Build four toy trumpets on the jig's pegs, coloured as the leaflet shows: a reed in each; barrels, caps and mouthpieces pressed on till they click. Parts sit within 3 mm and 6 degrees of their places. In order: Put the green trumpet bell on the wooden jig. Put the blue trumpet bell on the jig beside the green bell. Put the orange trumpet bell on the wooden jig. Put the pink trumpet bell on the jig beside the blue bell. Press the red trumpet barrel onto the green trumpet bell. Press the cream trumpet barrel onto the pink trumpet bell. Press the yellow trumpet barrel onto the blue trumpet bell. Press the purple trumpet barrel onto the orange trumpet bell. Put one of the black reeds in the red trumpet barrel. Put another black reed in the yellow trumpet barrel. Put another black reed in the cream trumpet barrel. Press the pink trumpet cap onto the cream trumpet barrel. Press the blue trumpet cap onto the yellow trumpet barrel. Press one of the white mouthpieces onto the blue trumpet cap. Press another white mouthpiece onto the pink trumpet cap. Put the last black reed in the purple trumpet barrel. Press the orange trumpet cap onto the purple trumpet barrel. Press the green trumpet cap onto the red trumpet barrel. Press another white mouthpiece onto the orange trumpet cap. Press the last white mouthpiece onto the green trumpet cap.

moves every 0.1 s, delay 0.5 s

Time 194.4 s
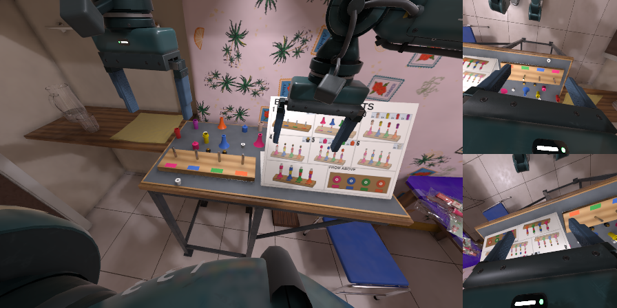C542 R540553319499600500403499524110e601507275 L465537319500600500403500524110e400490282 E515541

hold
B502498501
B508492504
B517484509
B524478513
B529473515
B532470517
B534469518
B532470517
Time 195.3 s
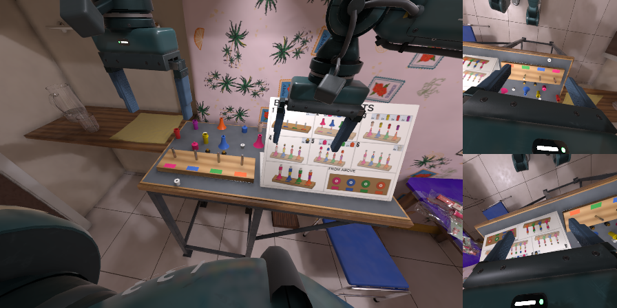C542 R540553319499600500403499524110e600507275 L465537319501600500403501524110e400490282 E515541

B528473515
B522479512
B516486508
B508493504
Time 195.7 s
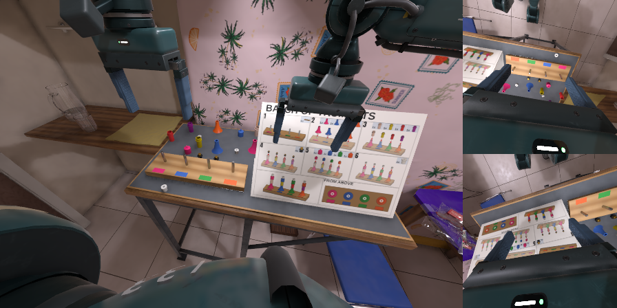C542 R540553319499600500403499524110e599507273 L465537319500600500403500524110e398490281 E515541

hold
hold
hold
hold
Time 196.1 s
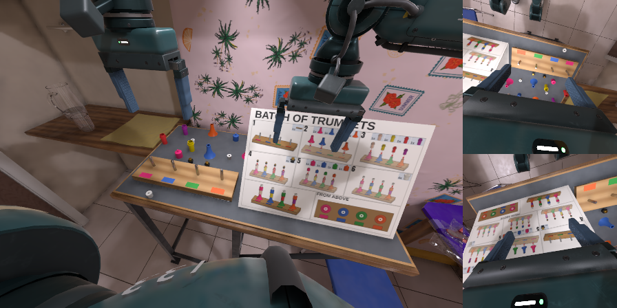C542 R540553319499600500403499524110e599507274 L465537319500600500403500524110e399490281 E515541

hold
hold
R500491501501500500460
R501480503502500499460
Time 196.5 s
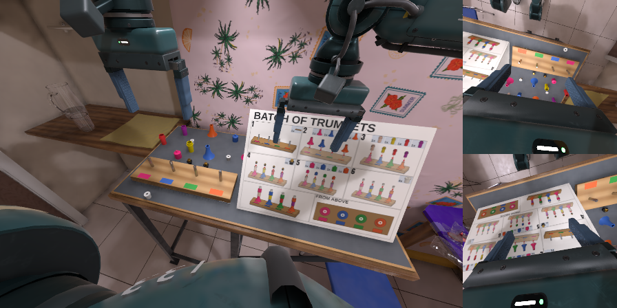C542 R540553319499600500403499524110e601507276 L465537319500600500403500524110e400490282 E515541

R504470508504500499460
R508464515505500499460
R516470526506500498460
R522481537506500498460
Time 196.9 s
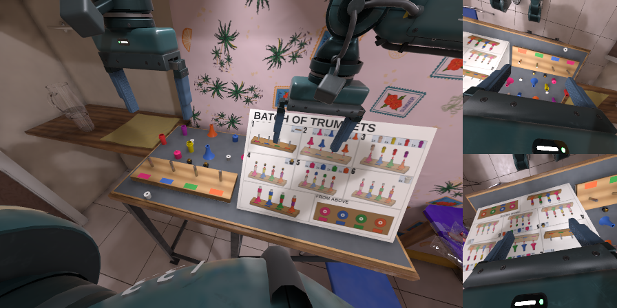C542 R540553319499600500403499524110e601507275 L465537319500600500403500524110e400490282 E515541

R525496543506500498466e494501505
R526508544506500498500
R525516543507500498500
R524521541507500498500
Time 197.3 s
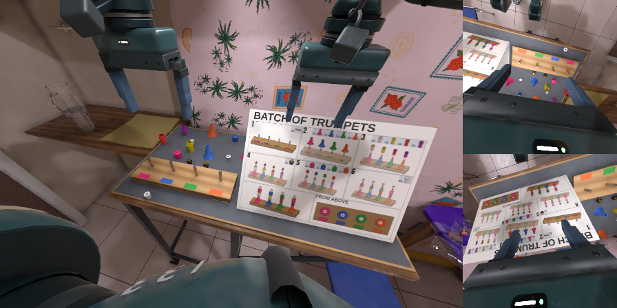C542 R543539324500600506403499524079e599503274 L465537319500600500403500524110e400490282 E515541

R521523537506500498500
R518521531505500499500
R514517523505500499500
R509513516
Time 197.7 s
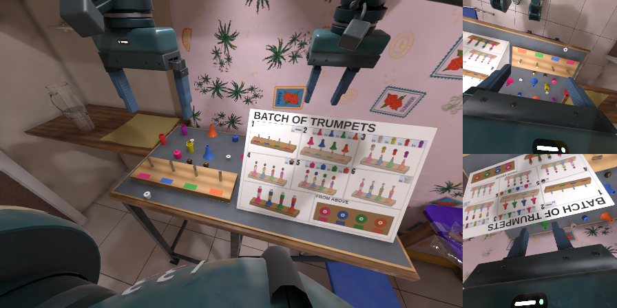C542 R553539342503599515403499524043e596504276 L465537319500600500403500524110e400490282 E515541

R505507508502500500500
R501502503
hold
hold
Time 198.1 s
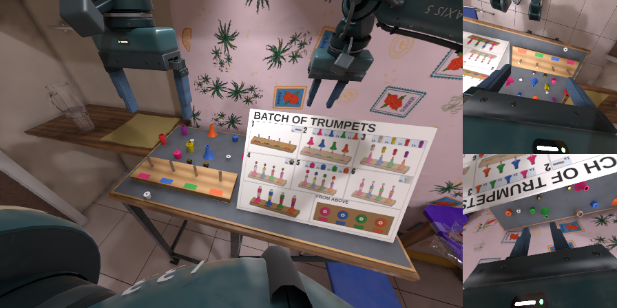C542 R562548357505597522403499524040e595510280 L465537319500600500403500524110e400490282 E515541

hold
hold
R500491498499500500500
R501480494498500500500
R502472483496500501500
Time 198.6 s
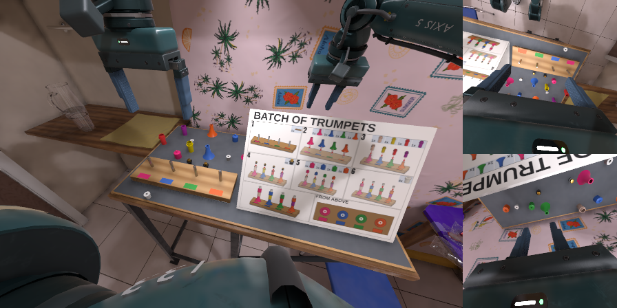C542 R564550360505597525403499524040e596512282 L465537319500600500403500524110e400490282 E515541

R502471471495500501500
R504476460494500501500
R505484451493500502500e523489475
R506492446493500502500
R506497445493500501500
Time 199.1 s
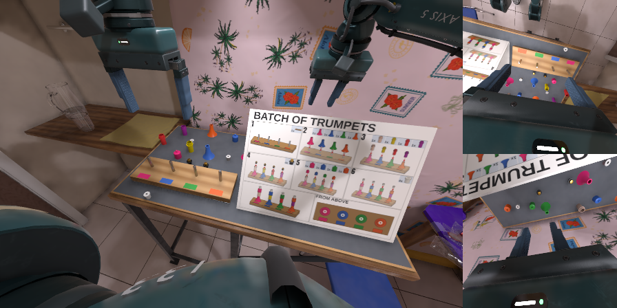C542 R564546359505597524403499524040e595510281 L465537319500600500403500524110e400490282 E515541

R505501445493501502500
R505504446493501502500
R505505450494500501500e521504473
R504506457494500501500e517503476
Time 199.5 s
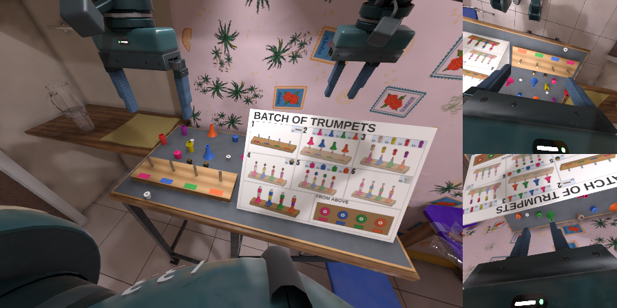C542 R565536342503599515403499523040e601505273 L465537319500600500403500524110e400490282 E515541

R503506467495500501500
R502505477496500501500
R501503489
R500501497
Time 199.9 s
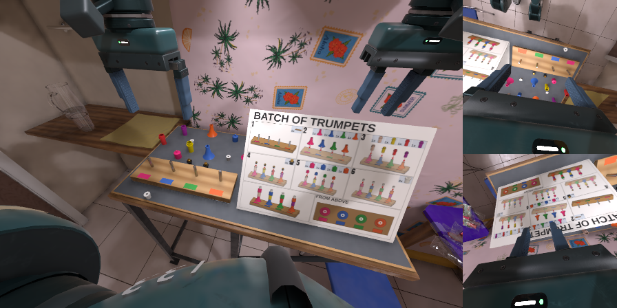C542 R568536319501600507403499524040e613506261 L465537319500600500403500524110e400490282 E515541

hold
hold
B500501497
B499502487
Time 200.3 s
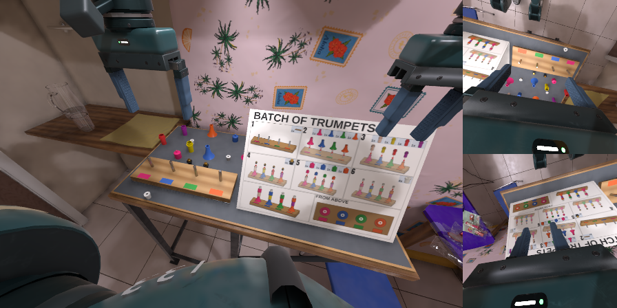C542 R570538304500600500403500524040e619507253 L465537319500600500403500524110e400490282 E515541

B498503473
B498504460
B498506448
B498507439
B497508433
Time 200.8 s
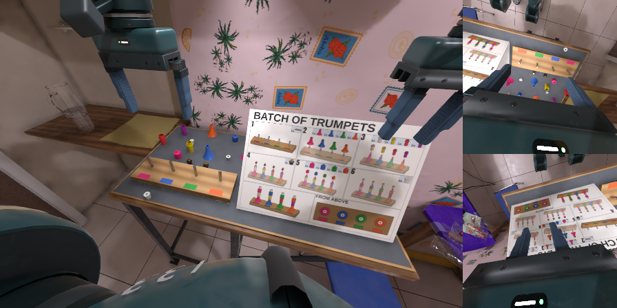C542 R570538303500600500403500524040e620508253 L465537319500600500403500524110e400490282 E515541

B497509429
B497509427
B498508429
B498507434
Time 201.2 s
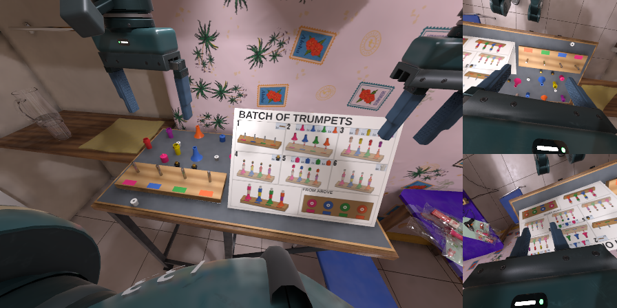C542 R570538303500600500403500524040e620508253 L465537319500600500403500524110e400490282 E515541

B498507442
B498506451
B498504463
B499502476
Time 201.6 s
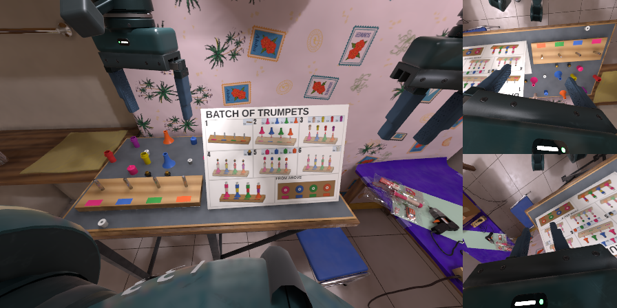C542 R570538303499600500403500524040e620508253 L465537319500600500403500524110e400490282 E515541

B500501490
hold
hold
hold
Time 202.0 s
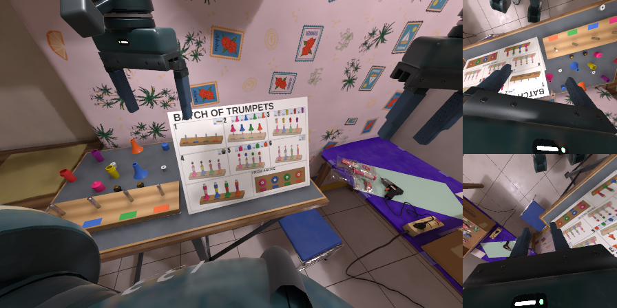C542 R570538303499600500403500524040e620508253 L465537319500600500403500524110e400490282 E515541

hold
E507501
E529504
E561509
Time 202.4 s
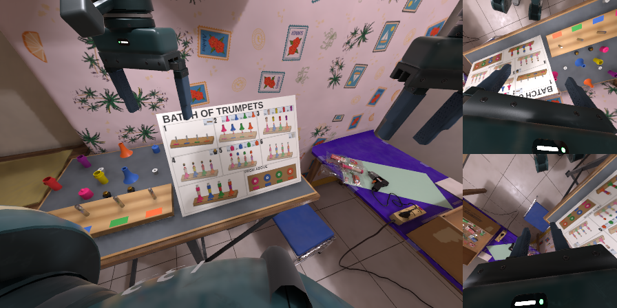C542 R570538303499600500403500524040e620508253 L465537319500600500403500524110e400490282 E515541

E590513
E605515
E598514
E572511
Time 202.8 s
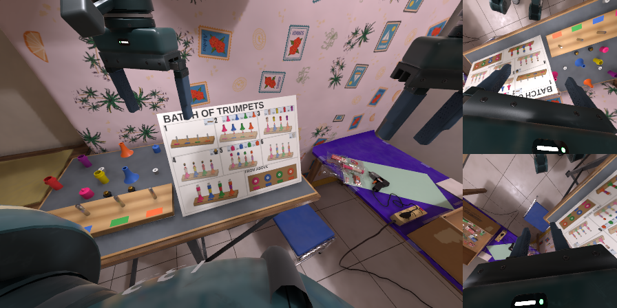C542 R570538303500600500403500524040e620508252 L465537319500600500403500525110e400490283 E515541

hold
hold
hold
hold
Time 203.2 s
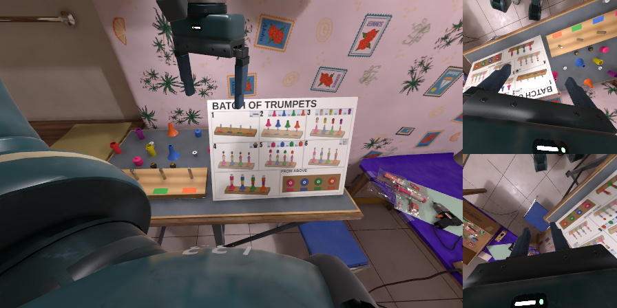C545 R590537277499600500416500554040e621507214 L496536326500600500416500554110e423489312 E534544

hold
hold
hold
hold
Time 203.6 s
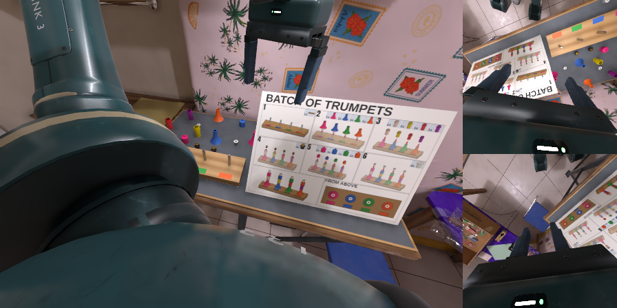C547 R599536254499600500431500573040e613506185 L520535325500600500432500573110e445488329 E548546

Le499493493
Le498488488
L499500501500499500460e499490489
L497503503499496501460e498499497
L494507506499493502460
L491511510498489503460
L488513512497485503460
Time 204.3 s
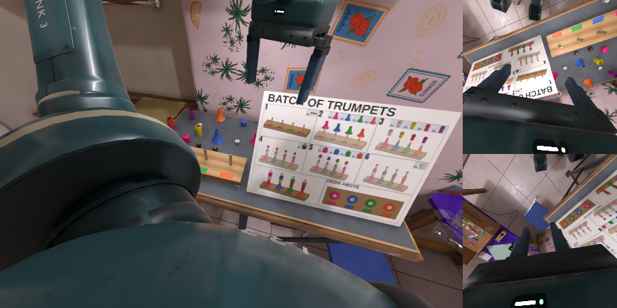C547 R599536254499600500432500573040e613506184 L520535325500600499432501573110e446487328 E548546

L485515513496483503460
L484516514495483503500e488513509
L484516514495483503500
L484517513495483502500
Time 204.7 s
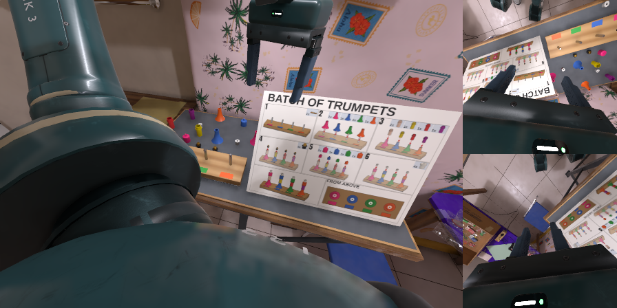C547 R599536254499600500432500573040e613506185 L519536326499600498428500569090e445485326 E548546

L483518512496482502500
L482518512495482502500
L482519512495483502500
L481520512495483501500
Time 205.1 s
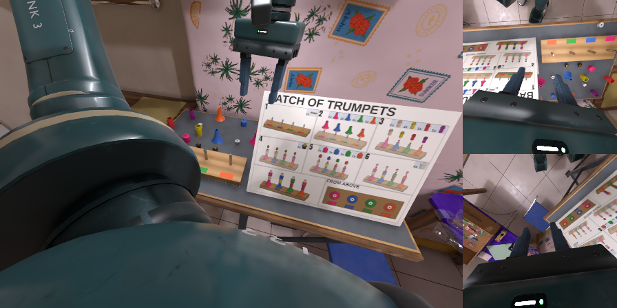C547 R599536254499600500432500573040e613506185 L513543332495600491413500550054e441490329 E548546

L481520511495483501500
L480521510495483501500
L480523511495482500500e478527500
L480524511495482500500
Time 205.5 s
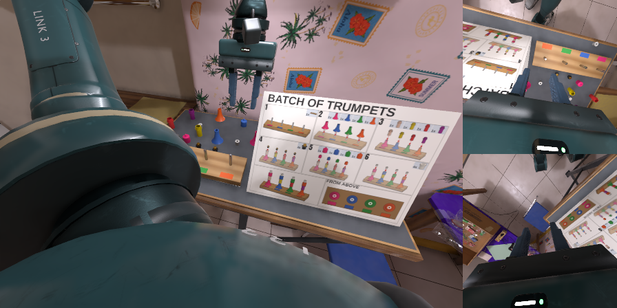C547 R599536254499600500432500573040e613506185 L506551337496598482403500525041e434497331 E548546

L481524510495483499500
L482526509495484499500e479533496
L485530510495484499500e484516492
L490532512496483499500e491504493
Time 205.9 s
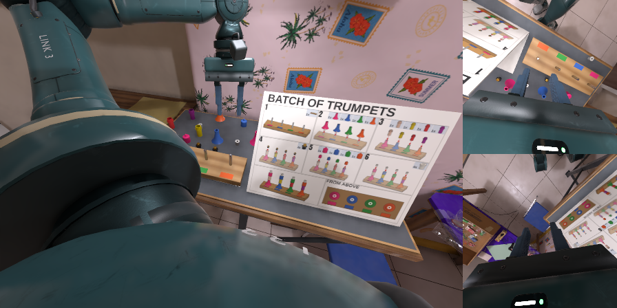C547 R599536254499600500432500573040e613506185 L497560342500597474400500498041e426507333 E548546

L502533514496482499500
L516531516496483498500
L526524516496485498500
L532516514496486498500e517575517
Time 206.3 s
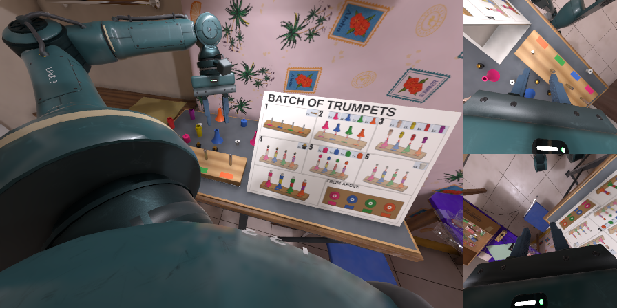C547 R599536254499600500432500573040e613506184 L489571347510594467404501472041e416522332 E548546

L538511515497485498500e528574515
L547508517498484497500e538556515
L551507518497484497500
L553504519497485497500
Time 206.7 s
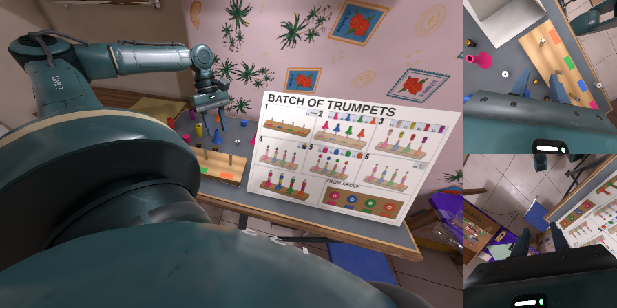C547 R599536254499600500432500573040e613506185 L490584353522591465415500448041e415528332 E548546

L553503520498486496500
L552502520499487496500
L551501520500488497500
L551500520500490497500
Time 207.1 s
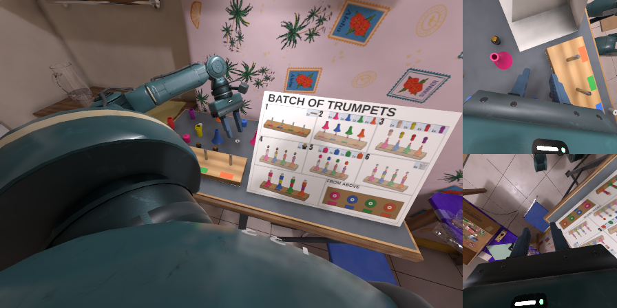C547 R599536254499600500432500573040e613506185 L506590360533588466429500430041e426558340 E548546

L551499520500491497500
L551499520500492498500
L547498520500493498500
L542498518501495498500
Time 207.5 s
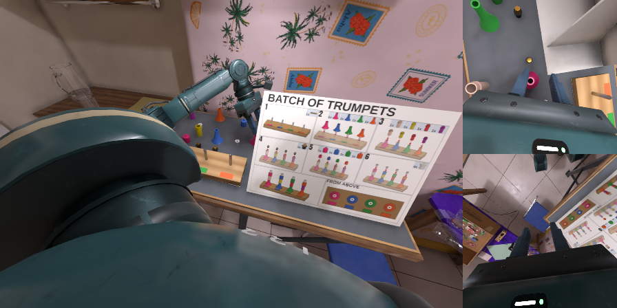C547 R599536254499600500432500573040e613506185 L529591369544584470445499416041e446569345 E548546

L534498515501496499500
L525499511
L514499508501499499500
hold
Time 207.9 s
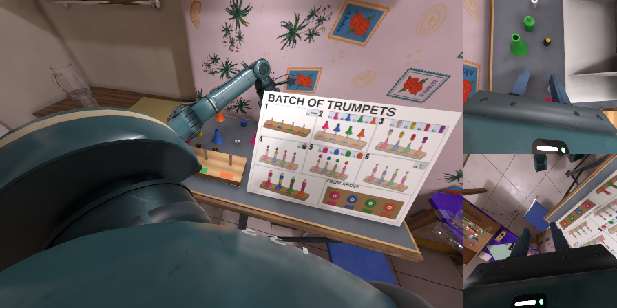C547 R599536254500600500432500573040e613506185 L552591378551582475457499410041e468569347 E548546

L500500502
hold
hold
hold
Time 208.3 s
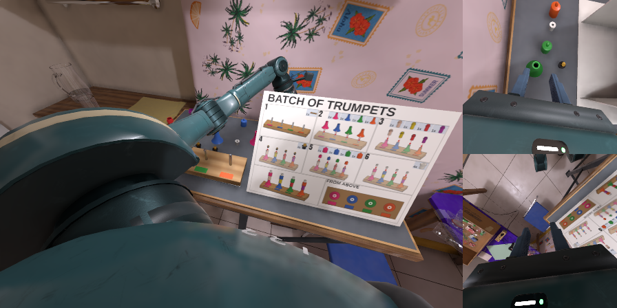C547 R599536254499600500432500573040e613506185 L567591384553582477463499407041e485564347 E548546

hold
L500500501
hold
hold
hold
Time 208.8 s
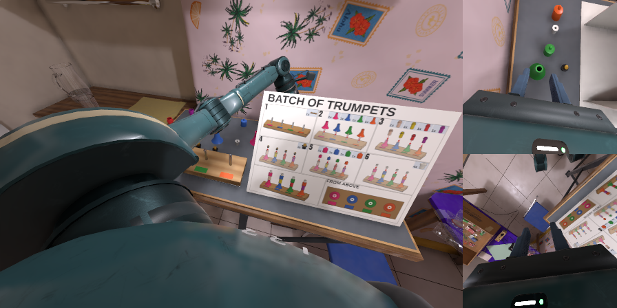C547 R599536254499600500432500573040e613506185 L568591385554581478463500407041e486563347 E548546

L505510498500499500500
L510520496
L511522495499499500500
L510517495500499499460
L506510497
L503503499500500500500
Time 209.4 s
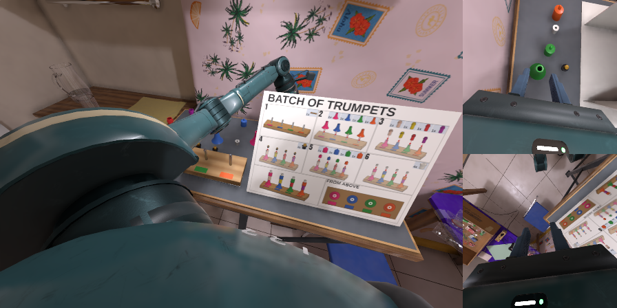C547 R599536254499600500432500573040e613506185 L568591385554581478463500407041e486563347 E548546

L501501500
hold
hold
hold
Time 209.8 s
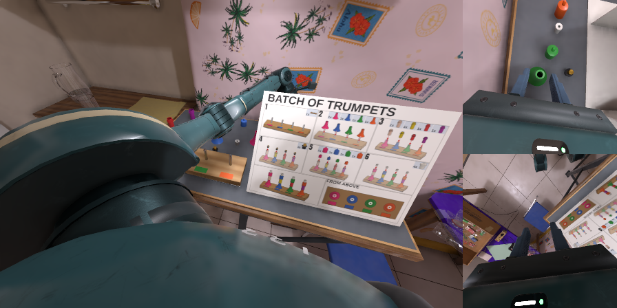C547 R599536254499600500432500573040e613506185 L573599383555581479465500406038e488567345 E548546

hold
L499490500500501500500
L497480499
L488470494500503500500
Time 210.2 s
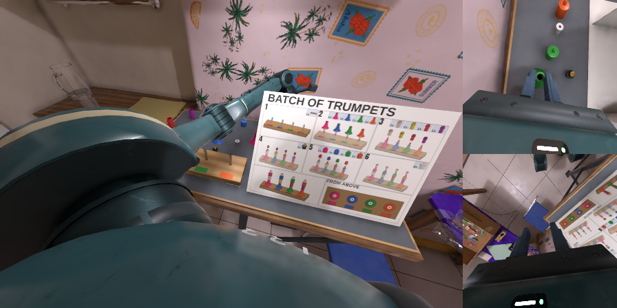C547 R599536254499600500432500573040e613506185 L574600383555581479465500407017e489567344 E548546

L476468489500506500500
L464471485499507500500
L457476482499508500500
L452482479499508500500
L450486478499508500500
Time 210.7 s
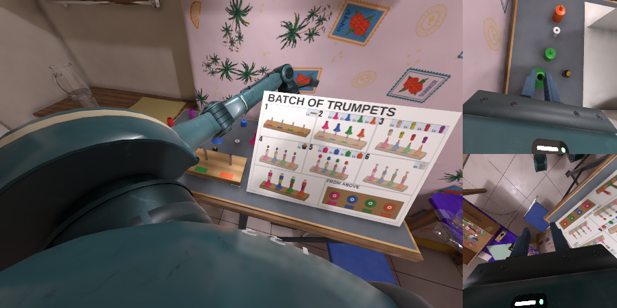C547 R599536254499600500432500573040e613506185 L572594383554581478463500407017e489565345 E548546

L449489478499508500500
L449491478499508501500
L449493479499508501500
L449495478499509500500e450492492
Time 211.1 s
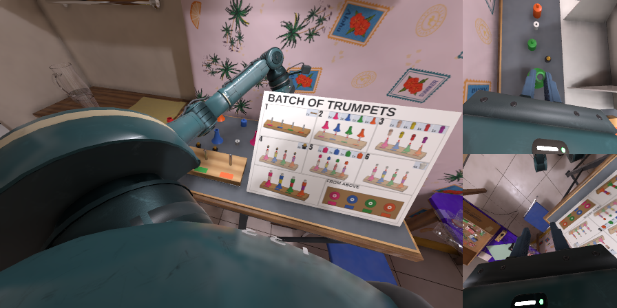C547 R599536254499600500432500573040e613506185 L556582376552581473454501411017e476567348 E548546

L448496478499509500500e447488489
L450496479499508500500
L462497484499506500500
L474499489499504501500
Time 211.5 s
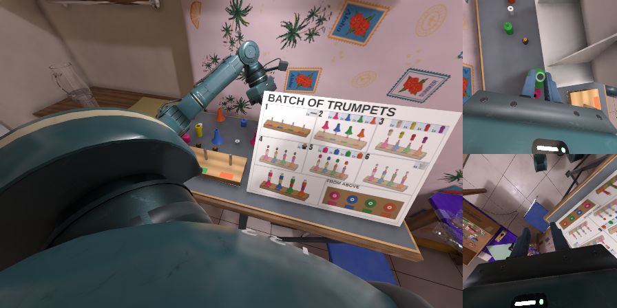C547 R599536254499600500432500573040e613506185 L534577366548581468444501417017e456569347 E548546

L479500492500503501500e474478491
L480499492500503500500e473470490
L481499491500503500500
L478499489500504500500
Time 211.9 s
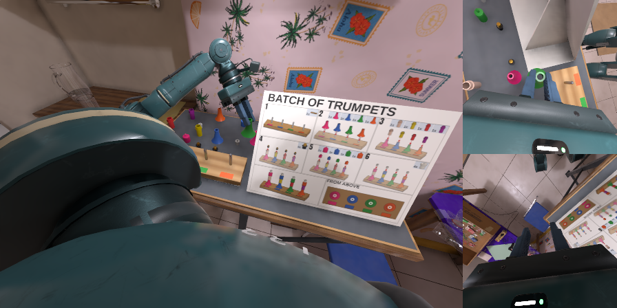C547 R599536254499600500432500573040e613506185 L513575356545581463435501424017e433564342 E548546

L472500487499505500500
L467501487499505500500
L465501486500505501500e492528482
L462502485500506501500e486517479
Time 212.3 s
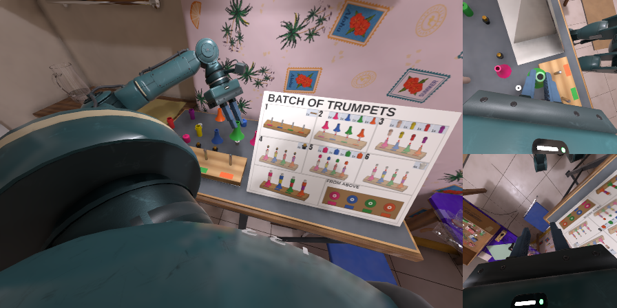C547 R599536254499600500432500573040e613506185 L504575353542582461432500427017e421555337 E548546

L466502486500506501500e485511480
L475503489499504501500e489506485
L485503494499502501500e493502491
Le496500496
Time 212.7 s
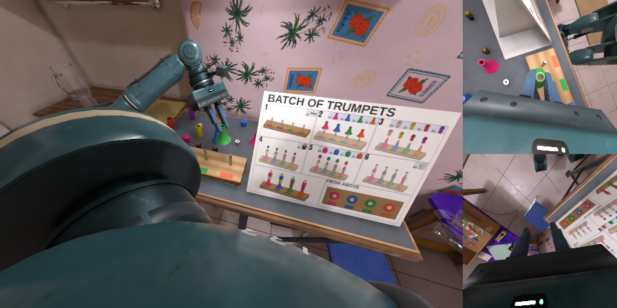C547 R599537254499600500432500573040e613506184 L491575347540581458427501432017e416563330 E548546

L499500499500501500500
hold
hold
hold
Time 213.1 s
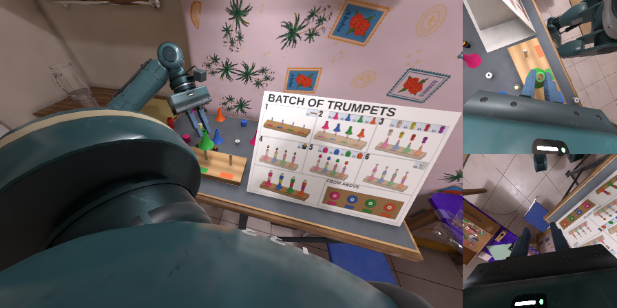C547 R599536254499600500432500573040e613506185 L478576342537582456423500436017e411569322 E548546

hold
L501500500
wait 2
L500501500
L499507500e496499496
L499515500e493496493
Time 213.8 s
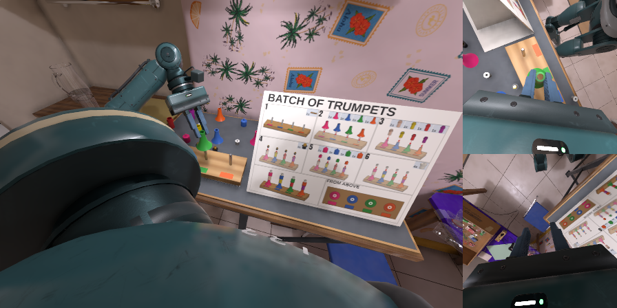C547 R599536254499600500432500573040e613506185 L478576341536582455422500437017e410569321 E548546

L500519501e491495492
L500521501e491495492
L500522500e491495492
L499521500e492494493
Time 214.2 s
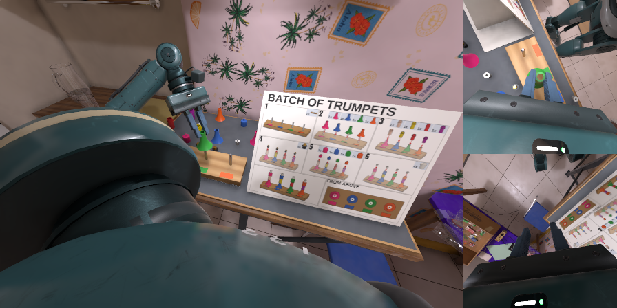C547 R599536254499600500432500573040e613506185 L478577341536582455422500437017e410569321 E548546

L499517500e495497495
L500512500
L500508500
L500505500
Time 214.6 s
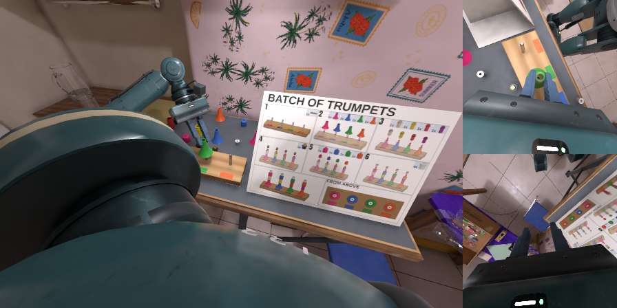C547 R599536254499600500432500573040e613506185 L478585341536582455422500437017e407567318 E548546

hold
hold
hold
L500500499500500500521
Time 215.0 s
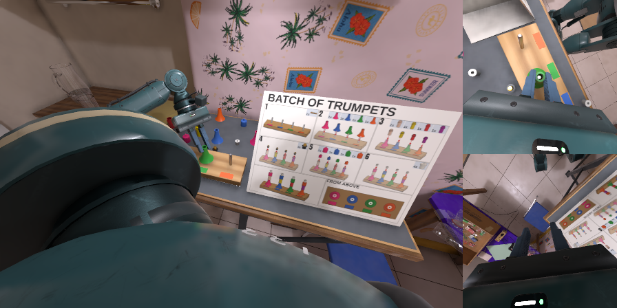C547 R599536254499600500432500573040e613506185 L478592341537582455422500437017e405565316 E548546

hold
hold
hold
hold
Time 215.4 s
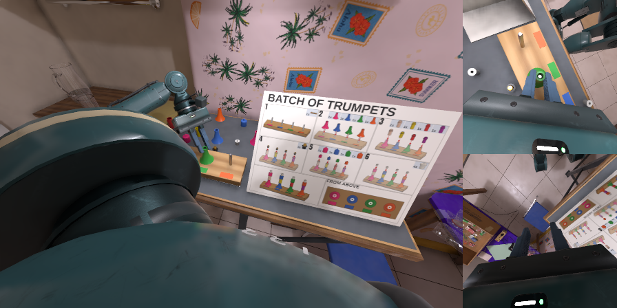C547 R599536254499600500432500573040e613506185 L478593342537582456422501437017e405566316 E548546

hold
hold
L500491502
L501483506502500501503
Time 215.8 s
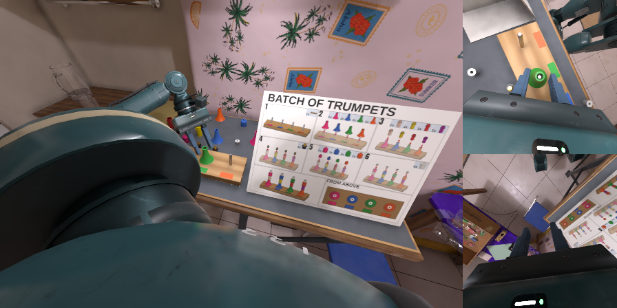C547 R599536254499600500432500573040e613506185 L478593341537582456422501437038e405566316 E548546

L503484522505500503500
L505489539506500505500
L506496551507500507500
L506502554508500507500
L506505550508500506500
L505506544508500505500
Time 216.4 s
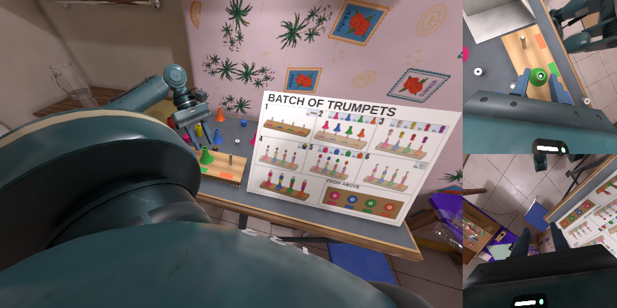C547 R599536254499600500432500573040e613506185 L478588344536583458422501437041e405565317 E548546

L504507533506500504500
L503507522504499503500
L502505512
L501502504501500500500
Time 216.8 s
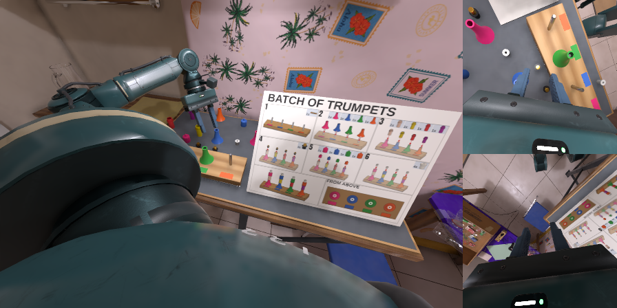C547 R599536254499600500432500573040e613506185 L480587365527590466422500437041e411549330 E548546

hold
hold
L503511496
L505522493
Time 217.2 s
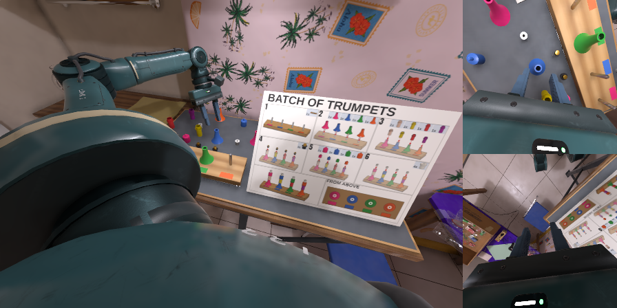C547 R599536254499600500432500573040e613506185 L482589378522594472422500437041e419536337 E548546

L505524493
L505520494500500500460
L503512496
L501504499
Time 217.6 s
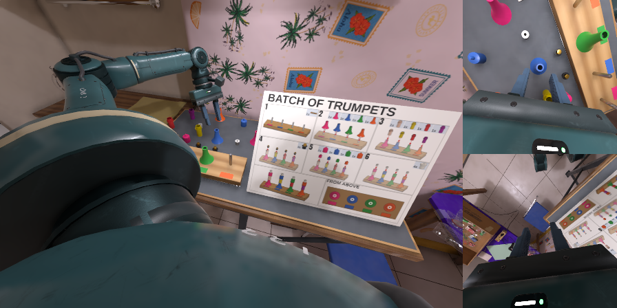C547 R599536254499600500432500573040e613506185 L483590378523594473422501437041e420536338 E548546

L500501500
hold
hold
hold
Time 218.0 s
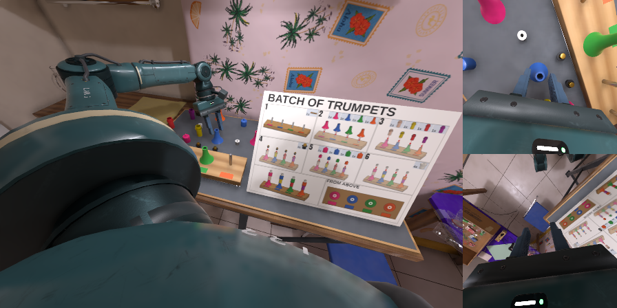C547 R599536254499600500432500573040e613506185 L485600375522594473422500437032e420536338 E548546

L500500500
L499499500
L499498501
L499497501
L498496501500499500500
L497496501
L497495501500499500500
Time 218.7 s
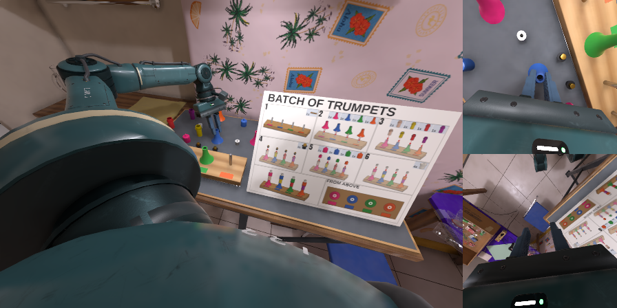C547 R599536254499600500432500573040e613506185 L485600375522594473422500437017e420536338 E548546

L497495502
L497495502500499500500e498499498
Re499498500 L496494501500498500500e497498498
L496494501e497499498
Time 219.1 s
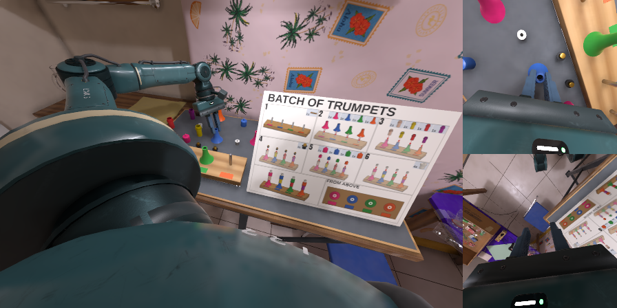C547 R599536254499600500432500573040e613506185 L484599376522594473423500437017e420537338 E548546

L497492501500499500500e498502498
L497493501500499501500e499501497
L497494500500499500500e498502498
Re501502501 L498493500500499500500e497502498
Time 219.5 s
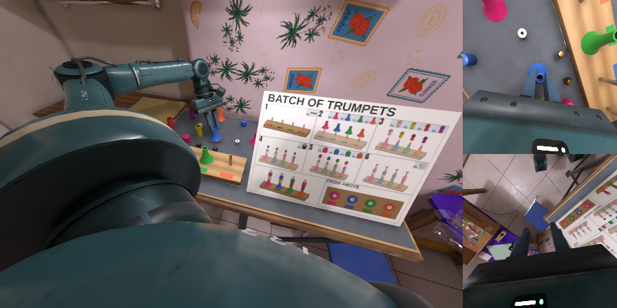C547 R599536254499600500432500573040e613506185 L483597376523594473424500435017e419538337 E548546

L498494500500499500500e499503499
L499493501500499500500e499502499
L499493500e500501500
L499493499e500504499
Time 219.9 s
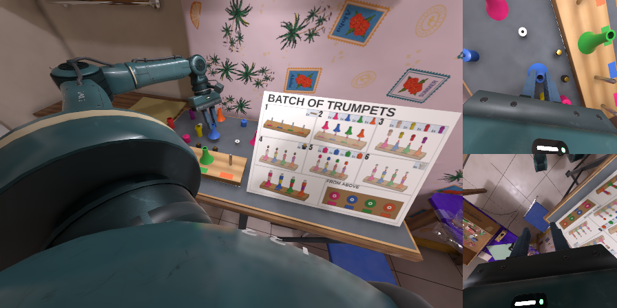C547 R599536254499600500432500573040e613506184 L481594377523594474425500434017e418538336 E548546

L500493499e500504500
L501492499e501500500
L502492499e500497500
L503492499e500494500
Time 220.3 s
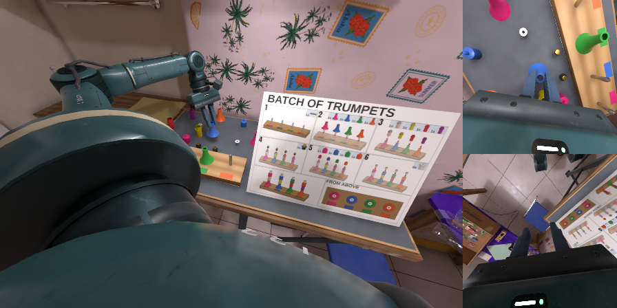C547 R599537254499600500432500573040e613506185 L481592377524594474426500433017e417540335 E548546

L503492500e501486499
L503492500500501501500
Re500500500 L503491500e504520504
L503492499500501500500e503519504
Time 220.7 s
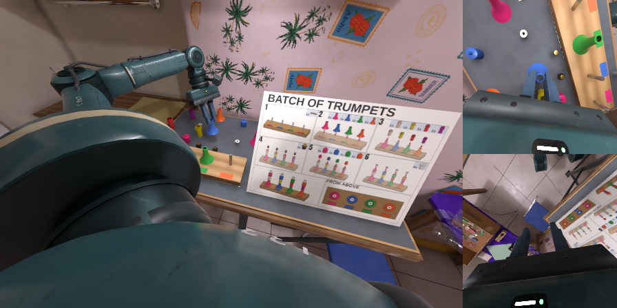C547 R599536254499600500432500573040e613506185 L480588376524594474426500433017e417540335 E548546

L500490500e501519502
L498486501500499500500e500512501
L497484501500500500500e501507500
L499484501
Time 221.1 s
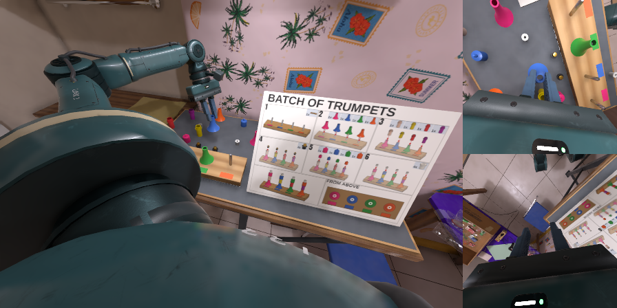C547 R599536254499600500432500573040e613506185 L482584376523594474426500433017e418534336 E548546

L502487500
L504490500500501500500
L503492500
L502492500500501500500
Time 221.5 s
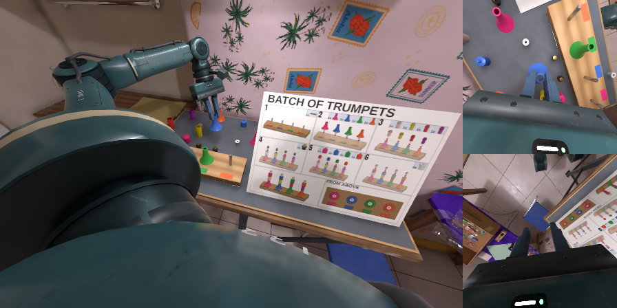C547 R599537254499600500432500573040e613506185 L484583376522594473424500435017e419537337 E548546

L501492500500501500500
L501493500500501500500
L501495500
L501495500
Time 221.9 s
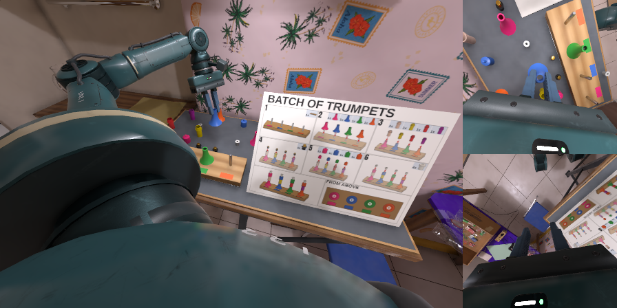C547 R599537254499600500432500573040e613506185 L484577376522594473424499435017e420537338 E548546

L501496500
L501497500500501500500
hold
L500499500
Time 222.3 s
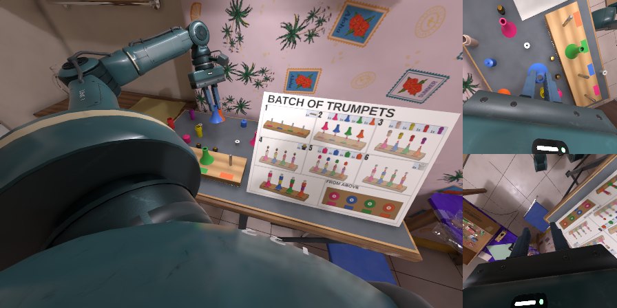C547 R599537254499600500432500573040e613506185 L485574376522594473423499436017e421537339 E548546

hold
hold
hold
L498494498500499500500
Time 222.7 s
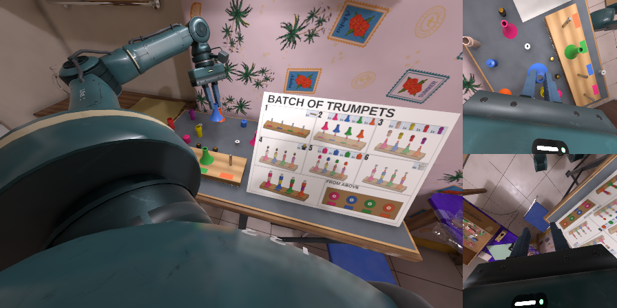C547 R599537254499600500432500573040e613506185 L485572376521594473422500437017e421536339 E548546

L495489495500498500500
L486493486500496500500
L476501477500494500500
Re500500499 L470506472500493500500e471531475
L468508470500492500500e474538472
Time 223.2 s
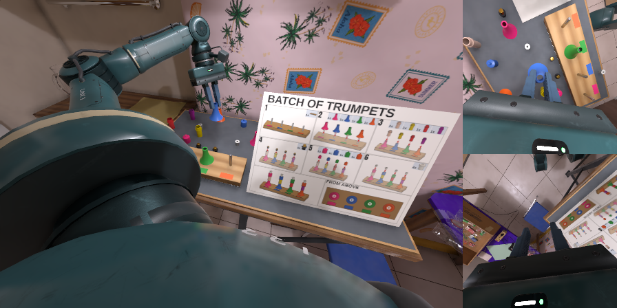C547 R599537254499600500432500573040e613506185 L485572376521594473422499437017e421536339 E548546

L468510467499492500500e475538468
L467511468499492500500e478532466
L470510472499493500500
L475509477499494500500e486521470
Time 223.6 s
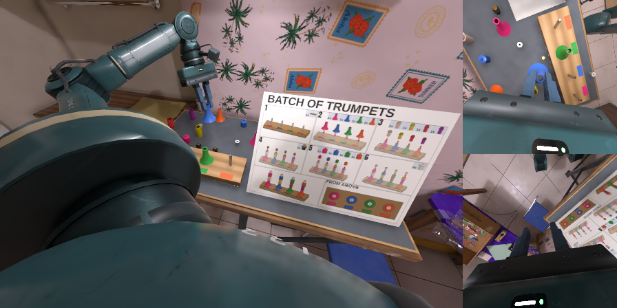C547 R599537254499600500432500573040e613506185 L477570368523594475427500432017e415540334 E548546

L481508483500495501500e489512476
L487507488500497501500e492507482
L494504494
hold
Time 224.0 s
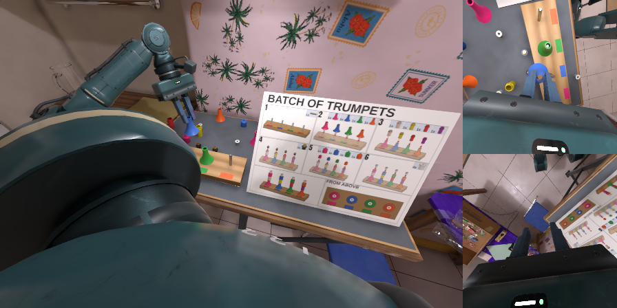C547 R599537254499600500432500573040e613506185 L464574355527594479436501423017e404556320 E548546

hold
hold
L500507500
L499515500
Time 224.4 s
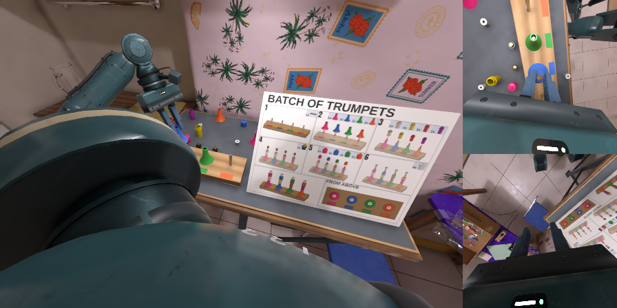C547 R599537254499600500432500573040e613506185 L456577348528594480441500419017e399563309 E548546

L499519500500499499500
L500521500
L500522500500500500500
L500521500
L500517500
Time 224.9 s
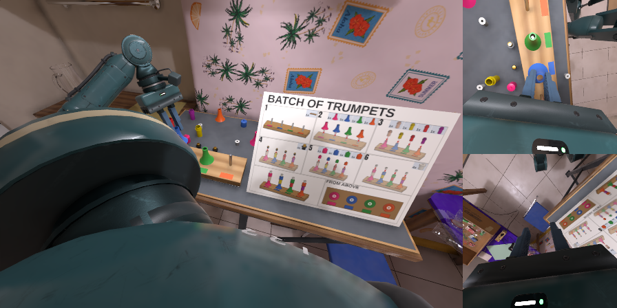C547 R599537254499600500432500573040e613506185 L456579348527594480441500419017e399563308 E548546

L500512500
L500508500
L500505500
hold
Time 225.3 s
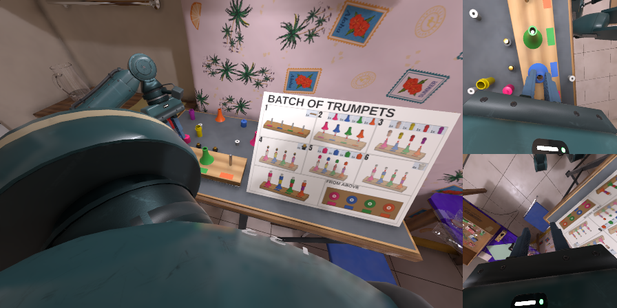C547 R599537254499600500432500573040e613506185 L456588348528594480441500419017e398566304 E548546

hold
L500500500500500500521
hold
hold
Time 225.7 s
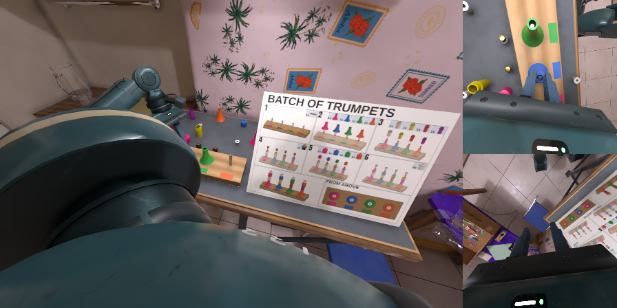C547 R599537254499600500432500573040e613506185 L456594348528594480442500419017e398567302 E548546

hold
hold
hold
hold
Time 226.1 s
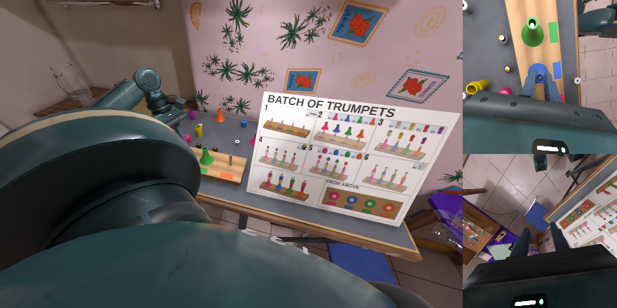C547 R599537254499600500432500573040e613506185 L456594348528594480442500419023e398567302 E548546

hold
L500491501500501501500
L501483503501502502503
L506479514503506503500
L511481527505511505500e510475535
L516486537506513506500e514468540
L518493542507514507500
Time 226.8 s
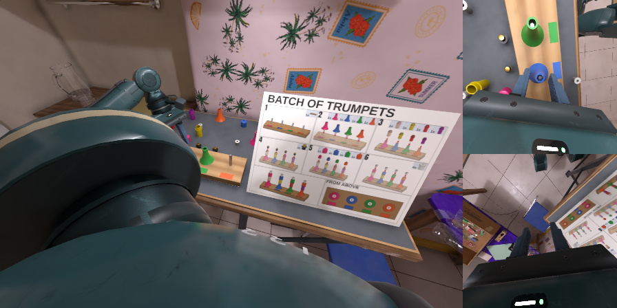C547 R599537254499600500432500573040e613506185 L456594348528594480442500419038e398567302 E548546

L519498544508514506500
L519500545508514506500
L519502545508515505500
L519503546509515505500
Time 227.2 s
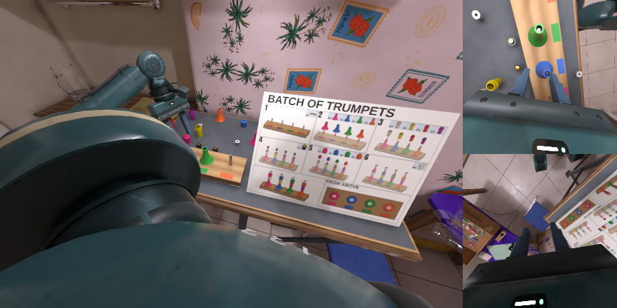C547 R599537254499600500432500573040e613506185 L459586354522596482434500425041e400561312 E548546

L519504546509514505500
L519506546510514504500e531470520
L519507546510514503500
L519506546510514502500
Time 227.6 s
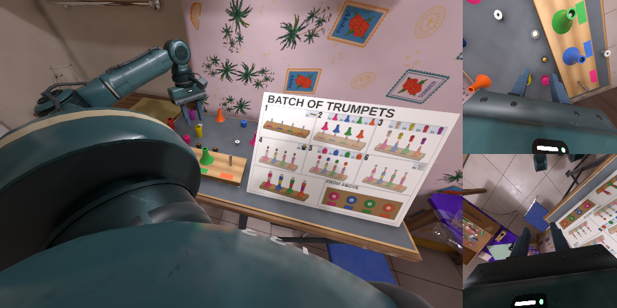C547 R599537254499600500432500573040e613506184 L467584373509599488420500441041e410547328 E548546

L518507541509513502500e534480513
L515507536508512502500e532483510
L511505528507509501500e524489507
L507506519505506500500e515495504
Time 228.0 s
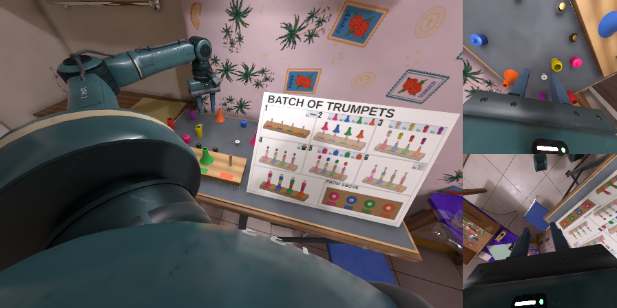C547 R599537254499600500432500573040e613506184 L475586393500600500408500460041e423534340 E548546

L503504509
L501501503
hold
hold
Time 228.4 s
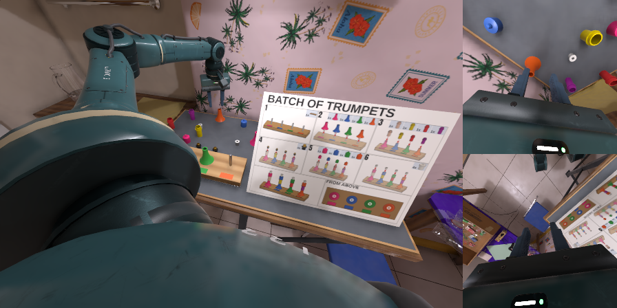C547 R599537254499600500432500573040e613506184 L483589411498599512402500479041e438524346 E548546

hold
hold
L500512501e504500501
L500524503e509501503
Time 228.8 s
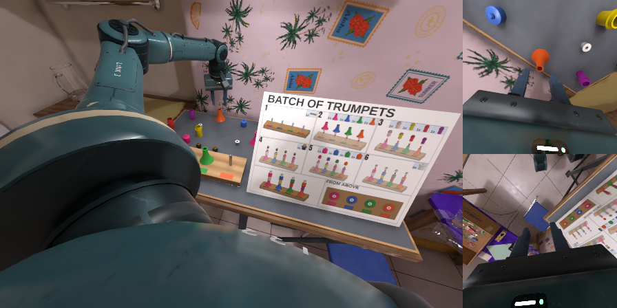C547 R599537254499600500432500573040e613506185 L485590416499599517401501484041e442523347 E548546

L500526504e510502503
L500521504500500500460e510502503
L499513503e507502502
L500505501
hold
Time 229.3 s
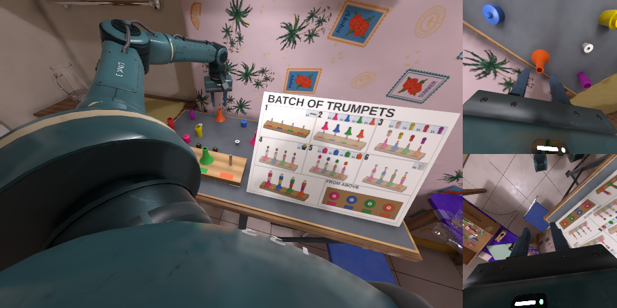C547 R599537254499600500432500573040e613506185 L485594416499599517401501484041e443523348 E548546

hold
hold
hold
hold
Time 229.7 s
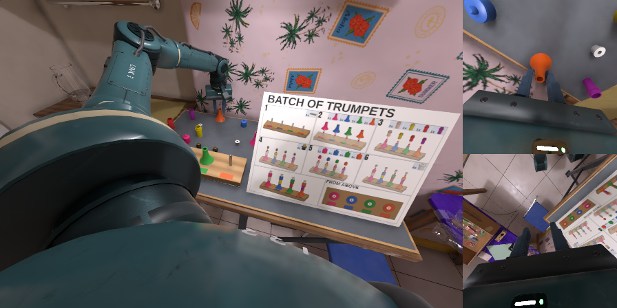C547 R599537254499600500432500573040e613506184 L485602418498599516401501484024e447524349 E548546

L500488500
L500475500
L500470500
L500471500
L500472500
L500471500
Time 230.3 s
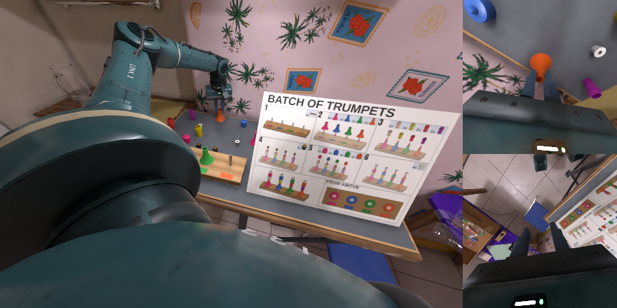C547 R599537254499600500432500573040e613506185 L485602418498599517401501484017e447524349 E548546

L500471500
L501471500
L501471500
L500473500
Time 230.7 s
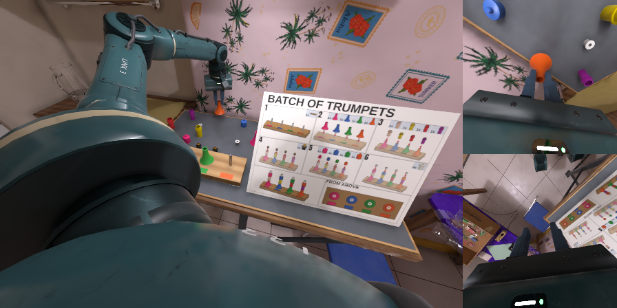C547 R599537254499600500432500573040e613506185 L485590418499599517401501484017e446520347 E548546

L500484500
L500495500
hold
hold
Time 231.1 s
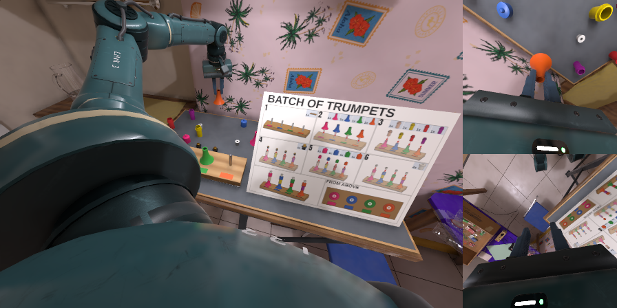C547 R599537254499600500432500573040e613506185 L485577418499599517401501484017e445515346 E548546

hold
hold
L498499499
L496498498
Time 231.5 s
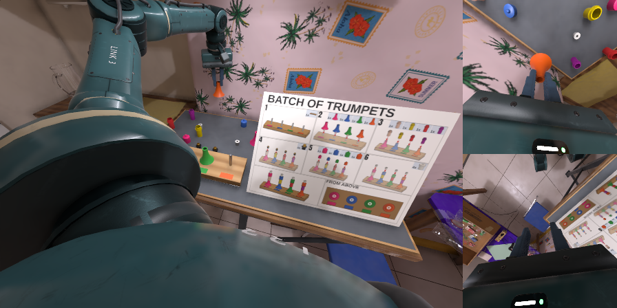C547 R599537254499600500432500573040e613506185 L485569418498599517401501484017e446513345 E548546

L495496497
L493495496
L492495495e491495495
L490495493500501500500e489494494
L489494492e487495493
L489495491e486497493
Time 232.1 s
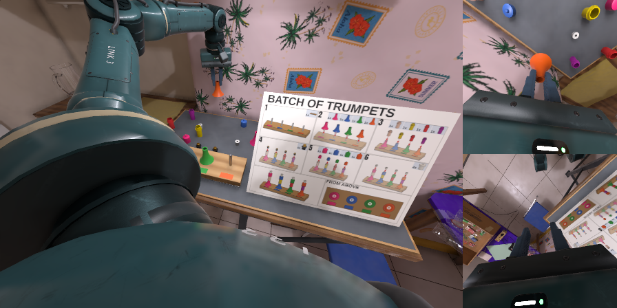C547 R599537254499600500432500573040e613506185 L484569417498599517401501484017e445513345 E548546

L488495490e485498493
L487496489500501500500e483499492
L488497487e482499491
L489498486499502500500e482500490
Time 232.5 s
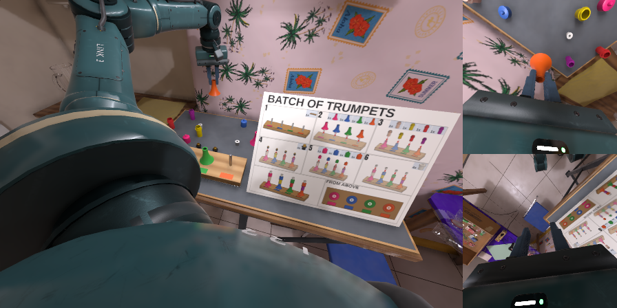C547 R599537254499600500432500573040e613506185 L480566415499599517401501485017e441511343 E548546

L489500485e482503491
L490502484500502501500e481504490
L492503482500503500500e482504490
L493504481500504500500e482505490
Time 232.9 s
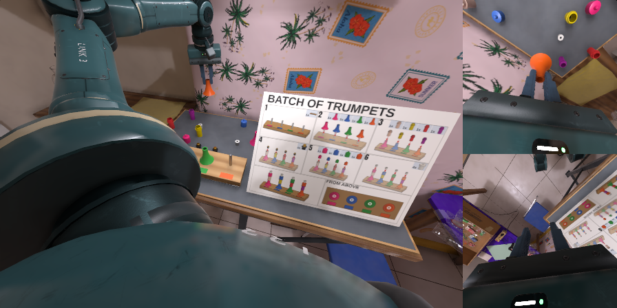C547 R599537254499600500432500573040e613506185 L475564410499598517401502486017e433510339 E548546

L495505481499504500500e483508491
L498506480499504500500e485507491
L501508477500506500500
L504509474500508501500
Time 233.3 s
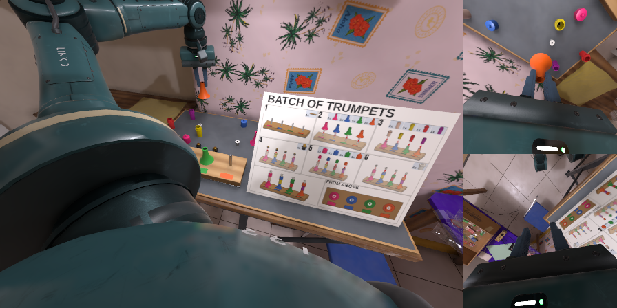C547 R599537254499600500432500573040e613506184 L471565403499598518401501489017e425512335 E548546

L509510469499510501500e487506491
L515511464499512500500e487512493
L520510462500514500500e489519497
L521508464500515500500e494524502
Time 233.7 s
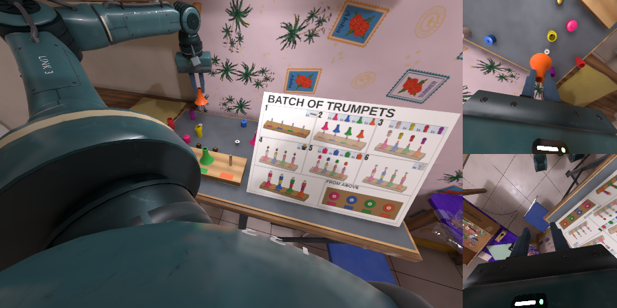C547 R599537254499600500432500573040e613506184 L469567394501598518400501496017e418515331 E548546

L521505468499514500500e496528505
L520503471499513500500e501527508
L520502472499513500500e504523509
L519501473499513500500e505519509
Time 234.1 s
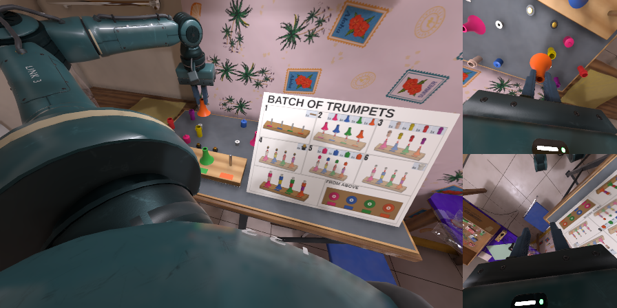C547 R599537254499600500432500573040e613506185 L474572380503598518401501513017e412518327 E548546

L517499474500513500500e506514508
L516498475500513500500e506512509
L515498476500513500500e508510508
L514497477500512500500
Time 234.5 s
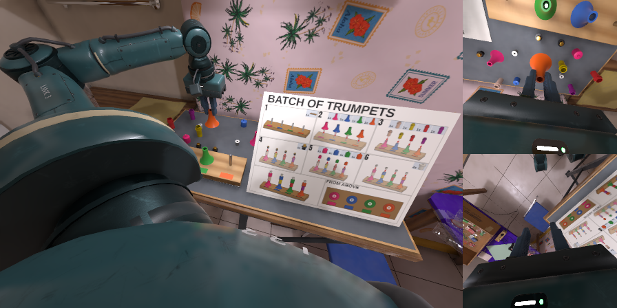C547 R599537254499600500432500573040e613506184 L483573366507598517406501533017e410529328 E548546

L512497478499511500500
L511497480499511500500
L509497482500510500500
L508497483500509500500e505501504
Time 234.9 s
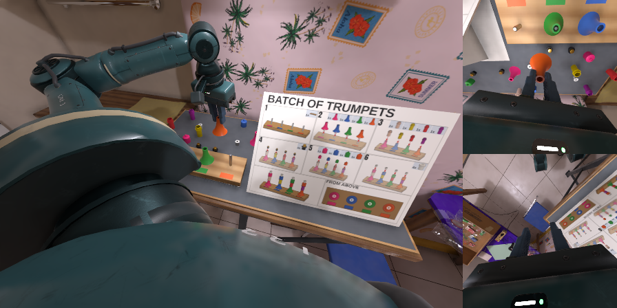C547 R599537254499600500432500573040e613506185 L491573355510598516414500551017e413536332 E548546

L506497485499508500500e505500503
Re499499500 L505498487499507500500e503498502
L504498489500506500500
L503497490500506499500
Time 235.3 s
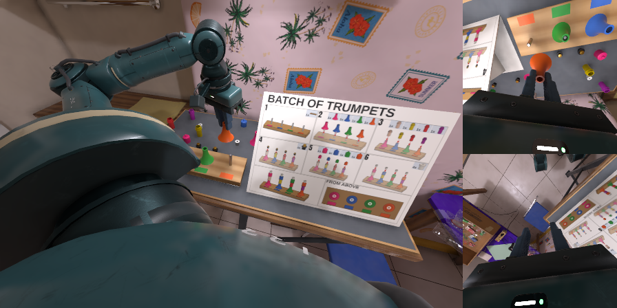C547 R599537254499600500432500573040e613506185 L496572346512598514424500565017e417539335 E548546

L502499493500505500500
L501500496500503500500
L501500497
hold
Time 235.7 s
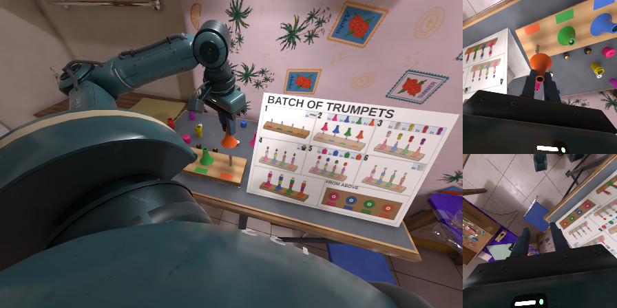C547 R599538254499600500432500573040e613506184 L498571340513598512432500574017e419539337 E548546

hold
hold
L500506500
L500513500
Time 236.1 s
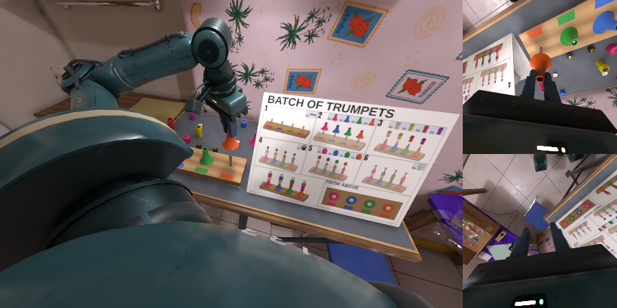C547 R599537254499600500432500573040e613506184 L499571337514598511437500578017e420539338 E548546

L500518500
L500519500
L500518500
L500517500
L499519500
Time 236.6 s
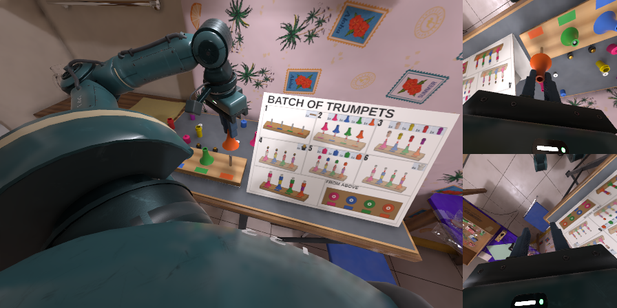C547 R599537254499600500432500573040e613506184 L499571336514598511437500578017e420539338 E548546

L500521500
L500521500
L500520500
L500517500
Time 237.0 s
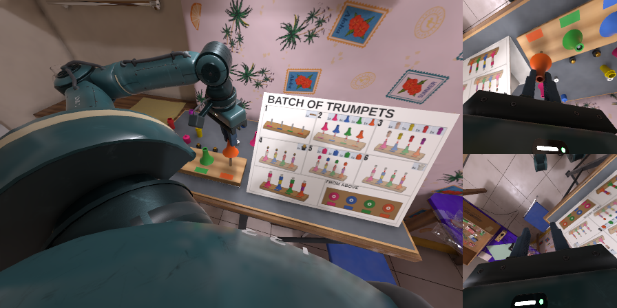C547 R599537254499600500432500573040e613506184 L499579336514598511437500578017e418539336 E548546

L500512500
L500508500
L500504500
L500502500
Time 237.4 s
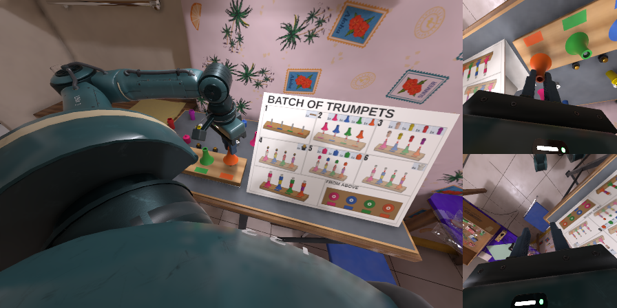C547 R599537254499600500432500573040e613506184 L499588336514598511437501578017e417540335 E548546

hold
hold
hold
L500500500500500500521
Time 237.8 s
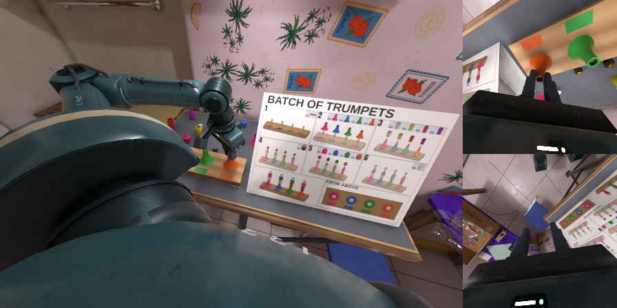C547 R599537254499600500432500573040e613506184 L499594336514598511437501578017e416540335 E548546

L500499500
hold
hold
hold
hold
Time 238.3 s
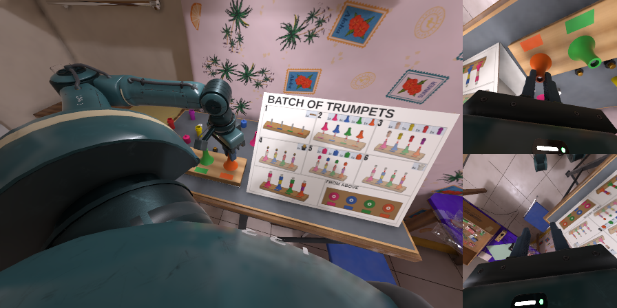C547 R599537254499600500432500573040e613506184 L499595336514598511437501578017e416540335 E548546

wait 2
L501491502500500500503
L502481504
L503473512499500501500
L503468522
L500470533499500502500
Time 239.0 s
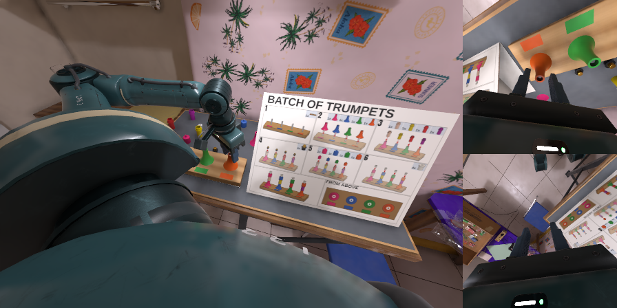C547 R599537254499600500432500573040e613506184 L499595336515598511437501578038e416540335 E548546

L497476540498500502500
L497486545498500502500
L501497547498500503500
L510510544498500504500
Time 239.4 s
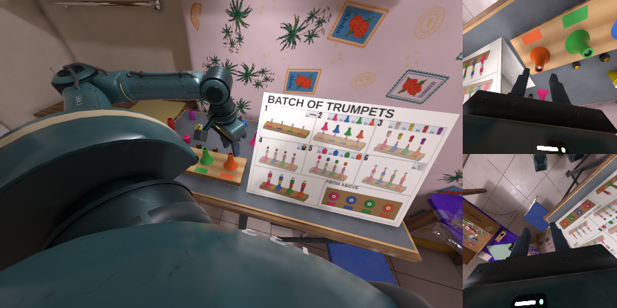C547 R599537254499600500432500573040e613506184 L500587339514598511437501578041e417540336 E548546

L521519537498500504500
L532523526499500504500e539513518
L540522515499500504500e545512517
L541518507498500503500e543511513
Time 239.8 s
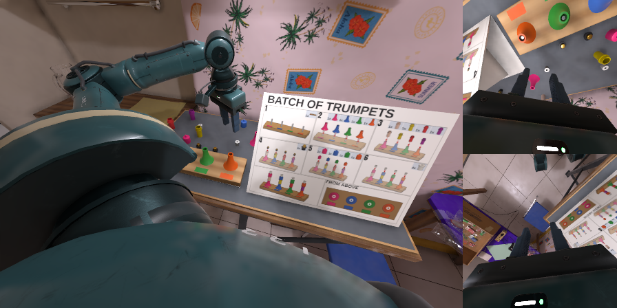C547 R599537254499600500432500573040e613506184 L499576356512599508437502578041e421541339 E548546

L537516502498500503500e539510509
L528512499499500503500e531506506
L520507498
L510503499
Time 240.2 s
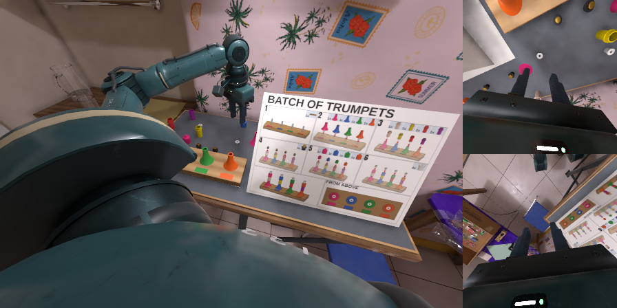C547 R599537254499600500432500573040e613506184 L507583372506600503437502578041e435546346 E548546

L503501499500500500500
hold
hold
L500512500
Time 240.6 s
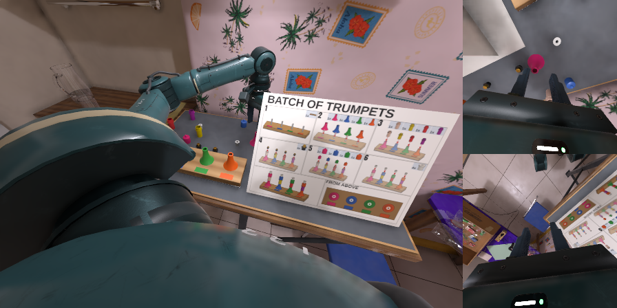C547 R599537254499600500432500573040e613506184 L523589374501600499437502578041e452550351 E548546

L500524500
L500526500
L500522500500500500460
L500513500
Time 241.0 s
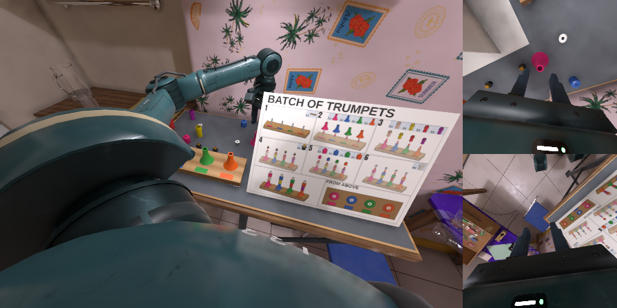C547 R599537254499600500432500573040e613506184 L526590373501600499437501578041e455550351 E548546

L500505500
hold
hold
L500491500
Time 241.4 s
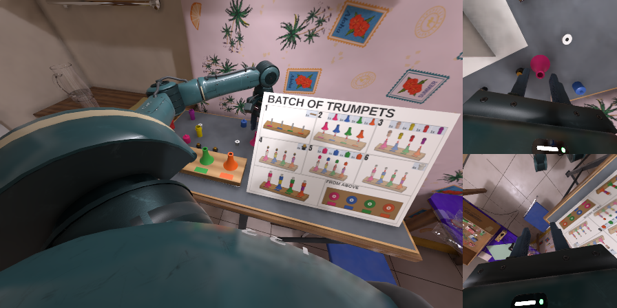C547 R599537254499600500432500573040e613506184 L526599373501600499437501578039e454553351 E548546

L498480500
L490471498
L479468496
L468469494
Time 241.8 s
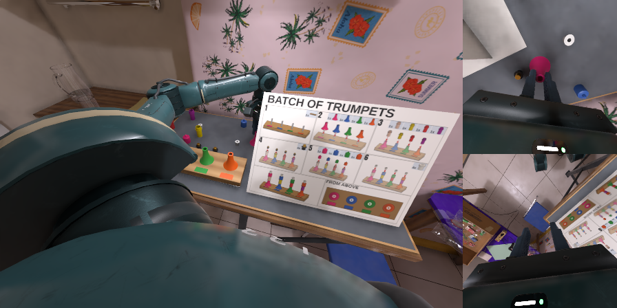C547 R599537254499600500432500573040e613506184 L526601373501600499437501578017e454554351 E548546

L459474492
L455479491
L453483490
L452487490
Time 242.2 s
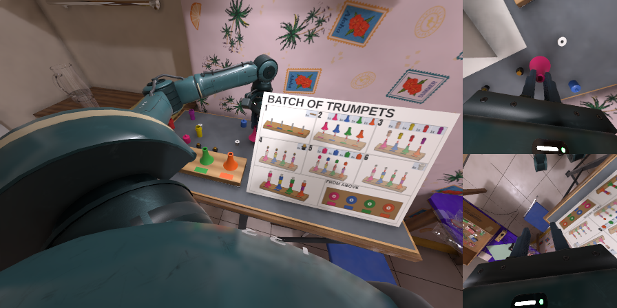C547 R599537254499600500432500573040e613506184 L522592373501600499437501578017e452552351 E548546

L451489490
L451491490
L451492490
L450494490
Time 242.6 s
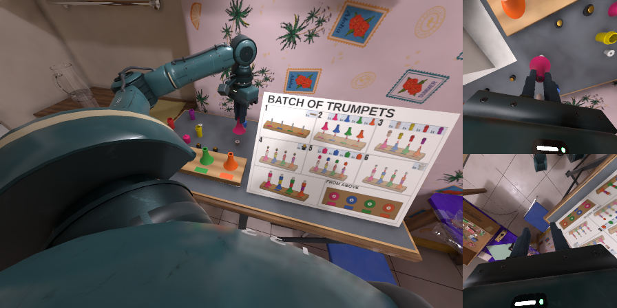C547 R599537254499600500432500573040e613506184 L505581369501600500437501578017e437546347 E548546

L450495490e464484461
L450496490
L451498490
L450500490
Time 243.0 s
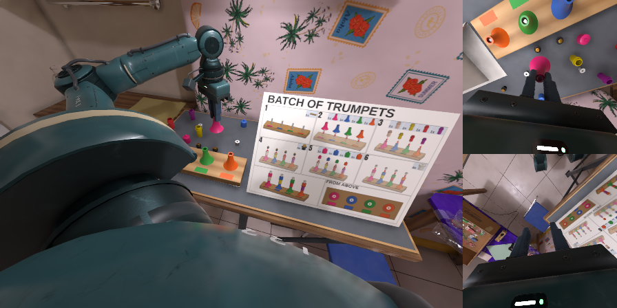C547 R599537254499600500432500573040e613506184 L483576364501600500437501578017e418540336 E548546

L451501491
L455503491e484497461
L462504492e489500469
L472507495
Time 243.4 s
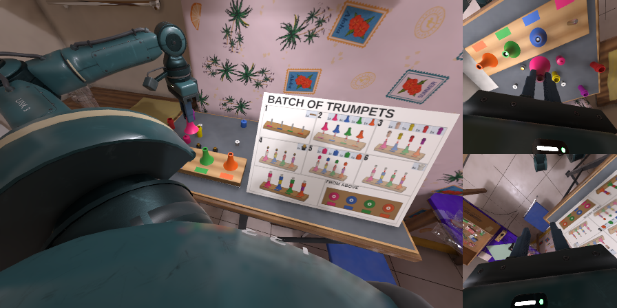C547 R599537254499600500432500573040e613506184 L461575360501600500437500578017e402532319 E548546

L482508497
L492505499
hold
L500500500
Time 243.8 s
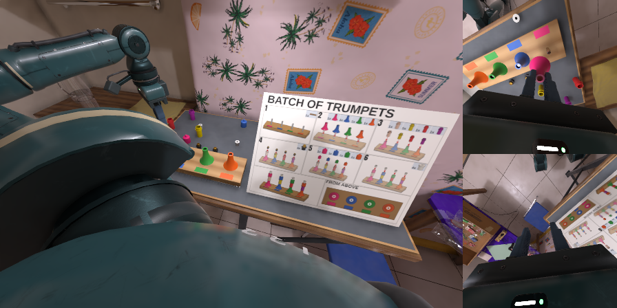C547 R599537254499600500432500573040e613506184 L441576355501600500437501578017e393529300 E548546

hold
L500501500
L500507500
L500514500
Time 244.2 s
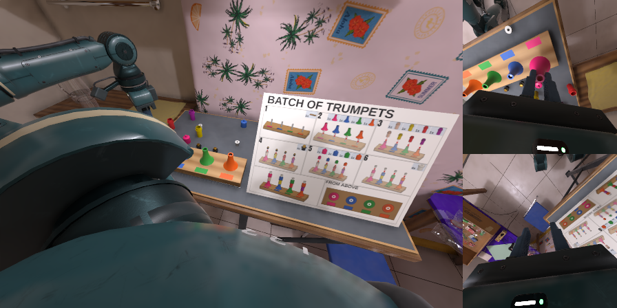C547 R599538254499600500432500573040e613506184 L434578354500600500437500578017e391529293 E548546

L500518500
L500521500
L500522500
L500521500
L500517500
L500512500e500503501
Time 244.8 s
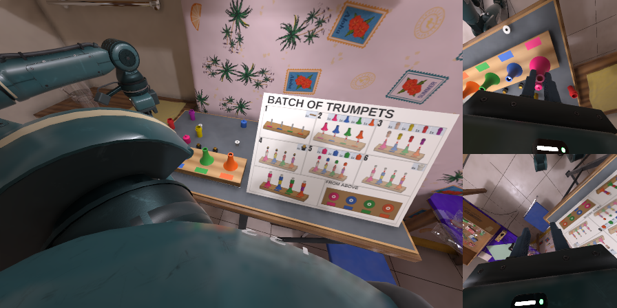C547 R599538254499600500432500573040e613506184 L434582354500600500437500578017e391529293 E548546

L500507500e500504501
L500504500
L500502500
hold
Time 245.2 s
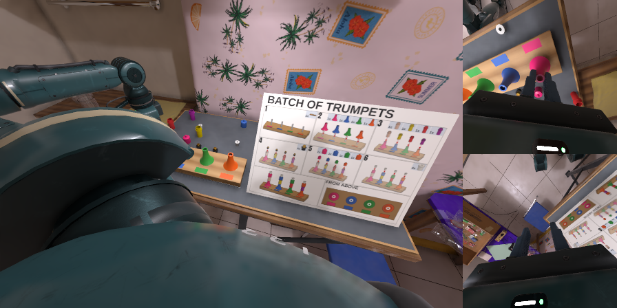C547 R599538254499600500432500573040e613506184 L434592354501600500437501578017e391529293 E548546

hold
L500500500500500500521
hold
hold
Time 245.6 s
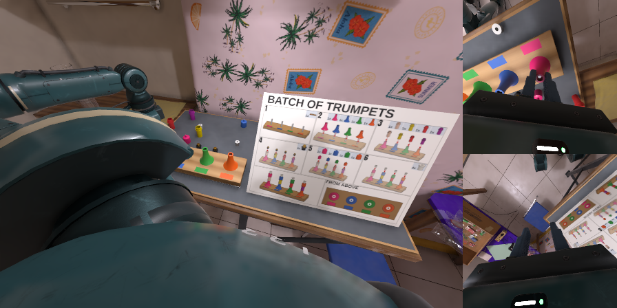C547 R599537254499600500432500573040e613506184 L434594354501600500437500578017e391530293 E548546

L500499500
hold
hold
hold
L500490501500500500510
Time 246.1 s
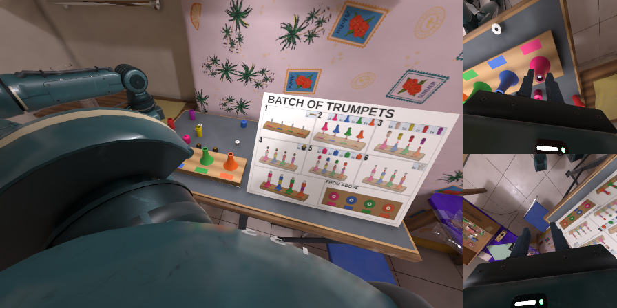C547 R599537254499600500432500573040e613506184 L434595354501600500437500578029e391530293 E548546

L500481504
L499479518
L497482534
L495492545
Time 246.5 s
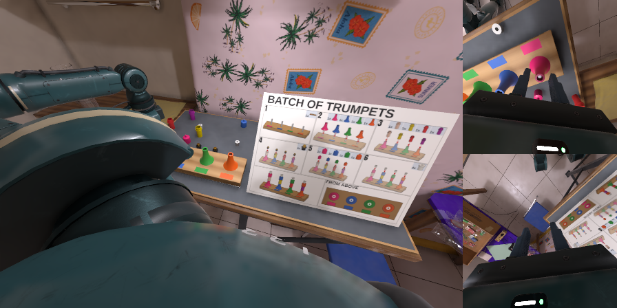C547 R599537254499600500432500573040e613506184 L434594354501600500437500578038e391530293 E548546

L495502551
L495509553
L495513552
L495514547
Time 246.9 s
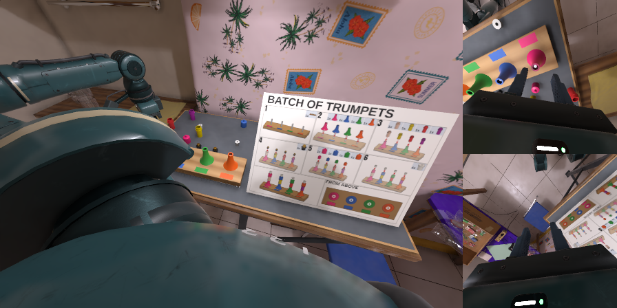C547 R599537254499600500432500573040e613506185 L434587360501600500437500578048e392529296 E548546

L495514540
L496512530
L498510520
L499506510
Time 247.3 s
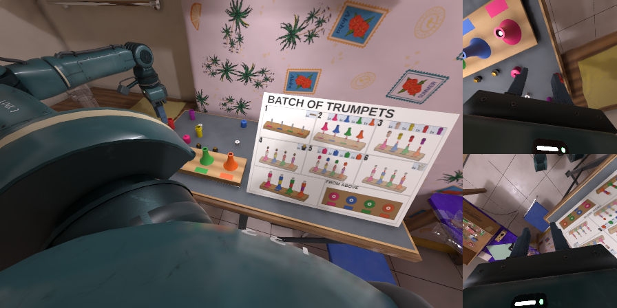C547 R599537254499600500432500573040e613506184 L432588382501600499437502578048e398531312 E548546

L499502503
hold
hold
L500512500
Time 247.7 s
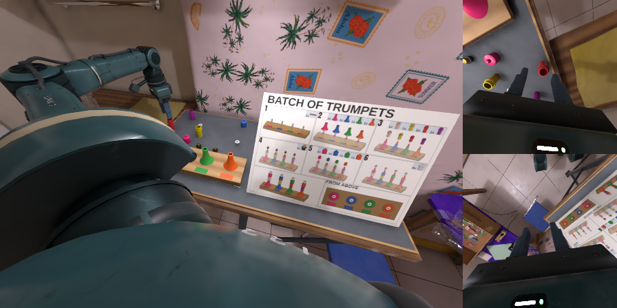C547 R599537254499600500432500573040e613506184 L430593397502600499437502578048e406536325 E548546

L500524500
L500526500
L500521500500500500460
L500513500501500500460
L500505500501500500460
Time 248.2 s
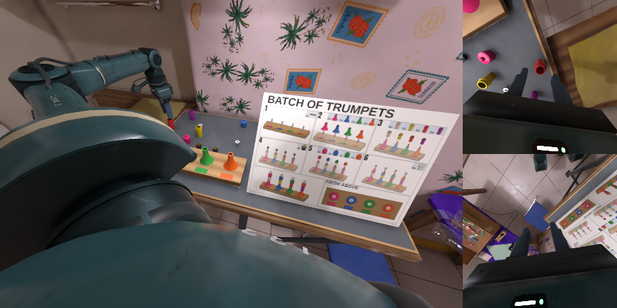C547 R599537254499600500432500573040e613506184 L430594399501600500437501578048e408536327 E548546

L499500500500500500465
L500500500
hold
hold
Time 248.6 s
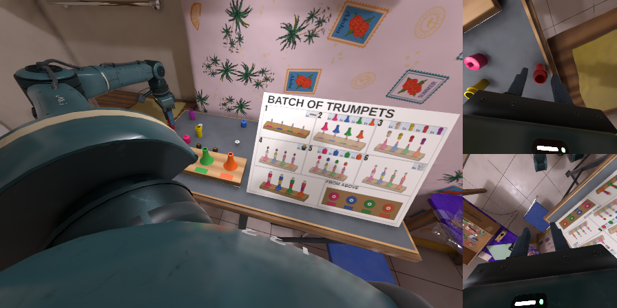C547 R599537254499600500432500573040e613506184 L430605399501600500437501578044e409537328 E548546

hold
hold
L501492499
L503483496
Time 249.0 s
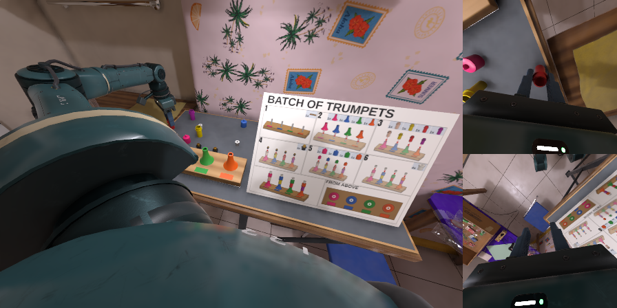C547 R599537254499600500432500573040e613506184 L430606399501600500437501578027e409537328 E548546

L511479487498500499500
L520480477497500498500e490500489
L526481470497500497500e489499487
L529482466496500497500
L530484464495500497500
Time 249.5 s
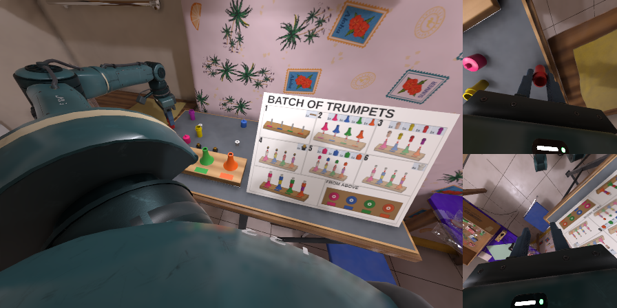C547 R599537254499600500432500573040e613506184 L430604399501600500437501578027e408537327 E548546

L530486464495500497500
L530486464496500496500
L530487463496500496500
L531487463496500497500
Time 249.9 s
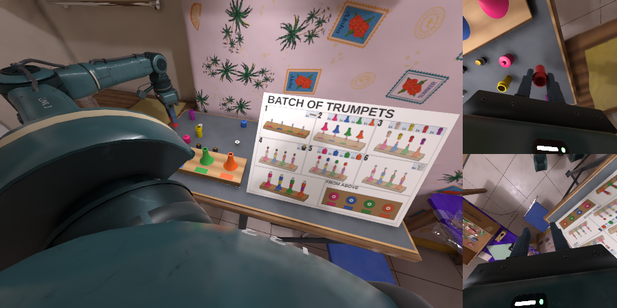C547 R599537254499600500432500573040e613506184 L439595388504600497437505578027e405536323 E548546

L532487463495500497500
L531488463495500497500
L530489464496500496500e501503501
L528491467496500496500e501504502
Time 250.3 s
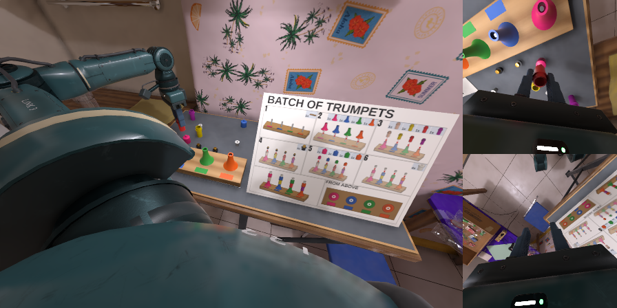C547 R599538254499600500432500573040e613506184 L452588372508599492438512577027e401534318 E548546

L525493471496500497500e502503504
L520495478e503502505
L513498485498500499500
L506500492
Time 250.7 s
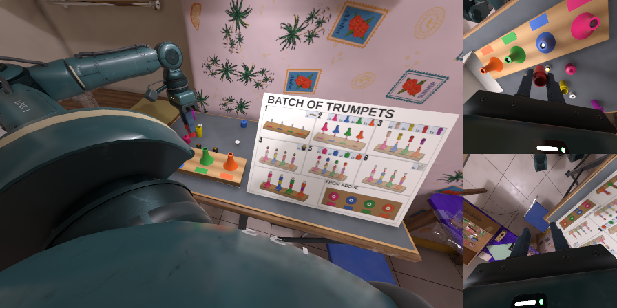C547 R599538254499600500432500573040e613506184 L466583356512598486438519577027e401533317 E548546

L502500498
hold
hold
L500506500
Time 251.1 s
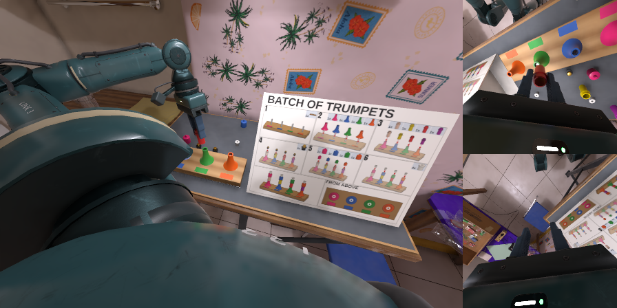C547 R599537254499600500432500573040e613506184 L475580345515597482439524576027e401534318 E548546

L500512500
L500512500
L500508500
L501504498
L503502497501500500500
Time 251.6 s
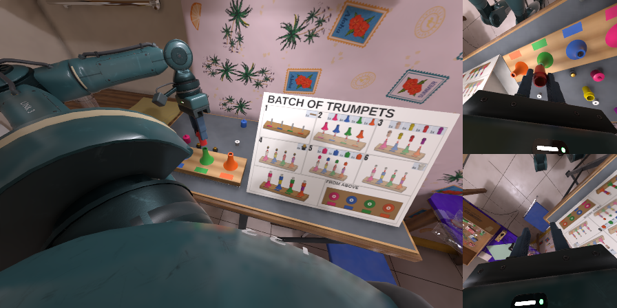C547 R599537254499600500432500573040e613506184 L476580344516597481439525575027e402535319 E548546

L503501497504500502500
L502501497506500504500
L502502497508500506500
L503503497509500507500
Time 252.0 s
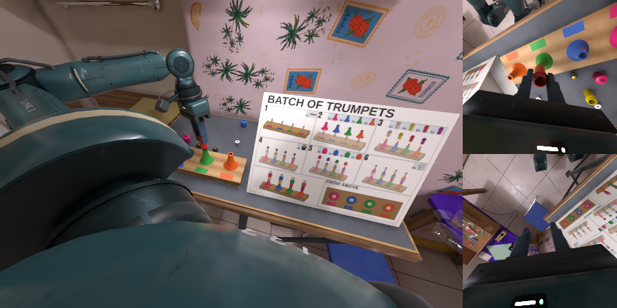C547 R599537254499600500432500573040e613506184 L476584344516597481439525576027e402534319 E548546

L502504498508500507500
L501504499506500506500
L501506499503500503500
L500508500
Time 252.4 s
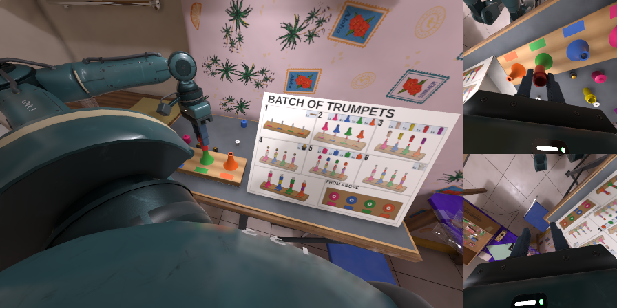C547 R599537254499600500432500573040e613506184 L477585343512598487438518577027e402534319 E548546

L500509500
L500510500
L500508500
hold
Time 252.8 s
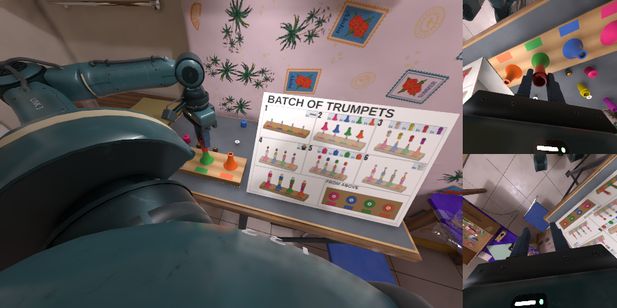C547 R599537254499600500432500573040e613506184 L478586342501600499437502578027e404535323 E548546

hold
L500503500
L500501500500500500519
L500500500
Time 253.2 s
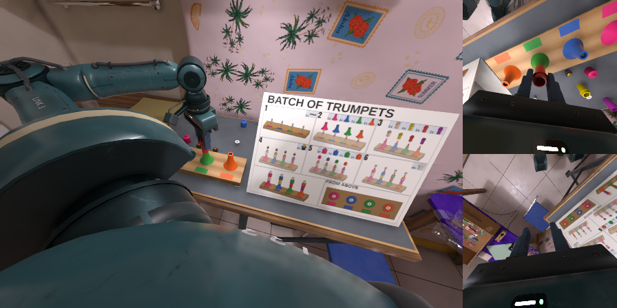C547 R599537254499600500432500573040e613506185 L478587342501600500437500578027e404535323 E548546

hold
L500499500
hold
hold
L503494502
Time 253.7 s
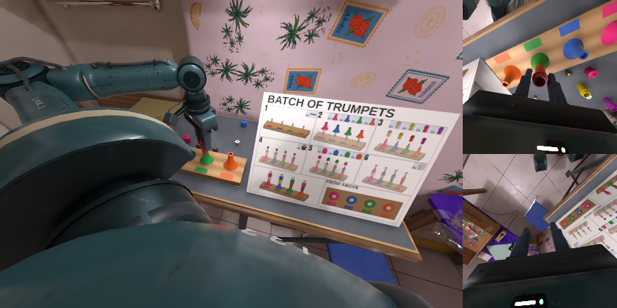C547 R599537254499600500432500573040e613506184 L478587342501600501437500578036e404534323 E548546

L507489507
L516493518501500499500
L526500528502500498500
L533504535502500498500
L536505537502500497500
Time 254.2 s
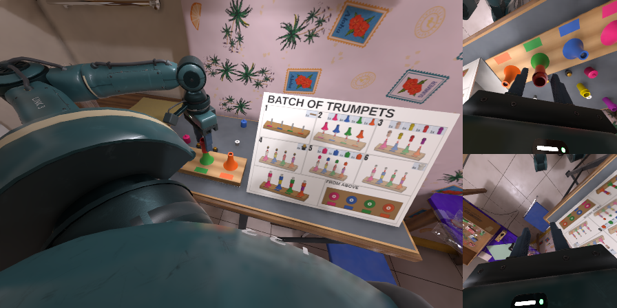C547 R599537254499600500432500573040e613506184 L478587342501600500437500578046e404534323 E548546

L536506538502500497500
L536506538502500498500e535510524
L536506538503500498500
L536506538503500497500
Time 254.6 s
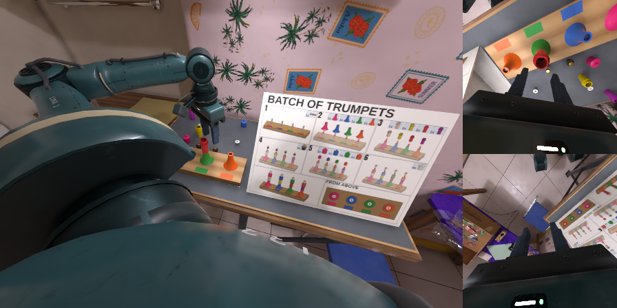C547 R599537254499600500432500573040e613506184 L484585349503600502437500578046e411537330 E548546

L535507538503500497500
L536507538503500497500
L536507538503501497500
L535507538503501497500
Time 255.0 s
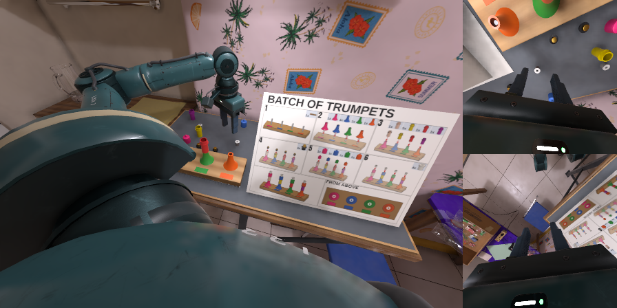C547 R599537254500600500432500573040e613506184 L500587366506600503437501578046e426543342 E548546

L532507535503500498500e538501506
L528507530502500498500
L521506523502500498500
L514505516
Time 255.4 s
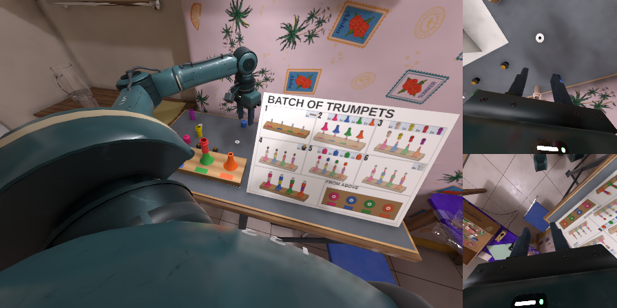C547 R599537254499600500432500573040e613506184 L516590383510599506437501577046e442547349 E548546

L507502509502500499500
hold
hold
L501512501
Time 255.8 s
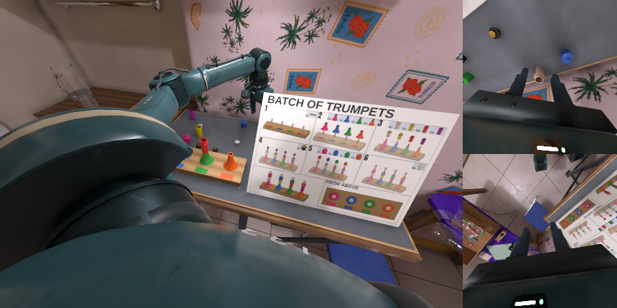C547 R599537254499600500432500573040e613506184 L530593398513599508437502578046e460548352 E548546

L503524502
L504526503
L503521503500500500460
L501513501500499500460
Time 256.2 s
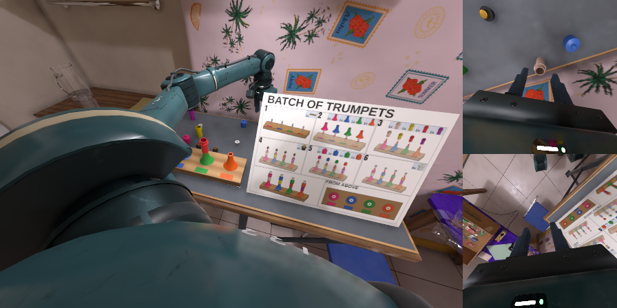C547 R599537254499600500432500573040e613506184 L533594402515598510437501578046e465549352 E548546

L501505500500500500460
L501500500500500500464
L500500500
hold
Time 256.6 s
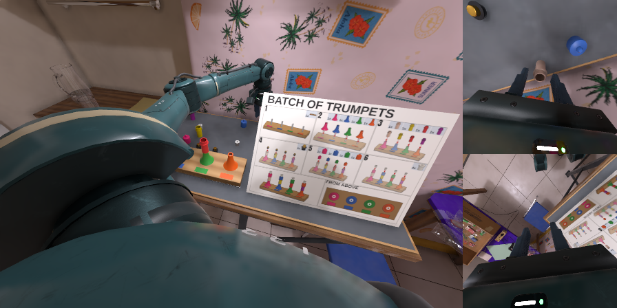C547 R599537254499600500432500573040e613506184 L535602403515598510437502578046e466552352 E548546

hold
hold
hold
hold
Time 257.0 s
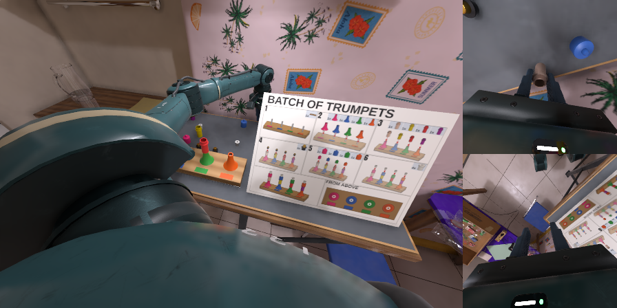C547 R599537254499600500432500573040e613506184 L535606403515598510437502578028e467553352 E548546

L497493499
L492486496
L480485490499500499500
L467487485498500498500
L458489482497500498500
L455489480497500498500e448489491
L454489479497500498500
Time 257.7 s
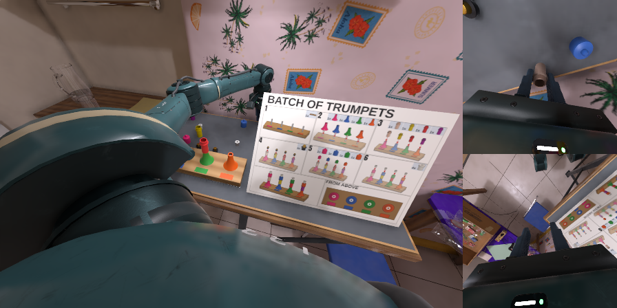C547 R599537254499600500432500573040e613506184 L534605403515598510437502577027e467553352 E548546

L454489479497500498500
L454490479496500498500
L454489479
L454489479497501499500
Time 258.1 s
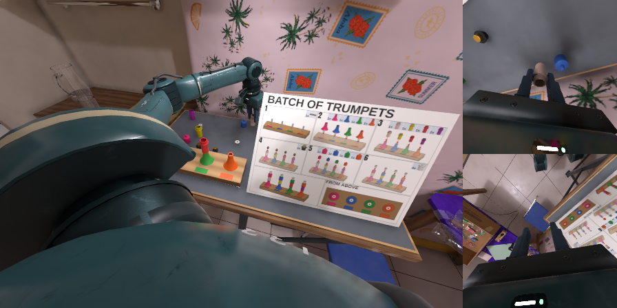C547 R599537254499600500432500573040e613506184 L522599397517598509437504577027e450551351 E548546

L454490479497501498500
L454490479497500498500
L454490479497500498500
L454490479497500498500
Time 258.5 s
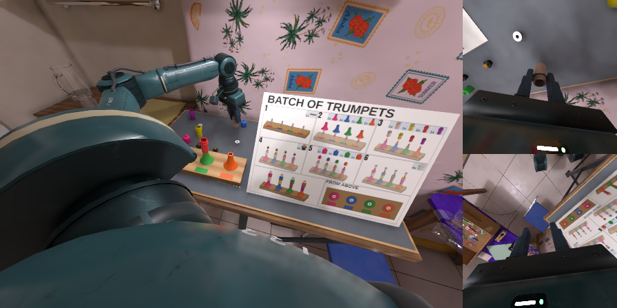C547 R599537254499600500432500573040e613506184 L502594388520598505437509577027e428545343 E548546

L454490480497500498500e473488463
L454490480497500498500e477490463
L454491480497500498500e480490462
L454491479497500499500
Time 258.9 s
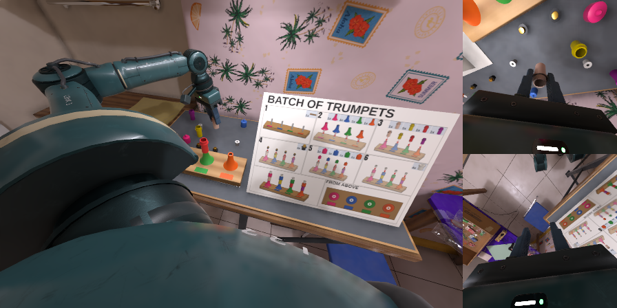C547 R599537254499600500432500573040e613506184 L482589378522597502438512577027e411537330 E548546

L455491479497500498500
L459492481
L464494484498500499500
L473496488498500499500
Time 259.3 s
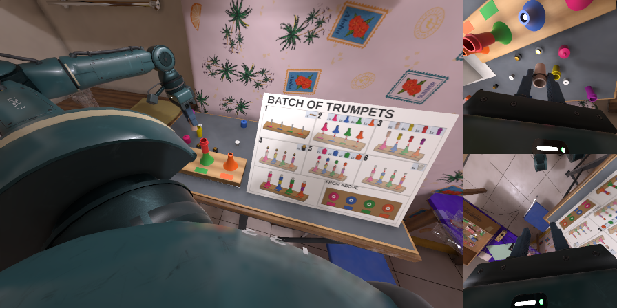C547 R599538254499600500432500573040e613506184 L461585369526597499438517577027e399530313 E548546

L481498492
L490500496499501500500
hold
hold
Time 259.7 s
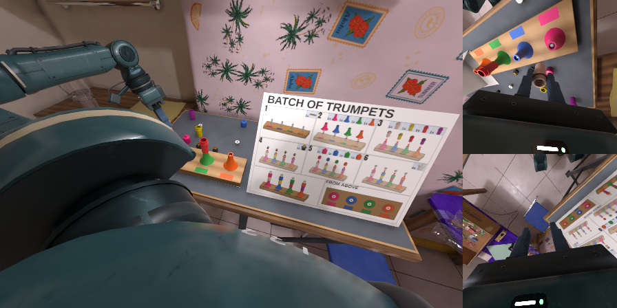C547 R599537254499600500432500573040e613506184 L442581360528596496439522576027e392527296 E548546

hold
L500506501
L500512501
L500512500500499500500
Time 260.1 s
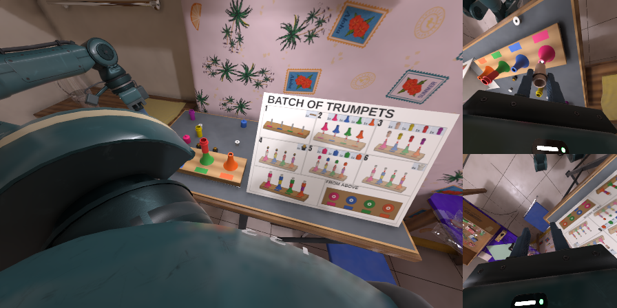C547 R599537254499600500432500573040e613506184 L433580356529595494439524576027e391526289 E548546

L500508499
L501504498
L503501497501500501500
L503501497503500503500
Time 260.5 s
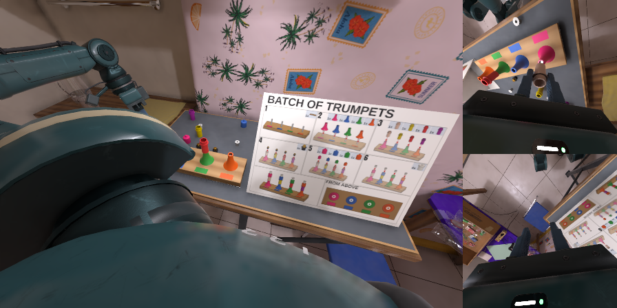C547 R599537254499600500432500573040e613506184 L433581356529595493440524576027e391526290 E548546

L502502498506500505500
L502502498508500506500e498500489
L502503498509500507500
L501503498508500507500
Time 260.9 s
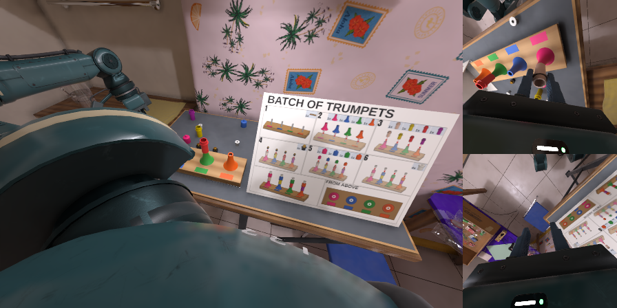C547 R599537254499600500432500573040e613506184 L434585356529595493439524576027e391527290 E548546

L500504499507500506500
L500506500
L499508500
L499509500500500500500
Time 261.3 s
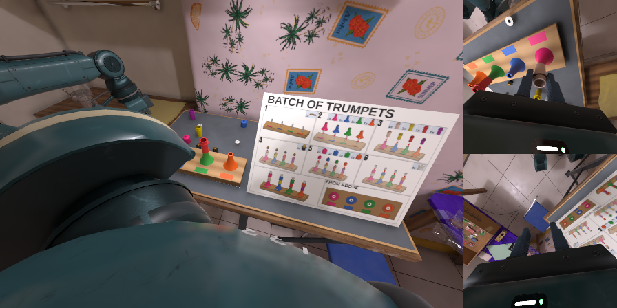C547 R599537254499600500432500573040e613506184 L434585355522597502437513577027e390526286 E548546

L499510500
L499509501
hold
hold
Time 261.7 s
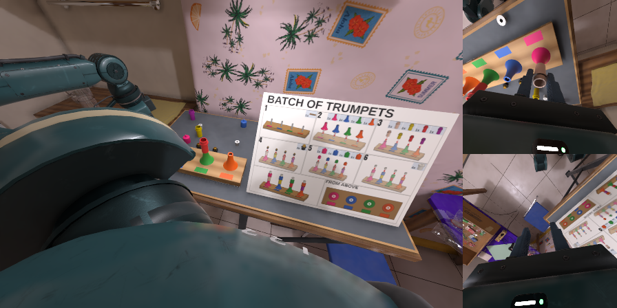C547 R599537254499600500432500573040e613506185 L435586355514598512437500578027e390524283 E548546

L500503500
L500501500499500500519
L500500500
hold
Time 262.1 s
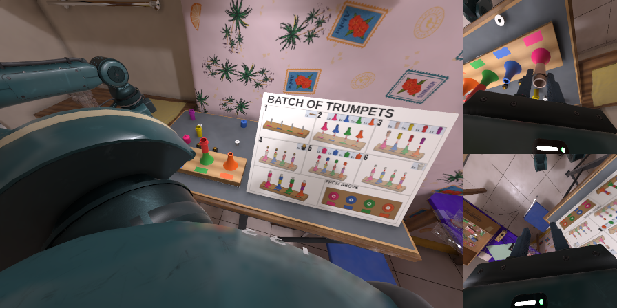C547 R599537254499600500432500573040e613506185 L435587355514598513437499578027e390525283 E548546

hold
hold
hold
L502494502500501500500
L506489506499502501500
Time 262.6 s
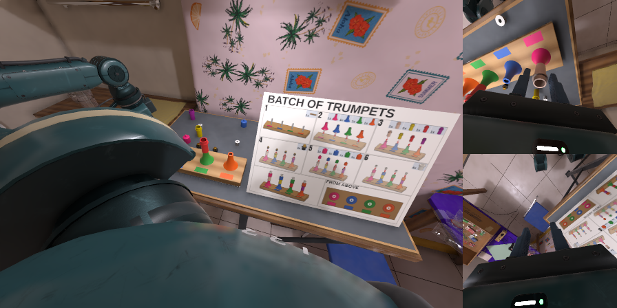C547 R599537254499600500432500573040e613506184 L435587354514598512437500578042e390524283 E548546

L515494515498504502500
L525503525498506503500
L530509531497507504500
L532510532497508505500
L533511532497508505500
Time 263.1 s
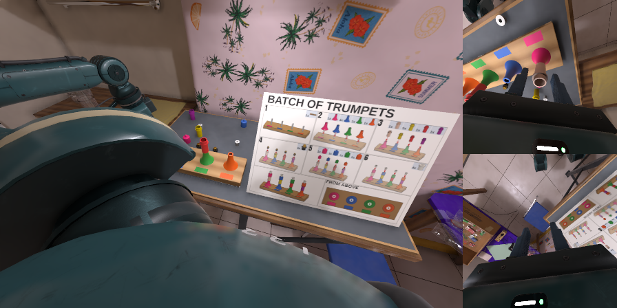C547 R599537254499600500432500573040e613506184 L435586355514598512437500578046e390524283 E548546

L532512532497508505500
L529512530498508504500
L525510526499507504500
L518508519499505503500
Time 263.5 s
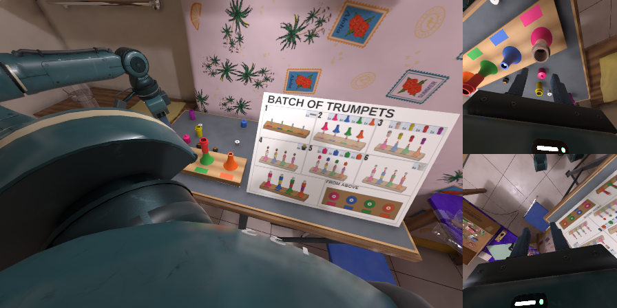C547 R599537254499600500432500573040e613506184 L445586364511599507444500583046e394525300 E548546

L512507512500503502500
L506505506
hold
L500500500500500500500
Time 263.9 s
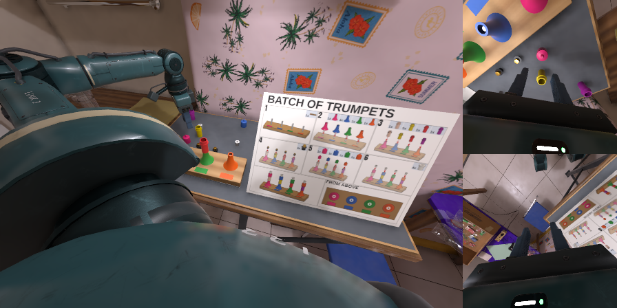C547 R599537254499600500432500573040e613506184 L458591378504600501455501589046e405532323 E548546

hold
L500502500
L500512500
L500522500
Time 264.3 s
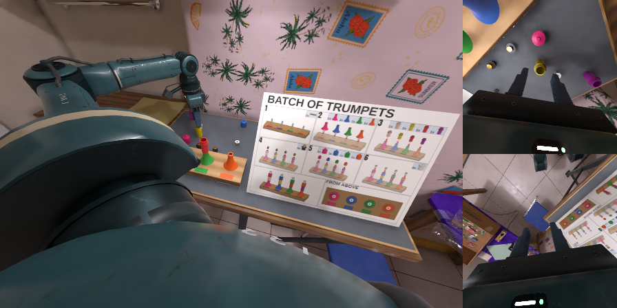C547 R599537254499600500432500573040e613506184 L464594384501600500459501591046e411537330 E548546

L500525500
L500521500500500500460
L500512500500500500460
L500505500500500500460
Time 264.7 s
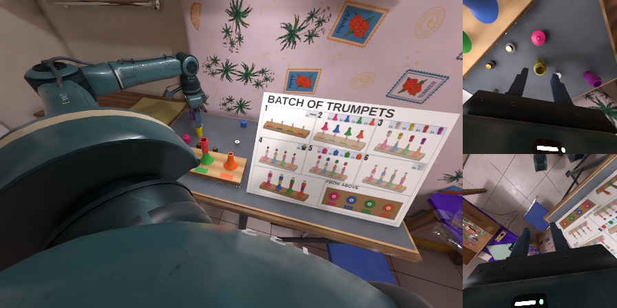C547 R599537254499600500432500573040e613506184 L464595385501600500459501591046e411537331 E548546

hold
hold
L500500500500500500463
hold
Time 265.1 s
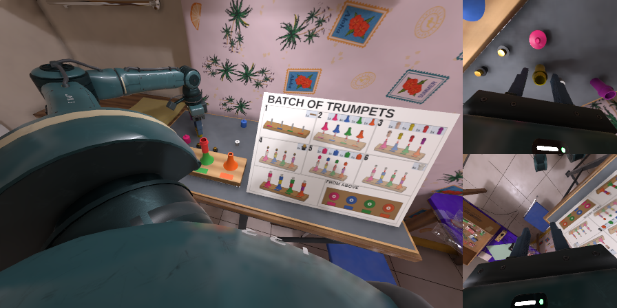C547 R599537254499600500432500573040e613506184 L464605385501600500459501591046e412537331 E548546

hold
hold
hold
L500491500
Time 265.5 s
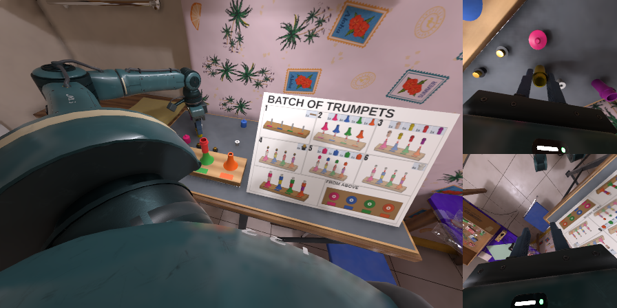C547 R599537254499600500432500573040e613506184 L464606385501600500459501591028e412537331 E548546

L499483497499500499500
L497476487497500499500
L495472477495500498500
L492472469493500497500e484490482
L490474464492500497500e482490478
L489476461492500497500e482490476
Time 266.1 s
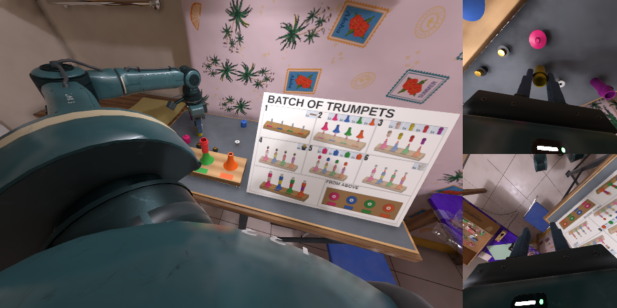C547 R599537254499600500432500573040e613506184 L464603384501600500459501591028e412537331 E548546

L489477460493500497500e482491474
L490480463493500497500e485492476
L491484467493500498500
L494490475495500498500
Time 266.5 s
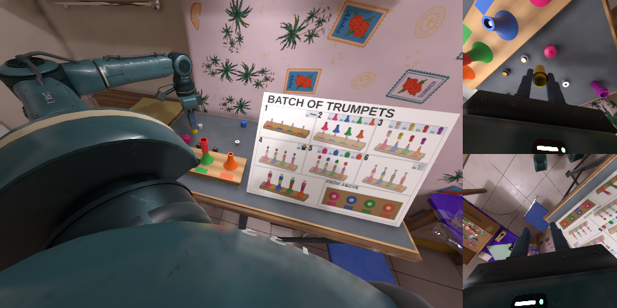C547 R599537254499600500432500573040e613506184 L461591373505600492460509591028e407533326 E548546

L496495482497500498500
L497498491498500499500
hold
L500500500
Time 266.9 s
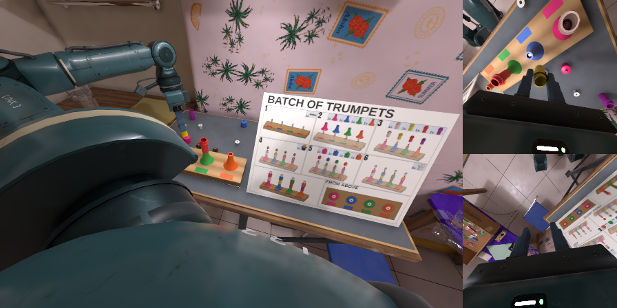C547 R599537254499600500432500573040e613506184 L457582357509598482460520590028e400529315 E548546

hold
L500501500
L500506500
L500512500500501501500
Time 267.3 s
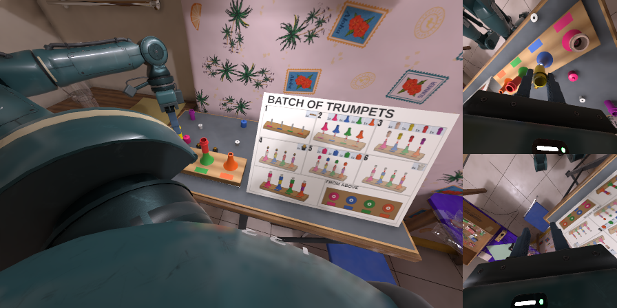C547 R599537254499600500432500573040e613506184 L455580350511597478461524589028e397528309 E548546

L500511500
L500508499
L501504497
L501502496
L501501497503499501500
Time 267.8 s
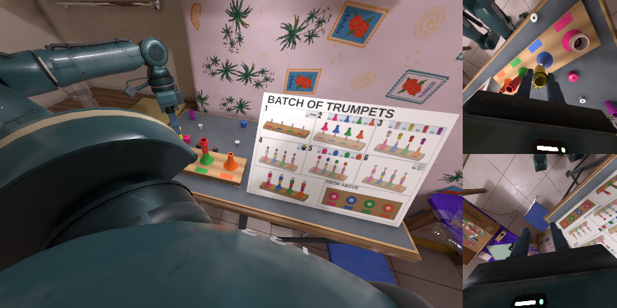C547 R599537254499600500432500573040e613506184 L455581350511597478461524589028e397527309 E548546

L501502498507500503500
L502502497510500504500
L502503497511500504500
L501503498510500504500
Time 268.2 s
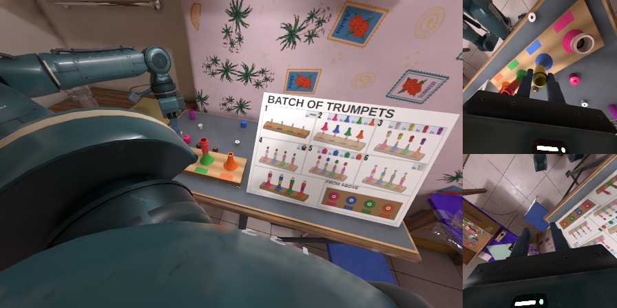C547 R599537254499600500432500573040e613506184 L456585350509597478461524589028e397527309 E548546

L500504499508500504500
L500506500
L500507500
L500509501
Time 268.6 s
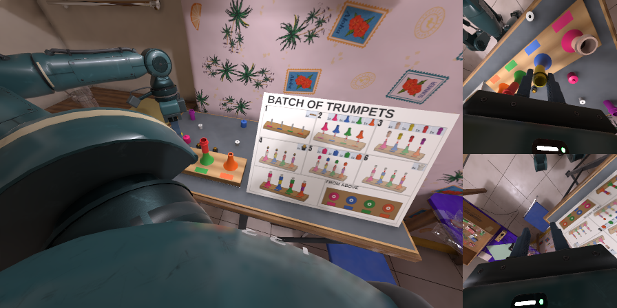C547 R599537254499600500432500573040e613506184 L456585349505599488460513591028e396526306 E548546

L500510501
L499509500
hold
hold
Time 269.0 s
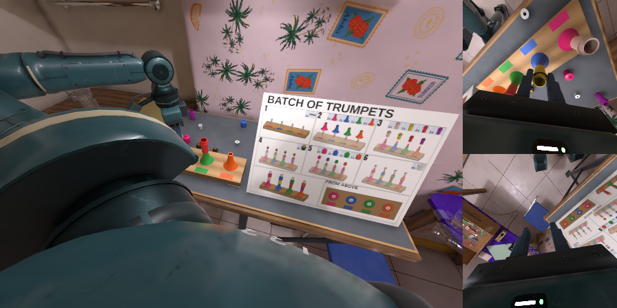C547 R599537254499600500432500573040e613506185 L456586348500600500459500591028e395525305 E548546

L500503500
L500500500500500500518
hold
L500499500
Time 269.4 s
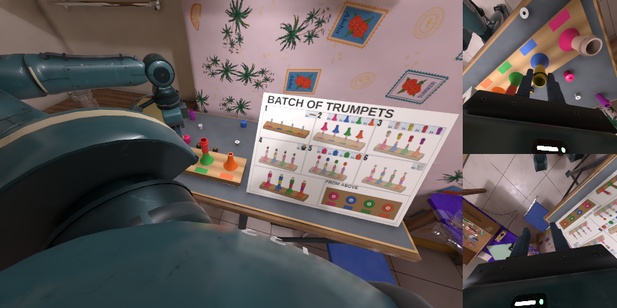C547 R599538254499600500432500573040e613506185 L456588348500600500459500591028e395525305 E548546

hold
hold
hold
L500491500
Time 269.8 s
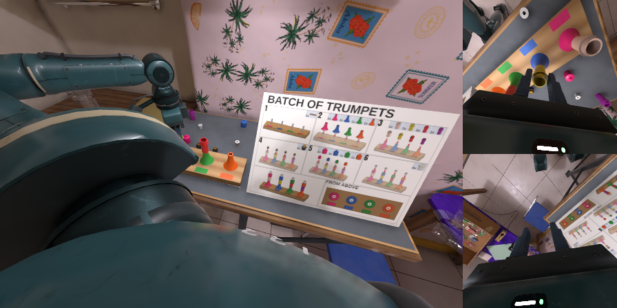C547 R599537254499600500432500573040e613506184 L456587348500600501459499591036e395525304 E548546

L500481502500501500500
L499474512500502500503e502504506
L498472524500504500500e505509515
L497480537500505500500e510508523
L497491546500505500500
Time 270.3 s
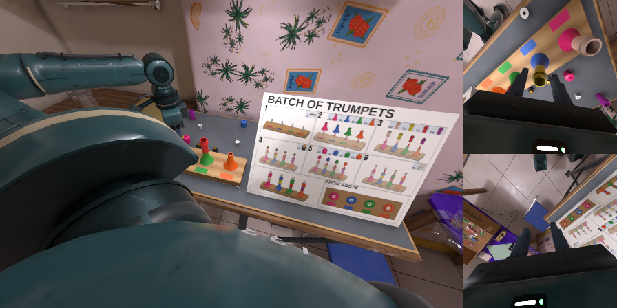C547 R599537254499600500432500573040e613506184 L456587348500600500459500591046e395525304 E548546

L496500550500504500500
L496506551500504501500
L496510551500505501500
L496513550500505500500
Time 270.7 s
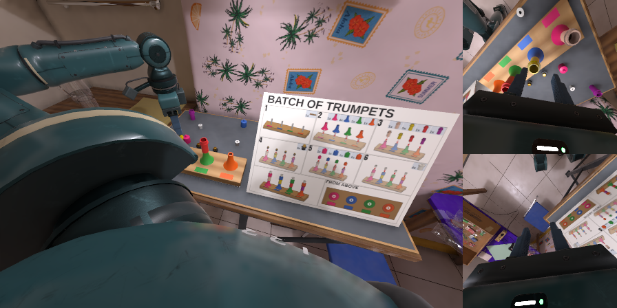C547 R599537254499600500432500573040e613506184 L456577353500600501463499593049e396526307 E548546

L496515549501505500500
L496518549501505500500
L496520548501505501500
L496521547502504501500
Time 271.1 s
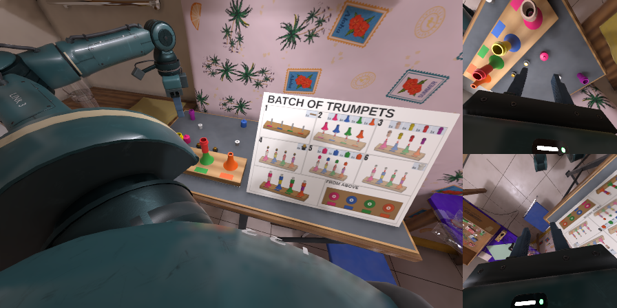C547 R599537254499600500432500573040e613506184 L454575374501600500469500595049e403530320 E548546

L497521542502504500500
L497520535501504500500
L498518525501503501500
L499515515
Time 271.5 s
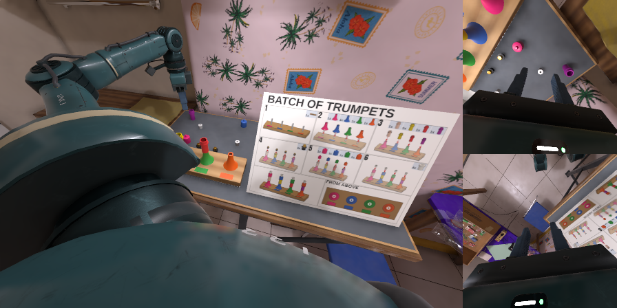C547 R599537254499600500432500573040e613506184 L452581396502600499477502597049e413537333 E548546

L499509507501501501500
hold
hold
hold
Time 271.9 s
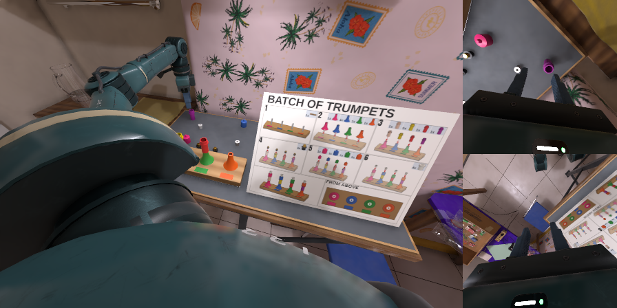C547 R599537254499600500432500573040e613506184 L451590414503600499483502598049e428545343 E548546

L499512501
L500523501501500500500
L500526500
L500521500500500500460
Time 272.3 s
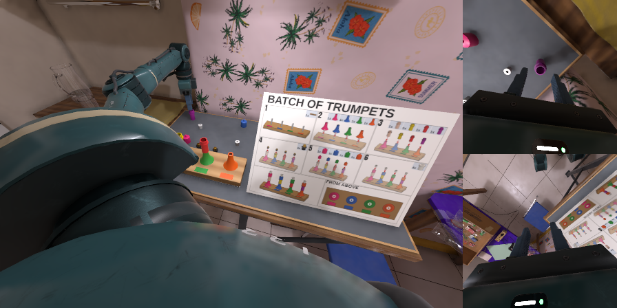C547 R599537254499600500432500573040e613506184 L451594418502600499484501599049e433547345 E548546

L500512500500500500460
L500505500500500500460
L500501500500500500460
hold
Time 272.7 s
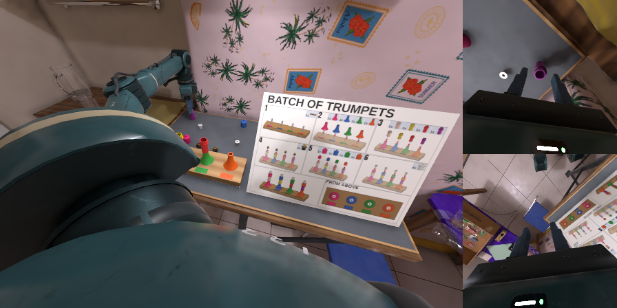C547 R599537254499600500432500573040e613506184 L451601418501600500484500599049e432548345 E548546

hold
hold
hold
hold
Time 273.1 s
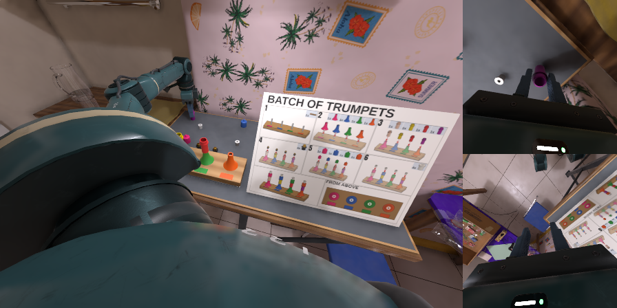C547 R599537254499600500432500573040e613506184 L450606418501600500484500599029e432550345 E548546

L502493497
L505485492499501500500
L512483480498502500500e484488494
L519486468497503500500
L524487459496504499500
L526486456495504499500
L527486455495504499500
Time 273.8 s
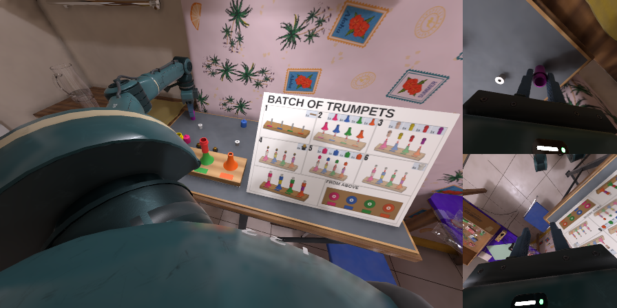C547 R599537254499600500432500573040e613506184 L451605417501600500484500599028e432550344 E548546

L527487455495504499500
L527487455495504500500
L527487455495504500500
L528487455495504499500
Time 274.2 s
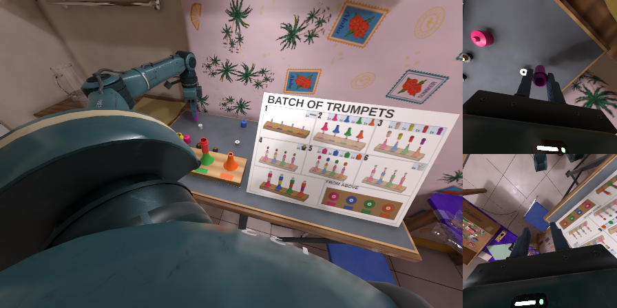C547 R599537254499600500432500573040e613506184 L459598405501600497489503599028e423545340 E548546

L528487455495504499500
L527487456495504500500
L528487456495504500500
L528488455495504500500
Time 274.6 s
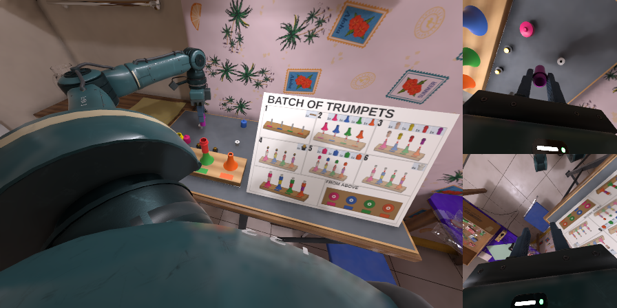C547 R599537254499600500432500573040e613506184 L470592385501600490495510599028e418541336 E548546

L527488455496504500500
L525490459496504500500
L521492465496504500500
L517494474497503500500
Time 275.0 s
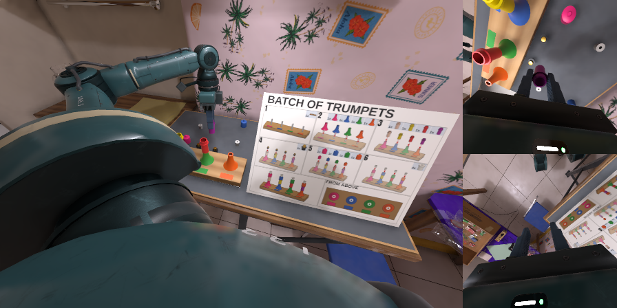C547 R599537254499600500432500573040e613506184 L482586366500599484501516599028e418541336 E548546

L512497482498502500500e510502506
L506499491
L502499497499500500500
hold
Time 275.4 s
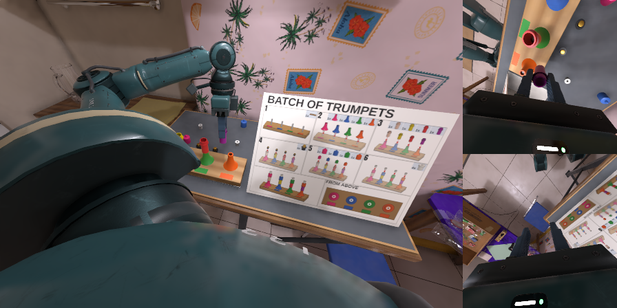C547 R599537254499600500432500573040e613506184 L494581347498598479507521597028e423544340 E548546

hold
L500507500
L500513500
L500512500500500499500
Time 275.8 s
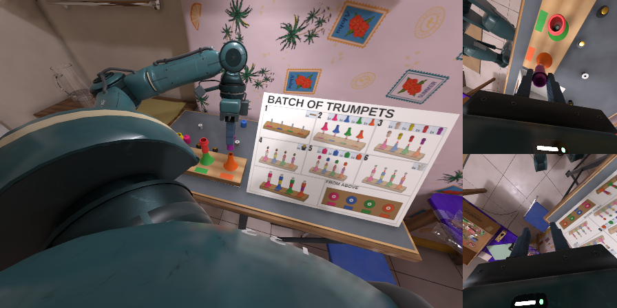C547 R599537254499600500432500573040e613506184 L499580339497597476511524596028e428545343 E548546

L500508500
L499504498
L500501496501500500500
L500501496504500500500
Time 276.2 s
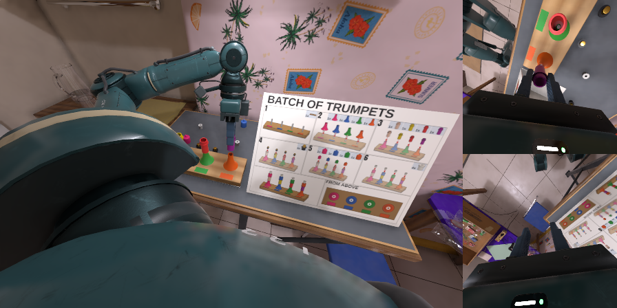C547 R599537254499600500432500573040e613506184 L499581339497597475510525596028e428546343 E548546

L500501497507500499500
L500502497510500498500
L500503497512500498500
L500503498511500499500
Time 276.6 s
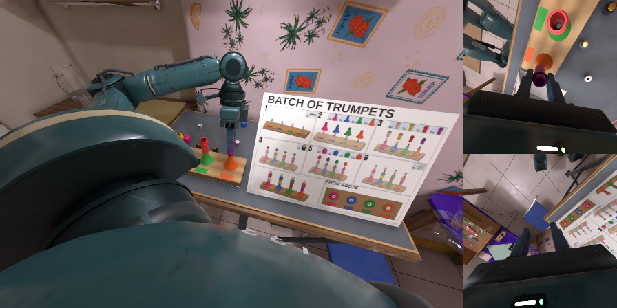C547 R599537254499600500432500573040e613506184 L499585338498597475511525596028e427546342 E548546

L500504499509500499500
L500506500
L500508500
L500509501
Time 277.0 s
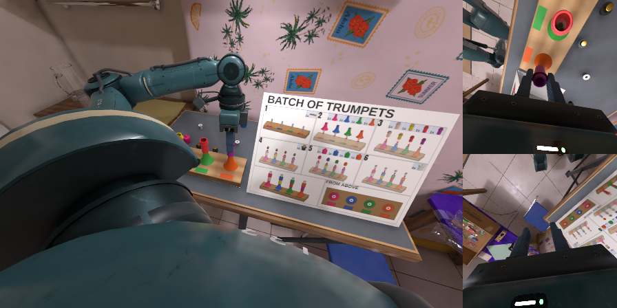C547 R599537254499600500432500573040e613506184 L499585337499599486511514598028e425545341 E548546

L500510501
L500509501
hold
hold
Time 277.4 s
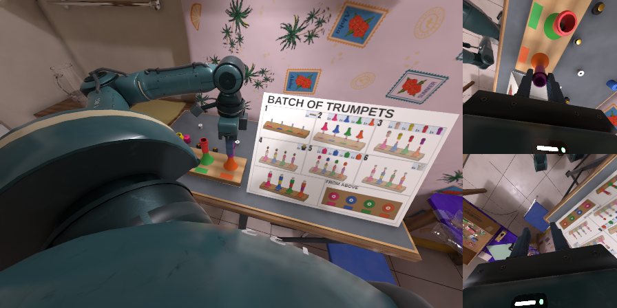C547 R599537254499600500432500573040e613506185 L499586336501600499511501599028e425545341 E548546

L500503500
L500501500500500501518
L500500500
hold
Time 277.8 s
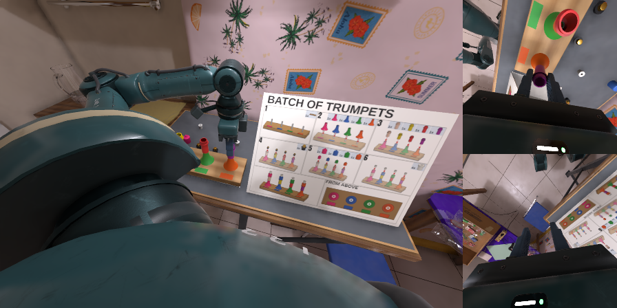C547 R599537254499600500432500573040e613506185 L499587336501600499511501599028e424545341 E548546

hold
hold
hold
L499492498500501500500
L497483497500503499500
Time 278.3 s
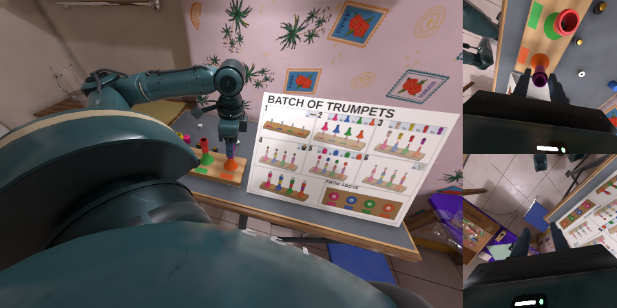C547 R599537254499600500432500573040e613506184 L499587336500600499511501599040e425545341 E548546

L492475501500507498500
L489472508499511498487
L496481524499514497500
L506493540499515497500
L514503545499515497500
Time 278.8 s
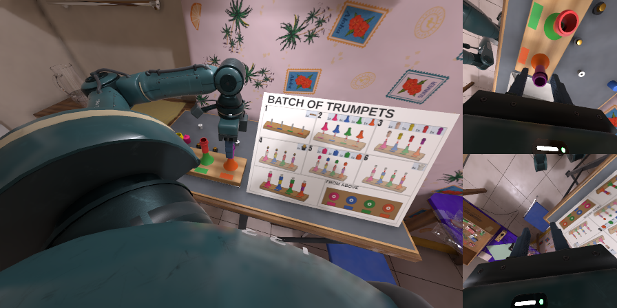C547 R599537254499600500432500573040e613506184 L499586336500600499511501599046e425545341 E548546

L520509543499515497500
L525514539499514497500
L530517536499514497500
L535520530500514497500e534514513
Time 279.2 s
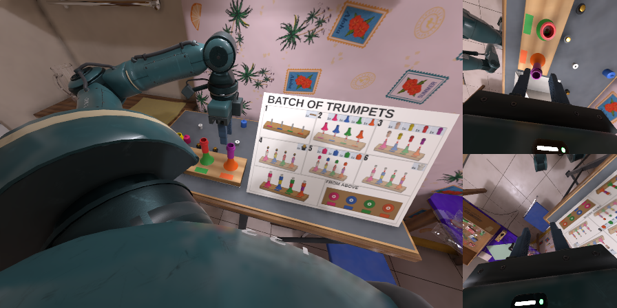C547 R599537254499600500432500573040e613506185 L496576340504600498526500596034e422542339 E548546

L538522523500514497500e538513512
L541523516499514497500e540514510
L543524509499513498500e539514507
L540521503499512498500
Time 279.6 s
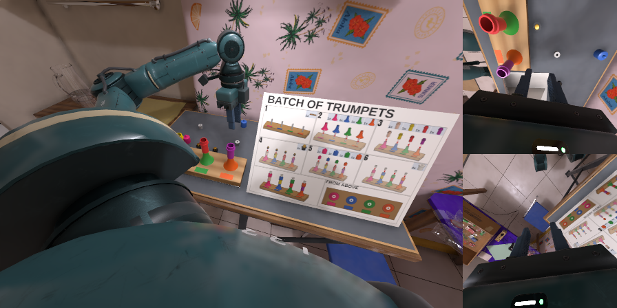C547 R599537254499600500432500573040e613506184 L504578359508599494547501588033e430546344 E548546

L535518498499510498500
L527514496500507498500
L519510496500505499500
L510505498
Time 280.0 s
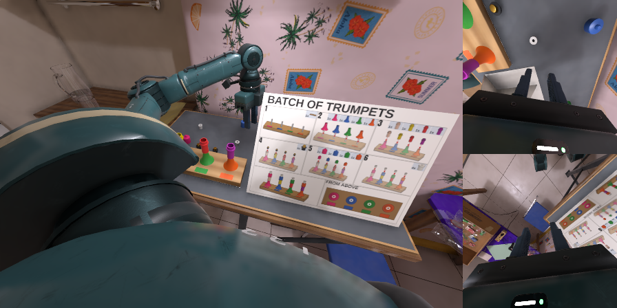C547 R599537254499600500432500573040e613506184 L520588370511599490565501576033e446553349 E548546

hold
hold
hold
L501512498
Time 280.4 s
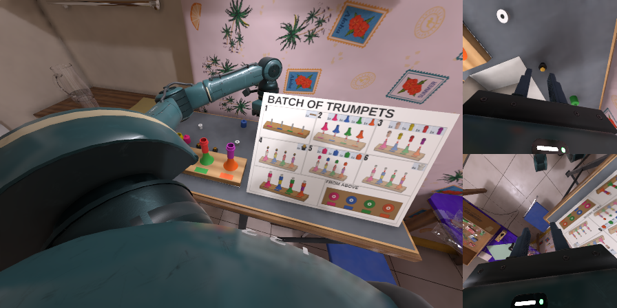C547 R599537254499600500432500573040e613506184 L535595370512598486576500565033e460557351 E548546

L502523496
L502526496500501500500
L502521497500501500467
L502513498
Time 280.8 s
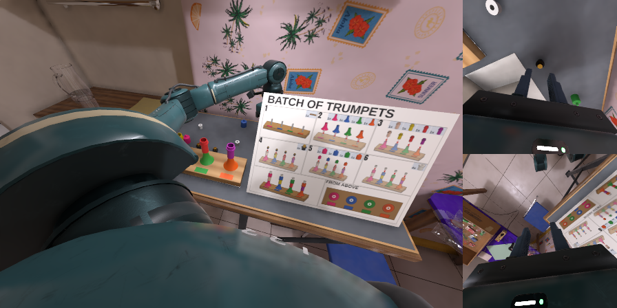C547 R599537254499600500432500573040e613506184 L537596370512598486577500563033e462558351 E548546

hold
L500501500
hold
hold
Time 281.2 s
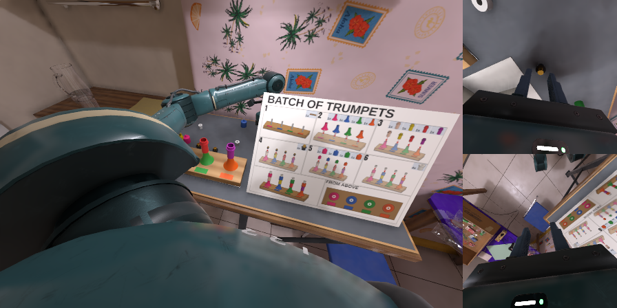C547 R599537254499600500432500573040e613506184 L538605368512598486578500563033e462561350 E548546

L500493503
L498486507500501500500
L488480509500502500500
L474477508500504500500
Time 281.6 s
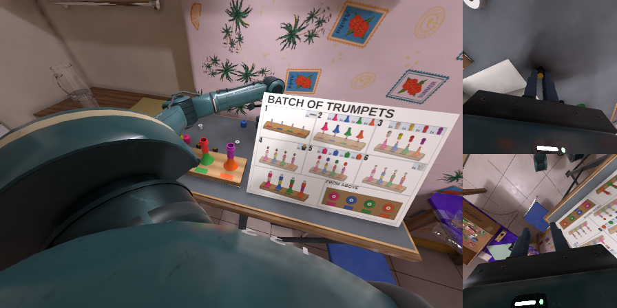C547 R599537254499600500432500573040e613506184 L539608368512598486578500563012e462562350 E548546

L464474502500505500500
L459474494500504500500
L457476488499504500500
L457477485499505500500
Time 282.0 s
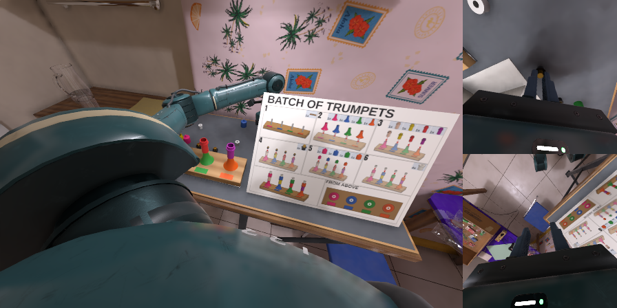C547 R599537254499600500432500573040e613506184 L538604370512598485578500562012e462561350 E548546

L457477483499505501500
L457478481499505501500
L458479479499505500500
L459480477499505500500
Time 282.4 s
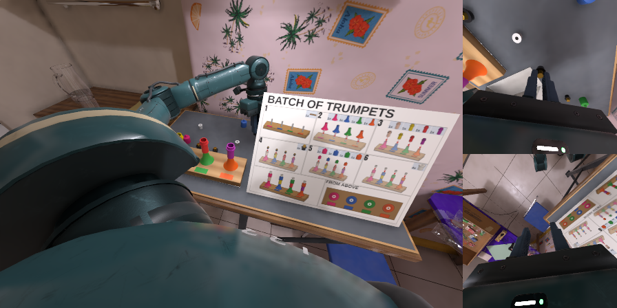C547 R599537254499600500432500573040e613506184 L522592369511598486582499557012e450556350 E548546

L459481475500505500500
L461482473500505501500
L465485473499504501500
L472489474499504500500e473481472
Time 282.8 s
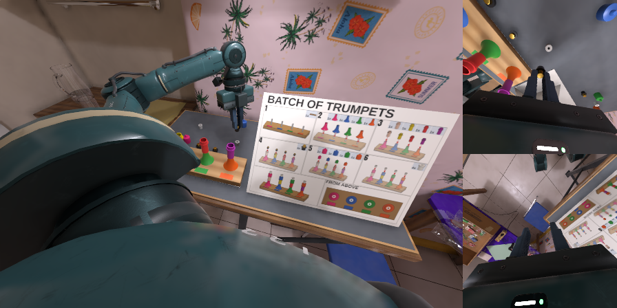C547 R599537254499600500432500573040e613506184 L503583361510598485586499551012e432549345 E548546

L481495478499503500500
L488498483499502500500
L495500491
L499500497
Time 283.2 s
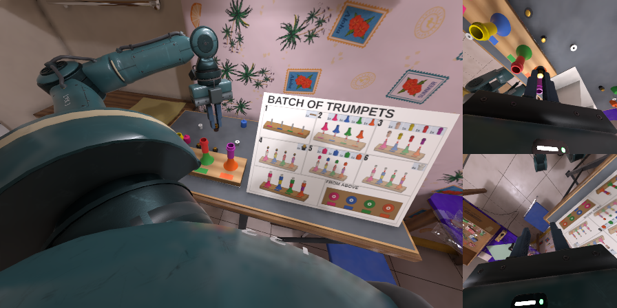C547 R599537254499600500432500573040e613506184 L485575350508599485590499544012e414537333 E548546

hold
hold
L500506500
L500511500
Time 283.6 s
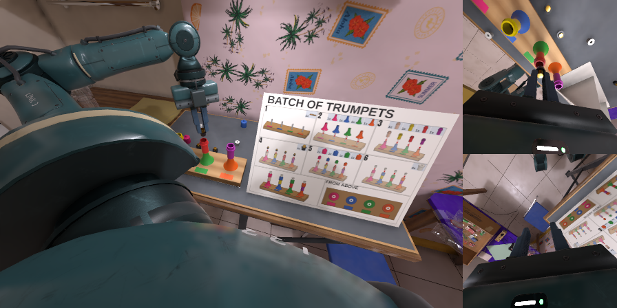C547 R599538254499600500432500573040e613506184 L478573341507598484591500540012e405531323 E548546

L499511500
L500509500
L500508500
L500508500
L500506500
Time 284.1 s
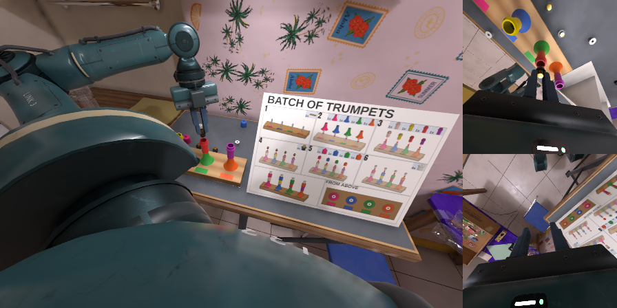C547 R599538254499600500432500573040e613506184 L478574341507598484591500540012e405530322 E548546

L500505500
hold
hold
hold
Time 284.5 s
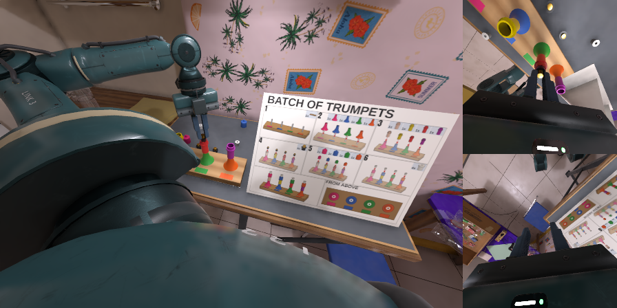C547 R599537254499600500432500573040e613506184 L478578341507598484591500541012e404530322 E548546

L500500501500500500519
hold
L500500500
hold
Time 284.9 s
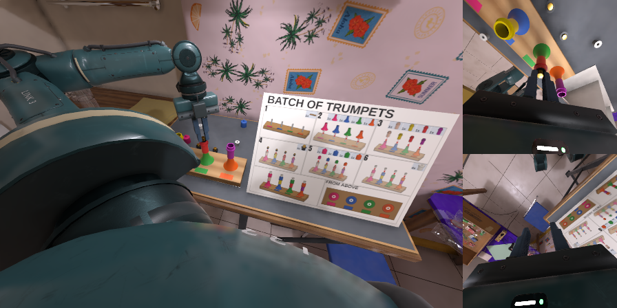C547 R599537254499600500432500573040e613506184 L478580341507598484591500540012e404530321 E548546

hold
hold
hold
hold
L500492500500501500503
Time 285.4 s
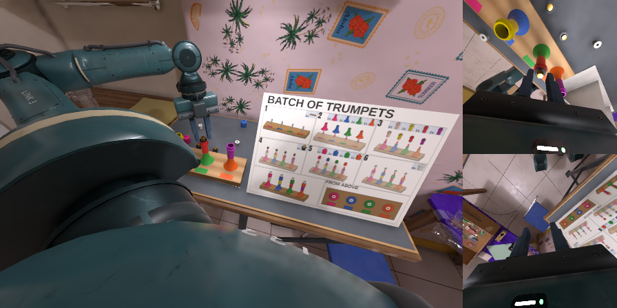C547 R599537254499600500432500573040e613506184 L478580341507598484591500540030e404530322 E548546

L501484503500503500500
L504485514500507500500
L508491526500512500500
L510503532500515500500
L510516532500516500500
L508528527501517500500
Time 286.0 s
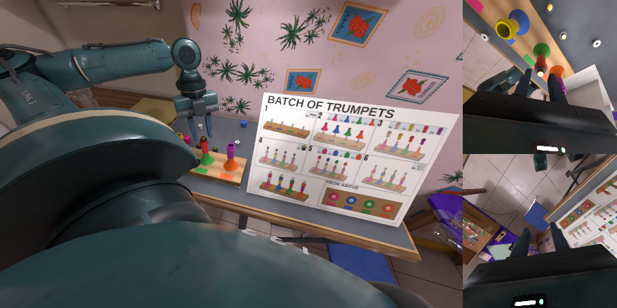C547 R599537254499600500432500573040e613506184 L478578341507598484592500539034e404530322 E548546

L506535520501517500500
L504536511501515500500
L502533504501512500500
L500525500501509500500
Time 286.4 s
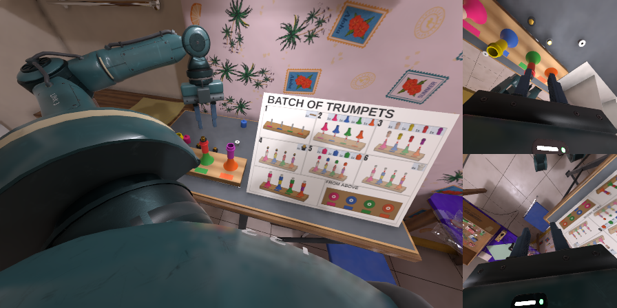C547 R599538254499600500432500573040e613506184 L481576353505598482598499522034e411535330 E548546

L500517498500507500500
L500509499500504500500
hold
hold
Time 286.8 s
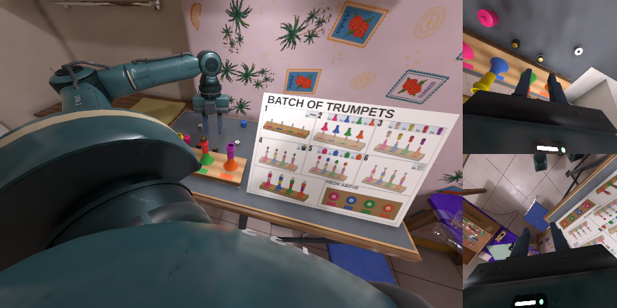C547 R599537254499600500432500573040e613506184 L484591360500598482600499498034e416540335 E548546

hold
L500511498
L500523497
L499525497
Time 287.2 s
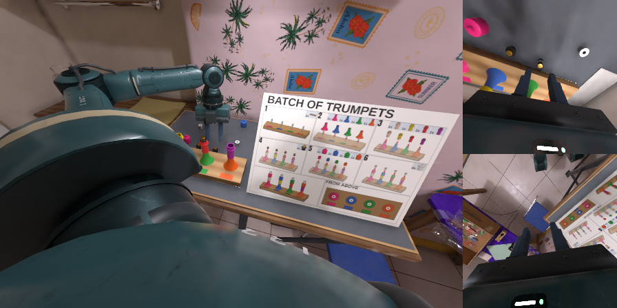C547 R599537254499600500432500573040e613506184 L484597360499598482599499489034e417541336 E548546

L500521497500500500466
L500513497
hold
hold
L500500500
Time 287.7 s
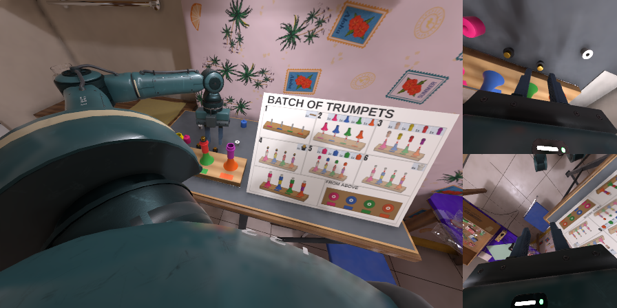C547 R599537254499600500432500573040e613506184 L484602359499598482599499490034e417541336 E548546

hold
hold
hold
hold
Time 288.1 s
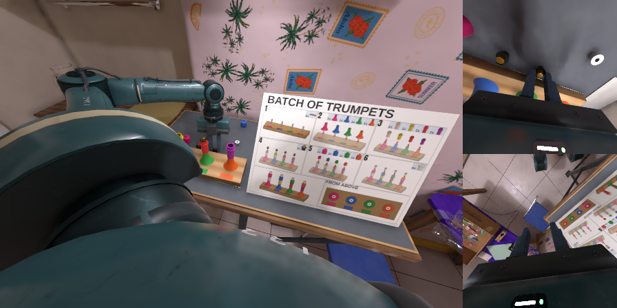C547 R599537254499600500432500573040e613506184 L484608358499598482599499490013e417542336 E548546

L500491500500499500500
L499480500
L496468499500496500500
L491460496500494500500
L483457493500493500500
L476457490499492500500
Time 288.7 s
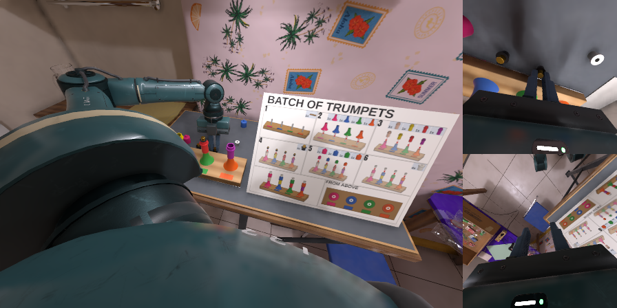C547 R599537254499600500432500573040e613506184 L484608358499598482599499490011e417542336 E548546

L469461488499492500500e476482473
L465467486500492501500e475482468
L464475486500492501500
L467482487499493500500
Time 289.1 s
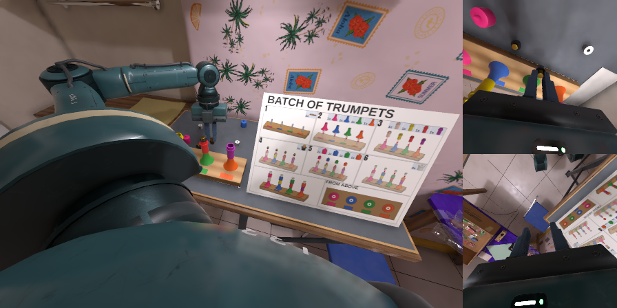C547 R599538254499600500432500573040e613506184 L481593357500599483600499496011e414538333 E548546

L474490490499495500500
L482495493
L491499497500499501500
L497500499
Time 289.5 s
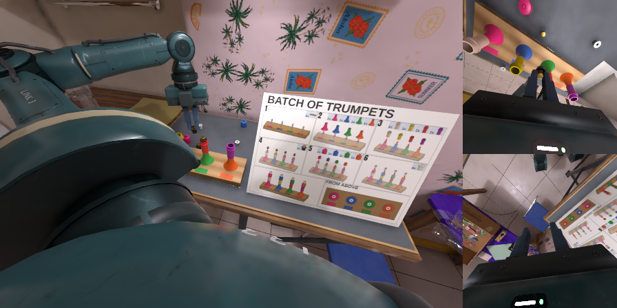C547 R599537254499600500432500573040e613506184 L467577351502599483600500509011e404529321 E548546

hold
hold
L500506500
L500511500
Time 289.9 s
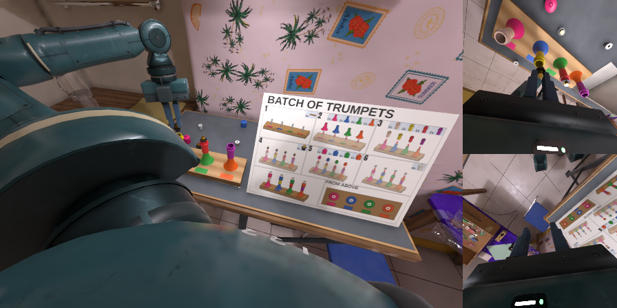C547 R599538254499600500432500573040e613506184 L457573347502599483599500515011e398524309 E548546

L500511501
L500509501
L500508500
L500508500
L500506500
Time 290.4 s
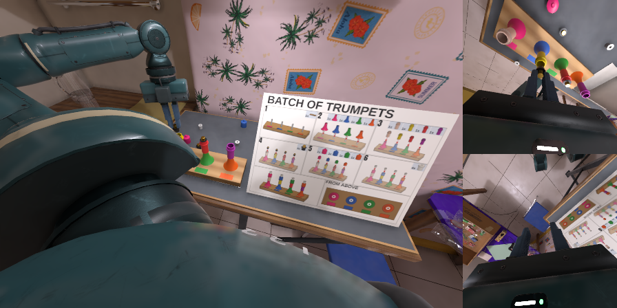C547 R599538254499600500432500573040e613506184 L456574347502599483599501515011e398523308 E548546

L500504500
L500503500
hold
hold
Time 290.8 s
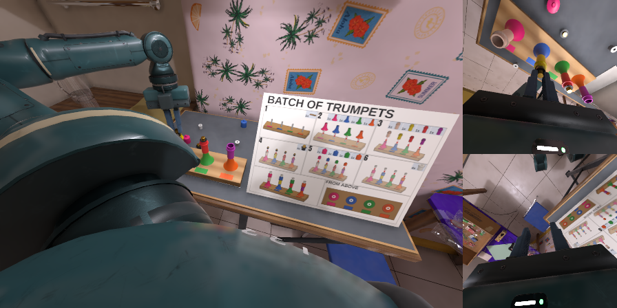C547 R599538254499600500432500573040e613506184 L456578347502599483599501515011e398523308 E548546

L500500500500500500520
hold
hold
hold
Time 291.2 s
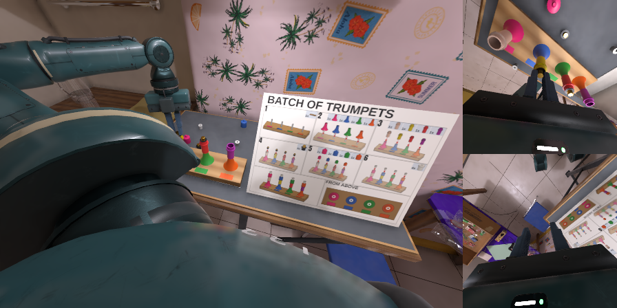C547 R599538254499600500432500573040e613506184 L456580347502599483599501515011e398523308 E548546

hold
hold
L501492502
L503487506501502500500
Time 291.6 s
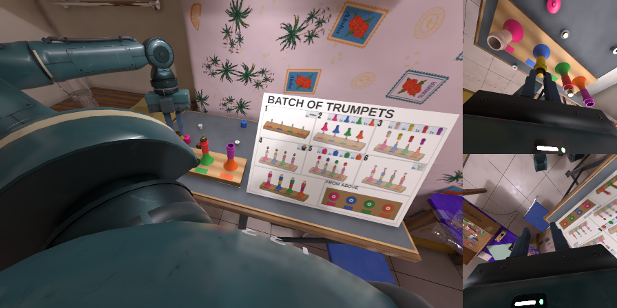C547 R599538254499600500432500573040e613506184 L456580347502599483599501515022e398523308 E548546

L511492517503505500503
L518503528505508500500
L519519530507510500500
L517531525508510500500
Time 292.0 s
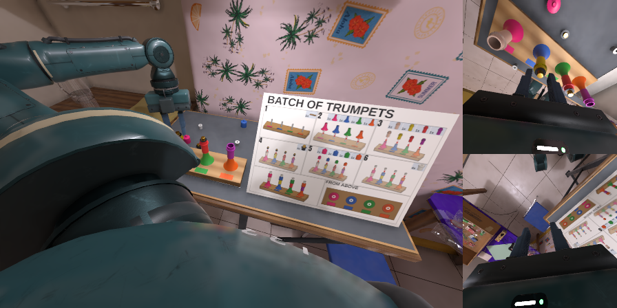C547 R599538254499600500432500573040e613506184 L456580347502598483599501515031e398523308 E548546

L511536517507510499500
L506535510506509499500
L502528505505507499500
L501519502503505499500
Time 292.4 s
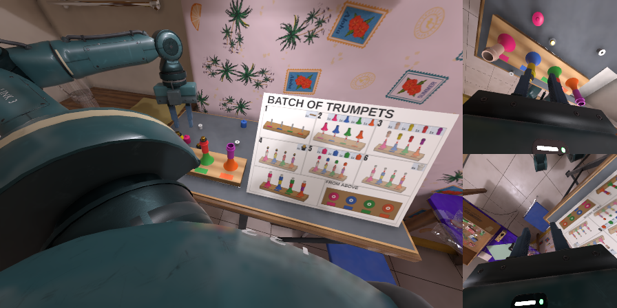C547 R599538254499600500432500573040e613506184 L462578356501599488600500506034e401526315 E548546

L500509500502502500500
L500503500
hold
hold
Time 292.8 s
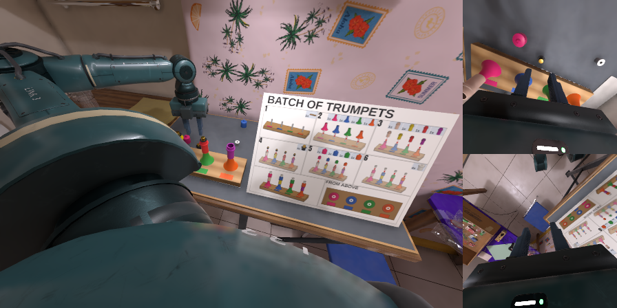C547 R599538254499600500432500573040e613506184 L466593363501600498600499493034e404529321 E548546

L500512502
L501524504
L501526504
L500521502500500500466
L500512500
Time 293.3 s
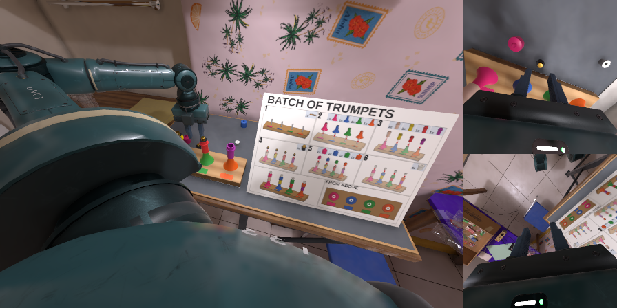C547 R599538254499600500432500573040e613506184 L466597363501600500599499490034e405529322 E548546

L499505500
hold
L500500500
hold
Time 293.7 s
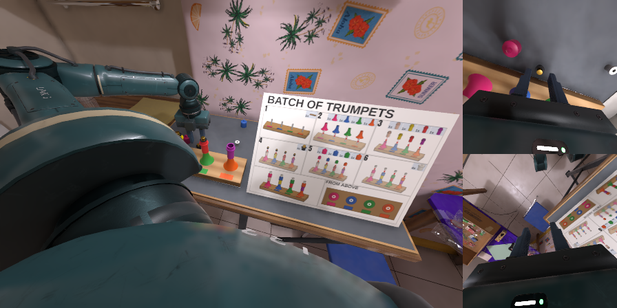C547 R599538254499600500432500573040e613506184 L466605364501600500599499490034e406530324 E548546

hold
L499490500
L497480499
L488470496e489492484
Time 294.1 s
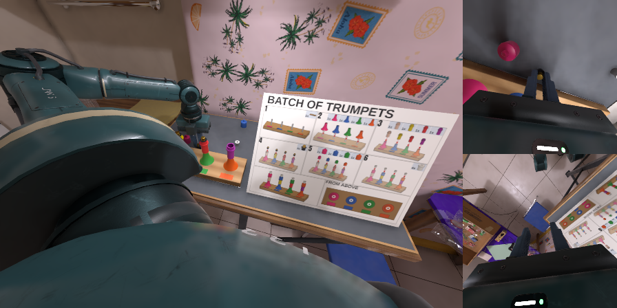C547 R599538254499600500432500573040e613506184 L466608365501600500599499490012e407530325 E548546

L479464493e485487476
L472461491e483485470
L467461489
L465462488
L464464488500500500500
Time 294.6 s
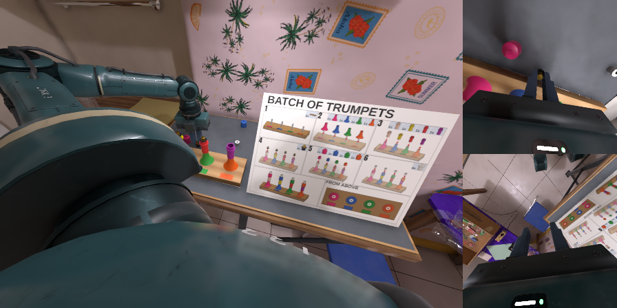C547 R599538254499600500432500573040e613506184 L466604364501600500599499490012e406529323 E548546

L465469489
L468476490
L476487493
L483497495
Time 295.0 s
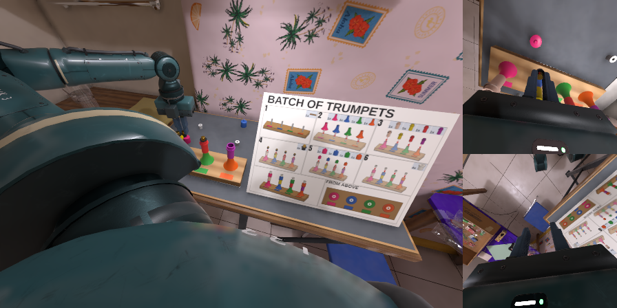C547 R599537254499600500432500573040e613506184 L454587360501600500599499490012e399523310 E548546

L492501498
hold
L500500500
hold
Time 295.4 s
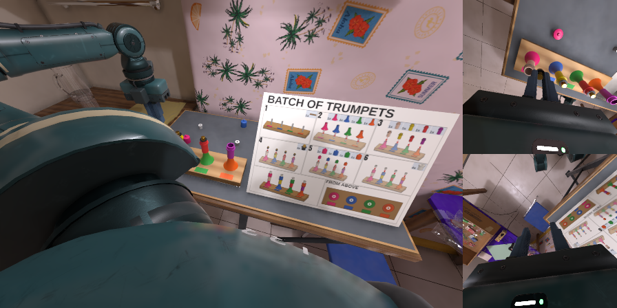C547 R599537254499600500432500573040e613506184 L439573355501600501599499489012e394518294 E548546

L500501500
L500506500
L500511500
L500511500
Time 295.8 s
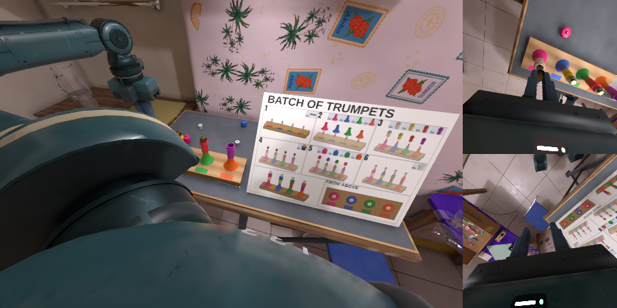C547 R599537254499600500432500573040e613506184 L435573354501600500599499489012e393518291 E548546

L500509500
L500508500
L500508500
L500506500
L500505500
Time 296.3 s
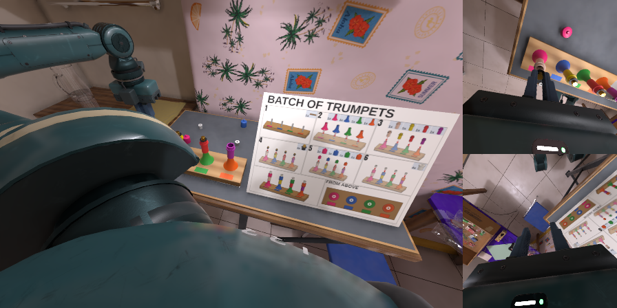C547 R599537254499600500432500573040e613506184 L435575354501600500599499489012e393518291 E548546

hold
hold
hold
L500500500500500500519
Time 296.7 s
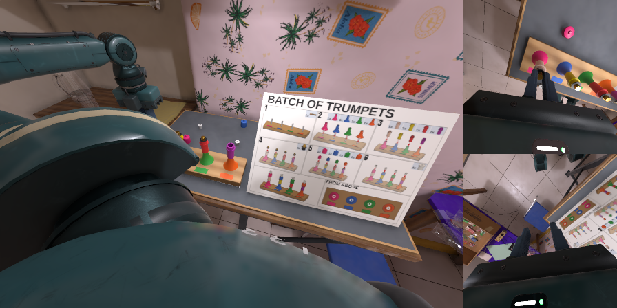C547 R599537254499600500432500573040e613506184 L435579354501600500599499490012e393518291 E548546

hold
hold
hold
hold
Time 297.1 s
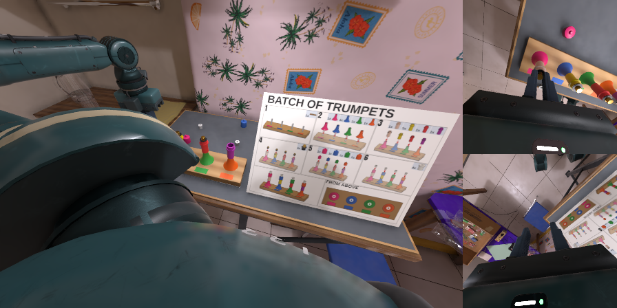C547 R599537254499600500432500573040e613506184 L435580354501600500599499490012e393518291 E548546

hold
hold
hold
L502494503500500500517
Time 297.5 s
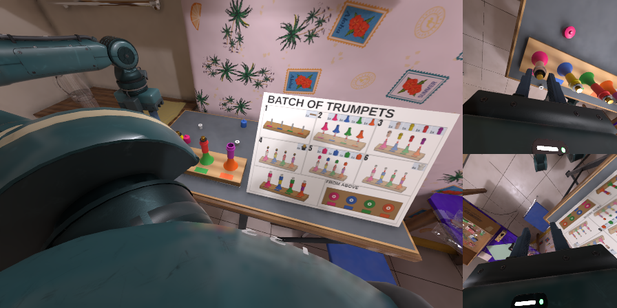C547 R599537254499600500432500573040e613506184 L435580354501600500599499490031e393518291 E548546

L506490507
L516500518
L525514528
L529525533
L528530532
L523532526
L517532519
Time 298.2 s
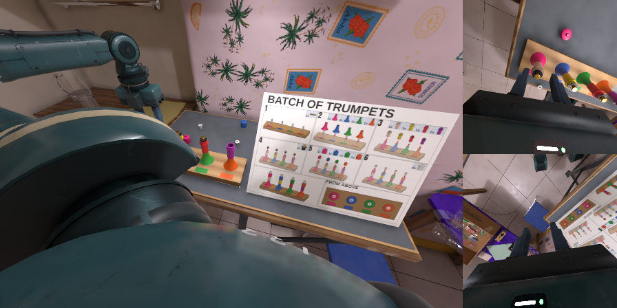C547 R599537254499600500432500573040e613506184 L437578356501600501599499490046e393518293 E548546

L510528511
L504521505
L501511501
L500503500
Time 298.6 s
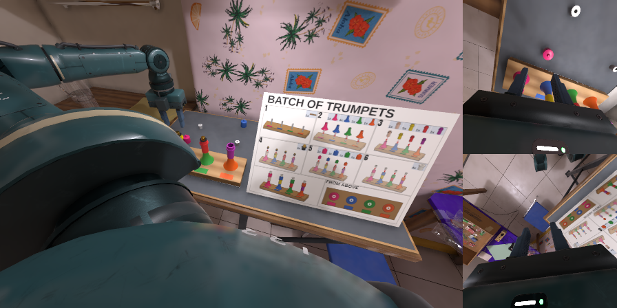C547 R599537254499600500432500573040e613506184 L449589370501600500599499490048e399523311 E548546

hold
hold
hold
L500512500
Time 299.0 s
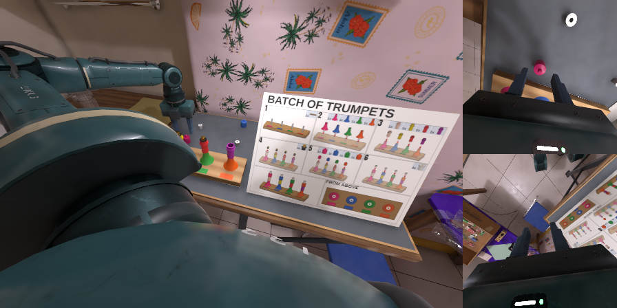C547 R599537254499600500432500573040e613506184 L452600374501600500599499490048e403528319 E548546

L500524500
L500526500
L500521500500500500460
L500512500500500500460
L500505500500500500460
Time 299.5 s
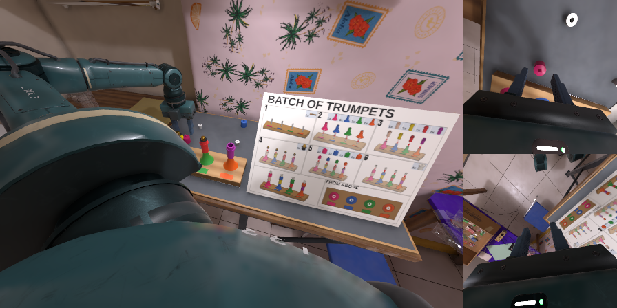C547 R599537254499600500432500573040e613506184 L452600375501600501599499490048e403528320 E548546

L500501500500500500464
hold
hold
hold
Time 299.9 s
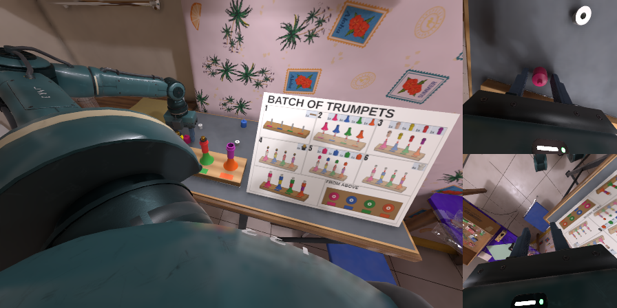C547 R599537254499600500432500573040e613506184 L452611374501600500599499490041e405529322 E548546

hold
L500492500
L500482500500500499500
L500471499500500496500
L499463497499500494500e490496485
L496459494499500493500
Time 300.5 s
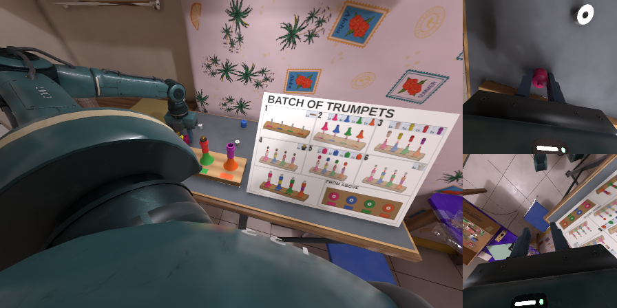C547 R599537254499600500432500573040e613506184 L452611375501600500599499490028e405529322 E548546

L494458491499500492500
L489459487498500492500
L484461483498500492500
L479468479499500492500
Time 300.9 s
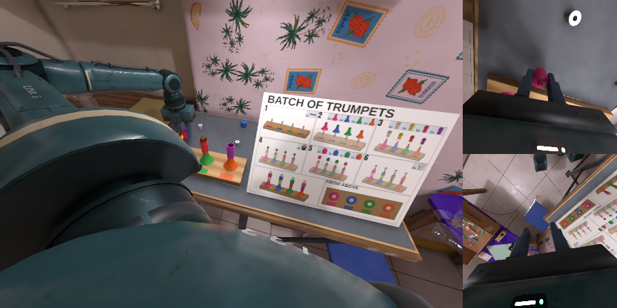C547 R599537254499600500432500573040e613506184 L452602374505600500599495490028e403527320 E548546

L476474475499500492500
L476483474499500493500
L477491477499500494500
L482498482499501495500
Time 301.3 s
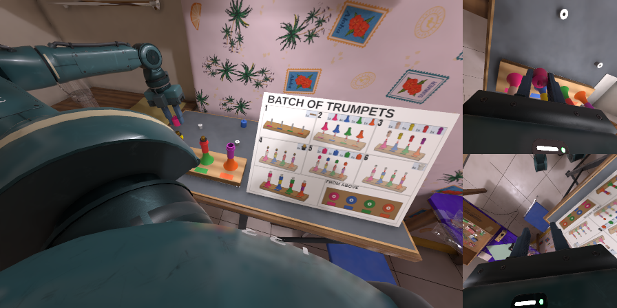C547 R599537254499600500432500573040e613506184 L448583369516599499598484490028e398524310 E548546

L488501488499501497500e495511486
L494502494499500499500
hold
hold
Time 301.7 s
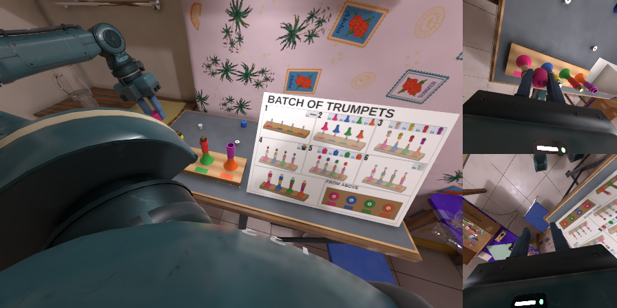C547 R599537254499600500432500573040e613506184 L438573359527596498596472490028e392522293 E548546

hold
L500506500
L500511500501500499500
L499512500
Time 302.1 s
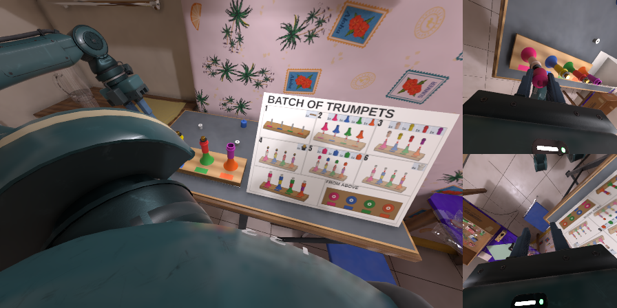C547 R599537254499600500432500573040e613506184 L434574354531595497594468489028e390525285 E548546

L499510500
L499508500
L500506500
L503504500
L505502500500499501500
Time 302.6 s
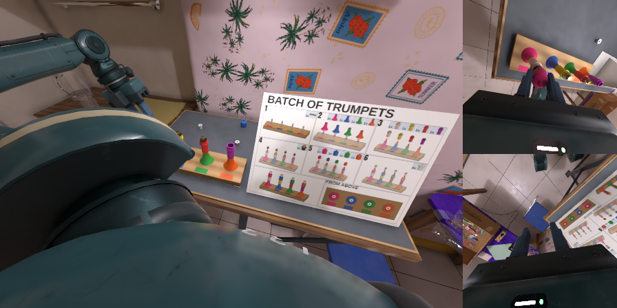C547 R599537254499600500432500573040e613506184 L434576354532595497594468489028e390526285 E548546

L504501500501499507500
L502501500502500513500
L501502500502500515500
L500502500501500515500
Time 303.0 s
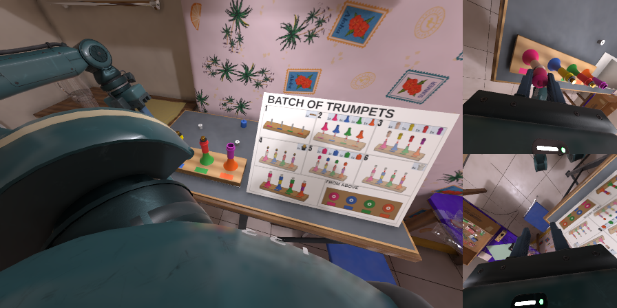C547 R599537254499600500432500573040e613506184 L434580354532595498594468489028e390527285 E548546

L499502500501500513500
L498501500501500510500
L499501500
L500502500
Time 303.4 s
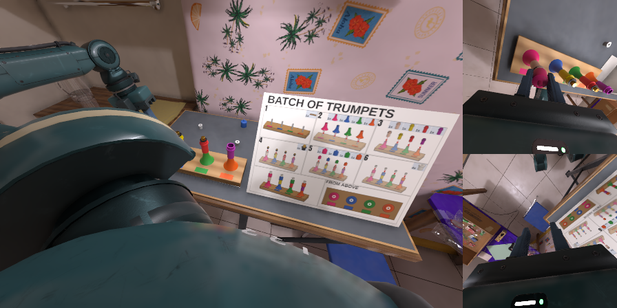C547 R599537254499600500432500573040e613506184 L435581354522598499597478490028e391524287 E548546

L500505500500500500500
L500507500
L500507500
L500510500
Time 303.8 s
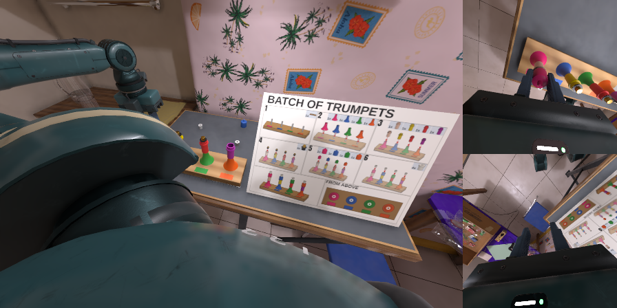C547 R599537254499600500432500573040e613506184 L435581354502600501599498490028e392520291 E548546

hold
L500509500
hold
hold
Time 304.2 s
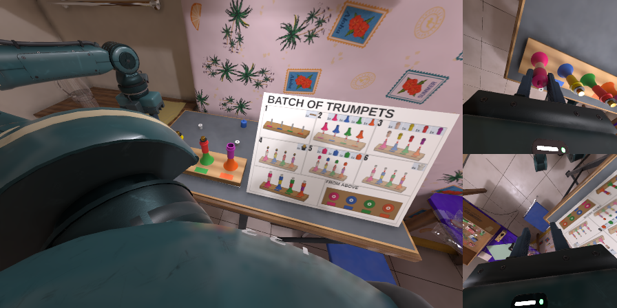C547 R599537254499600500432500573040e613506184 L435583354501600501599499490028e393520291 E548546

L500504500
L500501500499501500518
L500500500
L500499500500500500500
L500499500
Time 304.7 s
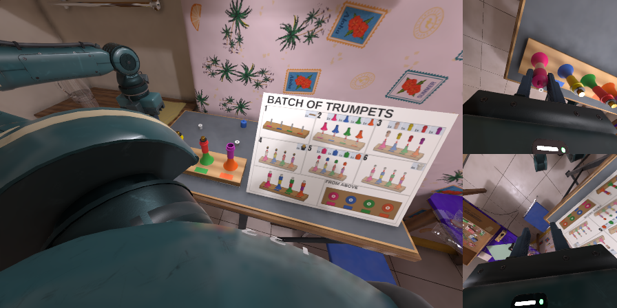C547 R599538254499600500432499573040e613506185 L434583355501600502599499490028e392520292 E548546

hold
hold
L500491501
L501480502500498500500
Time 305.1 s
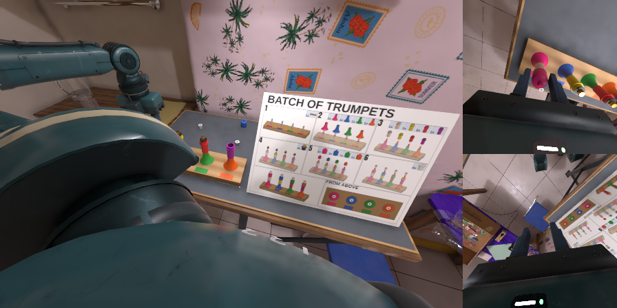C547 R599537254499600500432500573040e613506184 L435583354501600501599499489041e393519291 E548546

L504469506500496500503
L510463511500494500500
L521465517500492500500
L532471522500491500500
L541483524499491500500
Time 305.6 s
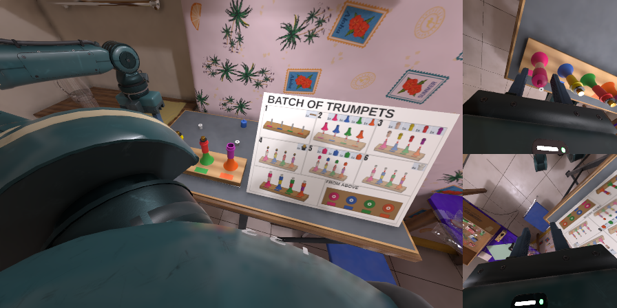C547 R599537254499600500432500573040e613506184 L435581354501600501599499489046e393519291 E548546

L545494524499491500500
L546503524500491500500
L547509524500490500500
L546513523500490500500
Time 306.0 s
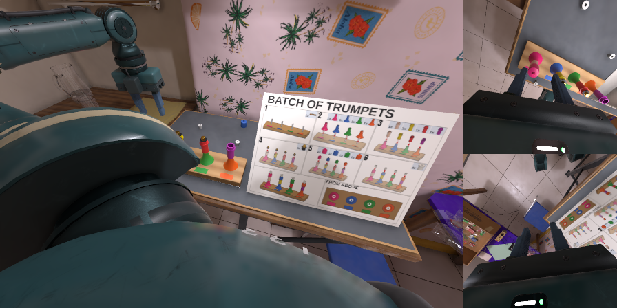C547 R599537254499600500432500573040e613506184 L439566359501600501600499498049e395517297 E548546

L545516522500490500500
L544518522501490499500e544554538
L544521521501490500500e545540529
L543522520500490500500e543522523
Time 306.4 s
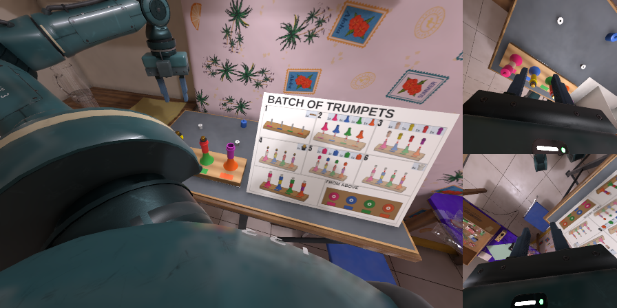C547 R599537254499600500432500573040e613506184 L458562369501600500599499512049e404522318 E548546

L542523521500490500500e539511518
L540526522501490500500e537510514
L539528522501489500500e537511511
L538530522501489500500e539512509
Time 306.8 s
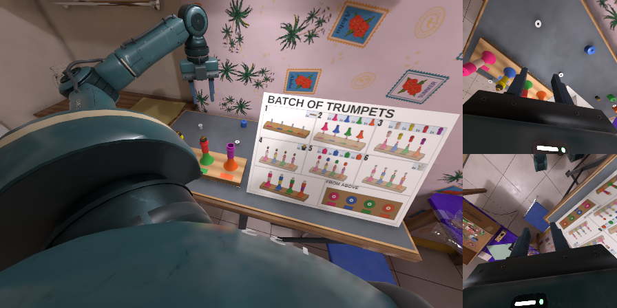C547 R599537254499600500432500573040e613506184 L477569380501600500596499528049e421544338 E548546

L535531522501489500500
L528531521501490499500
L521529519501492499500
L512524515501494500500
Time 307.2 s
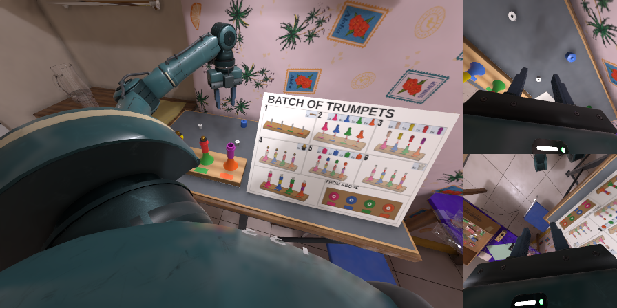C547 R599537254499600500432500573040e613506184 L495579389501600499591499543049e439551347 E548546

L505518511501495500500
L500510507
hold
hold
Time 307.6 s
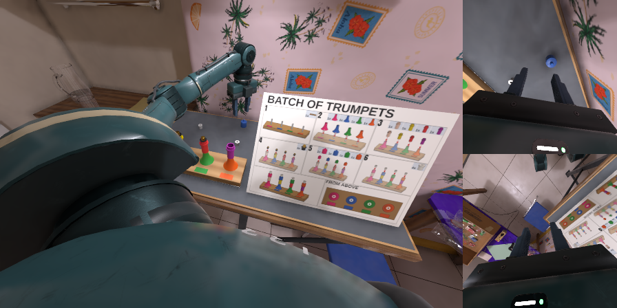C547 R599537254499600500432500573040e613506184 L510592399501600499582500557049e456556351 E548546

hold
L500512500
L501523500
L500526500
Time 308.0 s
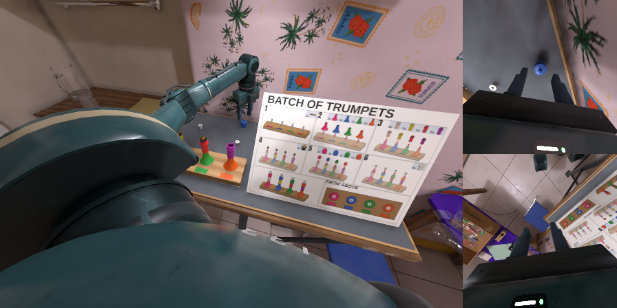C547 R599537254499600500432500573040e613506184 L514600404501600499577500563049e462558351 E548546

L500521500500500500460
L500513500500500500460
L500505500500500500460
L500501500500500500462
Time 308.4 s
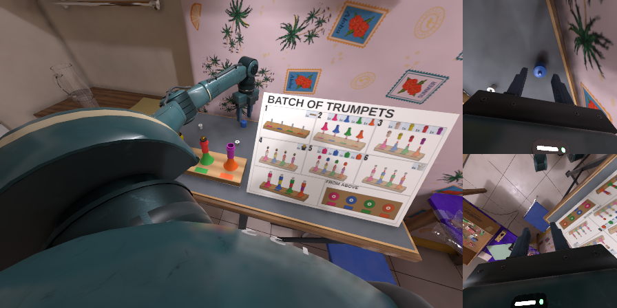C547 R599537254499600500432500573040e613506184 L514604404501600500578499563049e462559351 E548546

hold
hold
hold
hold
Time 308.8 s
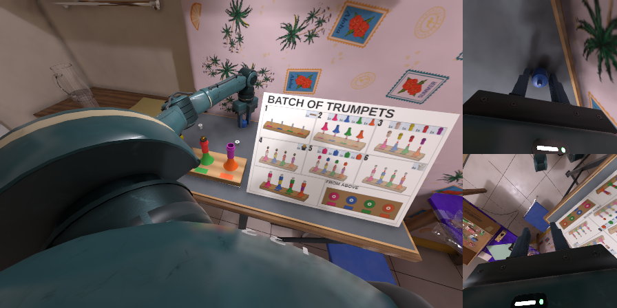C547 R599537254499600500432500573040e613506184 L514611404501600500578499563034e462562350 E548546

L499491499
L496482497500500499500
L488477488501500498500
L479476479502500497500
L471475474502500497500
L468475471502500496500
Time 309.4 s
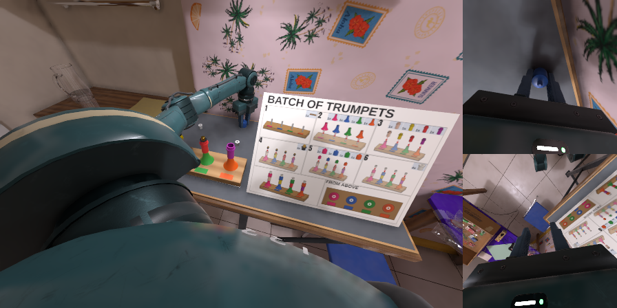C547 R599537254499600500432500573040e613506184 L514611404501600500578499563028e462562350 E548546

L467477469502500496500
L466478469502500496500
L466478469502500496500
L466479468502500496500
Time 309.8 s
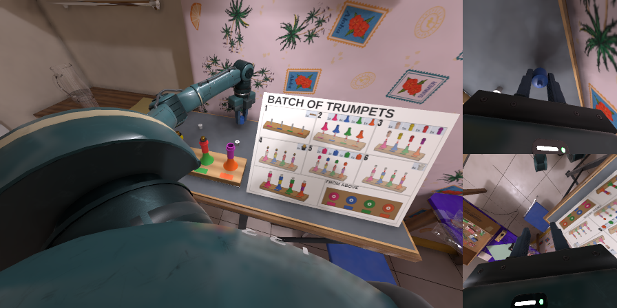C547 R599537254499600500432500573040e613506184 L509602399504600502577496563029e451560349 E548546

L467480467502500496500e456441463
L467480467502500496500
L466480468502500496500
L465482468502500496500
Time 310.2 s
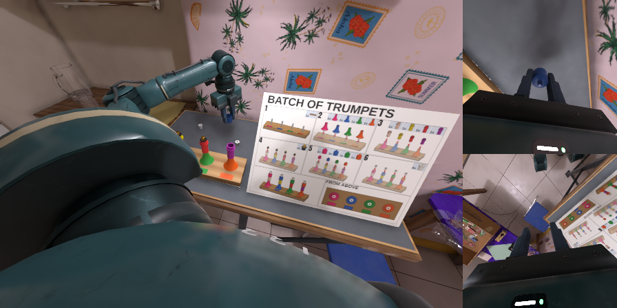C547 R599537254499600500432500573040e613506184 L495592386509599507577488563028e427551342 E548546

L465483467502500496500
L465484467502500496500
L468487470502500497500
L472491475502500497500
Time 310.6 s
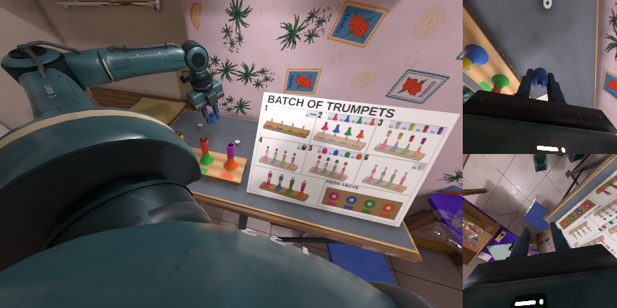C547 R599537254499600500432500573040e613506184 L481583371515598512576481562028e408527326 E548546

L479497482
L486502488501500499500
L494503494
L498501498
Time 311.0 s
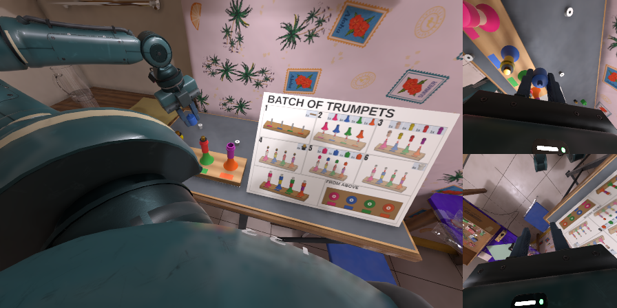C547 R599537254499600500432500573040e613506184 L466575357520597516575475561028e398512300 E548546

hold
hold
L500505500
L500511500
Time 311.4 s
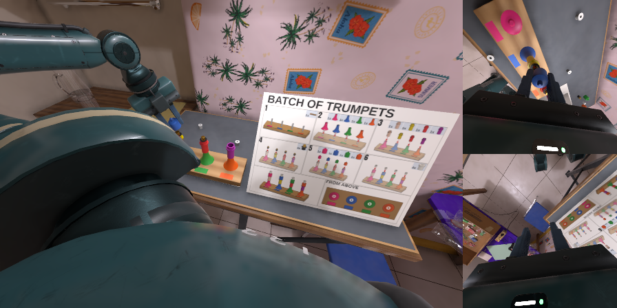C547 R599537254499600500432500573040e613506184 L456573348523596518574471560028e394512282 E548546

L499512500
L499510500
L499508499
L500506500
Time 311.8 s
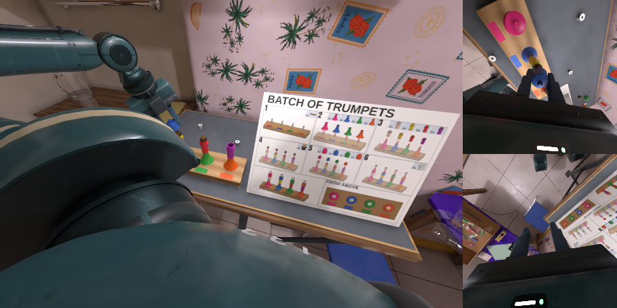C547 R599537254499600500432500573040e613506184 L456574347523596519574470560028e394512281 E548546

L502503502
L504502503499500501500
L503502502496500505500
L501502501492500510500
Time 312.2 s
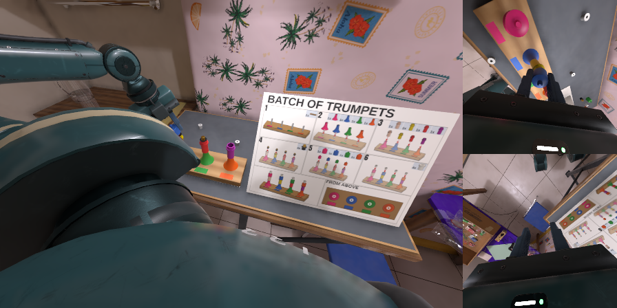C547 R599537254499600500432500573040e613506184 L456579347523596518574470560028e394512282 E548546

L500502500490500511500
L500502500491500511500
L499502499493500510500
L499501499494500507500
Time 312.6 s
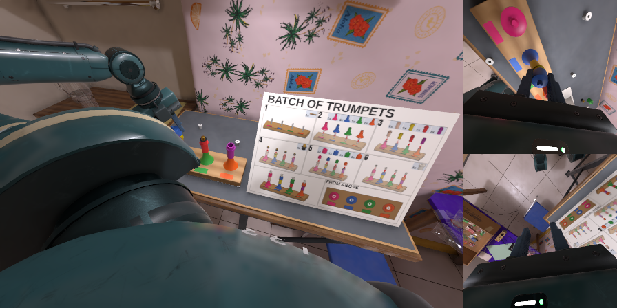C547 R599537254499600500432500573040e613506184 L456580348521596517575472561028e394512284 E548546

L499501500496500504500
L500503500
L500505500
L500506500
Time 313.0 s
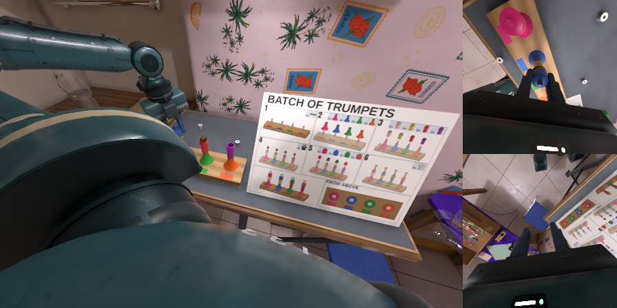C547 R599537254499600500432500573040e613506184 L456581348505600504578493563028e398510296 E548546

L500507500
L500509500
L500510500
hold
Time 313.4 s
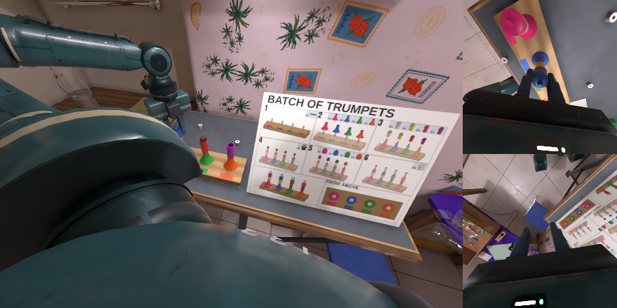C547 R599537254499600500432500573040e613506184 L456582348500600499578501563028e400509302 E548546

hold
L500504500
L500500500499500500518
hold
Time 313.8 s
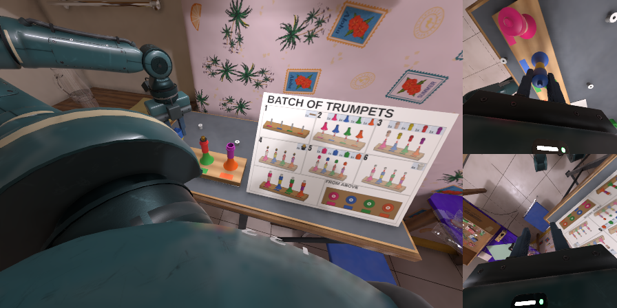C547 R599537254499600500432499573040e613506185 L456583348500600500578500563028e400510303 E548546

hold
L500499500
L500499500
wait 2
L500491500
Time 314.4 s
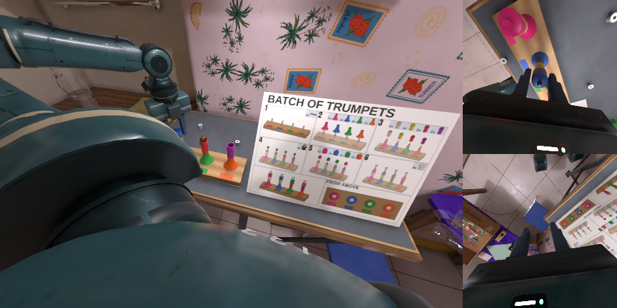C547 R599537254499600500432500573040e613506184 L456583348500600499578501563039e400509302 E548546

L500481502500498499500
L501473511499494498500
L502471522498492498492
L503483536497490498500
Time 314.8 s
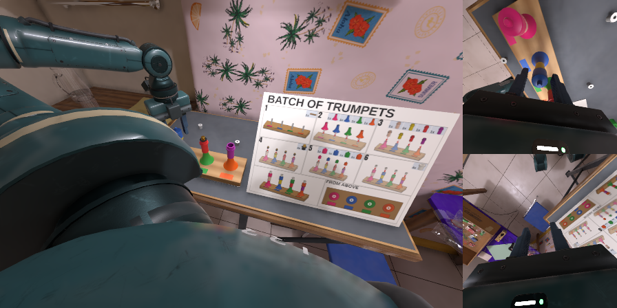C547 R599537254499600500432500573040e613506184 L456583348500600499578501563046e400509302 E548546

L503497546497489498500
L503510549498489498500
L504517548498489497500
L504522546498489497500
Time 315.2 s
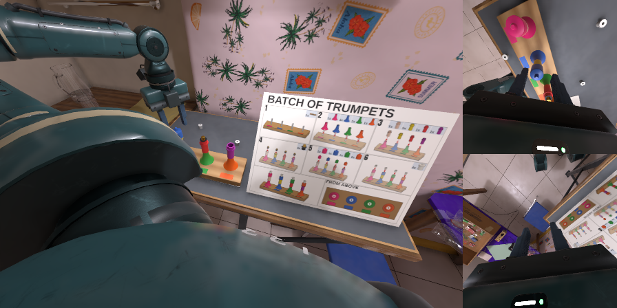C547 R599537254499600500432500573040e613506185 L456574351502600498574500567046e400509302 E548546

L504526545499489497500
L505531543500489497500
L505533540500489497500
L505534533499490498500
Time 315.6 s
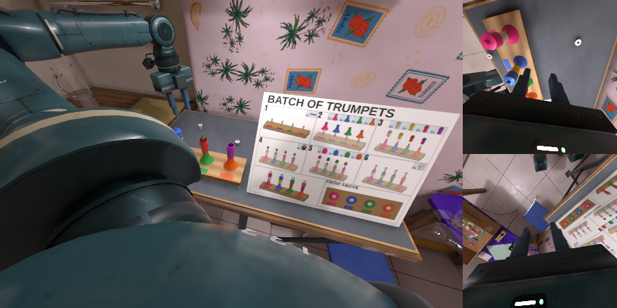C547 R599537254499600500432500573040e613506184 L458573371507600494562500578038e404514315 E548546

L505532524499491498500
L504526515500493499500
L503519508501495499500
L502511503
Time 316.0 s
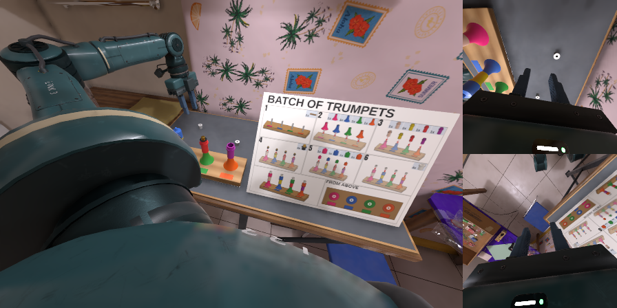C547 R599537254499600500432500573040e613506184 L459585390513599493548500588038e411528329 E548546

hold
hold
hold
L502512499
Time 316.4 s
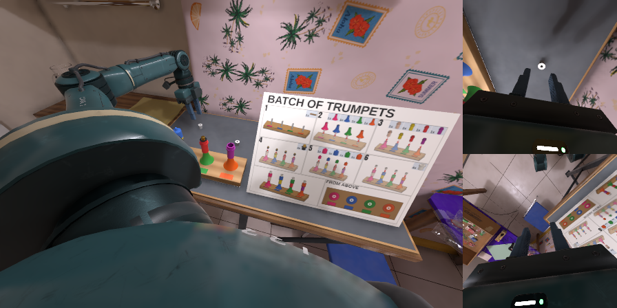C547 R599537254499600500432500573040e613506184 L461597399517598493537500593038e417541336 E548546

L504523498
L505525499
L504521499500500500462
L502513499
hold
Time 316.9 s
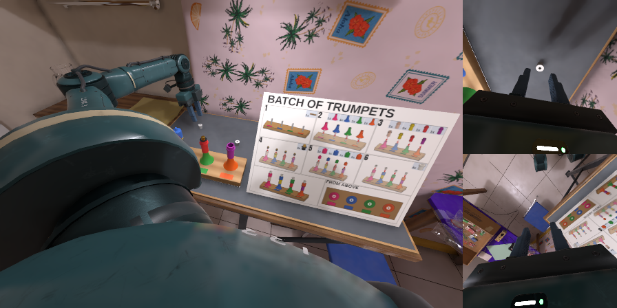C547 R599537254499600500432500573040e613506184 L462599399518598494536499593038e417542336 E548546

L500501500
hold
hold
hold
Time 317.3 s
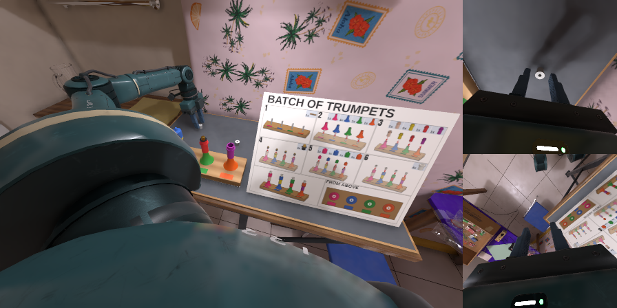C547 R599537254499600500432500573040e613506184 L463608399518598494536500593037e418545337 E548546

hold
L500492499
L499482497
L498474488
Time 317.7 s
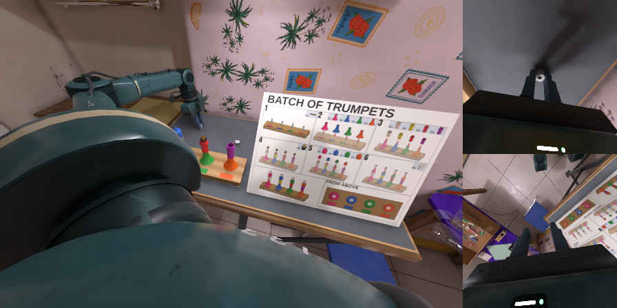C547 R599537254499600500432500573040e613506184 L464610399518598494536500593017e419545337 E548546

L497470477
L495469468
L494469464
L494469463
L495470462
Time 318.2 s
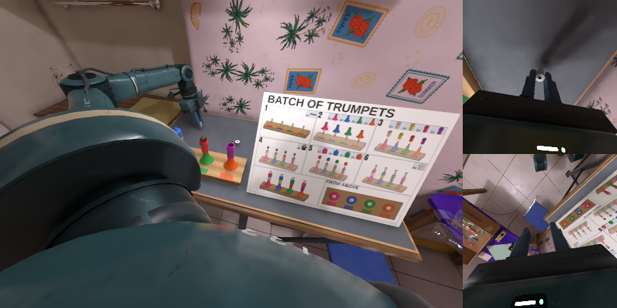C547 R599537254499600500432500573040e613506184 L463605397518598494536499593017e418543336 E548546

L494471461
L494472461
L494472461
L494473461
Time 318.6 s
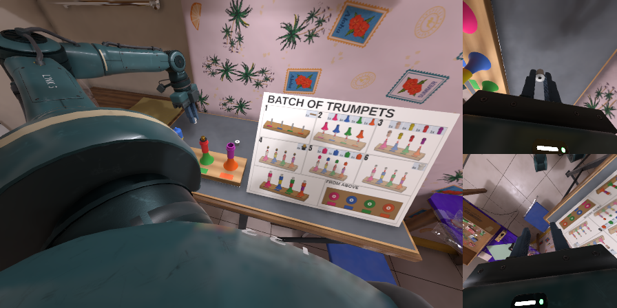C547 R599537254499600500432500573040e613506184 L461591383517598494536499593017e411524328 E548546

L495476464
L496480468
L496486475
L497491483499500500500
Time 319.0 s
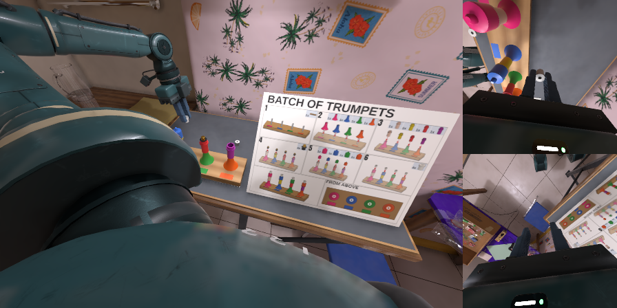C547 R599537254499600500432500573040e613506184 L459579366517598494536499593017e406509313 E548546

L499496491
hold
L500500500
hold
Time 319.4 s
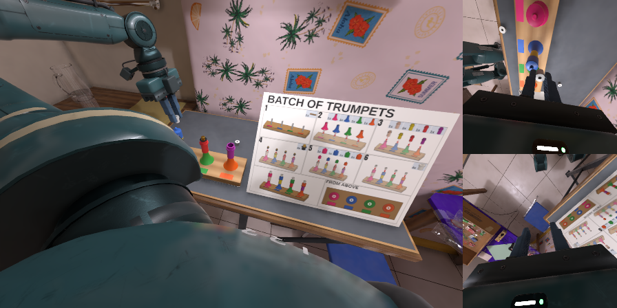C547 R599537254499600500432500573040e613506184 L457569351517598494536499593017e402502298 E548546

L500501500
L500506500
L500511500
L500510500
L500507500
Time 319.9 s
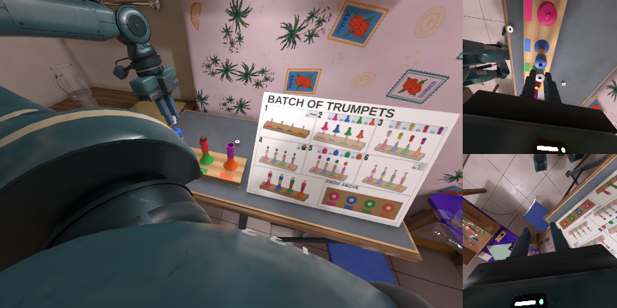C547 R599537254499600500432500573040e613506184 L457567348516598493536500593017e401501294 E548546

L500506500
L500506500
L500506500501500500500
L500507500
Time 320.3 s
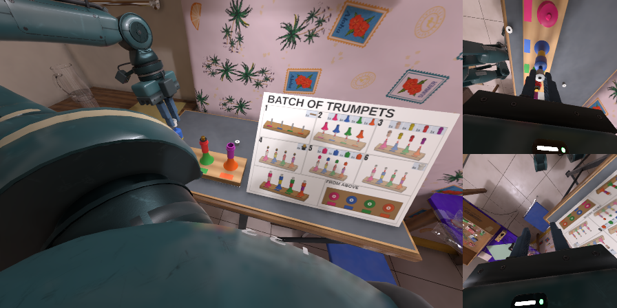C547 R599537254499600500432500573040e613506184 L457571348517598493536501593017e401502294 E548546

L499509500
L499510500
L500509500
hold
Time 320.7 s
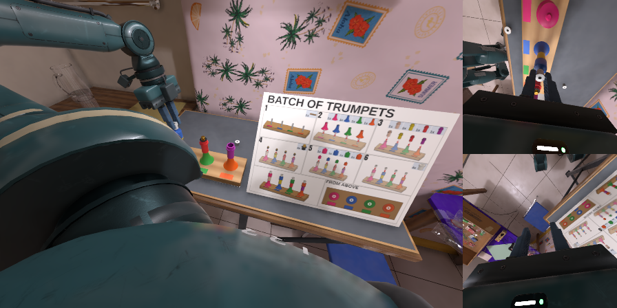C547 R599537254499600500432500573040e613506184 L457573348517598493536500593017e401502295 E548546

hold
L500503500
L500500500499500500519
hold
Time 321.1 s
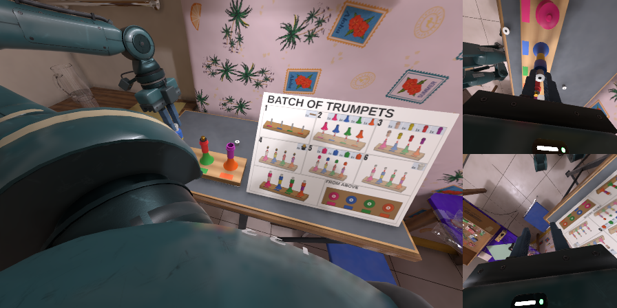C547 R599537254499600500432500573040e613506185 L456575348517598495536499593017e400503295 E548546

L500500500
hold
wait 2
L499492500500501500500
L497484498500502500500
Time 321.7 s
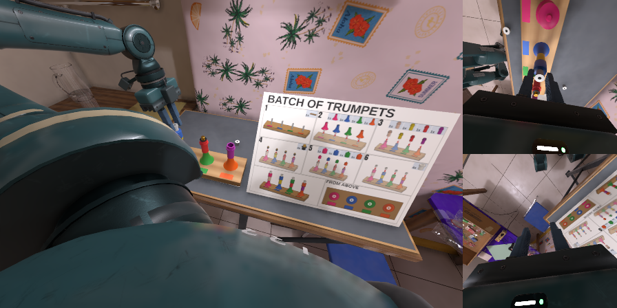C547 R599537254499600500432500573040e613506184 L457574348517598494536500593028e401503295 E548546

L488483490500506500503
L478487481500510500500e485515474
L472499475500512500500e478533471
L471513473500513500500e478543471
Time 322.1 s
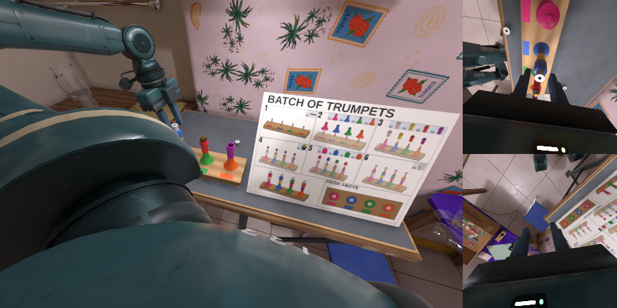C547 R599537254499600500432500573040e613506184 L456574348517598493536500593036e401503295 E548546

L475525474499514500500e483544476
L481533477499514501500e490531480
L487539481500514501500e495517483
L492541484500513500500e498510489
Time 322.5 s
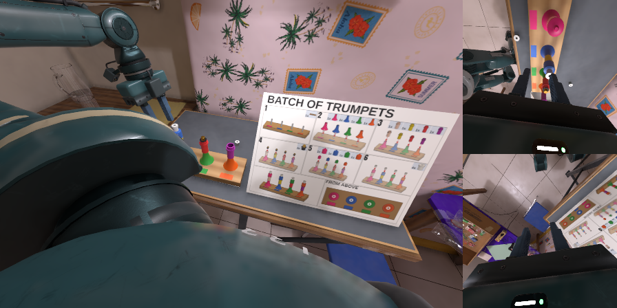C547 R599537254499600500432500573040e613506184 L450568342516598492546499589039e397505288 E548546

L496538488500512500500e499507496
L499533492500510501500
L501526495500508501500e500497506
L501518497500506500500e501496507
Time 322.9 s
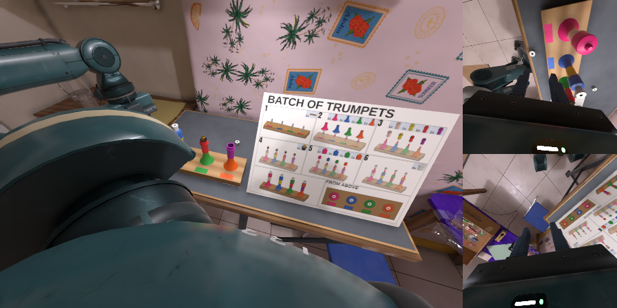C547 R599537254499600500432500573040e613506184 L440580331514598489563500577039e390522276 E548546

L500509498
hold
hold
hold
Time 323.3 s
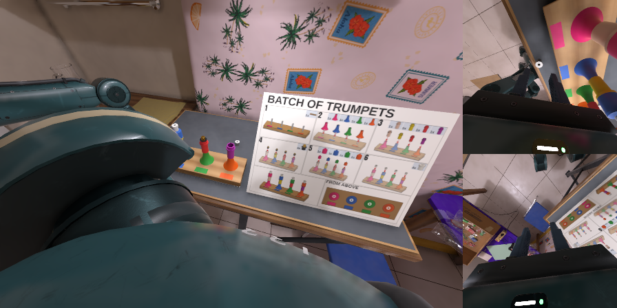C547 R599537254499600500432500573040e613506184 L439596327512598487575500566039e390525274 E548546

L501511499
L502523497
L503525497
L503520497500500501461
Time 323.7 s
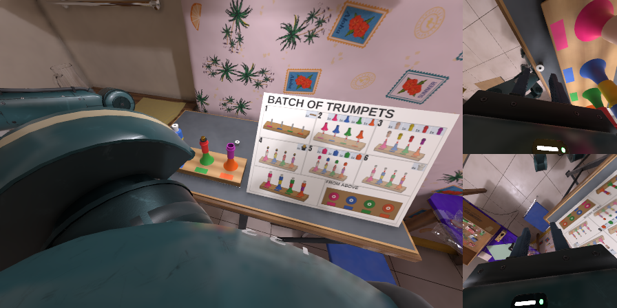C547 R599537254499600500432500573040e613506184 L439599326511598486578500563039e390525275 E548546

L501512498
L500505499
hold
hold
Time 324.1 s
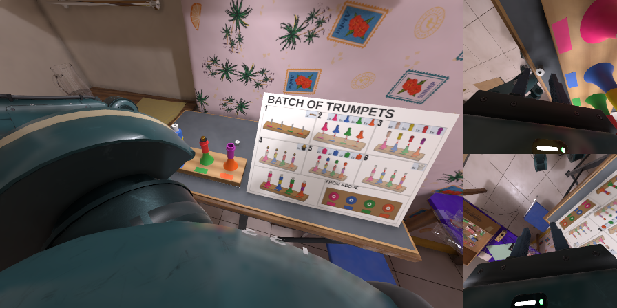C547 R599537254499600500432500573040e613506184 L439606325512598486578500563039e390525277 E548546

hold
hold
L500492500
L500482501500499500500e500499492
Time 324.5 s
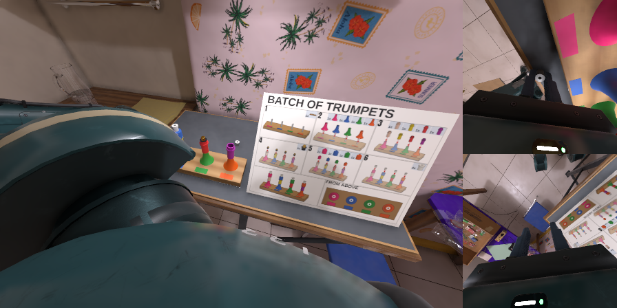C547 R599537254499600500432500573040e613506184 L440610325511598486578500563018e390526280 E548546

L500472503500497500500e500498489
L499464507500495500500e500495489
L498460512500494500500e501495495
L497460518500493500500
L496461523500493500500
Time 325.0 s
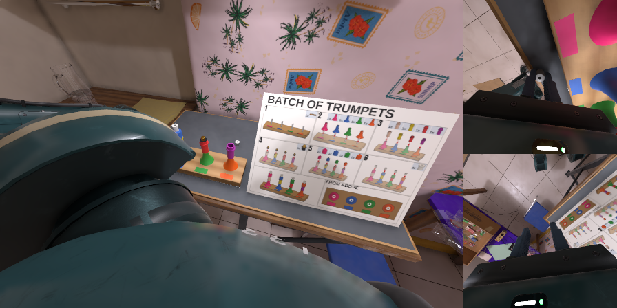C547 R599537254499600500432500573040e613506184 L440609325511598486578500563017e390525279 E548546

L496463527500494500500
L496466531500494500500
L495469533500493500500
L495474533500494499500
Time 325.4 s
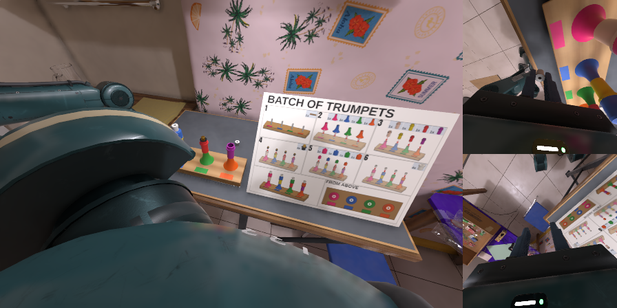C547 R599537254499600500432500573040e613506184 L439594328511599488573500568017e390524275 E548546

L495480530500495500500
L496487523500496500500
L498493516500497500500
L499497509
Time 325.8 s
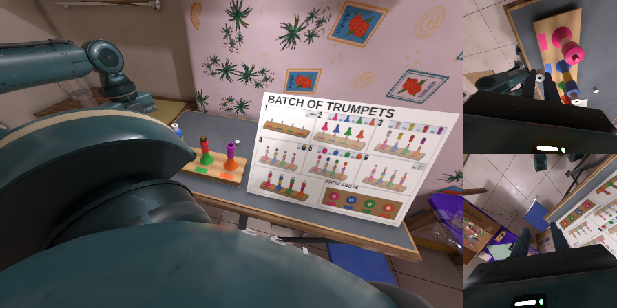C547 R599537254499600500432500573040e613506184 L437577339512599489566500575017e391521281 E548546

hold
hold
hold
L500506500
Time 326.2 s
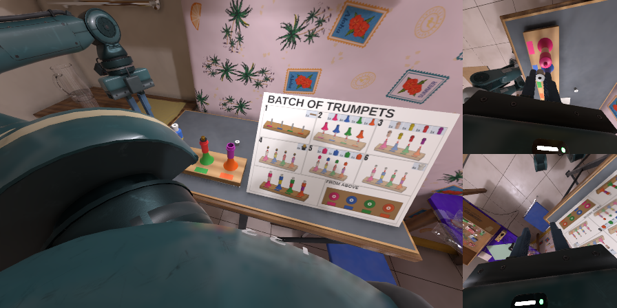C547 R599537254499600500432500573040e613506184 L435568351514598490560500580017e392520291 E548546

L500511500
L500511500
L500508500
L500507500
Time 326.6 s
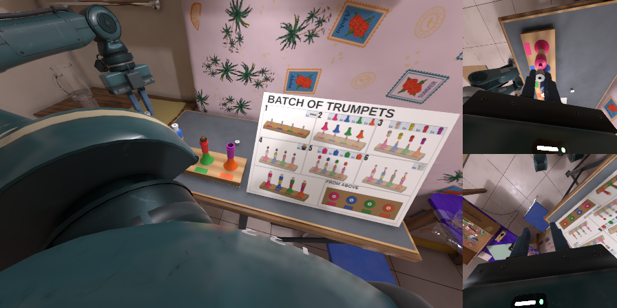C547 R599537254499600500432500573040e613506184 L435567354514598490559500580017e393520293 E548546

L500506500
L500506500
L500507500
L500509500
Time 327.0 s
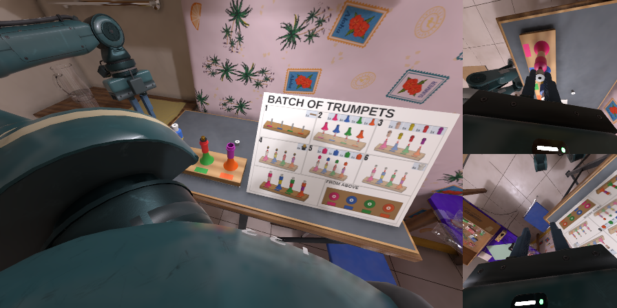C547 R599537254499600500432500573040e613506184 L435571354514598490559500580017e393520292 E548546

L500510500
L500509500
hold
hold
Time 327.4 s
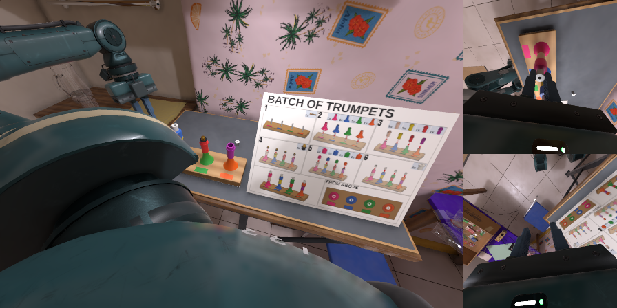C547 R599537254499600500432500573040e613506185 L435573354514598490559499581017e393520293 E548546

L499503500
L500501500499500500519
L500500500
hold
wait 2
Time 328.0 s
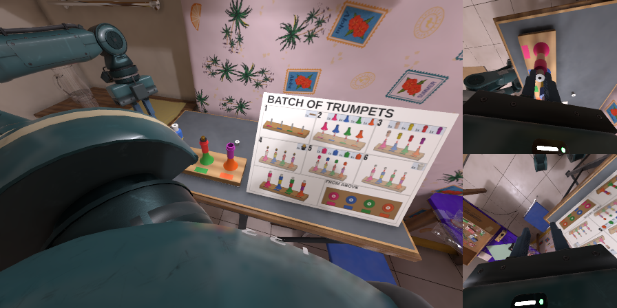C547 R599537254499600500432500573040e613506185 L435574354514598490559499581017e392521293 E548546

hold
R500499500 L500498500
R500494500e500494500 L500494500e500496500
R500488500e500487500 L500488500e500489500
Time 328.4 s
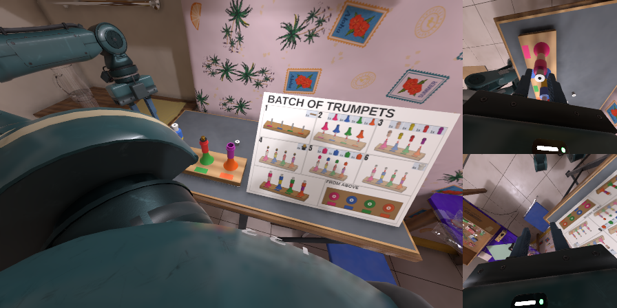C547 R599537254499600500432500573040e613506184 L435574354515598490559500581036e393521293 E548546

R500483500e500482500 L500483500e500483500
R500478500e500480500 L500478500e500481500
R500476500e500479501 L500476500e500480500
R500477500e500479501 L500477500e500479500
R500479500e500479500 L500479500e500479500
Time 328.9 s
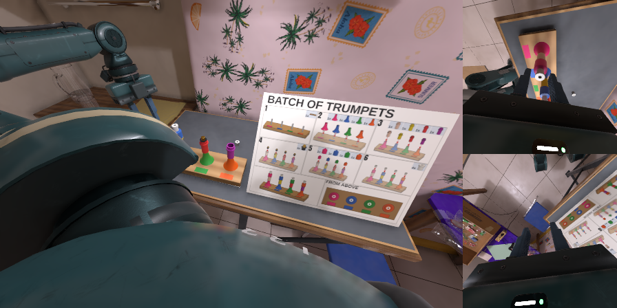C547 R599537254499600500432500573040e613506184 L435574354514598490559500581036e393521292 E548546

R500480500e500479500 L500480500e500479500
R500480500e500479500 L500480500e500479500
R500480500e500480500 L500480500e500479500
R500480500e500480500 L500480500e500480500
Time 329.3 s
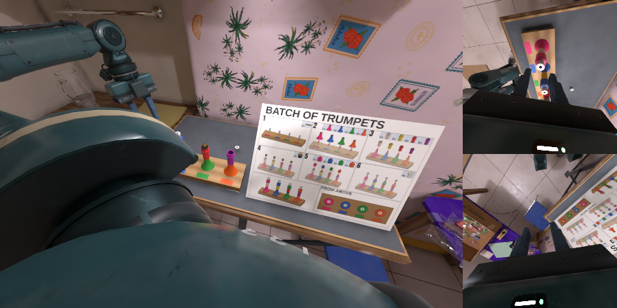C547 R599536254499600500432500573040e613506185 L435573354514598490559500581036e393521293 E548546

R500480500e500480500 L500480500e500480500
R500480500e500480500 L500480500e500480500
R500480500e500480500 L500480500e500480500
R500480500e500480500 L500480500e500480500
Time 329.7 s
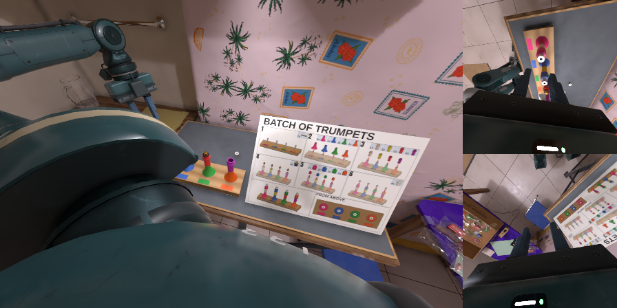C547 R599536254499600500432500573040e613505185 L435573354514598490559500581036e393521293 E548546

R500480500e500480500 L500480500e500480500
R500481500e500480500 L500481500e500480500
R500483500e501481499 L500483500e500480500
R500488500e501483498 L500488500e500482500
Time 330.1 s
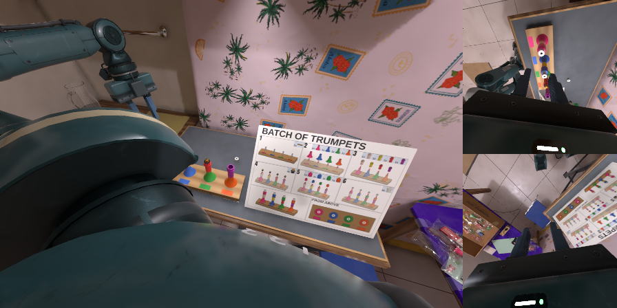C547 R599536254499600500432500573040e613505185 L435573354514598490559500581036e393521293 E548546

R500494500 L500494500e500489500
Le500497500
hold
L500499500
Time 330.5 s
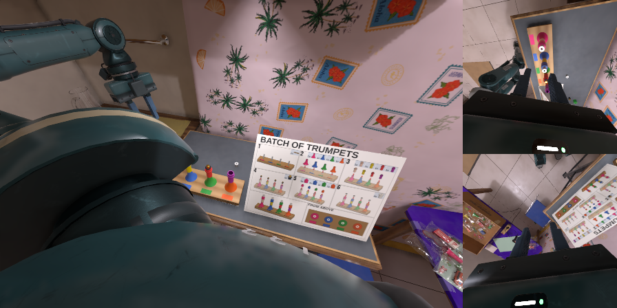C547 R599536254499600500432500573040e613505185 L435573354514598490559500581036e393521293 E548546

hold
hold
B502498495
B508493482
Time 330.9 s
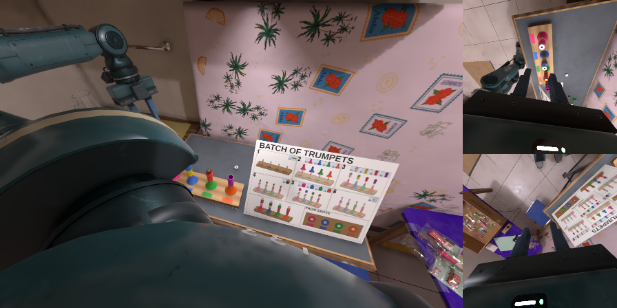C547 R599538254499600500432500573040e613506184 L435575354514598490559500581036e393521293 E548546

B516487465
B522481450
B526476440
B528474435
B528475436
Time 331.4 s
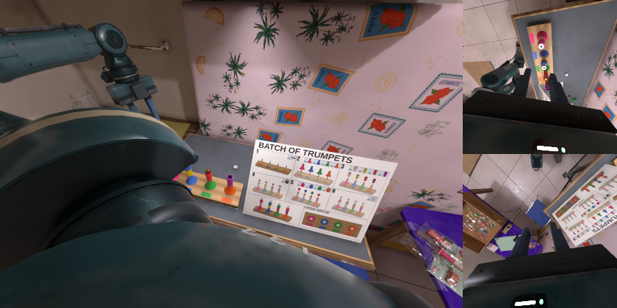C547 R599537254500600500432500573040e614506185 L435575354515598490559500581036e392521292 E548546

B525478442
B520482453
B514488468
B506494485
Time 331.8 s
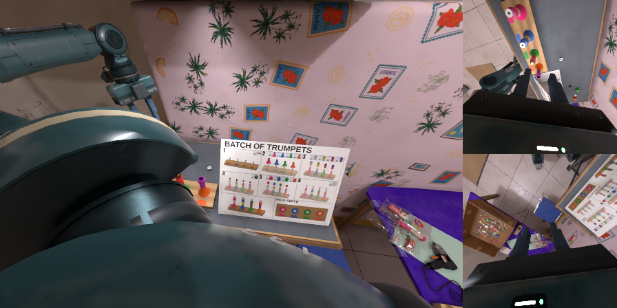C547 R599537254499600500432500573040e612506187 L435574354515598489559500580036e389521290 E548546

hold
hold
hold
hold
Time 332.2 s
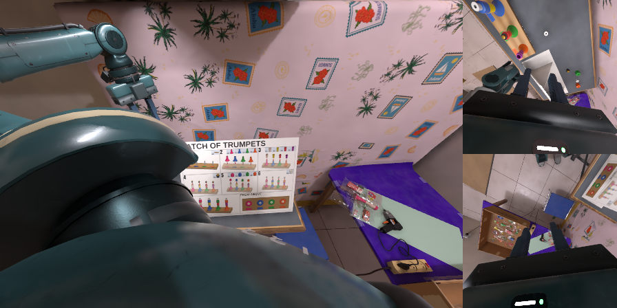C547 R599538254499600500432499573040e612506186 L435574354514598489559500581036e390521291 E548546

hold
hold
hold
L507506503500501500500
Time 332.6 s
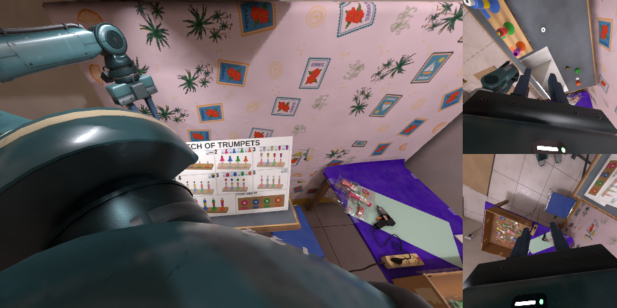C547 R599537254499600500432500573040e614506184 L435574354514598490559500581036e393521293 E548546

L515514506499503499500
L523523509498505498500
L528530511499506498497
L532535512499507498500
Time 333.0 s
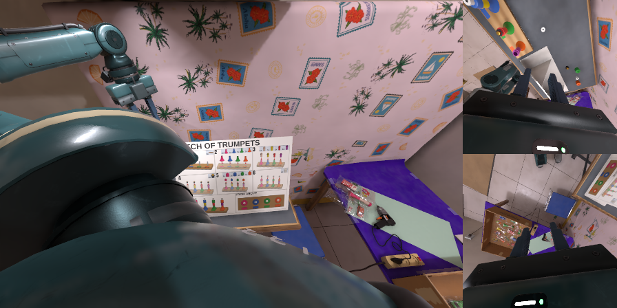C547 R599537254499600500432500573040e613506184 L435574354514598490559500581036e393521293 E548546

L534537513498508498500
L535538514498507498500
L535539514498507498500
L535538513498507497500
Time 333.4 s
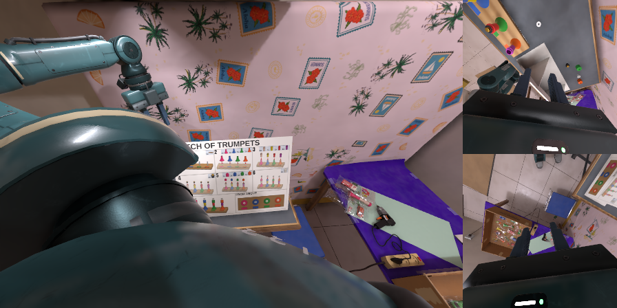C547 R599537254499600500432500573040e613506184 L442582357516598487564500577035e394523299 E548546

L534538513499508497500
L534539513499508498500
L534539513498507498500
L534539512498507498500
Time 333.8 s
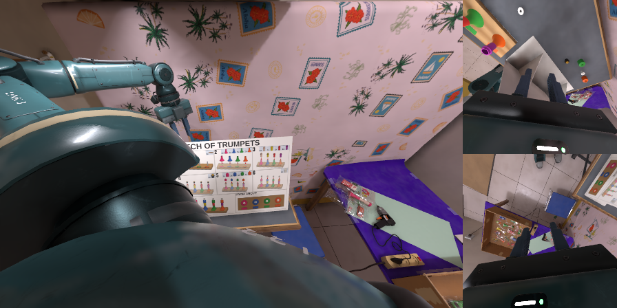C547 R599537254499600500432500573040e613506184 L457598363517597482572500570033e400528314 E548546

L533538512498507498500
L530535511498507499500
L526530510499506499500
L519524507500504499500
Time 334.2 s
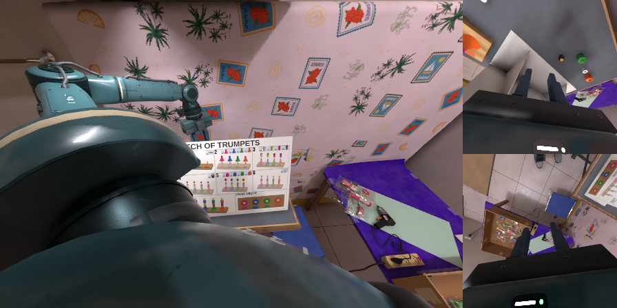C547 R599537254499600500432500573040e613506184 L473616369518595477579500561033e411537330 E548546

L512516504500503499500
L506508502
hold
L500500500
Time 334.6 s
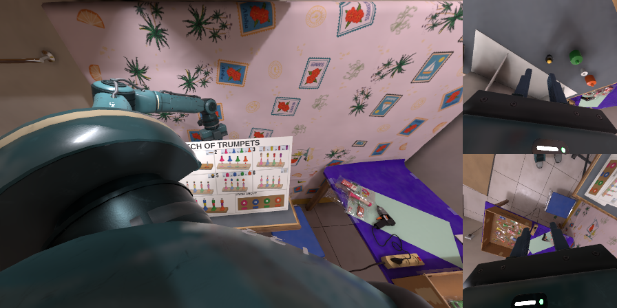C547 R599537254499600500432500573040e613506184 L487632374518594471585500552033e426549341 E548546

hold
L500502499
L501511497
L503521493
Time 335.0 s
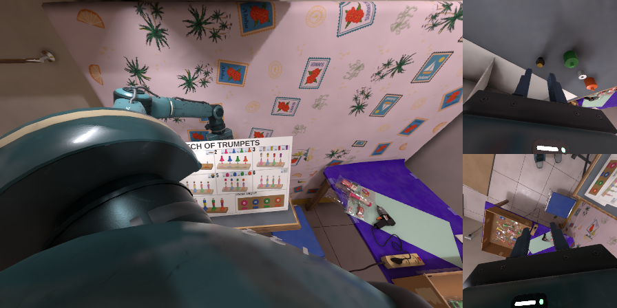C547 R599537254499600500432500573040e613506184 L491638376518594470587499549033e433555344 E548546

L504523493
L504520494500500500467e508506502
L502512496
L501504498
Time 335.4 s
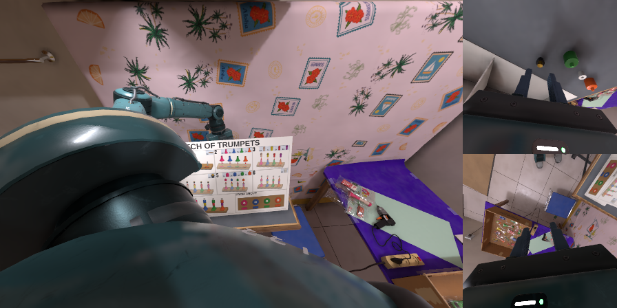C547 R599537254499600500432500573040e613506184 L492639375518594470587499549033e433555344 E548546

L500501499
hold
hold
hold
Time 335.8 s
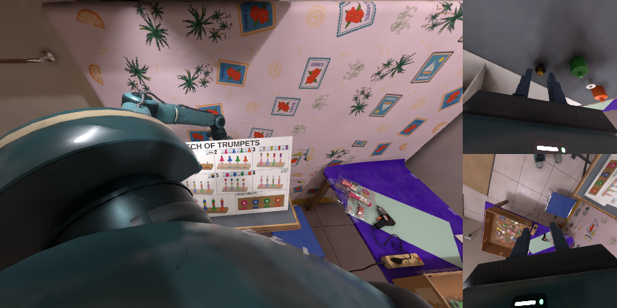C547 R599537254499600500432500573040e613506184 L493648373518594470587499549027e436558345 E548546

hold
L498492501
L493483501
L482476502
L472472502
L464470501
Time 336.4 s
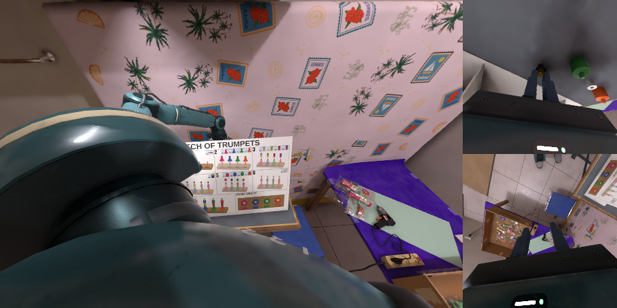C547 R599538254499600500432500573040e613506184 L493649372518594470587499549012e436558345 E548546

L460470500
L458472496
L457474493
L456477489
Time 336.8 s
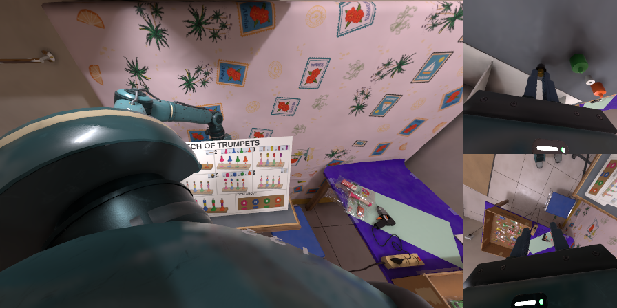C547 R599538254499600500432500573040e613506184 L489642373518594470587499549012e432555343 E548546

L455481486499500500500
L455485481
L456487477e476479470
L459490472
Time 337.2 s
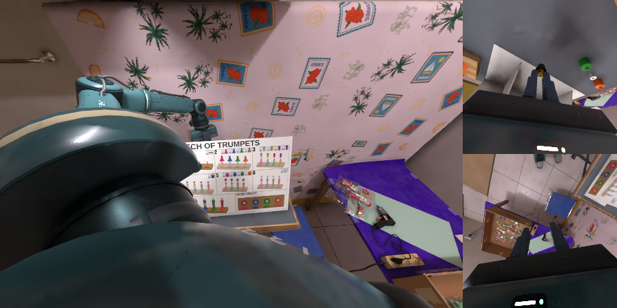C547 R599538254499600500432500573040e613506184 L472629372518594470587499549012e419545337 E548546

L462492468
L466495463
L472496459
L480496455
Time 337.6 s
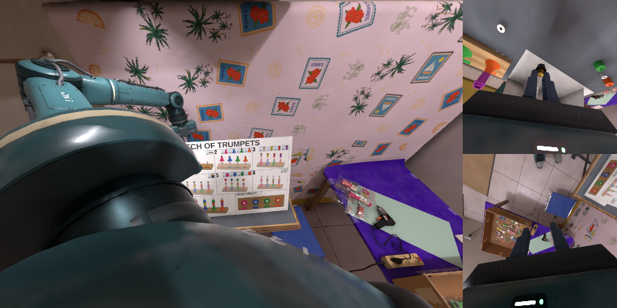C547 R599538254499600500432500573040e613506184 L453620366518594470587499549012e407533326 E548546

L489496452
L499495456
L506494462499500500500
L508495472
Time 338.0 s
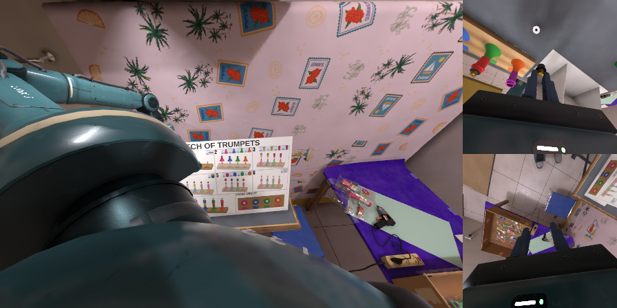C547 R599537254499600500432500573040e613506184 L436617352518594470587499549012e399524311 E548546

L508496482
L505498491
hold
hold
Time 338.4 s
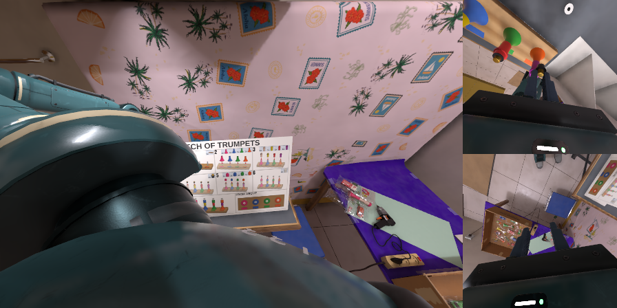C547 R599537254499600500432500573040e613506184 L431615332518594471587499549012e396515297 E548546

hold
L500505500
L500510500500500501500
L500511500
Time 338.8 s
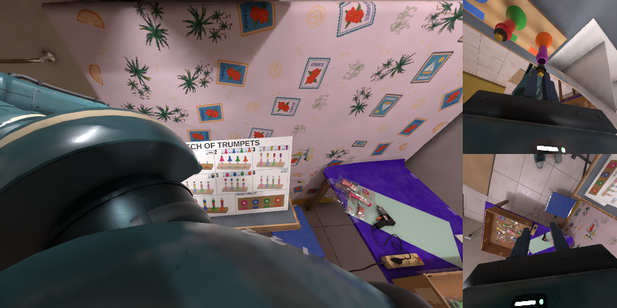C547 R599537254499600500432500573040e613506184 L434613323517594470587500549012e396511292 E548546

L500509500
L500508500
L500508500
L500507500
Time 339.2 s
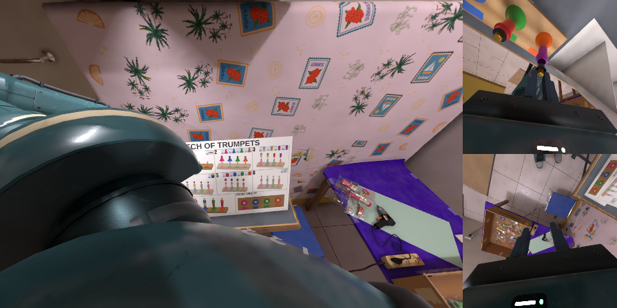C547 R599537254499600500432500573040e613506184 L434615323517594470587500549012e396512293 E548546

L500505500
hold
hold
hold
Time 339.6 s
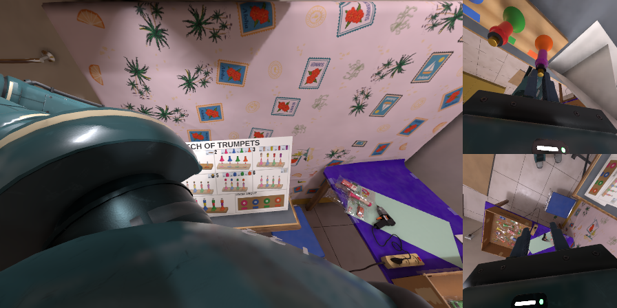C547 R599537254499600500432500573040e613506184 L434619323517594469587500549012e396513296 E548546

L500500500500500500519
hold
hold
hold
hold
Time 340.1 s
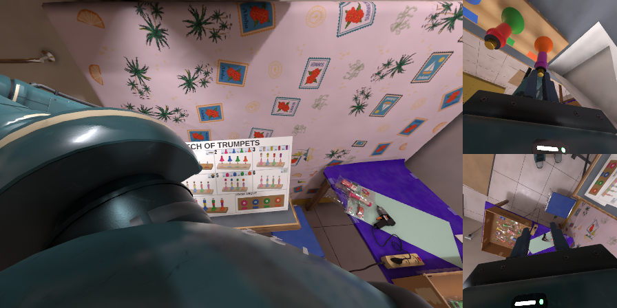C547 R599537254499600500432500573040e613506184 L434621323517594470587500549012e396514297 E548546

hold
hold
hold
Le497505496
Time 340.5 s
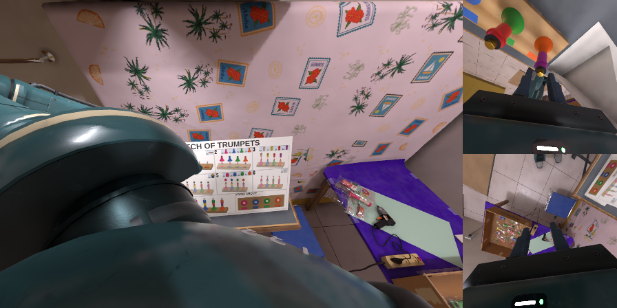C547 R599537254499600500432500573040e613506184 L434621323517594470587500549031e396514297 E548546

Le492513489
Le490518485
L500500500e491520486
L501500500e491521485
Le492522485
Le493523485
L501500500e494524486
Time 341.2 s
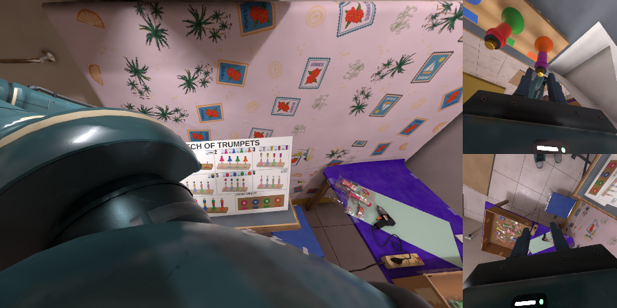C547 R599537254499600500432500573040e613506184 L434621323517594470587500549031e394517295 E548546

Le495525486
hold
Le499508496
hold
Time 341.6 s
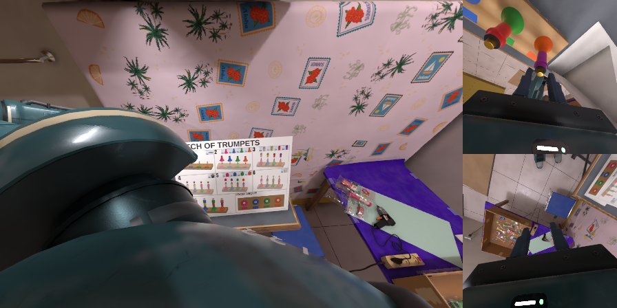C547 R599537254499600500432500573040e613506184 L434621323517594470587500549031e391526288 E548546

hold
L500500500
L500500500500500499517
L500497502
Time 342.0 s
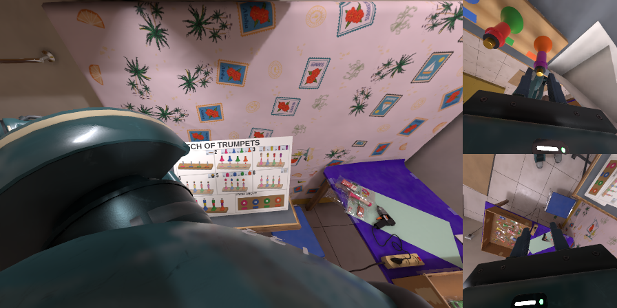C547 R599537254499600500432500573040e613506184 L434621323517594470587500549031e389535283 E548546

L499492506500498500500
L496492518501495501500
L493498533501491501500
L495502545501488501500
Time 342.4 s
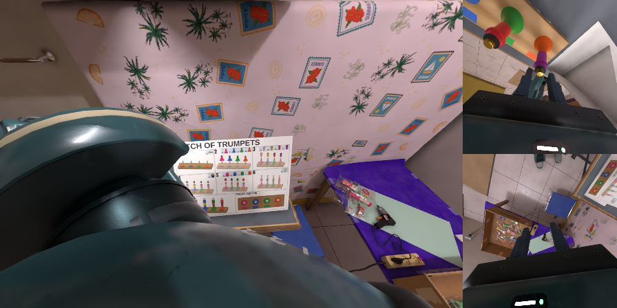C547 R599537254499600500432500573040e613506184 L434620323517594470587500549031e389536282 E548546

L501503551502487501500
L510501551502486501500e509510536
L520500549502486501500e511509537
L529500544502486502500e515506537
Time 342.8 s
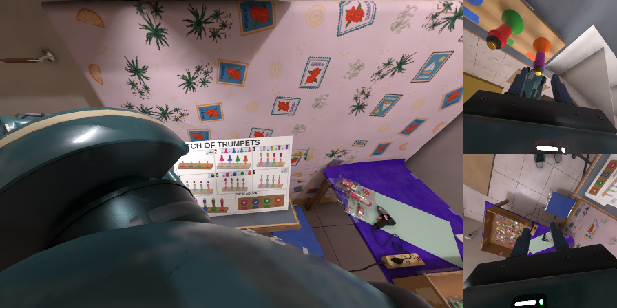C547 R599537254499600500432500573040e613506184 L433618327518594471585500552048e389535283 E548546

L537499537502486502500e516504535
L543499531502486501500e518503534
L546499526502486501500e519502532
L548500522501486501500e520501530
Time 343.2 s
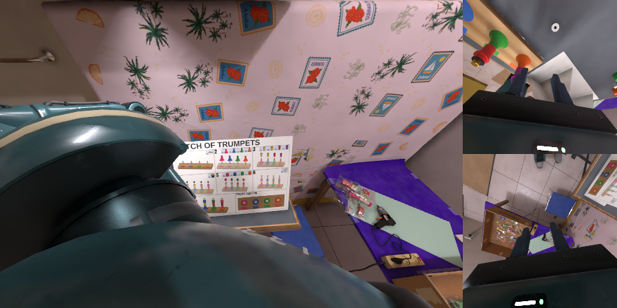C547 R599537254499600500432500573040e613506184 L434618348522595476574500568048e391539297 E548546

L549501518501486502500
L550501515501486502500
L550502513501486502500
L550504511501486501500
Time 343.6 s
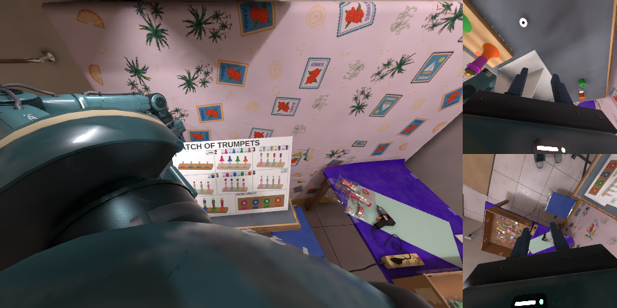C547 R599538254499600500432500573040e613506184 L449618365524595483558500582048e398541313 E548546

L551505510502486501500
L551506509501485502500
L551508508501485502500
L550511507501486502500e541501523
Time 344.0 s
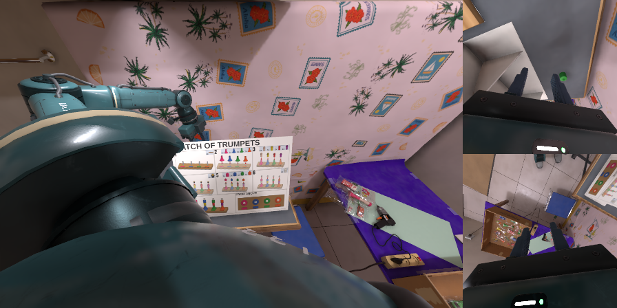C547 R599537254499600500432500573040e613506184 L471618373525596489539500592048e408541327 E548546

L549514506500486501500e545501521
L548517507500486501500
L546521507501486502500
L541524507501487502500
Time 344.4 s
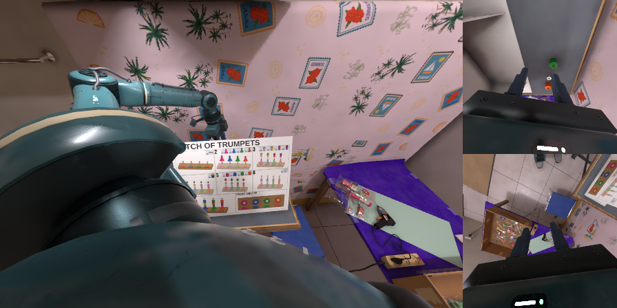C547 R599537254499600500432500573040e613506184 L493621378524597495518500598048e422542340 E548546

L533526507500489501500
L523524507500491501500
L514520506500493501500
L507512503500496500500
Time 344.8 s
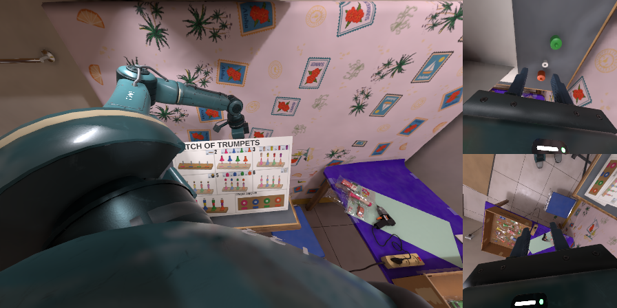C547 R599537254499600500432500573040e613506184 L515627381522598500496501600048e442544349 E548546

L502504501
hold
hold
hold
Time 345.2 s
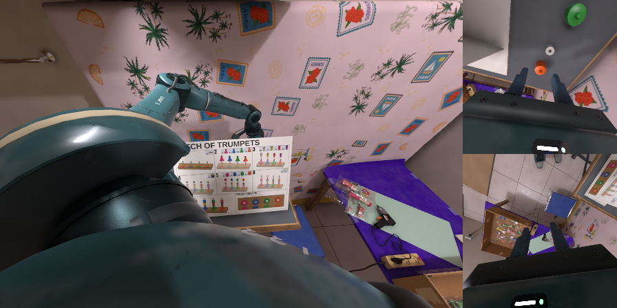C547 R599537254499600500432500573040e613506184 L530638384518598503479501598048e460550352 E548546

hold
L502512500
L503524501
L504526501e514512497
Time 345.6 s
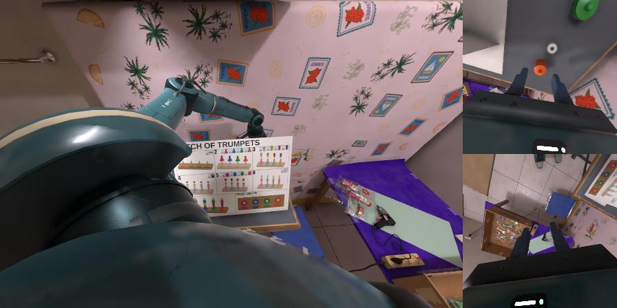C547 R599537254499600500432500573040e613506184 L532641385518598503476501597048e463552352 E548546

L504521501501500500460
L502512500501500500460
L501504500500500500460
L500501501500500500462
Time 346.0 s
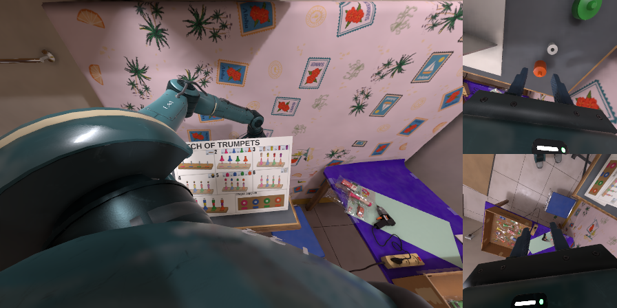C547 R599537254499600500432500573040e613506184 L533645385518598503476501597048e464553352 E548546

hold
hold
hold
hold
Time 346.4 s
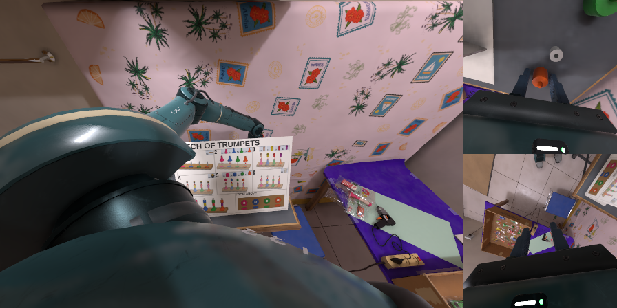C547 R599537254499600500432500573040e613506184 L534652385518598504475501597034e469558351 E548546

L496493500
L490486500
L478482500
L463481500500501500500
L454481499499502499500
L451480499498502499500
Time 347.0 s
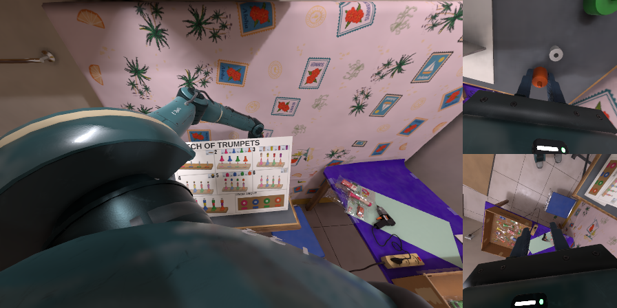C547 R599537254499600500432500573040e613506184 L534652385518598504475501597028e469558351 E548546

L450480498498502500500
L451481498498503500500
L450482497497504500500
L450481496497504500500
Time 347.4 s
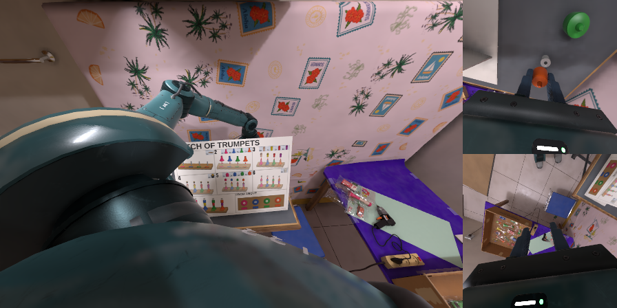C547 R599537254499600500432500573040e613506184 L524645385518598504476500597028e458552352 E548546

L450481494497504500500
L449482493497504500500
L450483492497504500500
L450484490497505500500
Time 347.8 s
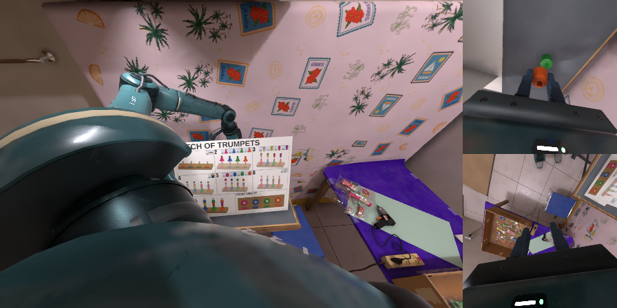C547 R599537254499600500432500573040e613506184 L502636385519598502480502598028e436547347 E548546

Re500500500 L451484487496506500500e470497471
L451484484496506500500
L452485480496506500500
L453486476495506500500
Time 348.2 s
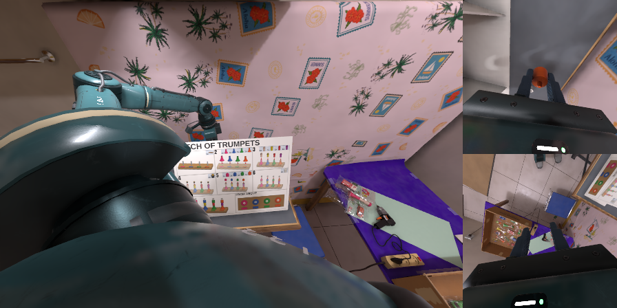C547 R599537254499600500432500573040e613506184 L480628382520598497486506599028e419543337 E548546

L457487471495507500500
L461489464495508500500e479499464
L468492457495508501500
L476495452495508501500
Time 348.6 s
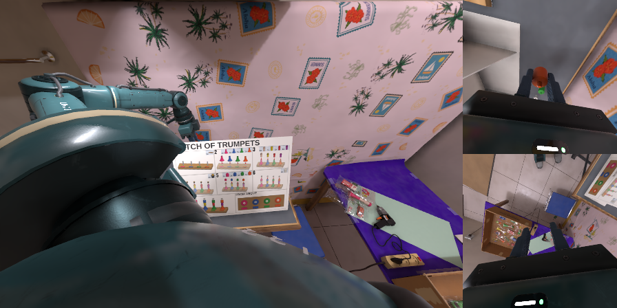C547 R599537254499600500432500573040e613506184 L458620376520598491495510599028e405541324 E548546

L485497448494508501500
L494499447494508501500
L500502451494508501500e493494473
L504503457495508501500e496497480
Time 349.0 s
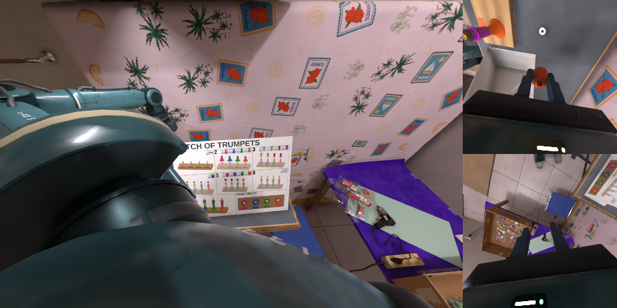C547 R599537254499600500432500573040e613506184 L438615363518597483505517598028e396540309 E548546

L505503468496506501500
L504502478497504501500
L503501489
hold
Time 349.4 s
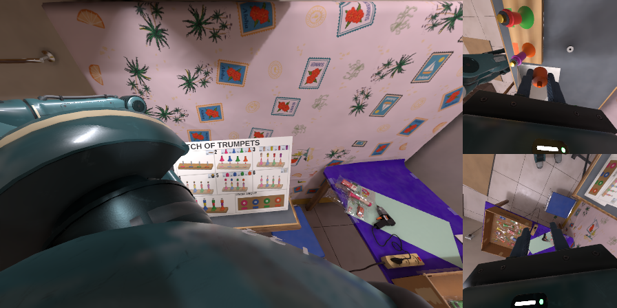C547 R599537254499600500432500573040e613506184 L432613341514595473517524596028e390536293 E548546

hold
L500500500
L500501500
L500506500
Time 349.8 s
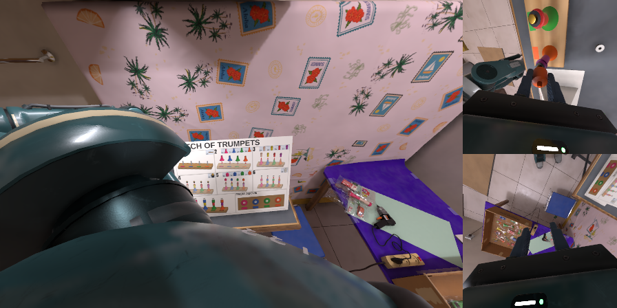C547 R599537254499600500432500573040e613506184 L433614326510594467526530592028e389534287 E548546

L500511500
L501511501
L501510501
L500508501
L499506500
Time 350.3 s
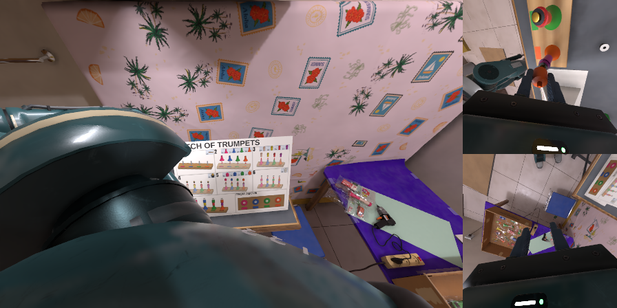C547 R599537254499600500432500573040e613506184 L434615325510594466526530592028e389533286 E548546

L499504498
L499502495501500499500
L499502496506500498500
L499502498512500497500
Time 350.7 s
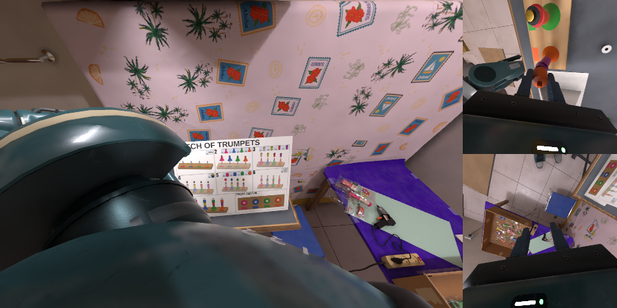C547 R599537254499600500432500573040e613506184 L434620325510594466526530592028e390534289 E548546

L500502499515500496500
L500501500515500495500e499489472
L500501501513500496500e501484481
L500501501510500498500e502483490
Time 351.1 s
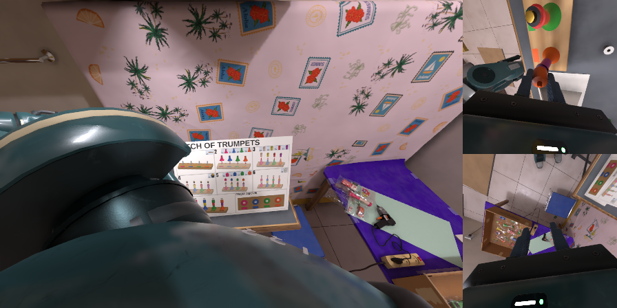C547 R599537254499600500432500573040e613506184 L433621324511594468526528592028e389534288 E548546

L500501501505500499500e502487499
L500502500e502491506
L500505501e501493509
L500506500e501495509
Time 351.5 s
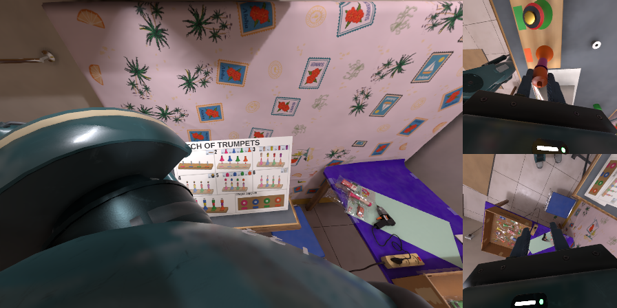C547 R599537254499600500432500573040e613506184 L433622324516598489527506596028e389532276 E548546

L500507500e501496509
L499509500e501498509
L499509500500500500500e501499508
hold
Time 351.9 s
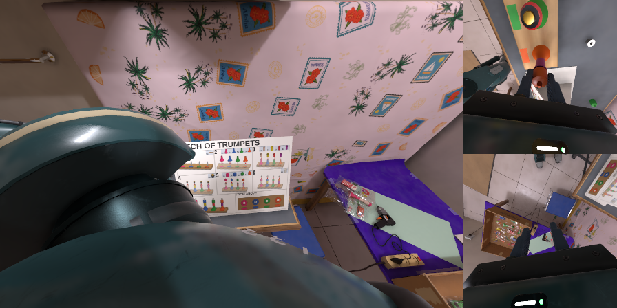C547 R599537254499600500432500573040e613506184 L433623324517598496527500596028e389526275 E548546

hold
hold
L500505500
L500501500500500500518e502495504
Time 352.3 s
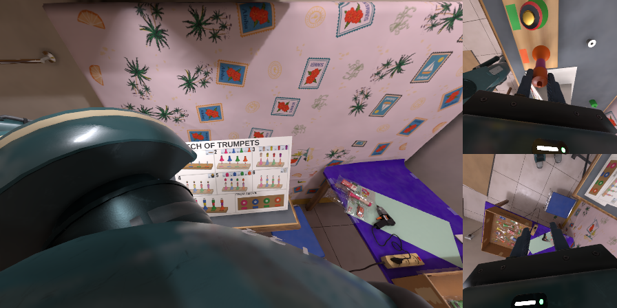C547 R599538254499600500432499573040e613506185 L433624325518598496527499596028e390524279 E548546

Le503491507
L500500500
L500499500e501495503
hold
hold
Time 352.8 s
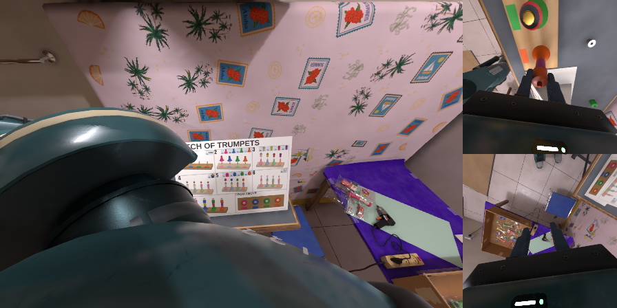C547 R599538254499600500432500573040e613506184 L433624324518598496527499596028e390523279 E548546

hold
L499491501
L497480504500500500503
L494470511500499499500
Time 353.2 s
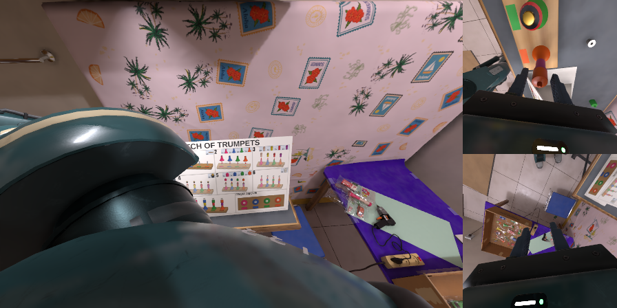C547 R599537254499600500432500573040e613506184 L433624324518598496527499596046e391520281 E548546

L492465520
L495469533500498499500e500502504
L502477544499498498500
L511491549499498498500
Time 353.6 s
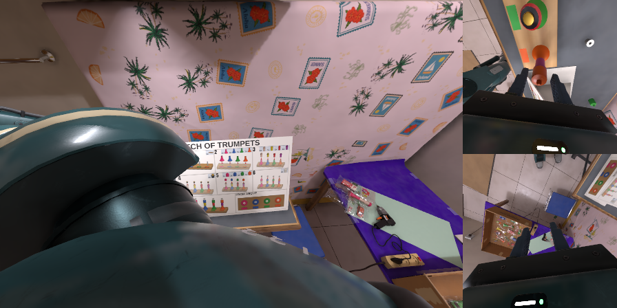C547 R599537254499600500432500573040e613506184 L433621325518598496527499596046e391519280 E548546

L519504549500497498500
L525514547500497498500
L527519544500497498500
L530522540500497498500
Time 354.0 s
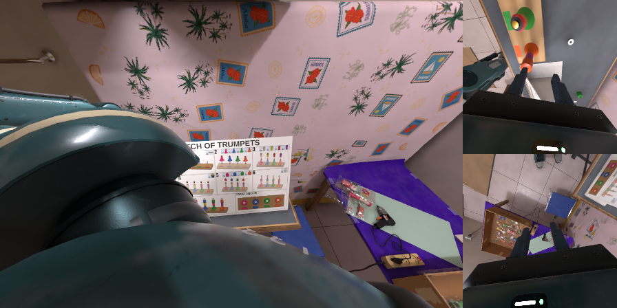C547 R599537254499600500432500573040e613506185 L431607336519598496525499597049e392516277 E548546

L532524537500497498500
L534526534500496499500
L535527532500496498500
L537528529500496498500
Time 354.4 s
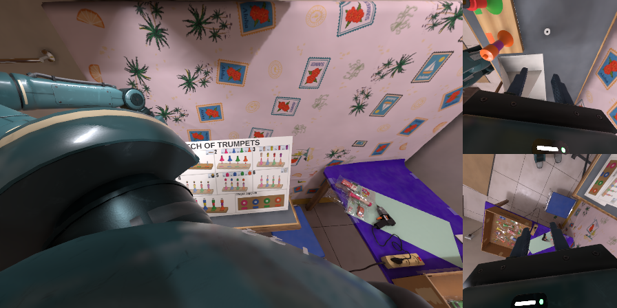C547 R599537254499600500432500573040e613506184 L439609357523597496521499598049e393523297 E548546

L540527527501496498500
L543526523501496498500
L544525520500496497500
L546522516500496497500
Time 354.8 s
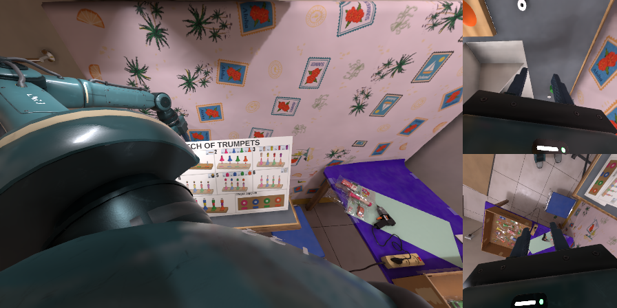C547 R599537254499600500432500573040e613506184 L454620373526596496516500599049e401531317 E548546

L548520512500496497500
L546515506500496498500
L541510502501496498500e525509513
L532506499501497498500
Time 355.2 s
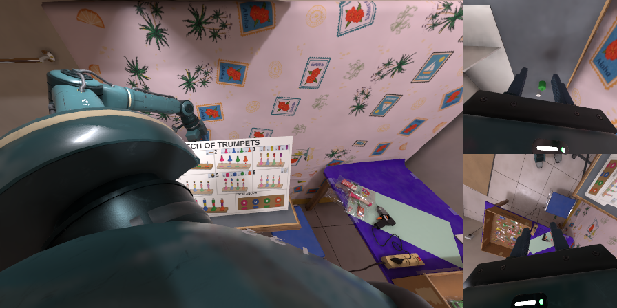C547 R599537254499600500432500573040e613506184 L472632384530595497510500600049e413541332 E548546

L522503498
L511502498500499499500
hold
hold
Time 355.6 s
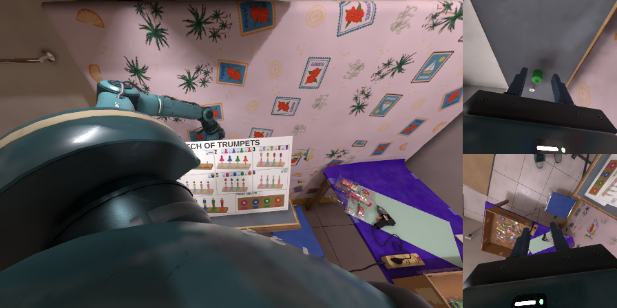C547 R599537254499600500432500573040e613506184 L492640388534594498504501600049e427550342 E548546

hold
hold
L504511500
L507522500
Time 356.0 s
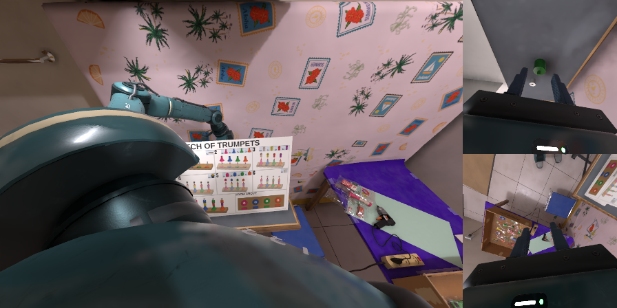C547 R599538254499600500432500573040e613506184 L500641388536593499501500600049e433552345 E548546

L509524499
L507520499500500500460
L504512500500500500460
L501504501500500500460
L501501500500500500462
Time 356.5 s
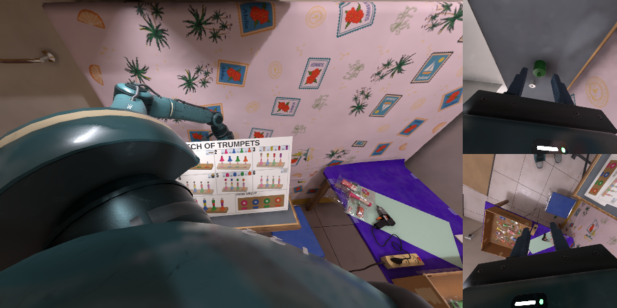C547 R599538254499600500432500573040e613506184 L501645388536593499501501600049e434552345 E548546

hold
hold
hold
hold
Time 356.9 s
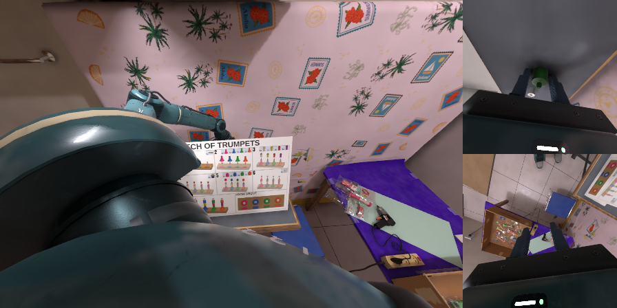C547 R599538254499600500432500573040e613506184 L504652388536593499501501600034e439557346 E548546

L498494503500501500500
L494487505500503500500
L481482502498508500500
L466481496497513500500
L458481487496515500500
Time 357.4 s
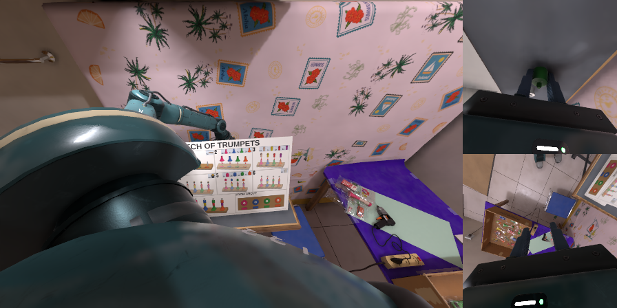C547 R599538254499600500432500573040e613506184 L504652388536593499501501600028e439557346 E548546

L455482479496516501500
L455482475496517501500
L456482473495517501500
L456483471495517502500
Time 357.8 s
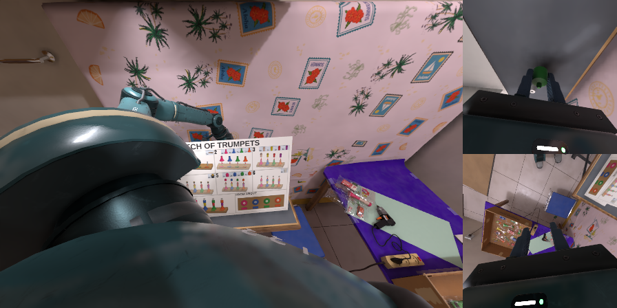C547 R599538254499600500432500573040e613506184 L498646388536593494510502599028e436555345 E548546

L456484471496517502500
L456484470496517502500
L456484469496517502500e478484481
L457484469496517503500e479485478
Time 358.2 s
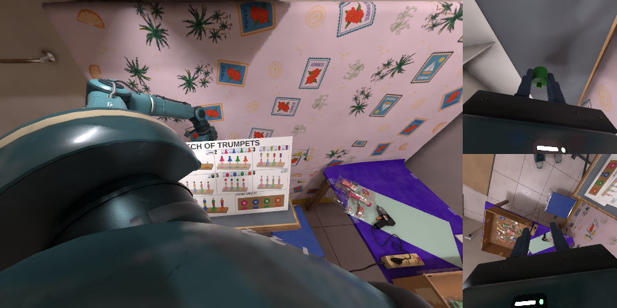C547 R599538254499600500432500573040e613506184 L478638379532593481534507594028e423548340 E548546

L458484469496517503500e481486478
L458485468496517503500
L458485467497516503500
L458486466497516504500
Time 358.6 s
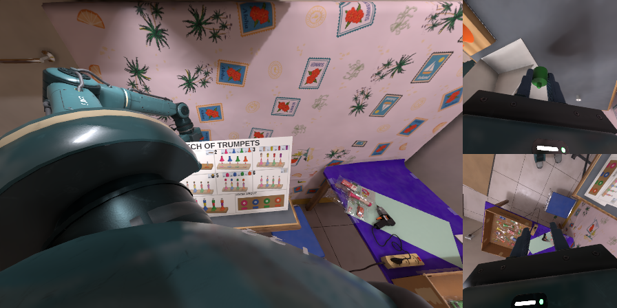C547 R599538254499600500432500573040e613506184 L459630366523592469557513581028e412540332 E548546

L459486466497517504500
L460486465498517504500
L462487465498516504500e489480469
L467489466498515503500
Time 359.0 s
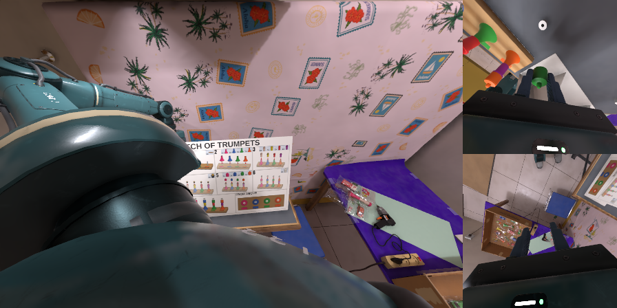C547 R599537254499600500432500573040e613506184 L440623352509592461575519563028e404532321 E548546

L474492469498513503500
L483495474499510503500
L491498481499507502500
L496500490
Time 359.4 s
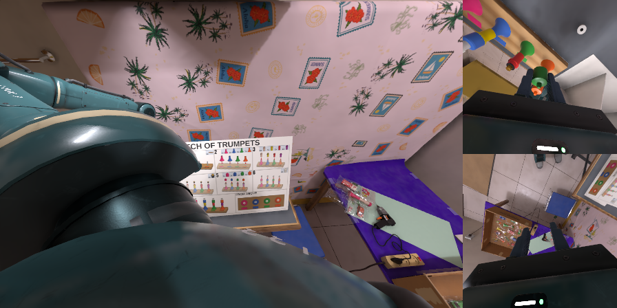C547 R599537254499600500432500573040e613506184 L423617336493591458587526542028e398523309 E548546

L499500497
hold
hold
L500506500
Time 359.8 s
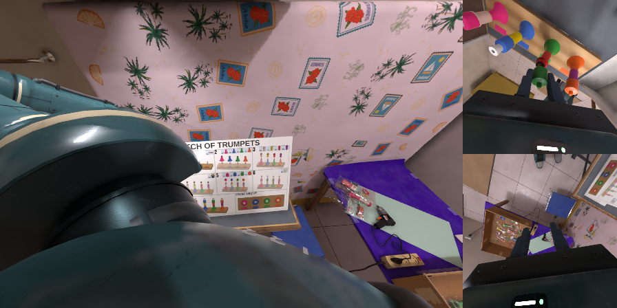C547 R599537254499600500432500573040e613506184 L413615323482589459592530525028e396515298 E548546

L500511500
L501512501
L501511501
L501508500
L500506500
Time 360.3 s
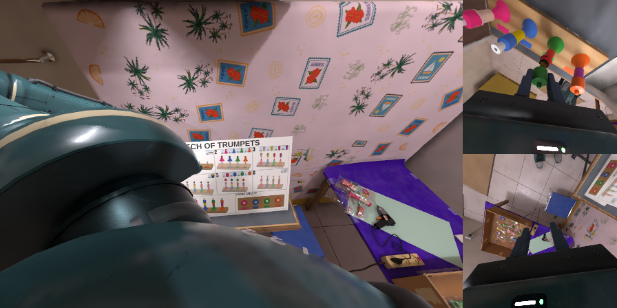C547 R599537254499600500432500573040e613506184 L412615322481589458592531523028e396514297 E548546

L497504499
L495502499501500499500
L496501500502500493500
L498501500503500487500
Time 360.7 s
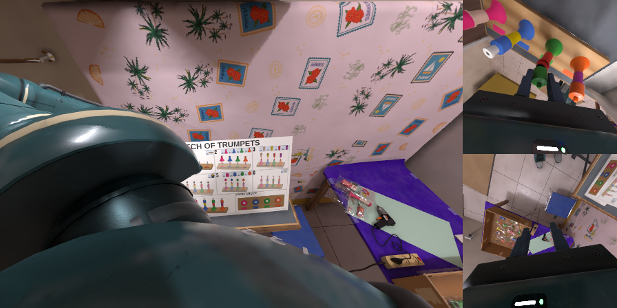C547 R599537254499600500432500573040e613506184 L412619322481589458592531524028e396516300 E548546

L499502499504500485500
L500502500504500485500e492506477
L500502501503500487500
L501501500502500490500
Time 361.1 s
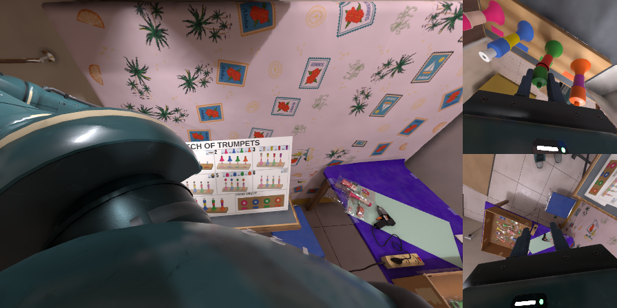C547 R599537254499600500432500573040e613506184 L411621322482589459592530524028e396517300 E548546

L501501500
L500502500
L500505500
L500507500
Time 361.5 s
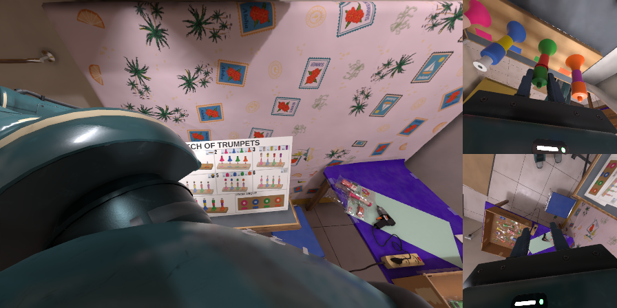C547 R599537254499600500432500573040e613506184 L411622322501593464597509525028e393517292 E548546

L500507500
L500510500
L500510500
hold
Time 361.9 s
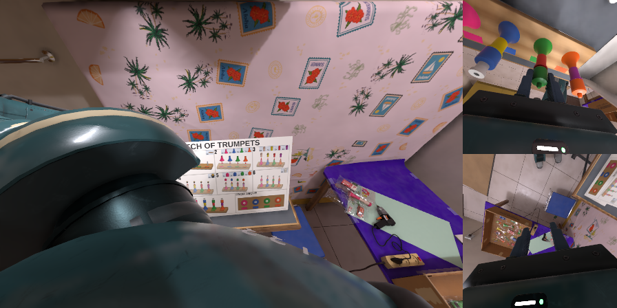C547 R599537254499600500432500573040e613506184 L411623322509594466597500525028e392519288 E548546

hold
L500505500
L500501500500500499518
L500500500
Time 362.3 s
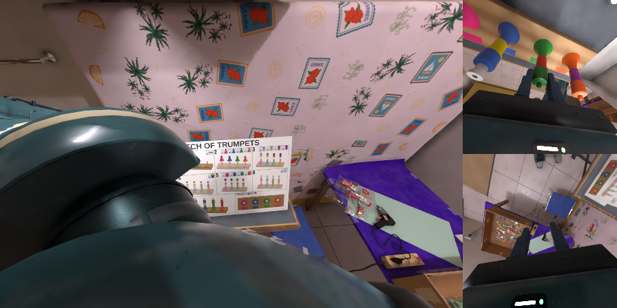C547 R599538254499600500432499573040e613506185 L411624322509594466597500525028e392520290 E548546

hold
hold
hold
hold
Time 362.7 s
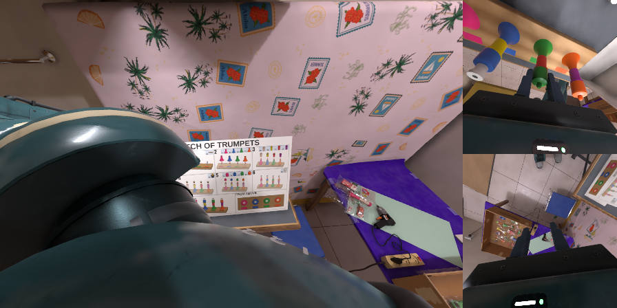C547 R599538254499600500432500573040e613506184 L411623322509593466597500525028e392519289 E548546

hold
Le496509492
Le492520483
Le492523481
L500501499e494524483
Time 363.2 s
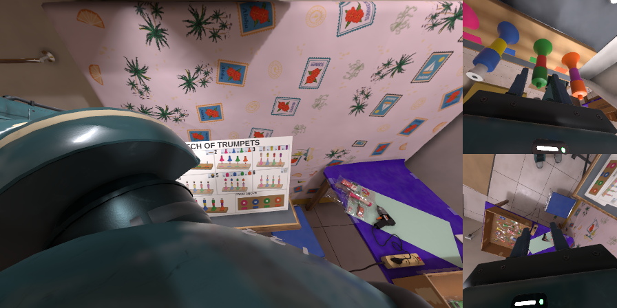C547 R599537254499600500432500573040e613506184 L411623322510593465597499525046e392519289 E548546

L501501499e495525483
Le496527483
Re500499501 Le497528485
Re500500499 L501501501e499528486
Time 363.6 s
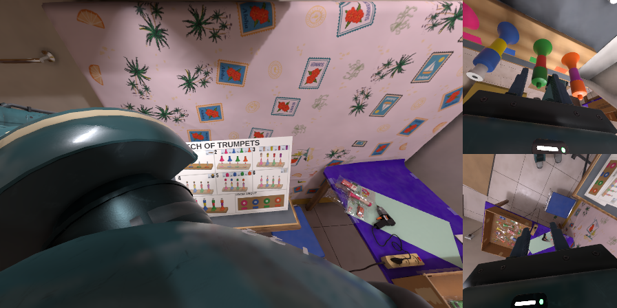C547 R599537254499600500432500573040e613506184 L411623322510593466597499525046e390524285 E548546

Le500521491
hold
hold
hold
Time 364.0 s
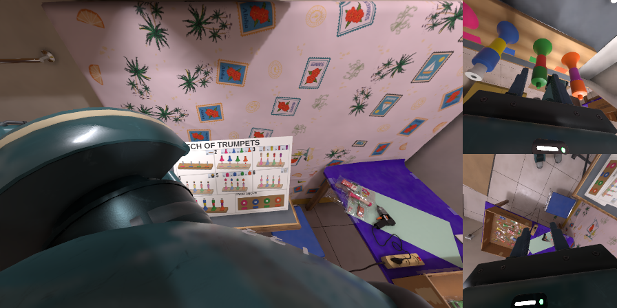C547 R599537254499600500432500573040e613506184 L411623322510593466597499525046e388535277 E548546

hold
L498496503501499500500
L496494508501498500500e499491504
L493504522503494501500e501494517
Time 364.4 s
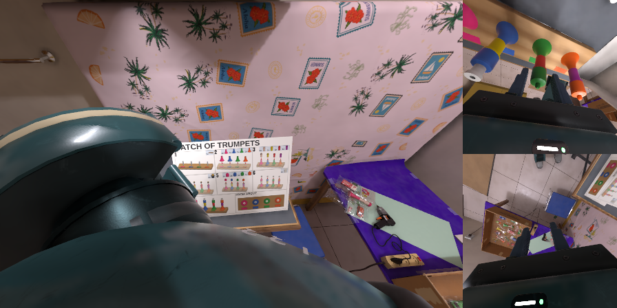C547 R599538254499600500432500573040e613506184 L411624322509593466597499525046e388543274 E548546

L493515536505489502492
L503518545506487502500
L516516547507487503500
L530510543507487504500
L539505537507487504500e507507529
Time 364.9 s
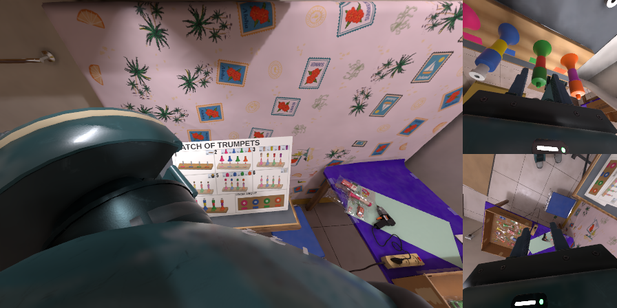C547 R599537254499600500432500573040e613506184 L410622323510594467596499526046e388541274 E548546

L544502532506487503500e508508527
L547501528506487503500
L548499525506488504500
L550499522505488504500
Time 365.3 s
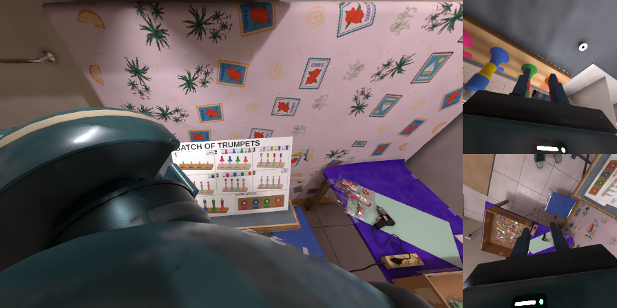C547 R599538254499600500432500573040e613506184 L412629341512596477590499543038e389545287 E548546

L550499520505488504500e519498537
L550499519505488504500e522498537
L550499517504489504500
L550499516504489504500
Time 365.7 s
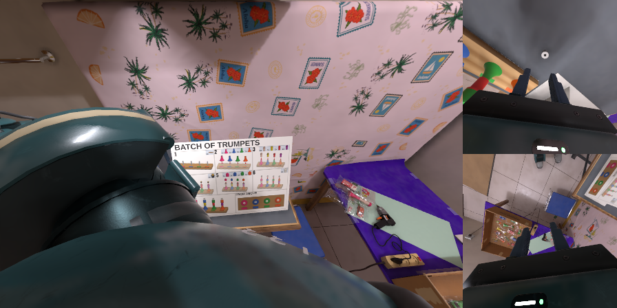C547 R599537254499600500432500573040e613506184 L430630356510599487580499560038e393548301 E548546

L551501515503489504500
L552502514503489504500
L551503514503489504500
L551503514503490504500
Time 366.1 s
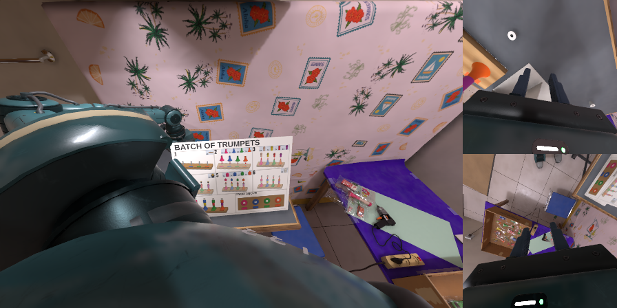C547 R599537254499600500432500573040e613506184 L452630366505600496568500574038e401546318 E548546

L551505513503491504500
L551507512502491504500
L550510512502491504500
L549511513502491504500
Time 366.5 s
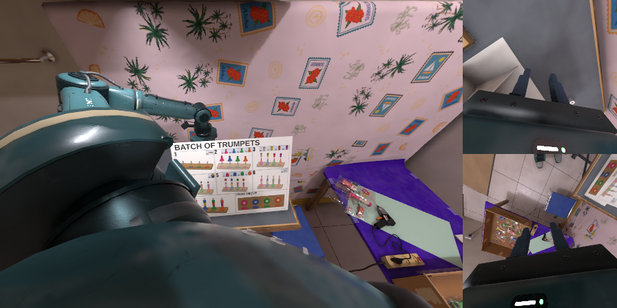C547 R599537254500600500432500573040e613506184 L475630372499600500555500584038e418542336 E548546

L544512511502492503500
L538512509502494503500
L528511507501496502500e539509499
L519508505501497501500
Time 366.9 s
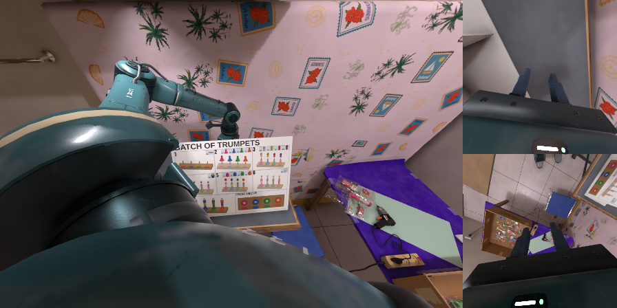C547 R599537254500600500432500573040e613506184 L497633378492600503542501591038e442541349 E548546

L509504503
hold
L500500501500500500500
hold
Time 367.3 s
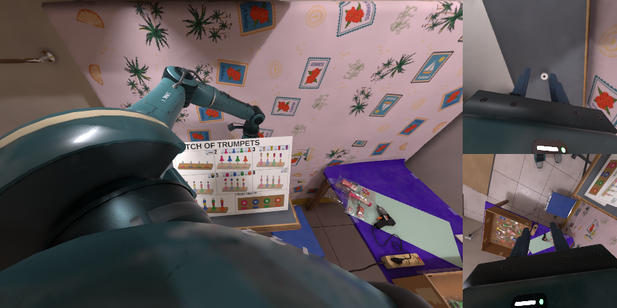C547 R599537254499600500432500573040e613506184 L517638383485599503530501595038e466546353 E548546

hold
L497512500
L495523501
L495525502
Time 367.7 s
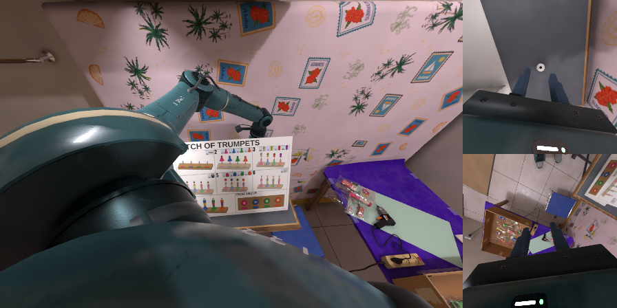C547 R599537254499600500432500573040e613506184 L522641384484599503527501596038e473548352 E548546

L497520502500500500462
L498512501
L499505500
hold
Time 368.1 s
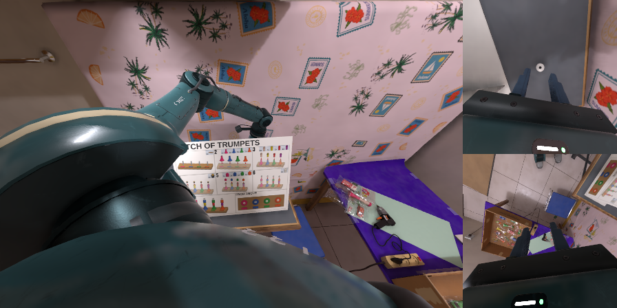C547 R599537254499600500432500573040e613506184 L522643384484599503527501596038e474549352 E548546

hold
hold
hold
L499496500
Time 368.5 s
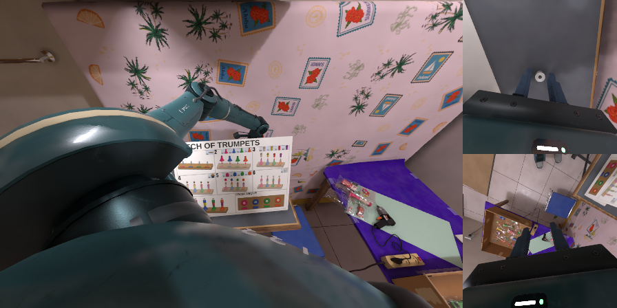C547 R599537254499600500432500573040e613506184 L520652385484599503527502596027e476555351 E548546

L499492500
L498487501
L498485501
L499487501
L499491501
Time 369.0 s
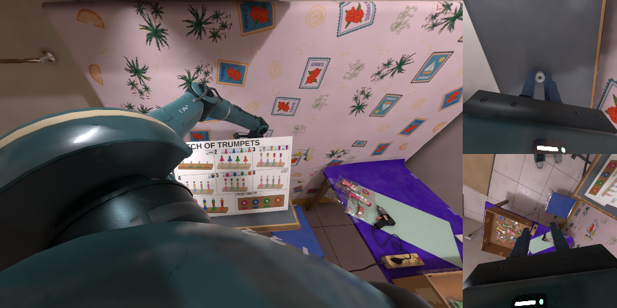C547 R599537254499600500432500573040e613506184 L520652385484599503527501596018e476555351 E548546

L499496500
hold
hold
L496492499500499500500e497492502
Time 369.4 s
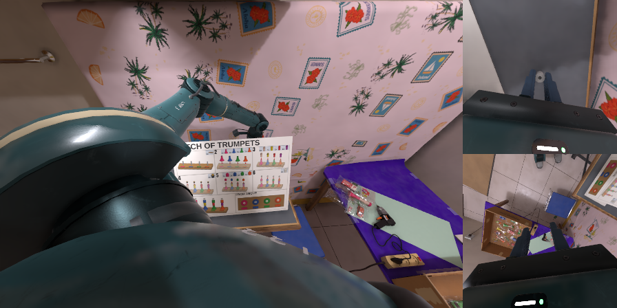C547 R599537254499600500432500573040e613506184 L519647385484599503527501596018e473552352 E548546

L490484498500498500500
L477480496500495500500
L464479493499491500500
L456476492499489500500
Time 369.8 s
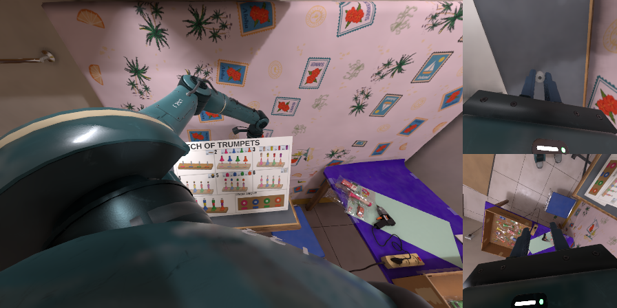C547 R599537254499600500432500573040e613506184 L519644385484599503527501596018e472550352 E548546

L454475491500488500500
L453474490500488500500
L453473490499487501500
L454473490499486501500
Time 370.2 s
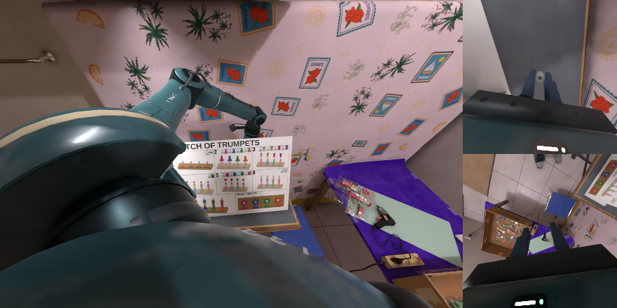C547 R599537254499600500432500573040e613506184 L514638384484599503524501597018e465545353 E548546

L454473489500486500500
L454473488500486500500
L454473487499486501500
L455473485499485501500
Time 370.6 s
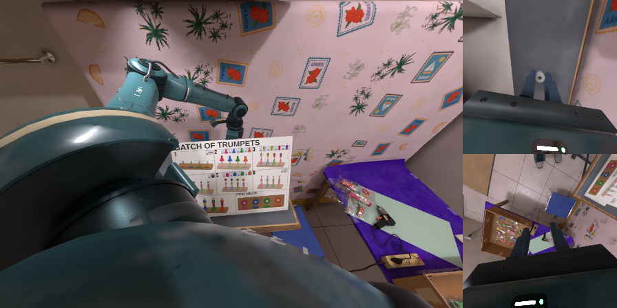C547 R599537254499600500432500573040e613506184 L494627380484599500506501600018e442540349 E548546

L455473485500485501500e465517465
L455474483500485501500e468520463
L456476479499484500500e473518463
L457478475499483500500e474506461
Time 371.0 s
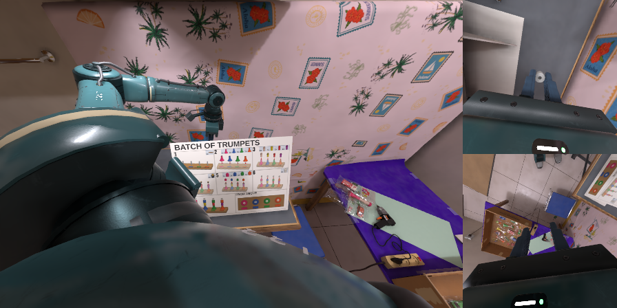C547 R599537254499600500432500573040e613506184 L474615375485599497485500599018e421540338 E548546

L458481471499483501500e476496460
L462487465500483501500e476487454
L468496459500482500500e479481451
L478508455499482500500e483477452
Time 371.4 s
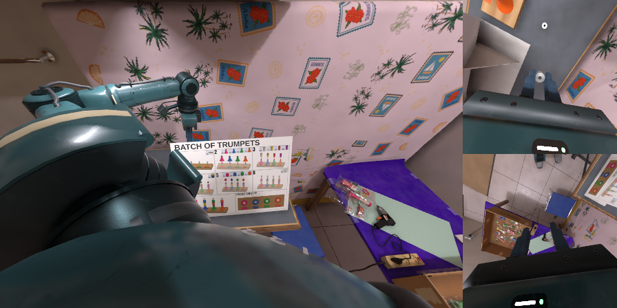C547 R599537254499600500432500573040e613506184 L454603368486599494463500593018e405548323 E548546

L488519454499482500500e489483457
L496524459500483500500e493493465
Re500501500 L501524466500485500500e496502472
L503520475500489500500
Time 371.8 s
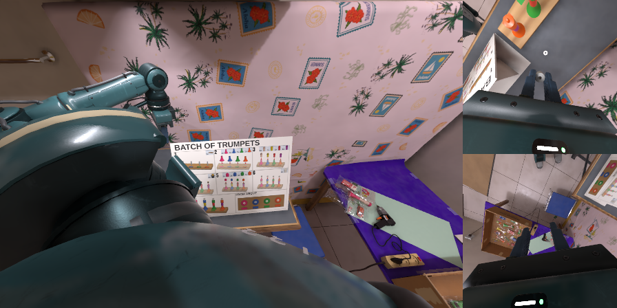C547 R599538254499600500432500573040e613506184 L436595355488599491441500581018e394547303 E548546

L503515484500493500500
L502508492500496500500
hold
hold
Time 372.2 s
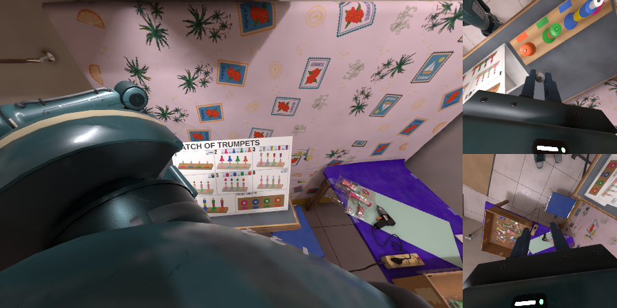C547 R599537254499600500432500573040e613506184 L430602336490599487421500562018e389540284 E548546

hold
hold
L502502492
L504505485
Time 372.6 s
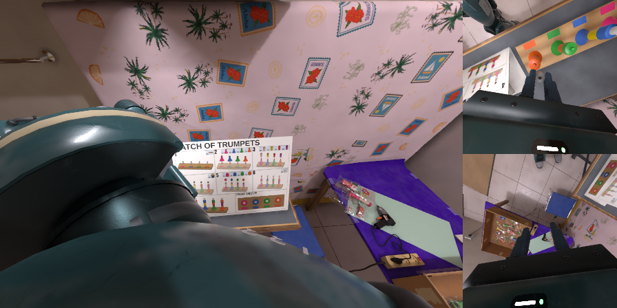C547 R599537254499600500432500573040e613506184 L431609328492599486414500551018e388541278 E548546

L503507488
L502508495
L500508500e500503501
L500507501e499505499
L500506500
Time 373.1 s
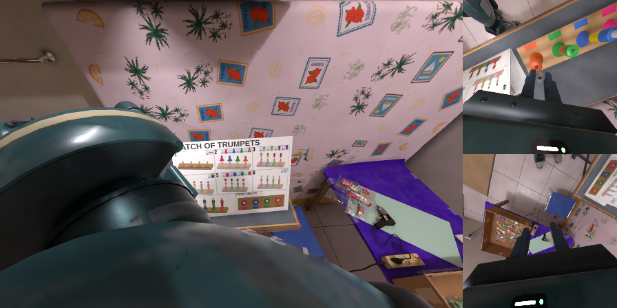C547 R599537254499600500432500573040e613506184 L432609326492599487414500551018e388541277 E548546

L500506500
L500506500e500498503
L500507500e500494505
L500509500e500491506
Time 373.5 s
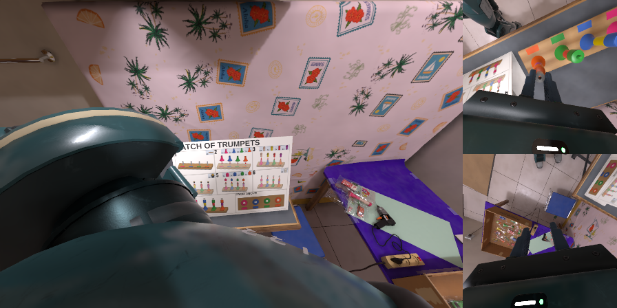C547 R599537254499600500432500573040e613506184 L432613324492599486414500551018e388541276 E548546

L500510500e500493506
Le500497503
hold
L499507500
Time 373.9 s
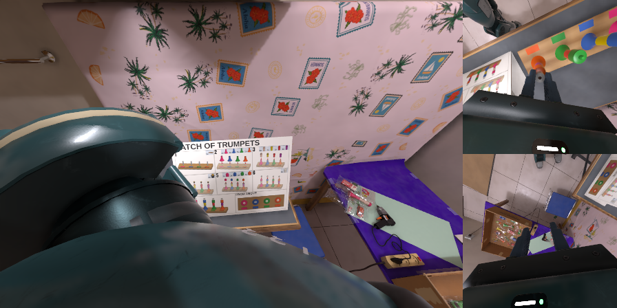C547 R599538254499600500432500573040e613506184 L432615324492599487414500551018e388542277 E548546

hold
L499506500
L500503500
L500501499500500499518
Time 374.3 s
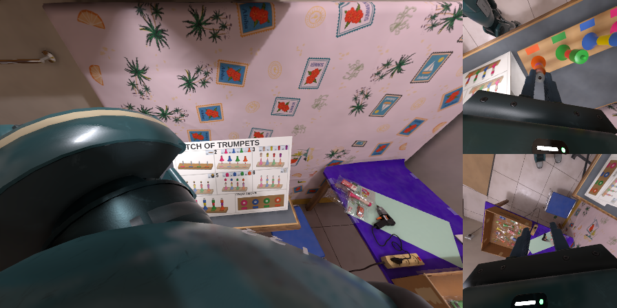C547 R599538254499600500432499573040e613506185 L432616324492599487414500551018e388539280 E548546

L500500499
hold
hold
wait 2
L500492502
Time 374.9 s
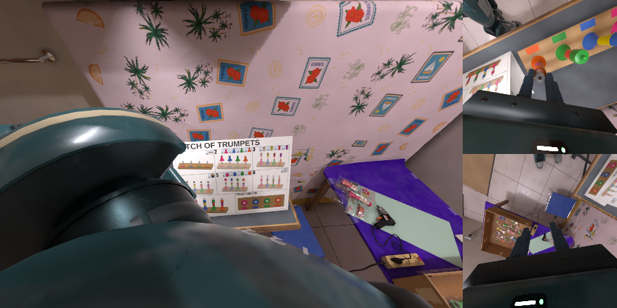C547 R599537254499600500432500573040e613506184 L433616324492599487414500551028e388538278 E548546

L500484505499500500500
L494480514498500501503
L487482525498500502500e500499512
L477492531497500502500e501500516
L471505532497500502500e502500519
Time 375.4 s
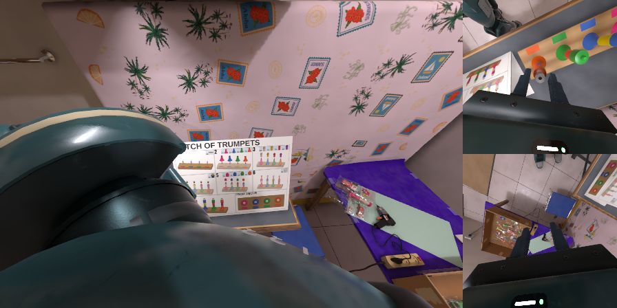C547 R599537254499600500432500573040e613506184 L433616324493599487414500551036e388538278 E548546

L473517532497500502500e504503525
L480527532497500502500e506507532
L490534530497501503500e509508538
L500537529497501503500e513507543
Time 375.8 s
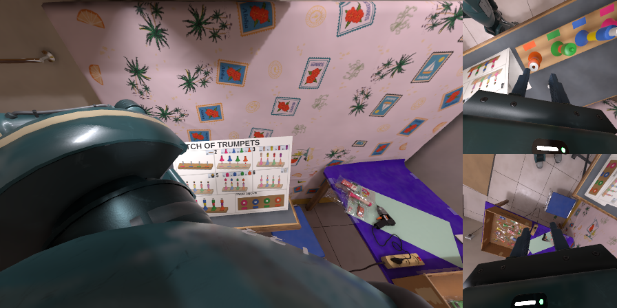C547 R599537254499600500432500573040e613506184 L430608330491598485414500551039e388537281 E548546

Re500502501 L510538526497500503500e518508545
L516537523497500503500
L519533519498500502500
L519527515498500502500
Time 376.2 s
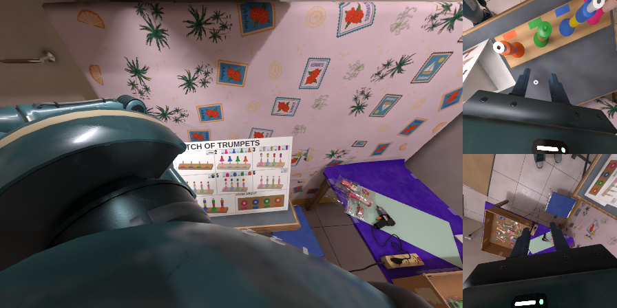C547 R599538254499600500432500573040e613506184 L419614344489597479414502551039e390539292 E548546

L516520511
L511514507499500501500
L505507503
hold
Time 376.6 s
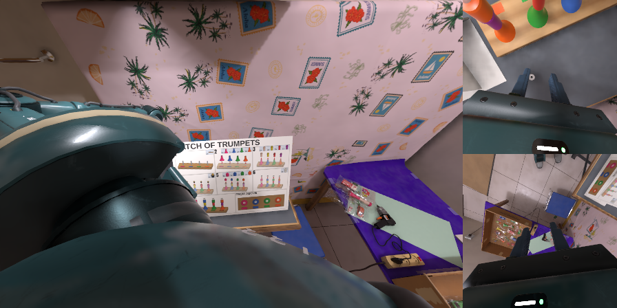C547 R599537254499600500432500573040e613506184 L422630355486595474414501551039e398542312 E548546

hold
hold
L501500500
L500506498e503497505
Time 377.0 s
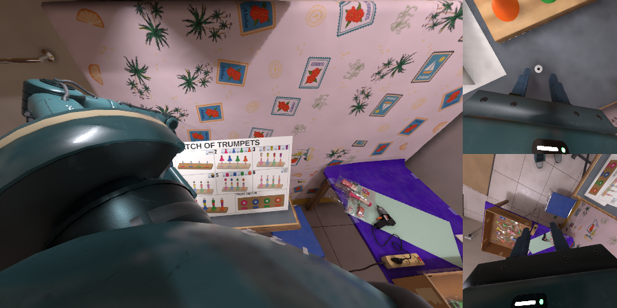C547 R599537254499600500432500573040e613506184 L429640360484594471414501551039e407543326 E548546

L497517495e508496509
L495523493e509499510
L496522493e508501509
L497516495500500500461e507501507
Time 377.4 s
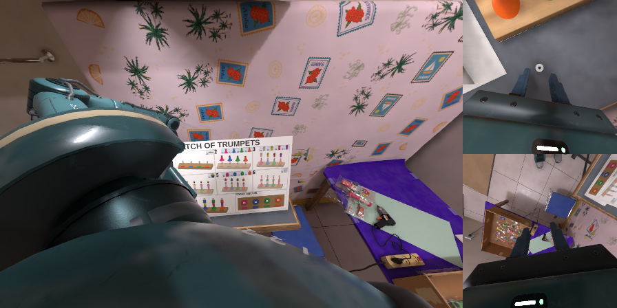C547 R599537254499600500432500573040e613506184 L429641361484594471414501551039e407543326 E548546

L498507497
L499502499
hold
hold
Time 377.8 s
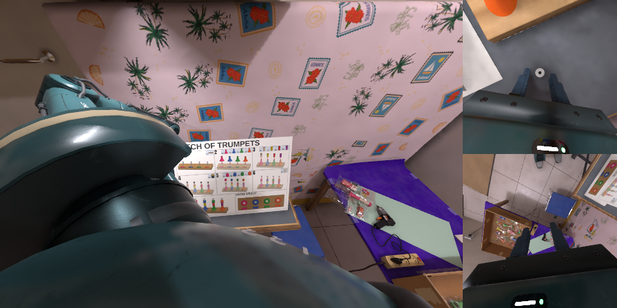C547 R599538254499600500432500573040e613506184 L428648358484594470414501551039e410542329 E548546

hold
hold
L500492499
L498483496
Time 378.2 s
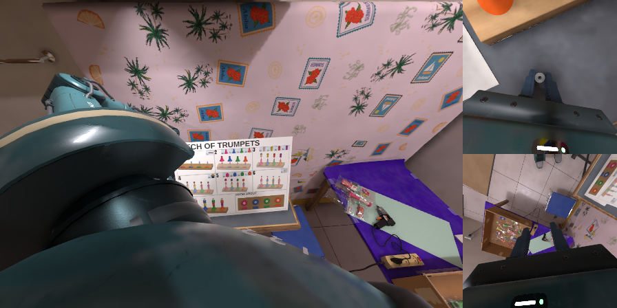C547 R599538254499600500432500573040e613506184 L428652357484594470414501551019e412543331 E548546

L494475488
L490470480
L488467476499500500500
L487466473
L487465472
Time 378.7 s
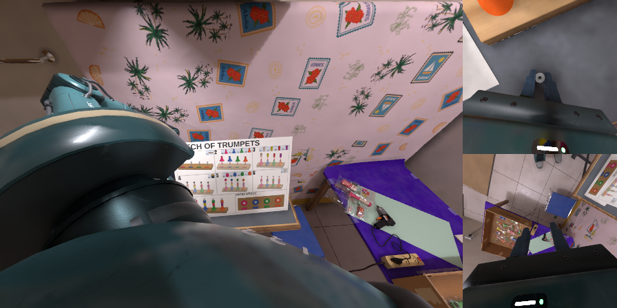C547 R599538254499600500432500573040e613506184 L428650357484594471414501551018e411542330 E548546

L486465471499500501500
L486465471
L487466471498500500500
L488469474
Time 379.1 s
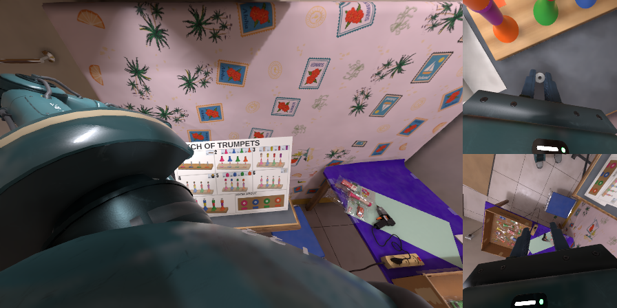C547 R599538254499600500432500573040e613506184 L424638350484594471414501551018e401538318 E548546

L489474477e495489468
L492481482
L494488487
L497494493
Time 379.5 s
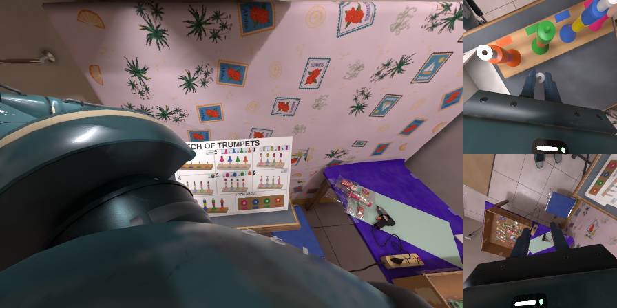C547 R599538254499600500432500573040e613506184 L418622337483594471414500551018e393530300 E548546

hold
hold
hold
L495503492
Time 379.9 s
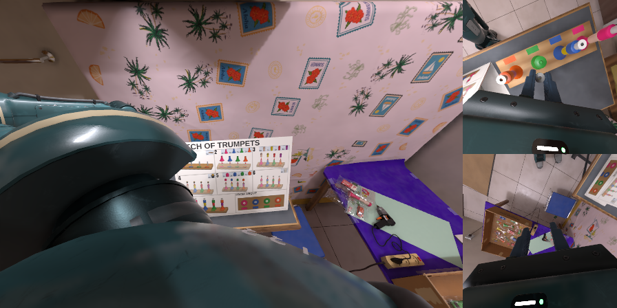C547 R599538254499600500432500573040e613506184 L413610327483594470414501551018e390525286 E548546

L491505486500500501500
L493506490
L498507497
L500508500
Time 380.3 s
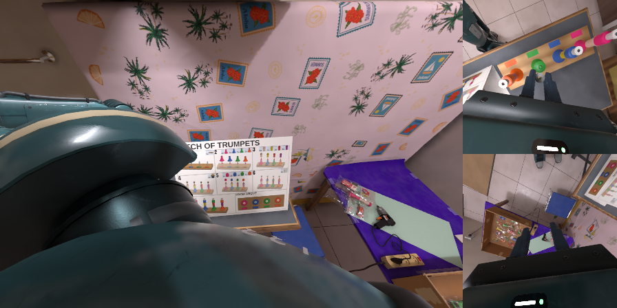C547 R599537254499600500432500573040e613506184 L413609326483594469414501551018e390524283 E548546

L500507501
L500506500
L500506500
L500506500e499505501
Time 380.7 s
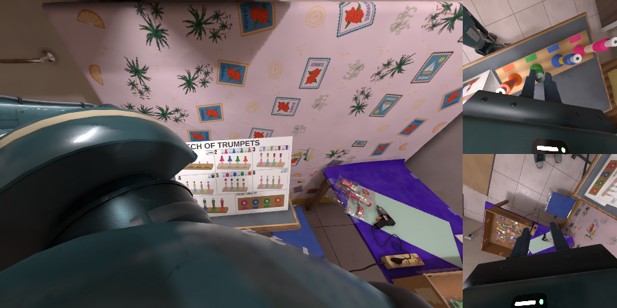C547 R599537254499600500432500573040e613506185 L410611322482593469414500551018e390522280 E548546

L500508500
L500509500
L500510500
L500507500501500499500
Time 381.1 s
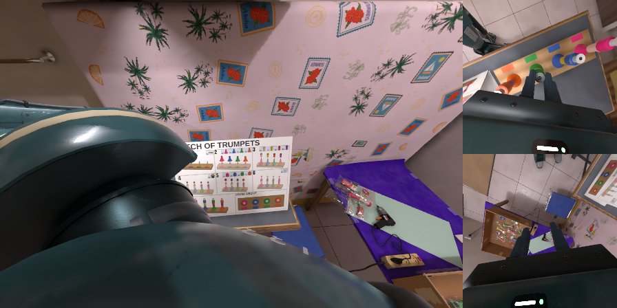C547 R599538254499600500432500573040e613506184 L410614322482593469414500551018e390523282 E548546

hold
hold
L500503500
L500501500500500499518
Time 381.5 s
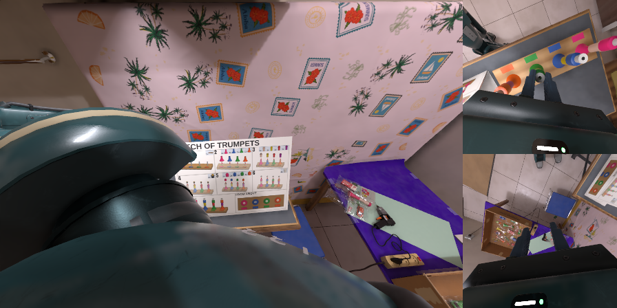C547 R599538254499600500432500573040e613506185 L410616322481593469414500551018e390525283 E548546

L500500500
L500500500500500500500
hold
hold
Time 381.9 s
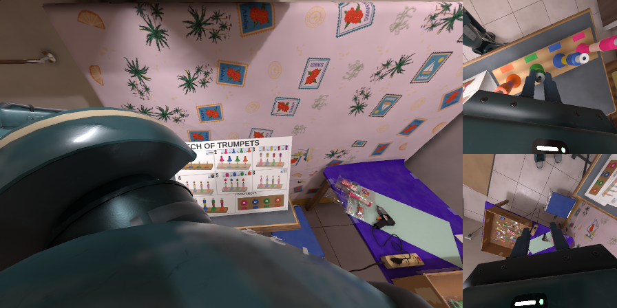C547 R599538254499600500432499573040e613506185 L410616322482594470414500551018e390525283 E548546

hold
L500491501500500500524
L500480503
L500470508e501494493
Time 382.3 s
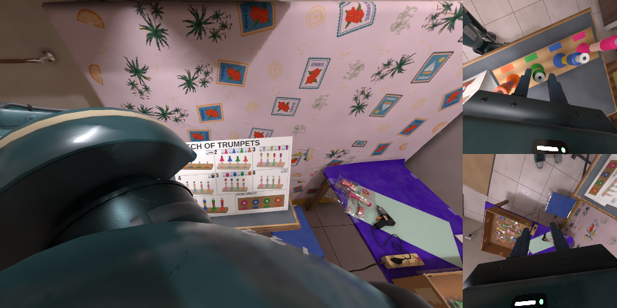C547 R599537254499600500432500573040e613506184 L410616322482594470414500551036e390524282 E548546

L499464514e501495496
L498463517e501495499
L498465516
L499473514
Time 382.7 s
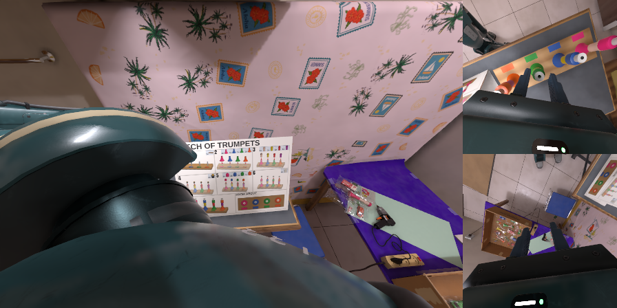C547 R599537254499600500432500573040e613506184 L410613322482594470414500551041e390524282 E548546

L500482510
L500491505
hold
hold
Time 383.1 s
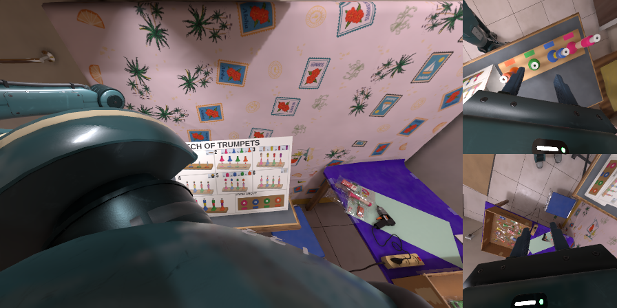C547 R599537254499600500432500573040e613506184 L410597328482594470414500552060e391521280 E548546

hold
hold
hold
hold
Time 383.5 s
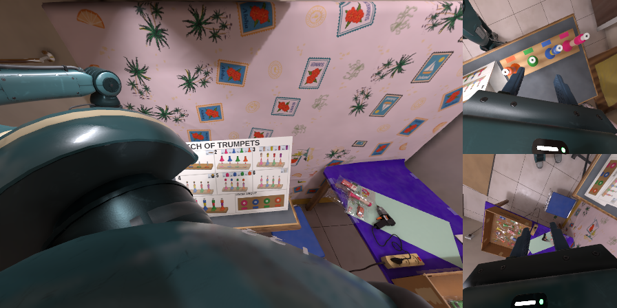C547 R599537254499600500432500573040e613506184 L410591331482594470414500552060e391519281 E548546

hold
hold
hold
hold
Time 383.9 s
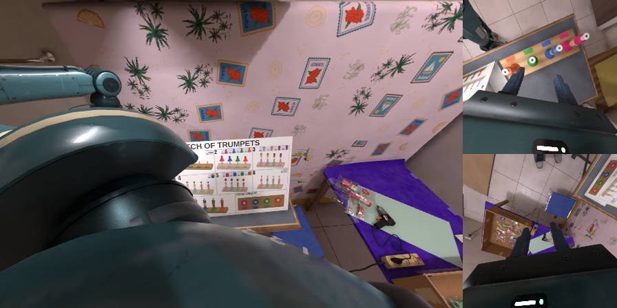C547 R599537254499600500432500573040e613506184 L410591331482594470414500552060e391519281 E548546

hold
hold
hold
hold
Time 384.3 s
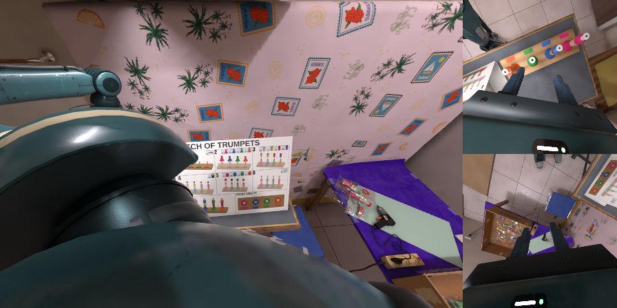C547 R599537254499600500432500573040e613506184 L410591331482594470414500552060e391519281 E548546

done
